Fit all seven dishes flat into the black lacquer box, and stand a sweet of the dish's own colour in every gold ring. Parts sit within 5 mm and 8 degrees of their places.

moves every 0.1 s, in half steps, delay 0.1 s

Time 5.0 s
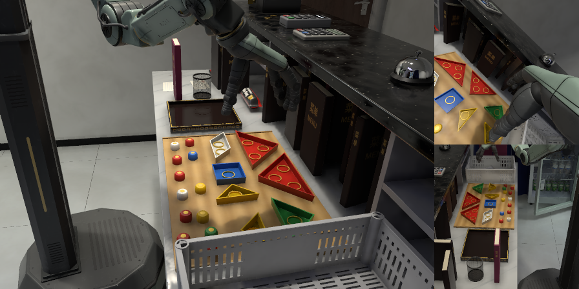C528 R523570437500600500593500538115t519487648i527625649m505626650r484626645e444538484

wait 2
Ri501500500m501500500r500488501
Ri502500500m502500500r500451492
Ri503500500m502500500r502430465
Rm502500500r503441438
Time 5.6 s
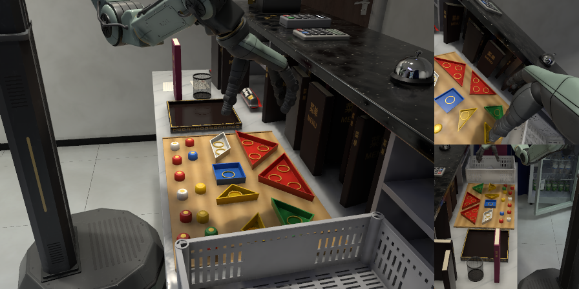C528 R523570437500600500593500538115t519487648i529625649m507626650r483591643e444538484

Rr504473445
hold
Rr500500491
Ri500499500
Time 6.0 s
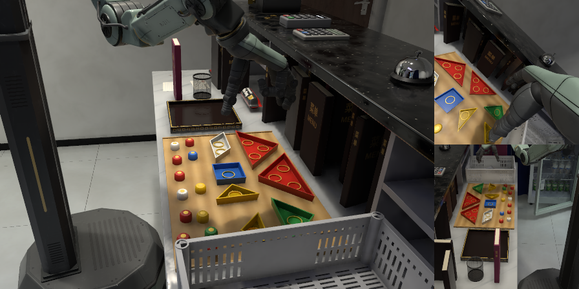C528 R523570437500600500593500538115t519487647i530625649m508626650r487548581e444538484

R507508496498502499500t500504501i500494501m500496500
R520524489494506498500t500507501i500491501m500493500
R535542479490510497500t500510501i500489500m500490500
R550560471488516497500t500510500i500490500m500490500
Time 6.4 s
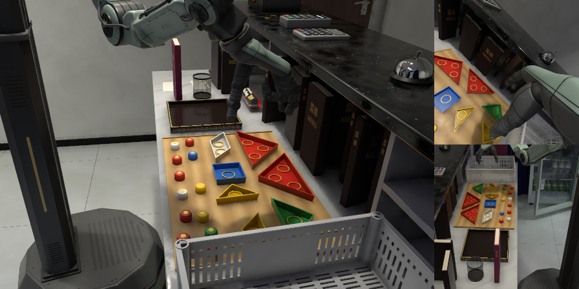C528 R526574434501600497594500535107t520493649i530617650m508620650r487548580e445538484

R555564468487518496500t500510500i500490500m500489500
R553560470485516494500t500510500i500490500m500489500
R542548477487512494500t500511500i500489500m500489500
R527532485490508497500t500511500i500489500m500489500
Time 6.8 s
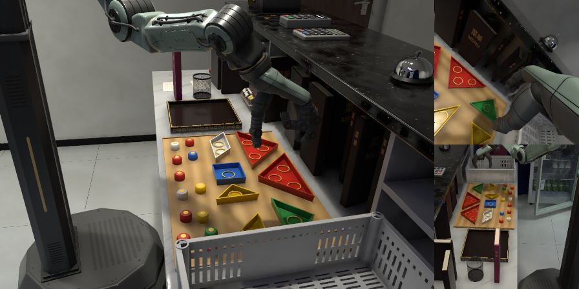C528 R537588428502599489597500523080t520505649i530603650m508606650r487548580e449535485

R515516490t500511500i500489500m500489500
R510510495496502499500t500510500i500489500m500489500
Rt500510500i500489500m500489500
Rt500509500i500489500m500489500
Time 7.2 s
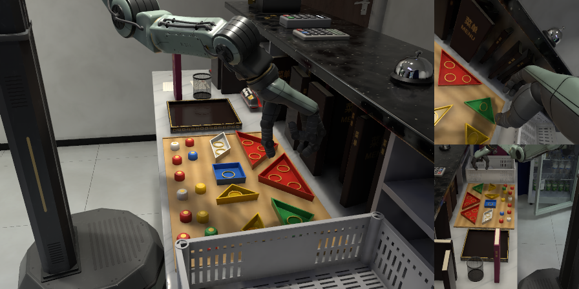C528 R541591425502599485598501520053t520519649i530589650m508592650r487548580e451533485

Rt500509500i500489500m500489500
R500500500t500510500m500489500
Rt500510500i500494500m500493500
Rt500510500i500496500m500495500
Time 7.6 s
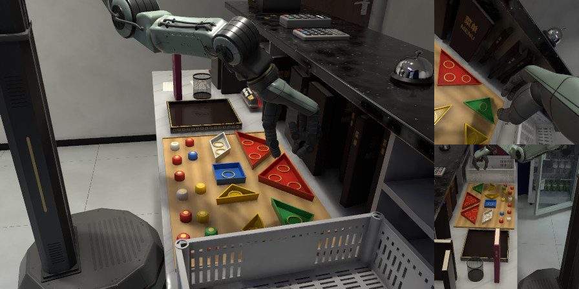C528 R541591425503599485598500520028t520530649i530577650m508578650r487548580e451533485

Rt500504500m500496500
Rt500504500
Rt500503499i500497499m500497499
R500504500t500502500i500499500m500499500
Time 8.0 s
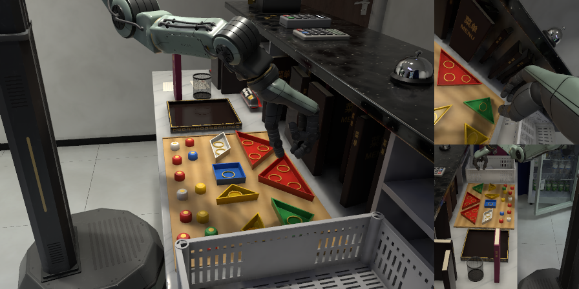C528 R541591425503599485598500520017t520537649i530574650m508574650r487548580e451533485

R500514500e498518501
R500528500e498534501
R499542502e498544501
R500550500e498544501
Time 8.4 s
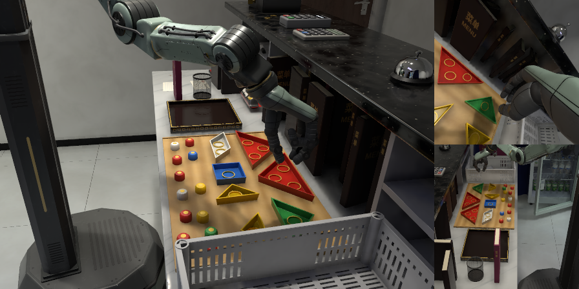C528 R541596425503599485598500520015t520539649i530573650m508573650r487548580e451537485

R500556500e500544500
R500550500e500544500
R500540500e498544501
R500538500e498544501
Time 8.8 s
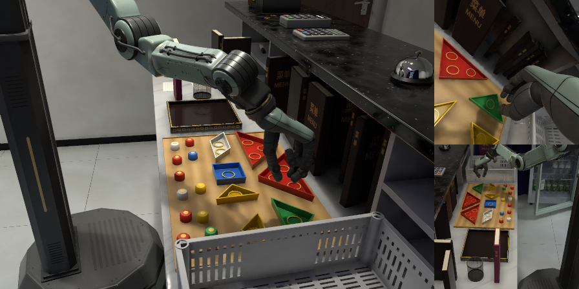C528 R541608425503599485598500520015t520539649i530573650m508573650r487548580e451546485

R500542500e498544501
R499544502e499544502
R500542500e499544502
R500538500e499544502
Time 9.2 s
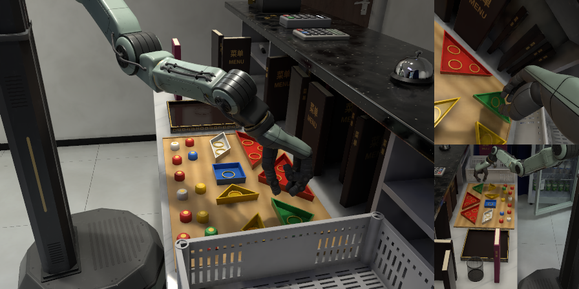C528 R541617425503599485598500520015t520539649i530573650m508573650r487548580e451556485

R500528500e498544501
R500516500
hold
R500498500
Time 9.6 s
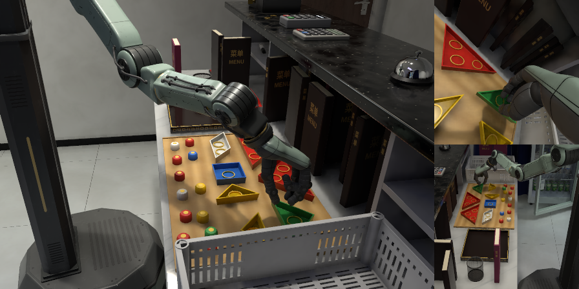C528 R541623425503599485598500520015t520539649i530573650m508573650r487548580e451564485

hold
hold
hold
R498516501500502500500
R498530501
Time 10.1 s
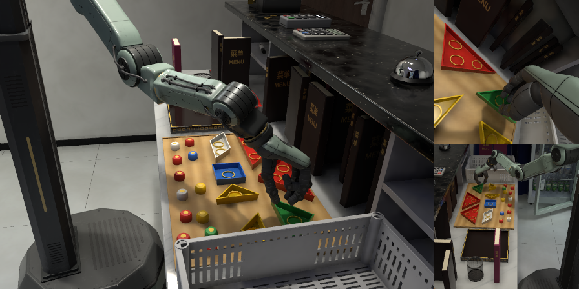C528 R541623425503599485598500520015t520539649i530573650m508573650r487548580e451564485

R498540501
R498542499501502498500
R498536501
R498524501
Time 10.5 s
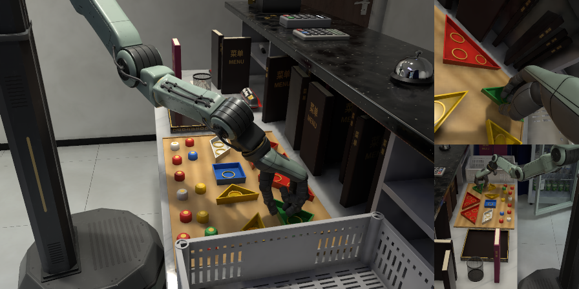C528 R540632425503599485598500519015t520539649i530573650m508573650r487548580e451564485

R500514500
R500508500
hold
hold
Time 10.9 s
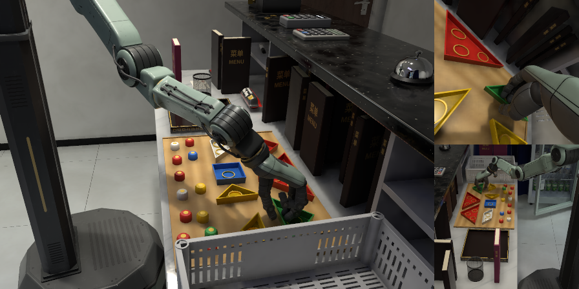C528 R540635425503599485598500519015t520539649i530573650m508573650r487548580e451564485

Rt500502500i500498500m500498500
Rt500506500i500494500m500495500
Rm500495500
Rt500506500i500494500m500495500
Rt500505500i500494500m500495500
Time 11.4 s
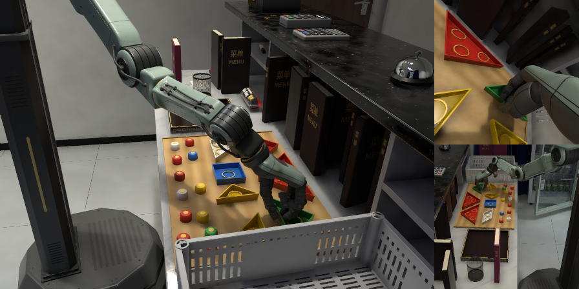C528 R540634426503599485598500519005t520544649i530568650m508568650r487548580e451564485

Rt499505500m500495500
Rt500506498i500496498m500498498
Rt501517493i498491496m500493496r500501497
Rt503528487i497486493m499489493r500500496
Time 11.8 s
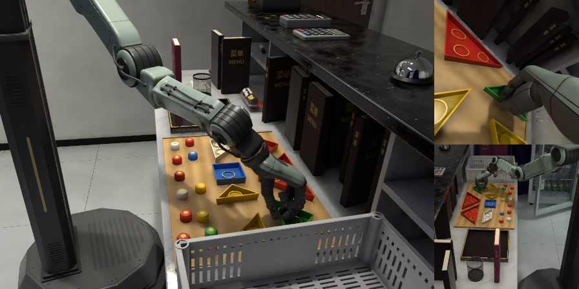C528 R540634426503599485598500519000t520546649i531565650m508565650r487548580e451564485

Rt504531486i496485493m499487493
R500498500i496484493r500500497
R500484500m499487493r500500497
R500470500r500500497
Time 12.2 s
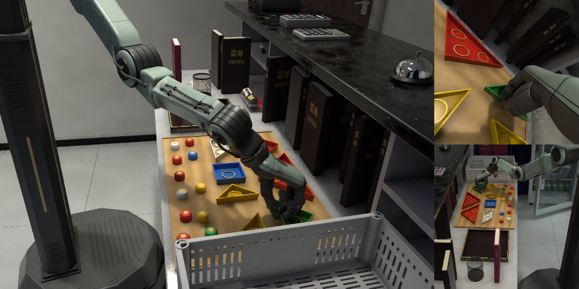C528 R540634426503599485598500519000t520548648i530564650m509564649r487549575e451564485

R500458500r500500497
R500454500r500501497
R500460500
R500472500r500501497
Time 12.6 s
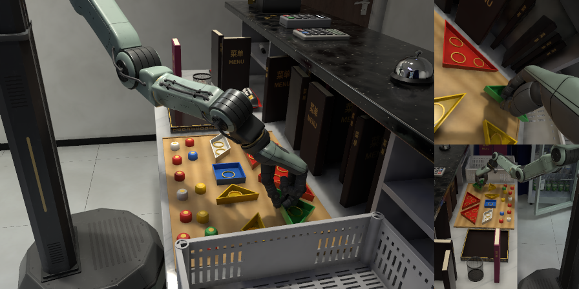C528 R540625426503599485598500519000t520548648i530564650m510564649r487549571e450566486

R500482500
R502490501
Rm497487493r500502499
R500498500
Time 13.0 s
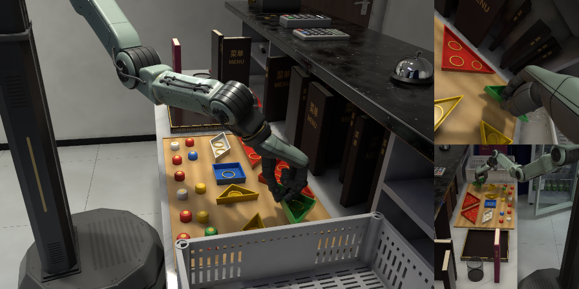C528 R540622426503599485598500519000t520548648i530564650m510564649r487550569e450566486

hold
hold
R497492518500502500500
R491484539500506500500
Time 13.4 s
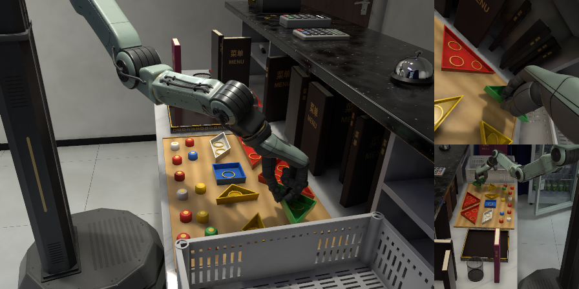C528 R540622426503599485598500518000t520548648i530564650m508564649r487552568e450565486

R487486557501508498500
R484488568501510498500
R482492574500512500500
R481494584500512500500
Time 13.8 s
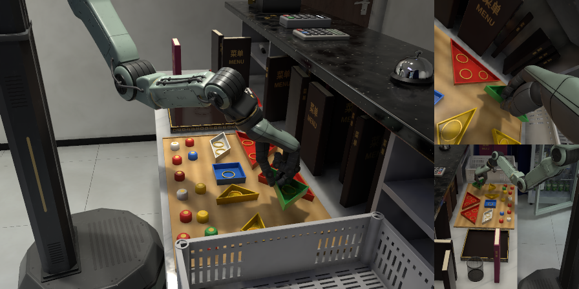C528 R537618439503599485599498511000t520548648i530564650m508564649r487552568e445577496

R478496594501514498500
R476496601501516498500
R476498608502516499500
R476498610502516499500
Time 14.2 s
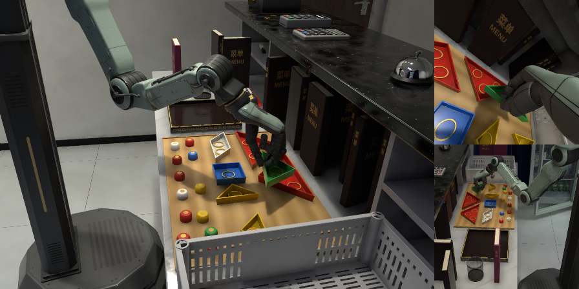C528 R532617460503599484600497500000t520548648i530564650m508564649r487552568e437590511

R476500608501516498500
R476500608501514498500
R476500608502514499500
R477500606502516501500
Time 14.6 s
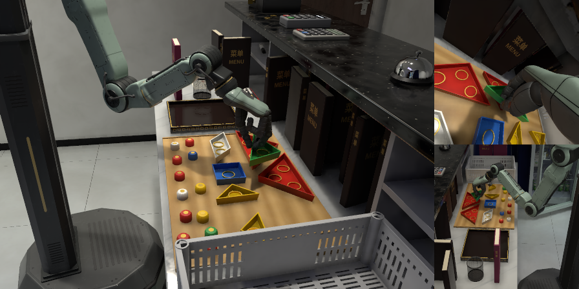C528 R526617484504599484599495488000t520548648i530564650m508564649r487552568e427599527

R477502606500516500500
R476502608501516498500
R474502607501516498500
R475500605501514498500
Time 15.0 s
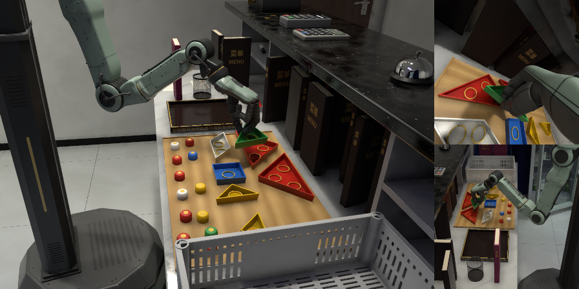C528 R520617508503599484597493475000t520548648i530564650m508564649r487552568e417604538

R477502606501514498500
R476504608501516498500
R477504606500516500500
R477504606500514500500
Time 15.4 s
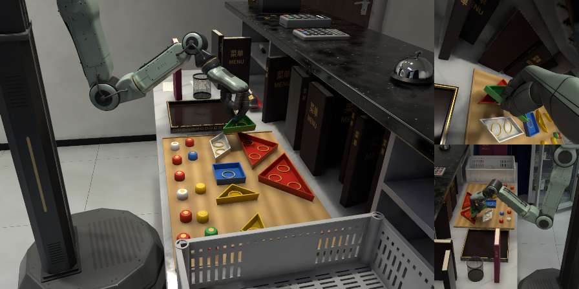C528 R515618532503598483593491464000t520548648i530564650m508564649r487552568e409606545

R477504606501514498500
R476506608501516498500
R477510604502516501500
R480512594502514501500
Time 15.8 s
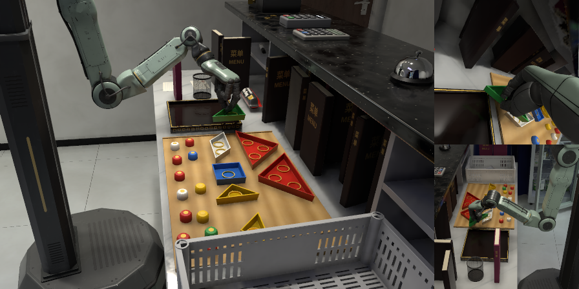C528 R509619556503598482587489453000t520548648i530564650m508564649r487552568e407606550

R482514580500512500500
R487516557500508500500t505529486
R494514536502504501500
R497510518502502501500
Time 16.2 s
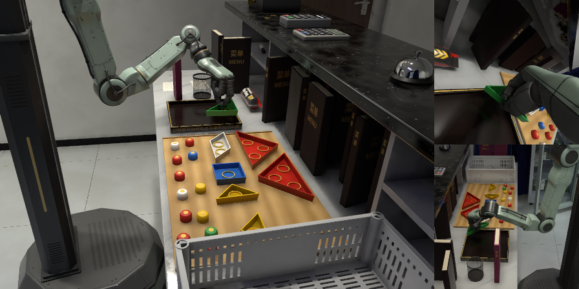C528 R505622571502598481583488446000t520549648i530564650m508564649r487552568e409605555

R498508506
R500504500
hold
hold
R500500500
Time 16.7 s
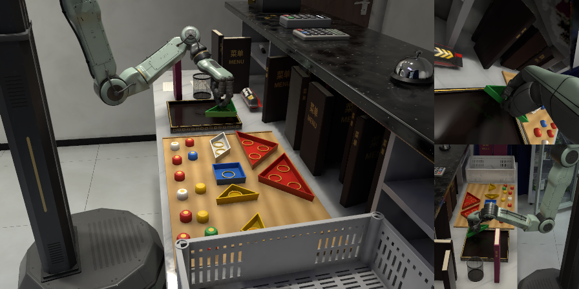C528 R505623573502598482583488445000t520549648i530564650m508564649r487552568e409605555

R500502500
R502514501497500497500
R504526501493498494500
R502532501
R502532501499500498500
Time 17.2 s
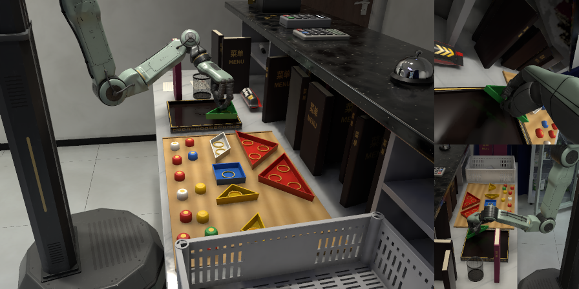C528 R506626573504598480583485446000t520549648i530564650m508564649r487552568e408605554

R502528499
R505522497
R503514497
R503506497
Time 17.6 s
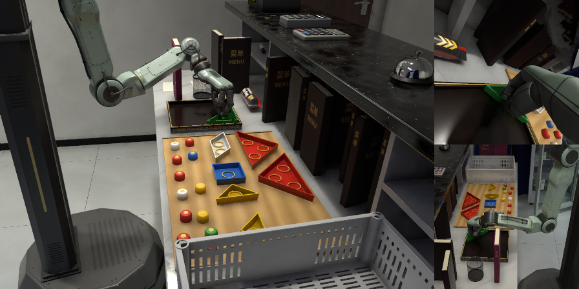C528 R506633572505598479583484446000t520549648i530564650m508564649r487552568e406606553

hold
R500500500
hold
hold
Rt503515495i499491497m499493497
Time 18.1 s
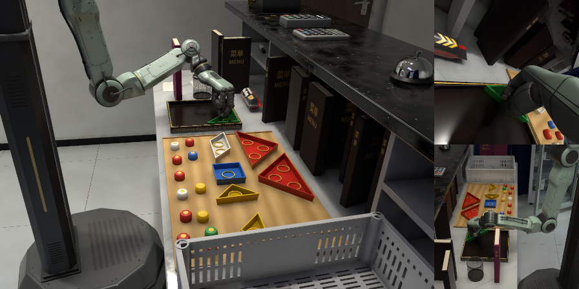C528 R507634572505598479583484446000t520548648i530565650m508564649r487552568e406606553

Rt500501500i500499500m500499500
Rt500499500i500501500m500501500
hold
Rt500500499i499501499m500501499
Rt500500499
Rt500496500i500505500m500505500r500500501
Rt500492500i500508500m500507500r500498505
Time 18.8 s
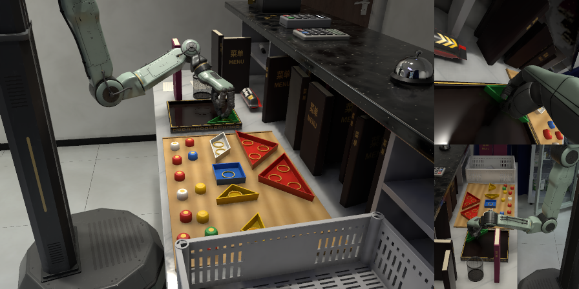C528 R507634572505598479583484446001t520546648i530567650m509566649r487552568e406606553

Rt500493501i501506500m500506501r500499506
Rt500497501r500499506
Rr500499506
Rr500498505
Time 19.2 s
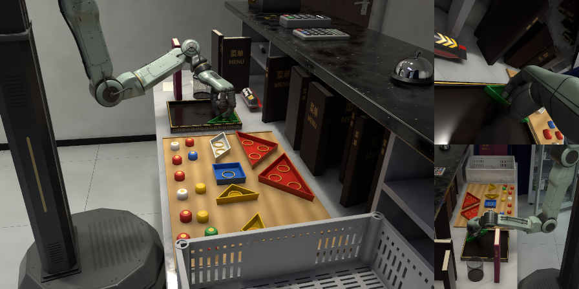C528 R507634572505598479583484446015t520539649i531574650m509573650r487550574e406606553

hold
Rr500499502
hold
R500492500
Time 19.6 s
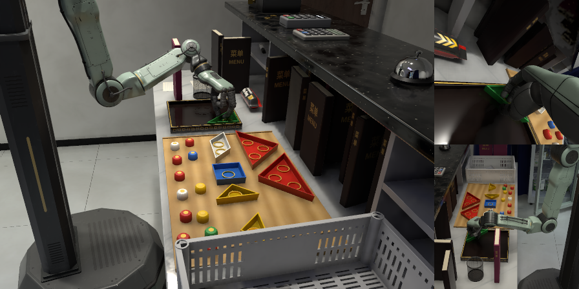C528 R507634572505598479583484446015t520539649i531574650m509573650r487548579e406606553

R500476500
R505462485
R514460460502500501500
R521466435504500501500
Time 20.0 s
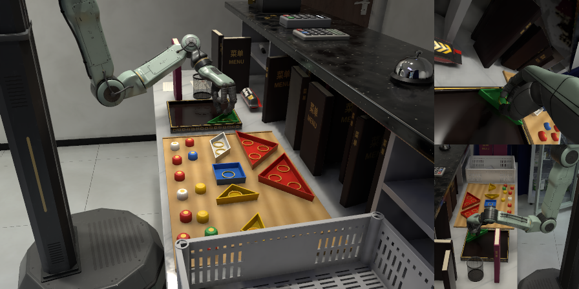C528 R508627570505598479583484446015t520539649i531574650m509573650r487548580e407605554

R528474414506500502500
R532484405506500502500
R533490401506500502500
R533494401504502499500
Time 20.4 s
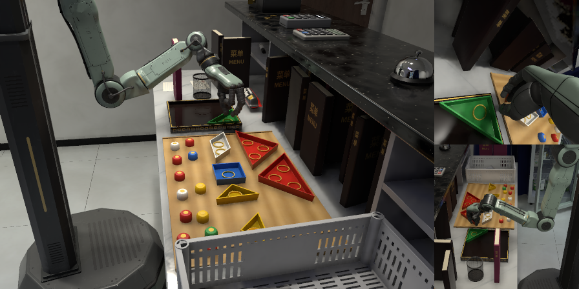C528 R514623551503599484583488445015t520539649i531574650m509573650r487548580e409605551

R533494401504502499500
R533496401506500502500
R533498401504500501500
R532500401504502499500
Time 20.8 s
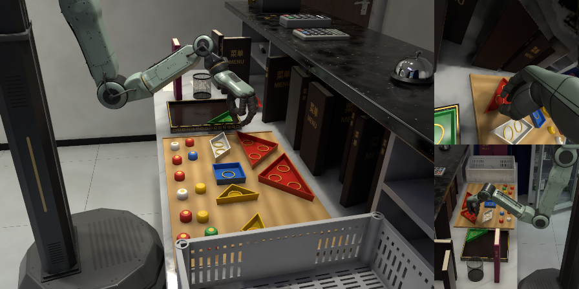C528 R522622529502599489583492445015t520539649i531574650m509573650r487548580e415604547

R532500401504502499500
R533502403504500499500
R533504403506500502500
R533504401506500502500
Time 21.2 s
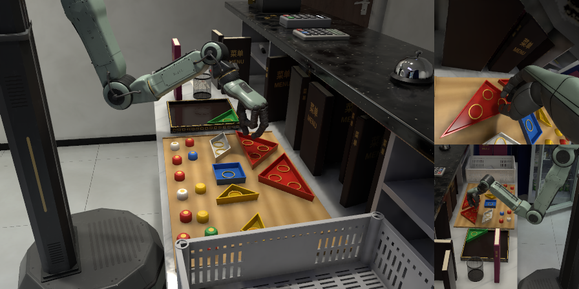C528 R529622507501600494583496444015t520539649i531574650m509573650r487548580e423602540

R535504402504500499500
R531506409504502499500
R525508422504502499500
R519510443
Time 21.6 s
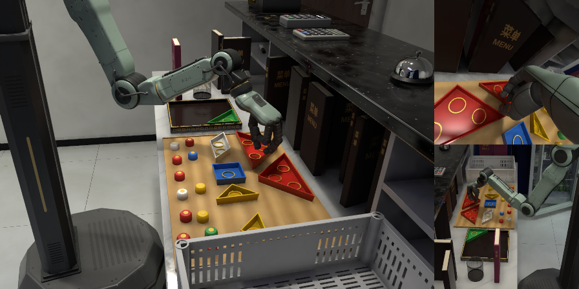C528 R536623486500600499582499443015t520539649i531574650m509573650r487548580e433598531

R513510464500500500500
R508510481500500500500
R503508490
R501506498500500500500
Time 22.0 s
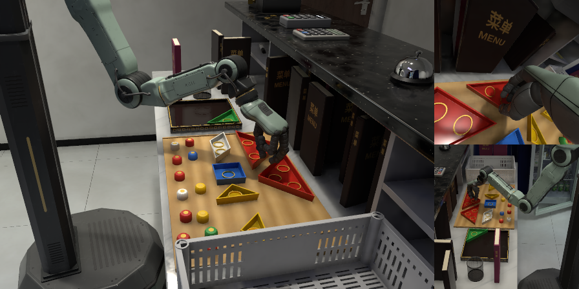C528 R539625479500600500582500443015t520539649i531574650m509573650r487548580e437595526

hold
R502500501
hold
hold
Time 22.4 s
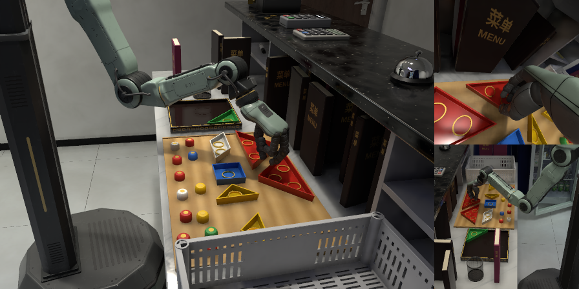C528 R539626478500600500582500443015t520539649i531574650m509573650r487548580e437595526

R499516502
R499532502
R499534502
R500530500
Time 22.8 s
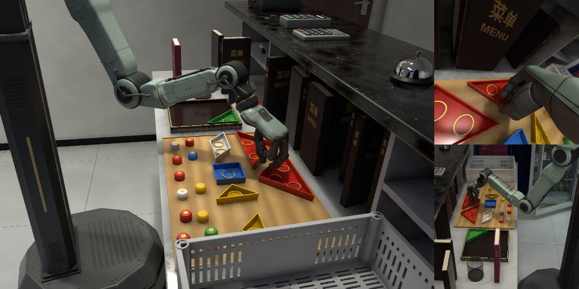C528 R539630479500600500582500443015t520539649i531574650m509573650r487548580e436595526

R500520500
R500510500
R500504500
hold
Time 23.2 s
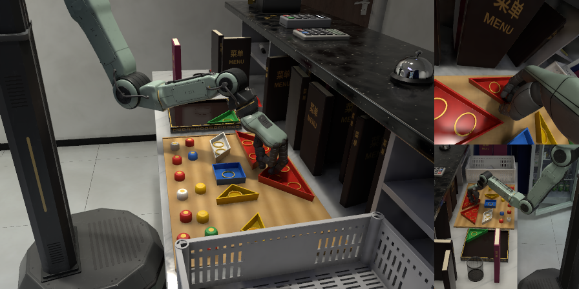C528 R539634479500600500582500443015t520539649i531574650m509573650r487548580e435596527

hold
Rt500503500i500499500m500498500
Rt500506500i500495500m500495500
Rm500495500
Rt500505500i500495500m500495500
Rt499505500i500495500m500495500
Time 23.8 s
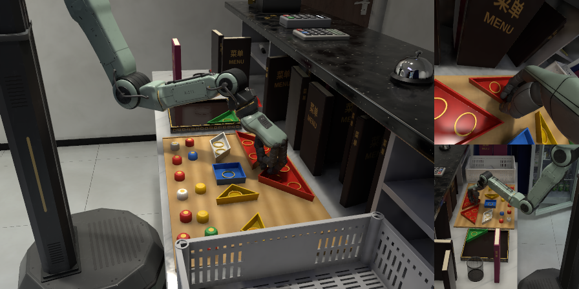C528 R539634479500600500582500443006t520544649i531570650m509569650r487548580e435596527

Rt499505500i500495500m500495500
R500496500t500501500i500495500m500499500
R500484500t501508497i499497499m499496498
R500468500t502520492i498493496m499491495r500501497
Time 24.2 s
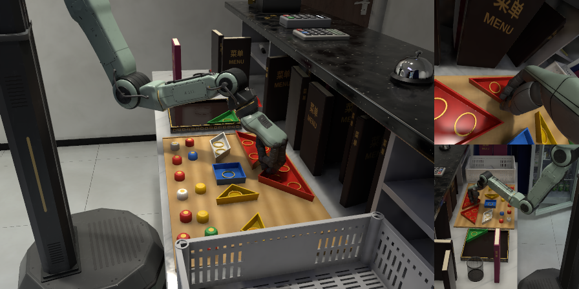C528 R539634479500600500582500443000t519546650i531566651m509566651r487548580e435596527

R499454502t503531486i497488494m498486492r500500496
R497446503500496500500t504531486i497486494m498485492
R492434512500486500500i496485494r500500497
R486422527500476500500r500500497
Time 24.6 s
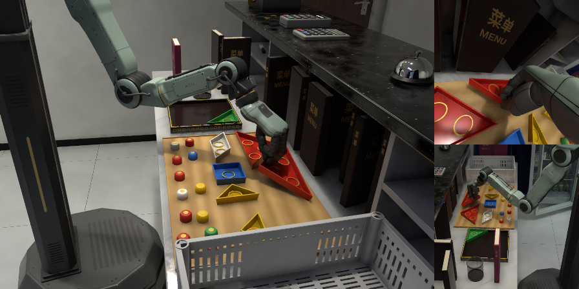C528 R539625479500600500583500444000t519550648i531566650m507565650r487548576e437595526

R476422547500470500500r500500497
R464432564500466500500t504528487i498483493m501485492r500500497
R456448579500464500500r500501497
R453460586502466501500
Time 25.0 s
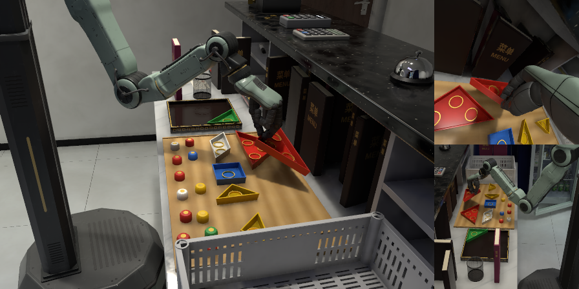C528 R533608488501600499593499463000t519550648i530566650m506565650r487548572e436596526

R453470588502466501500i496485493r500501497
R450480590502466501500
R450486592502466501500
R449490593502464501500r499502499
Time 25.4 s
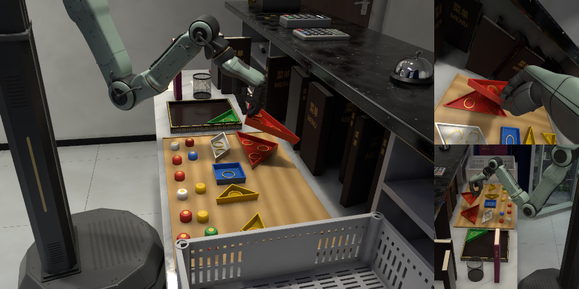C528 R523601508502600499599498489000t520550648i531565650m508566650r487550569e429599531

R447494593502464501500
R447496593502466501500
R449500593502466501500
R449502593502466501500
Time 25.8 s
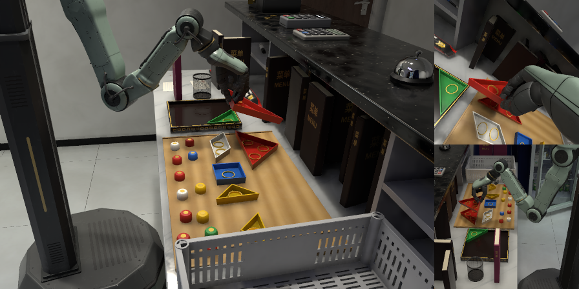C528 R511600528502600499599498515000t520550648i531566650m508566650r486552568e421603537

R449502593502466501500
R449502593504464501500
R448504591504464501500
R448506591502466501500
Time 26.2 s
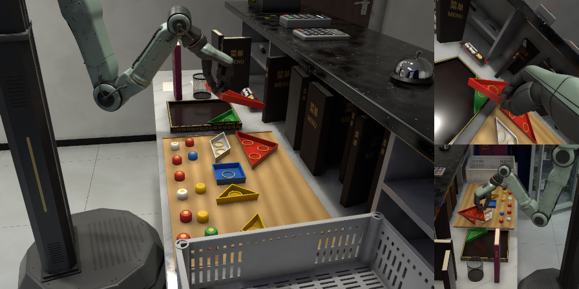C528 R500600549503600500592498540000t520550648i531566650m508566650r486552568e413605542

R449506593502466501500
R449508593502466501500
R449510593504466501500
R450512592504466501500
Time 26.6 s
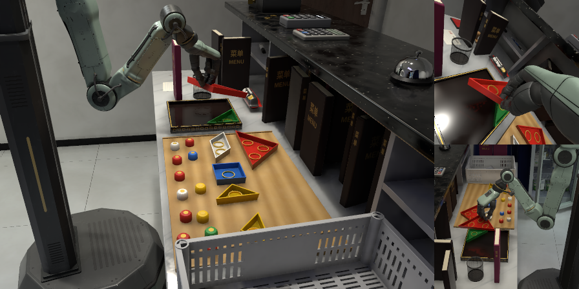C528 R488601569502600500578498562000t520550648i531566650m508566650r486552568e406606546

R456516579502470499500
R464518564504474499500
R476516545504482501500
R486516527502490501500
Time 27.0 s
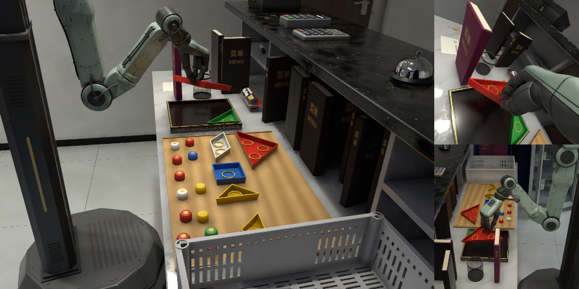C528 R478605586503600502562497578000t520550648i531566650m508566650r486552568e400606547

R492514514502494501500
R496508505502496501500
Ri496484493m499484491
hold
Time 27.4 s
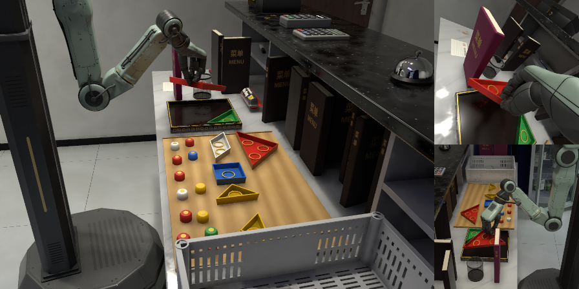C528 R476607590502600502557497582000t520550648i531566650m508566650r486552568e398607546

hold
R500522500506498502500
R500542500508496502500
R499550498508496502500
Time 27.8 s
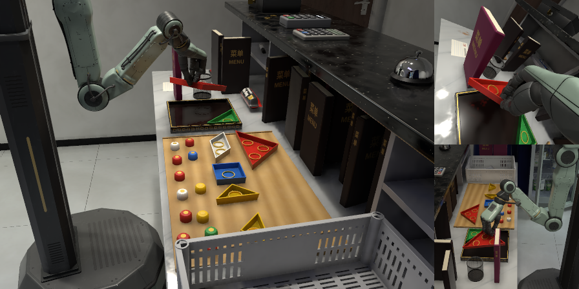C528 R476609590501600504557496582000t520550648i531566650m510565650r486552568e397607546

R499548498506498502500
R498548499
R500544500
R500542500t502527488
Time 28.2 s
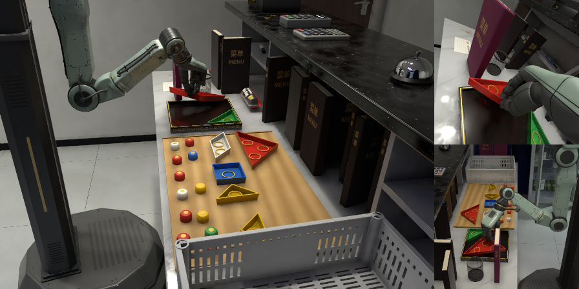C528 R476621590499600508555494583000t520550648i531566650m510565650r486552568e389607545

R500542500
R496540499
R494532498
R494522500
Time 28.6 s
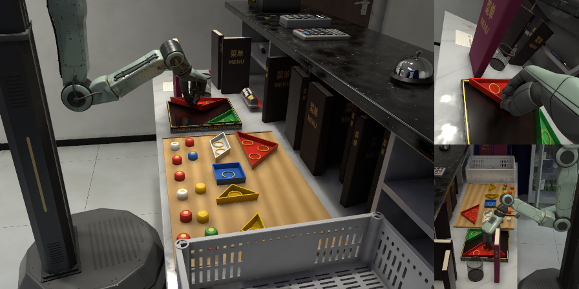C528 R476630590500600508555494583000t520549648i530566650m510565650r486552568e385606544

R496512501
R498506499
hold
hold
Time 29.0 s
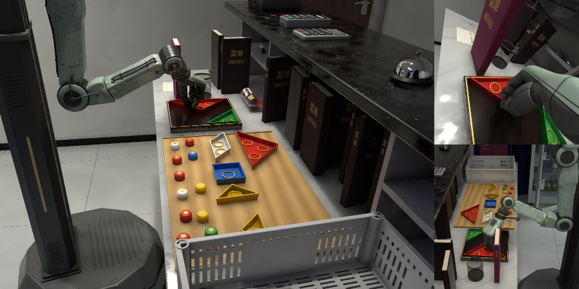C528 R475633590500600508555493583000t520549648i530565650m510564649r486552568e382606544

R500502500500498500500
R500502500500496500500
R501502498500496500500
R501502498500496500500
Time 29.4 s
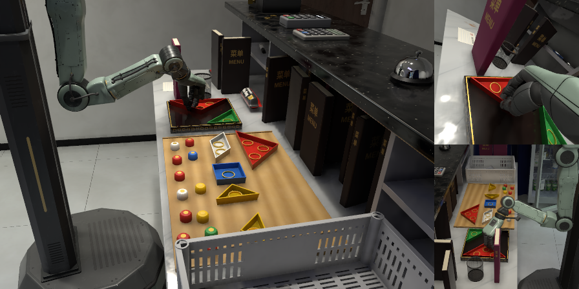C528 R475633590500600508554493584000t520549648i530565650m510564649r486552568e383606544

R500502500499496502500
hold
hold
Rt502522491i498488495m497489494
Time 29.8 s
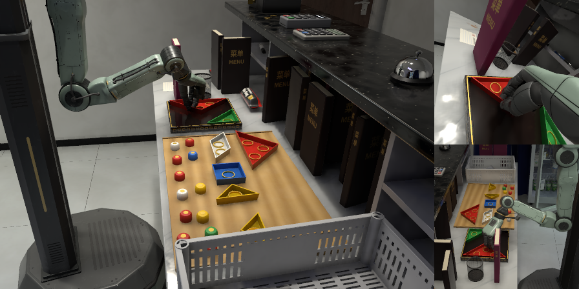C528 R475633590499600509552493585000t520549648i530566650m510564649r486552568e384606544

Rt500508498i499496499m499496499
Rt500499500i500501500m501500500
Rm501501500
Rt500500499
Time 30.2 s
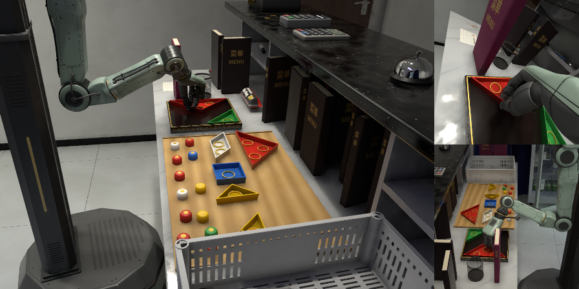C528 R475633590500600509552493585000t520547649i531567650m510565650r486552568e384606544

Rt500500499i500501500m500501500
Rt500498500i500503500m500503500
Rt500493500i500507500m500508500r500499503
Rt499492500i500507500m499508500r500499506
Rt499495500i500504500m499504500r500499506
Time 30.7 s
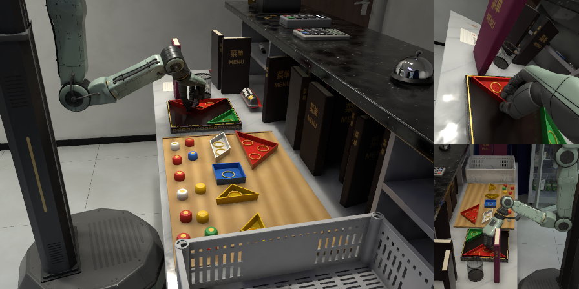C528 R475634590499600508552493585010t520543648i531572650m510571649r486551570e384606544

Ri500499500m499502500r501499506
Ri500498500r501499505
Ri500499500m499500500r500498505
Rr500499503
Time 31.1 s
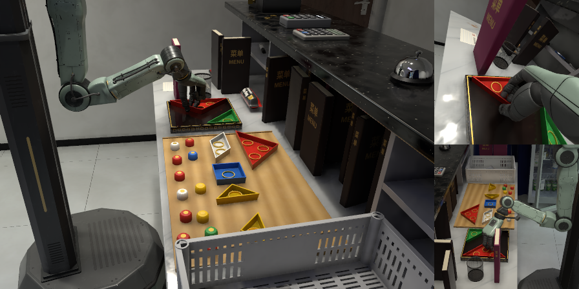C528 R475633590499600508552493585015t519539648i531573650m509574649r487549577e384606544

hold
R500498500
R501484498
R503468497
R514464481498510499500
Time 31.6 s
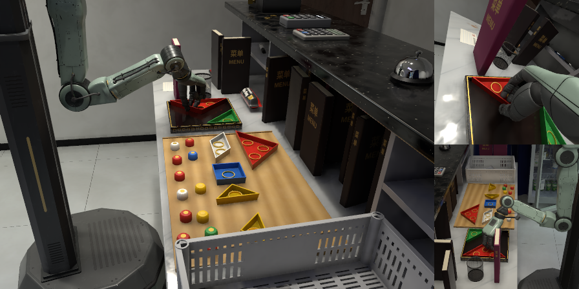C528 R475632589499600508552493585015t519539648i531573650m508573649r487549579e384606544

R527466464498520499500
R540474449500528500500
R549482440498534501500
R552490436498536501500
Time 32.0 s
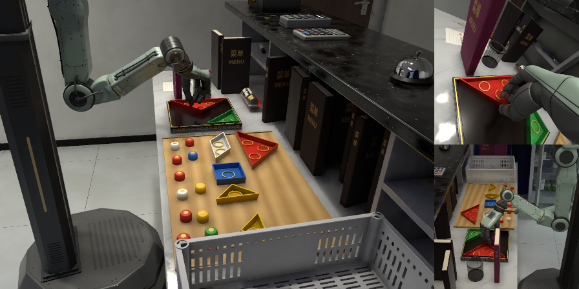C528 R481625582501600508563493577015t519539648i531573650m508573649r487549579e388606545

R552492436498536499500
R553494434496536499500
R553496434496536501500
R552498436498536501500
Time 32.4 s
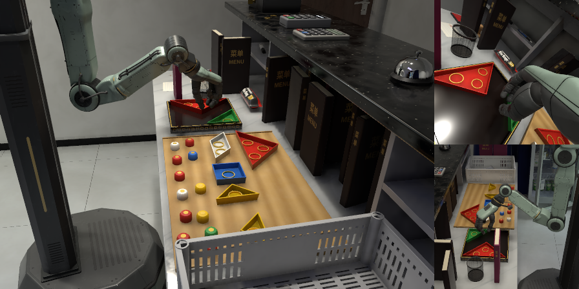C528 R493623568502600506582495557015t519539648i531573650m508573649r487549579e393607546

R552498436498536501500
R553498434496536499500
R553500434496536499500
R552500436498536501500
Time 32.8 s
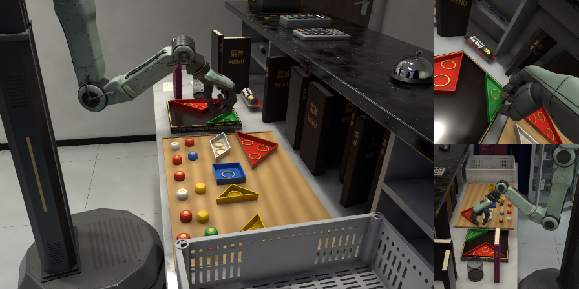C528 R505622553502600505595496532015t519539648i531573650m508573649r487549579e401606545

R552500436498536501500
R553502434496536501500
R553502434496536501500
R554502437498536499500
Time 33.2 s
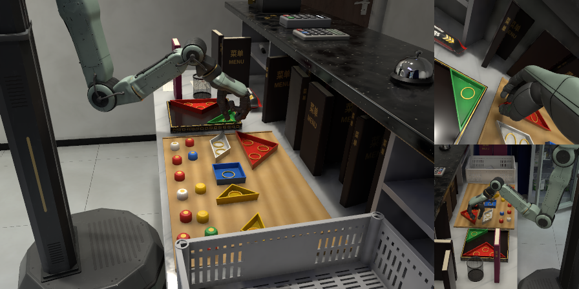C528 R516622538502600503600498505015t519539648i531573650m508573649r487549579e410605543

R554502437498536499500
R553504434498536501500
R553504434498536501500
R555504435498536501500
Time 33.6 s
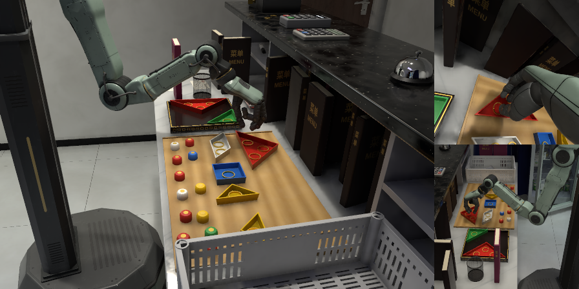C528 R528623524501600502597499478015t519539648i531573650m508573649r487549579e421603540

R552506438498536501500
R546510445498532501500
R538510455498526499500
R528510469498518499500
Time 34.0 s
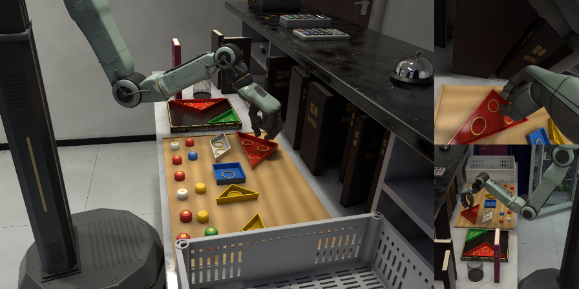C528 R539624510500600501588501453015t519539648i531573650m508573649r487549579e433599537

R516510482498512499500
R507508492498508499500
R502508499
R502504501
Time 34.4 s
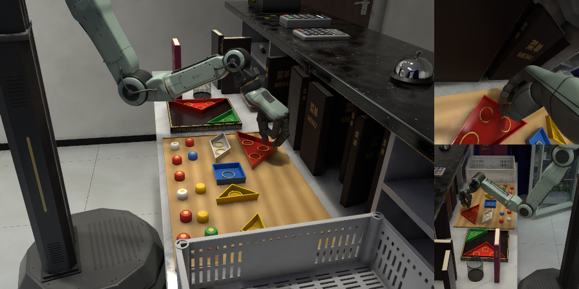C528 R543626505500600501582501443015t519539648i531573650m508573649r487549579e437597536

hold
hold
R498516499
R498532499
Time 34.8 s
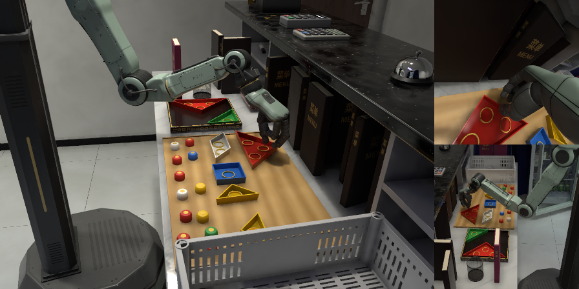C528 R544627505500600500582500443015t519539648i531573650m508573649r487549579e437597536

R500534500
R500526500
R500518500
R500510500
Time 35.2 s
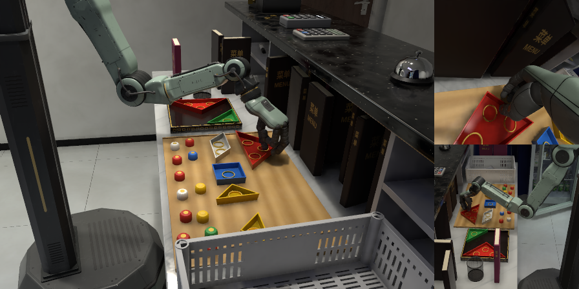C528 R544633505500600500582500443015t519539648i531573650m508573649r487549579e435598536

R500504500
hold
hold
hold
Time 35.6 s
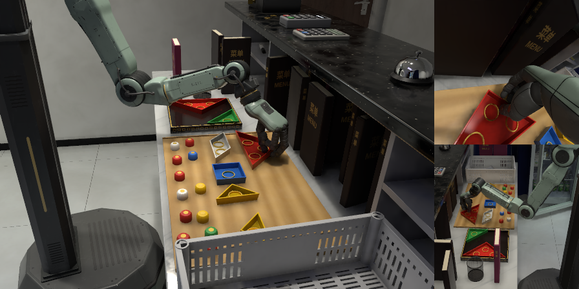C528 R544635505500600500582500443015t519539648i531573650m508573649r487549579e434598536

Rt500503500i500497500m500497500
Rt500504500i500495500m500496500
Rt500504500i500495500m500496500
Rt500504500i500495500m500496500
Rt500504500i500495500m500496500
Rt500504500i500495500m500496500
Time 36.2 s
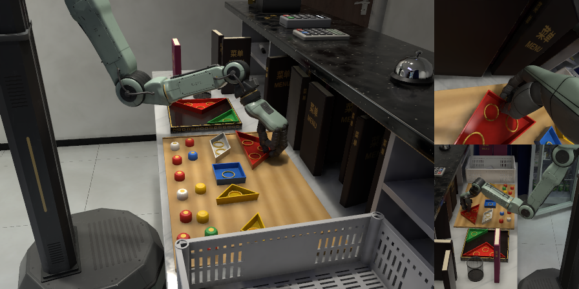C528 R544635505500600500582500443005t519544649i531568650m508569649r487549579e434598536

Rt500504500i500495500m500496500
Rt500499500i500500499m500496500
Rt501511496i498494497m500496498r500500499
Rt503523491i497489495m499492495r500500496
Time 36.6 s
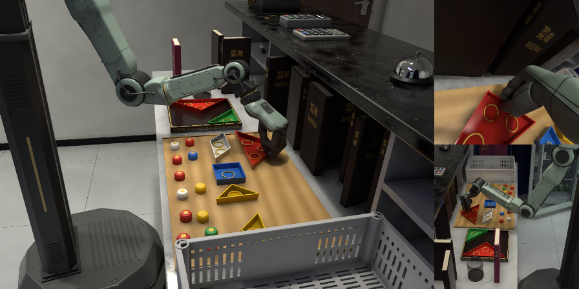C528 R544635505500600500582500443000t519545649i531564651m508565650r487549579e434598536

Rt504532486i496485494m499488493
Rm499488493r500500496
R500490500i497484494r500500497
R500472500t504529487r500500497
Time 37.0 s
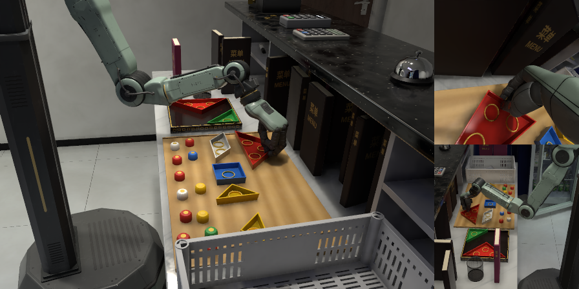C528 R544635505500600500582500443000t519548648i529564650m508564649r487549575e434598536

R500458500i497484493r500501497
R497452503
R485450516i496487494r500501497
R464450537501500502500
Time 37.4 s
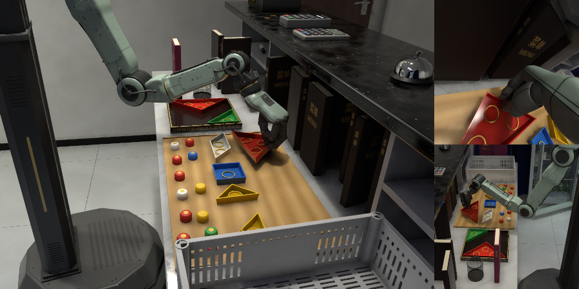C528 R543627505500600500582500443000t519547648i531562650m508564649r487549572e436597536

R444458556503500505500r500501497
R434470568502500507500
R428484575504500507500
R425492576505500506500r500501499
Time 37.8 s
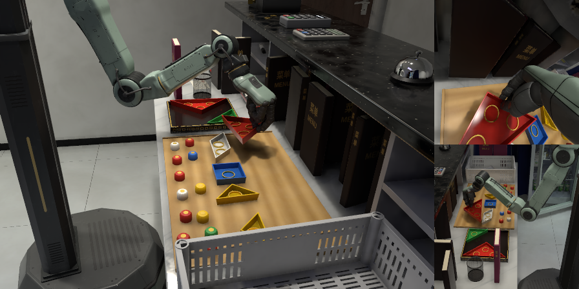C528 R532618516498600501582502443000t519547648i531562650m508564649r487551568e430600540

R425496576505500506500
R425500576504500507500
R425502576504500507500
R425504576504500507500
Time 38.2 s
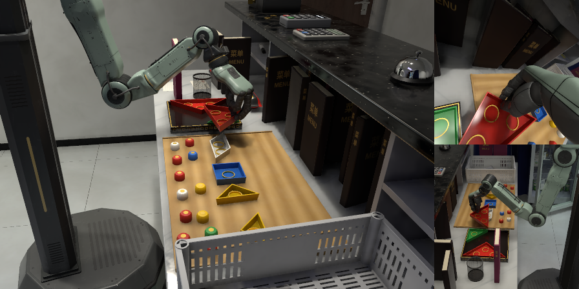C528 R516616533496600503582505443000t519547648i531562650m508564649r487551567e418604545

R426504574504500507500
R427504576504500507500
R427506576505500506500
R426508574505500506500
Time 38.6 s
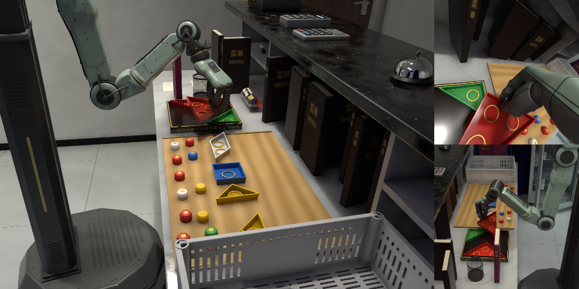C528 R499617549492600505582510443000t519547648i531562650m508564649r487552567e407606548

R430510569504500507500
R440512561504500507500
R454514549
R469514533
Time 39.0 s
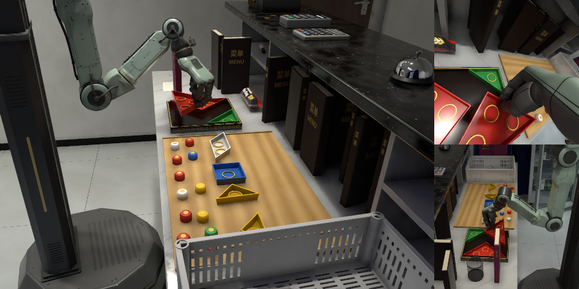C528 R484619565489599507581513443000t519547648i531562650m508564649r487552567e397607547

R482512518503500503500
R491508508
R498506501
R500504500501498502500
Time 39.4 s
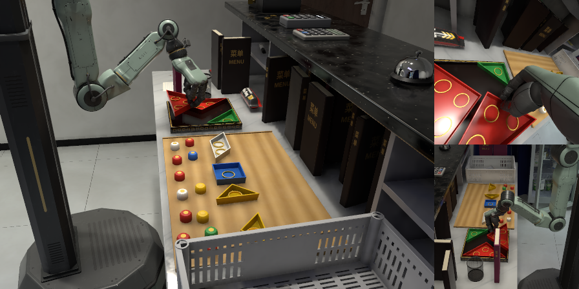C528 R479621569488599509581515443000t519547648i531562650m508564649r487552567e394607546

hold
hold
R500514500500506500500
R500528500502512499500
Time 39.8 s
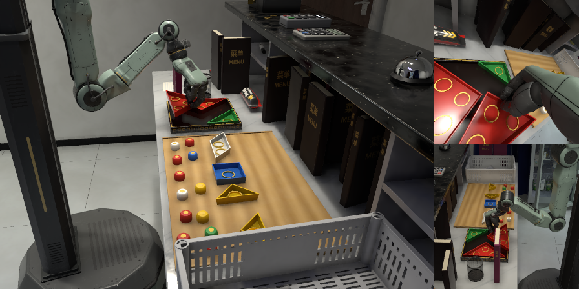C528 R479622569487599509581516444000t519547648i531562650m508564649r487552567e394607546

R501536498502512499500
R499538498501508498500
R498534501
R497526503
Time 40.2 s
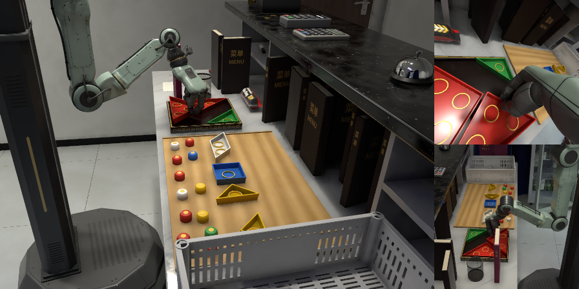C528 R479629569489599511577515438000t519547648i531562650m508564649r487552567e391607544

R499516504
R499510502
hold
hold
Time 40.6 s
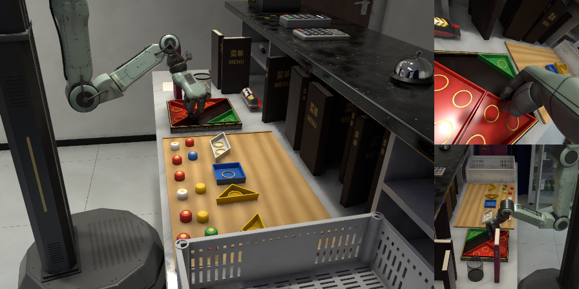C528 R479634570489599511577515438000t519547648i530562650m508564649r487552567e389606543

R502502499
R505502497
R505502497
Rt505530486
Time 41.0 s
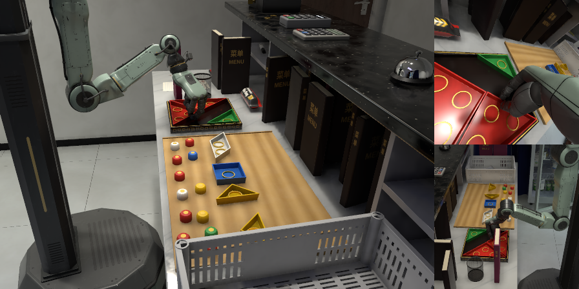C528 R479634570489599511577515438000t519547648i530562650m508564649r487552567e389606543

hold
hold
R500500500
hold
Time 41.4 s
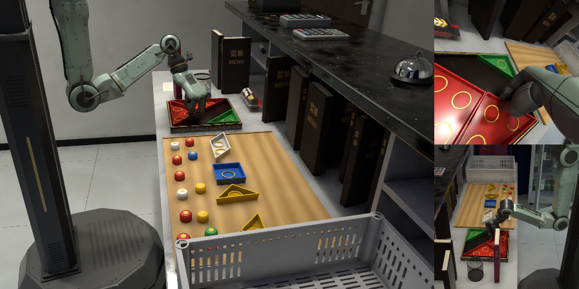C528 R479634570489599511577515438000t519547648i530562650m508564649r487552567e389606543

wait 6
Rt503522491i498491496m499491496
Rt501507498i499497499m500497499
Rt500499500i500501500m500501500
hold
Ri500501500m500501500
Rt500500499i500501500m500501500
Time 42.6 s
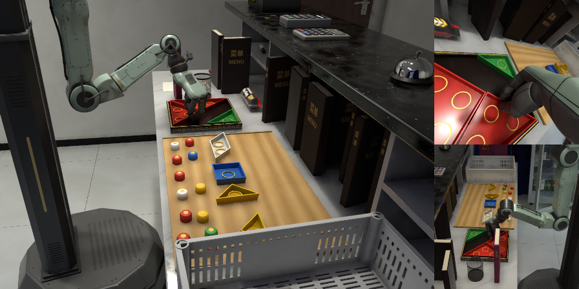C528 R479634569489599511577515438001t519545649i531564650m508566649r487552567e389606543

Rt500498500i500503500m500503500
Rt501493500i500510500m500508500r500498504
Ri500508500r500497507
Rt501497500m500504501r500497508
Rr500499507
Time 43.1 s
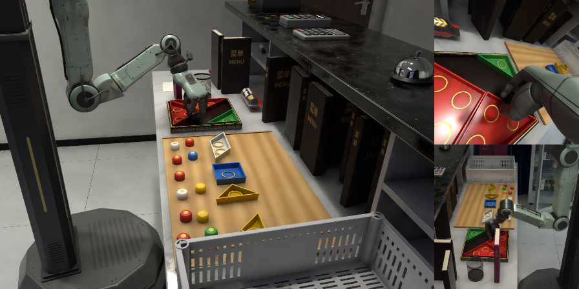C528 R479634569489599511577515438015t519539648i531572650m508573649r487549573e389606543

Rr500500505
hold
Rr500500502
hold
hold
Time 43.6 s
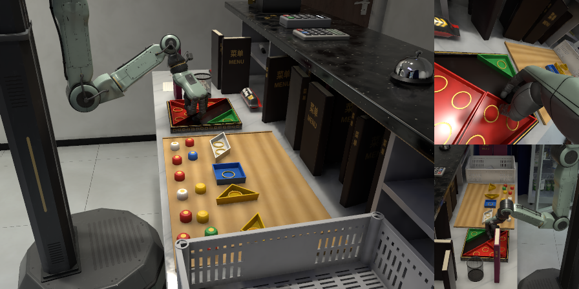C528 R479634569489599511577515438015t520539648i531573650m508573650r487548579e389606543

R497500503
R494498505
R494498505
R494498505
R495500503
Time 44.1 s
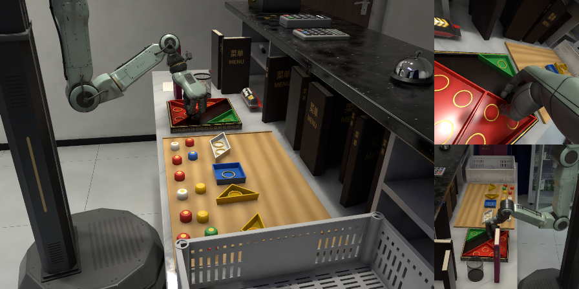C528 R479633570489599511577515438014t520539648i531573650m508573650r487548580e389606543

R496500501
R496500501
R496500501
hold
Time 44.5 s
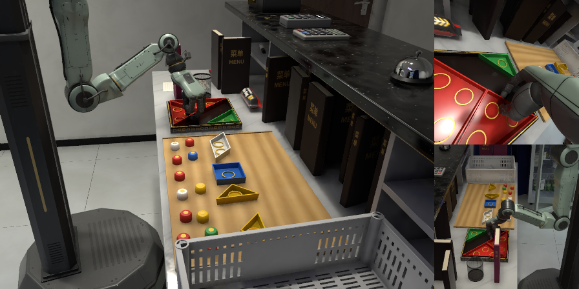C528 R477633571489599511577515438014t520539648i531573650m508573650r487548580e388606542

hold
R502498499
R506496495
hold
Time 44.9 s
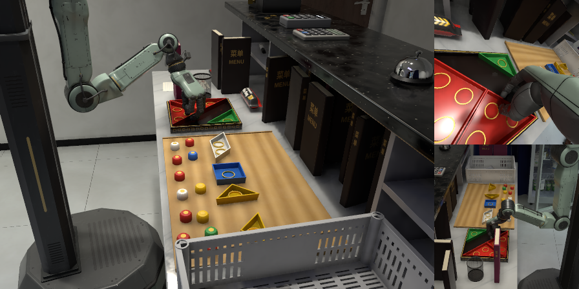C528 R478633570489599511577515438014t520539648i531573650m508573650r487548580e388606542

hold
R500496500
R501482498
R504466493500498500500
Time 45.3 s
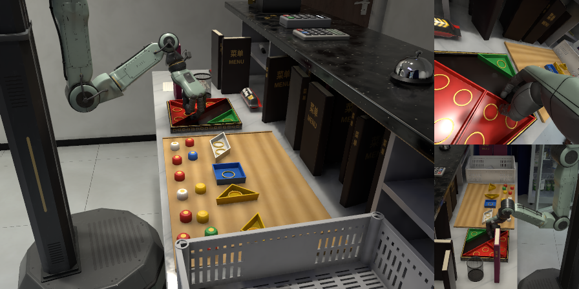C528 R478632570489599511577515438014t520539648i531573650m508573650r487548580e389606543

R512464468498488499500
R521470444498476499500
R522478432499470498500
R524484428499468498500
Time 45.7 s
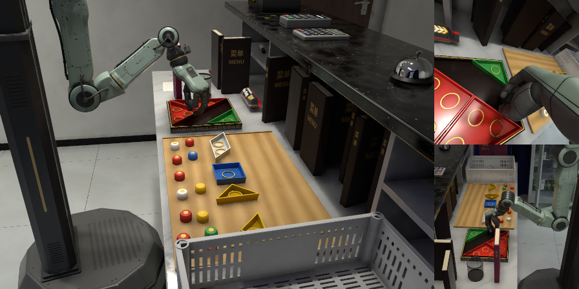C528 R481625561488599509584515448014t520539648i531573650m508573650r487548580e390607544

R524490428497470497500
R525492428497470495500
R524494426497470495500
R525496424499470498500
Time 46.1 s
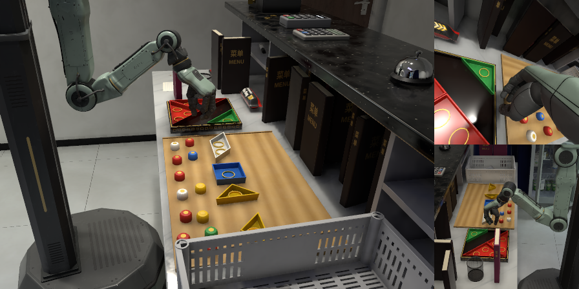C528 R487623545489599505594512469014t520539648i531573650m508573650r487548580e389607545

R525498424499468498500
R525498422497466497500
R526498418497466495500
R528498414499466496500
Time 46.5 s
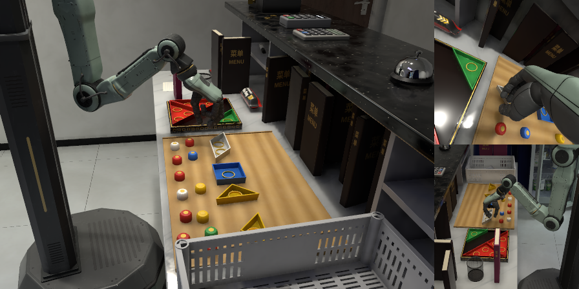C528 R493622527490599502599510494014t520539648i531573650m508573650r487548580e396607545

R528498412499464498500
R531500411499464498500
R531500411499464496500
R528500412499464496500
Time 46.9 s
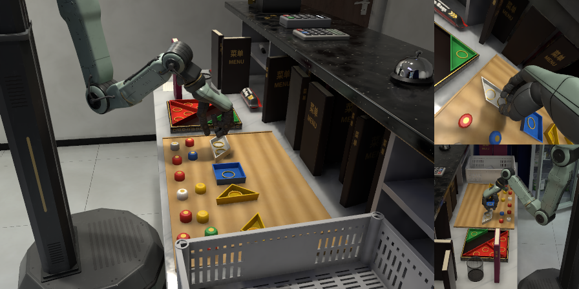C528 R499622507492600500597507522014t520539648i531573650m508573650r487548580e410605537

R528500412499464496500
R528500412501464498500
R528500412501464498500
R528502412499464496500
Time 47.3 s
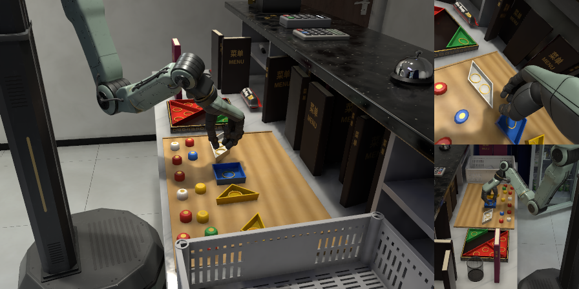C528 R506622488495600499587505549014t520539648i531573650m508573650r487548580e423599522

R528502414499466496500
R525502422501468496500
R523504430501470498500
R522506433501472498500
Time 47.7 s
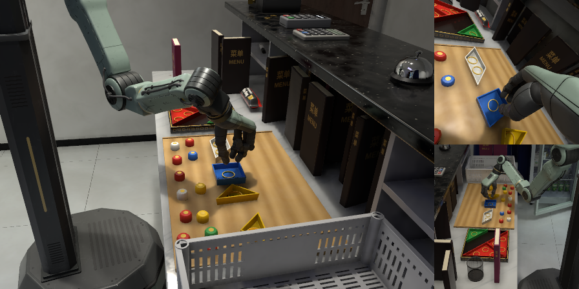C528 R512623469498600499571502570014t520539648i531573650m508573650r487548580e435589505

R520506439501476498500
R518508445501478498500
R515508456499482498500
R509508469498488499500
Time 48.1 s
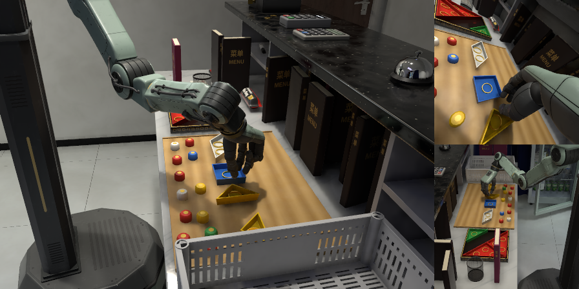C528 R517625456499600501557500582014t520539648i531573650m508573650r487548580e444575491

R505508483500492500500
R502506492
R499504498498498499500
hold
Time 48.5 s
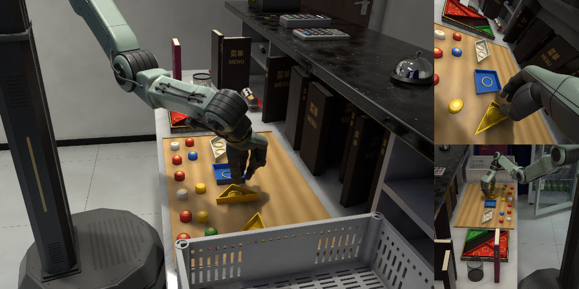C528 R518626453500600501552500585014t520539648i531573650m508573650r487548580e448568487

hold
R502502501
R502516499
R501530498
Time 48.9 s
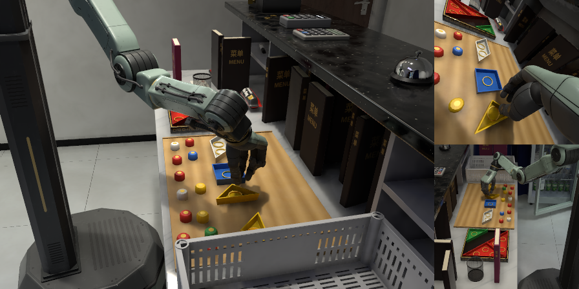C528 R518627453500600500552500585014t520539648i531573650m508573650r487548580e448568487

R498534499
R500528500
R500518500
R499510502
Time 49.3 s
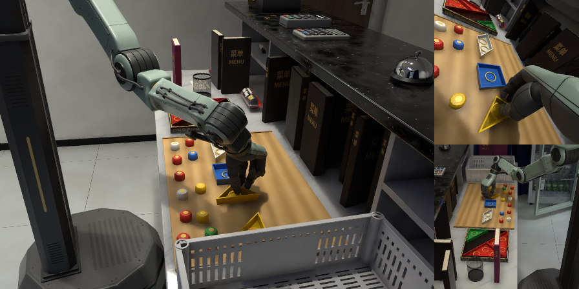C528 R518634452500600500552500585014t520539648i531573650m508573650r487548580e449567486

hold
R500502500
hold
hold
Rt500501500i500498500m500498500
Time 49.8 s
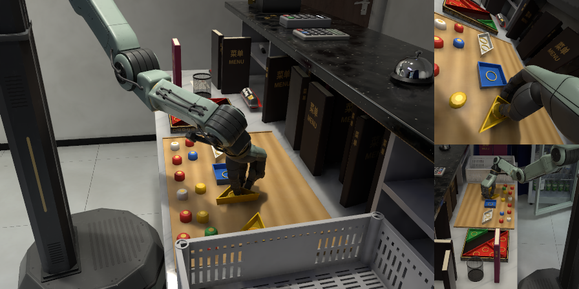C528 R518635452500600500552500585014t520539648i531573650m508573650r487548580e449567486

Rt500504500i500495500m500495500
Rm500495500
Rt500504500i500495500m500495500
Rt500504500i500495500m500495500
Ri500495500m500495500
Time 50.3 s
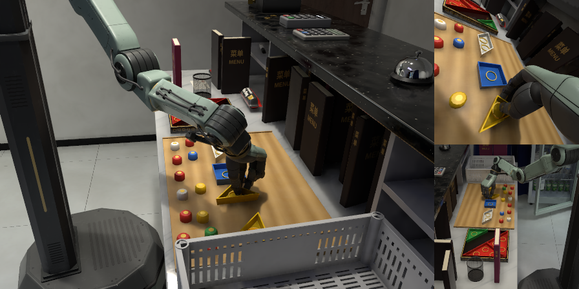C528 R518635452500600500552500585004t520544648i531567650m508567650r487548580e449567486

Rt499504501i500495500m500495500
Rt500504499i499497499m500497499
Rt501516494i498493497m499493496r500501497
Rt503527488i497488494m499488492r500500496
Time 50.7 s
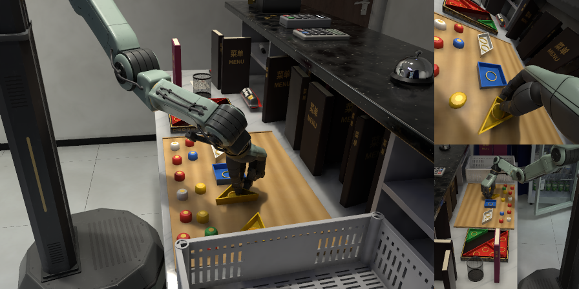C528 R518635452500600500552500585000t520545649i531564650m508564651r487548580e449567486

R500498500t504530486i497486493m499486491
R500482500t504530487i497484494m499485492r500500497
R499466504r500500497
R495458515500504500500t503529487r500500497
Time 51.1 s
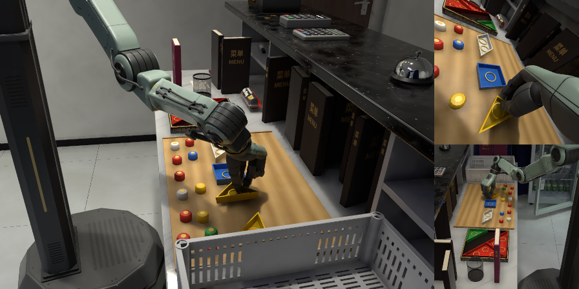C528 R518632452500600500552500585000t520547648i532563650m510563650r487549575e448567486

R492460527500510500500i495486493r500501497
R487464536500512500500r500501497
R483472549499512502500
R480482559499512502500r500501497
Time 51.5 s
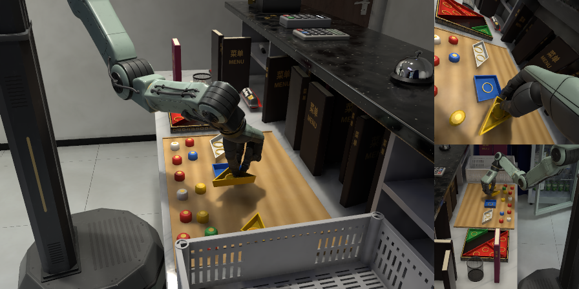C528 R516624459500600499558501581000t520547648i532562650m510563650r487550571e444575492

R478486567500514500500
R475486576500514500500
R472488586501514502500t504530486r500502498
R470492593501514502500
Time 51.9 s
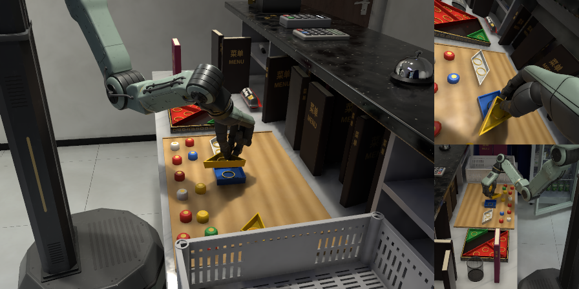C528 R510620474500600498566502575000t520547648i532563650m510563650r487550568e436588504

R467496599499514502500
R465498602499510502500
R467498603501508502500
R468498601501504502500
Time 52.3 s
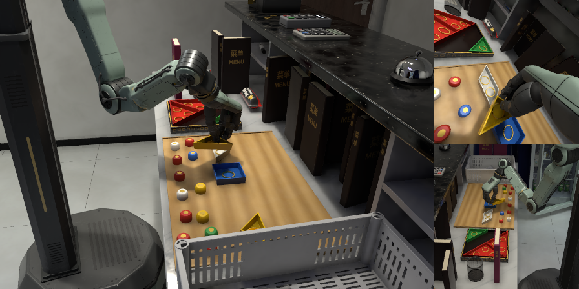C528 R503619497499600497573503568000t521547648i532563650m510563650r487552567e426598520

R466500600
R465502602499498502500
R467502603499494502500
R467502603501490502500
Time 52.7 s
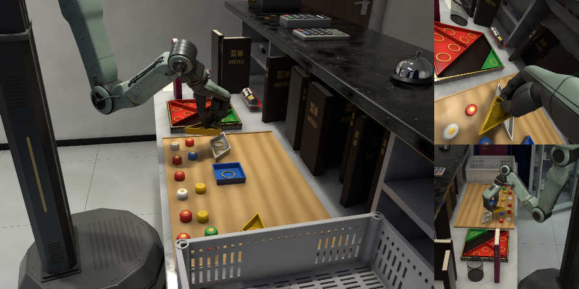C528 R495619519498600496573505568000t521547648i532563650m510563650r487552567e415604533

R468504601501488502500
R468506601501486502500
R466508600501484502500
R468510593499482502500
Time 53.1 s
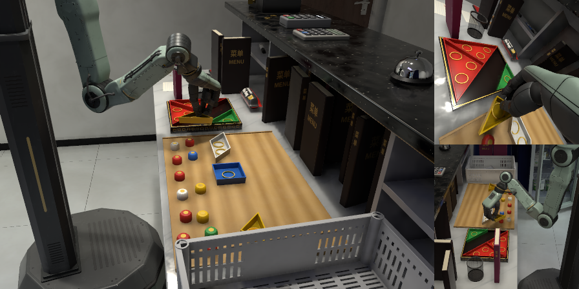C528 R487620542496600495567506574000t521548648i532563650m510563650r487552567e405606541

R474510582500484500500
R482512561502488501500
R488512540502492501500
R496510522502494501500
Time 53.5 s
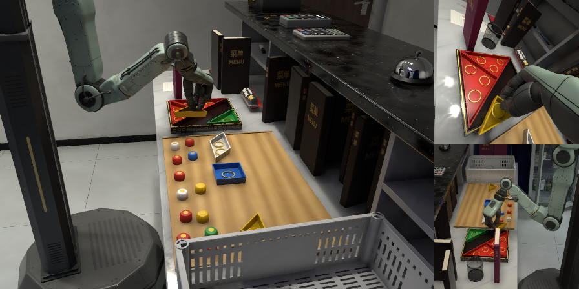C528 R482622558496600494558507581000t521548648i532563650m510563650r487552567e398607545

R498510508
R499506502
hold
hold
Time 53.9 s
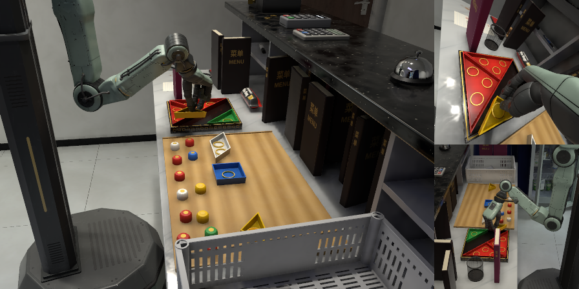C528 R481624560496600494557507582000t521548648i532563650m510563650r487552567e396607545

R502510499505500497500
R502522499510502495500
R500528500510502495500t505530486i496486494m497484491
R500532500510502495500
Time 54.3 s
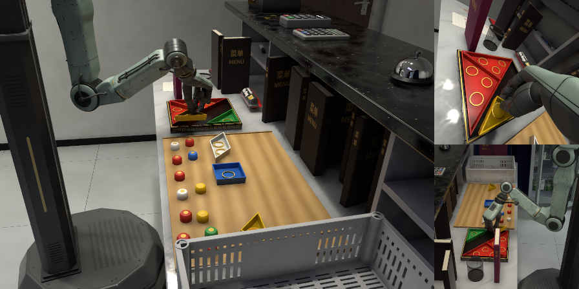C528 R482627560499600499558502582000t521548648i532563650m510563650r487552567e394607546

R499532498
R495528496
R495518494
R495510496
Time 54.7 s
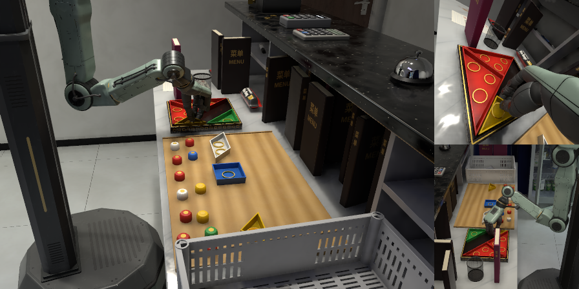C528 R481633560500600503558498581000t521547648i532563650m511563650r487552567e389606547

hold
R498504499
hold
hold
R500500500
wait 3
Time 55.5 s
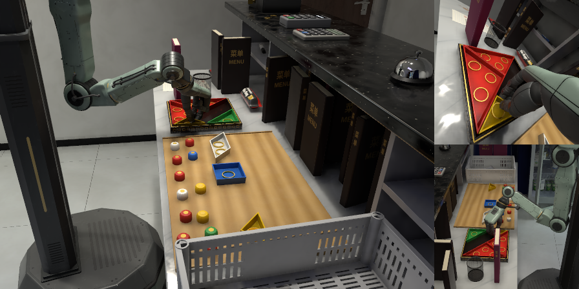C528 R481634560500600502558498581000t521548648i532563650m511563650r487552567e388606547

Rt503518493i497491497m497489495
Rt500503499i499499499m499498499
Rt500499500i500501500m500501500
hold
Ri500501500m500501500
Rt500499500
Rt500496499i500504499m501504499
Rt499491500i500508500m501510499r500498505
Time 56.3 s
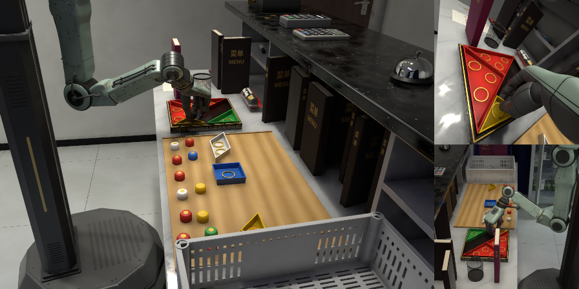C528 R481634560500600502558498581001t521545648i532566650m511565650r487552567e388606547

Rt498490500i499507500m498509500r500496508
Rt498495501m497504501r500497509
Rt499501500i499501500r500499507
Rt500503500r500500505
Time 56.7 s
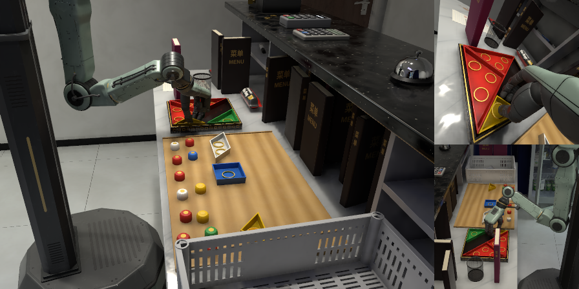C528 R481634560500600502558498581019t520536648i532573650m510574650r487549575e388606547

Rt500503500m499499500
hold
hold
R500484500
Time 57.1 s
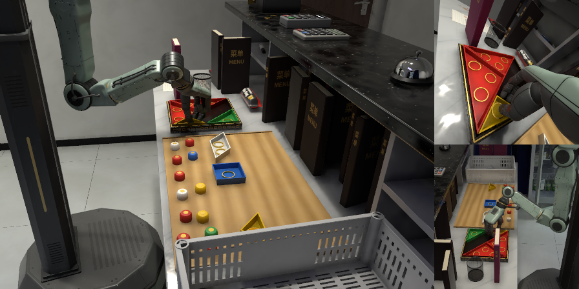C528 R481634560500600502558498581015t520539649i531573650m508573650r487549579e388606547

R502468494
R513460470500508500500
R525460445500516500500
R535470423499520502500
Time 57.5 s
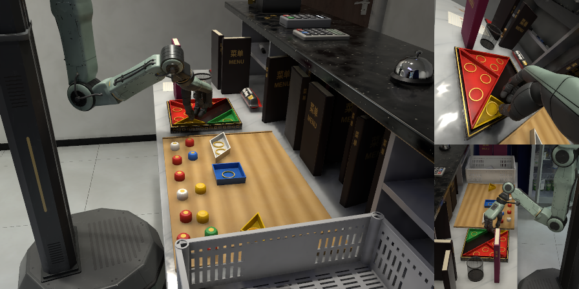C528 R483627555501600502562498579014t520539649i531573650m508573650r487549579e391607546

R544482409498524501500
R546490403498526501500
R546492403498526499500
R546494403498524499500
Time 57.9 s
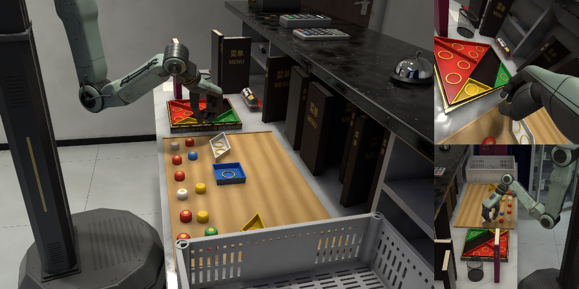C528 R492623535500600502575498566014t520539649i531573650m508573650r487549579e402606542

R546498403498524501500
R546500401498526501500
R546502401496526499500
R546502403496526499500
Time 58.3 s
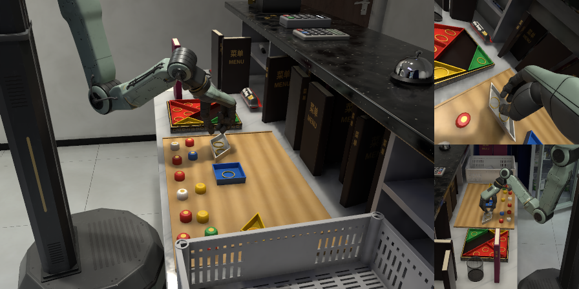C528 R502622513500600502586499550014t520539649i531573650m508573650r487549579e413604534

R546502403498526499500
R547502404498526499500
R547504404498526499500
R541508412496522499500
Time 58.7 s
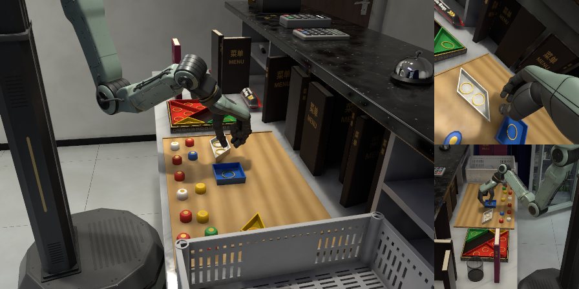C528 R513623491500600502595499532014t520539649i531573650m508573650r487549579e422601525

R534510427496520499500
R524510449498516499500
R515510469498508499500
R508510486498504499500
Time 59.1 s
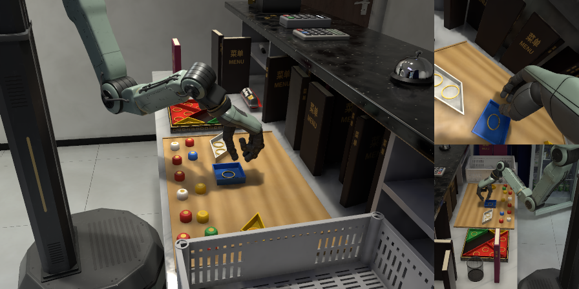C528 R519625477500600501598500520014t520539649i531573650m508573650r487549579e428596517

R506508493498504499500
hold
hold
hold
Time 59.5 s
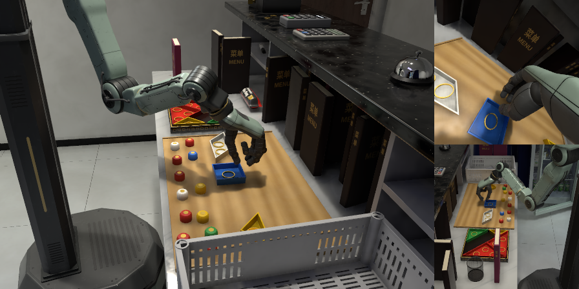C528 R520626475500600500598500518014t520539649i531573650m508573650r487549579e429596517

R499516502
R498532499
R498534499
R500528500
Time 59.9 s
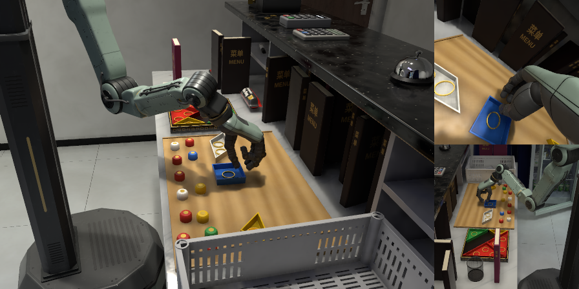C528 R520631475500600500598500518014t520539649i531573650m508573650r487549579e428597517

R500520500
R499512502
hold
R500500500
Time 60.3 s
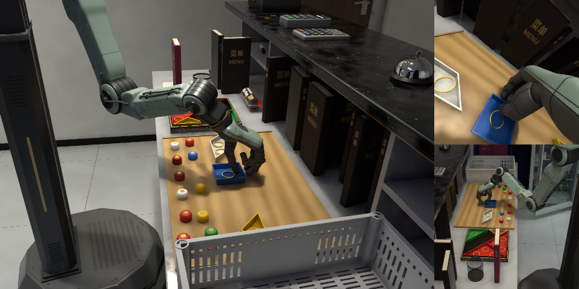C528 R520635475500600500598500518014t520540649i531573650m508573650r487549579e427597518

Rt500499500
hold
Rt500501500i500498500m500498500
Rt500504500i500495500m500494500
hold
Rt500504500i499495500m500494500
Rt500504500i499495500m500494500
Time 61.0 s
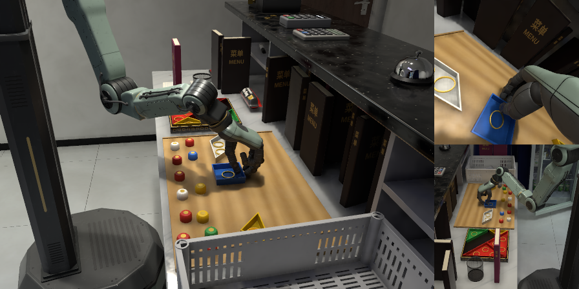C528 R520635475500600500598500518006t520543648i531569650m508568650r487549579e427597518

Rt500504500i500495500
R500496500t500504500i500495500m500498499
R500482500t500506498i500498499m500496498
R499466504t502517493i498493496m499491495r500500497
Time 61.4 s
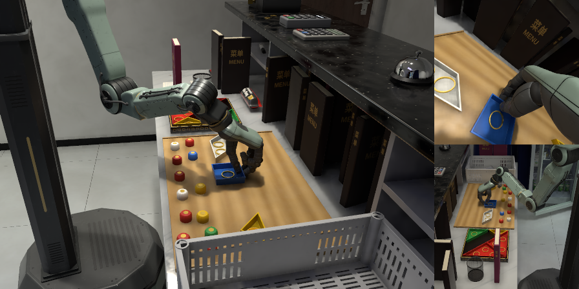C528 R520634475500600500598500518000t520545649i531564651m508564651r487549579e427597518

R494452521500494500500t503528488i497488494m498486492r500500496
R489448543499488502500t503530487i497487494m498486492
R485456573499482502500i497486494m499486492r500500497
R478470594499478502500r500500497
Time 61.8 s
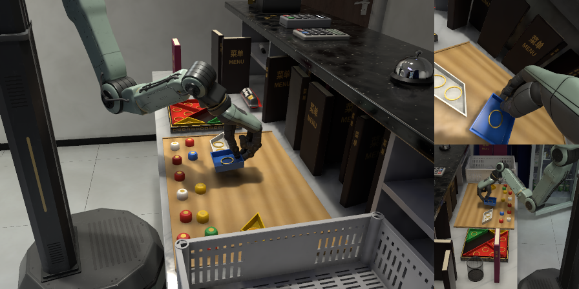C528 R519623482500600499597500524000t520547648i531563649m507563649r487549576e427597519

R476480603499478504500r500500497
R474486607501478504500r500501497
R474492607501476502500m496486493r500501497
R476496608501476502500
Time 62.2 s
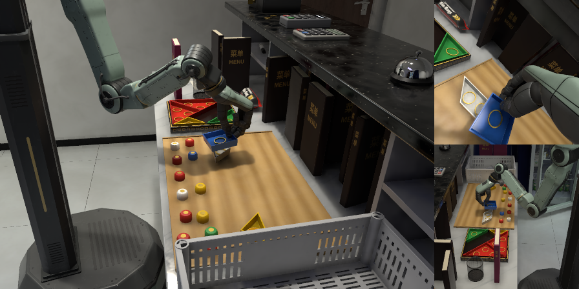C528 R513619505499600498592502540000t521547648i531563649m511562649r487549572e423601527

R476498608501476502500t503529487r500501497
R476500608501476502500
R474500607501478504500
R474500607501478504500r500501499
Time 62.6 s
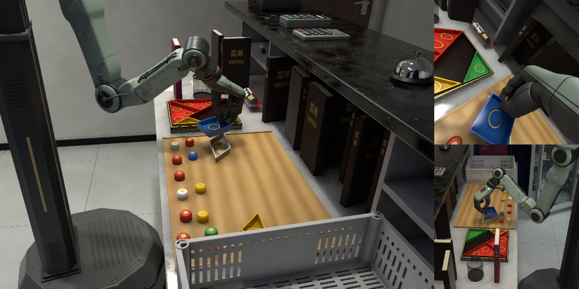C528 R507619528497600497583504556000t520547648i531563649m508563650r487550568e418603535

R474504607501476502500
R474504607501476502500
R474504607501476502500
R477506606499478502500
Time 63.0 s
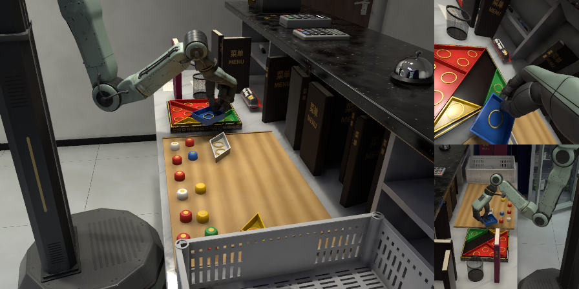C528 R501619552496600495572506569000t520547648i531563649m508563650r487551568e413605542

R477510598500480500500
R481512584502482501500
R487514559501486502500
R492514535501492502500
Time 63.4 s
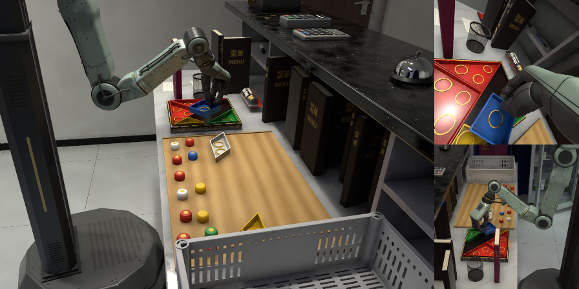C528 R497621572496600494561507579000t520547648i531563649m508563650r487551568e410605546

R497510518502496501500
R500508508
hold
hold
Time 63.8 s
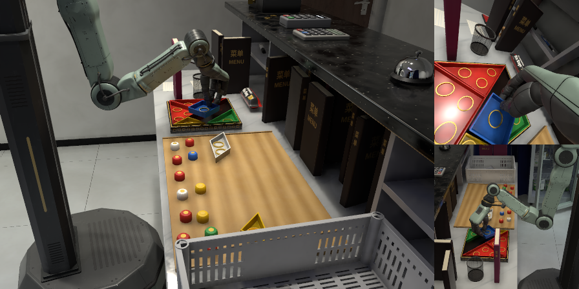C528 R496624575496600494558507581000t520547648i531563649m508563650r487551568e409605546

R500500500500498500500
hold
hold
R500510500496496501500
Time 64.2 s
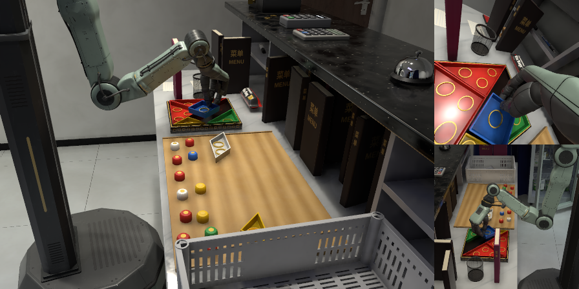C528 R496624575496600494558507581000t520547648i531563649m508563650r487551568e409605546

R501520502493494504500
R501526502493496504500
R500528500496498501500
R498526499
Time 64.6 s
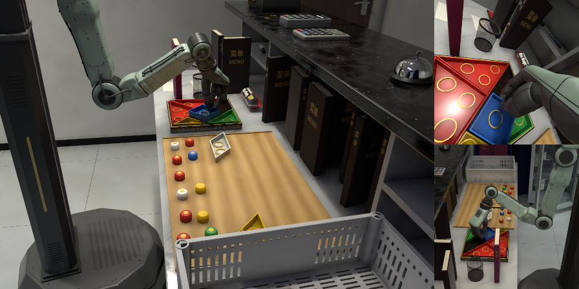C528 R496628575494599489555512583000t520547648i531563649m508563650r487551568e410605547

R498524499
R501518498
R501510498
R500504500
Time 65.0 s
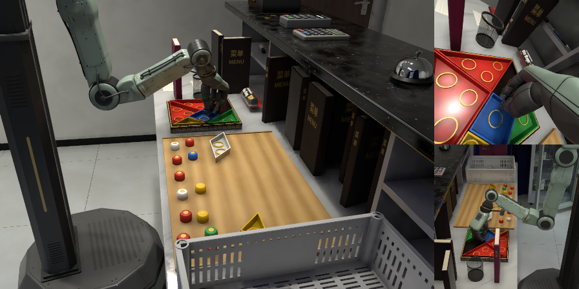C528 R496633575495599489555512583000t520547648i531563649m508563650r487551568e408606547

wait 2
Rt502515494i498493497m500493496
Rt500499500i500499500m500499500
Ri500501500m500501500
hold
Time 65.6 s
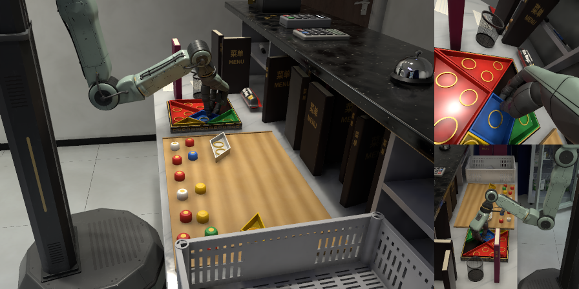C528 R496633575495599489555512583000t520545648i532564650m508563650r487551568e407606547

Rt500501500i500501500m500501500
Rt500500499i500501500m500501500
Rt500496500i500505500m499506500r500500501
Rt500493500i500508500m500509500r500498505
Rr500499506
Rt500498500i499504500r500499506
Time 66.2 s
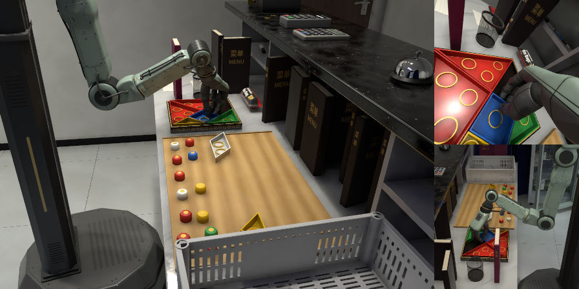C528 R496633575495599489555512583012t520539648i531571649m508571650r487550571e407606547

Rr500499506
Rr500499505
Rr500499504
hold
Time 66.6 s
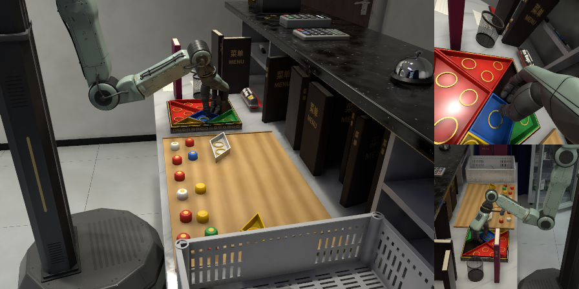C528 R496633575495599489555512583015t520539648i530573649m508573650r487549578e407606547

hold
R500482500
R502464494
R508460467501504498500
R512466437501508498500
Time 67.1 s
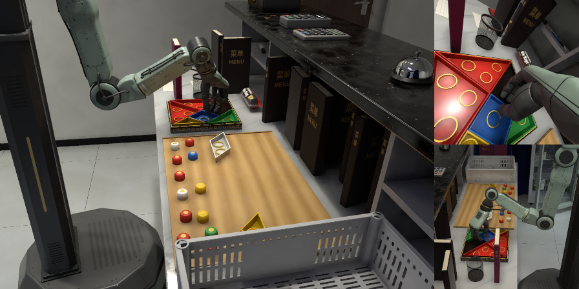C528 R496630575495599489555512583015t520539648i530573649m508573650r487548579e409605547

R515474415499512498500
R519482399499514498500
R521488396499514496500
R521492396497516495500
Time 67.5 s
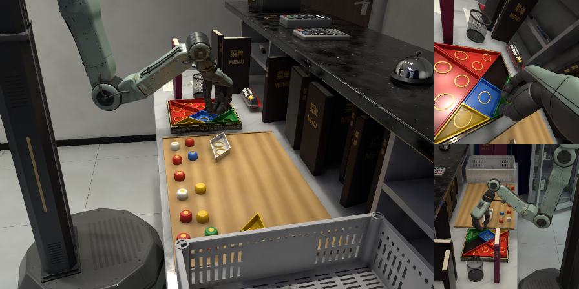C528 R499623557496599490562510578015t520539648i530573649m508573650r487548579e412605544

R521494396497516497500
R521494394497514497500
R521496394495514494500
R521498394495516494500
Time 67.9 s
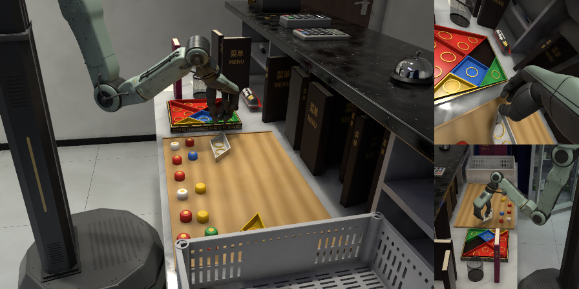C528 R504622533498599490571508570015t520539648i530573649m508573650r487548579e416604538

R521498396495516494500
R523498396495514496500
R523498396497514497500
R523498396497516495500
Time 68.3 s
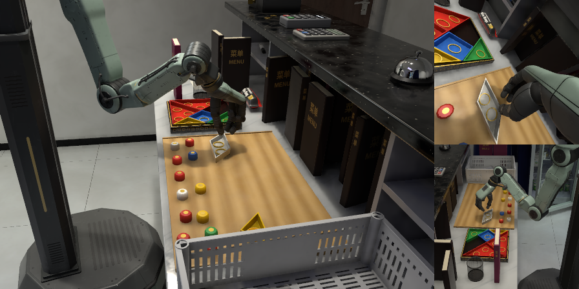C528 R509621510501599488579507561015t520539648i530573649m508573650r487548579e421602530

R521500396495516494500
R521500396495514496500
R521500396495514496500
R521502396495516494500
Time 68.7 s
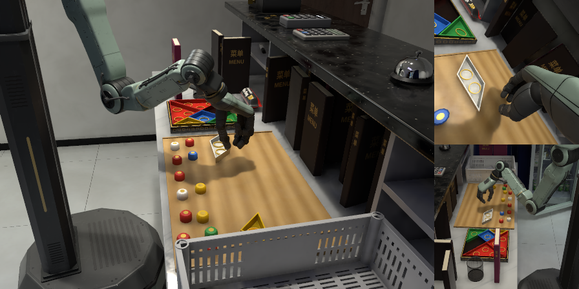C528 R514621486502599486585505552015t520539648i530573649m508573650r487548579e427598521

R523502394495516494500
R523500396495514496500
R523500396495514496500
R523502396495516494500
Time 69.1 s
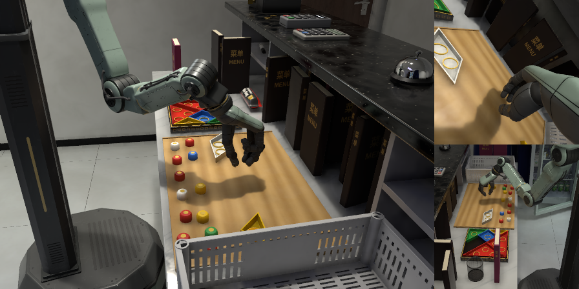C528 R519621462503599484591504542015t520539648i530573649m508573650r487548579e432592509

R523504396493516494500
R523504396493514496500
R523506396495514496500
R522508398495516496500
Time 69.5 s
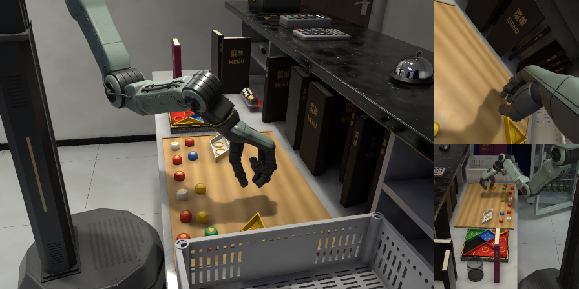C528 R524622439504598481595502531015t520539648i530573649m508573650r487548579e438583497

R519510408495514496500
R517510422495512496500
R513510448495508496500
R509508469495504496500
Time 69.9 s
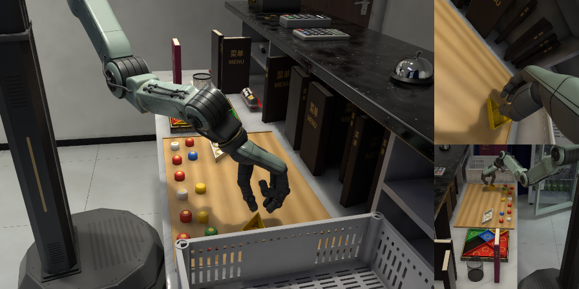C528 R528624418504598478598501521015t520539648i530573649m508573650r487548579e443571486

R505508485496502499500
R502508492498502499500
hold
hold
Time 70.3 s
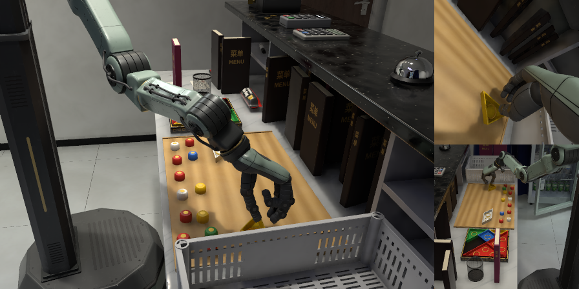C528 R529626413504597476598500518015t520539648i530573649m508573650r487548579e444568483

hold
hold
R501516502
R501532504
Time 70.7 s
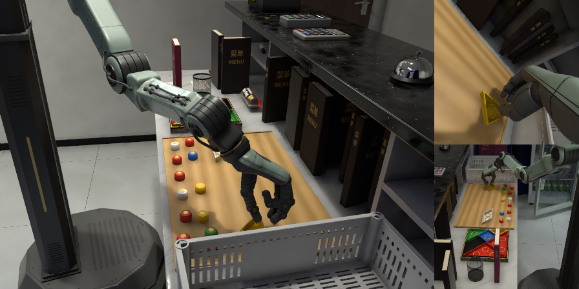C528 R529627413504597476598500518015t520539648i530573649m508573650r487548579e444568483

R501534502
R500528500
R500518500
R499512502
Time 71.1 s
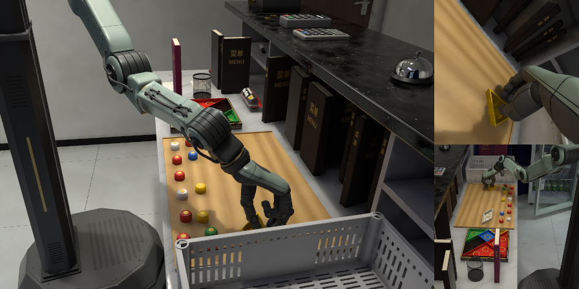C528 R529634413504597476598500518015t520539648i530573649m508573650r487548579e444568483

hold
hold
hold
Rt500503500i500498500m500496499
Rt500504500i500497500m500494499
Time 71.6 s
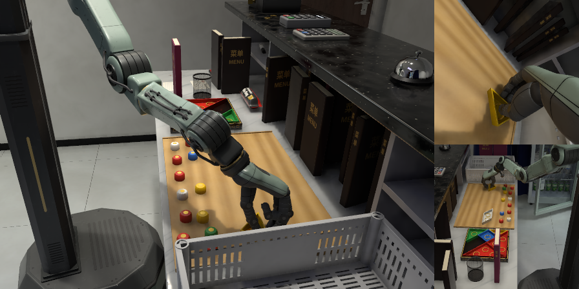C528 R529635413504597476598500518015t520539648i530573649m508573650r487548579e444568483

Ri500497501m500495500
Rt500504500i500497500m500496500
Ri500496500m500496500
Rt499503500i500495500m500495500
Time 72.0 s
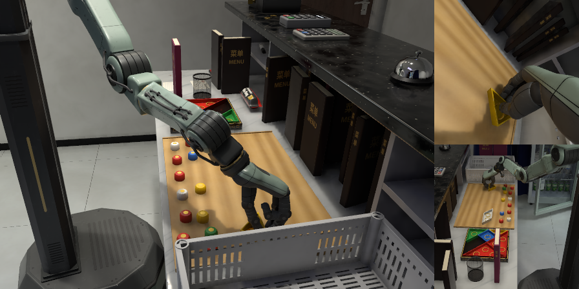C528 R529635413504597476598500518005t520544648i530569650m508567650r487548579e444568483

Rt499504500i500496500m500495500
Rt500499500i500495500m500501500
Rt501506498i500498499m500497498
Rt502517493i498493496m499492495r500500497
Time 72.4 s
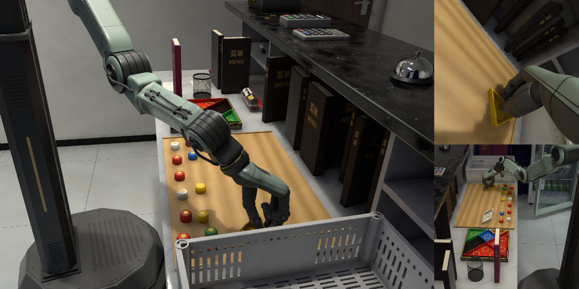C528 R529635413504597476598500518001t520544649i531564650m508565650r487548579e444568483

Rt503528488i497489494m499487493r500500496
Rt503529487i497487494m499486493
R500490500r500500497
R500474500t503527488r500500497
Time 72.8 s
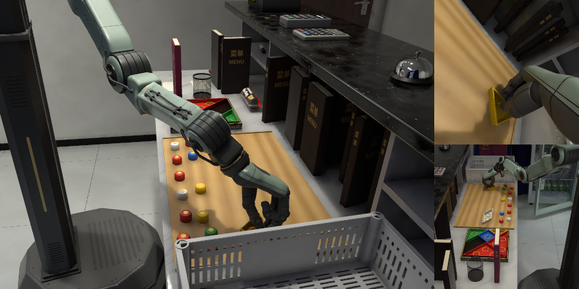C528 R529635413504597476598500518000t520548647i530564649m510563649r487548576e444568483

R499460510m496487493r500500497
R495456530r500501497
R492460550r500501497
R488470567
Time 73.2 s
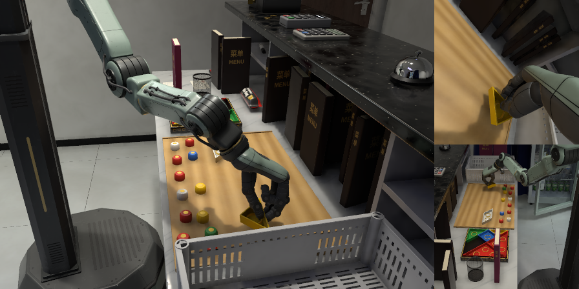C528 R529626418505597476598500518000t520548647i530564649m508563649r487549572e443572486

R489480578r500501497
R488486588501502502500
R487488600
R485490606501500502500r500502499
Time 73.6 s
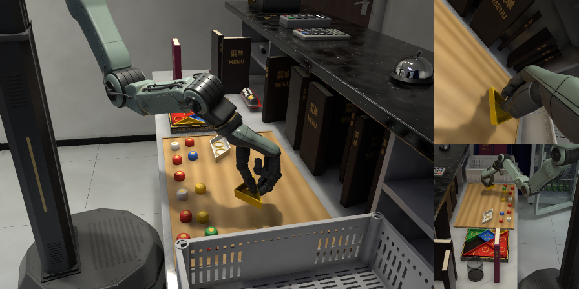C528 R526621436504597476599500517000t520548647i530564649m508563649r487550568e438584498

R485492608
R485496608501500502500
R485498608
R485498606501500502500
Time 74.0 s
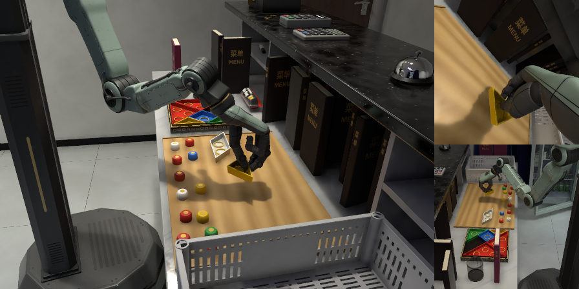C528 R522620459503597476599501517000t520548647i530564649m508563649r487552568e431594513

R485498606
R485498608501500502500
R485500606
R483500606501500502500
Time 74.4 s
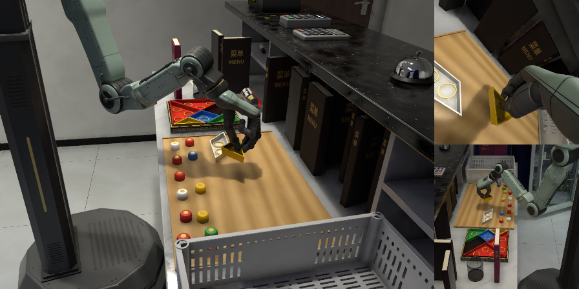C528 R518619483502597475599502517000t520548647i530564649m508563649r487552568e424600526

R483500606
R485500606499500502500
R485502606
R483502606501500502500
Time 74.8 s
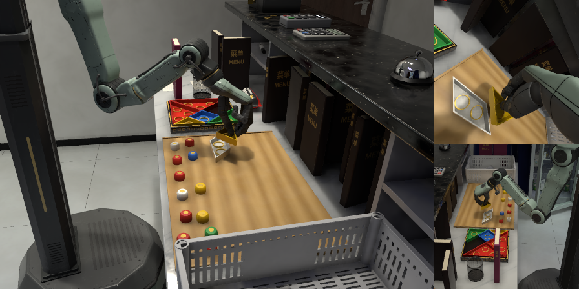C528 R515619507501597475599503516000t520548647i530564649m508563649r487552568e416604537

R484502604
R486500604501502502500
R485500606
R483502606
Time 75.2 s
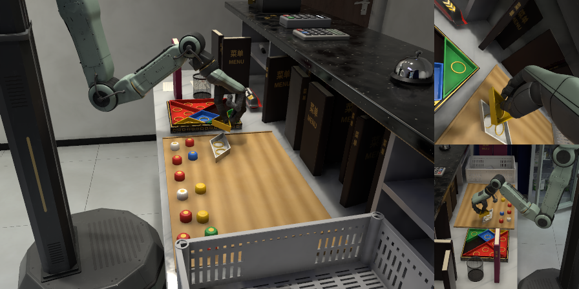C528 R511619530499597475599504515000t520548647i530564649m508563649r487552568e409605543

R483504606
R485504606501500502500
R486504604
R486504604
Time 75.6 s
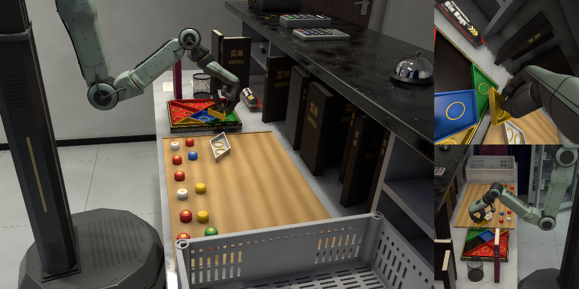C528 R507620554499597474599505515000t520548647i530564649m508563649r487552568e406606547

R484506604501500502500
R484508595
R488510584
R492510562
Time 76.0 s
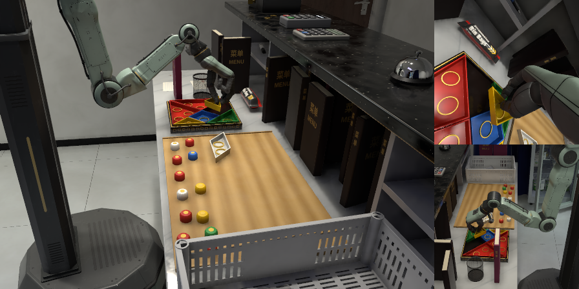C528 R503621576498597474599506514000t520548647i530564649m508563649r487552568e407606551

R495508538
R496508520
R499508510
hold
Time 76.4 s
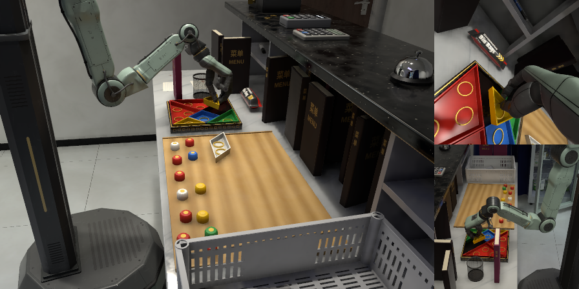C528 R502623584497597475599506515000t520548647i530564649m508563649r487552568e408605553

hold
hold
R498508499501494498500
R496516501502488494500
R496522501504488493500
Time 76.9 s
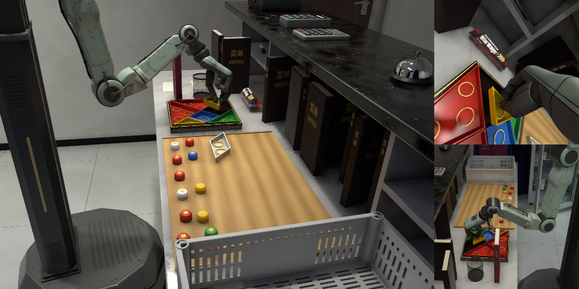C528 R502625585499597475598506517000t520548647i530564649m508563649r487552568e407606553

R496528499502488494500t502527488m499486492
R498532499501492496500
R498532501
R498522501
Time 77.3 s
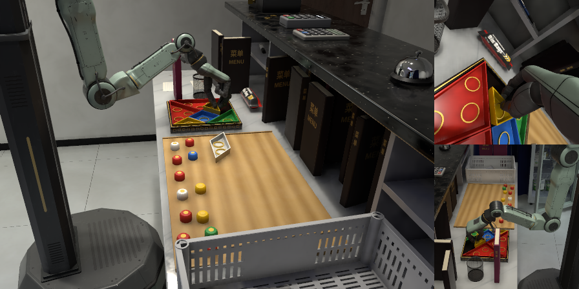C528 R502631585504597476597502525000t520548647i530564649m509563649r487552568e401606549

R498512499
R498506499
hold
R500502500
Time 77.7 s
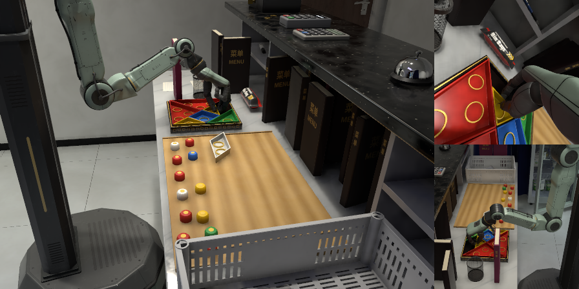C528 R501634585505597477597501525000t520548647i530564649m509563649r487552568e399606548

hold
Rt502520492i498491497m498489495
Rt500507498i499497499m499496498
Rt500499500i500501500m501500500
Rm501501500
Ri500501500
Rt500500499m500501500
Rt500498500i500503500m500503500
Rt500494500i500507499m500508499r500498503
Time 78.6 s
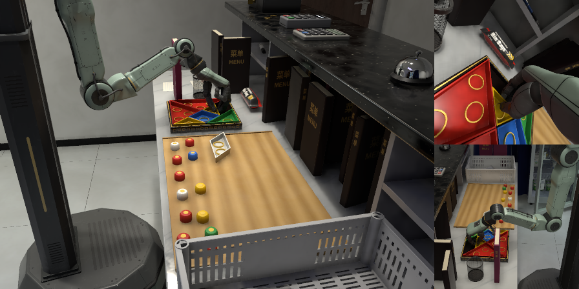C528 R501634585505597477597501525001t520545648i530566649m510565650r487552568e399606548

Rt500492501i501507500m499508500r500497507
Rt500491501i501504500r500497508
Rt500493501i500501501m499502501r500499507
Ri500500501r500499505
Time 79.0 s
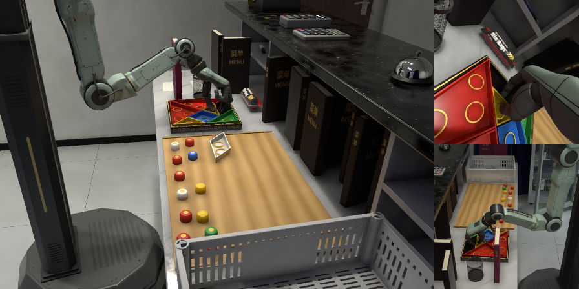C528 R501634585505597477597501525015t519539648i531573649m509573649r487549574e399606548

Rt501497501
Rr500500502
hold
R500498500t501499501
R500484500
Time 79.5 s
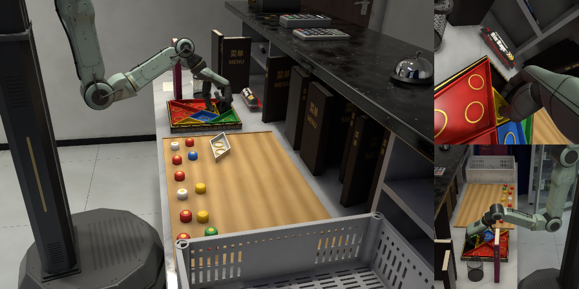C528 R501634585505597477597501525019t519535649i531573650m508574650r487548579e399606548

R500468494t500502500
R503460470502502501500t500504500
R509462442506502502500
R511474420510502503500
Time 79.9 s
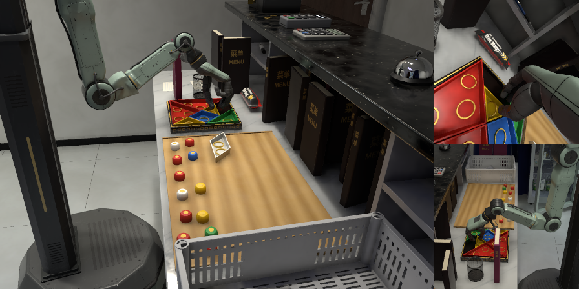C528 R502627580504597478597501524017t520537649i531573650m508574650r487549580e400606549

R511484405510504503500
R513492400508504500500
R513496400508504500500
R513498400510504503500
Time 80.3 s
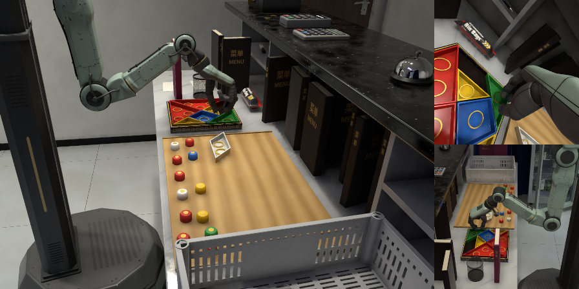C528 R505624560503599486598501522016t520538649i531573650m508574650r487549580e400606547

R514498398510504503500
R514500398508504500500
R514502398508504500500
R512504403508502502500
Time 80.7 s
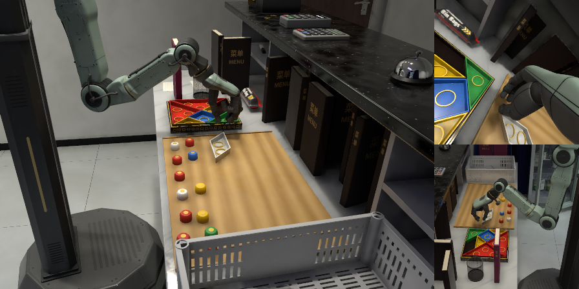C528 R508624537501600494598500520015t520538649i531573650m508574650r487549580e403606544

R510504415506502502500
R509506436504502499500
R506504458502502499500
R502504478502502501500
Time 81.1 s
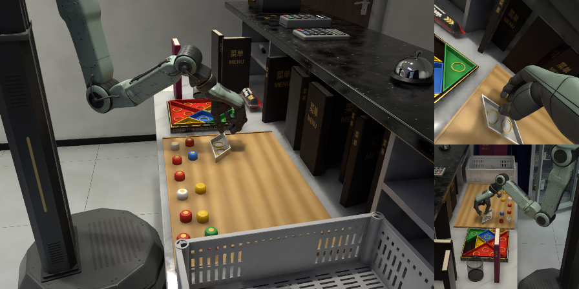C528 R510625520500600500598500518015t520538649i531573650m508574650r487549580e409605540

R501506490
R501504496
hold
hold
R500516500
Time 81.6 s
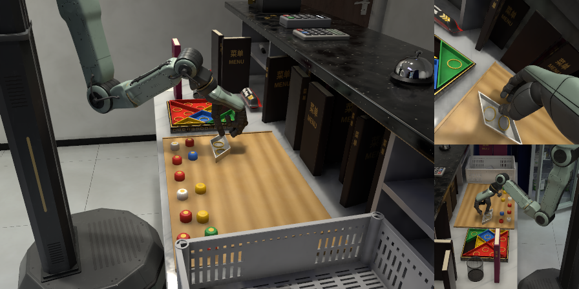C528 R510626518500600500598500518015t520538649i531573650m508574650r487549580e410605539

R500532500
R500534500
R499528502
R499520502
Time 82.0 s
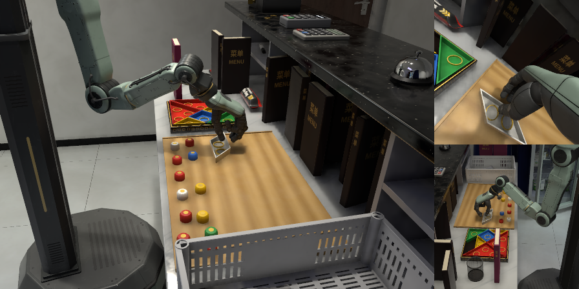C528 R510631518500600500598500518015t520538649i531573650m508574650r487549580e408605539

R500512500
hold
hold
Rt499503499i500498500m500498500
Rt500507499i500495500m500495500
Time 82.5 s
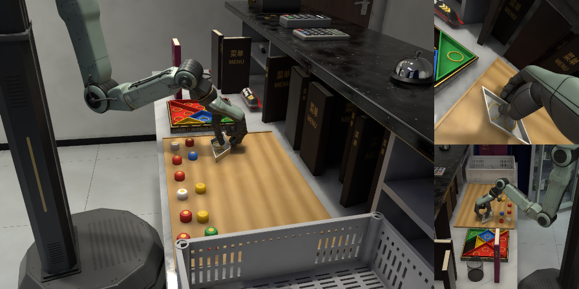C528 R510634518500600500598500518015t520539649i531573650m508574650r487549580e407606540

Ri500495500m500495500
Ri500494500m500495500
Rt500503500i500494500m500495500
Rt499503501i500494500m500495500
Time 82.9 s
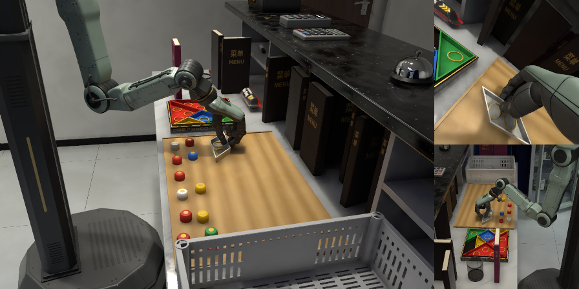C528 R510634518500600500598500518003t520545648i531567650m508568650r487549580e407606540

R500498500i500498500m500495500
R500484500t501510496i498494497m499496497r500500499
R499466504t502521490i497489495m499491494r500500496
R500450521t504530485i496485493m499487492
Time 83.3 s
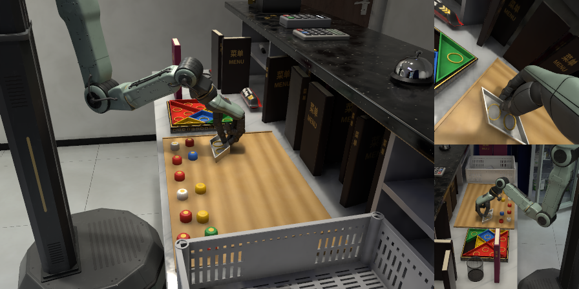C528 R510631518500600500598500518000t520546649i531564650m508564650r487549579e408606540

R502444542r500500496
R504454570500500500500t504529487r500500497
R505468595501500498500i497485494r500500497
R504480606r500501497
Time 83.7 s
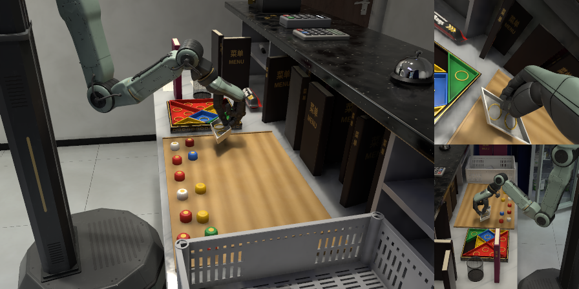C528 R511621530501600500598499517000t520548648i530563650m510564649r487549574e410605540

R504488607501500498500
R505494610r500501497
R505496608502500499500
R505498608503500497500r500501497
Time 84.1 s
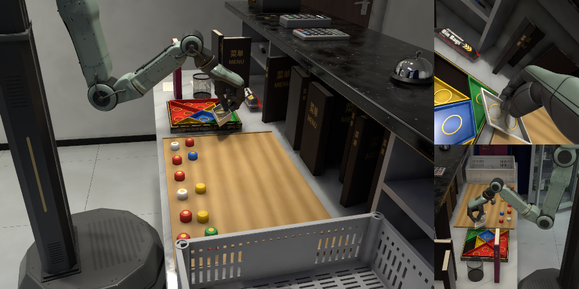C528 R512618555502600500598498517000t520547648i530563650m510564649r487550570e408606545

R505502608
R505502608501500498500
R506502606501500496500r500501499
R504506597
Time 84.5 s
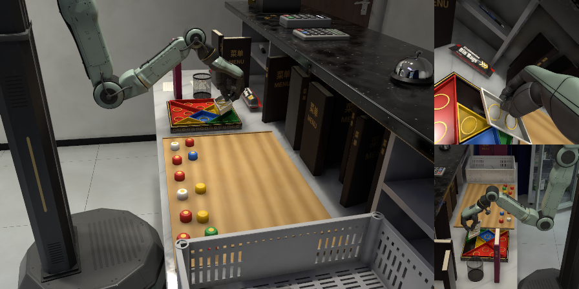C528 R513619579504600500599496517000t520547648i530563650m510564649r487551568e409605549

R505508583
R503506559
R501508538
R501506519
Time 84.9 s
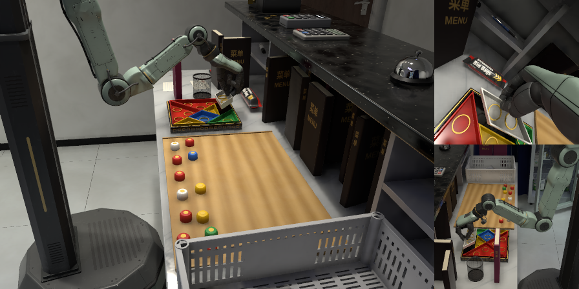C528 R514620595505600500598495517000t520547648i530563650m510564649r487552567e413605554

R500506506
R499502502
hold
R500498500501500498500
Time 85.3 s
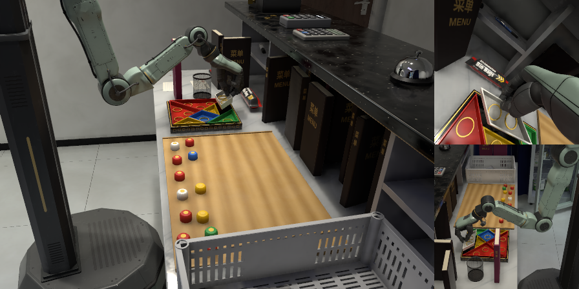C528 R514621597505600501598495517000t520547648i530563650m510564649r487552567e413604554

hold
R500500500
R500502500
R500512500503504497500
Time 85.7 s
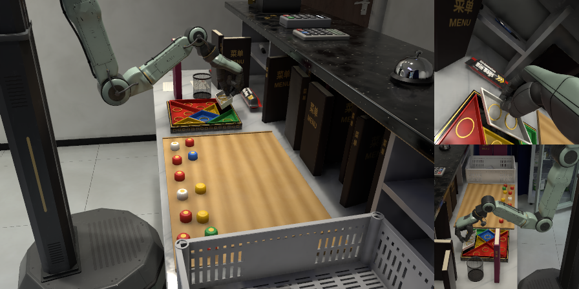C528 R514621597506600501598494517000t520547648i530563650m510564649r487552567e412605554

R499522498504508495500
R499526498503506497500
R500528500501502498500t505529487i497486494m497487493
R500530500
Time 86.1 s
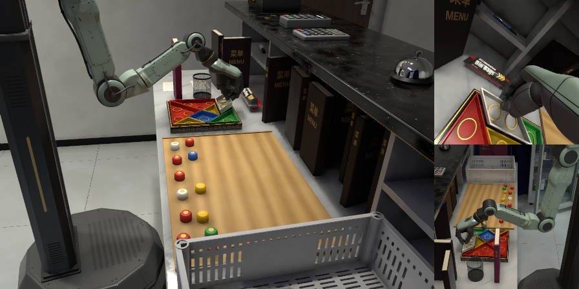C528 R514626597508600503599492513000t520547648i530563650m510564649r487552567e409605553

R500528500
R502520501
R504512501
hold
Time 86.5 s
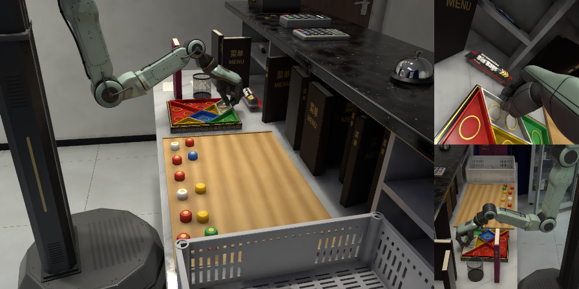C528 R514631597508600502599491513000t520547648i531562650m509564649r487552567e407606552

hold
R502500501
hold
hold
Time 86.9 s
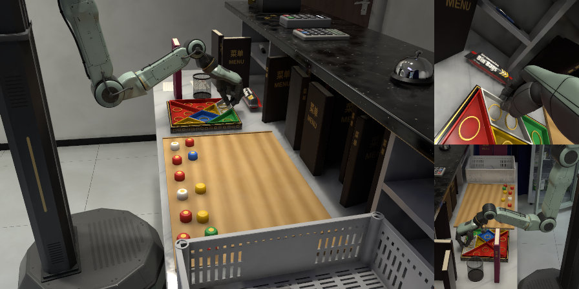C528 R514631597508600502599492513000t520547648i531562650m509564649r487552567e407606552

hold
R500500500
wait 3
Rt505528488i497487494m498488494
Rt502514495i498494497m499494497
Rt500499500i499500500m501500500
Ri499500500m501500500
Ri500501500m500501500
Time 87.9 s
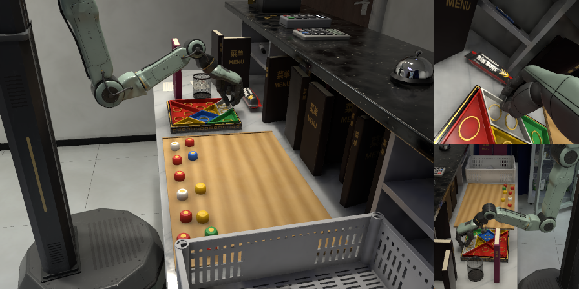C528 R514631597508600502599491513000t520546648i531564650m509565649r487552567e407606552

Rt500500499
Rt500499500i500502500m500502500
Rt500495500i500506500m500506500r500499501
Rt500493500i500508500m500509500r500498506
Rt500495500m499506500
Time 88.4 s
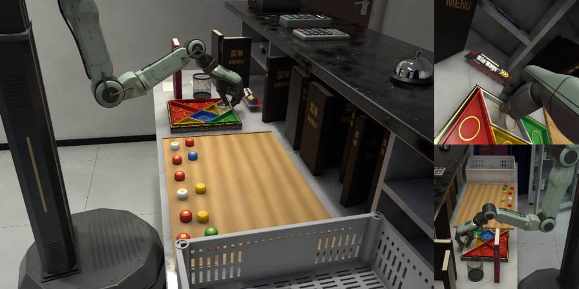C528 R514631597508600502599491513007t520542648i531568650m509569649r487551568e407606552

Rt500499500r500499507
Rt500500501r500499506
Rr500499505
Rr500499503
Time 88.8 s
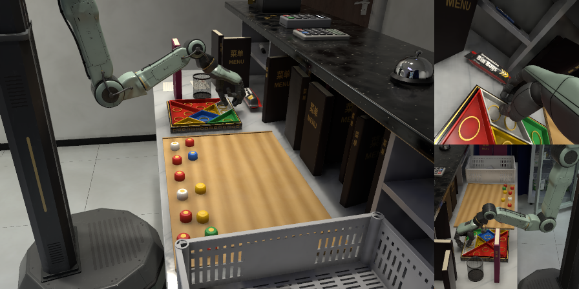C528 R514631597508600502599491513015t519539649i531573650m508574649r487549577e407606552

Rr500500502
hold
R500492500
R500480500
R502468501
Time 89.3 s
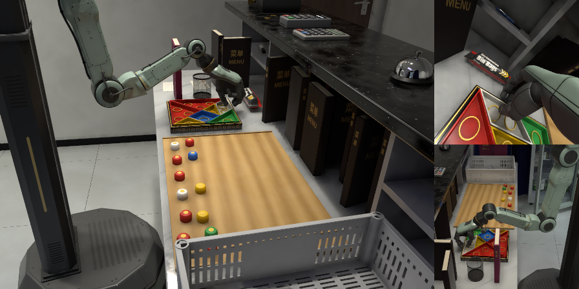C528 R514631597508600502599491513016t520539649i531573650m508574649r487549580e407606552

R500460500
R500462500
R500472500
R500482500
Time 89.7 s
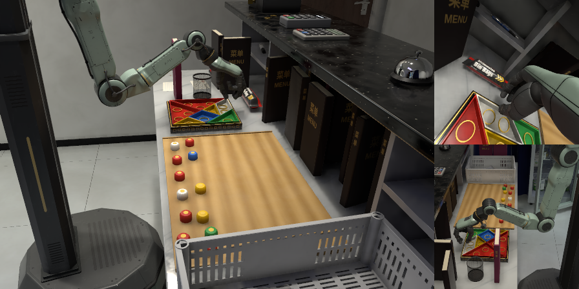C528 R515623597508600502599491513016t520539649i531573650m508574649r487549580e410605553

R500490500
R500494500
hold
hold
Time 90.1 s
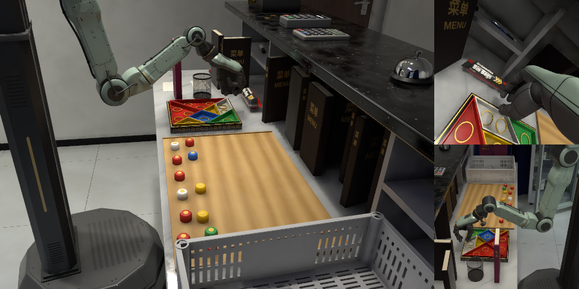C528 R514620597508600502599491513015t520539649i531573650m508574649r487549580e411605554

hold
Rt500498500i500504501m500499500
Rt500487502i499517503m499490492
Rt500468503i497533503m498479470
Rt500460500i493540499m499481452
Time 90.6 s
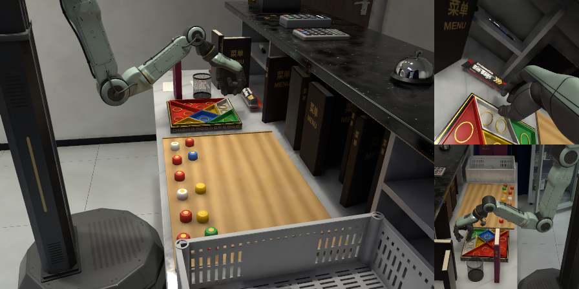C528 R514620597508600502599491513025t519531650i530584653m507567644r487549580e412605554

Rt500463496i490533495m500491455
Rt500477495i493519495m501499476
Rt500489497i495508497m501499492
Ri498503499m501501495
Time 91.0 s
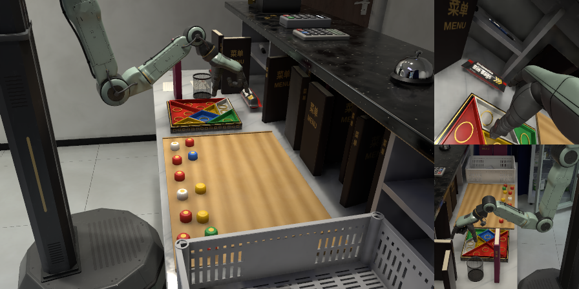C528 R514620597508600502599491513079t519489648i521624649m507552594r487549580e412605554

Ri499501500m501501496
hold
hold
R499500496t500502501
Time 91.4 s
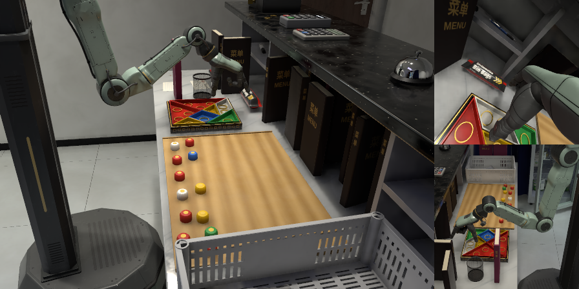C528 R514620597508600502599491513082t519487647i519625648m508553590r487549580e412605554

R496500480500504500500t500509501i500496501
R494500458500506500500t500512501i500493502
R489500432499510502500t500513500i500491501
R486500412499514502500t500511500i500490501
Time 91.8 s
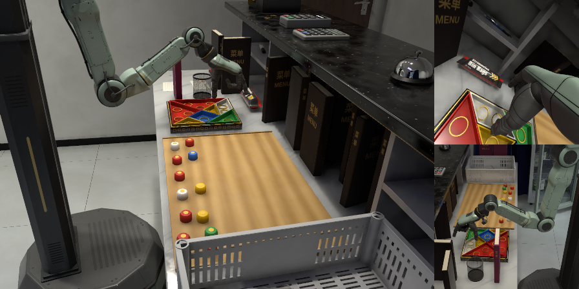C528 R513620590508600502599492509069t519498649i519620650m508553590r487549580e410605553

R483502403499516502500t500511500i500490500
R482500399499516502500t500511500i500490500
R483500397499516502500t500511500i500490500
R483502397498516501500t500511500i500490500
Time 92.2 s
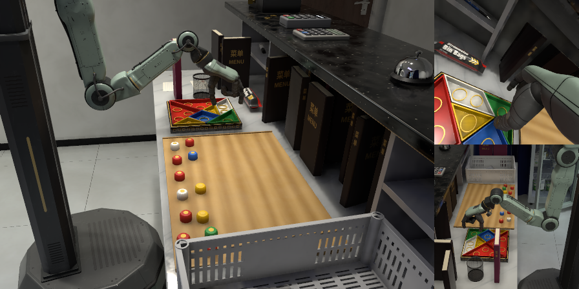C528 R510620569507600502600493498049t519511649i520606650m508553590r487549580e403606548

R483502397498518501500t500510500i500489500
R483502397499518504500t500509500i500489500
R485500397497516503500t500508500i500489500
R485500397498516501500t500502500i500495500
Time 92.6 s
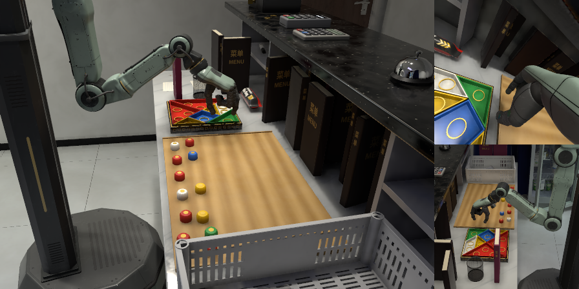C528 R506620545505600501599495485030t519523649i520592650m508553590r487549580e397607546

R483500397499518502500t500502500i500494500
R483500397499518502500i500496499
R485500397498516501500t501511498i502486497m500500497r500500498
R485502397497516503500t500501500i500499500m499500500r500499500
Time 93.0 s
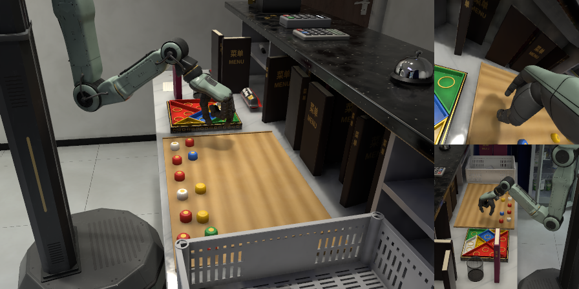C528 R502621522505600501596496472023t519526649i520585650m508552590r487549580e396607545

R483502397497516503500t500505499i500495499m500500499r500500499
R483502395498516501500t500496501i499505501m500500501r500500501
R485502397499518502500m500500501
R485504397499518504500
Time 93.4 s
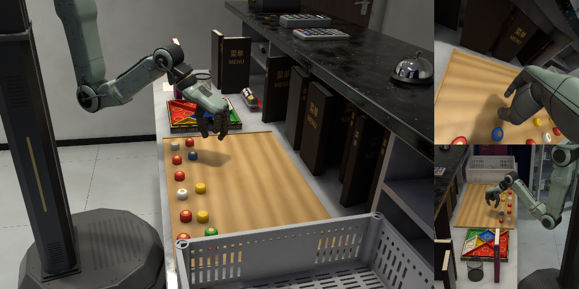C528 R498621499503600500592497461018t520530648i520582649m508552589r487548579e400606542

R485504395499516504500
R483504395499516502500
R483506397498518501500
R483508401498516501500
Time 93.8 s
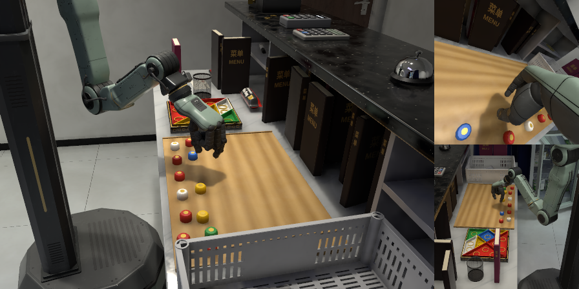C528 R495622475501600501586499449021t520528649i520584650m508552590r487548580e406605536

R486510412499514502500
R489512426499512502500
R493512448498510501500
R496512470
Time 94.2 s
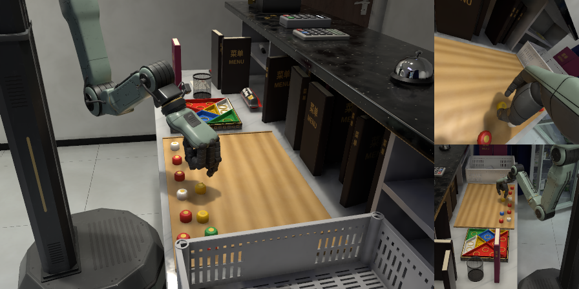C528 R491625457500600501580500441021t520528649i520584650m508552590r487548580e411604528

R498510485498504501500
R500506494
hold
hold
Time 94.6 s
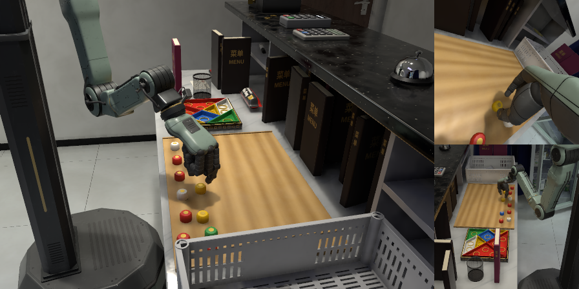C528 R491626454500600500579500438021t520528649i520584650m508552590r487548580e411603527

R499500502
hold
R500504500
R499518502
R499530502
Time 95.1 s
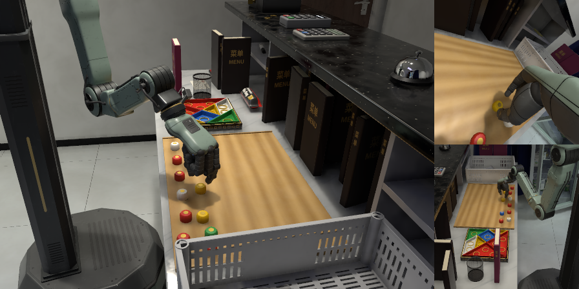C528 R491627454500600500579500438021t520528649i520584650m508552590r487548580e411603527

R499532502
R502528501
R500520500
R500510500
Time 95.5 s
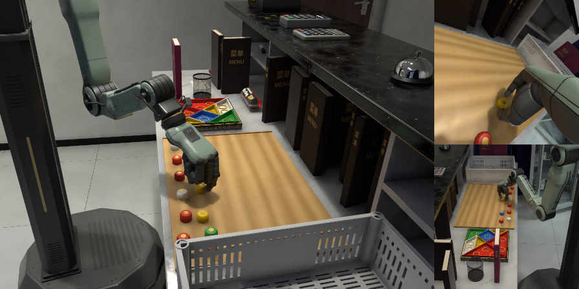C528 R491634454499600500579500438021t520528649i520584650m508552590r487548580e409604529

R499506502
R499502502
hold
hold
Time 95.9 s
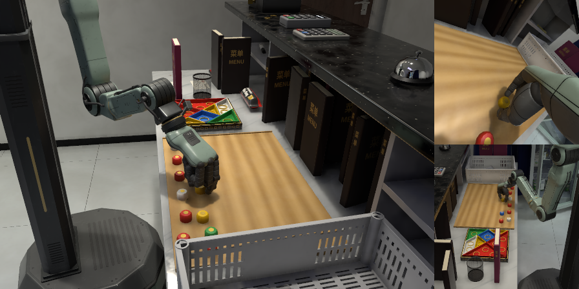C528 R491635454500600500579500438021t520528649i520584650m508552590r487548580e409604529

Rt500502500
Rt500506500i500496500
hold
Rt499505500
Rt499504500i500496500
Rt500504500
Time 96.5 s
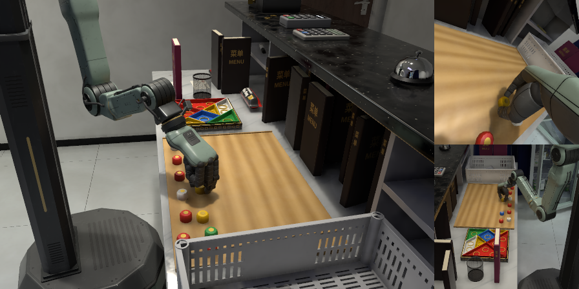C528 R491635454500600500579500438014t520534649i520581650m508552590r487548580e409604529

Rt500501500i500499500
Rt501504499i501496499m500500498r500500498
Rt501505498m500499496r500500496
Rt501507499i501494499
Rt500506499m500500496r500500496
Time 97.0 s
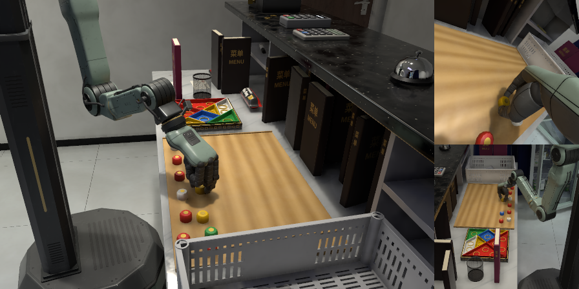C528 R491635454500600500579500438011t520535648i521580650m508552587r487548577e409604529

Rm500500496r500500497
Rm500500496r500500497
R500498500m500500496r500501497
R500482500
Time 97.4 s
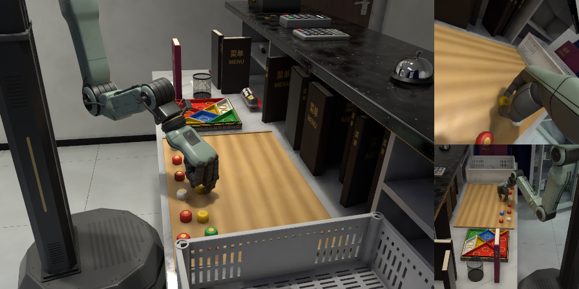C528 R491635454500600500579500438011t519536649i521580650m508552582r487548573e409604529

R498464506500498500500
R497452532502494501500m500501498r500501499
R494452563505492504500
R490462585505490506500
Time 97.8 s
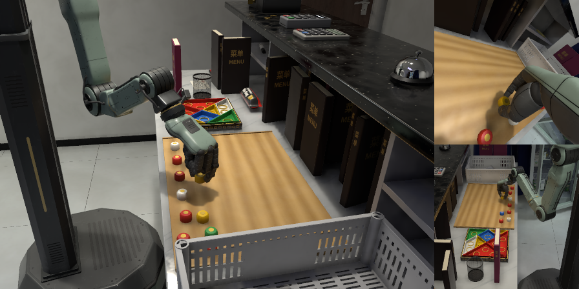C528 R491627459499600501581501441011t519536649i521580650m508553579r487550571e409604529

R488474597504488507500
R488482603504486507500
R488488603507486506500
R488494603507488506500
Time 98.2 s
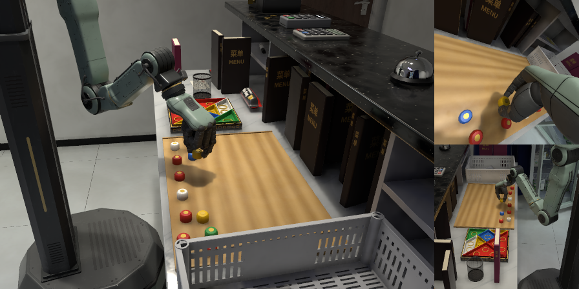C528 R488621481494600502586506449011t519536649i521580650m508553579r487550570e405606536

R488496605506488508500
R488498605504486507500
R488500605505486506500
R488502605507488506500
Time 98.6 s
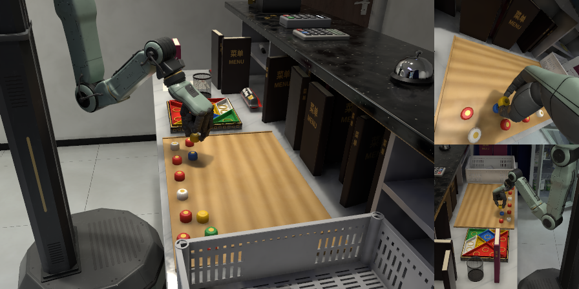C528 R484620504489599504590511457011t519536649i521580650m508553579r487550570e399606543

R488502605506488508500
R488502605504488507500
R488502605504488507500
R488502605504486507500
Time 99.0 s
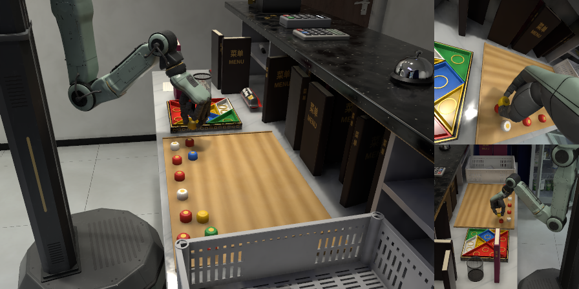C528 R481621527484599505592517466011t519536649i521580650m508553579r487550570e392607546

R488504603504486507500t501506499
R489506593505488506500
R491506579505492506500
R494506555505494506500
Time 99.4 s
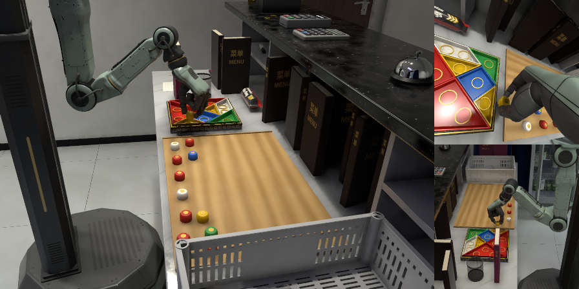C528 R478621548479598505594522475011t520536649i521580650m508553579r487550570e389607545

R496506534503496503500
R498506520
R499506510502498501500
hold
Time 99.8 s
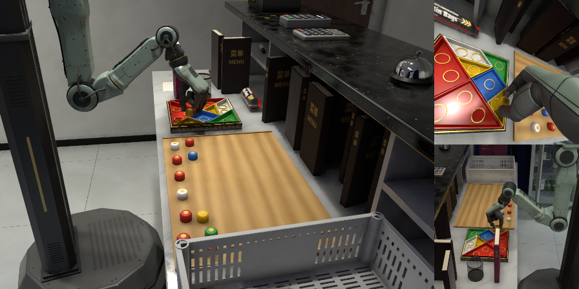C528 R477623555477597505594524477011t520536649i521580650m508553579r487550570e390607545

hold
hold
R499516502
R499530502
R499532502
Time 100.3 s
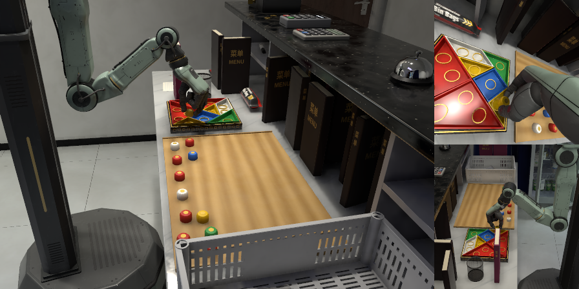C528 R477624555476597506594524478011t520536649i521580650m508553579r487550570e389606545

R500528500
R500520500
R500510500
R500504500
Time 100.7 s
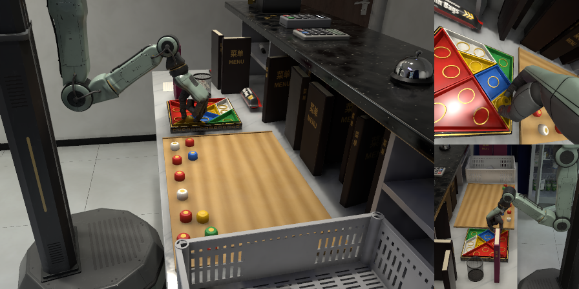C528 R477631556476597506594524478011t520536649i521580650m508553579r487550570e385606544

hold
hold
Rt501503499i500497499
Rt500501500i500499500
Rt500499500i500501500
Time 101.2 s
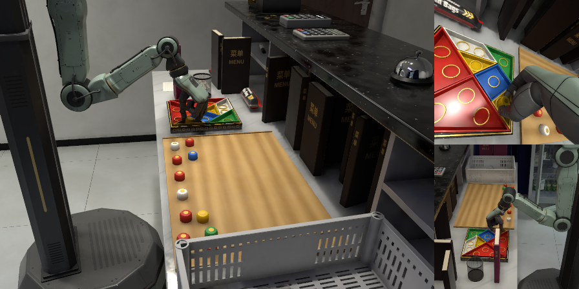C528 R477631556476597506594524478011t520536649i521580650m508553579r487550570e385606544

hold
Rt500499500i500501500
Rt500498500i500502500
hold
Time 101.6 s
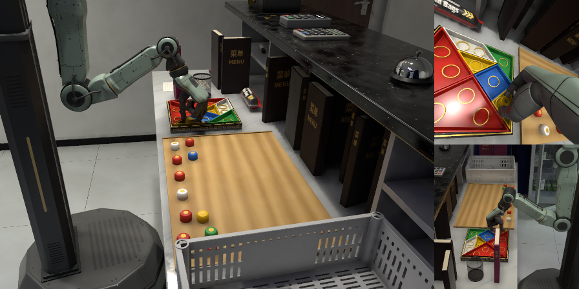C528 R477631556476597506594524478013t520534649i520581650m508553579r487550570e385606544

Ri500502500
hold
R500496500
R500486500
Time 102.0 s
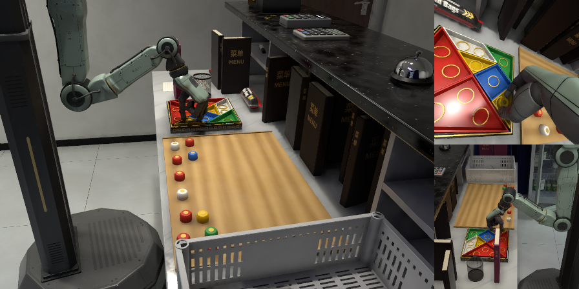C528 R477631556476597506595524478016t519533649i520583650m508553579r487550570e385606544

R500474500t500499500i500499500m500500502r500499502
R501468490i500498500m500499506r500499505
R502468471499502498500i500497500m500500507r500499506
R505476447498502493500m500500507r500499506
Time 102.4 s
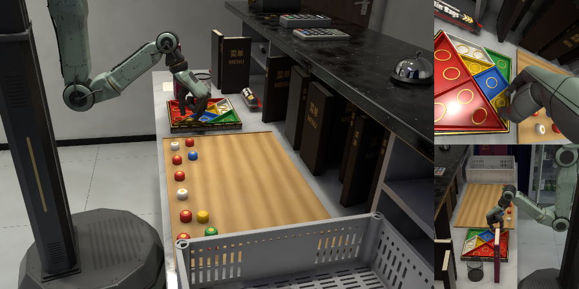C528 R477626555477597506595524478016t519532649i520583650m508552581r487549573e387606545

R506486423498502491500m500500505
R506496408497504491500m500500503r500500503
R508500404497504489500m500500502
R508502404495504488500r500500501
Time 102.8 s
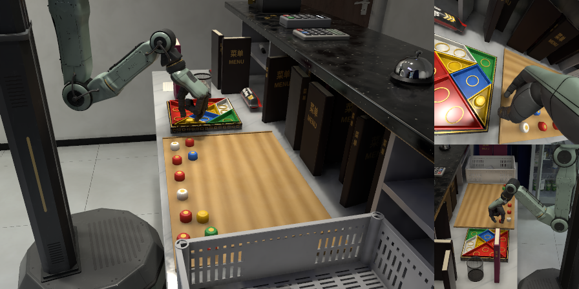C528 R479623539483598505595518476015t519532649i521581650m508552588r487548579e386606546

R508504402495504488500
R508506404495504488500
R510508405495504488500
R509510413495504490500
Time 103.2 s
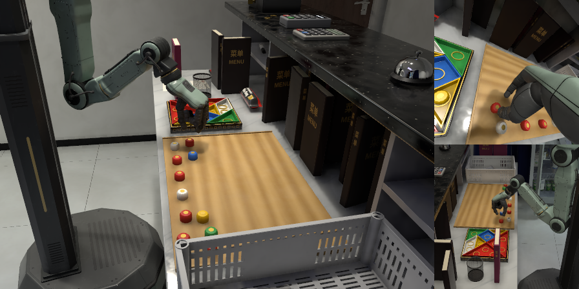C528 R481623517492600504596509473015t519532649i521581650m508552589r487548580e387606548

R507510429494504492500
R505512447496502493500
R503512468497502495500
R501510482497502497500
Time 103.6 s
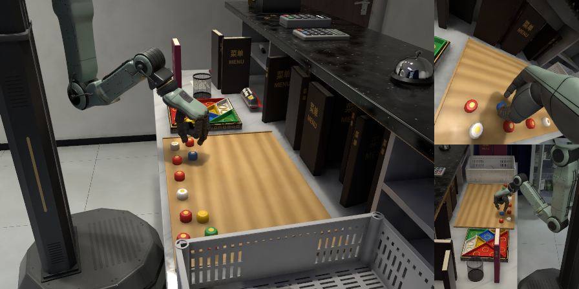C528 R483626501499600502596502470015t519532649i521581650m508552589r487548580e390607548

R500508492
hold
hold
R500500500
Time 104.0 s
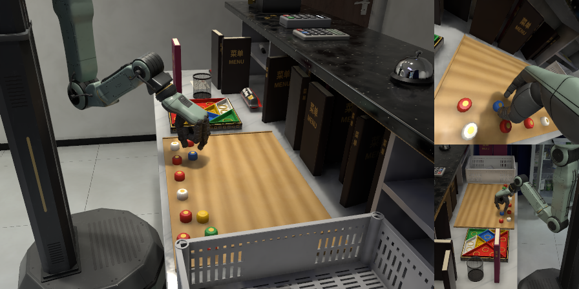C528 R483627498500600500595500470015t519532649i521581650m508552589r487548580e390607548

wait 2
R500516500t500497500i499502500
R500532500t500496500i499504500
R498534501
R498526501
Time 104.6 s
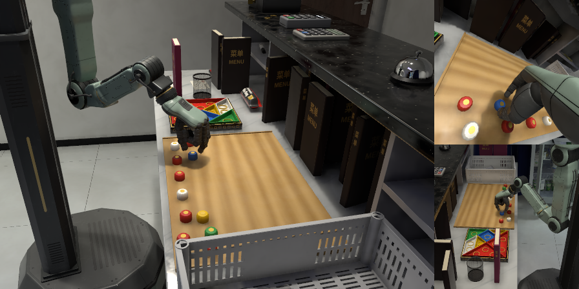C528 R484631498500600500595500470018t519530649i520582650m508552589r487548580e389606549

R500518500
R500510500
R500504500
hold
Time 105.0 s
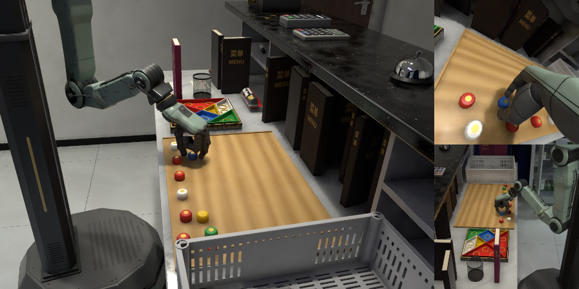C528 R483635498500600500595500470021t519528649i520584650m508552589r487548580e387606550

hold
Rt500506500i500495500
Rt500508500i500494500
Ri501494500
Rt500506500i501493500
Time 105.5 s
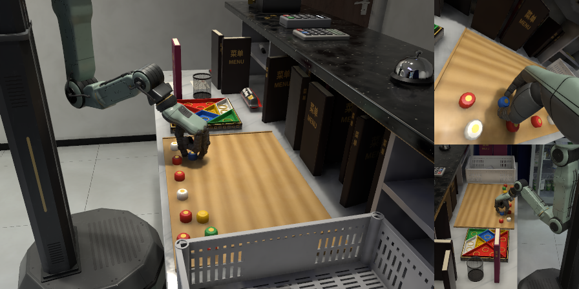C528 R483635498500600500595500470015t519533649i520581650m508552589r487548580e387606550

Rt501503499i501495499
Rt501506498i501493498m500500497r500500497
R500490500m500500496r500500496
R501472502t500510498i501492498
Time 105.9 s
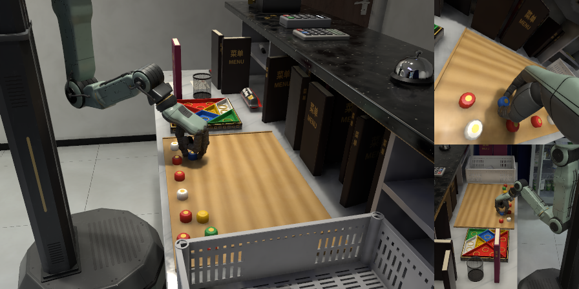C528 R483635498500600500595500470012t520534649i521578650m508552588r487548578e387606550

R503456520500492500500t500509498m500500496r500500497
R504450549500478500500m500500496r500500497
R507456575500468500500
R509470595500464500500m500500496r500501497
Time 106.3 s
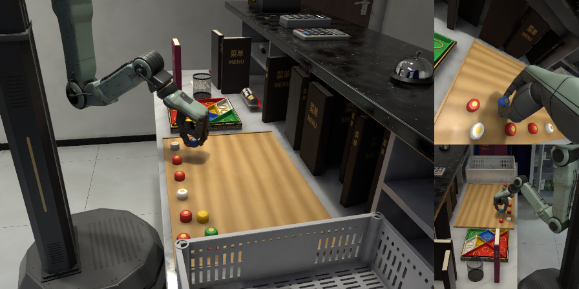C528 R484626506500600500598500480012t519534649i521579650m508552583r487549574e389606549

R511484603502462501500
R510492605502462501500
R510496605502462501500m500501499r500501498
R510500605502462501500
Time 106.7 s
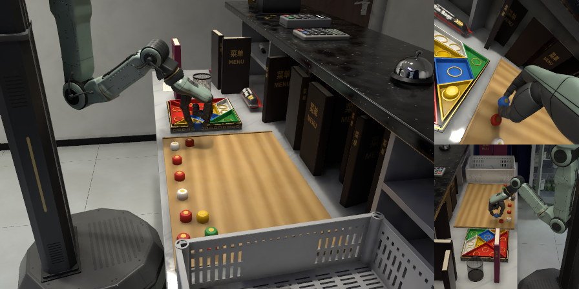C528 R486622528500600499600500509012t519534649i521579650m508553579r487550571e386606549

R510502605502462501500
R510502607502462499500
R510504601502464499500
R509506588504468501500
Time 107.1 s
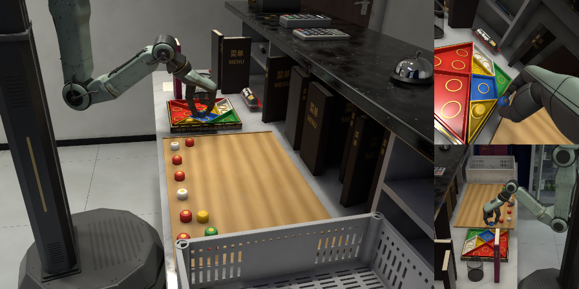C528 R488622552500600499593500537012t519535649i521579650m508553579r487550570e387606547

R508508571504474501500
R505508547502482499500
R503508526502490499500
R502508513
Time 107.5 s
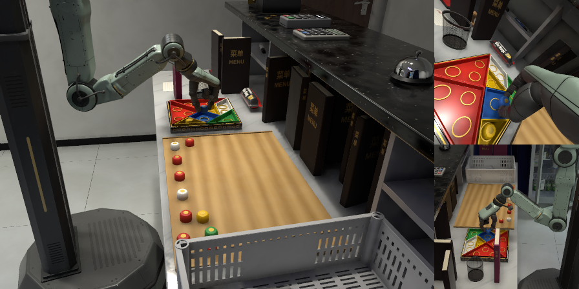C528 R489624565500600499585500552012t519535649i521579650m508553579r487550570e390607546

R500504506502498501500
hold
hold
R500516500
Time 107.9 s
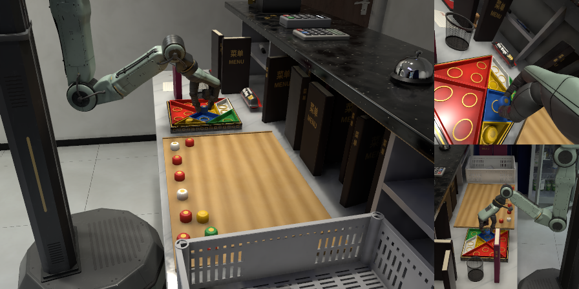C528 R489625566500600500585500553012t519535649i521579650m508553579r487550570e390607546

R499532502
R499536502
R500530500
R500520500
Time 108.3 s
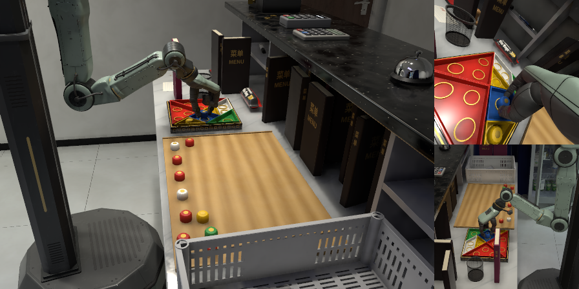C528 R489631567499600500585500553012t519535649i521579650m508553579r487550570e388606546

R500510500
hold
R500502500
hold
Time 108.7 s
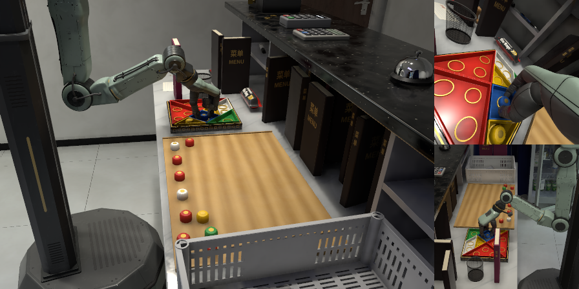C528 R489633567500600500585500553012t519535649i521579650m508553579r487550570e386606546

hold
Rt501506499i501494499
Rt500502500i500498500
Rt500499500i500501500
hold
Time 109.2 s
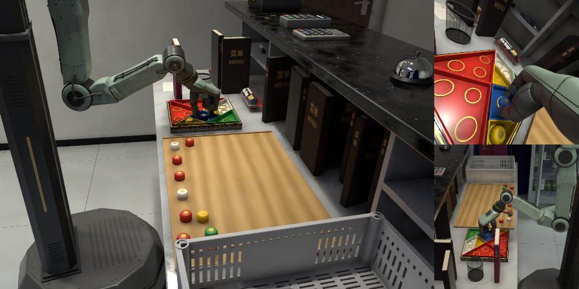C528 R489633567500600500585500553013t519534649i521579651m508553579r487550570e386606546

R500500500t500499500
Rt500499500i500501500
Rt500497500i499503500
Rt500496500i499505500
Ri499503500m500500502r500499502
Ri500501500m500501504r500499505
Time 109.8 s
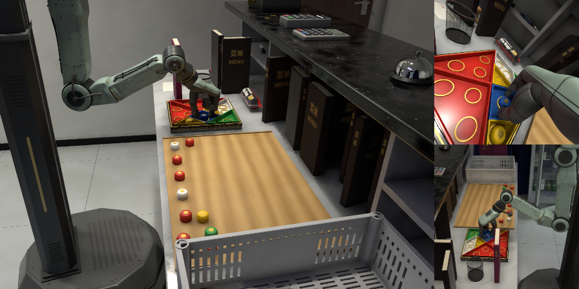C528 R489633567500600500585500553020t519530649i520584651m508553579r487550570e386606546

Rm500500507r500499507
Ri500499500m500499506r500499505
hold
R500498500
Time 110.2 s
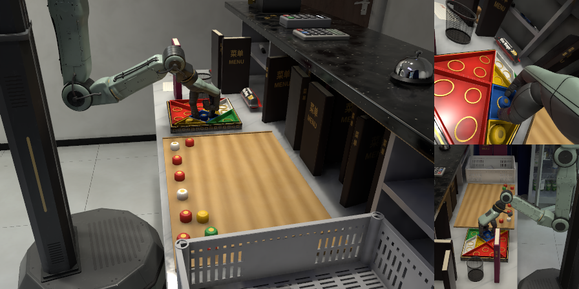C528 R489633567500600500585500553020t519529649i520584651m508553586r487549577e386606546

R500494500
R500482500m499500501r500500501
R499468496m499500502r500500502
R497462476500506500500
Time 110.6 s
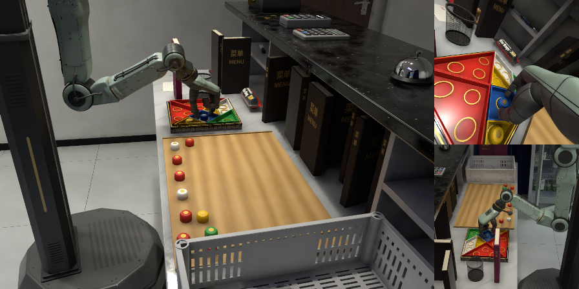C528 R489630567500600500585500553020t519529649i520584651m508552587r487548578e387606546

R493464452500516500500m500500502
R489472426500526500500r500500501
R486484408500534500500
R486492400499536502500
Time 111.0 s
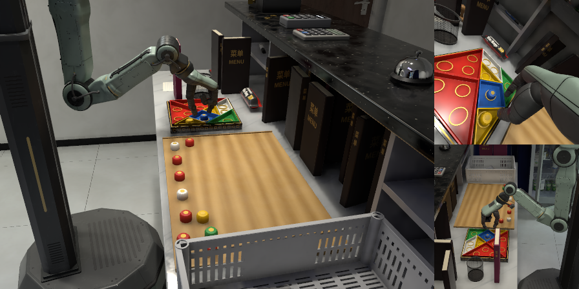C528 R488623554500600501592499540020t519529649i520584651m508552589r487548579e387606546

R486494398498536501500
R486496398498538501500
R486498398498538501500
R485500397498536501500
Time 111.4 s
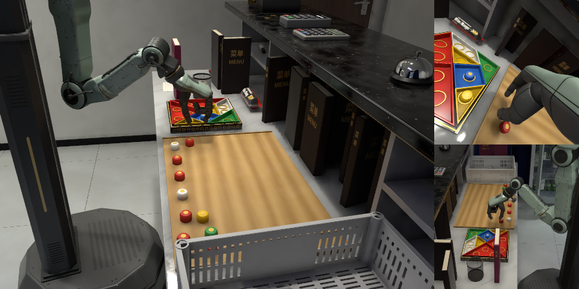C528 R485622531500600501599500512020t519529649i520584651m508552589r487548580e385606549

R485500397498538499500
R486502398498538499500
R486502398498536501500
R487502396498536501500
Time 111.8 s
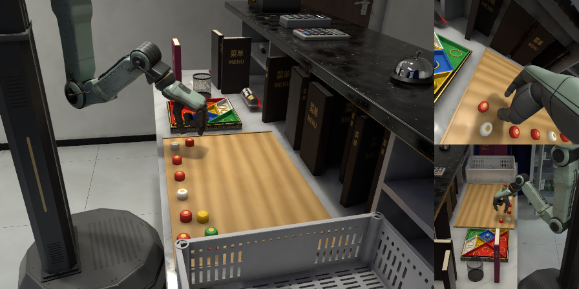C528 R482622509501600501599500484020t519529649i520584651m508552589r487548580e387606550

R487504396498538501500
R487506396498538501500
R486510400498538501500
R487512409498534501500
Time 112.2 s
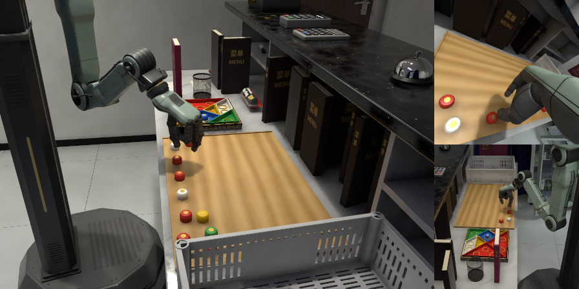C528 R479623486500600501590500457020t519529649i520584651m508552589r487548580e393607546

R489514424498528501500
R493514448498520501500
R496514470498512499500
R500510485498508499500
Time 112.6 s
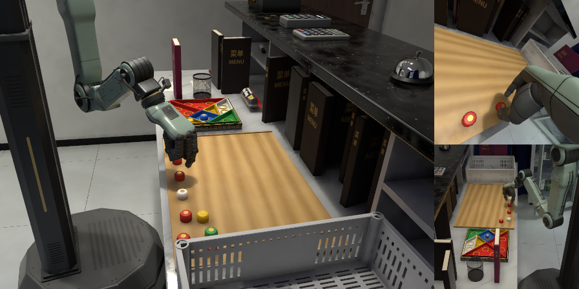C528 R476626471500600501581501441020t519529649i520584651m508552589r487548580e397607542

R502508494
R501504498
hold
hold
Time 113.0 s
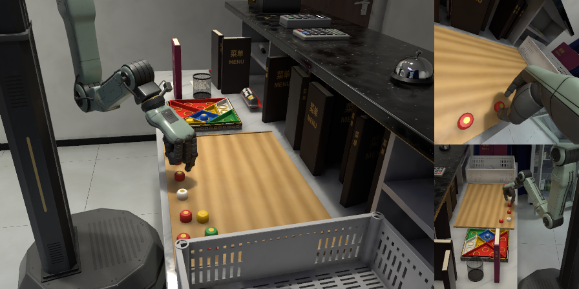C528 R477627470500600501579500439020t519529649i520584651m508552589r487548580e397606542

R498516499
R499534498t500499499i500501499
R499536498
R500528500t500499500
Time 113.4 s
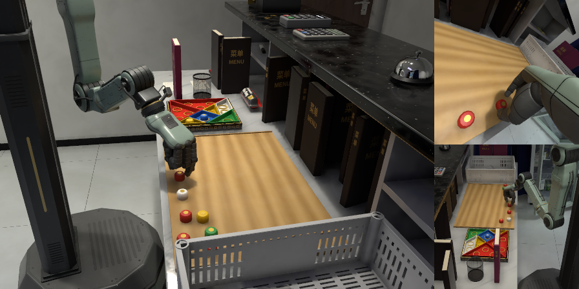C528 R476632469500600501579500439020t519528649i520584650m508552589r487548580e396607543

R499520502
R499510502
R500504500
hold
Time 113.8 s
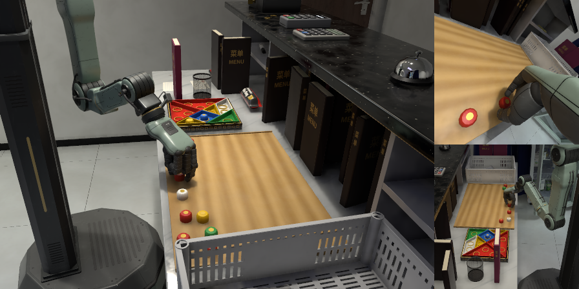C528 R476636470500600501579500439022t519527649i520585650m508552589r487548580e395607544

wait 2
Rt500505500i500498501
Rt500506500i500497501
Rt500506500i500496500
Rt500505500i500493500
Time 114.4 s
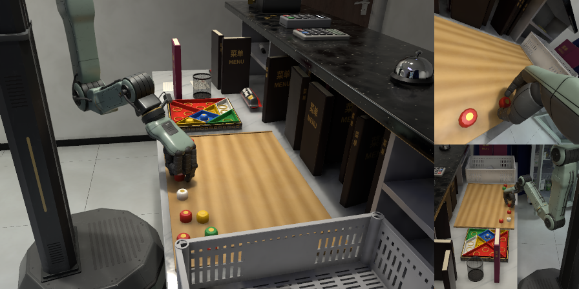C528 R476636469500600500579500439017t519531649i520584651m508552589r487548580e395607544

Rt500505500i500493500
Rt500502500i500497500
Rt501504499i501496499r500500499
Rt501507498i501493498m500500496r500500496
R500492500
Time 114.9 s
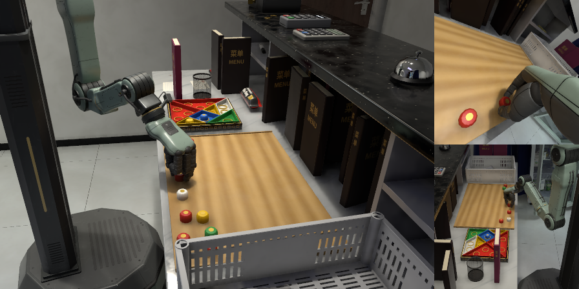C528 R476636469500600500579500439012t519535649i520579651m508552589r487548579e395607544

R500474500t500509498i501491498m500500496r500500496
R500460506i501492498m500500496r500500497
R500452515500496500500t500508498m500500496r500500497
R501452538499488502500t501508498m500500496r500500497
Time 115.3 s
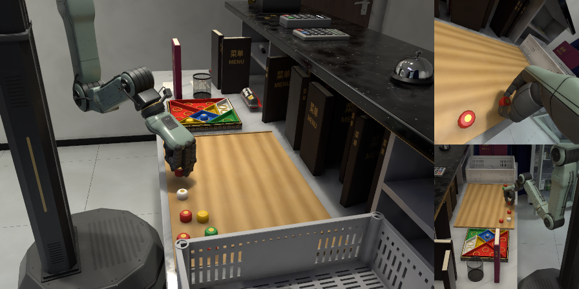C528 R476631470500600500579500439011t519535649i520579650m508553584r487549574e396607543

R505458568499482502500
R507470590500478500500m500500497r500501498
R508478600500474500500
R507486602502474501500
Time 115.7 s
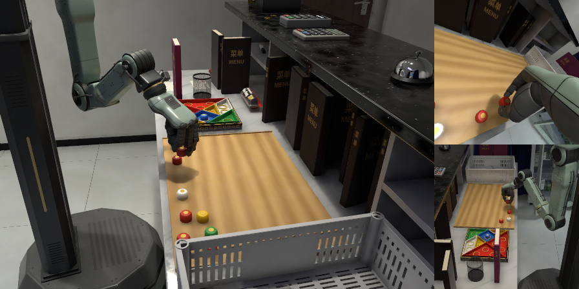C528 R477622483500600499586500449011t519535649i520579650m508553580r487549571e394607546

R508490600502474499500m500501499r500501498
R507494602502474499500
R507496604502476501500
R507496602502476501500
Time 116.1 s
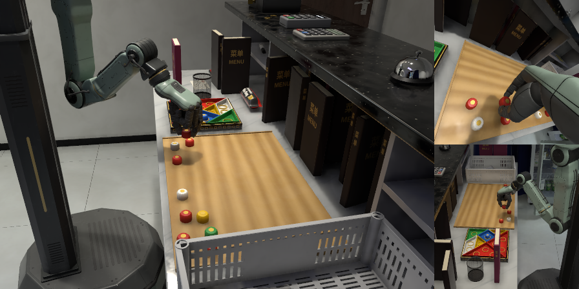C528 R479619506500600499594499467011t519535649i520579650m508553578r487550569e386606551

R507498602502474501500
R509500603504474501500
R509502603504474499500
R507502602502474499500
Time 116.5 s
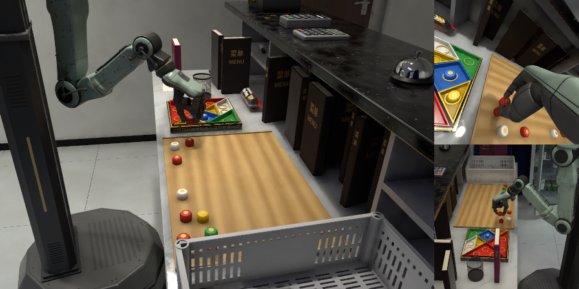C528 R480618529500600499599500485012t519535649i520579650m508553578r487550569e379606550

R507502604502474501500
R509502605502474501500
R509504603502476499500
R507506602502476499500
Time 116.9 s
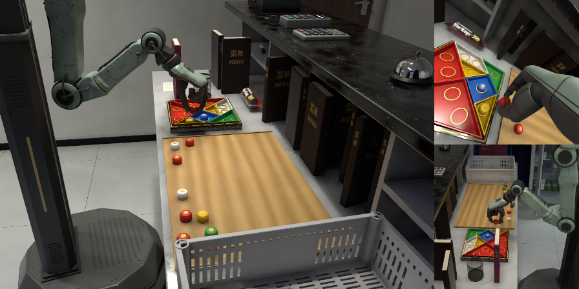C528 R482618552500600499600500505012t519535649i520579650m508553578r487550569e378605545

R507506604504474501500
R509508603504474501500
R509512603502474501500
R508514594502476499500
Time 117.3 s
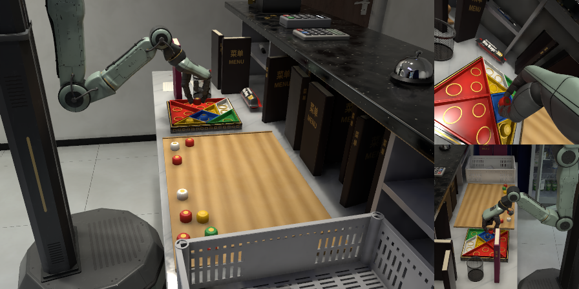C528 R483620574500600499597501524012t519535649i520579650m508553578r487550569e384606543

R508516579502480499500
R505518560502486501500
R504518537502490501500
R503514520502494499500
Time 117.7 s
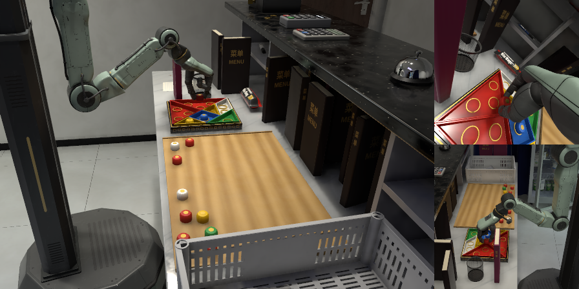C528 R484623592500600499593501538012t519535649i520579650m508553578r487550569e390607544

R500510508502496499500
R499506502
hold
hold
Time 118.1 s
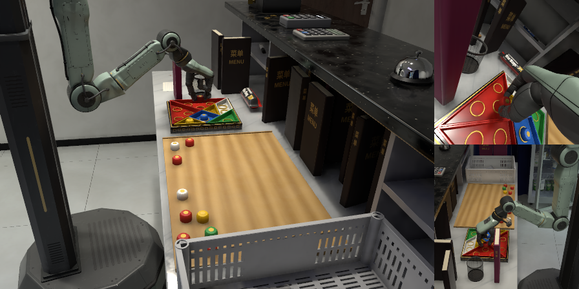C528 R484626595500600500591500541012t519535649i520579650m508553578r487550569e390607543

hold
R500516500
R500532500
R500534500
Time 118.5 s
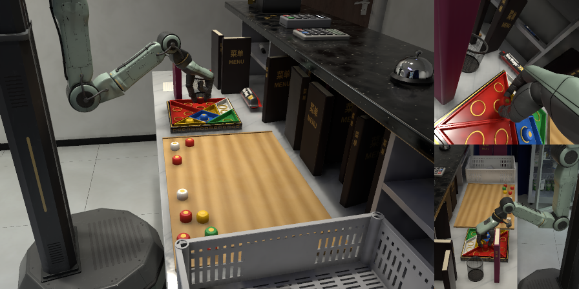C528 R484628595500600500591500541012t519535649i520579650m508553578r487550569e389606543

R500528500
R500520500
R500510500
hold
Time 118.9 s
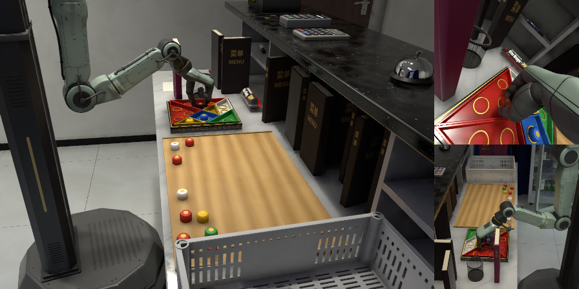C528 R484634595500600500591500541012t519535649i520579650m508553578r487550569e387606542

hold
R500502500t501506499i501494499
Rt500502500i500498500
Rt500499500i500501500
hold
Rt500499500i500501500
Rt500499500i500501500
Rt500497500i499503500
Rt500496500i499504500
Rt500496500i499504500
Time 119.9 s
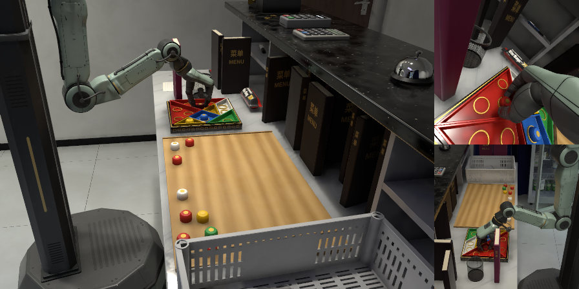C528 R484634595501600500591500541015t519533649i520581650m508553578r487550569e386606542

Rt500496500i499504500
Rt500496500i500503500
R500500500t500496500
R500496500t500496500
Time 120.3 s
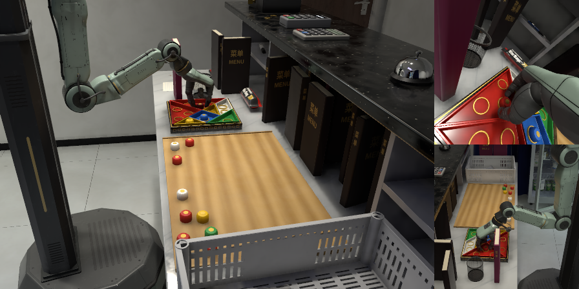C528 R484634595500600500591500541019t519531648i520585650m508553578r487550569e386606542

R500482500
R499466496t500499500i500498499m500499512r500498511
R496460478t500505500i500494499m500499510r500498510
R494462457t501508499i501492499m500500504r500500504
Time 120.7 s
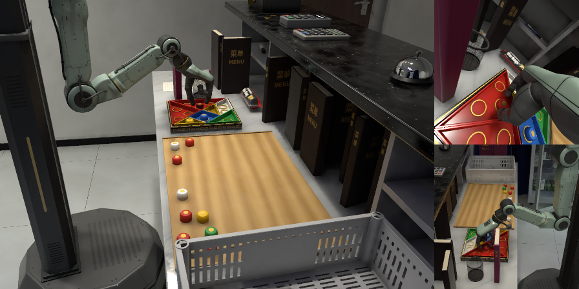C528 R484629594501600500591499541021t519528648i520584650m508552584r487548575e388606542

R491472431499500502500t500501500i500498500m500500503r500500503
R489482411m500500503
R488490407m500500503
R487494409
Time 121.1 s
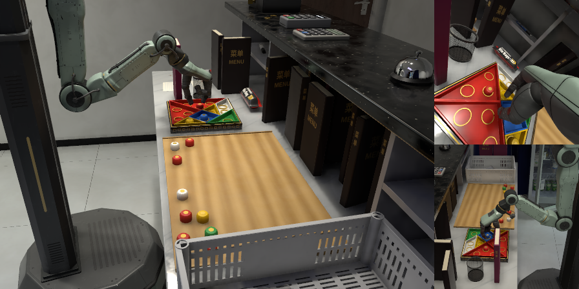C528 R482623577500600500591500541016t519531648i520581650m508552589r487548580e384606543

R489496411
R491498412
R491498412498502499500
R489498409498508499500
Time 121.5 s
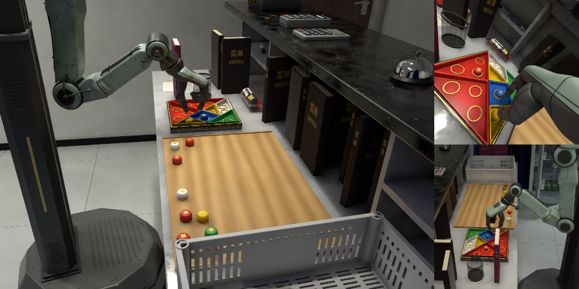C528 R480622557500600501591499541017t519530648i520582650m508552589r487548580e379606546

R489500409498518501500
R490502416499528502500
R490502420499534502500
R490502420498536501500
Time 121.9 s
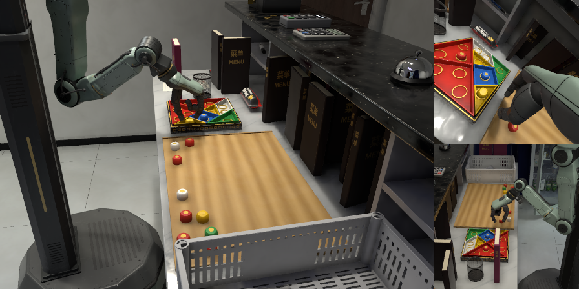C528 R478622538500600501597499526017t519530648i520582650m508552589r487548580e379605551

R490502420498536501500
R490502420498538501500
R490502420498538501500
R490504420498536501500
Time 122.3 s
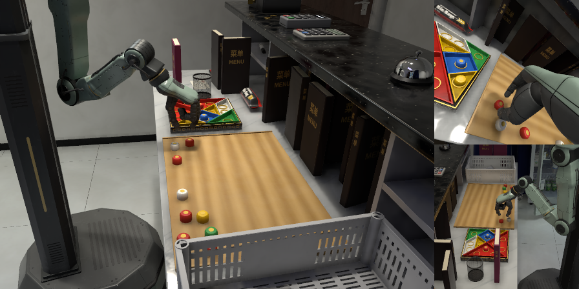C528 R475622520500600501600500498017t519530648i520582650m508552589r487548580e379605554

R492506421498536501500
R492506421498538501500
R492508422498536499500
R493510433498530499500
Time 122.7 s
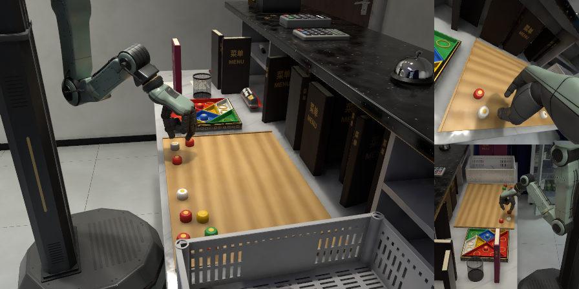C528 R473623502500600501596500471017t519530648i520582650m508552589r487548580e383606554

R495512446498526501500
R498512464498518501500
R498510479498512499500
R499508489
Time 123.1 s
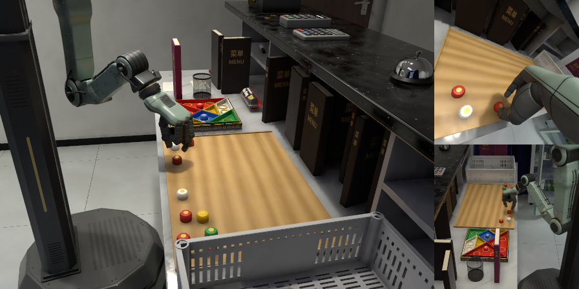C528 R472626492500600501590500456017t519530648i520582650m508552589r487548580e386606553

R501506496498504499500
hold
hold
hold
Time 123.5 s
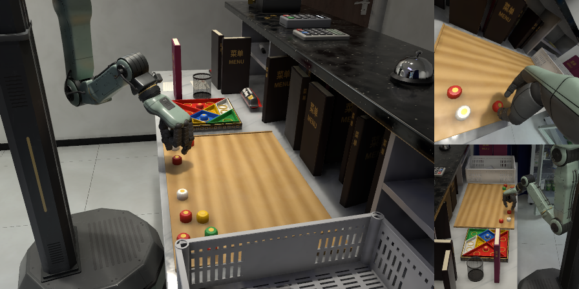C528 R472627491500600500588500453017t519530648i520582650m508552589r487548580e385606553

R498516499t500497500i499503500
R498532499
R499534502t500498500
R499528502i500501500
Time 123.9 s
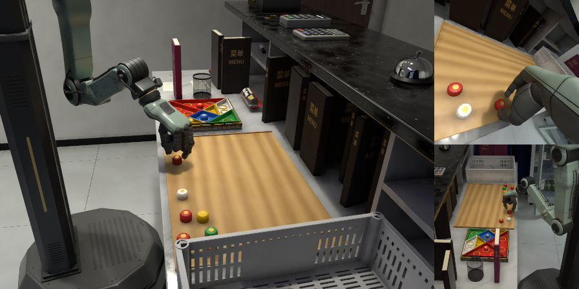C528 R472631491500600500588500453021t519528648i520584650m508552589r487548580e384606555

R500518500
R500510500
hold
hold
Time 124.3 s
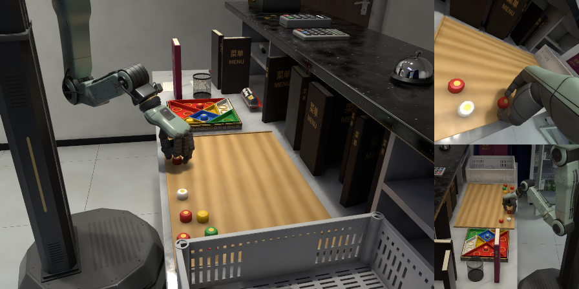C528 R472635491500600500588500453022t519528648i520585650m508552589r487548580e383605556

hold
Rt500503500i500498500
Rt500505500i500496500
hold
Rt500504500i500496500
Rt500503500i500496500
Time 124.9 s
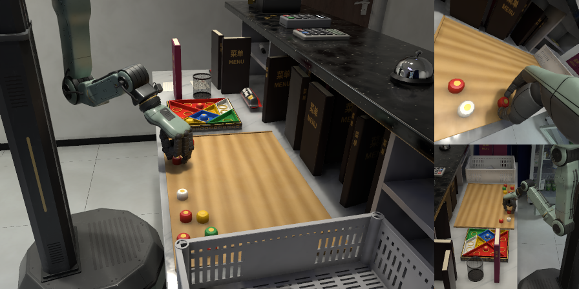C528 R472635491500600500588500453015t519532648i520581650m508552589r487548580e382605556

Rt500503500i500496500
Rt501500500i500499500
Rt501504499i501496499m500500498r500500498
Ri501495499m500499496r500500496
Rt500506499i501494499
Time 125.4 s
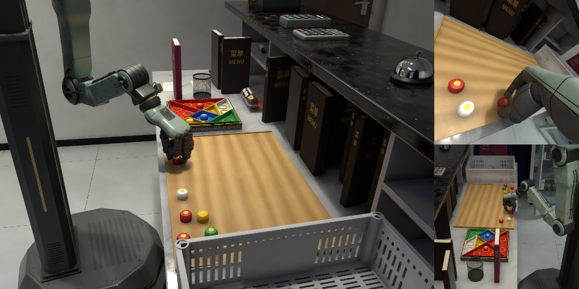C528 R472635491500600500588500453013t520533649i520579650m508552589r487548580e382605556

Rm500500496r500500496
Rm500500496r500500497
Rm500500496r500500497
Rm500500496r500501497
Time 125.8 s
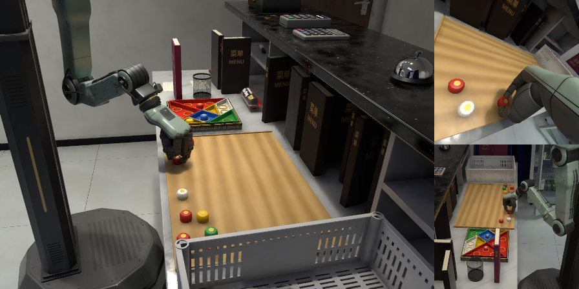C528 R472635491500600500588500453012t519534649i521578650m508552584r487548574e382605556

hold
R500490500
R500474500m500501499r500501498
R500458506501498502500
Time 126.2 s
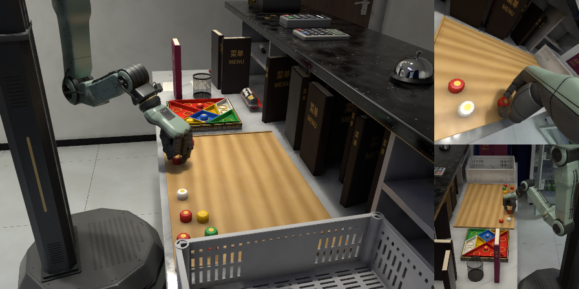C528 R472634491500600500588500453012t519534649i521578650m508552580r487549572e383606556

R501448519501492502500
R502448542501486502500
R503458576503478505500
R502468599503472505500
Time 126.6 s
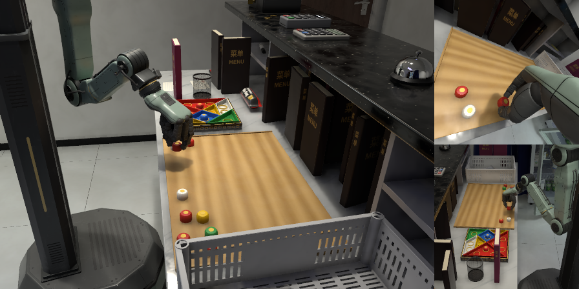C528 R472624496499600500591501458012t519534649i521578650m508553579r487550570e385606553

R502478607503472505500
R504486607503472505500
R504492607503470505500
R502496607505472506500
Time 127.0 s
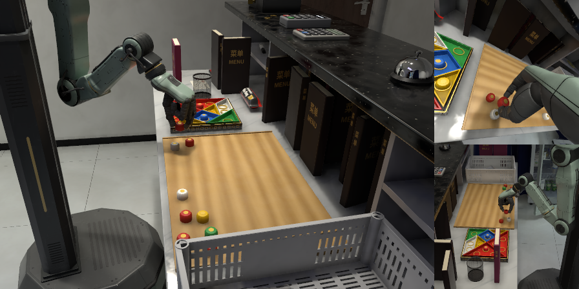C528 R472618519495600500597505478012t519534649i521578650m508553579r487550570e379605553

R503498603505472506500
R503498601503472505500
R503500601503474505500
R504502599503474505500
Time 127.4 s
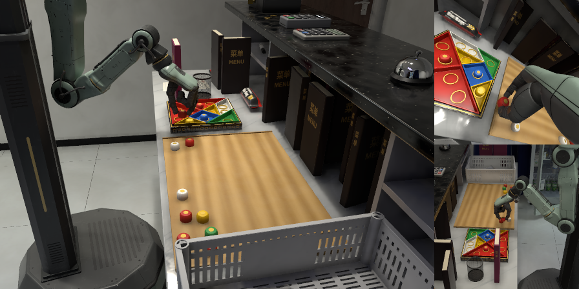C528 R472617542491600499600509500012t519534649i521578650m508553579r487550570e377605548

R504502599503474505500
R503502601503474505500
R502502605501472504500
R503506609501472504500
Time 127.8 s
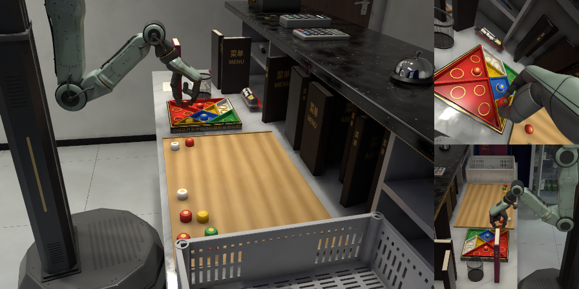C528 R473617564488599497597513519012t519534649i521578650m508553579r487550570e382606544

R504508612501472504500t502506499
R503508609500472506500
R502512599500474506500
R502516586501478504500
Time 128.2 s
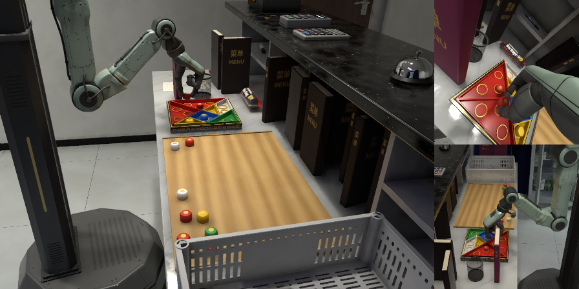C528 R473619588485599492590517539012t520534649i521579650m508553579r487550570e393607545

R503516561503484503500
R501516538504488501500
R501512519502494501500
R500510506500498500500
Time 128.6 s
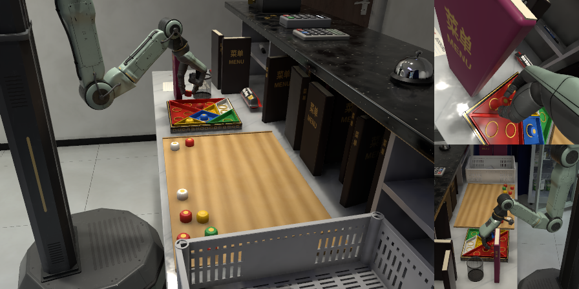C528 R473622602484598490584519551012t520534649i521579650m508553579r487550570e399606549

hold
hold
hold
R498516499502498501500
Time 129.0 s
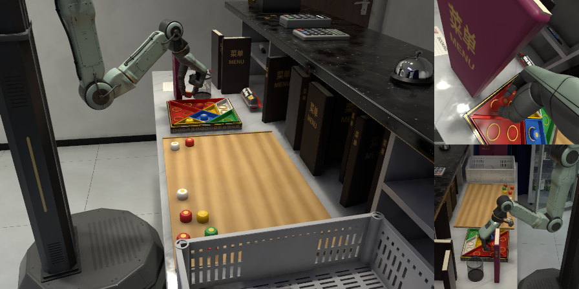C528 R473623603484598490583519552012t520534649i521579650m508553579r487550570e399606549

R496532499
R496534499
R498528499
R498520499
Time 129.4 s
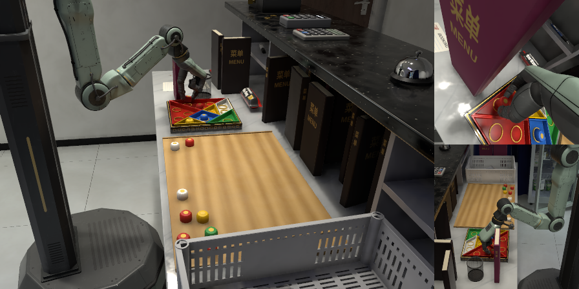C528 R472629602483598490583519552012t520534649i521579650m508553579r487550570e396607547

R500512500
hold
Rt500505499
hold
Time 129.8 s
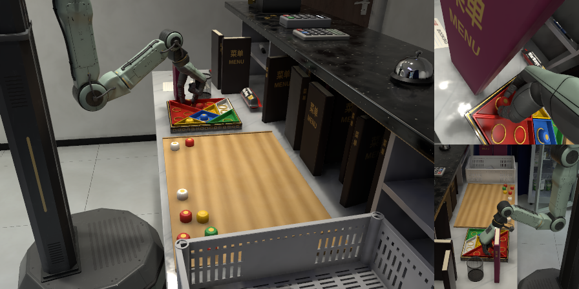C528 R472632602484598490583519552012t520534649i521579650m508553579r487550570e394607546

hold
Rt500503499i500497499
Rt501500500i500500501
Rt500499500i500501500
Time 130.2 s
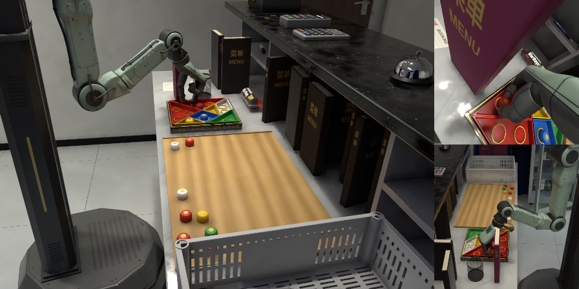C528 R472632602484598490583519552012t520534649i521579650m508553579r487550570e394607546

hold
Rt500499500i500501499
Rt500499500
Rt500497500i499502500
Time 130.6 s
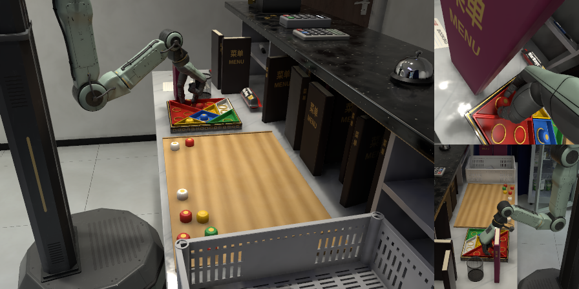C528 R472632602484598490583519552015t520533649i521580650m508553579r487550570e394607546

Ri500502500m500500503r500499502
R500498500t500498500i500501500m500499506r500499506
R500496500m500500503r500499507
R500486500m500500503
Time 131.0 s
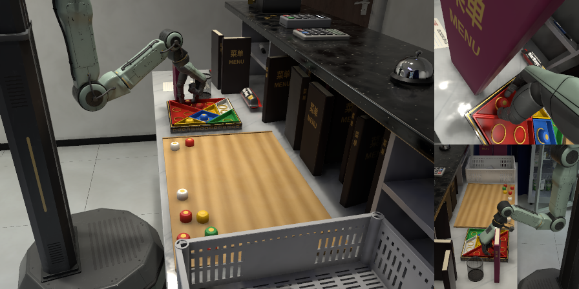C528 R472632602484598490583519552018t520530649i520582650m509552582r487549572e394607546

R500472500m499500503r500500503
R500466485r500500502
R499468462t499500500m500500503r500500502
R497476434m500500503
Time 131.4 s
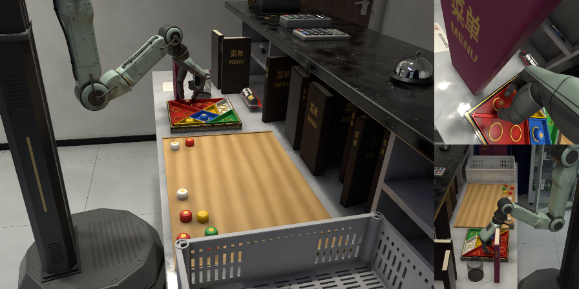C528 R472626601484598490583519552018t520530649i520582650m508552586r487549578e396607547

R495486411
R494494400m500501502
R494496400
R495498405
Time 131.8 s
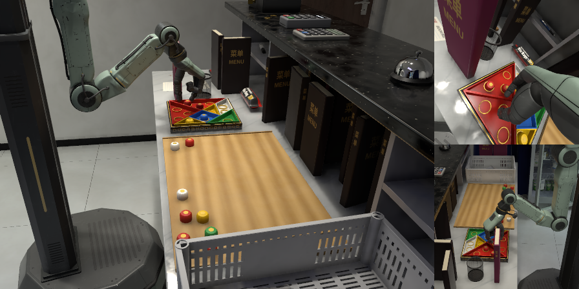C528 R471623583484598491583518553018t519530649i520582650m508552589r487549579e390607544

R494500407498502499500
R494502407498504499500
R496500409499514496500
R495500411500522494500
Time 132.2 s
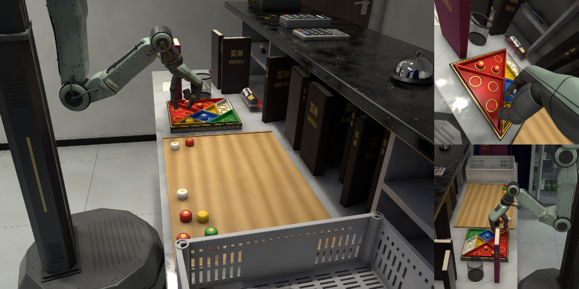C528 R470622562484598492584518551018t519530649i520582650m508553590r487549579e384606545

R494502408502526492500
R493504410502528492500
R495504411501528490500
R494506408499528489500
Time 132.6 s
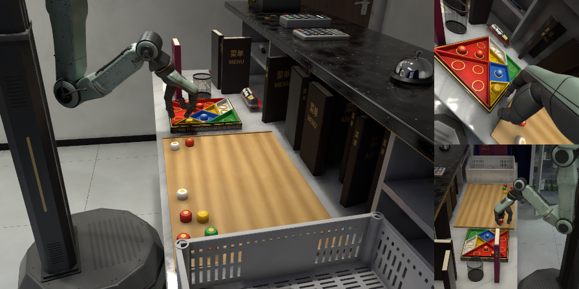C528 R469623542489599497593511535018t519530649i520582650m508553590r487549579e378605550

R494508408498528491500
R495510413500528492500
R496514422500524492500
R496516444497518495500
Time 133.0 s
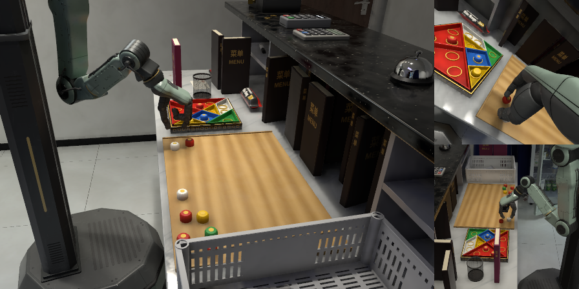C528 R468624522496600501599503515018t519530649i520582650m508553590r487549579e378605556

R498514466497512497500
R499512483499508498500
R500508494
R501504498
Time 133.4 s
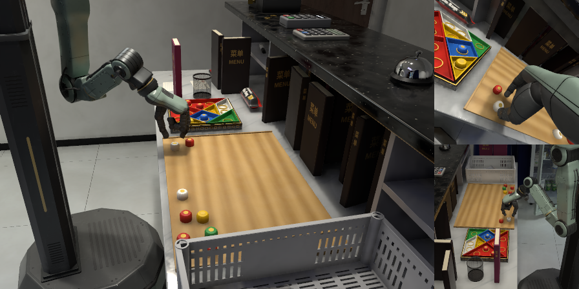C528 R468627514500600501600500505018t519530649i520582650m508553590r487549579e379605559

hold
hold
R502516499t500499500i499501500
R502532499t500497500i499502500
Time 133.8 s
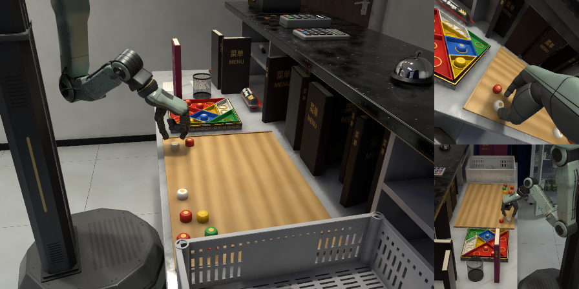C528 R468628513500600500600500504018t519530649i520582650m508553590r487549579e379605559

R500534500
R498528499
R498518499
R500510500
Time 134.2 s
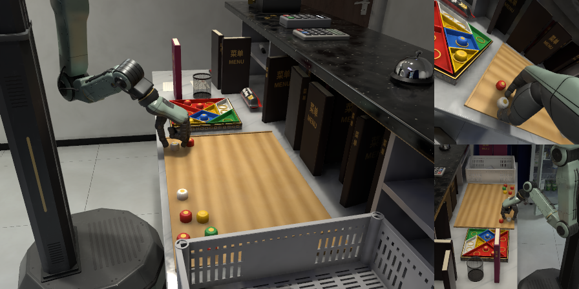C528 R468635513500600501600500504022t519527649i520584650m508553590r487549579e377604561

hold
hold
hold
Rt500505500i500496500
Rt501506500i501495500
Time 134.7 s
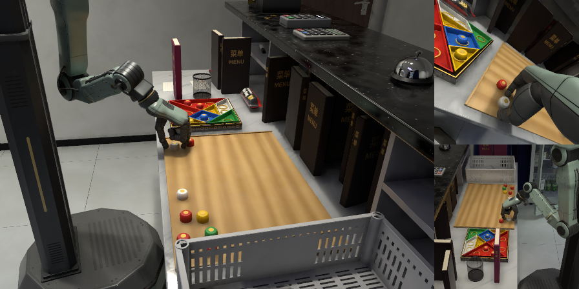C528 R468636513500600500600500504022t519527649i520584650m508553590r487549579e377604561

Ri501495500
Rt500505500i500495500
Rt500504500i500495500
Rt500501499i500498499
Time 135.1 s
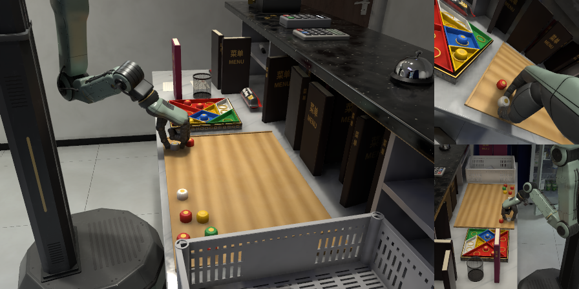C528 R468636513500600500600500504014t520533649i520579650m508553590r487549579e377604561

Rt501505498i501494498m500500497r500500498
Rm500499496r500500496
R500490500t501506499m500500496
R499474502t500506499m500500496r500500497
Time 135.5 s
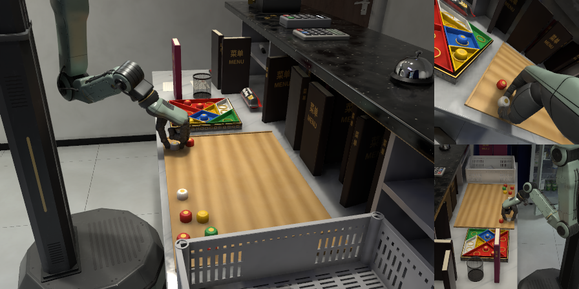C528 R468635513500600500600500504013t520533648i521578650m508552587r487549576e377604561

R508460515500494500500m500500496r500500497
R518452539500482500500m500500496r500500497
R528456560500472500500m500500496r500501497
R536468575500466500500
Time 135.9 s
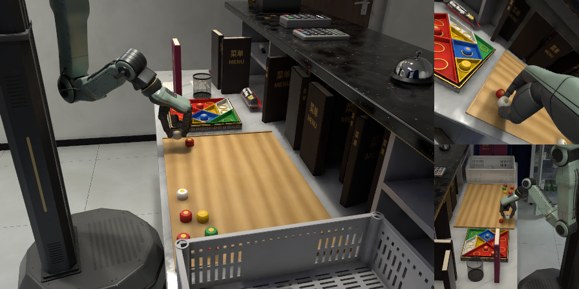C528 R471626519500600500599500513013t519533648i521578650m508553582r487549573e378605558

R541478585500466500500
R542486590502466501500t501506499m500500499r500501499
R542492590502464501500
R542494590502464499500
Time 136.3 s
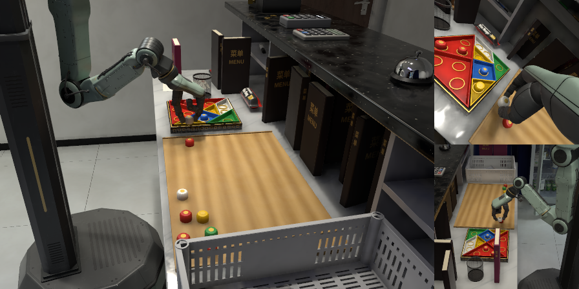C528 R479622538499600499592501539013t519534648i521578650m508553579r487550571e383606550

R544496590502464499500
R542500590502466499500
R542500590504466499500
R542500590504464499500
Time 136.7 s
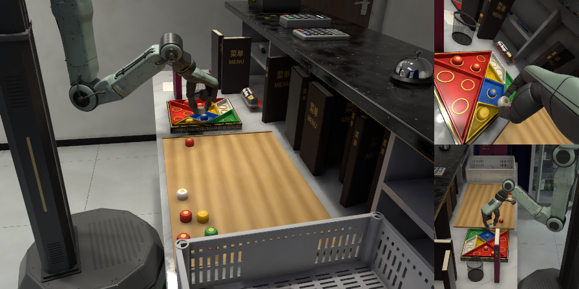C528 R489621558500600499579501562012t519534648i521578650m508553579r487551571e393607546

R542502590502464501500
R544502590502466501500
R544502590502466499500
R543504588502464499500
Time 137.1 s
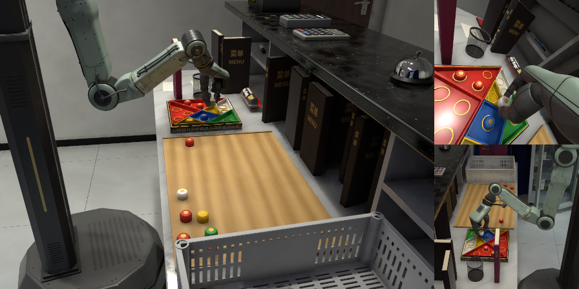C528 R498622578499600499559501581012t519534648i521578650m508553579r487551571e407606546

R539508580502468499500
R533510570502474499500
R524510553502480499500
R515508534502486499500
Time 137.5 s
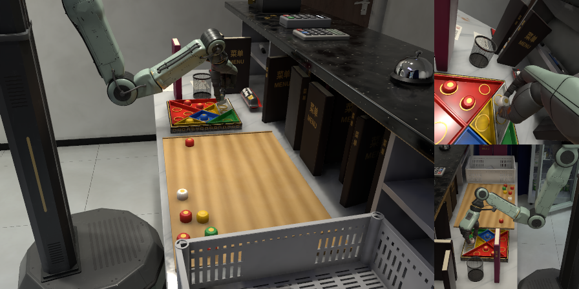C528 R506624595499600499539501592012t519534648i521578650m508553579r487551571e421603550

R509508517502492499500
R506506508502496499500
R503506503500498500500
hold
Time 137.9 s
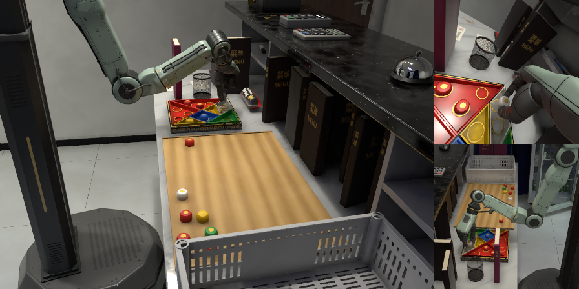C528 R508625598500600500534500594012t519534648i521578650m508553579r487551571e425602552

hold
hold
R498514501
R496530501
R498534501
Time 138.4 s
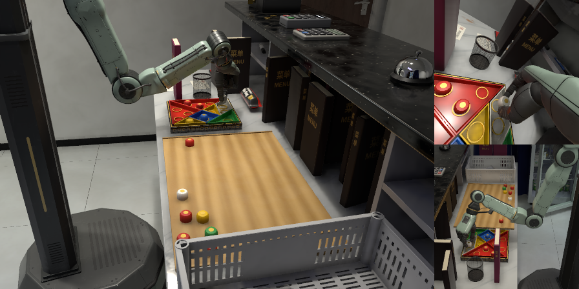C528 R507627599500600500534500594012t519534648i521578650m508553579r487551571e424602552

R500528500
R500518500
R500510500
hold
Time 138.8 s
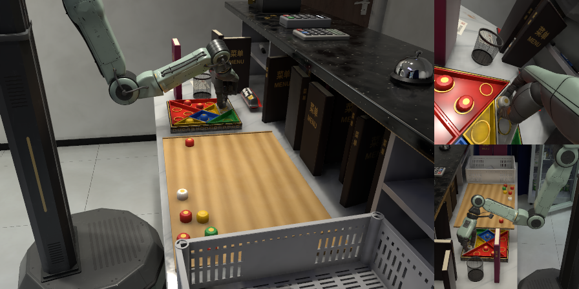C528 R507633599500600500534500594012t519534648i521578650m508553579r487551571e422602552

hold
hold
Rt501504499i500496499
Rt500501500i500499500
Rt500499500i500501500
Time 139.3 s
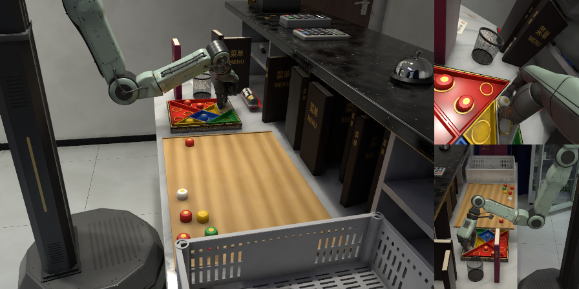C528 R507633599500600500534500594013t519534648i520578650m508553579r487551571e422603551

hold
Rt500499500i500501500
Rt500499500i500501500
Rt500497500i500503500
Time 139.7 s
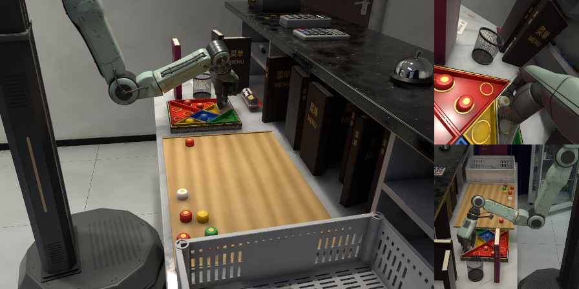C528 R507633599500600500534500594015t519532649i520579650m508553579r487551571e422603551

Rt500498500
hold
Rm500499505r500499504
Rm500500507r500499506
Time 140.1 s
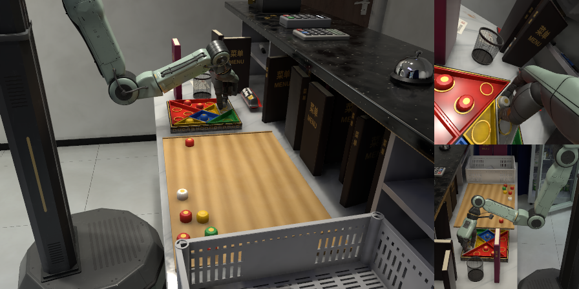C528 R507633599500600500534500594018t519530649i520582650m508553579r487551571e422603551

R500498500t500499500i499501500m500500507r500499506
R500494500m499500505r500499505
R500480500m499500503
R499468496m500500502
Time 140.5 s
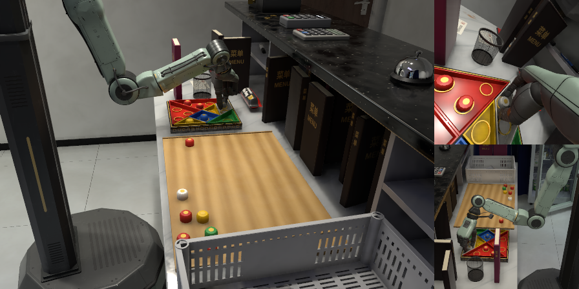C528 R507632599500600500534500594019t519529649i520583650m508552587r487549578e422603552

R500464473501506498500r500500501
R498468445500516500500m500500501
R497476420502526501500
R496486401500530500500
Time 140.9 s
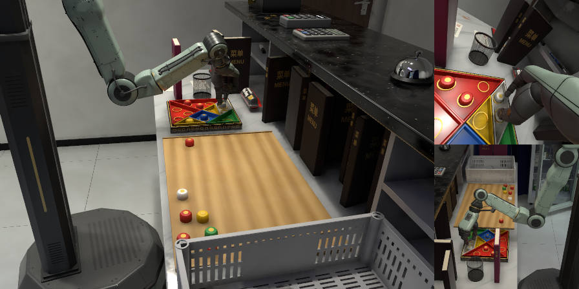C528 R507625590500600500542500591019t519529648i520584650m508552589r487549580e422603550

R494490394499532502500
R495494392499534502500
R495496392498534501500
R495496392498534501500
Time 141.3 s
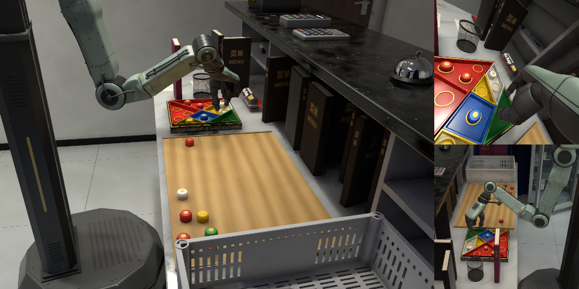C528 R506623566500600501563499577019t519529649i520584650m508552589r487549580e415604545

R497496391498534499500
R497498391498534499500
R495500392498534501500
R495500392498534501500
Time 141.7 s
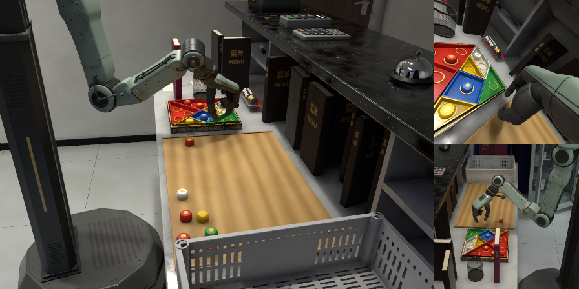C528 R505622542500600501581499558019t519529649i520584650m508552589r487549580e410605541

R497500391498534501500
R497500391498534501500
R495500390498534501500
R495500390498534501500
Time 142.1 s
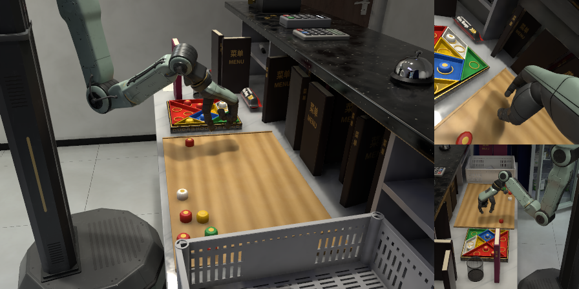C528 R504622518500600501594500535019t519529649i520584650m508552589r487549580e410605538

R497500391496534499500
R496500393496534499500
R497500391498534501500
R497500391498534501500
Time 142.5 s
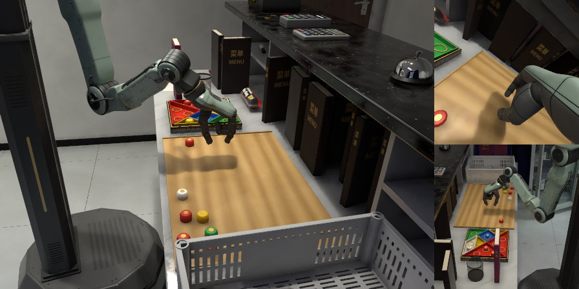C528 R503622494500600501600500510019t519529649i520584650m508552589r487549580e412604533

R497502391498536501500
R497502391498536499500
R495502390498534499500
R495502390498534501500
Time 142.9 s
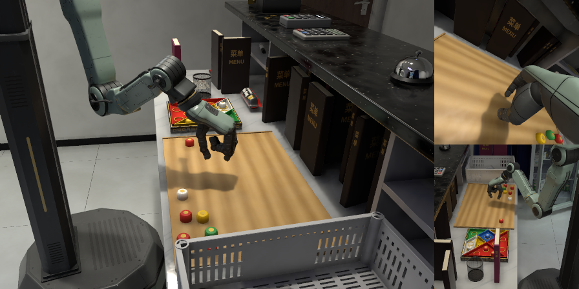C528 R502622470500600501599500483019t519529649i520584650m508552589r487549580e415602525

R497502391498534501500
R497502391498534499500
R497504391496534499500
R497504391496534501500
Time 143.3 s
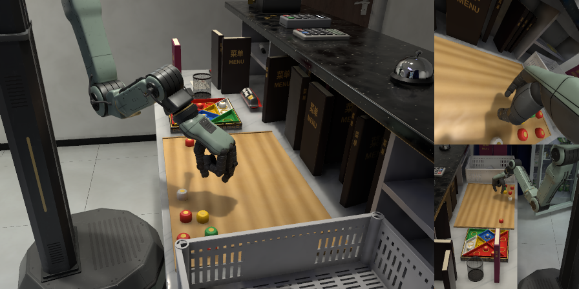C528 R501623445500600501591501458019t519529649i520584650m508552589r487549580e420599515

R497506391498534501500
R496506393498534499500
R497508403498532499500
R497510418496526499500
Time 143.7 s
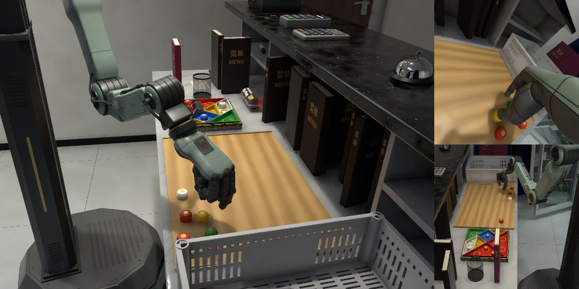C528 R500624422500600502577501436019t519529649i520584650m508552589r487549580e424593504

R499510441496518501500
R500510465498512501500
R501510482498508499500
R502508492
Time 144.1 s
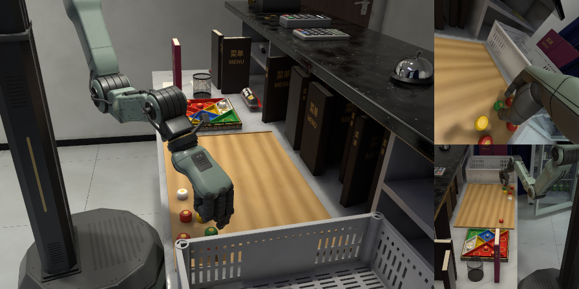C528 R499627410500600501568501427019t519529649i520584650m508552589r487549580e427588497

R501502498498502499500
hold
hold
R500516500t501498500i500501500
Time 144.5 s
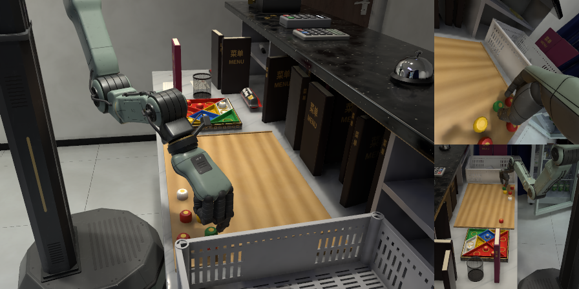C528 R500627410500600500567500426019t519529649i520584650m508552589r487549580e427588498

R500532500
R500536500
R500528500
R499520502
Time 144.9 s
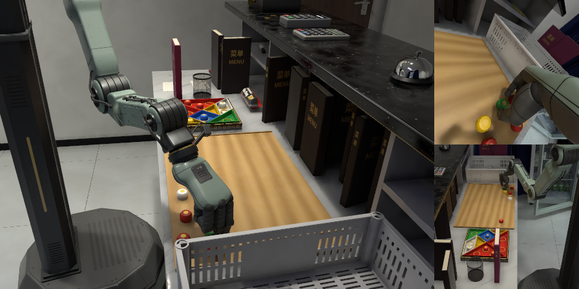C528 R500634409500600500567500426022t520527649i520585650m508552589r487549580e427589498

R499510502
R500504500
hold
hold
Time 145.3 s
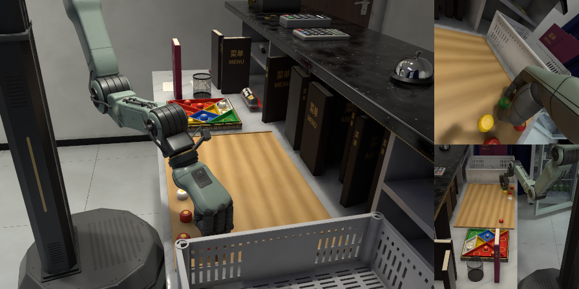C528 R500636410500600500567500426022t520527649i520585650m508552589r487549580e427589499

hold
Rt500503500i500496500
Rt500505500i500495500
hold
Rt500504500i501495500
Rt500504500i501495500
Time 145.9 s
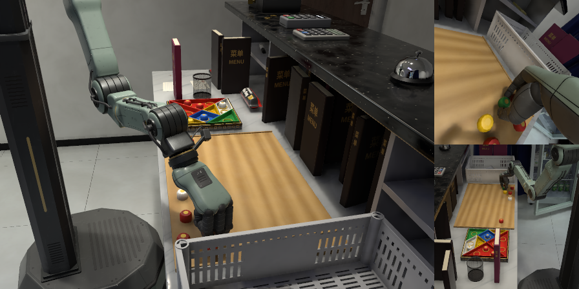C528 R500636409500600500567500426016t520531649i520581650m508552589r487549580e427589499

Ri501495500
Rt500502499i500497499
Rt500505499i500495498m500500497r500500496
R499490502m500500496
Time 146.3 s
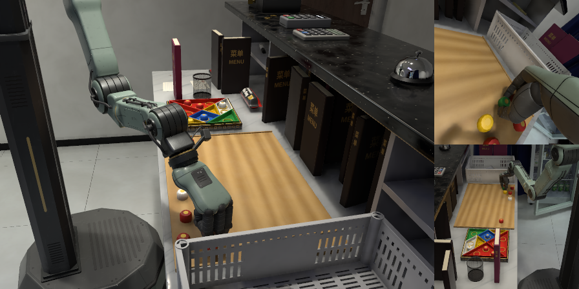C528 R500636409500600500567500426013t520532649i521578650m508552589r487549579e427589498

R499472504t500507499i501494499
R501458523500492500500m500500496r500500497
R504456556500478500500m500500496r500500497
R507462583500470500500m500500496r500500497
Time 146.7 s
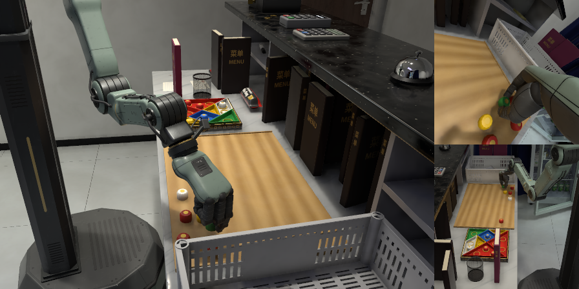C528 R500629413500600500571500429013t520533649i521578650m508552584r487549574e426590499

R508470598500466500500m500500497r500501497
R510480605502464501500
R510488607502464501500m500501498
R510490607502462501500
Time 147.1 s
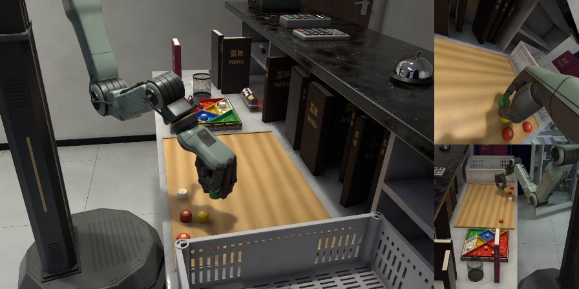C528 R501623435500600499586499450013t520533649i521578650m508552580r487550571e423595508

R509492609502462501500
R509494609502464501500
R509496609502464501500
R509498609502464501500
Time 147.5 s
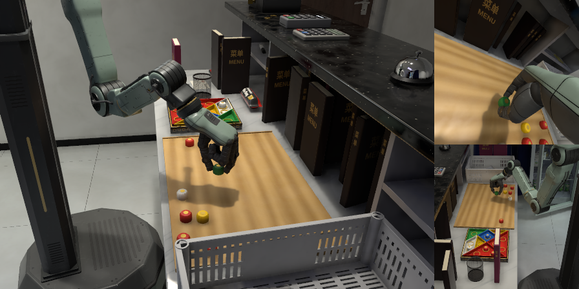C528 R503621459500600499597499475013t520533649i521578650m508553579r487550571e419600518

R509498609504464501500
R510500607504464501500
R510500607502464501500t501506499r499501499
R509500609502464501500
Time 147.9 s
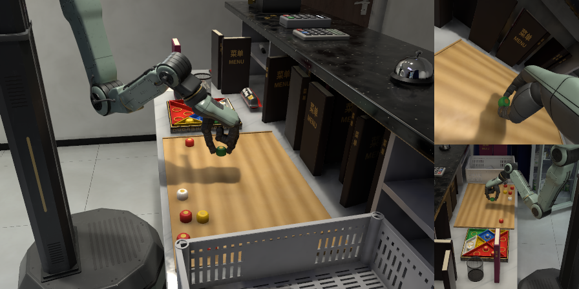C528 R505621483500600499600500502013t520533649i521578650m508553579r487550571e416602526

R509500609502462501500
R509500609502462501500
R511502610502464501500
R509502609502464501500
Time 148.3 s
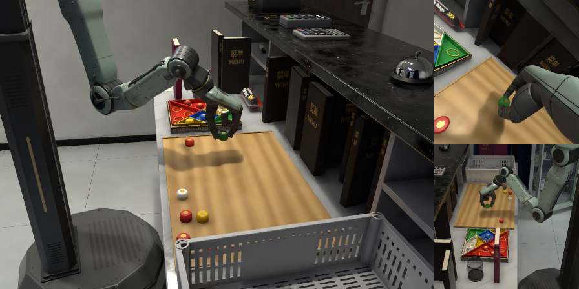C528 R507621507500600499595501530013t520533649i521578650m508553579r486551570e415604532

R509502609502464499500
R509502609502464499500
R510504607502464501500
R509506609504464501500
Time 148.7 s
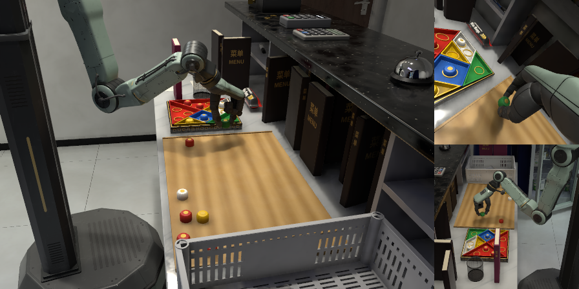C528 R509622531500600499584501554013t520533649i521578650m508553579r486551570e415604537

R511506610502464501500
R510506601502466501500
R508508592502470499500
R506510571502476499500
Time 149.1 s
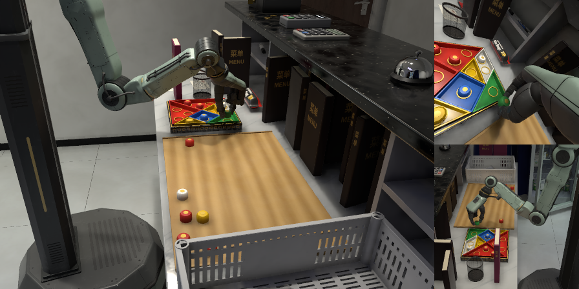C528 R511623554500600499567501574013t520533649i521578650m508553579r486551570e418604541

R505508547502484499500
R504508528502490501500
R502508513502494501500
R501504504
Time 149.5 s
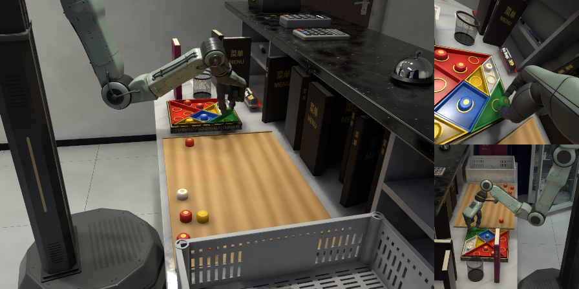C528 R512625563500600499558501582013t520533649i521578650m508553579r486551570e420603543

R499502502
hold
hold
hold
R500514500
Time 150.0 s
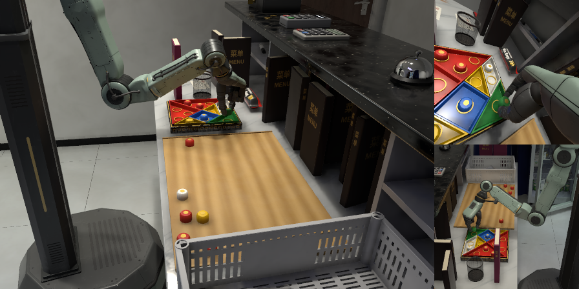C528 R512626564500600500557500582013t520533649i521578650m508553579r486551570e420603543

R500530500
R499532502
R500528500
R500520500
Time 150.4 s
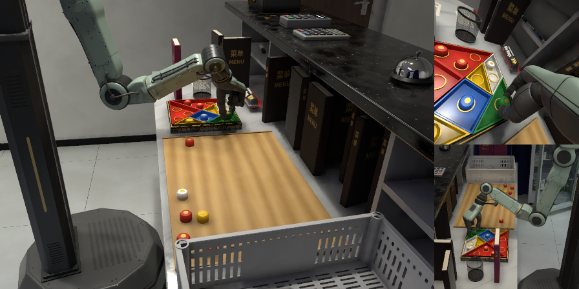C528 R512631564500600500558500582013t520533649i521578650m508553579r486551570e419604543

R500510500
hold
hold
hold
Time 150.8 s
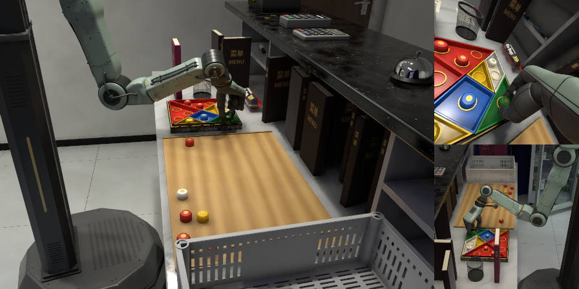C528 R512633564500600500558500582013t520533649i521578650m508553579r486551570e417604543

Rt501505499i500495499
Rt500502500i500498500
Rt500499500i500501500
hold
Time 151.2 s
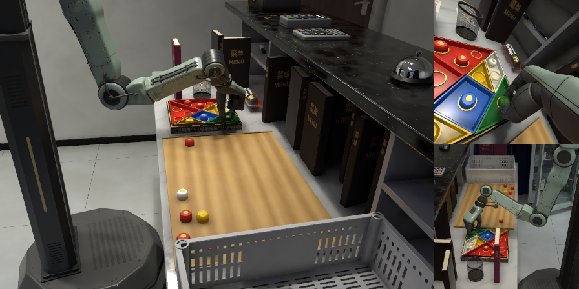C528 R512633564500600500558500582014t520533649i521579651m508553579r486551570e417604543

Rt500499500i500501500
Rt500499500i500501500
Rt500497500i500503500
hold
Rt500499500m500500502r500499503
Rm500499506r500498506
Ri499500500m500500507r500499506
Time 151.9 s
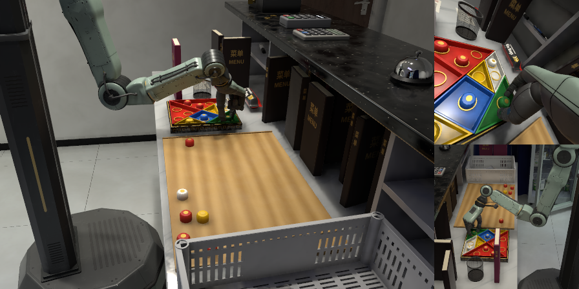C528 R512633564500600500558500582019t520529649i521582651m508553579r486550571e417604543

R500498500m500500506r501499506
R500494500m500499504
R500480500m500500503
R499466496m500500502r500500501
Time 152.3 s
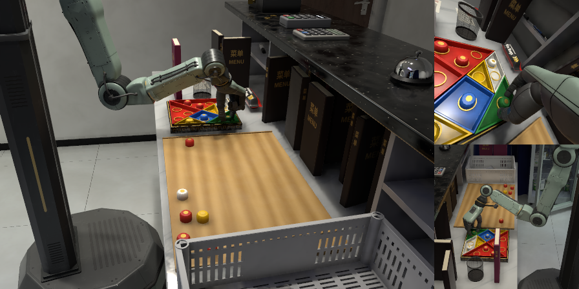C528 R512633564500600500558500582018t520530649i520583651m508552587r487549578e418604543

R498464472500504500500
R495468446500510500500t499500500m500500501
R493476419500514500500
R492484400500518500500
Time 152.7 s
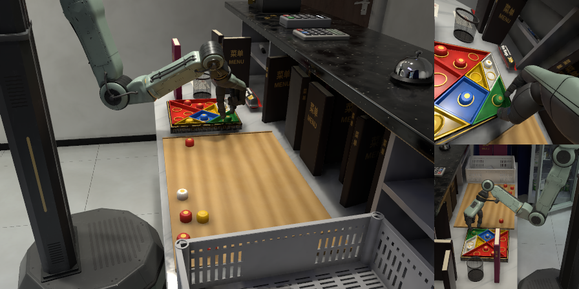C528 R511625558500600500561500580018t520530649i520583651m508552589r487549579e419603542

R492490393499520502500
R493494391499520502500
R493496391499522502500
R490496393498522501500
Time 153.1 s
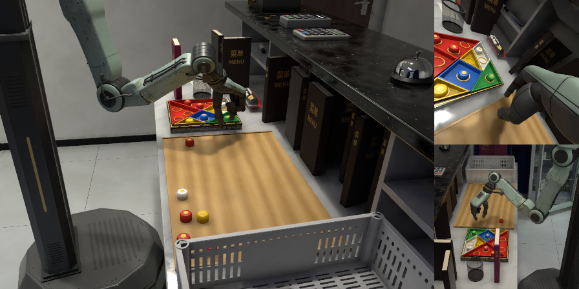C528 R509623535500600501571499570018t519530649i520583651m508552589r487549579e419603536

R490496393498520499500
R493498391498520499500
R493498391498520501500
R493498391498522501500
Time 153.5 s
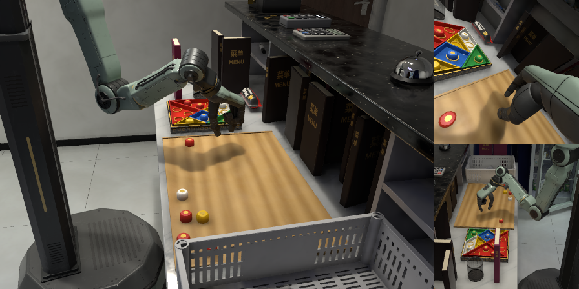C528 R508622511500600501582499557018t519530649i520583651m508552589r487549579e420602529

R493500391498522501500
R493500389498520499500
R491500391498520499500
R491500391498522501500
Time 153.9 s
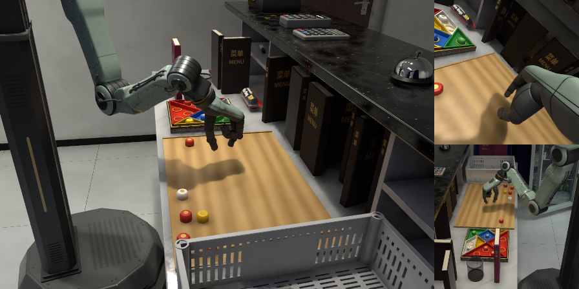C528 R506622486500600501590499544018t519530649i520583651m508552589r487549579e422599520

R493500391498522501500
R493500391498520499500
R492500393498520499500
R492502393498522499500
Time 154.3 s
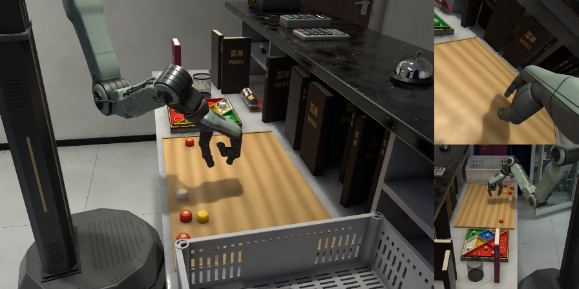C528 R504622462500600501596500529018t519530649i520583651m508552589r487549579e425595509

R492502393498520499500
R493502391498520499500
R493502391498522501500
R493504391498522501500
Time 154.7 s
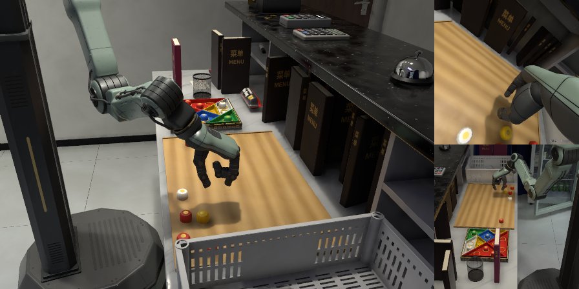C528 R502622437500600501599500513018t519530649i520583651m508552589r487549579e427588497

R492506393498520499500
R491508395498520499500
R493508404496520499500
R495510417496516499500
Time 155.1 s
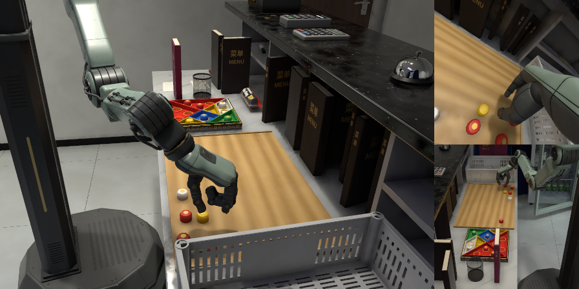C528 R500624413500600502600501497018t519530649i520583651m508552589r487549579e429577483

R498512443498512499500
R500510466498508499500
R501510484
R502506492498502499500
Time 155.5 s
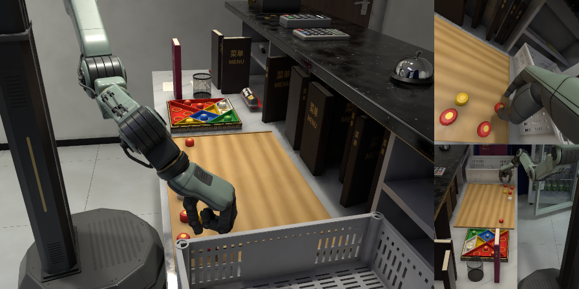C528 R499626400500600501599500487018t519530649i520583651m508552589r487549579e430568474

R501504498
hold
hold
hold
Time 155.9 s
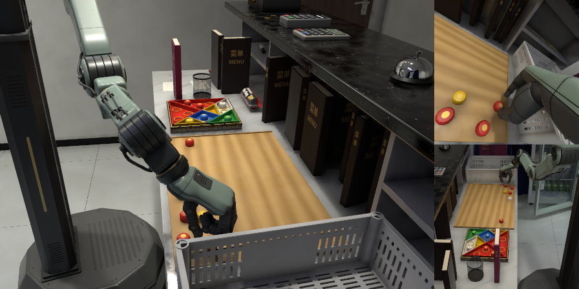C528 R499627399500600501599500487018t519530649i520583651m508552589r487549579e430568474

R500516500t500498500i500501500
R500532500i500502500
R499534502498500499500
R499528502
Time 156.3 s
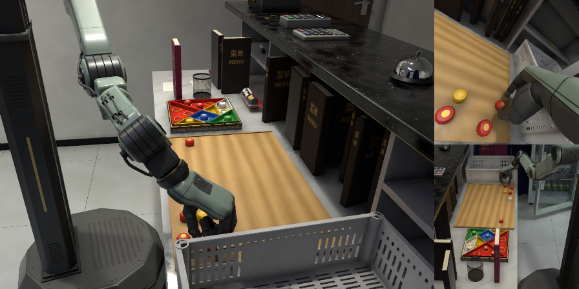C528 R499631399500600501599500487020t519528649i520584651m508552589r487549579e430568474

R499518502
R500508500
R500504500
hold
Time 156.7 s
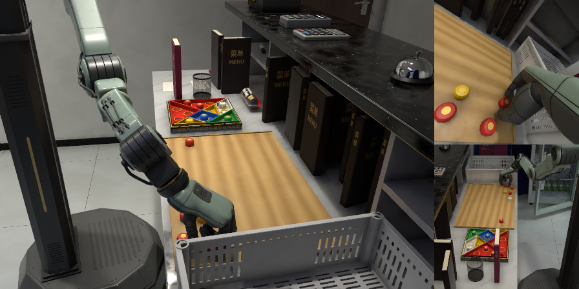C528 R499635399500600500599500487021t519528649i520585651m508552589r487549579e430568474

hold
Rt500503500i500496500
Rt501507500i501493500
Ri501492500
Rt500506500i501492500
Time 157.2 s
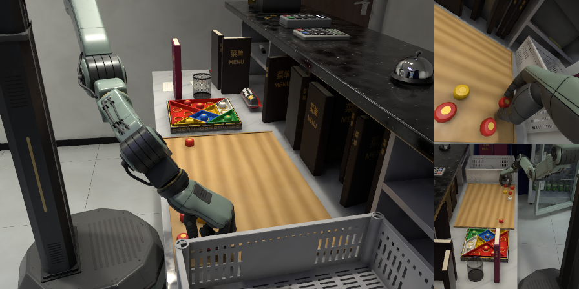C528 R499636399500600500599500487017t519531649i520581651m508552589r487549579e430568474

Rt500501499i500496499
Rt500505498i500493498m500500498r500500499
R500498500t501507498i501493498m500499496r500500496
R499482502t501509498i501493498
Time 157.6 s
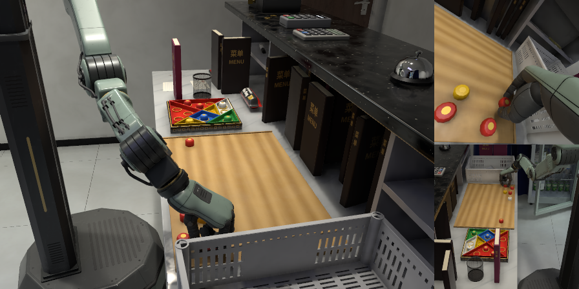C528 R499636399500600500599500487013t519532649i521577651m508552589r487549579e430568474

R500464508500498500500m500500496r500500496
R497462530499492502500t501507499m500500496r500500497
R492464554499484502500m500500496r500500497
R490470576502480501500m500500496r500501497
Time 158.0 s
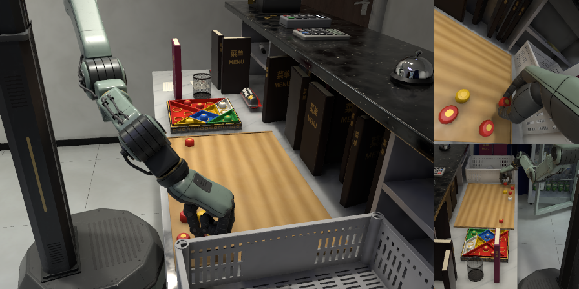C528 R499629402500600499599500489012t520533649i521577650m508552584r487549574e429571477

R487476592502476501500
R487484600502474501500m500501497r500501498
R486488602502472501500
R486492604502472501500m500501498r500501498
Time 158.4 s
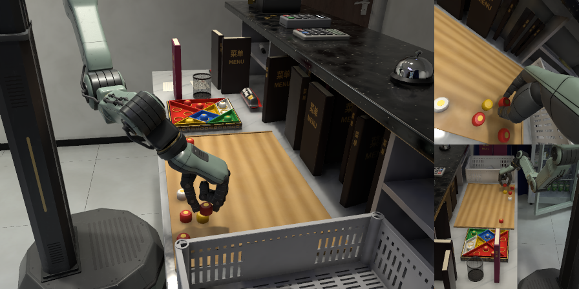C528 R496624421500600499600500506012t520533649i521577650m508552580r487550571e425583488

R486494604502474501500
R486494602504474501500
R487496598504474501500
R491498581504478501500
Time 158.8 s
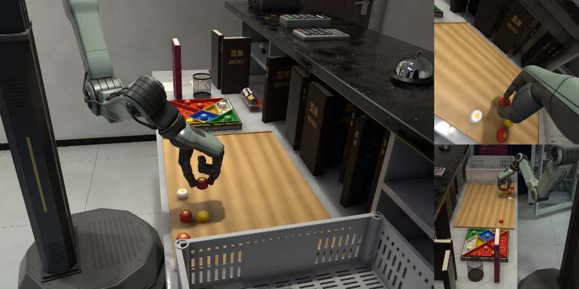C528 R493622443500600499597500526013t520533649i521577650m508553578r487551569e422592500

R493500558502484501500
R494500540502490501500
R496500528502492501500
R499500518
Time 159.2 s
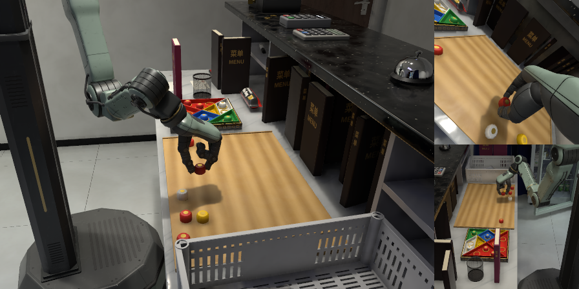C528 R491621457500600499593500538013t520533649i521577650m508553578r487551569e420596507

R500500506502498501500
hold
R500500500
hold
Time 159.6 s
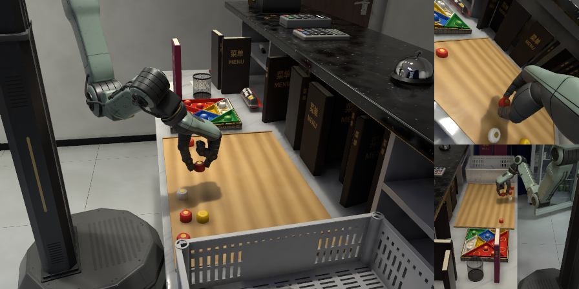C528 R491621459500600500592500540013t520533649i521577650m508553578r487551569e419596508

hold
R500500500
Re499490504
Re496482505
R500502500e496480507
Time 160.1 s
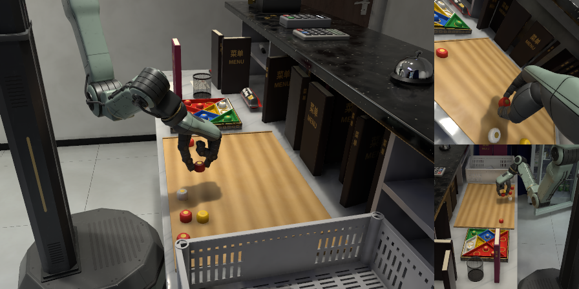C528 R491621459500600500592500540013t520533649i521577650m508553578r487551569e419595508

Re496480507
Re496474507
Re495470509
Re493468508
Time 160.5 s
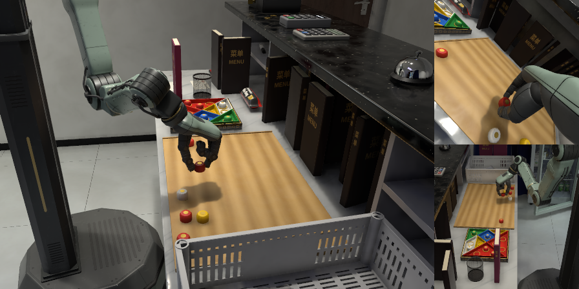C528 R491622459500600500592500540013t520533649i521577650m508553578r487551569e418590510

Re495466509
Re495464509
Re496464507
Re496464507
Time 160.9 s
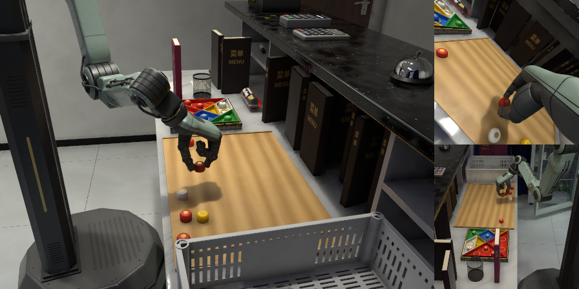C528 R491622459500600500592500540013t520533649i521577650m508553578r487551569e417582512

Re496464507
Re496464505
Re496464505
Re497462503
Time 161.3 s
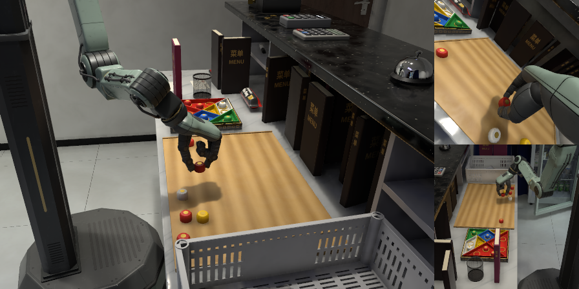C528 R491622459500600500592500540013t520533649i521577650m508553578r487551569e416574513

Re499460504
R500498500e499466502
Re499472502
Re499478502
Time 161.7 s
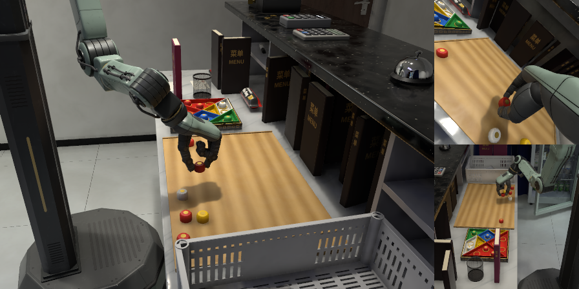C528 R491622459500600500592500540013t520533649i521577650m508553578r487551569e416566513

Re499482502
R500498500
hold
hold
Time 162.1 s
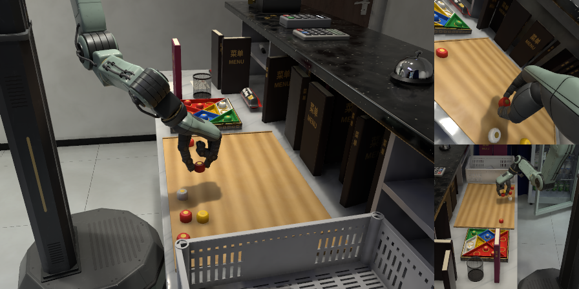C528 R491622459500600500592500540013t520533649i521577650m508553578r487551569e416562513

hold
R496498522500494500500
R493498544500488500500
R490498568500484500500
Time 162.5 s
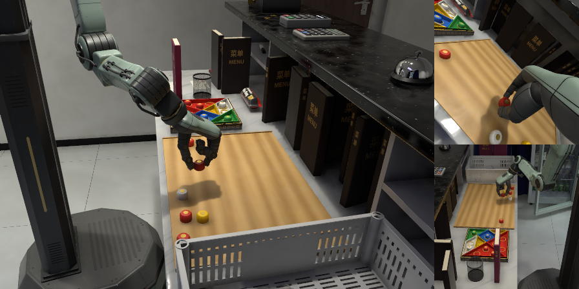C528 R490621463500600500590500543013t520533649i521577650m508553578r487551569e416563514

R489498586500480500500
R487498598500476500500
R486498602502474501500t500508498
R484500602502472501500
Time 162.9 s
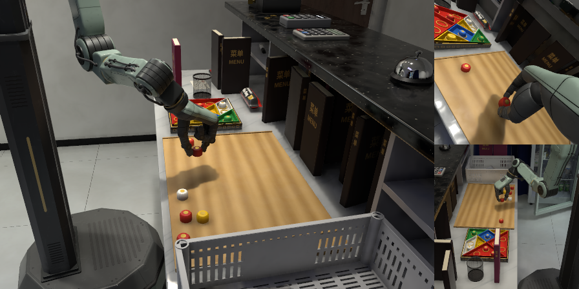C528 R487621482500600499582500557013t520533649i521577650m508553578r487551569e411566525

R484502602502474501500
R486502604502474501500
R486500604502474501500
R486500602502474501500
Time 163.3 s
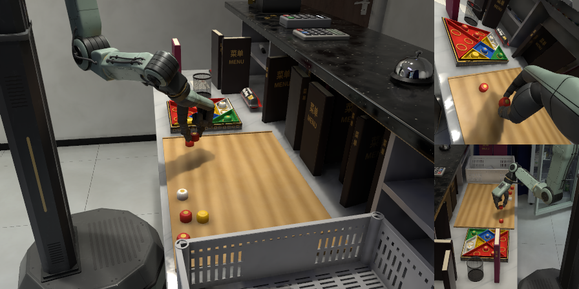C528 R484621505500600499569501573012t519533649i521577650m508553578r487551569e404569536

R486502602502474501500
R486502602502474501500
R486502604502474501500
R486502604502474499500
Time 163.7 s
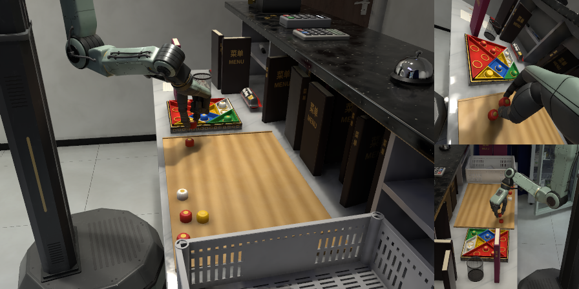C528 R481621528500600499553501585012t519533649i521577650m508553578r487551569e397570544

R486502604502474499500
R486504602502474501500
R488504603502474501500
R488506603504474499500
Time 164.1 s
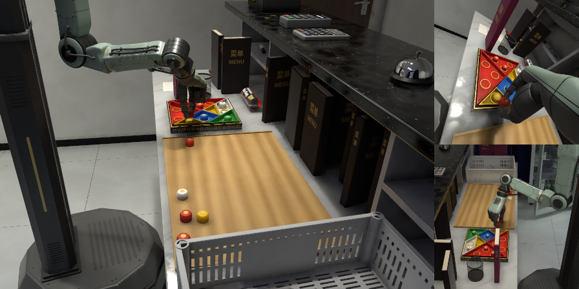C528 R477622551500600498534502594012t519533649i521577650m508553578r487551569e390570547

R487506600504474499500
R488506590502476501500
R492508577502480501500
R497508553504488499500
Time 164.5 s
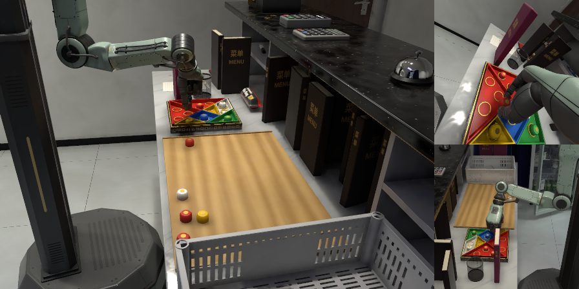C528 R474623572500600498515502599012t519533649i521577650m508553578r487551569e389570546

R499508533504492499500
R499506516
R500506508
hold
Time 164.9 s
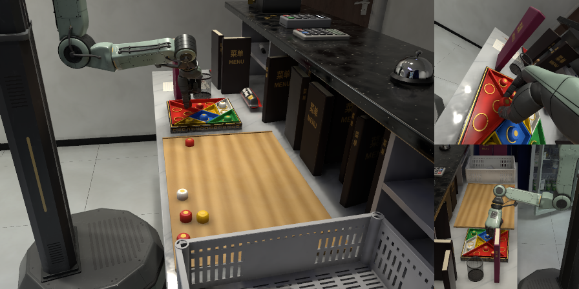C528 R473625579500600500510500600012t519533649i521577650m508553578r487551569e390570545

R500500500500498500500
hold
R502500501
R502504501
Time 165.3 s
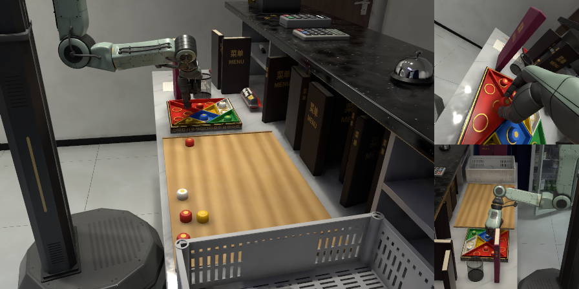C528 R473625579500600500509500600012t519533649i521577650m508553578r487551569e390570545

R500516500
R500528500
R500530500
R500526500
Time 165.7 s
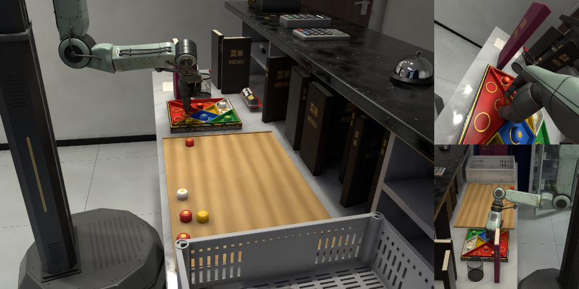C528 R473630579500600500509500600012t519533649i521577650m508553578r487551569e390570545

R500518500
R500510500
hold
hold
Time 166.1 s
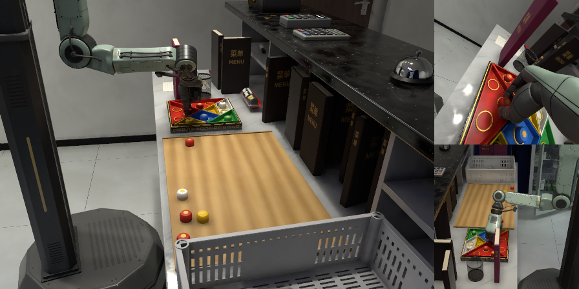C528 R473633579500600500509500600012t519533649i521577650m508553578r487551569e390570545

R500500500
hold
Rt501506499i501495499
Rt500502500i500498500
Rt500499500i500501500
hold
Rt500499500
Rt500499500i500501500
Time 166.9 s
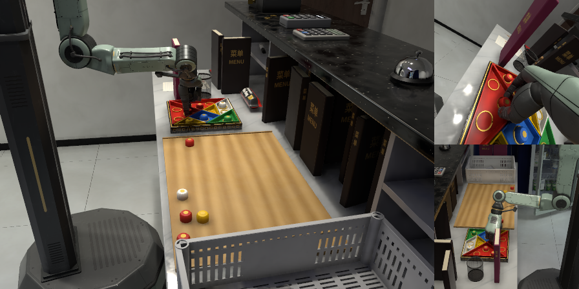C528 R473633579500600500509500600015t519532649i521578651m508553578r487551569e390570545

Rt500497500i499503500
Ri499504500
Rm500500502r500499502
Rt500501500r500498506
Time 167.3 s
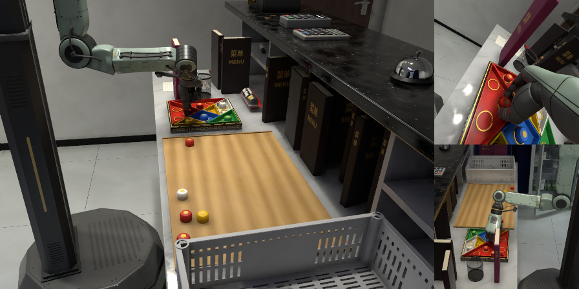C528 R473633579500600500509500600018t519530649i520581650m508553578r487551569e390570545

Rm500500503
R500498500
R500496500m500500503
R500482500
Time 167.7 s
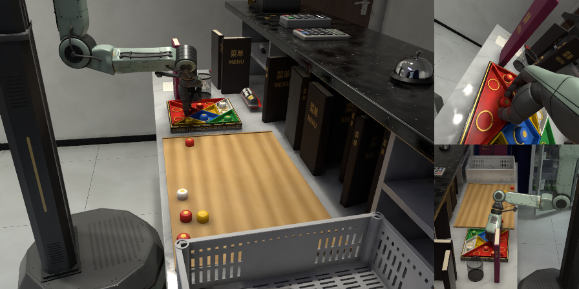C528 R473633579500600500509500600018t519530649i520582650m508553580r487549575e390570545

R501468498500502500500m500500503
R503464482500508500500i500499500r500500502
R504468459500514500500m499500503r500500503
R508476438500524500500r500500504
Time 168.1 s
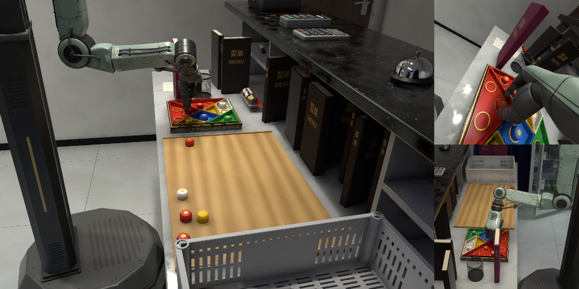C528 R474627578500600500512500599018t519530649i520583650m509553584r487549575e389570545

R512484424500534500500m500500503
R512490418500536500500m500500503
R510494417499536502500
R512496416498536501500m500500502
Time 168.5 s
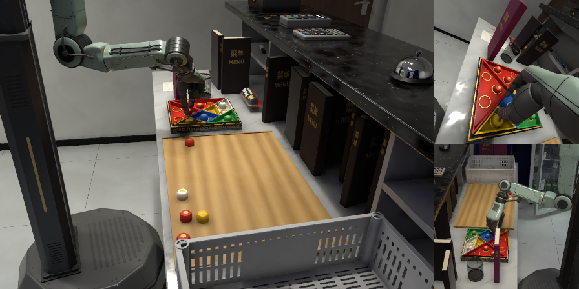C528 R476623562500600501534499594018t519530649i520582651m508553587r487549579e386570547

R512496416498536501500m500500502
R512496416498536499500
R512498416496536499500
R512498416498536501500
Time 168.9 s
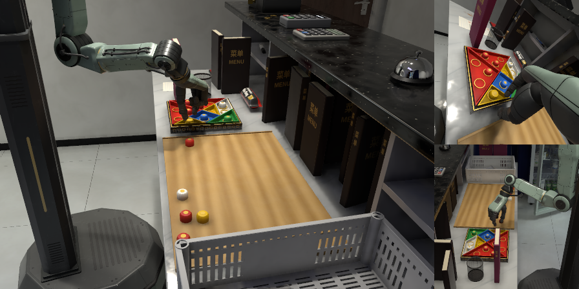C528 R479622543500600501559499581018t519530649i520582651m508552589r487549579e386570549

R512498416498536501500
R512500416498536499500
R512500416498536499500
R510500415498536501500
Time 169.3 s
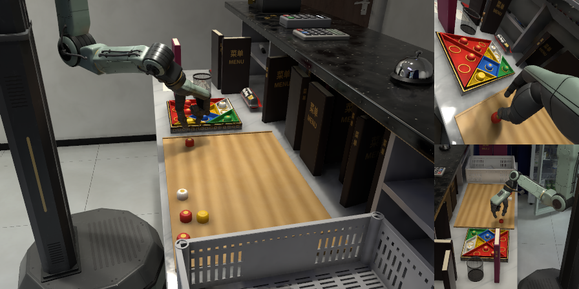C528 R481622525500600501579499562018t519530649i520582651m508552589r487549579e389570549

R513500414498536501500
R512500416498536499500
R512500416498538499500
R513500414498538501500
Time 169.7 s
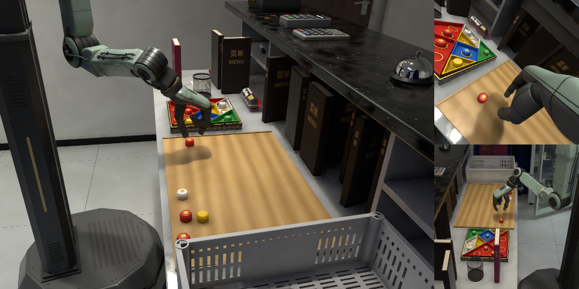C528 R484622506500600501593499538018t519530649i520582651m508552589r487549579e393570546

R512500416498536501500
R513500414498536499500
R512502416498536499500
R512500416498536501500
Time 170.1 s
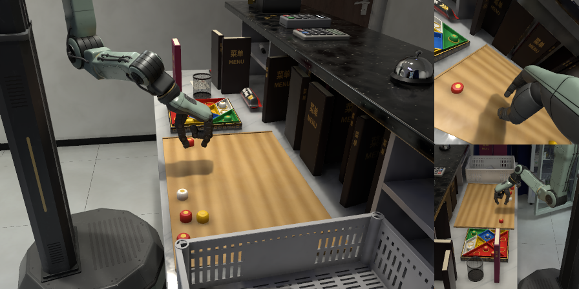C528 R486622487500600501599500510018t519530649i520582651m508552589r487549579e398570541

R512500416498536501500
R512502416498536499500
R512502416496536499500
R512502416496536499500
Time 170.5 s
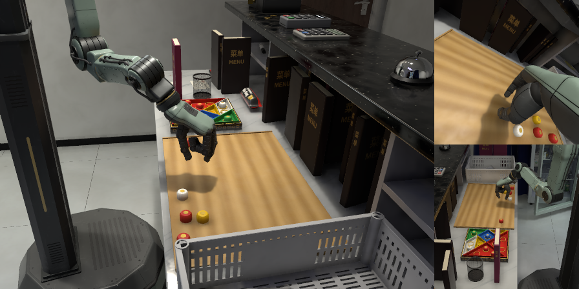C528 R489622468500600501598500483018t519530649i520582651m508552589r487549579e403569534

R512504416498536499500
R512504416498536501500
R514504417498536501500
R514506417498538499500
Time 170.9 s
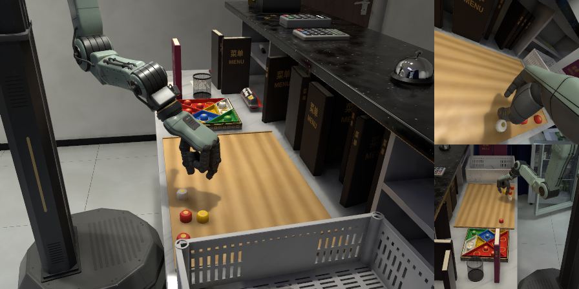C528 R491623449500600501590501456018t519530649i520582651m508552589r487549579e409567526

R512506418498536499500
R511508428498532499500
R509510440498526499500
R508510461498518501500
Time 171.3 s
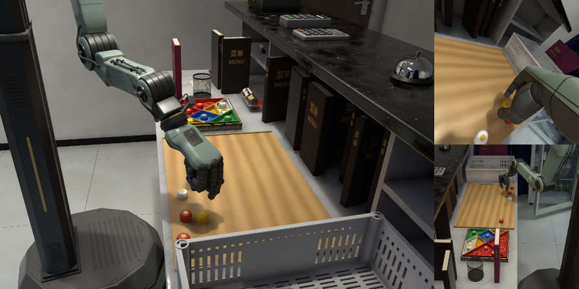C528 R494624432500600501575501434018t519530649i520582651m508552589r487549579e416563516

R505510476498512501500
R503508490498506499500
R501506496498504499500
hold
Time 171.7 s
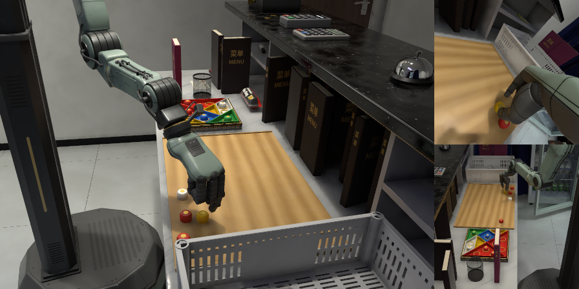C528 R495627426500600501568501427018t519530649i520582651m508552589r487549579e419561512

hold
hold
R498518501
R498534501t501497500i500503500
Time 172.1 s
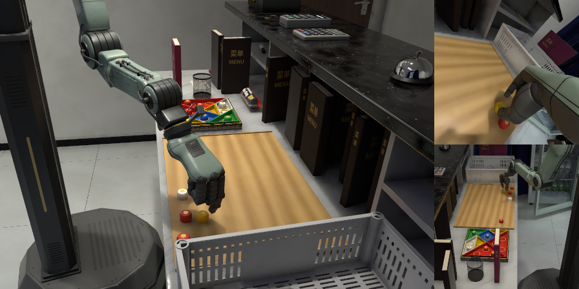C528 R495627425500600500567500426018t519530649i520582651m508552589r487549579e419561512

R498534501
R500528500
R500520500t500499500
R500510500
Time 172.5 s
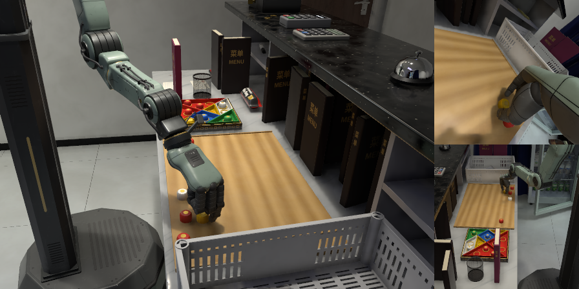C528 R495634425500600500567500426022t520528649i520585651m508553589r487549579e420561512

hold
hold
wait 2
Rt500504500i500494500
Rt500506500i501493500
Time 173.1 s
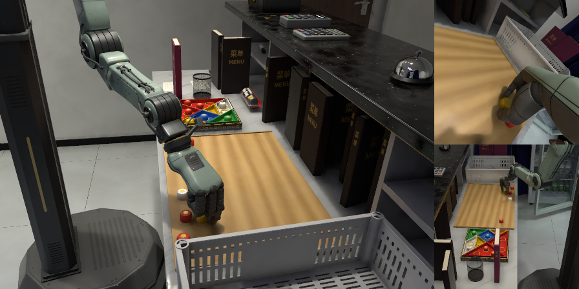C528 R495635425500600500567500426022t520528649i520585651m508553589r487549579e420560511

Ri501493500
Rt500505500i501493500
Rt499505500i500493500
Rt500503499i500495499
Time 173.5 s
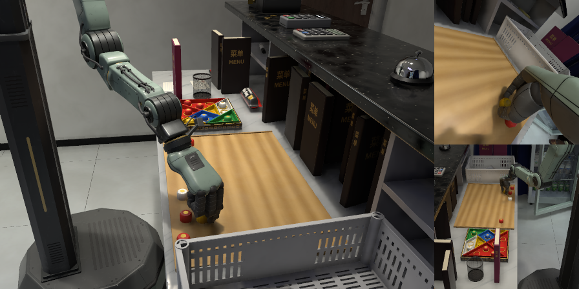C528 R495635425500600500567500426013t520533649i521578651m508553589r487549579e420560511

Rt500506498i500494497m500500496r500500497
hold
Rt501510498i502491498m500500496r500500496
Ri501491499m500500496r500500497
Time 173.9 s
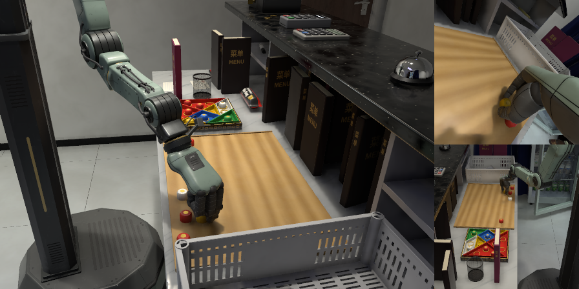C528 R495636425500600500567500426012t519533649i521576650m508553586r487549577e420560511

Rm500500496r500500497
Rm500500496r500500497
Rm500500496r500500497
R499490502i501490497r500501497
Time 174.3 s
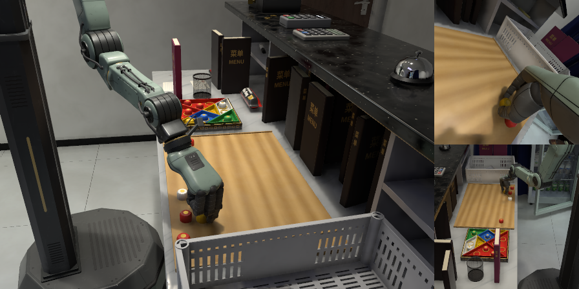C528 R495635425500600500567500426011t520534649i521576651m508553582r487549573e420560511

R499472504
R501460525500502500500
R501456559500508500500m500501499r500501499
R501462588500510500500
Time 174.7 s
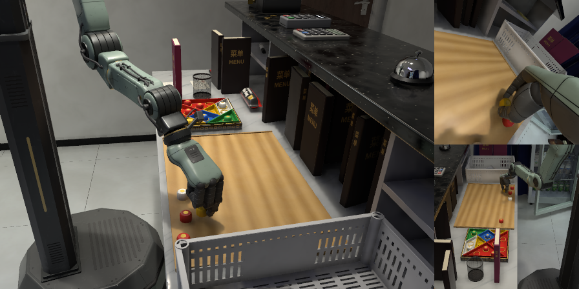C528 R495630427500600500567500426011t520534649i521576651m508553579r487550570e418562514

R503472601500510500500
R504482607502510501500
R503488609502510501500
R502490611502512501500
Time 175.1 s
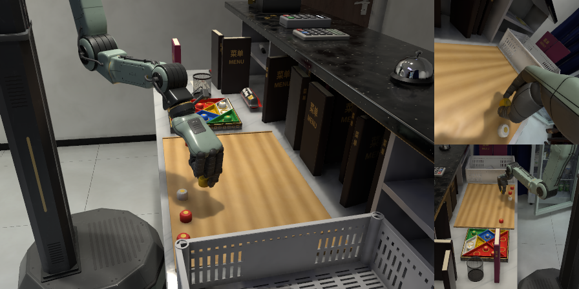C528 R495623449500600499561499420012t520534649i521576651m508554578r487551570e411567529

R502492611502512501500
R502496611502510501500
R502498611502510501500
R502498611502510501500
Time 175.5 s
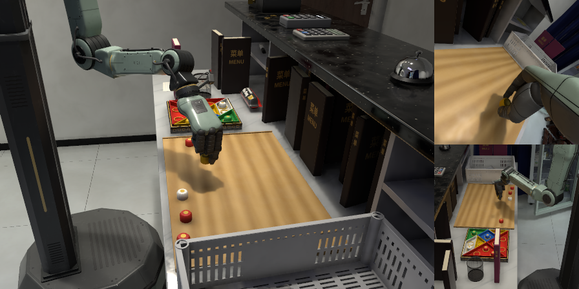C528 R496621473500600499553499415012t520534649i521576651m508554578r487551570e402569541

R502500611502510501500
R504500612502510501500
R502500611502510501500
R502502611502512501500
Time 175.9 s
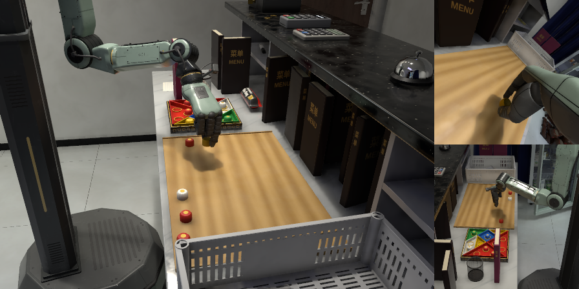C528 R496621498500600499546499411012t520534649i521576651m508554578r487551570e395570545

R502504611502512501500
R504502612502510501500
R504502612502510501500
R502502611503510503500
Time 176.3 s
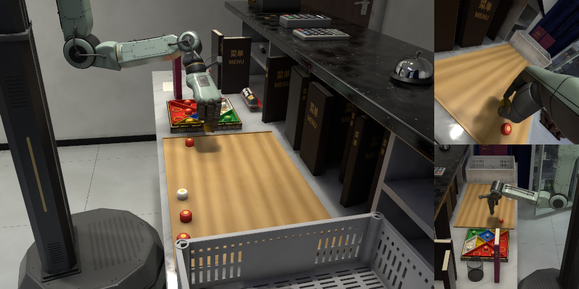C528 R496621522501600499538499408012t520534649i521576651m508554578r487551570e394570546

R502502611503510503500
R505504610502510501500
R504504612502510501500
R502504611504510501500
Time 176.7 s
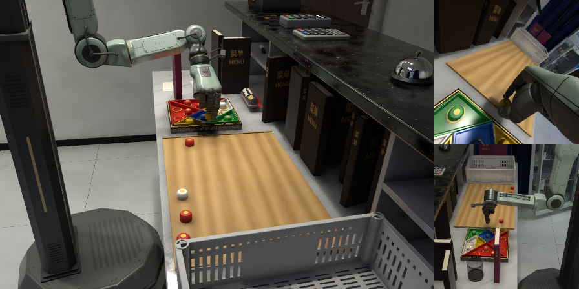C528 R497621546501600499530499405012t520534649i521576651m508554578r487551570e401570548

R502504611503512503500
R504506606501510502500
R503508597502508501500
R502508578502508501500
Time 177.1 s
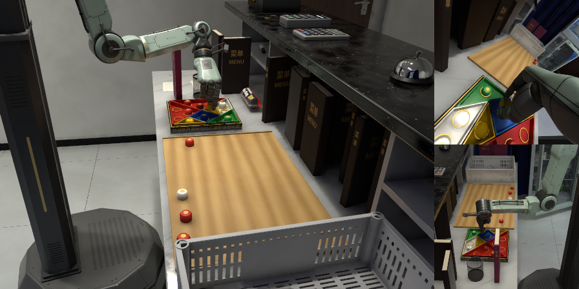C528 R497622570500600499522499403012t520534649i521576651m508554578r487551570e412568556

R502506551
R500506529502502501500
R500506515502502501500
R500506506
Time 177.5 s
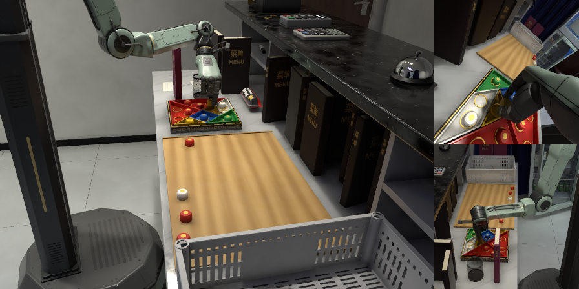C528 R497624583501600499518499402012t520534649i521576651m508554578r487551570e417566562

R501502502502500501500
hold
hold
hold
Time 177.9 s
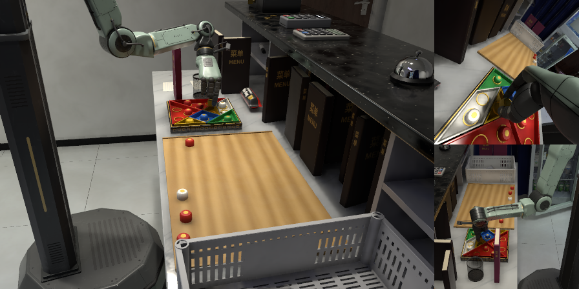C528 R497624584500600500518500402012t520534649i521576651m508554578r487551570e418566563

R501516498
R501532498
R499534498
R500528500
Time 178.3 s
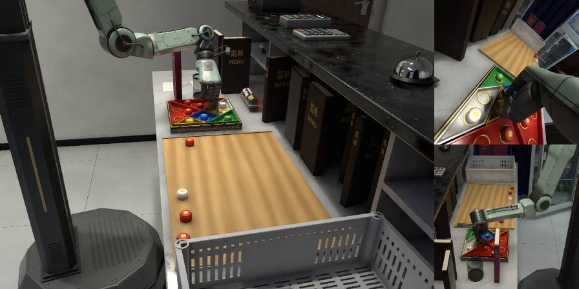C528 R497629583500600500518500402012t520534649i521576651m508554578r487551570e418566563

R500520500
R500510500
R500504500
hold
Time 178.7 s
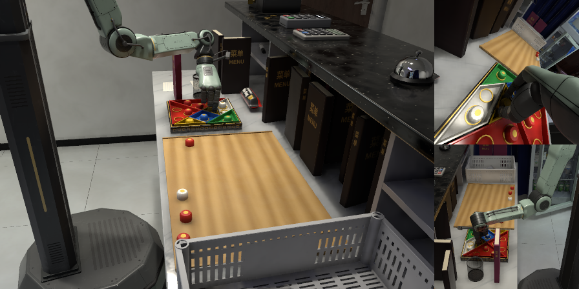C528 R497633583500600500518500402012t520534649i521575651m508554578r487551570e418565563

hold
Rt500504499i501496499
Rt501500500i500500501
Rt500499500i500501500
hold
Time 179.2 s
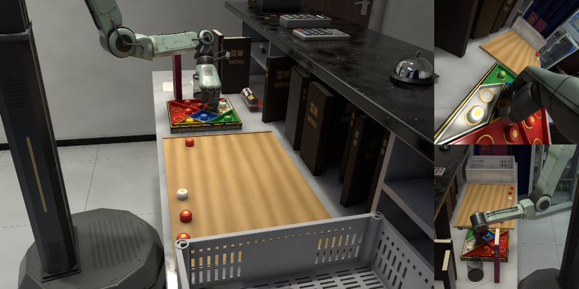C528 R497633583500600500518500402012t520533649i521576651m508554578r487551570e418565563

Rt500498500i500501499
hold
Rt499496500i499503500
hold
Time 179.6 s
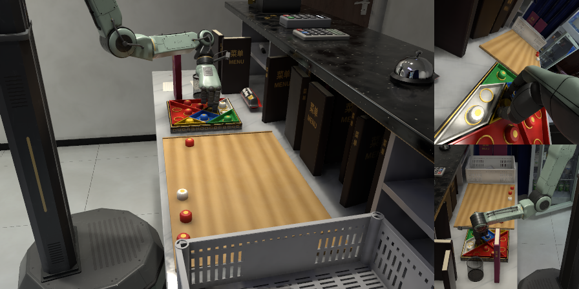C528 R497633583500600500518500402014t520532649i521577650m508554578r487551570e418566563

Rt499496500
R504500501i500501500
R506500502
R504498501
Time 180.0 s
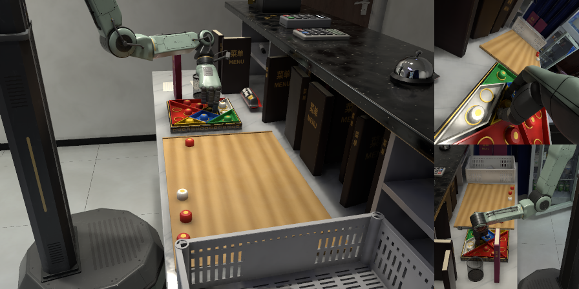C528 R498633583500600500518500402019t520529649i520580651m508554578r487551570e418565563

R504488501
R502472501
R498464485500498500500t500501500
R493466460499494502500t500503500i500501500m500499503r500499503
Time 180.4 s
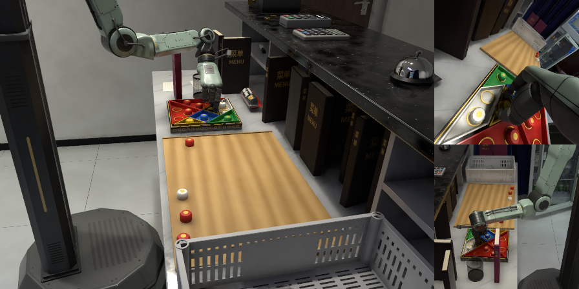C528 R498630584500600500518500402020t519528649i520580651m508554578r487551570e419565563

R490472435500490500500t500504500m500498505r500499506
R487482411500488500500m500500504r500499507
R485488397500486500500t500502500i500499500m500500503r500499506
R485492395498484499500m500500503r500499504
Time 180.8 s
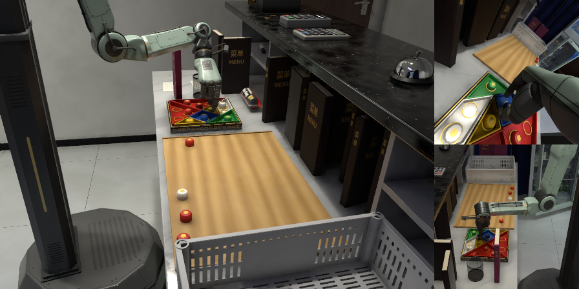C528 R497624570500600501525501403016t520531649i520581651m508552582r487549575e410568555

R485496395498484499500m500500503
R485496395498484499500m500500503
R483498395498484499500m499500503r500500501
R484498393499484498500
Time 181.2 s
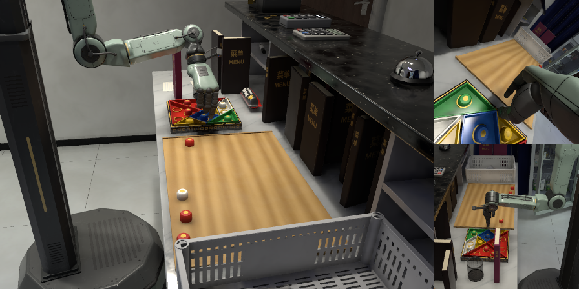C528 R493622546499600501537501407015t520532649i520580651m508552586r487548579e397570547

R485500395499484498500m500500503
R486500398496484499500
R486500400496484499500
R487500404498486499500
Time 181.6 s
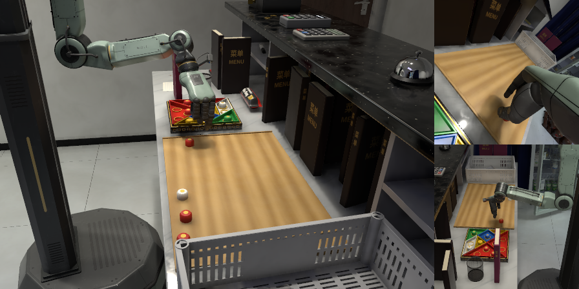C528 R490622523499600501548501412015t520532649i520580651m508552589r487548580e386570545

R487500409499488498500
R487502409499486498500
R487502409498486499500
R488502407498486499500
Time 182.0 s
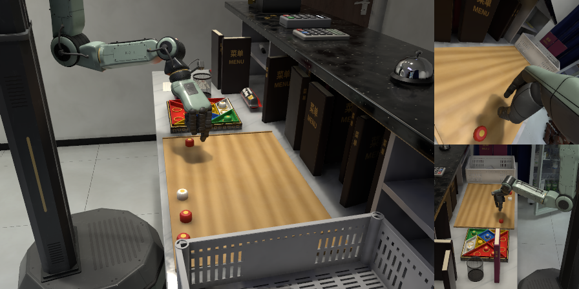C528 R487622502500600501558501418015t520532649i520580651m508552589r487548580e384569549

R487504404498486499500
R486504400498486499500
R487504396498486499500
R486506394498484499500
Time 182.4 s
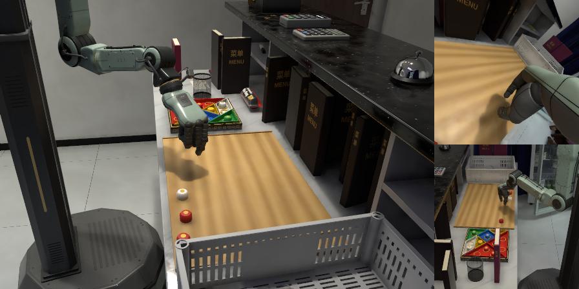C528 R484622481500600501567501425015t520532649i520580651m508552589r487548580e390570548

R485508395498484499500
R487508404498486499500
R488510415498488501500
R490512436498490501500
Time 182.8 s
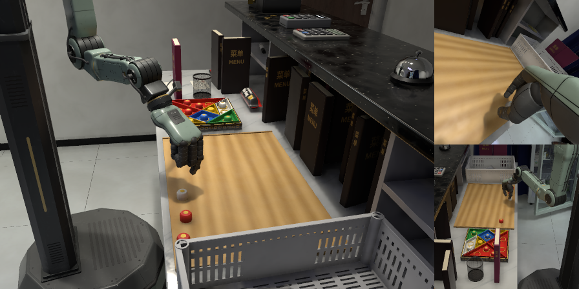C528 R481624458500600501575500434015t520532649i520580651m508552589r487548580e399570539

R493512460498494499500
R497510480498496499500
R500506492
R499506498
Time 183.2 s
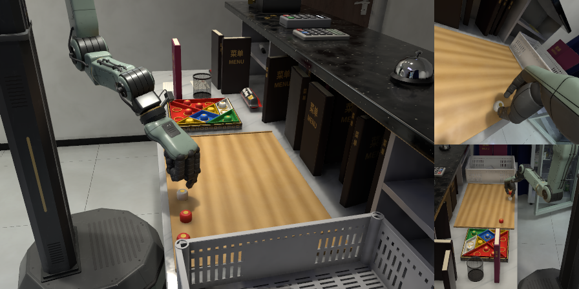C528 R480627447500600500579500439015t520532649i520580651m508552589r487548580e403569532

hold
hold
R500502500t500501500
R500516500t500498500i500503500
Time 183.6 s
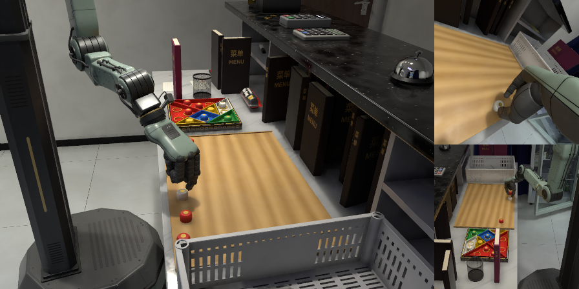C528 R480627447500600500579500439015t520532649i520580651m508552589r487548580e403569532

R500530500t500495500i499505500
R500534500
R500528500
R500518500
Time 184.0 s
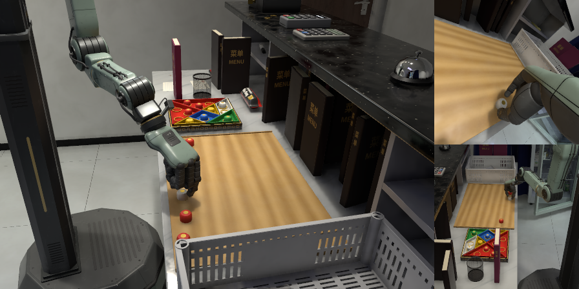C528 R480633447500600500579500439021t520528649i520584651m508552590r487548580e404568532

R500510500
hold
hold
hold
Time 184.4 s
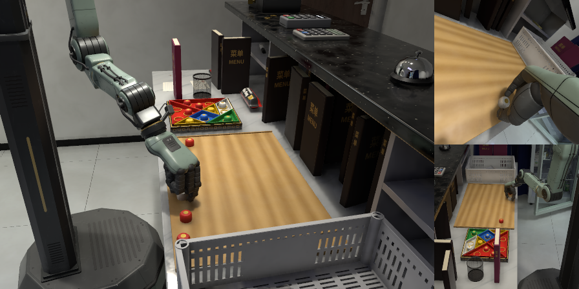C528 R480636447500600500579500439022t520527649i520585651m508552590r487548580e404568532

Rt500505500i501494500
Rt500507500i501492500
Ri501492500
Rt500505500i501492500
Rt500502499i500496499
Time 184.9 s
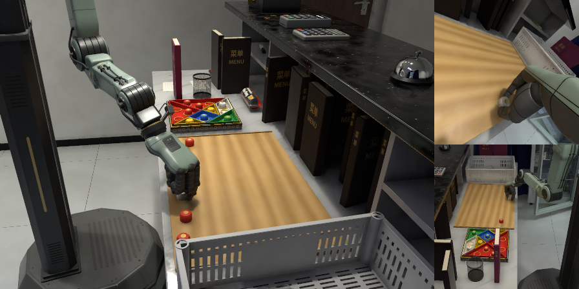C528 R480636447500600500579500439013t520533649i521578651m508552590r487548580e404568532

Rt500506498i501493497m500500497r500500497
R499490502m500499496r500500496
R501472502t501509498i501493498
R504458520500490500500t501508499m500500496r500500496
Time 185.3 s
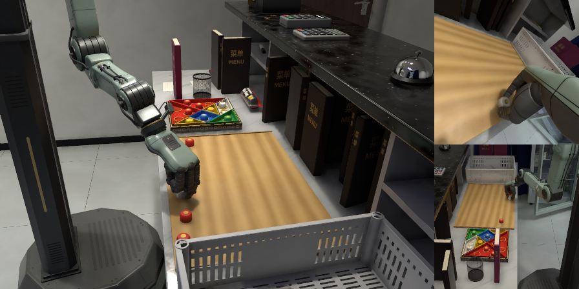C528 R480634447500600500579500439012t519533649i521576650m508552587r487548577e404568532

R510456549500478500500
R516462574500468500500i501492499m500500496r500500497
R519470589502464501500m500500496r500501497
R520480596502462501500
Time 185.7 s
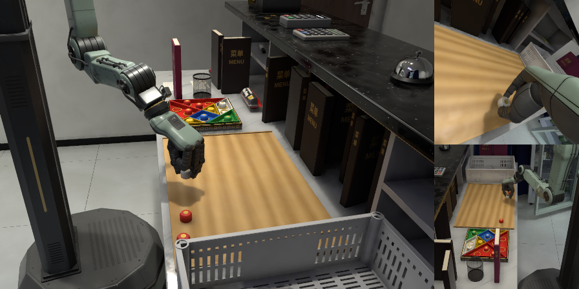C528 R482625459500600499589500454012t520533649i521577651m508552582r487548573e401569536

R522488596502462501500
R523492597502462501500m500501499r500501499
R521492598502462499500
R521494598502462499500
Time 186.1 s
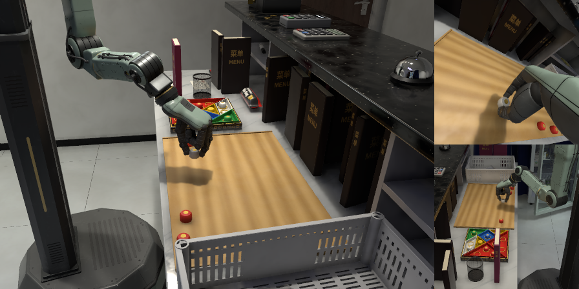C528 R487622481500600499598500481012t520533649i521577651m508553580r487550571e397570543

R521496598502462501500
R523496599502462501500
R523500599502462499500
R523500599502462499500
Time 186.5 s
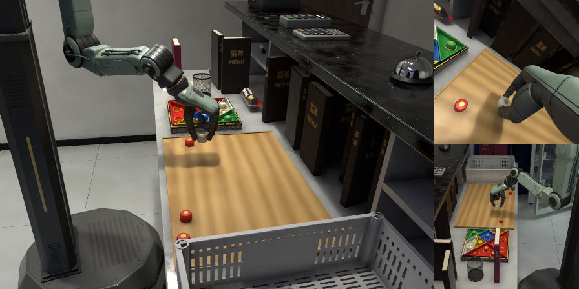C528 R492621502499600499599501510013t520533649i521577651m508553579r487550570e394570546

R521500598502462499500
R523500599502462499500
R523500599502462501500
R523500599502462501500
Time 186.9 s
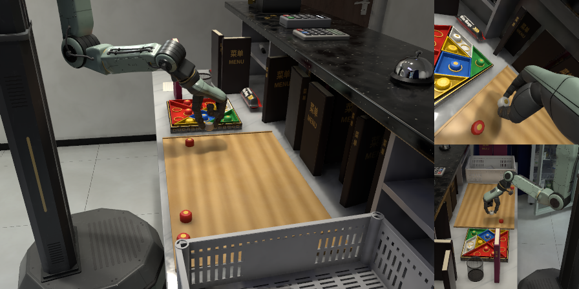C528 R496621524500600499592501538013t520533649i521577651m508553579r487550570e393570546

R523502599502462499500
R521502598502462499500
R521502598502462501500
R523502599502464501500
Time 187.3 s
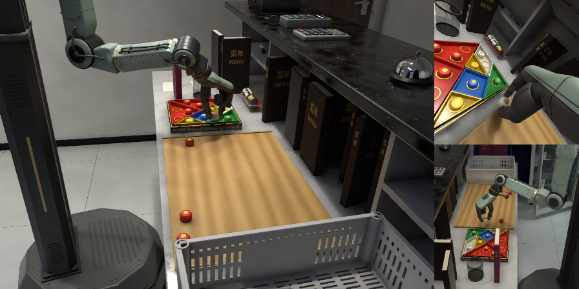C528 R501621546500600499578501563013t520533649i521577651m508553579r487550570e396570545

R523504599504462501500
R523504599504462499500
R523504599502464499500
R520506594502464501500
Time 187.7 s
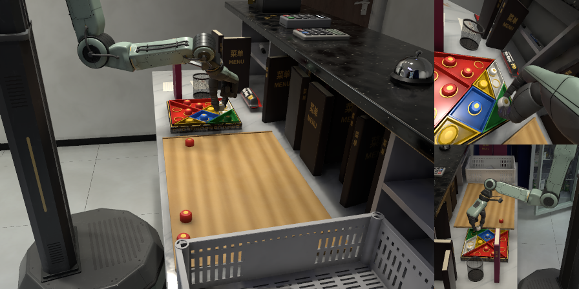C528 R505622568500600499557501582013t520533649i521577651m508553579r487550570e405569545

R519510583502468501500
R516510565502476499500
R510508543502484499500
R505508525502490501500
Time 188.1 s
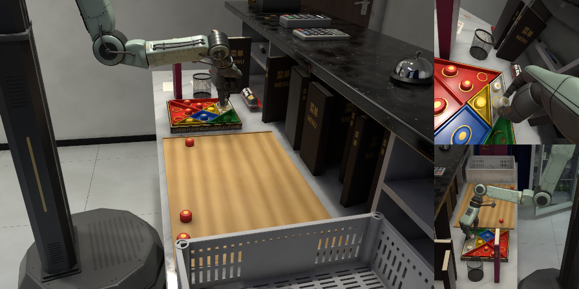C528 R509624584500600499538501593013t520533649i521577651m508553579r487550570e416567547

R501506511502494501500
R501504504
hold
hold
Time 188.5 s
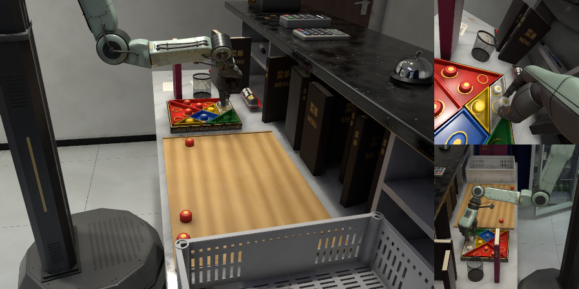C528 R509625586500600500534500594013t520533649i521577651m508553579r487550570e419567548

hold
R499516502
R501532504
R501534502
R500528500
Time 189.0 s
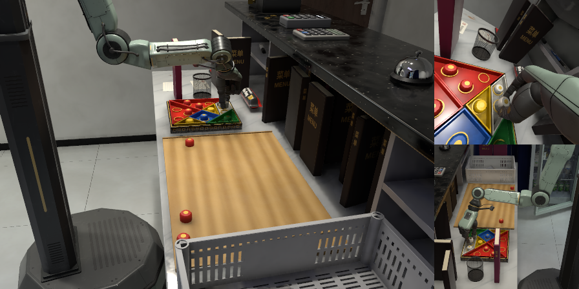C528 R509629587499600500534500594013t520533649i521577651m508553579r487550570e419567548

R500520500
R500510500
hold
hold
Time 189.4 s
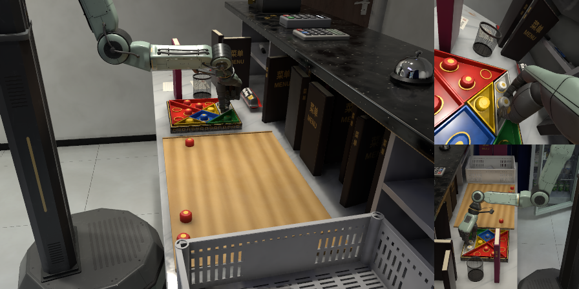C528 R510633587500600500534500594013t520533649i521576651m508553579r487550570e419567548

Rt500504499i500496499
Rt501500500i500499500
Rt500499500i500501500
hold
Rt500499500i500501500
Rt500499500i500501500
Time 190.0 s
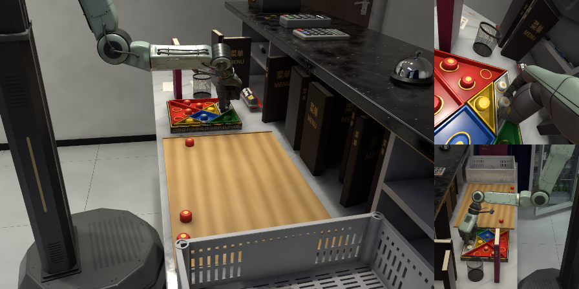C528 R509633587500600500534500594015t520531649i521578651m508553579r487550570e419567548

Rt500495500i499505500
Ri499508499m500499504r500499504
Rt500497500i499505499m500499506r500499506
Rt500501499i500501499m499501505r500499507
Rt500502500m499501504r500499505
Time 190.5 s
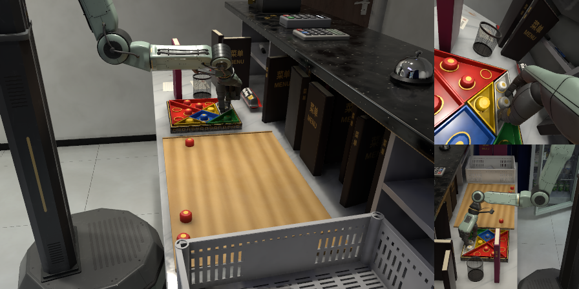C528 R509633587500600500534500594022t520527649i520585650m508552584r487549575e419567548

Rm500500503
Rt500501500m500500503r500500502
Rm500500503
R500490500
R500474500
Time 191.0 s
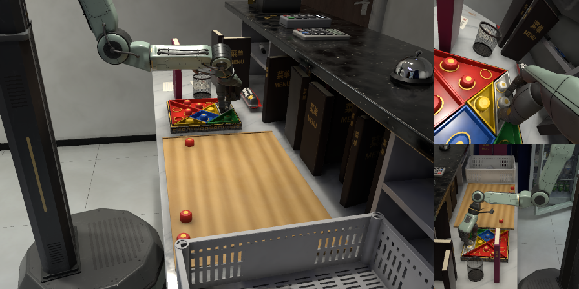C528 R509633587500600500534500594020t520529649i520584650m508553588r487549580e419567548

R494464492500502500500
R487464475500508500500
R480472454500518500500
R472482433500528500500
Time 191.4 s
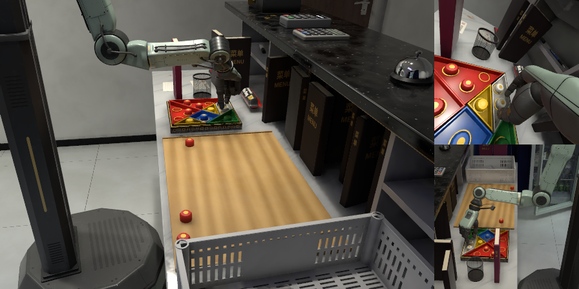C528 R508626585500600500537500593020t520529649i520584650m508553589r487549580e416567547

R465490421498534499500
R464494418498536499500
R464496418500536500500
R462500418499536502500
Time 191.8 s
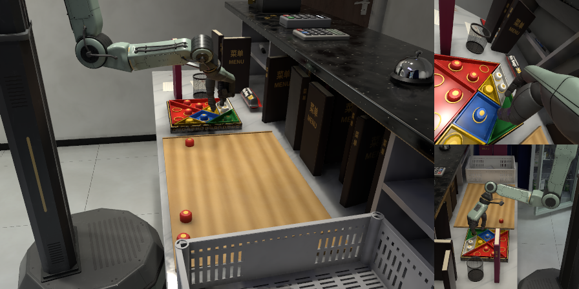C528 R501623568501600500558499581020t520529649i520584650m508553589r487549580e402570545

R464502418498534501500
R464502418498534501500
R464502418498536501500
R464504418498536499500
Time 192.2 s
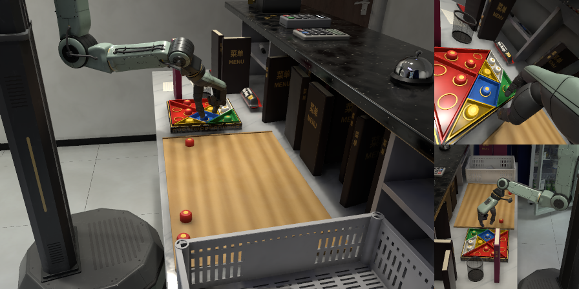C528 R493623550500600501578499563020t520529649i520584650m508553589r487549580e389570547

R462504418498536499500
R462506418498536501500
R468510424498532501500
R473512436498528501500
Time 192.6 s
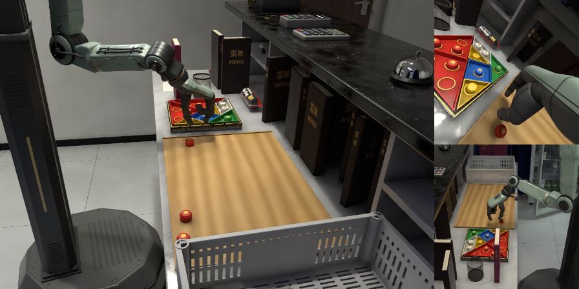C528 R485624532501600501592499539020t520529649i520584650m508553589r487549580e381569552

R479512452498522501500
R486512469498514501500
R492510483498508501500
R497508491
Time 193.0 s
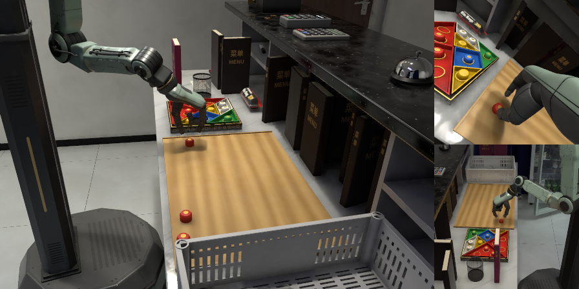C528 R480626521500600500597500523020t520529649i520584650m508553589r487549580e379568555

R499506496500502500500
hold
hold
hold
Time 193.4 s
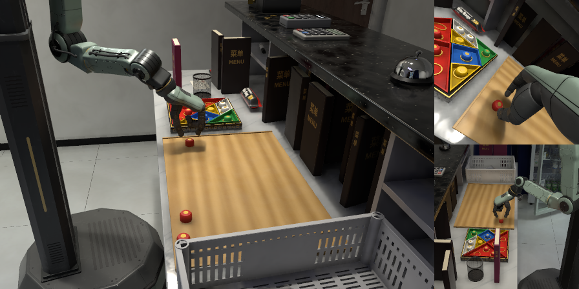C528 R480627520500600500598500521020t520529649i520584650m508553589r487549580e379568555

R500518500t500498500i500501500
R500534500
R500534500
R500526500
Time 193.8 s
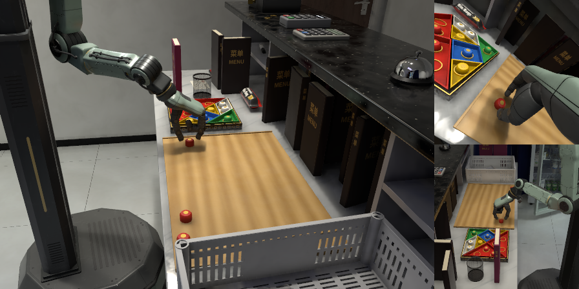C528 R480632520500600500598500521022t520528649i520585650m508553589r487549580e379568555

R500518500
R500510500
hold
hold
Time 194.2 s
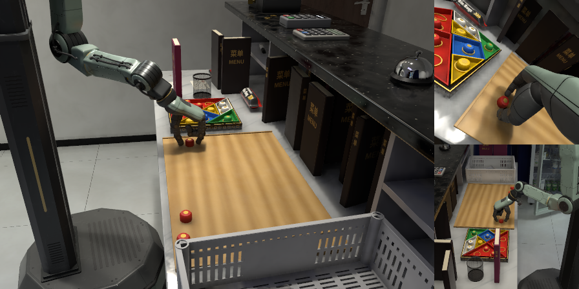C528 R480636520500600500598500521022t520527649i520585650m508553589r487549580e380568555

R500500500
hold
Rt500502500i500499500
Rt500505500i500496500
Rt500505500
Rt500505500i500496500
Rt500504500i500496500
Rt500504500i500495500
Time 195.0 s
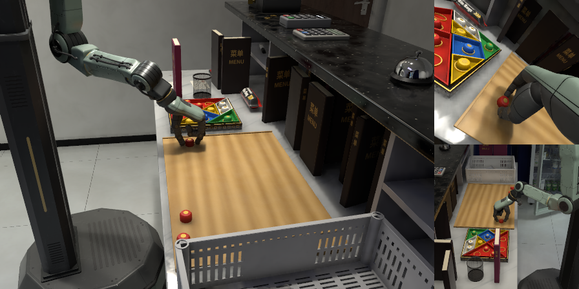C528 R480636520500600500598500521015t520532649i520581650m508553589r487549580e380568555

Rt499501500i500495500
Rt500502499i500497499r500500499
R500498500t500504499i500497499m500500496r500500496
R500484500t501507499i501495499
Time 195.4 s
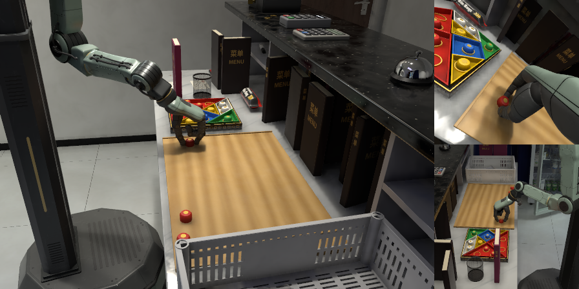C528 R480636520500600500598500521013t519533649i520579650m508553589r487549580e380568555

R500466506m500500496r500500496
R505456531500490500500m500500496r500500497
R510452557500480500500m500500496r500500497
R513462581500474500500i500494498m500500496r500501497
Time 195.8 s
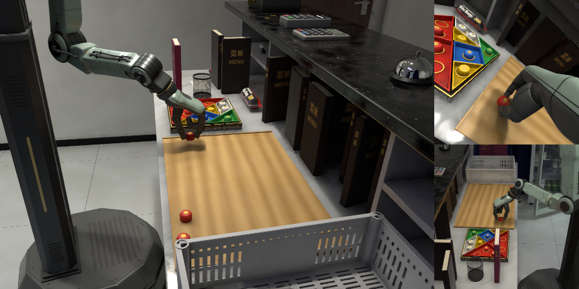C528 R480629523500600500597500524012t520535649i521579650m508553584r487549575e378568555

R516476594500472500500t501506498i501493498m500500497
R517486599502472501500t501507498m500500497r500501498
R518490601502474501500r499501498
R518494601502472501500
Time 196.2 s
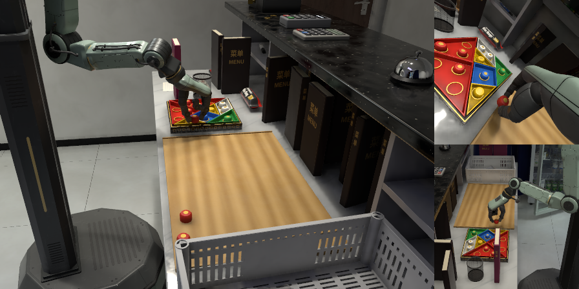C528 R483623542500600499590500543012t520535649i521578650m508553580r487550571e376568551

R518498601502472499500
R518500601504478499500
R518500601504482501500
R520502602
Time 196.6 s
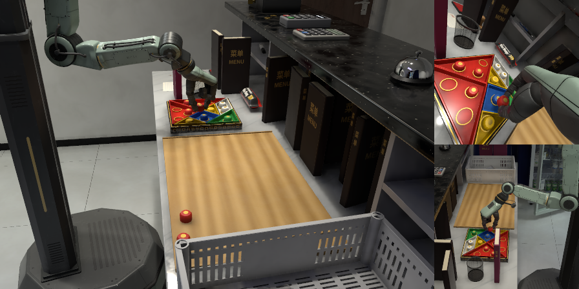C528 R487622565500600499580501560012t520535649i521578650m508553579r486551570e380569546

R520502602
R518504601502500499500
R517506599
R516508588
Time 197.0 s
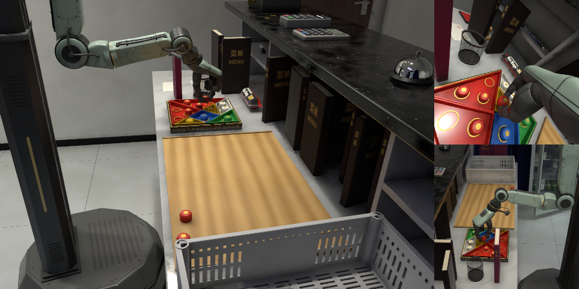C528 R491622587500600499577501563012t520535649i521578650m508553579r486551570e388570544

R514508571
R510508549
R505508531
R502508515
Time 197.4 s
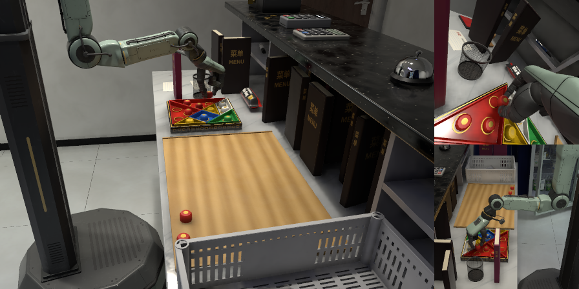C528 R494624603500600499577501563012t520535649i521578650m508553579r486551570e395570546

R502506507
R501504502
hold
hold
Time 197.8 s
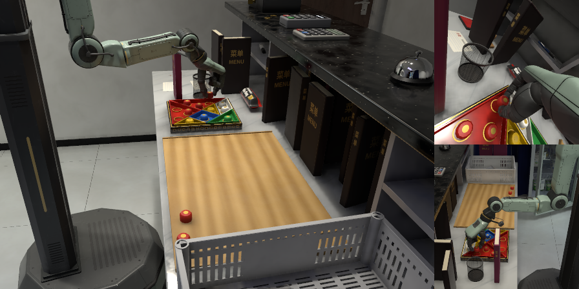C528 R494626605500600500577500563012t520535649i521578650m508553579r486551570e396570546

R498516499
R498530499
R498532499
R500528500
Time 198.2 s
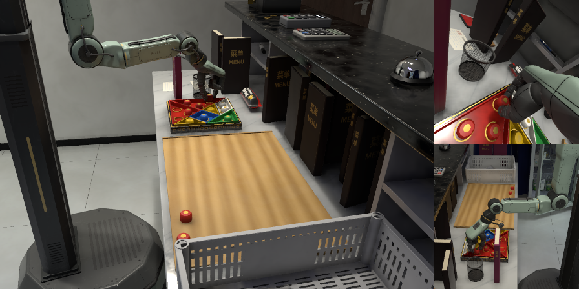C528 R494629605500600500577500563012t520535649i521578650m508553579r486551570e396570546

R500520500
R500510500
hold
hold
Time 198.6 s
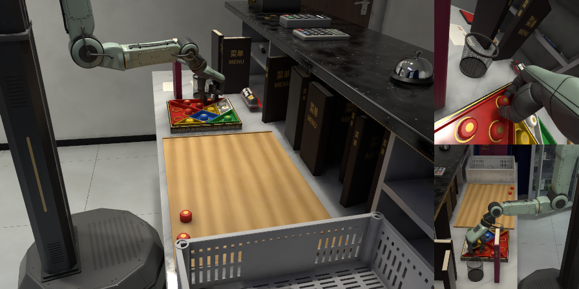C528 R494634605500600500577500563012t520535649i521578650m508553579r486551570e396570546

Rt501505499i500495499m500500499r500500499
Rt500502500i500498500m500500499r500500499
Rt500499500i500501500m500500501r500500501
Rm500500501r500500501
Rt500499500i500501500
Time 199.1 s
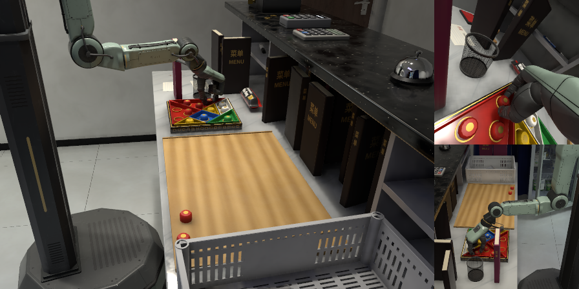C528 R494633605500600500577500563013t520534649i521580650m508553579r486551570e396570546

Rt500499500i500501500
Rt500497500i500503500
Rt501496500
hold
Rt500498500m500500502r500499501
hold
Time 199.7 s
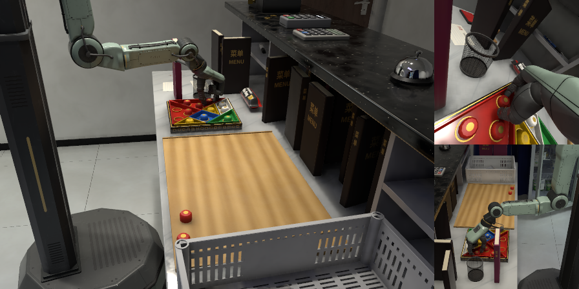C528 R494634605500600500577500563019t520530649i521583650m508553579r486551570e396570546

Rm500500503r500499502
R500496500m500499505r500499505
R500482500i499500500m500500503r501499506
R499468496m500500503r501499506
R499462477500502500500m500500503
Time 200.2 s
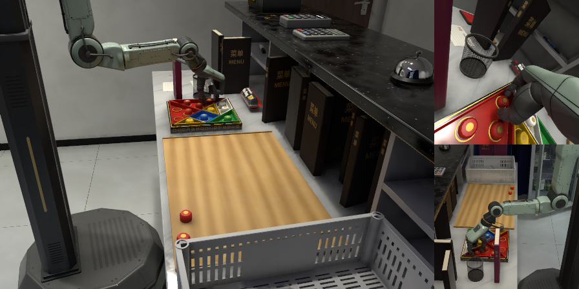C528 R494632605500600500577500563019t520529649i520583650m508552584r486549575e396570546

R498466451500506500500r500500502
R495476425500512500500m500500503
R492484406500516500500m500500503r500500501
R493490398499516502500
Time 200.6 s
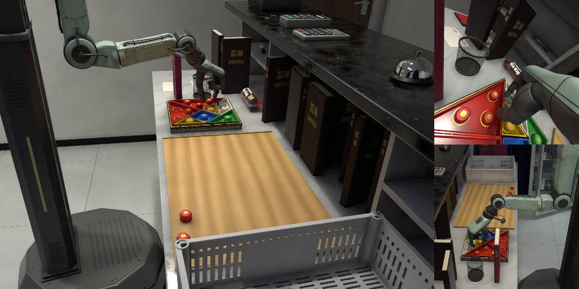C528 R493625595500600500581499559019t520529649i520583650m508552587r487548579e391570544

R495494396498516501500
R495496396498518499500
R493496396498518499500
R494496394498516501500
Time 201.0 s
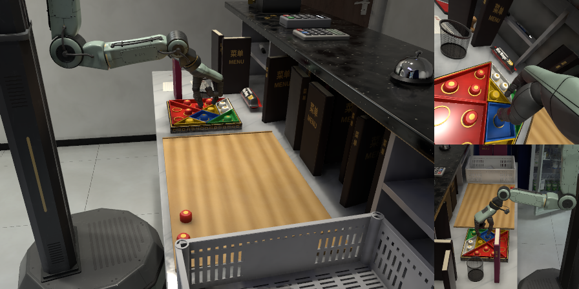C528 R492623572500600501587499548019t520529649i520583650m508552589r487548580e382569544

R494498394498516501500
R493498396498516499500
R493500396498518501500
R494500394498518501500
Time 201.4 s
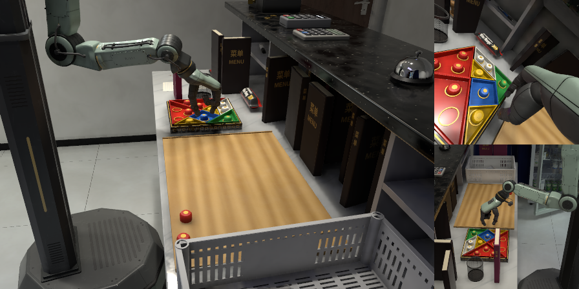C528 R491622549501600501593499537019t520529649i520583650m508552589r487548580e380569548

R496500394498516501500
R496500394498516501500
R494500394498518501500
R494500394498518501500
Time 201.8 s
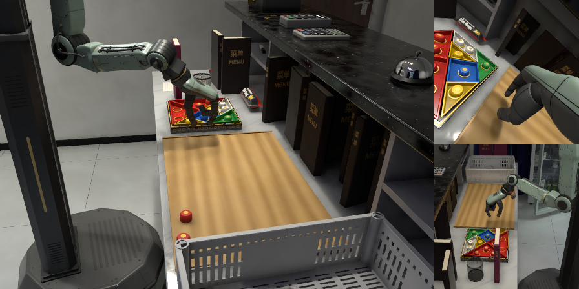C528 R489622525500600501597499525019t520529649i520583650m508552589r487548580e384569550

R494502394498516501500
R496502394498516501500
R496500394498518501500
R494500394498518501500
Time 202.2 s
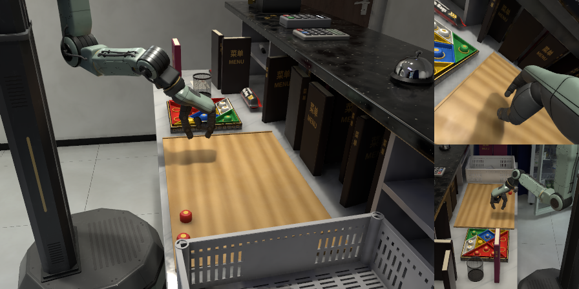C528 R488622502500600501599500512019t520529649i520583650m508552589r487548580e392570547

R494502394498516499500
R496502394498516499500
R495502396498516501500
R493502396498518501500
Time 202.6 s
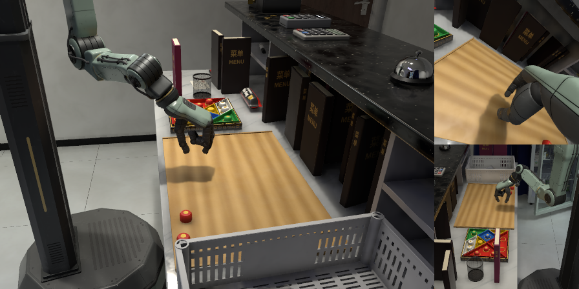C528 R487622479501600501600499499019t520529649i520583650m508552589r487548580e400569538

R494502394498518501500
R494502394498516501500
R493504396498516499500
R495506398498518499500
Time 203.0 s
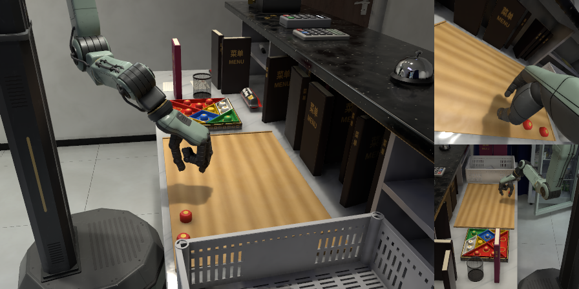C528 R485623455500600500599500487019t520529649i520583650m508552589r487548580e407567525

R495506398498518501500
R495508411498514501500
R495510425498512499500
R496510449498508499500
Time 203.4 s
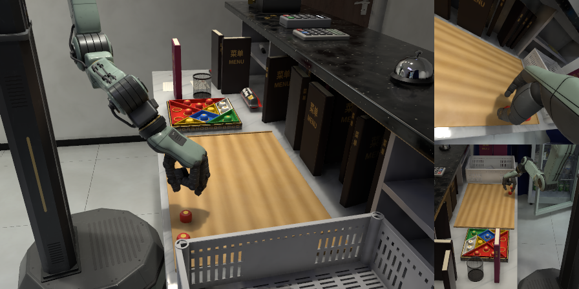C528 R484625433500600500597500474019t520529649i520583650m508552589r487548580e412562511

R498510470498506499500
R500508485
R502506494
hold
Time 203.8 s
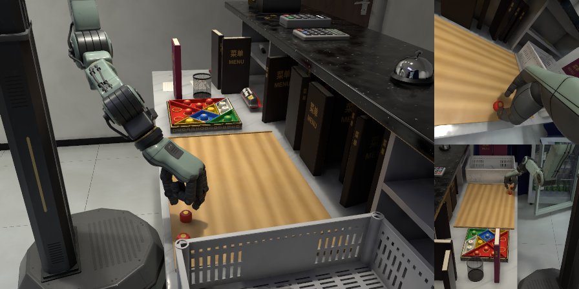C528 R484627425500600500595500470019t520529649i520583650m508552589r487548580e414559505

hold
hold
R500516500t500498500i500501500
R500532500
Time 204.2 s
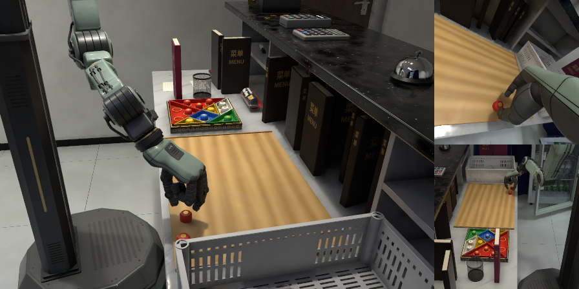C528 R484628424500600500595499470019t520529649i520584650m508552589r487548580e414559505

R500534500500502500500
R500528500
R499518502
R499510502
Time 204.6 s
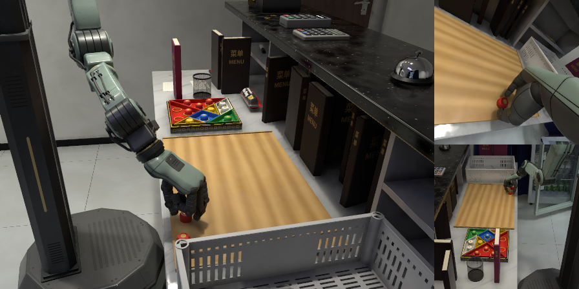C528 R484635424500600500595500469022t520527649i520584650m508552589r487548580e415559504

hold
hold
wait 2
Rt500504500i501496500
Rt500505500i501494500
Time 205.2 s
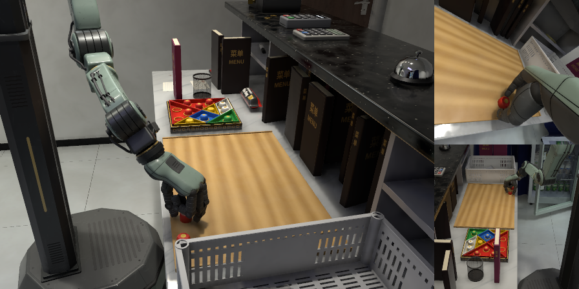C528 R484636425500600500595500469022t520527649i520584650m508552589r487548580e415559504

Rt500505500
Rt500504500i500494500
Rt500504500i500494500
Rt500502499i500497499
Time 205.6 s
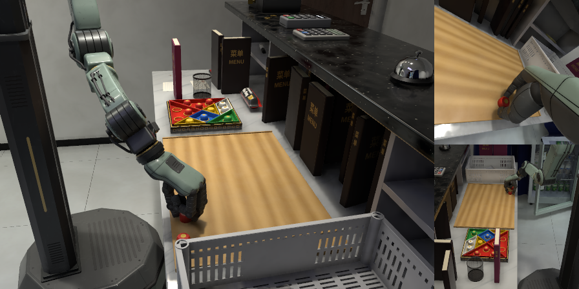C528 R484635425500600500595500469014t520532649i521579651m508552589r487548580e415559504

Rt500505498i501495498m500500497r500500497
Rm500499496r500500496
R500490500t500507499i501494499
R499472502m500500496r500500496
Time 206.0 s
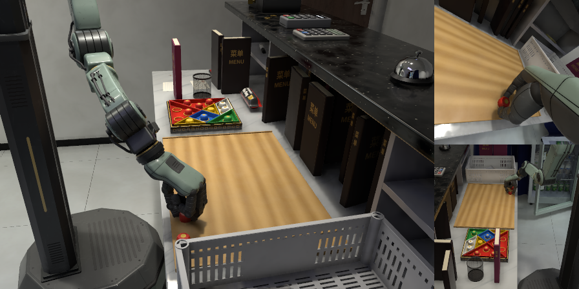C528 R484635425500600500595500469013t520533648i521578650m508552586r487548576e415559504

R497460518500492500500m500500496
R494456548500478500500m500500496r500500497
R492460575502470501500m500500497r500501497
R490472591501466502500
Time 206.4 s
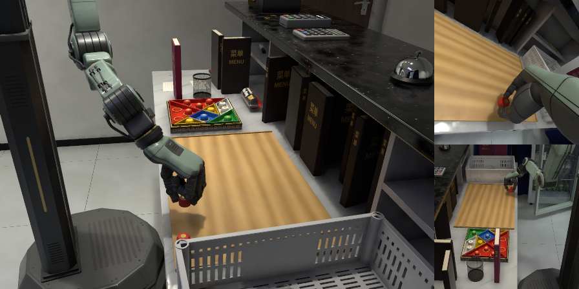C528 R483627432500600499598499479012t520533649i521578650m508551582r487548573e413561508

R490480597502464501500i500493498m500501498r500501498
R489486599502464501500
R487490598502464501500
R489492601502462501500
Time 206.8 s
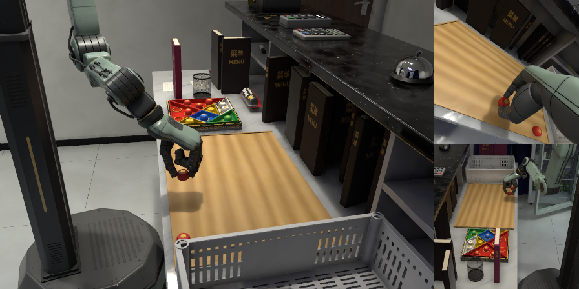C528 R480622453500600499600500506013t520533649i520577650m509552579r487550570e408566520

R489494601502462501500
R489496601502464501500
R489498601502464501500
R488500603504464501500
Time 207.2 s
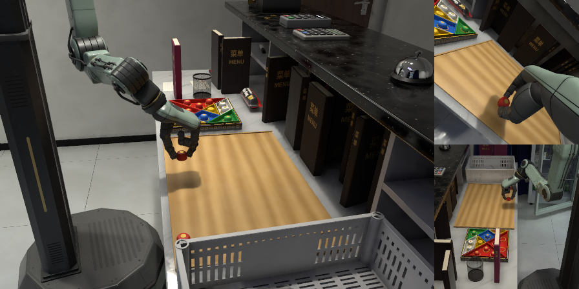C528 R477621475500600498594501533013t520533649i520577650m509552579r487550570e403568531

R489500601504464501500
R489500601502464499500
R489500601502462499500
R489502601502462501500
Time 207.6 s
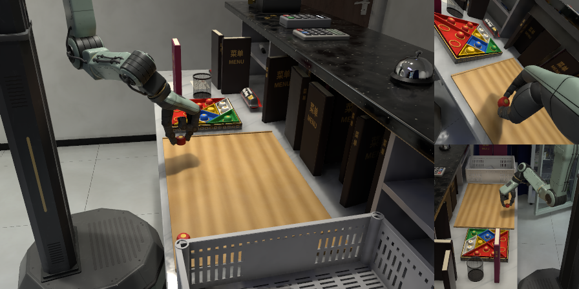C528 R475621498500600499582500558013t520533649i520577650m509552579r487550570e398570541

R489502601502464501500
R487502600502464501500
R487502600502464501500
R489502601504464501500
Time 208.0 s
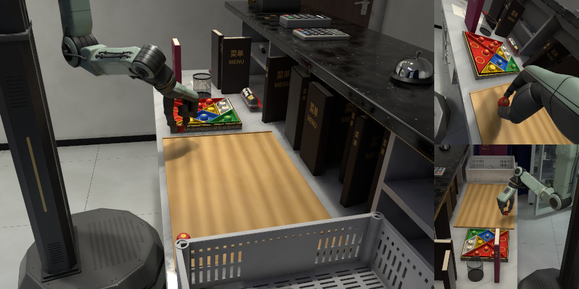C528 R472621520500600499562501578013t520533649i520577650m509552579r487550570e392570547

R489504601504464499500
R489504601502464499500
R489506601502464499500
R489506601502464501500
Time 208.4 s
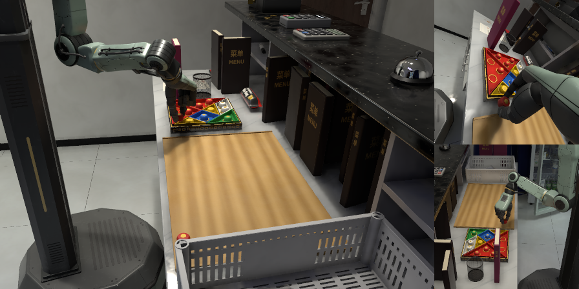C528 R469621542500600499539501592013t520533649i520577650m509552579r487550570e386569550

R489508593502468501500
R491510581504472499500
R492510562504478499500
R496508541502484501500
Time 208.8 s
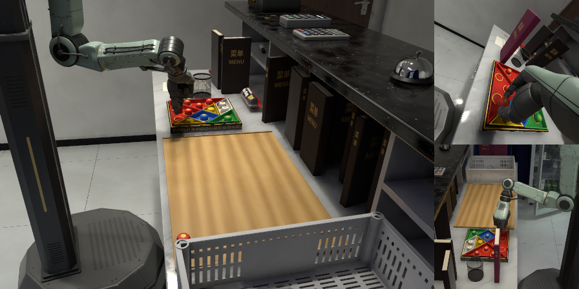C528 R467623561500600499516501599013t520533649i520577650m509552579r487550570e383569548

R499508523502490501500
R501508511
R501506504502498499500
R499502502
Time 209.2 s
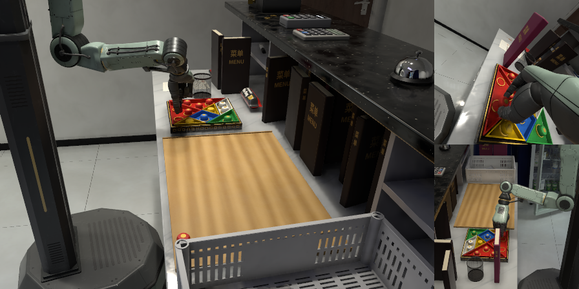C528 R466625566500600500510500600013t520533649i520577650m509552579r487550570e383569547

hold
hold
hold
R498514501
R498530501
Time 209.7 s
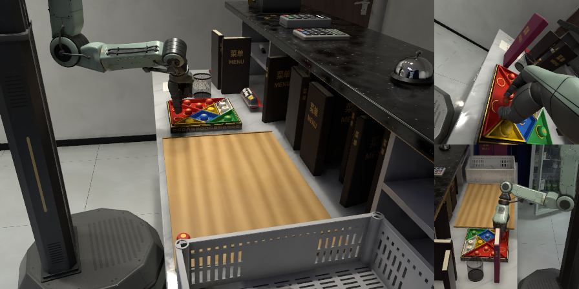C528 R466625566500600500509500600013t520533649i520577650m509552579r487550570e383569547

R498532501
R500528500
R500520500
R500510500
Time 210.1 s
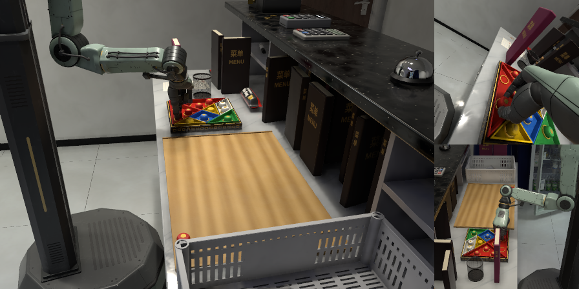C528 R466632566500600500509500600013t520533649i520577650m509552579r487550570e383569547

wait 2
R500500500
hold
Rt500505499i501495499m500501500r500501500
Rt500502500i500498500m500501500
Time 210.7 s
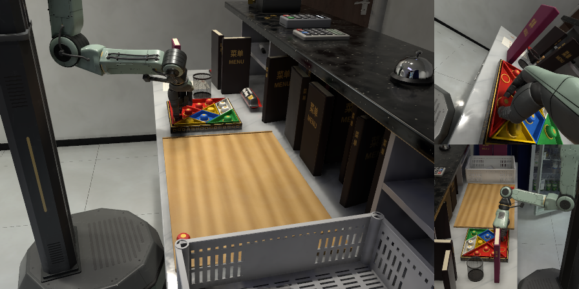C528 R466633566500600500509500600013t520533649i521578650m509553579r487550570e383569547

Rt500499500i500501500m500499500r500499500
Rm500499500r500499500
Rt500499500i500501500
Rt500499500i500501500
Rt500497500i499503500
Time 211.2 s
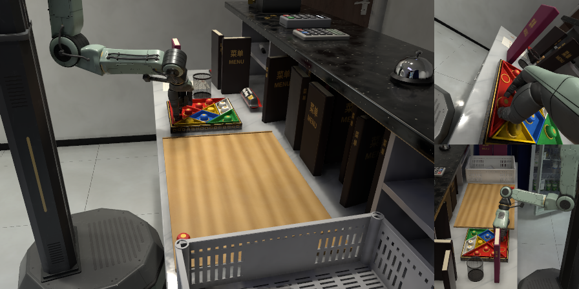C528 R466633566500600500509500600015t519531649i520579650m509552579r487549570e383569547

Rt500497500
Rt500498500i499503500m500500503r500500503
Rm500500506r500499506
Rr500499507
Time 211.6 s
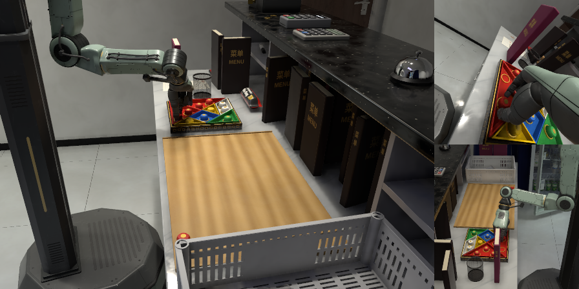C528 R466633566500600500509500600020t519528649i520583650m509552581r487549572e383569547

Rm499501505r500500506
Rt500501500m499500503
R500498500m500500503r500500502
R500494500m500500503
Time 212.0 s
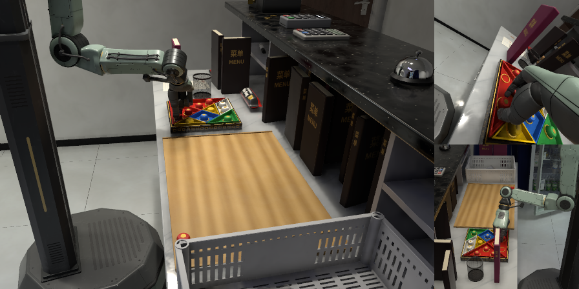C528 R466633566500600500509500600020t519529649i520583650m508552587r487549579e383569547

R500482500
R501468496500502500500
R504464474500508500500
R505468447500514500500
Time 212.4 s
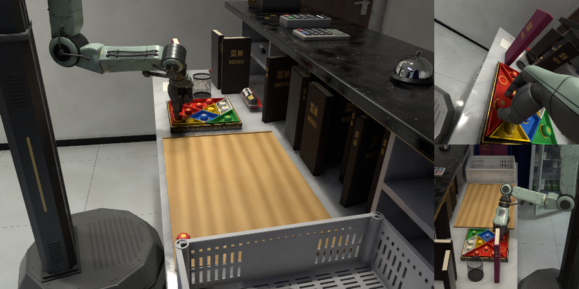C528 R466628565500600500511500599019t519529649i520584650m508552589r487548579e383569547

R507476421499524502500
R510484403499532502500
R513490393500534500500
R513494393498534501500
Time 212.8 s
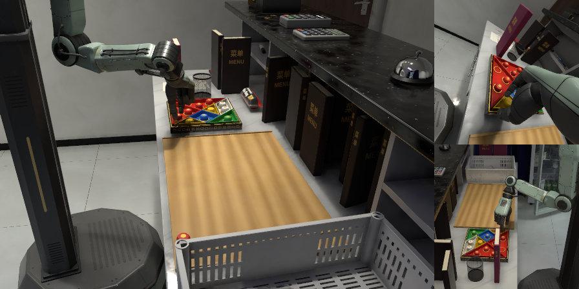C528 R468623547500600501530499595019t519529649i520583650m508552589r487548579e384569549

R511496393498534501500
R511496393498534501500
R511498393498534501500
R513498391496534501500
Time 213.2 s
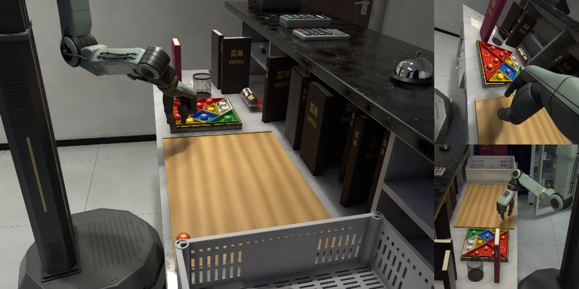C528 R470622523500600501554499584019t519529649i520583650m508552589r487548579e390570548

R513498391496532501500
R512500391498532501500
R512500391498534501500
R513500393498534499500
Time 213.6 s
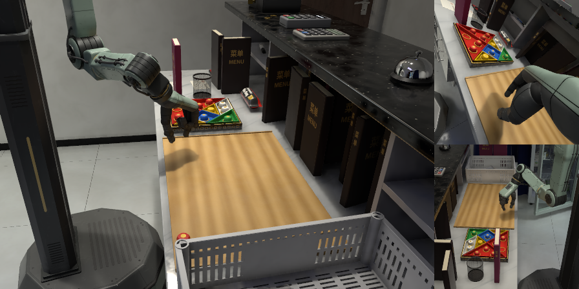C528 R473622499500600501574500568019t519529649i520583650m508552589r487548579e398570541

R513500393498534499500
R511500393498534501500
R513500391498536501500
R513500391498536499500
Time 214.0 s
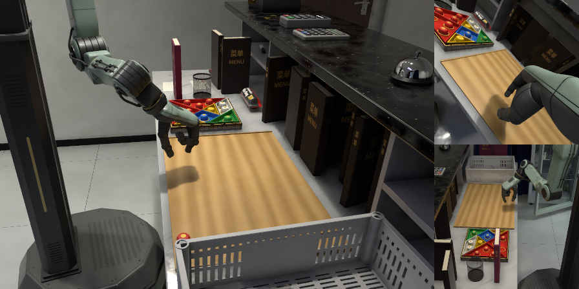C528 R476622475500600501589500546019t519529649i520583650m508552589r487548579e404568530

R512500391498534499500
R512502391498534501500
R513502391496534501500
R513502393496534499500
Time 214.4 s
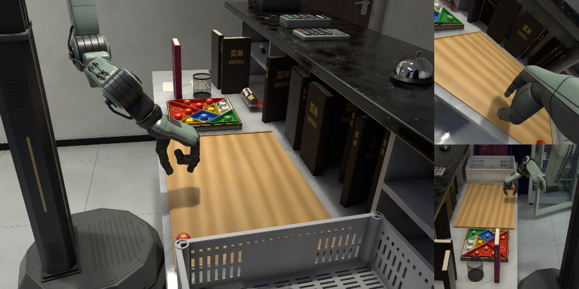C528 R478622451499600501598500521019t519529649i520583650m508552589r487548579e409564517

R513504393498534499500
R512504391498534499500
R512506391498534499500
R512508395496534499500
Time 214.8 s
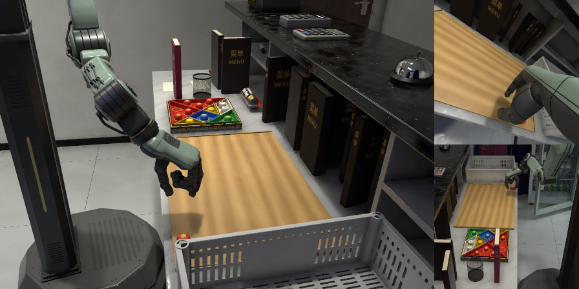C528 R481623427500600501600500496019t519529649i520583650m508552589r487548579e414558502

R511508405496532501500
R509510419498526501500
R508510444498518499500
R506510466496512499500e509472476
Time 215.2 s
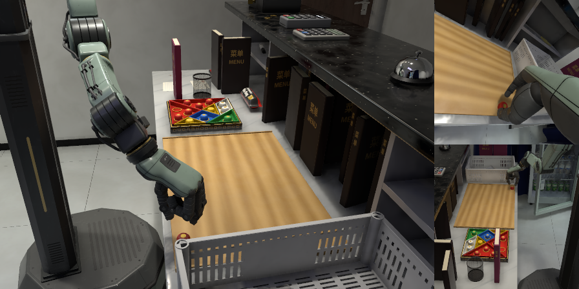C528 R483625408500600501597501474019t519529649i520583650m508552589r487548579e419548488

R503510482496508499500e505484489
R502508492498504499500
hold
hold
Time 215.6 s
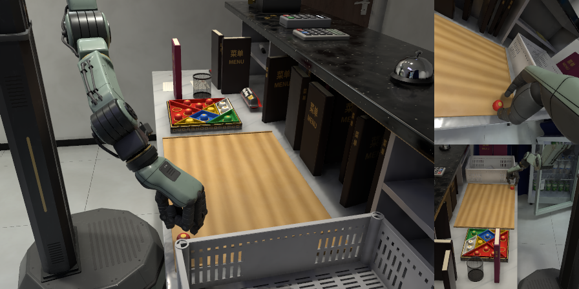C528 R484627404500600500595500470019t519529649i520583650m508552589r487548579e421543483

hold
R501516502t500499500
R501532502t500498500i500501500
R502536501
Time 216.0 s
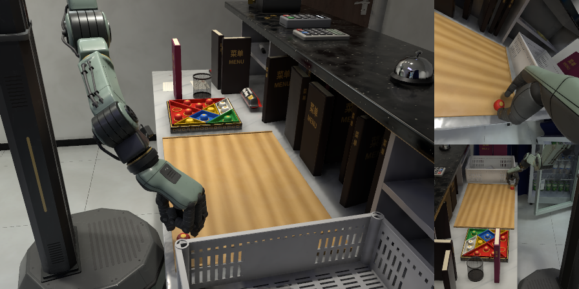C528 R484630405500600500595500470020t519529649i520584650m508552589r487548579e421543483

R501528498
R500518500
R500508500
R500504500
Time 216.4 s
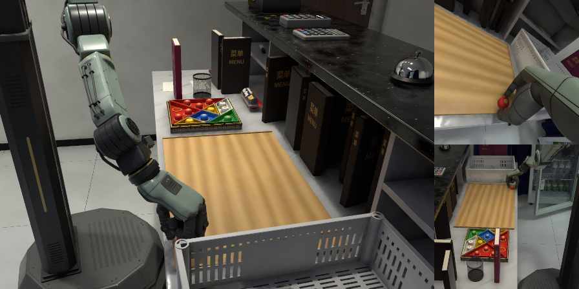C528 R484635404500600500595500470022t519527649i520584651m508552589r487548579e423539479

hold
R500500500
hold
Rt500503500i500496500
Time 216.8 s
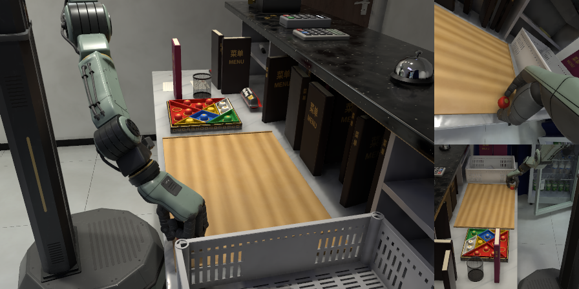C528 R484636404500600500595500470022t519527649i520584651m508552589r487548579e423538478

Rt500506500i501493500
R500500500500502500500t500506500i501493500
Rt500505500i501493500
Rt500501500i500497500
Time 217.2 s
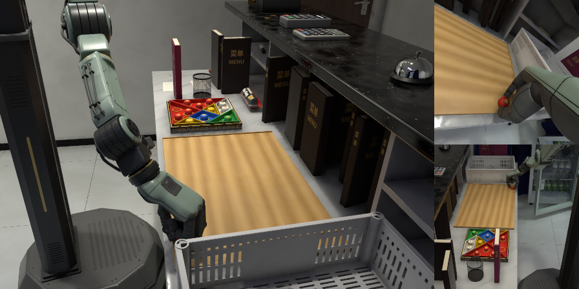C528 R484636404500600500595500469014t519532649i521579651m508552589r487548579e423538478

Rt500504499i500494498m500500499r500500499
R499496502t501506498i501493498m500500496r500500496
R499482502t501509498i501492498
R500466506500498500500m500500496r500500496
R498464527500490500500t501508499m500500496r500500497
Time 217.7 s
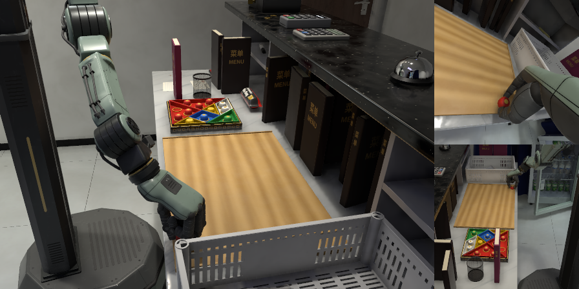C528 R484634404500600500595500469013t519533649i521577650m508552586r487548576e422540480

R495470546500482500500m500500496r500500497
R493474558500478500500m500500496r500501497
R492478577500472500500
R489482595502468501500
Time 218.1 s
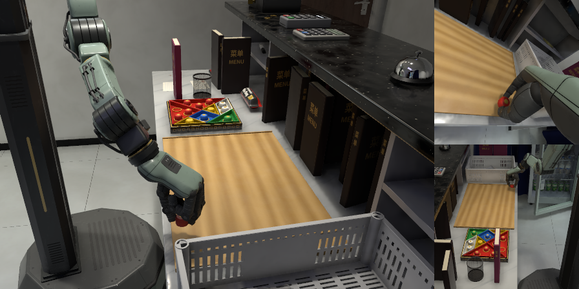C528 R483627413500600499598500480012t519533649i521577651m508553581r487549572e418550491

R488486605502464501500m500501498r499501498
R488488605502464501500
R490492605502464501500
R490494605502464501500
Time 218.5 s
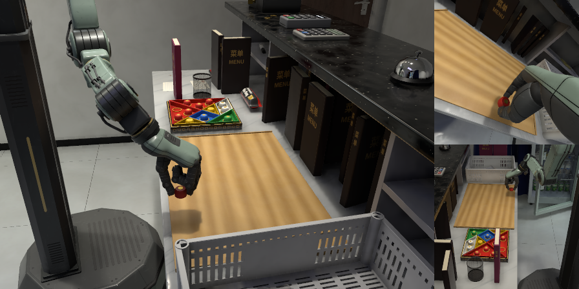C528 R480623435500600499600500506013t519533649i521577651m508554579r486550570e413559506

R490496605504464501500
R490498605504464501500
R487498607502464501500
R489498607502464499500
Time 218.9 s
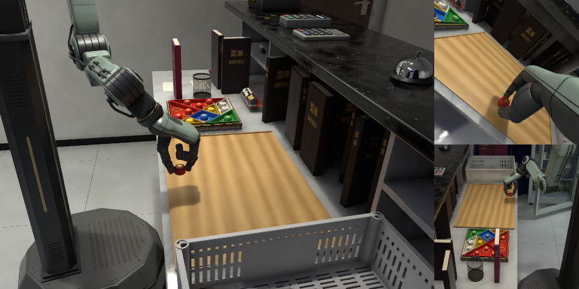C528 R478622458500600499595501532013t519533649i521577651m508554579r486550570e409565519

R490498605504464499500
R490500605504464501500
R490500605502464501500
R488502605502462501500
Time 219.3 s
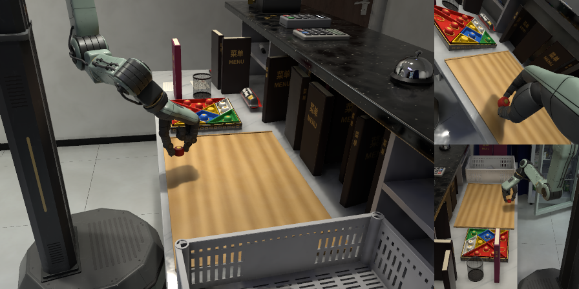C528 R475621482500600499583501557013t519533649i521577651m508554579r486550570e404568531

R487502607502462501500
R489502607502464501500
R490502605502464501500
R488502605504464499500
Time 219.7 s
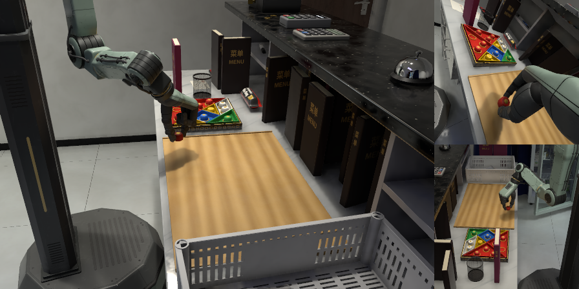C528 R472621505500600499564501577013t519533649i521577651m508554579r486550570e398569541

R490502605504464499500
R490502605502464501500
R489502607502464501500
R489502607502466499500
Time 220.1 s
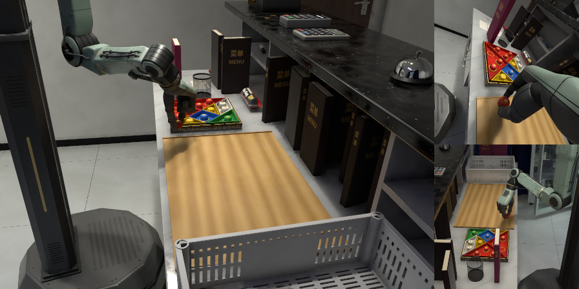C528 R469621528499600499540501592013t519533649i521577651m508554579r486550570e391569547

R488504605502466499500
R488504605504464499500
R490504605504464501500
R490504605502464501500
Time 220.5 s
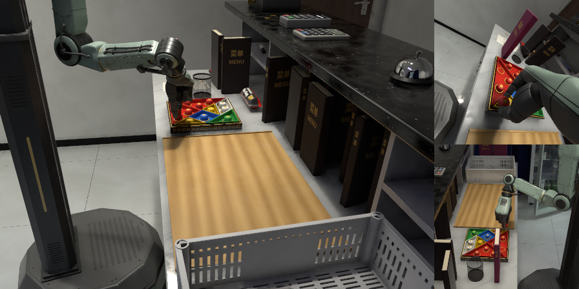C528 R467622552500600499514501599013t519533649i521577651m508554579r486550570e386569548

R489506607504464499500
R490508605504466499500
R491508593504470499500
R494508577504474501500
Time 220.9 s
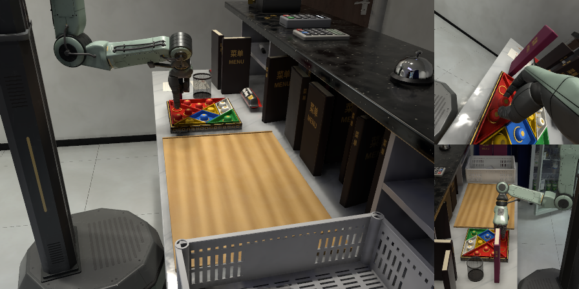C528 R464623575500600498487502599013t519533649i521577651m508554579r486550570e387569546

R496510555504482501500
R498508535502488499500
R498508520502492499500
R499506510
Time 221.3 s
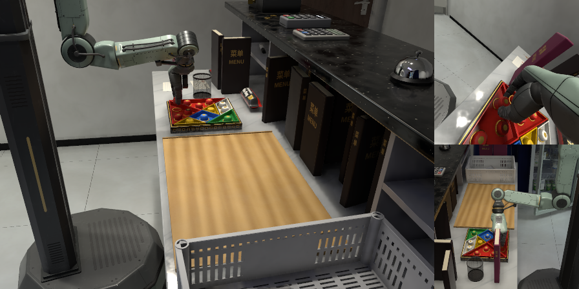C528 R463625588500600499472501596013t519533649i521577651m508554579r486550570e391569545

hold
R500500500502500501500
R500500500
hold
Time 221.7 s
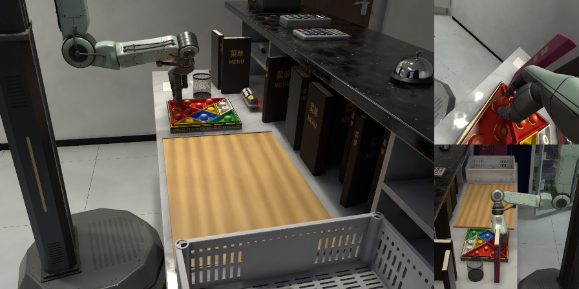C528 R462625589500600500471500596013t519533649i521577651m508554579r486550570e392569545

R500502500
R500516500
R499528502
R499530502
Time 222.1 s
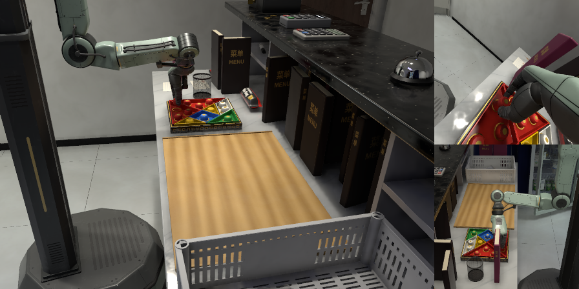C528 R462627589500600500471500596013t519533649i521577651m508554579r486550570e392569545

R500528500
R500520500
R500510500
hold
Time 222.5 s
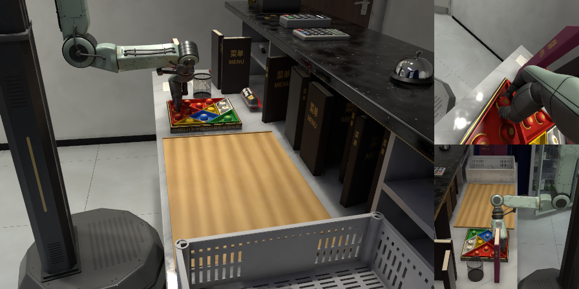C528 R462633589500600500471500596013t519533649i521577651m508554579r486550570e392569545

hold
Rt501506499i501495499
Rt500502500i500498500
Rt500499500i500501500
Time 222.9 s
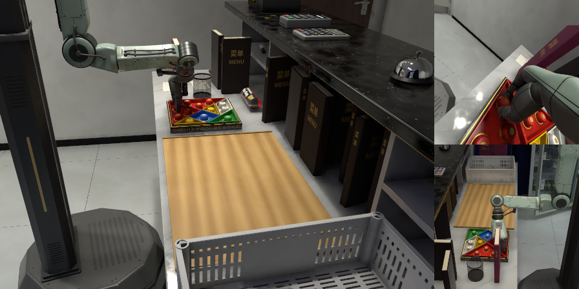C528 R462633589500600500471500596013t519533649i521577651m508554579r486550570e392569545

hold
Rt500499500
Rt500499500i500501500
Rt500497500i499503500
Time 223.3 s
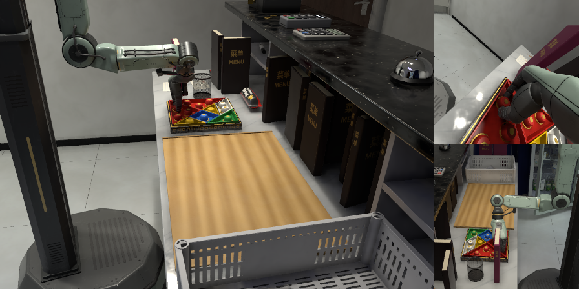C528 R462633589500600500471500596015t519531649i521578651m508554579r486550570e392569545

Rt501495499i499507499m500500502r500499503
Rt500497499i499505499m500499506r500499506
Rt500500499i500502500m500500505r500499507
Rt500501500m500502504r501499506
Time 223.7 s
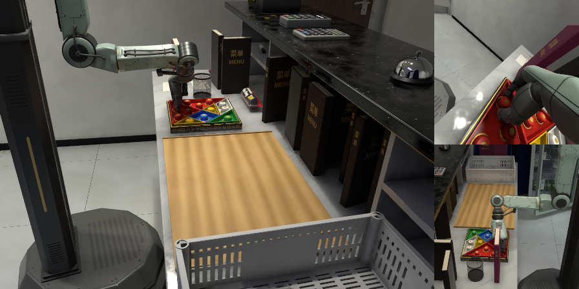C528 R462633589500600500471500596022t519527649i520584650m508553581r486549573e392569545

Ri500499500m500500503
R500496500m500500503r500500502
R500480500t500501500
R501464498m500500502r500500501
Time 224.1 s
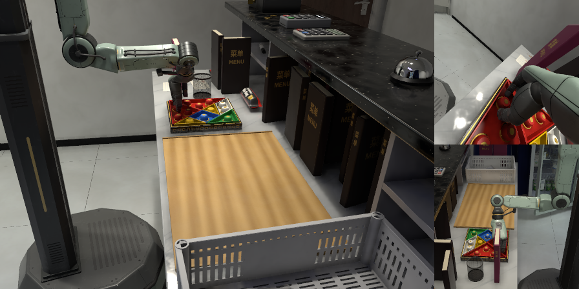C528 R462633589500600500471500596021t519528649i520584650m508553586r487548579e392569545

R513454485500508500500
R527450466500516500500m499500502
R546456445500526500500m499500502
R560468426499534502500m500499502
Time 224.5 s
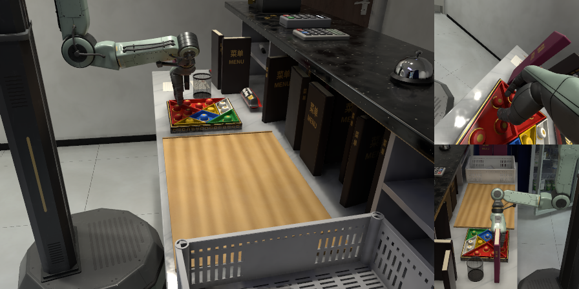C528 R465623585500600500477500597020t519529649i520584650m508553588r487548579e392569545

R566478417499536502500
R569486416498536499500
R569490416498536499500
R567492416498536499500
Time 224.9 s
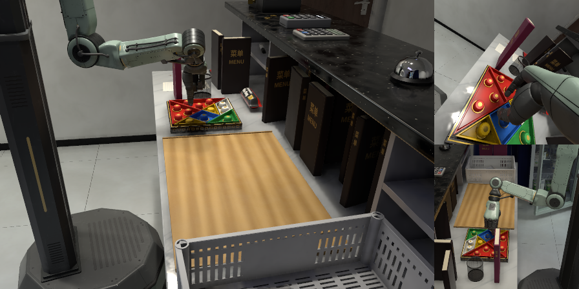C528 R479618568500600501504499600020t520529648i520584650m508552590r487548579e398569545

R569492416498536499500
R569492416498536499500
R563494423496534501500
R553494434496530499500
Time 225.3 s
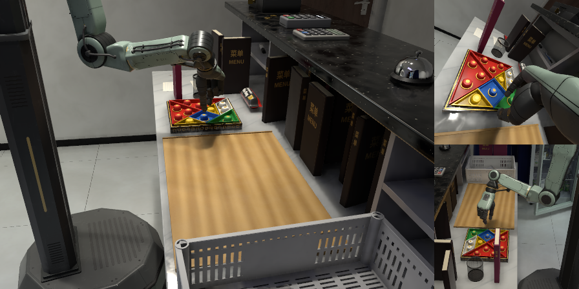C528 R494616549500600501531499595020t520529648i520584650m508552590r487548579e408568541

R536496454498520499500
R523498471498512499500
R515498486498508499500
R509500492
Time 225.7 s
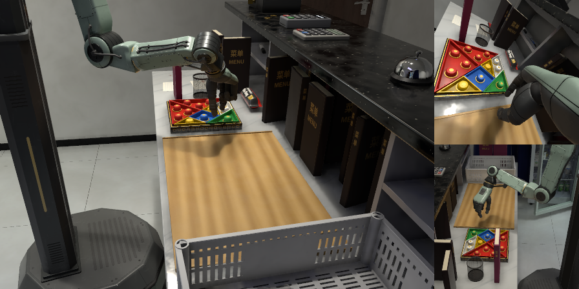C528 R503615538499600500546500589020t519529648i520584650m508552590r487548579e414567538

R503500497
hold
hold
hold
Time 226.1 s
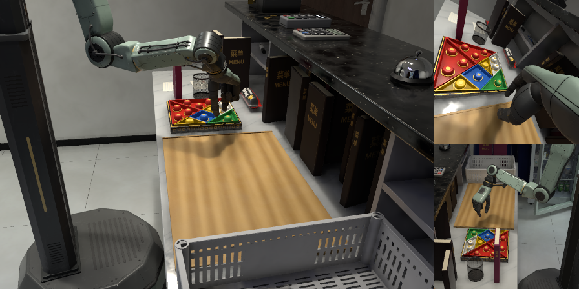C528 R504615537500600500548500588020t520529648i520584650m508552590r487548579e415567538

R492502519500496500500t500501500i500498500
R486504540500490500500t500505499i500494499m500500497r500500498
R479506565500484500500t500501500i500499500m500501500r500500501
R471508583500478500500m500500501r500500501
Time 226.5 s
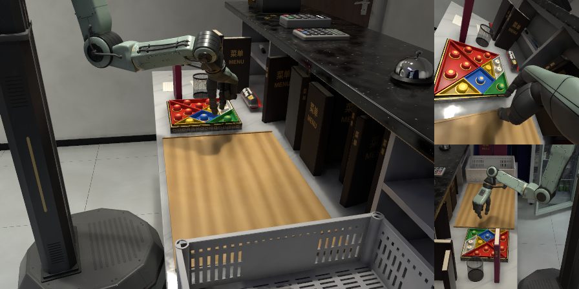C528 R502615543500600500543501590016t520531648i520580650m508552588r487548579e413567539

R466510594500476500500r500500501
R465508596502474501500
R465508596502474499500
R467510599502474499500
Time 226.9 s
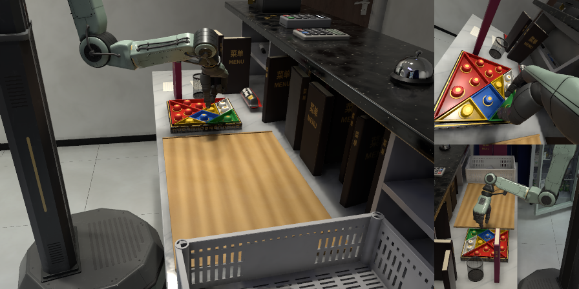C528 R495617564500600499525501597018t519530648i520582650m508552590r487548580e408568543

R467514599502474501500
R468516595502476501500
R471518585502478501500
R475518570502482501500
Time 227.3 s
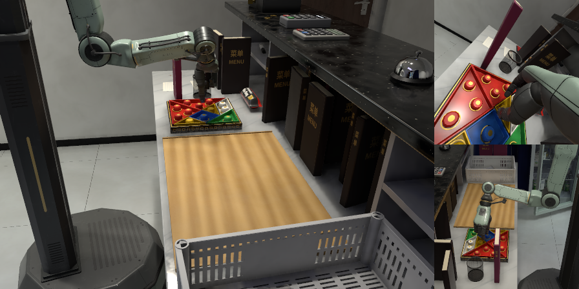C528 R487620585500600499506501600018t519530648i520582650m508552590r487548580e405569546

R484518545504488501500
R493516525504492501500
R497512512502494501500
R499508504
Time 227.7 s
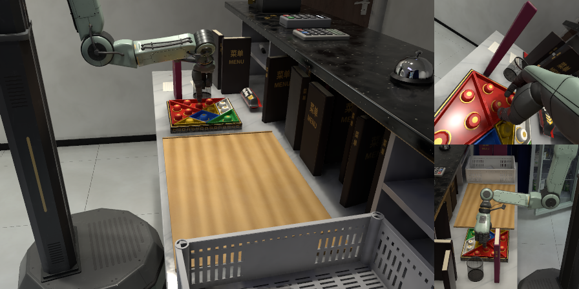C528 R484624594500600499497501600018t519530648i520582650m508552590r487548580e406568548

R499504502
hold
hold
hold
R501516498
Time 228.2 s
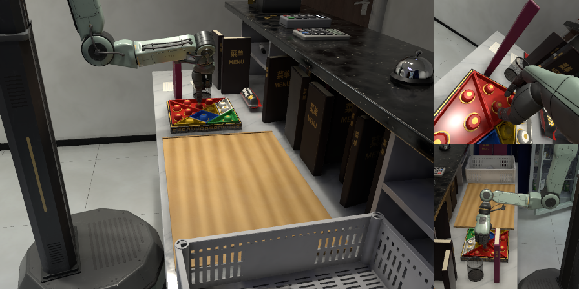C528 R484625595500600500497500600018t519530648i520582650m508552590r487548580e406568548

R498532499
R498534499
R500528500501500498500
R500518500
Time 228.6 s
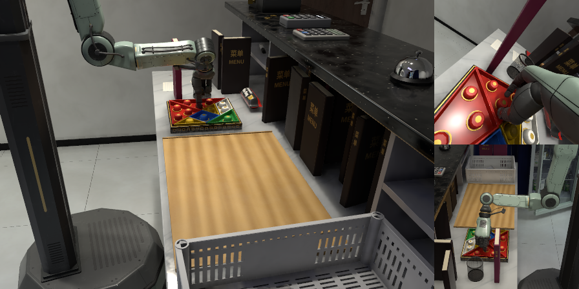C528 R484631595499600500497500600018t519530648i520582650m508552590r487548580e406568548

R500510500
R500504500
hold
hold
Rt500503500i500496500
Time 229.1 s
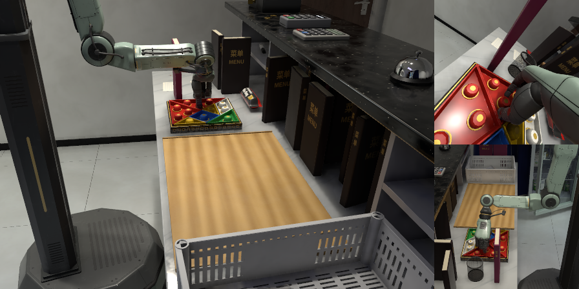C528 R484633595500600500497500600018t519530648i520582650m508552590r487548580e406568548

Rt500505500i500495500
Ri500495500
Rt500501500i501495500
Rt500502499i500496499m500500499r500500499
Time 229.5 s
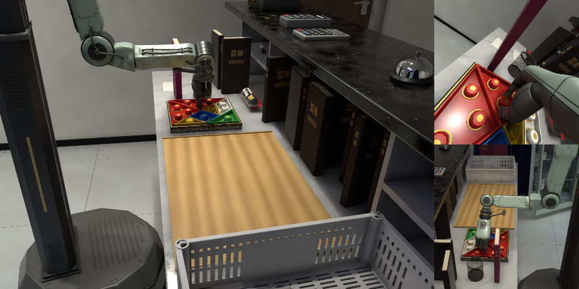C528 R484633595500600500497500600013t519533649i520579650m508552590r487548580e406568548

Rt501505498i501494498m500500496r500500497
R502500501t501506499r500500496
R504500501t501507499i501495499m500500496
R504500501m500500496r500500497
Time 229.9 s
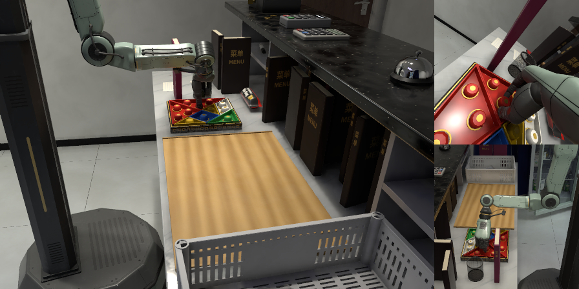C528 R484633595500600500497500600013t519533648i521577650m508552586r487548576e406568548

R504500501m500500496r500500497
Rm500500496r500500497
Rm500500497r500501497
hold
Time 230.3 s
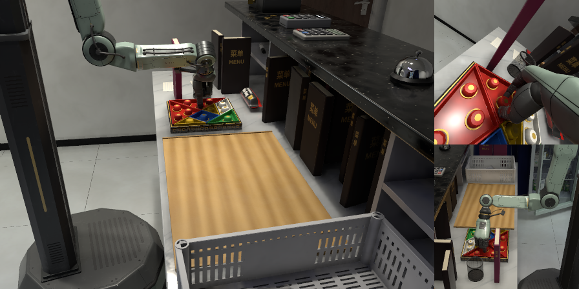C528 R485633595500600500497500600012t520534648i521578650m508552581r487548573e407568548

R498500499m500501498r500501498
hold
R498500499
hold
hold
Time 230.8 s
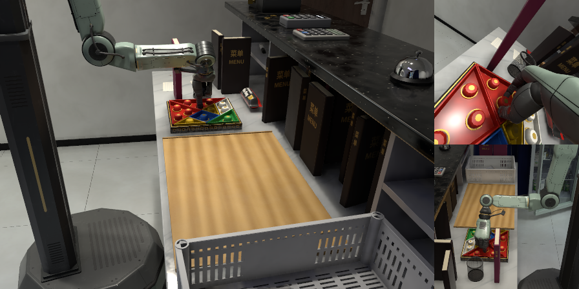C528 R484633595500600500497500600013t519534648i521578650m508553579r487550570e406568548

Rt500504499i500495499r500501500
Rt500501500i500498500r500501500
Rt500499500i500501500r500499500
Rr500499500
Rt500499500i500501500
Rt500499500i500501500
Rt500498500i500503500
Ri500502500
Rm500499504r500500503
Rm500499506r500499506
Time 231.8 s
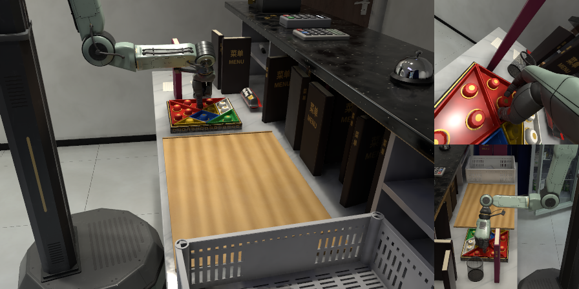C528 R484633595500600500497500600017t519531649i521582650m508553579r487549570e406568548

R500498500i499501500m499500507r500499507
Rm500500503r500499505
R500496500m500500503r500500503
R500482500m500500503r500500502
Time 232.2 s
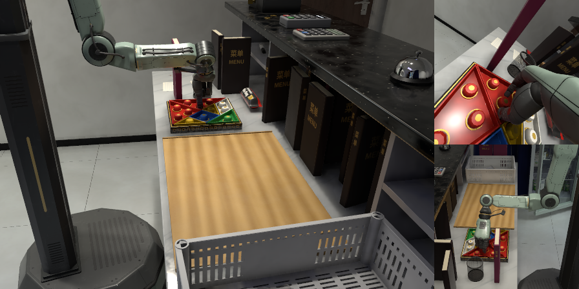C528 R484633595500600500497500600018t519530649i520583650m508552586r487548578e406568548

R501466498500502500500
R502454492500508500500m500500502
R505446483500514500500
R514444460500524500500
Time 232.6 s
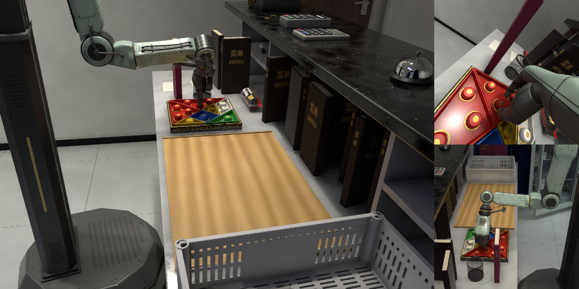C528 R484626594500600500499500600018t519530649i520583650m508552589r487548579e405568548

R523446438499532502500
R527458424499534502500
R528468419500534500500
R529474415500536500500
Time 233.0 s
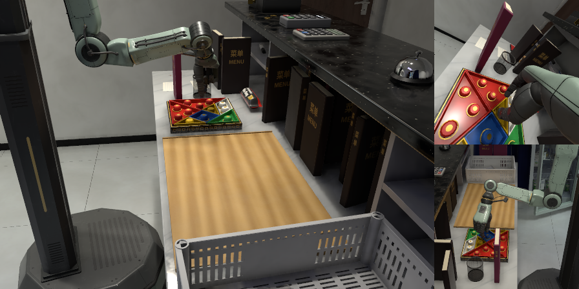C528 R489615582500600500521500598018t519530649i520583650m508552589r487548579e402569546

R530478413498536501500
R530482413498536501500
R532484414498536499500
R532484414498534499500
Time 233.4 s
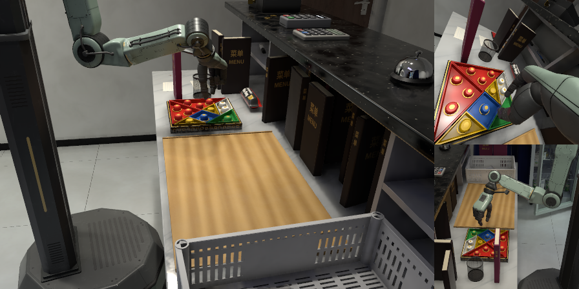C528 R495610563500600501547500588018t519530649i520583650m508552589r487548579e402569544

R529484415498534499500
R527486424498530499500
R523488438498526499500
R515492456498518499500
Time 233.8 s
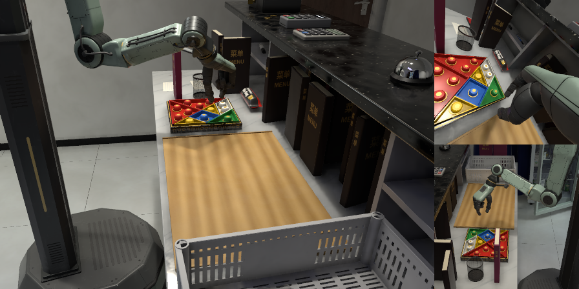C528 R502606545500600501568499574018t519530649i520583650m508552589r487548579e405569542

R510496474498510499500
R505498485498506499500
R502498492
R501500498500502500500
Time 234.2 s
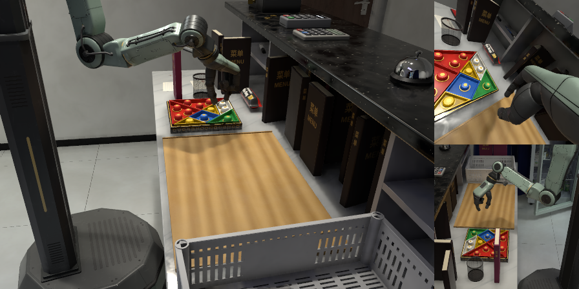C528 R504605538500600500575500567018t519530649i520583650m508552589r487548579e406568541

hold
R500500500
hold
R498498499t500499500i500501499
R487490500t500495500i499504499
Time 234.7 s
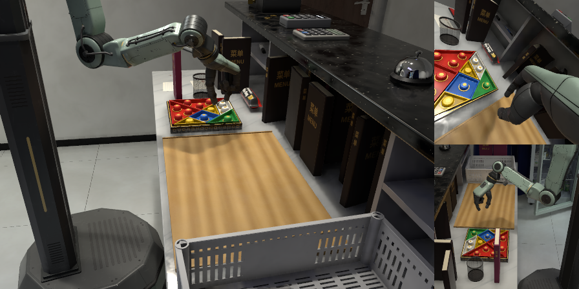C528 R504605537500600500575500566018t519530649i520583650m508552589r487548579e406568541

R475482501t500492500i499508500
R466478502t500489500i499510500
R462476501t500489500i500511500
R463478499t500489500i500510500
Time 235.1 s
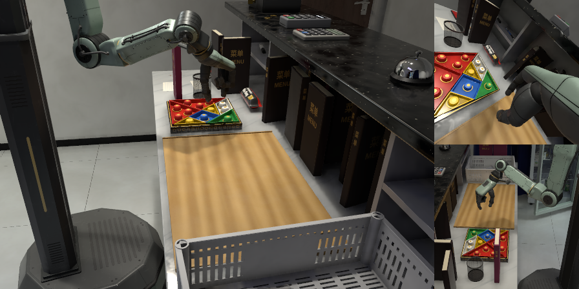C528 R499601537501600500575499566029t519523649i519590650m508552589r487548579e403569542

R466478500
R470480502
R477484499499500502500
R484490499
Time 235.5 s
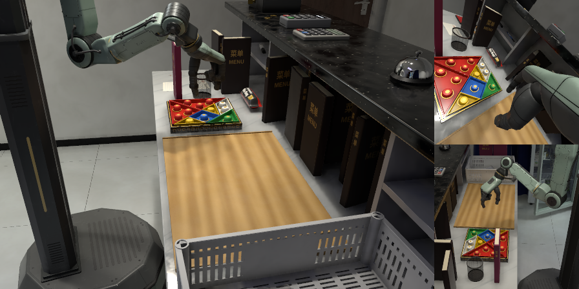C528 R492596537501600500575499566044t519512649i519600650m508552589r487548579e397569544

R492494500
R496498501
hold
hold
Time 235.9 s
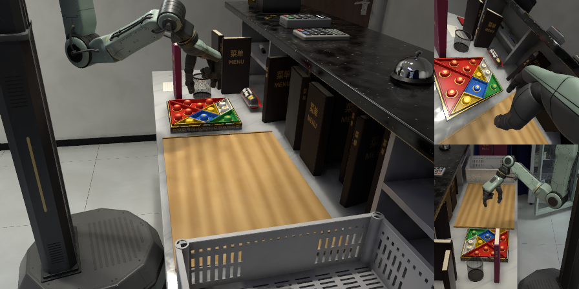C528 R489595537500600500575500566045t519512649i519600650m508552589r487548579e396569545

hold
hold
hold
hold
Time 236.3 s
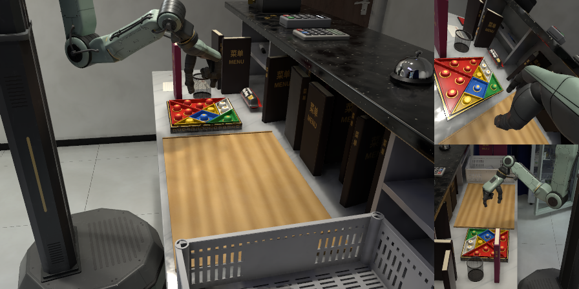C528 R489595537500600500575500566045t519512649i519600650m508552589r487548579e396569545

hold
hold
hold
hold
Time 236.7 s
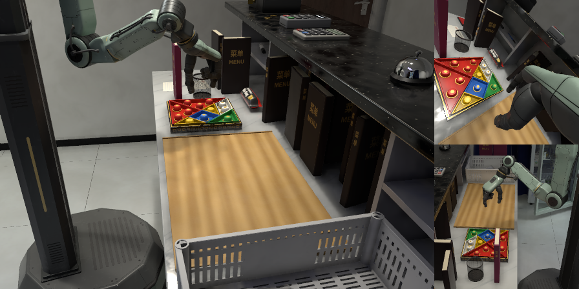C528 R489595537500600500575500566045t519512649i519600650m508552589r487548579e396569545

done
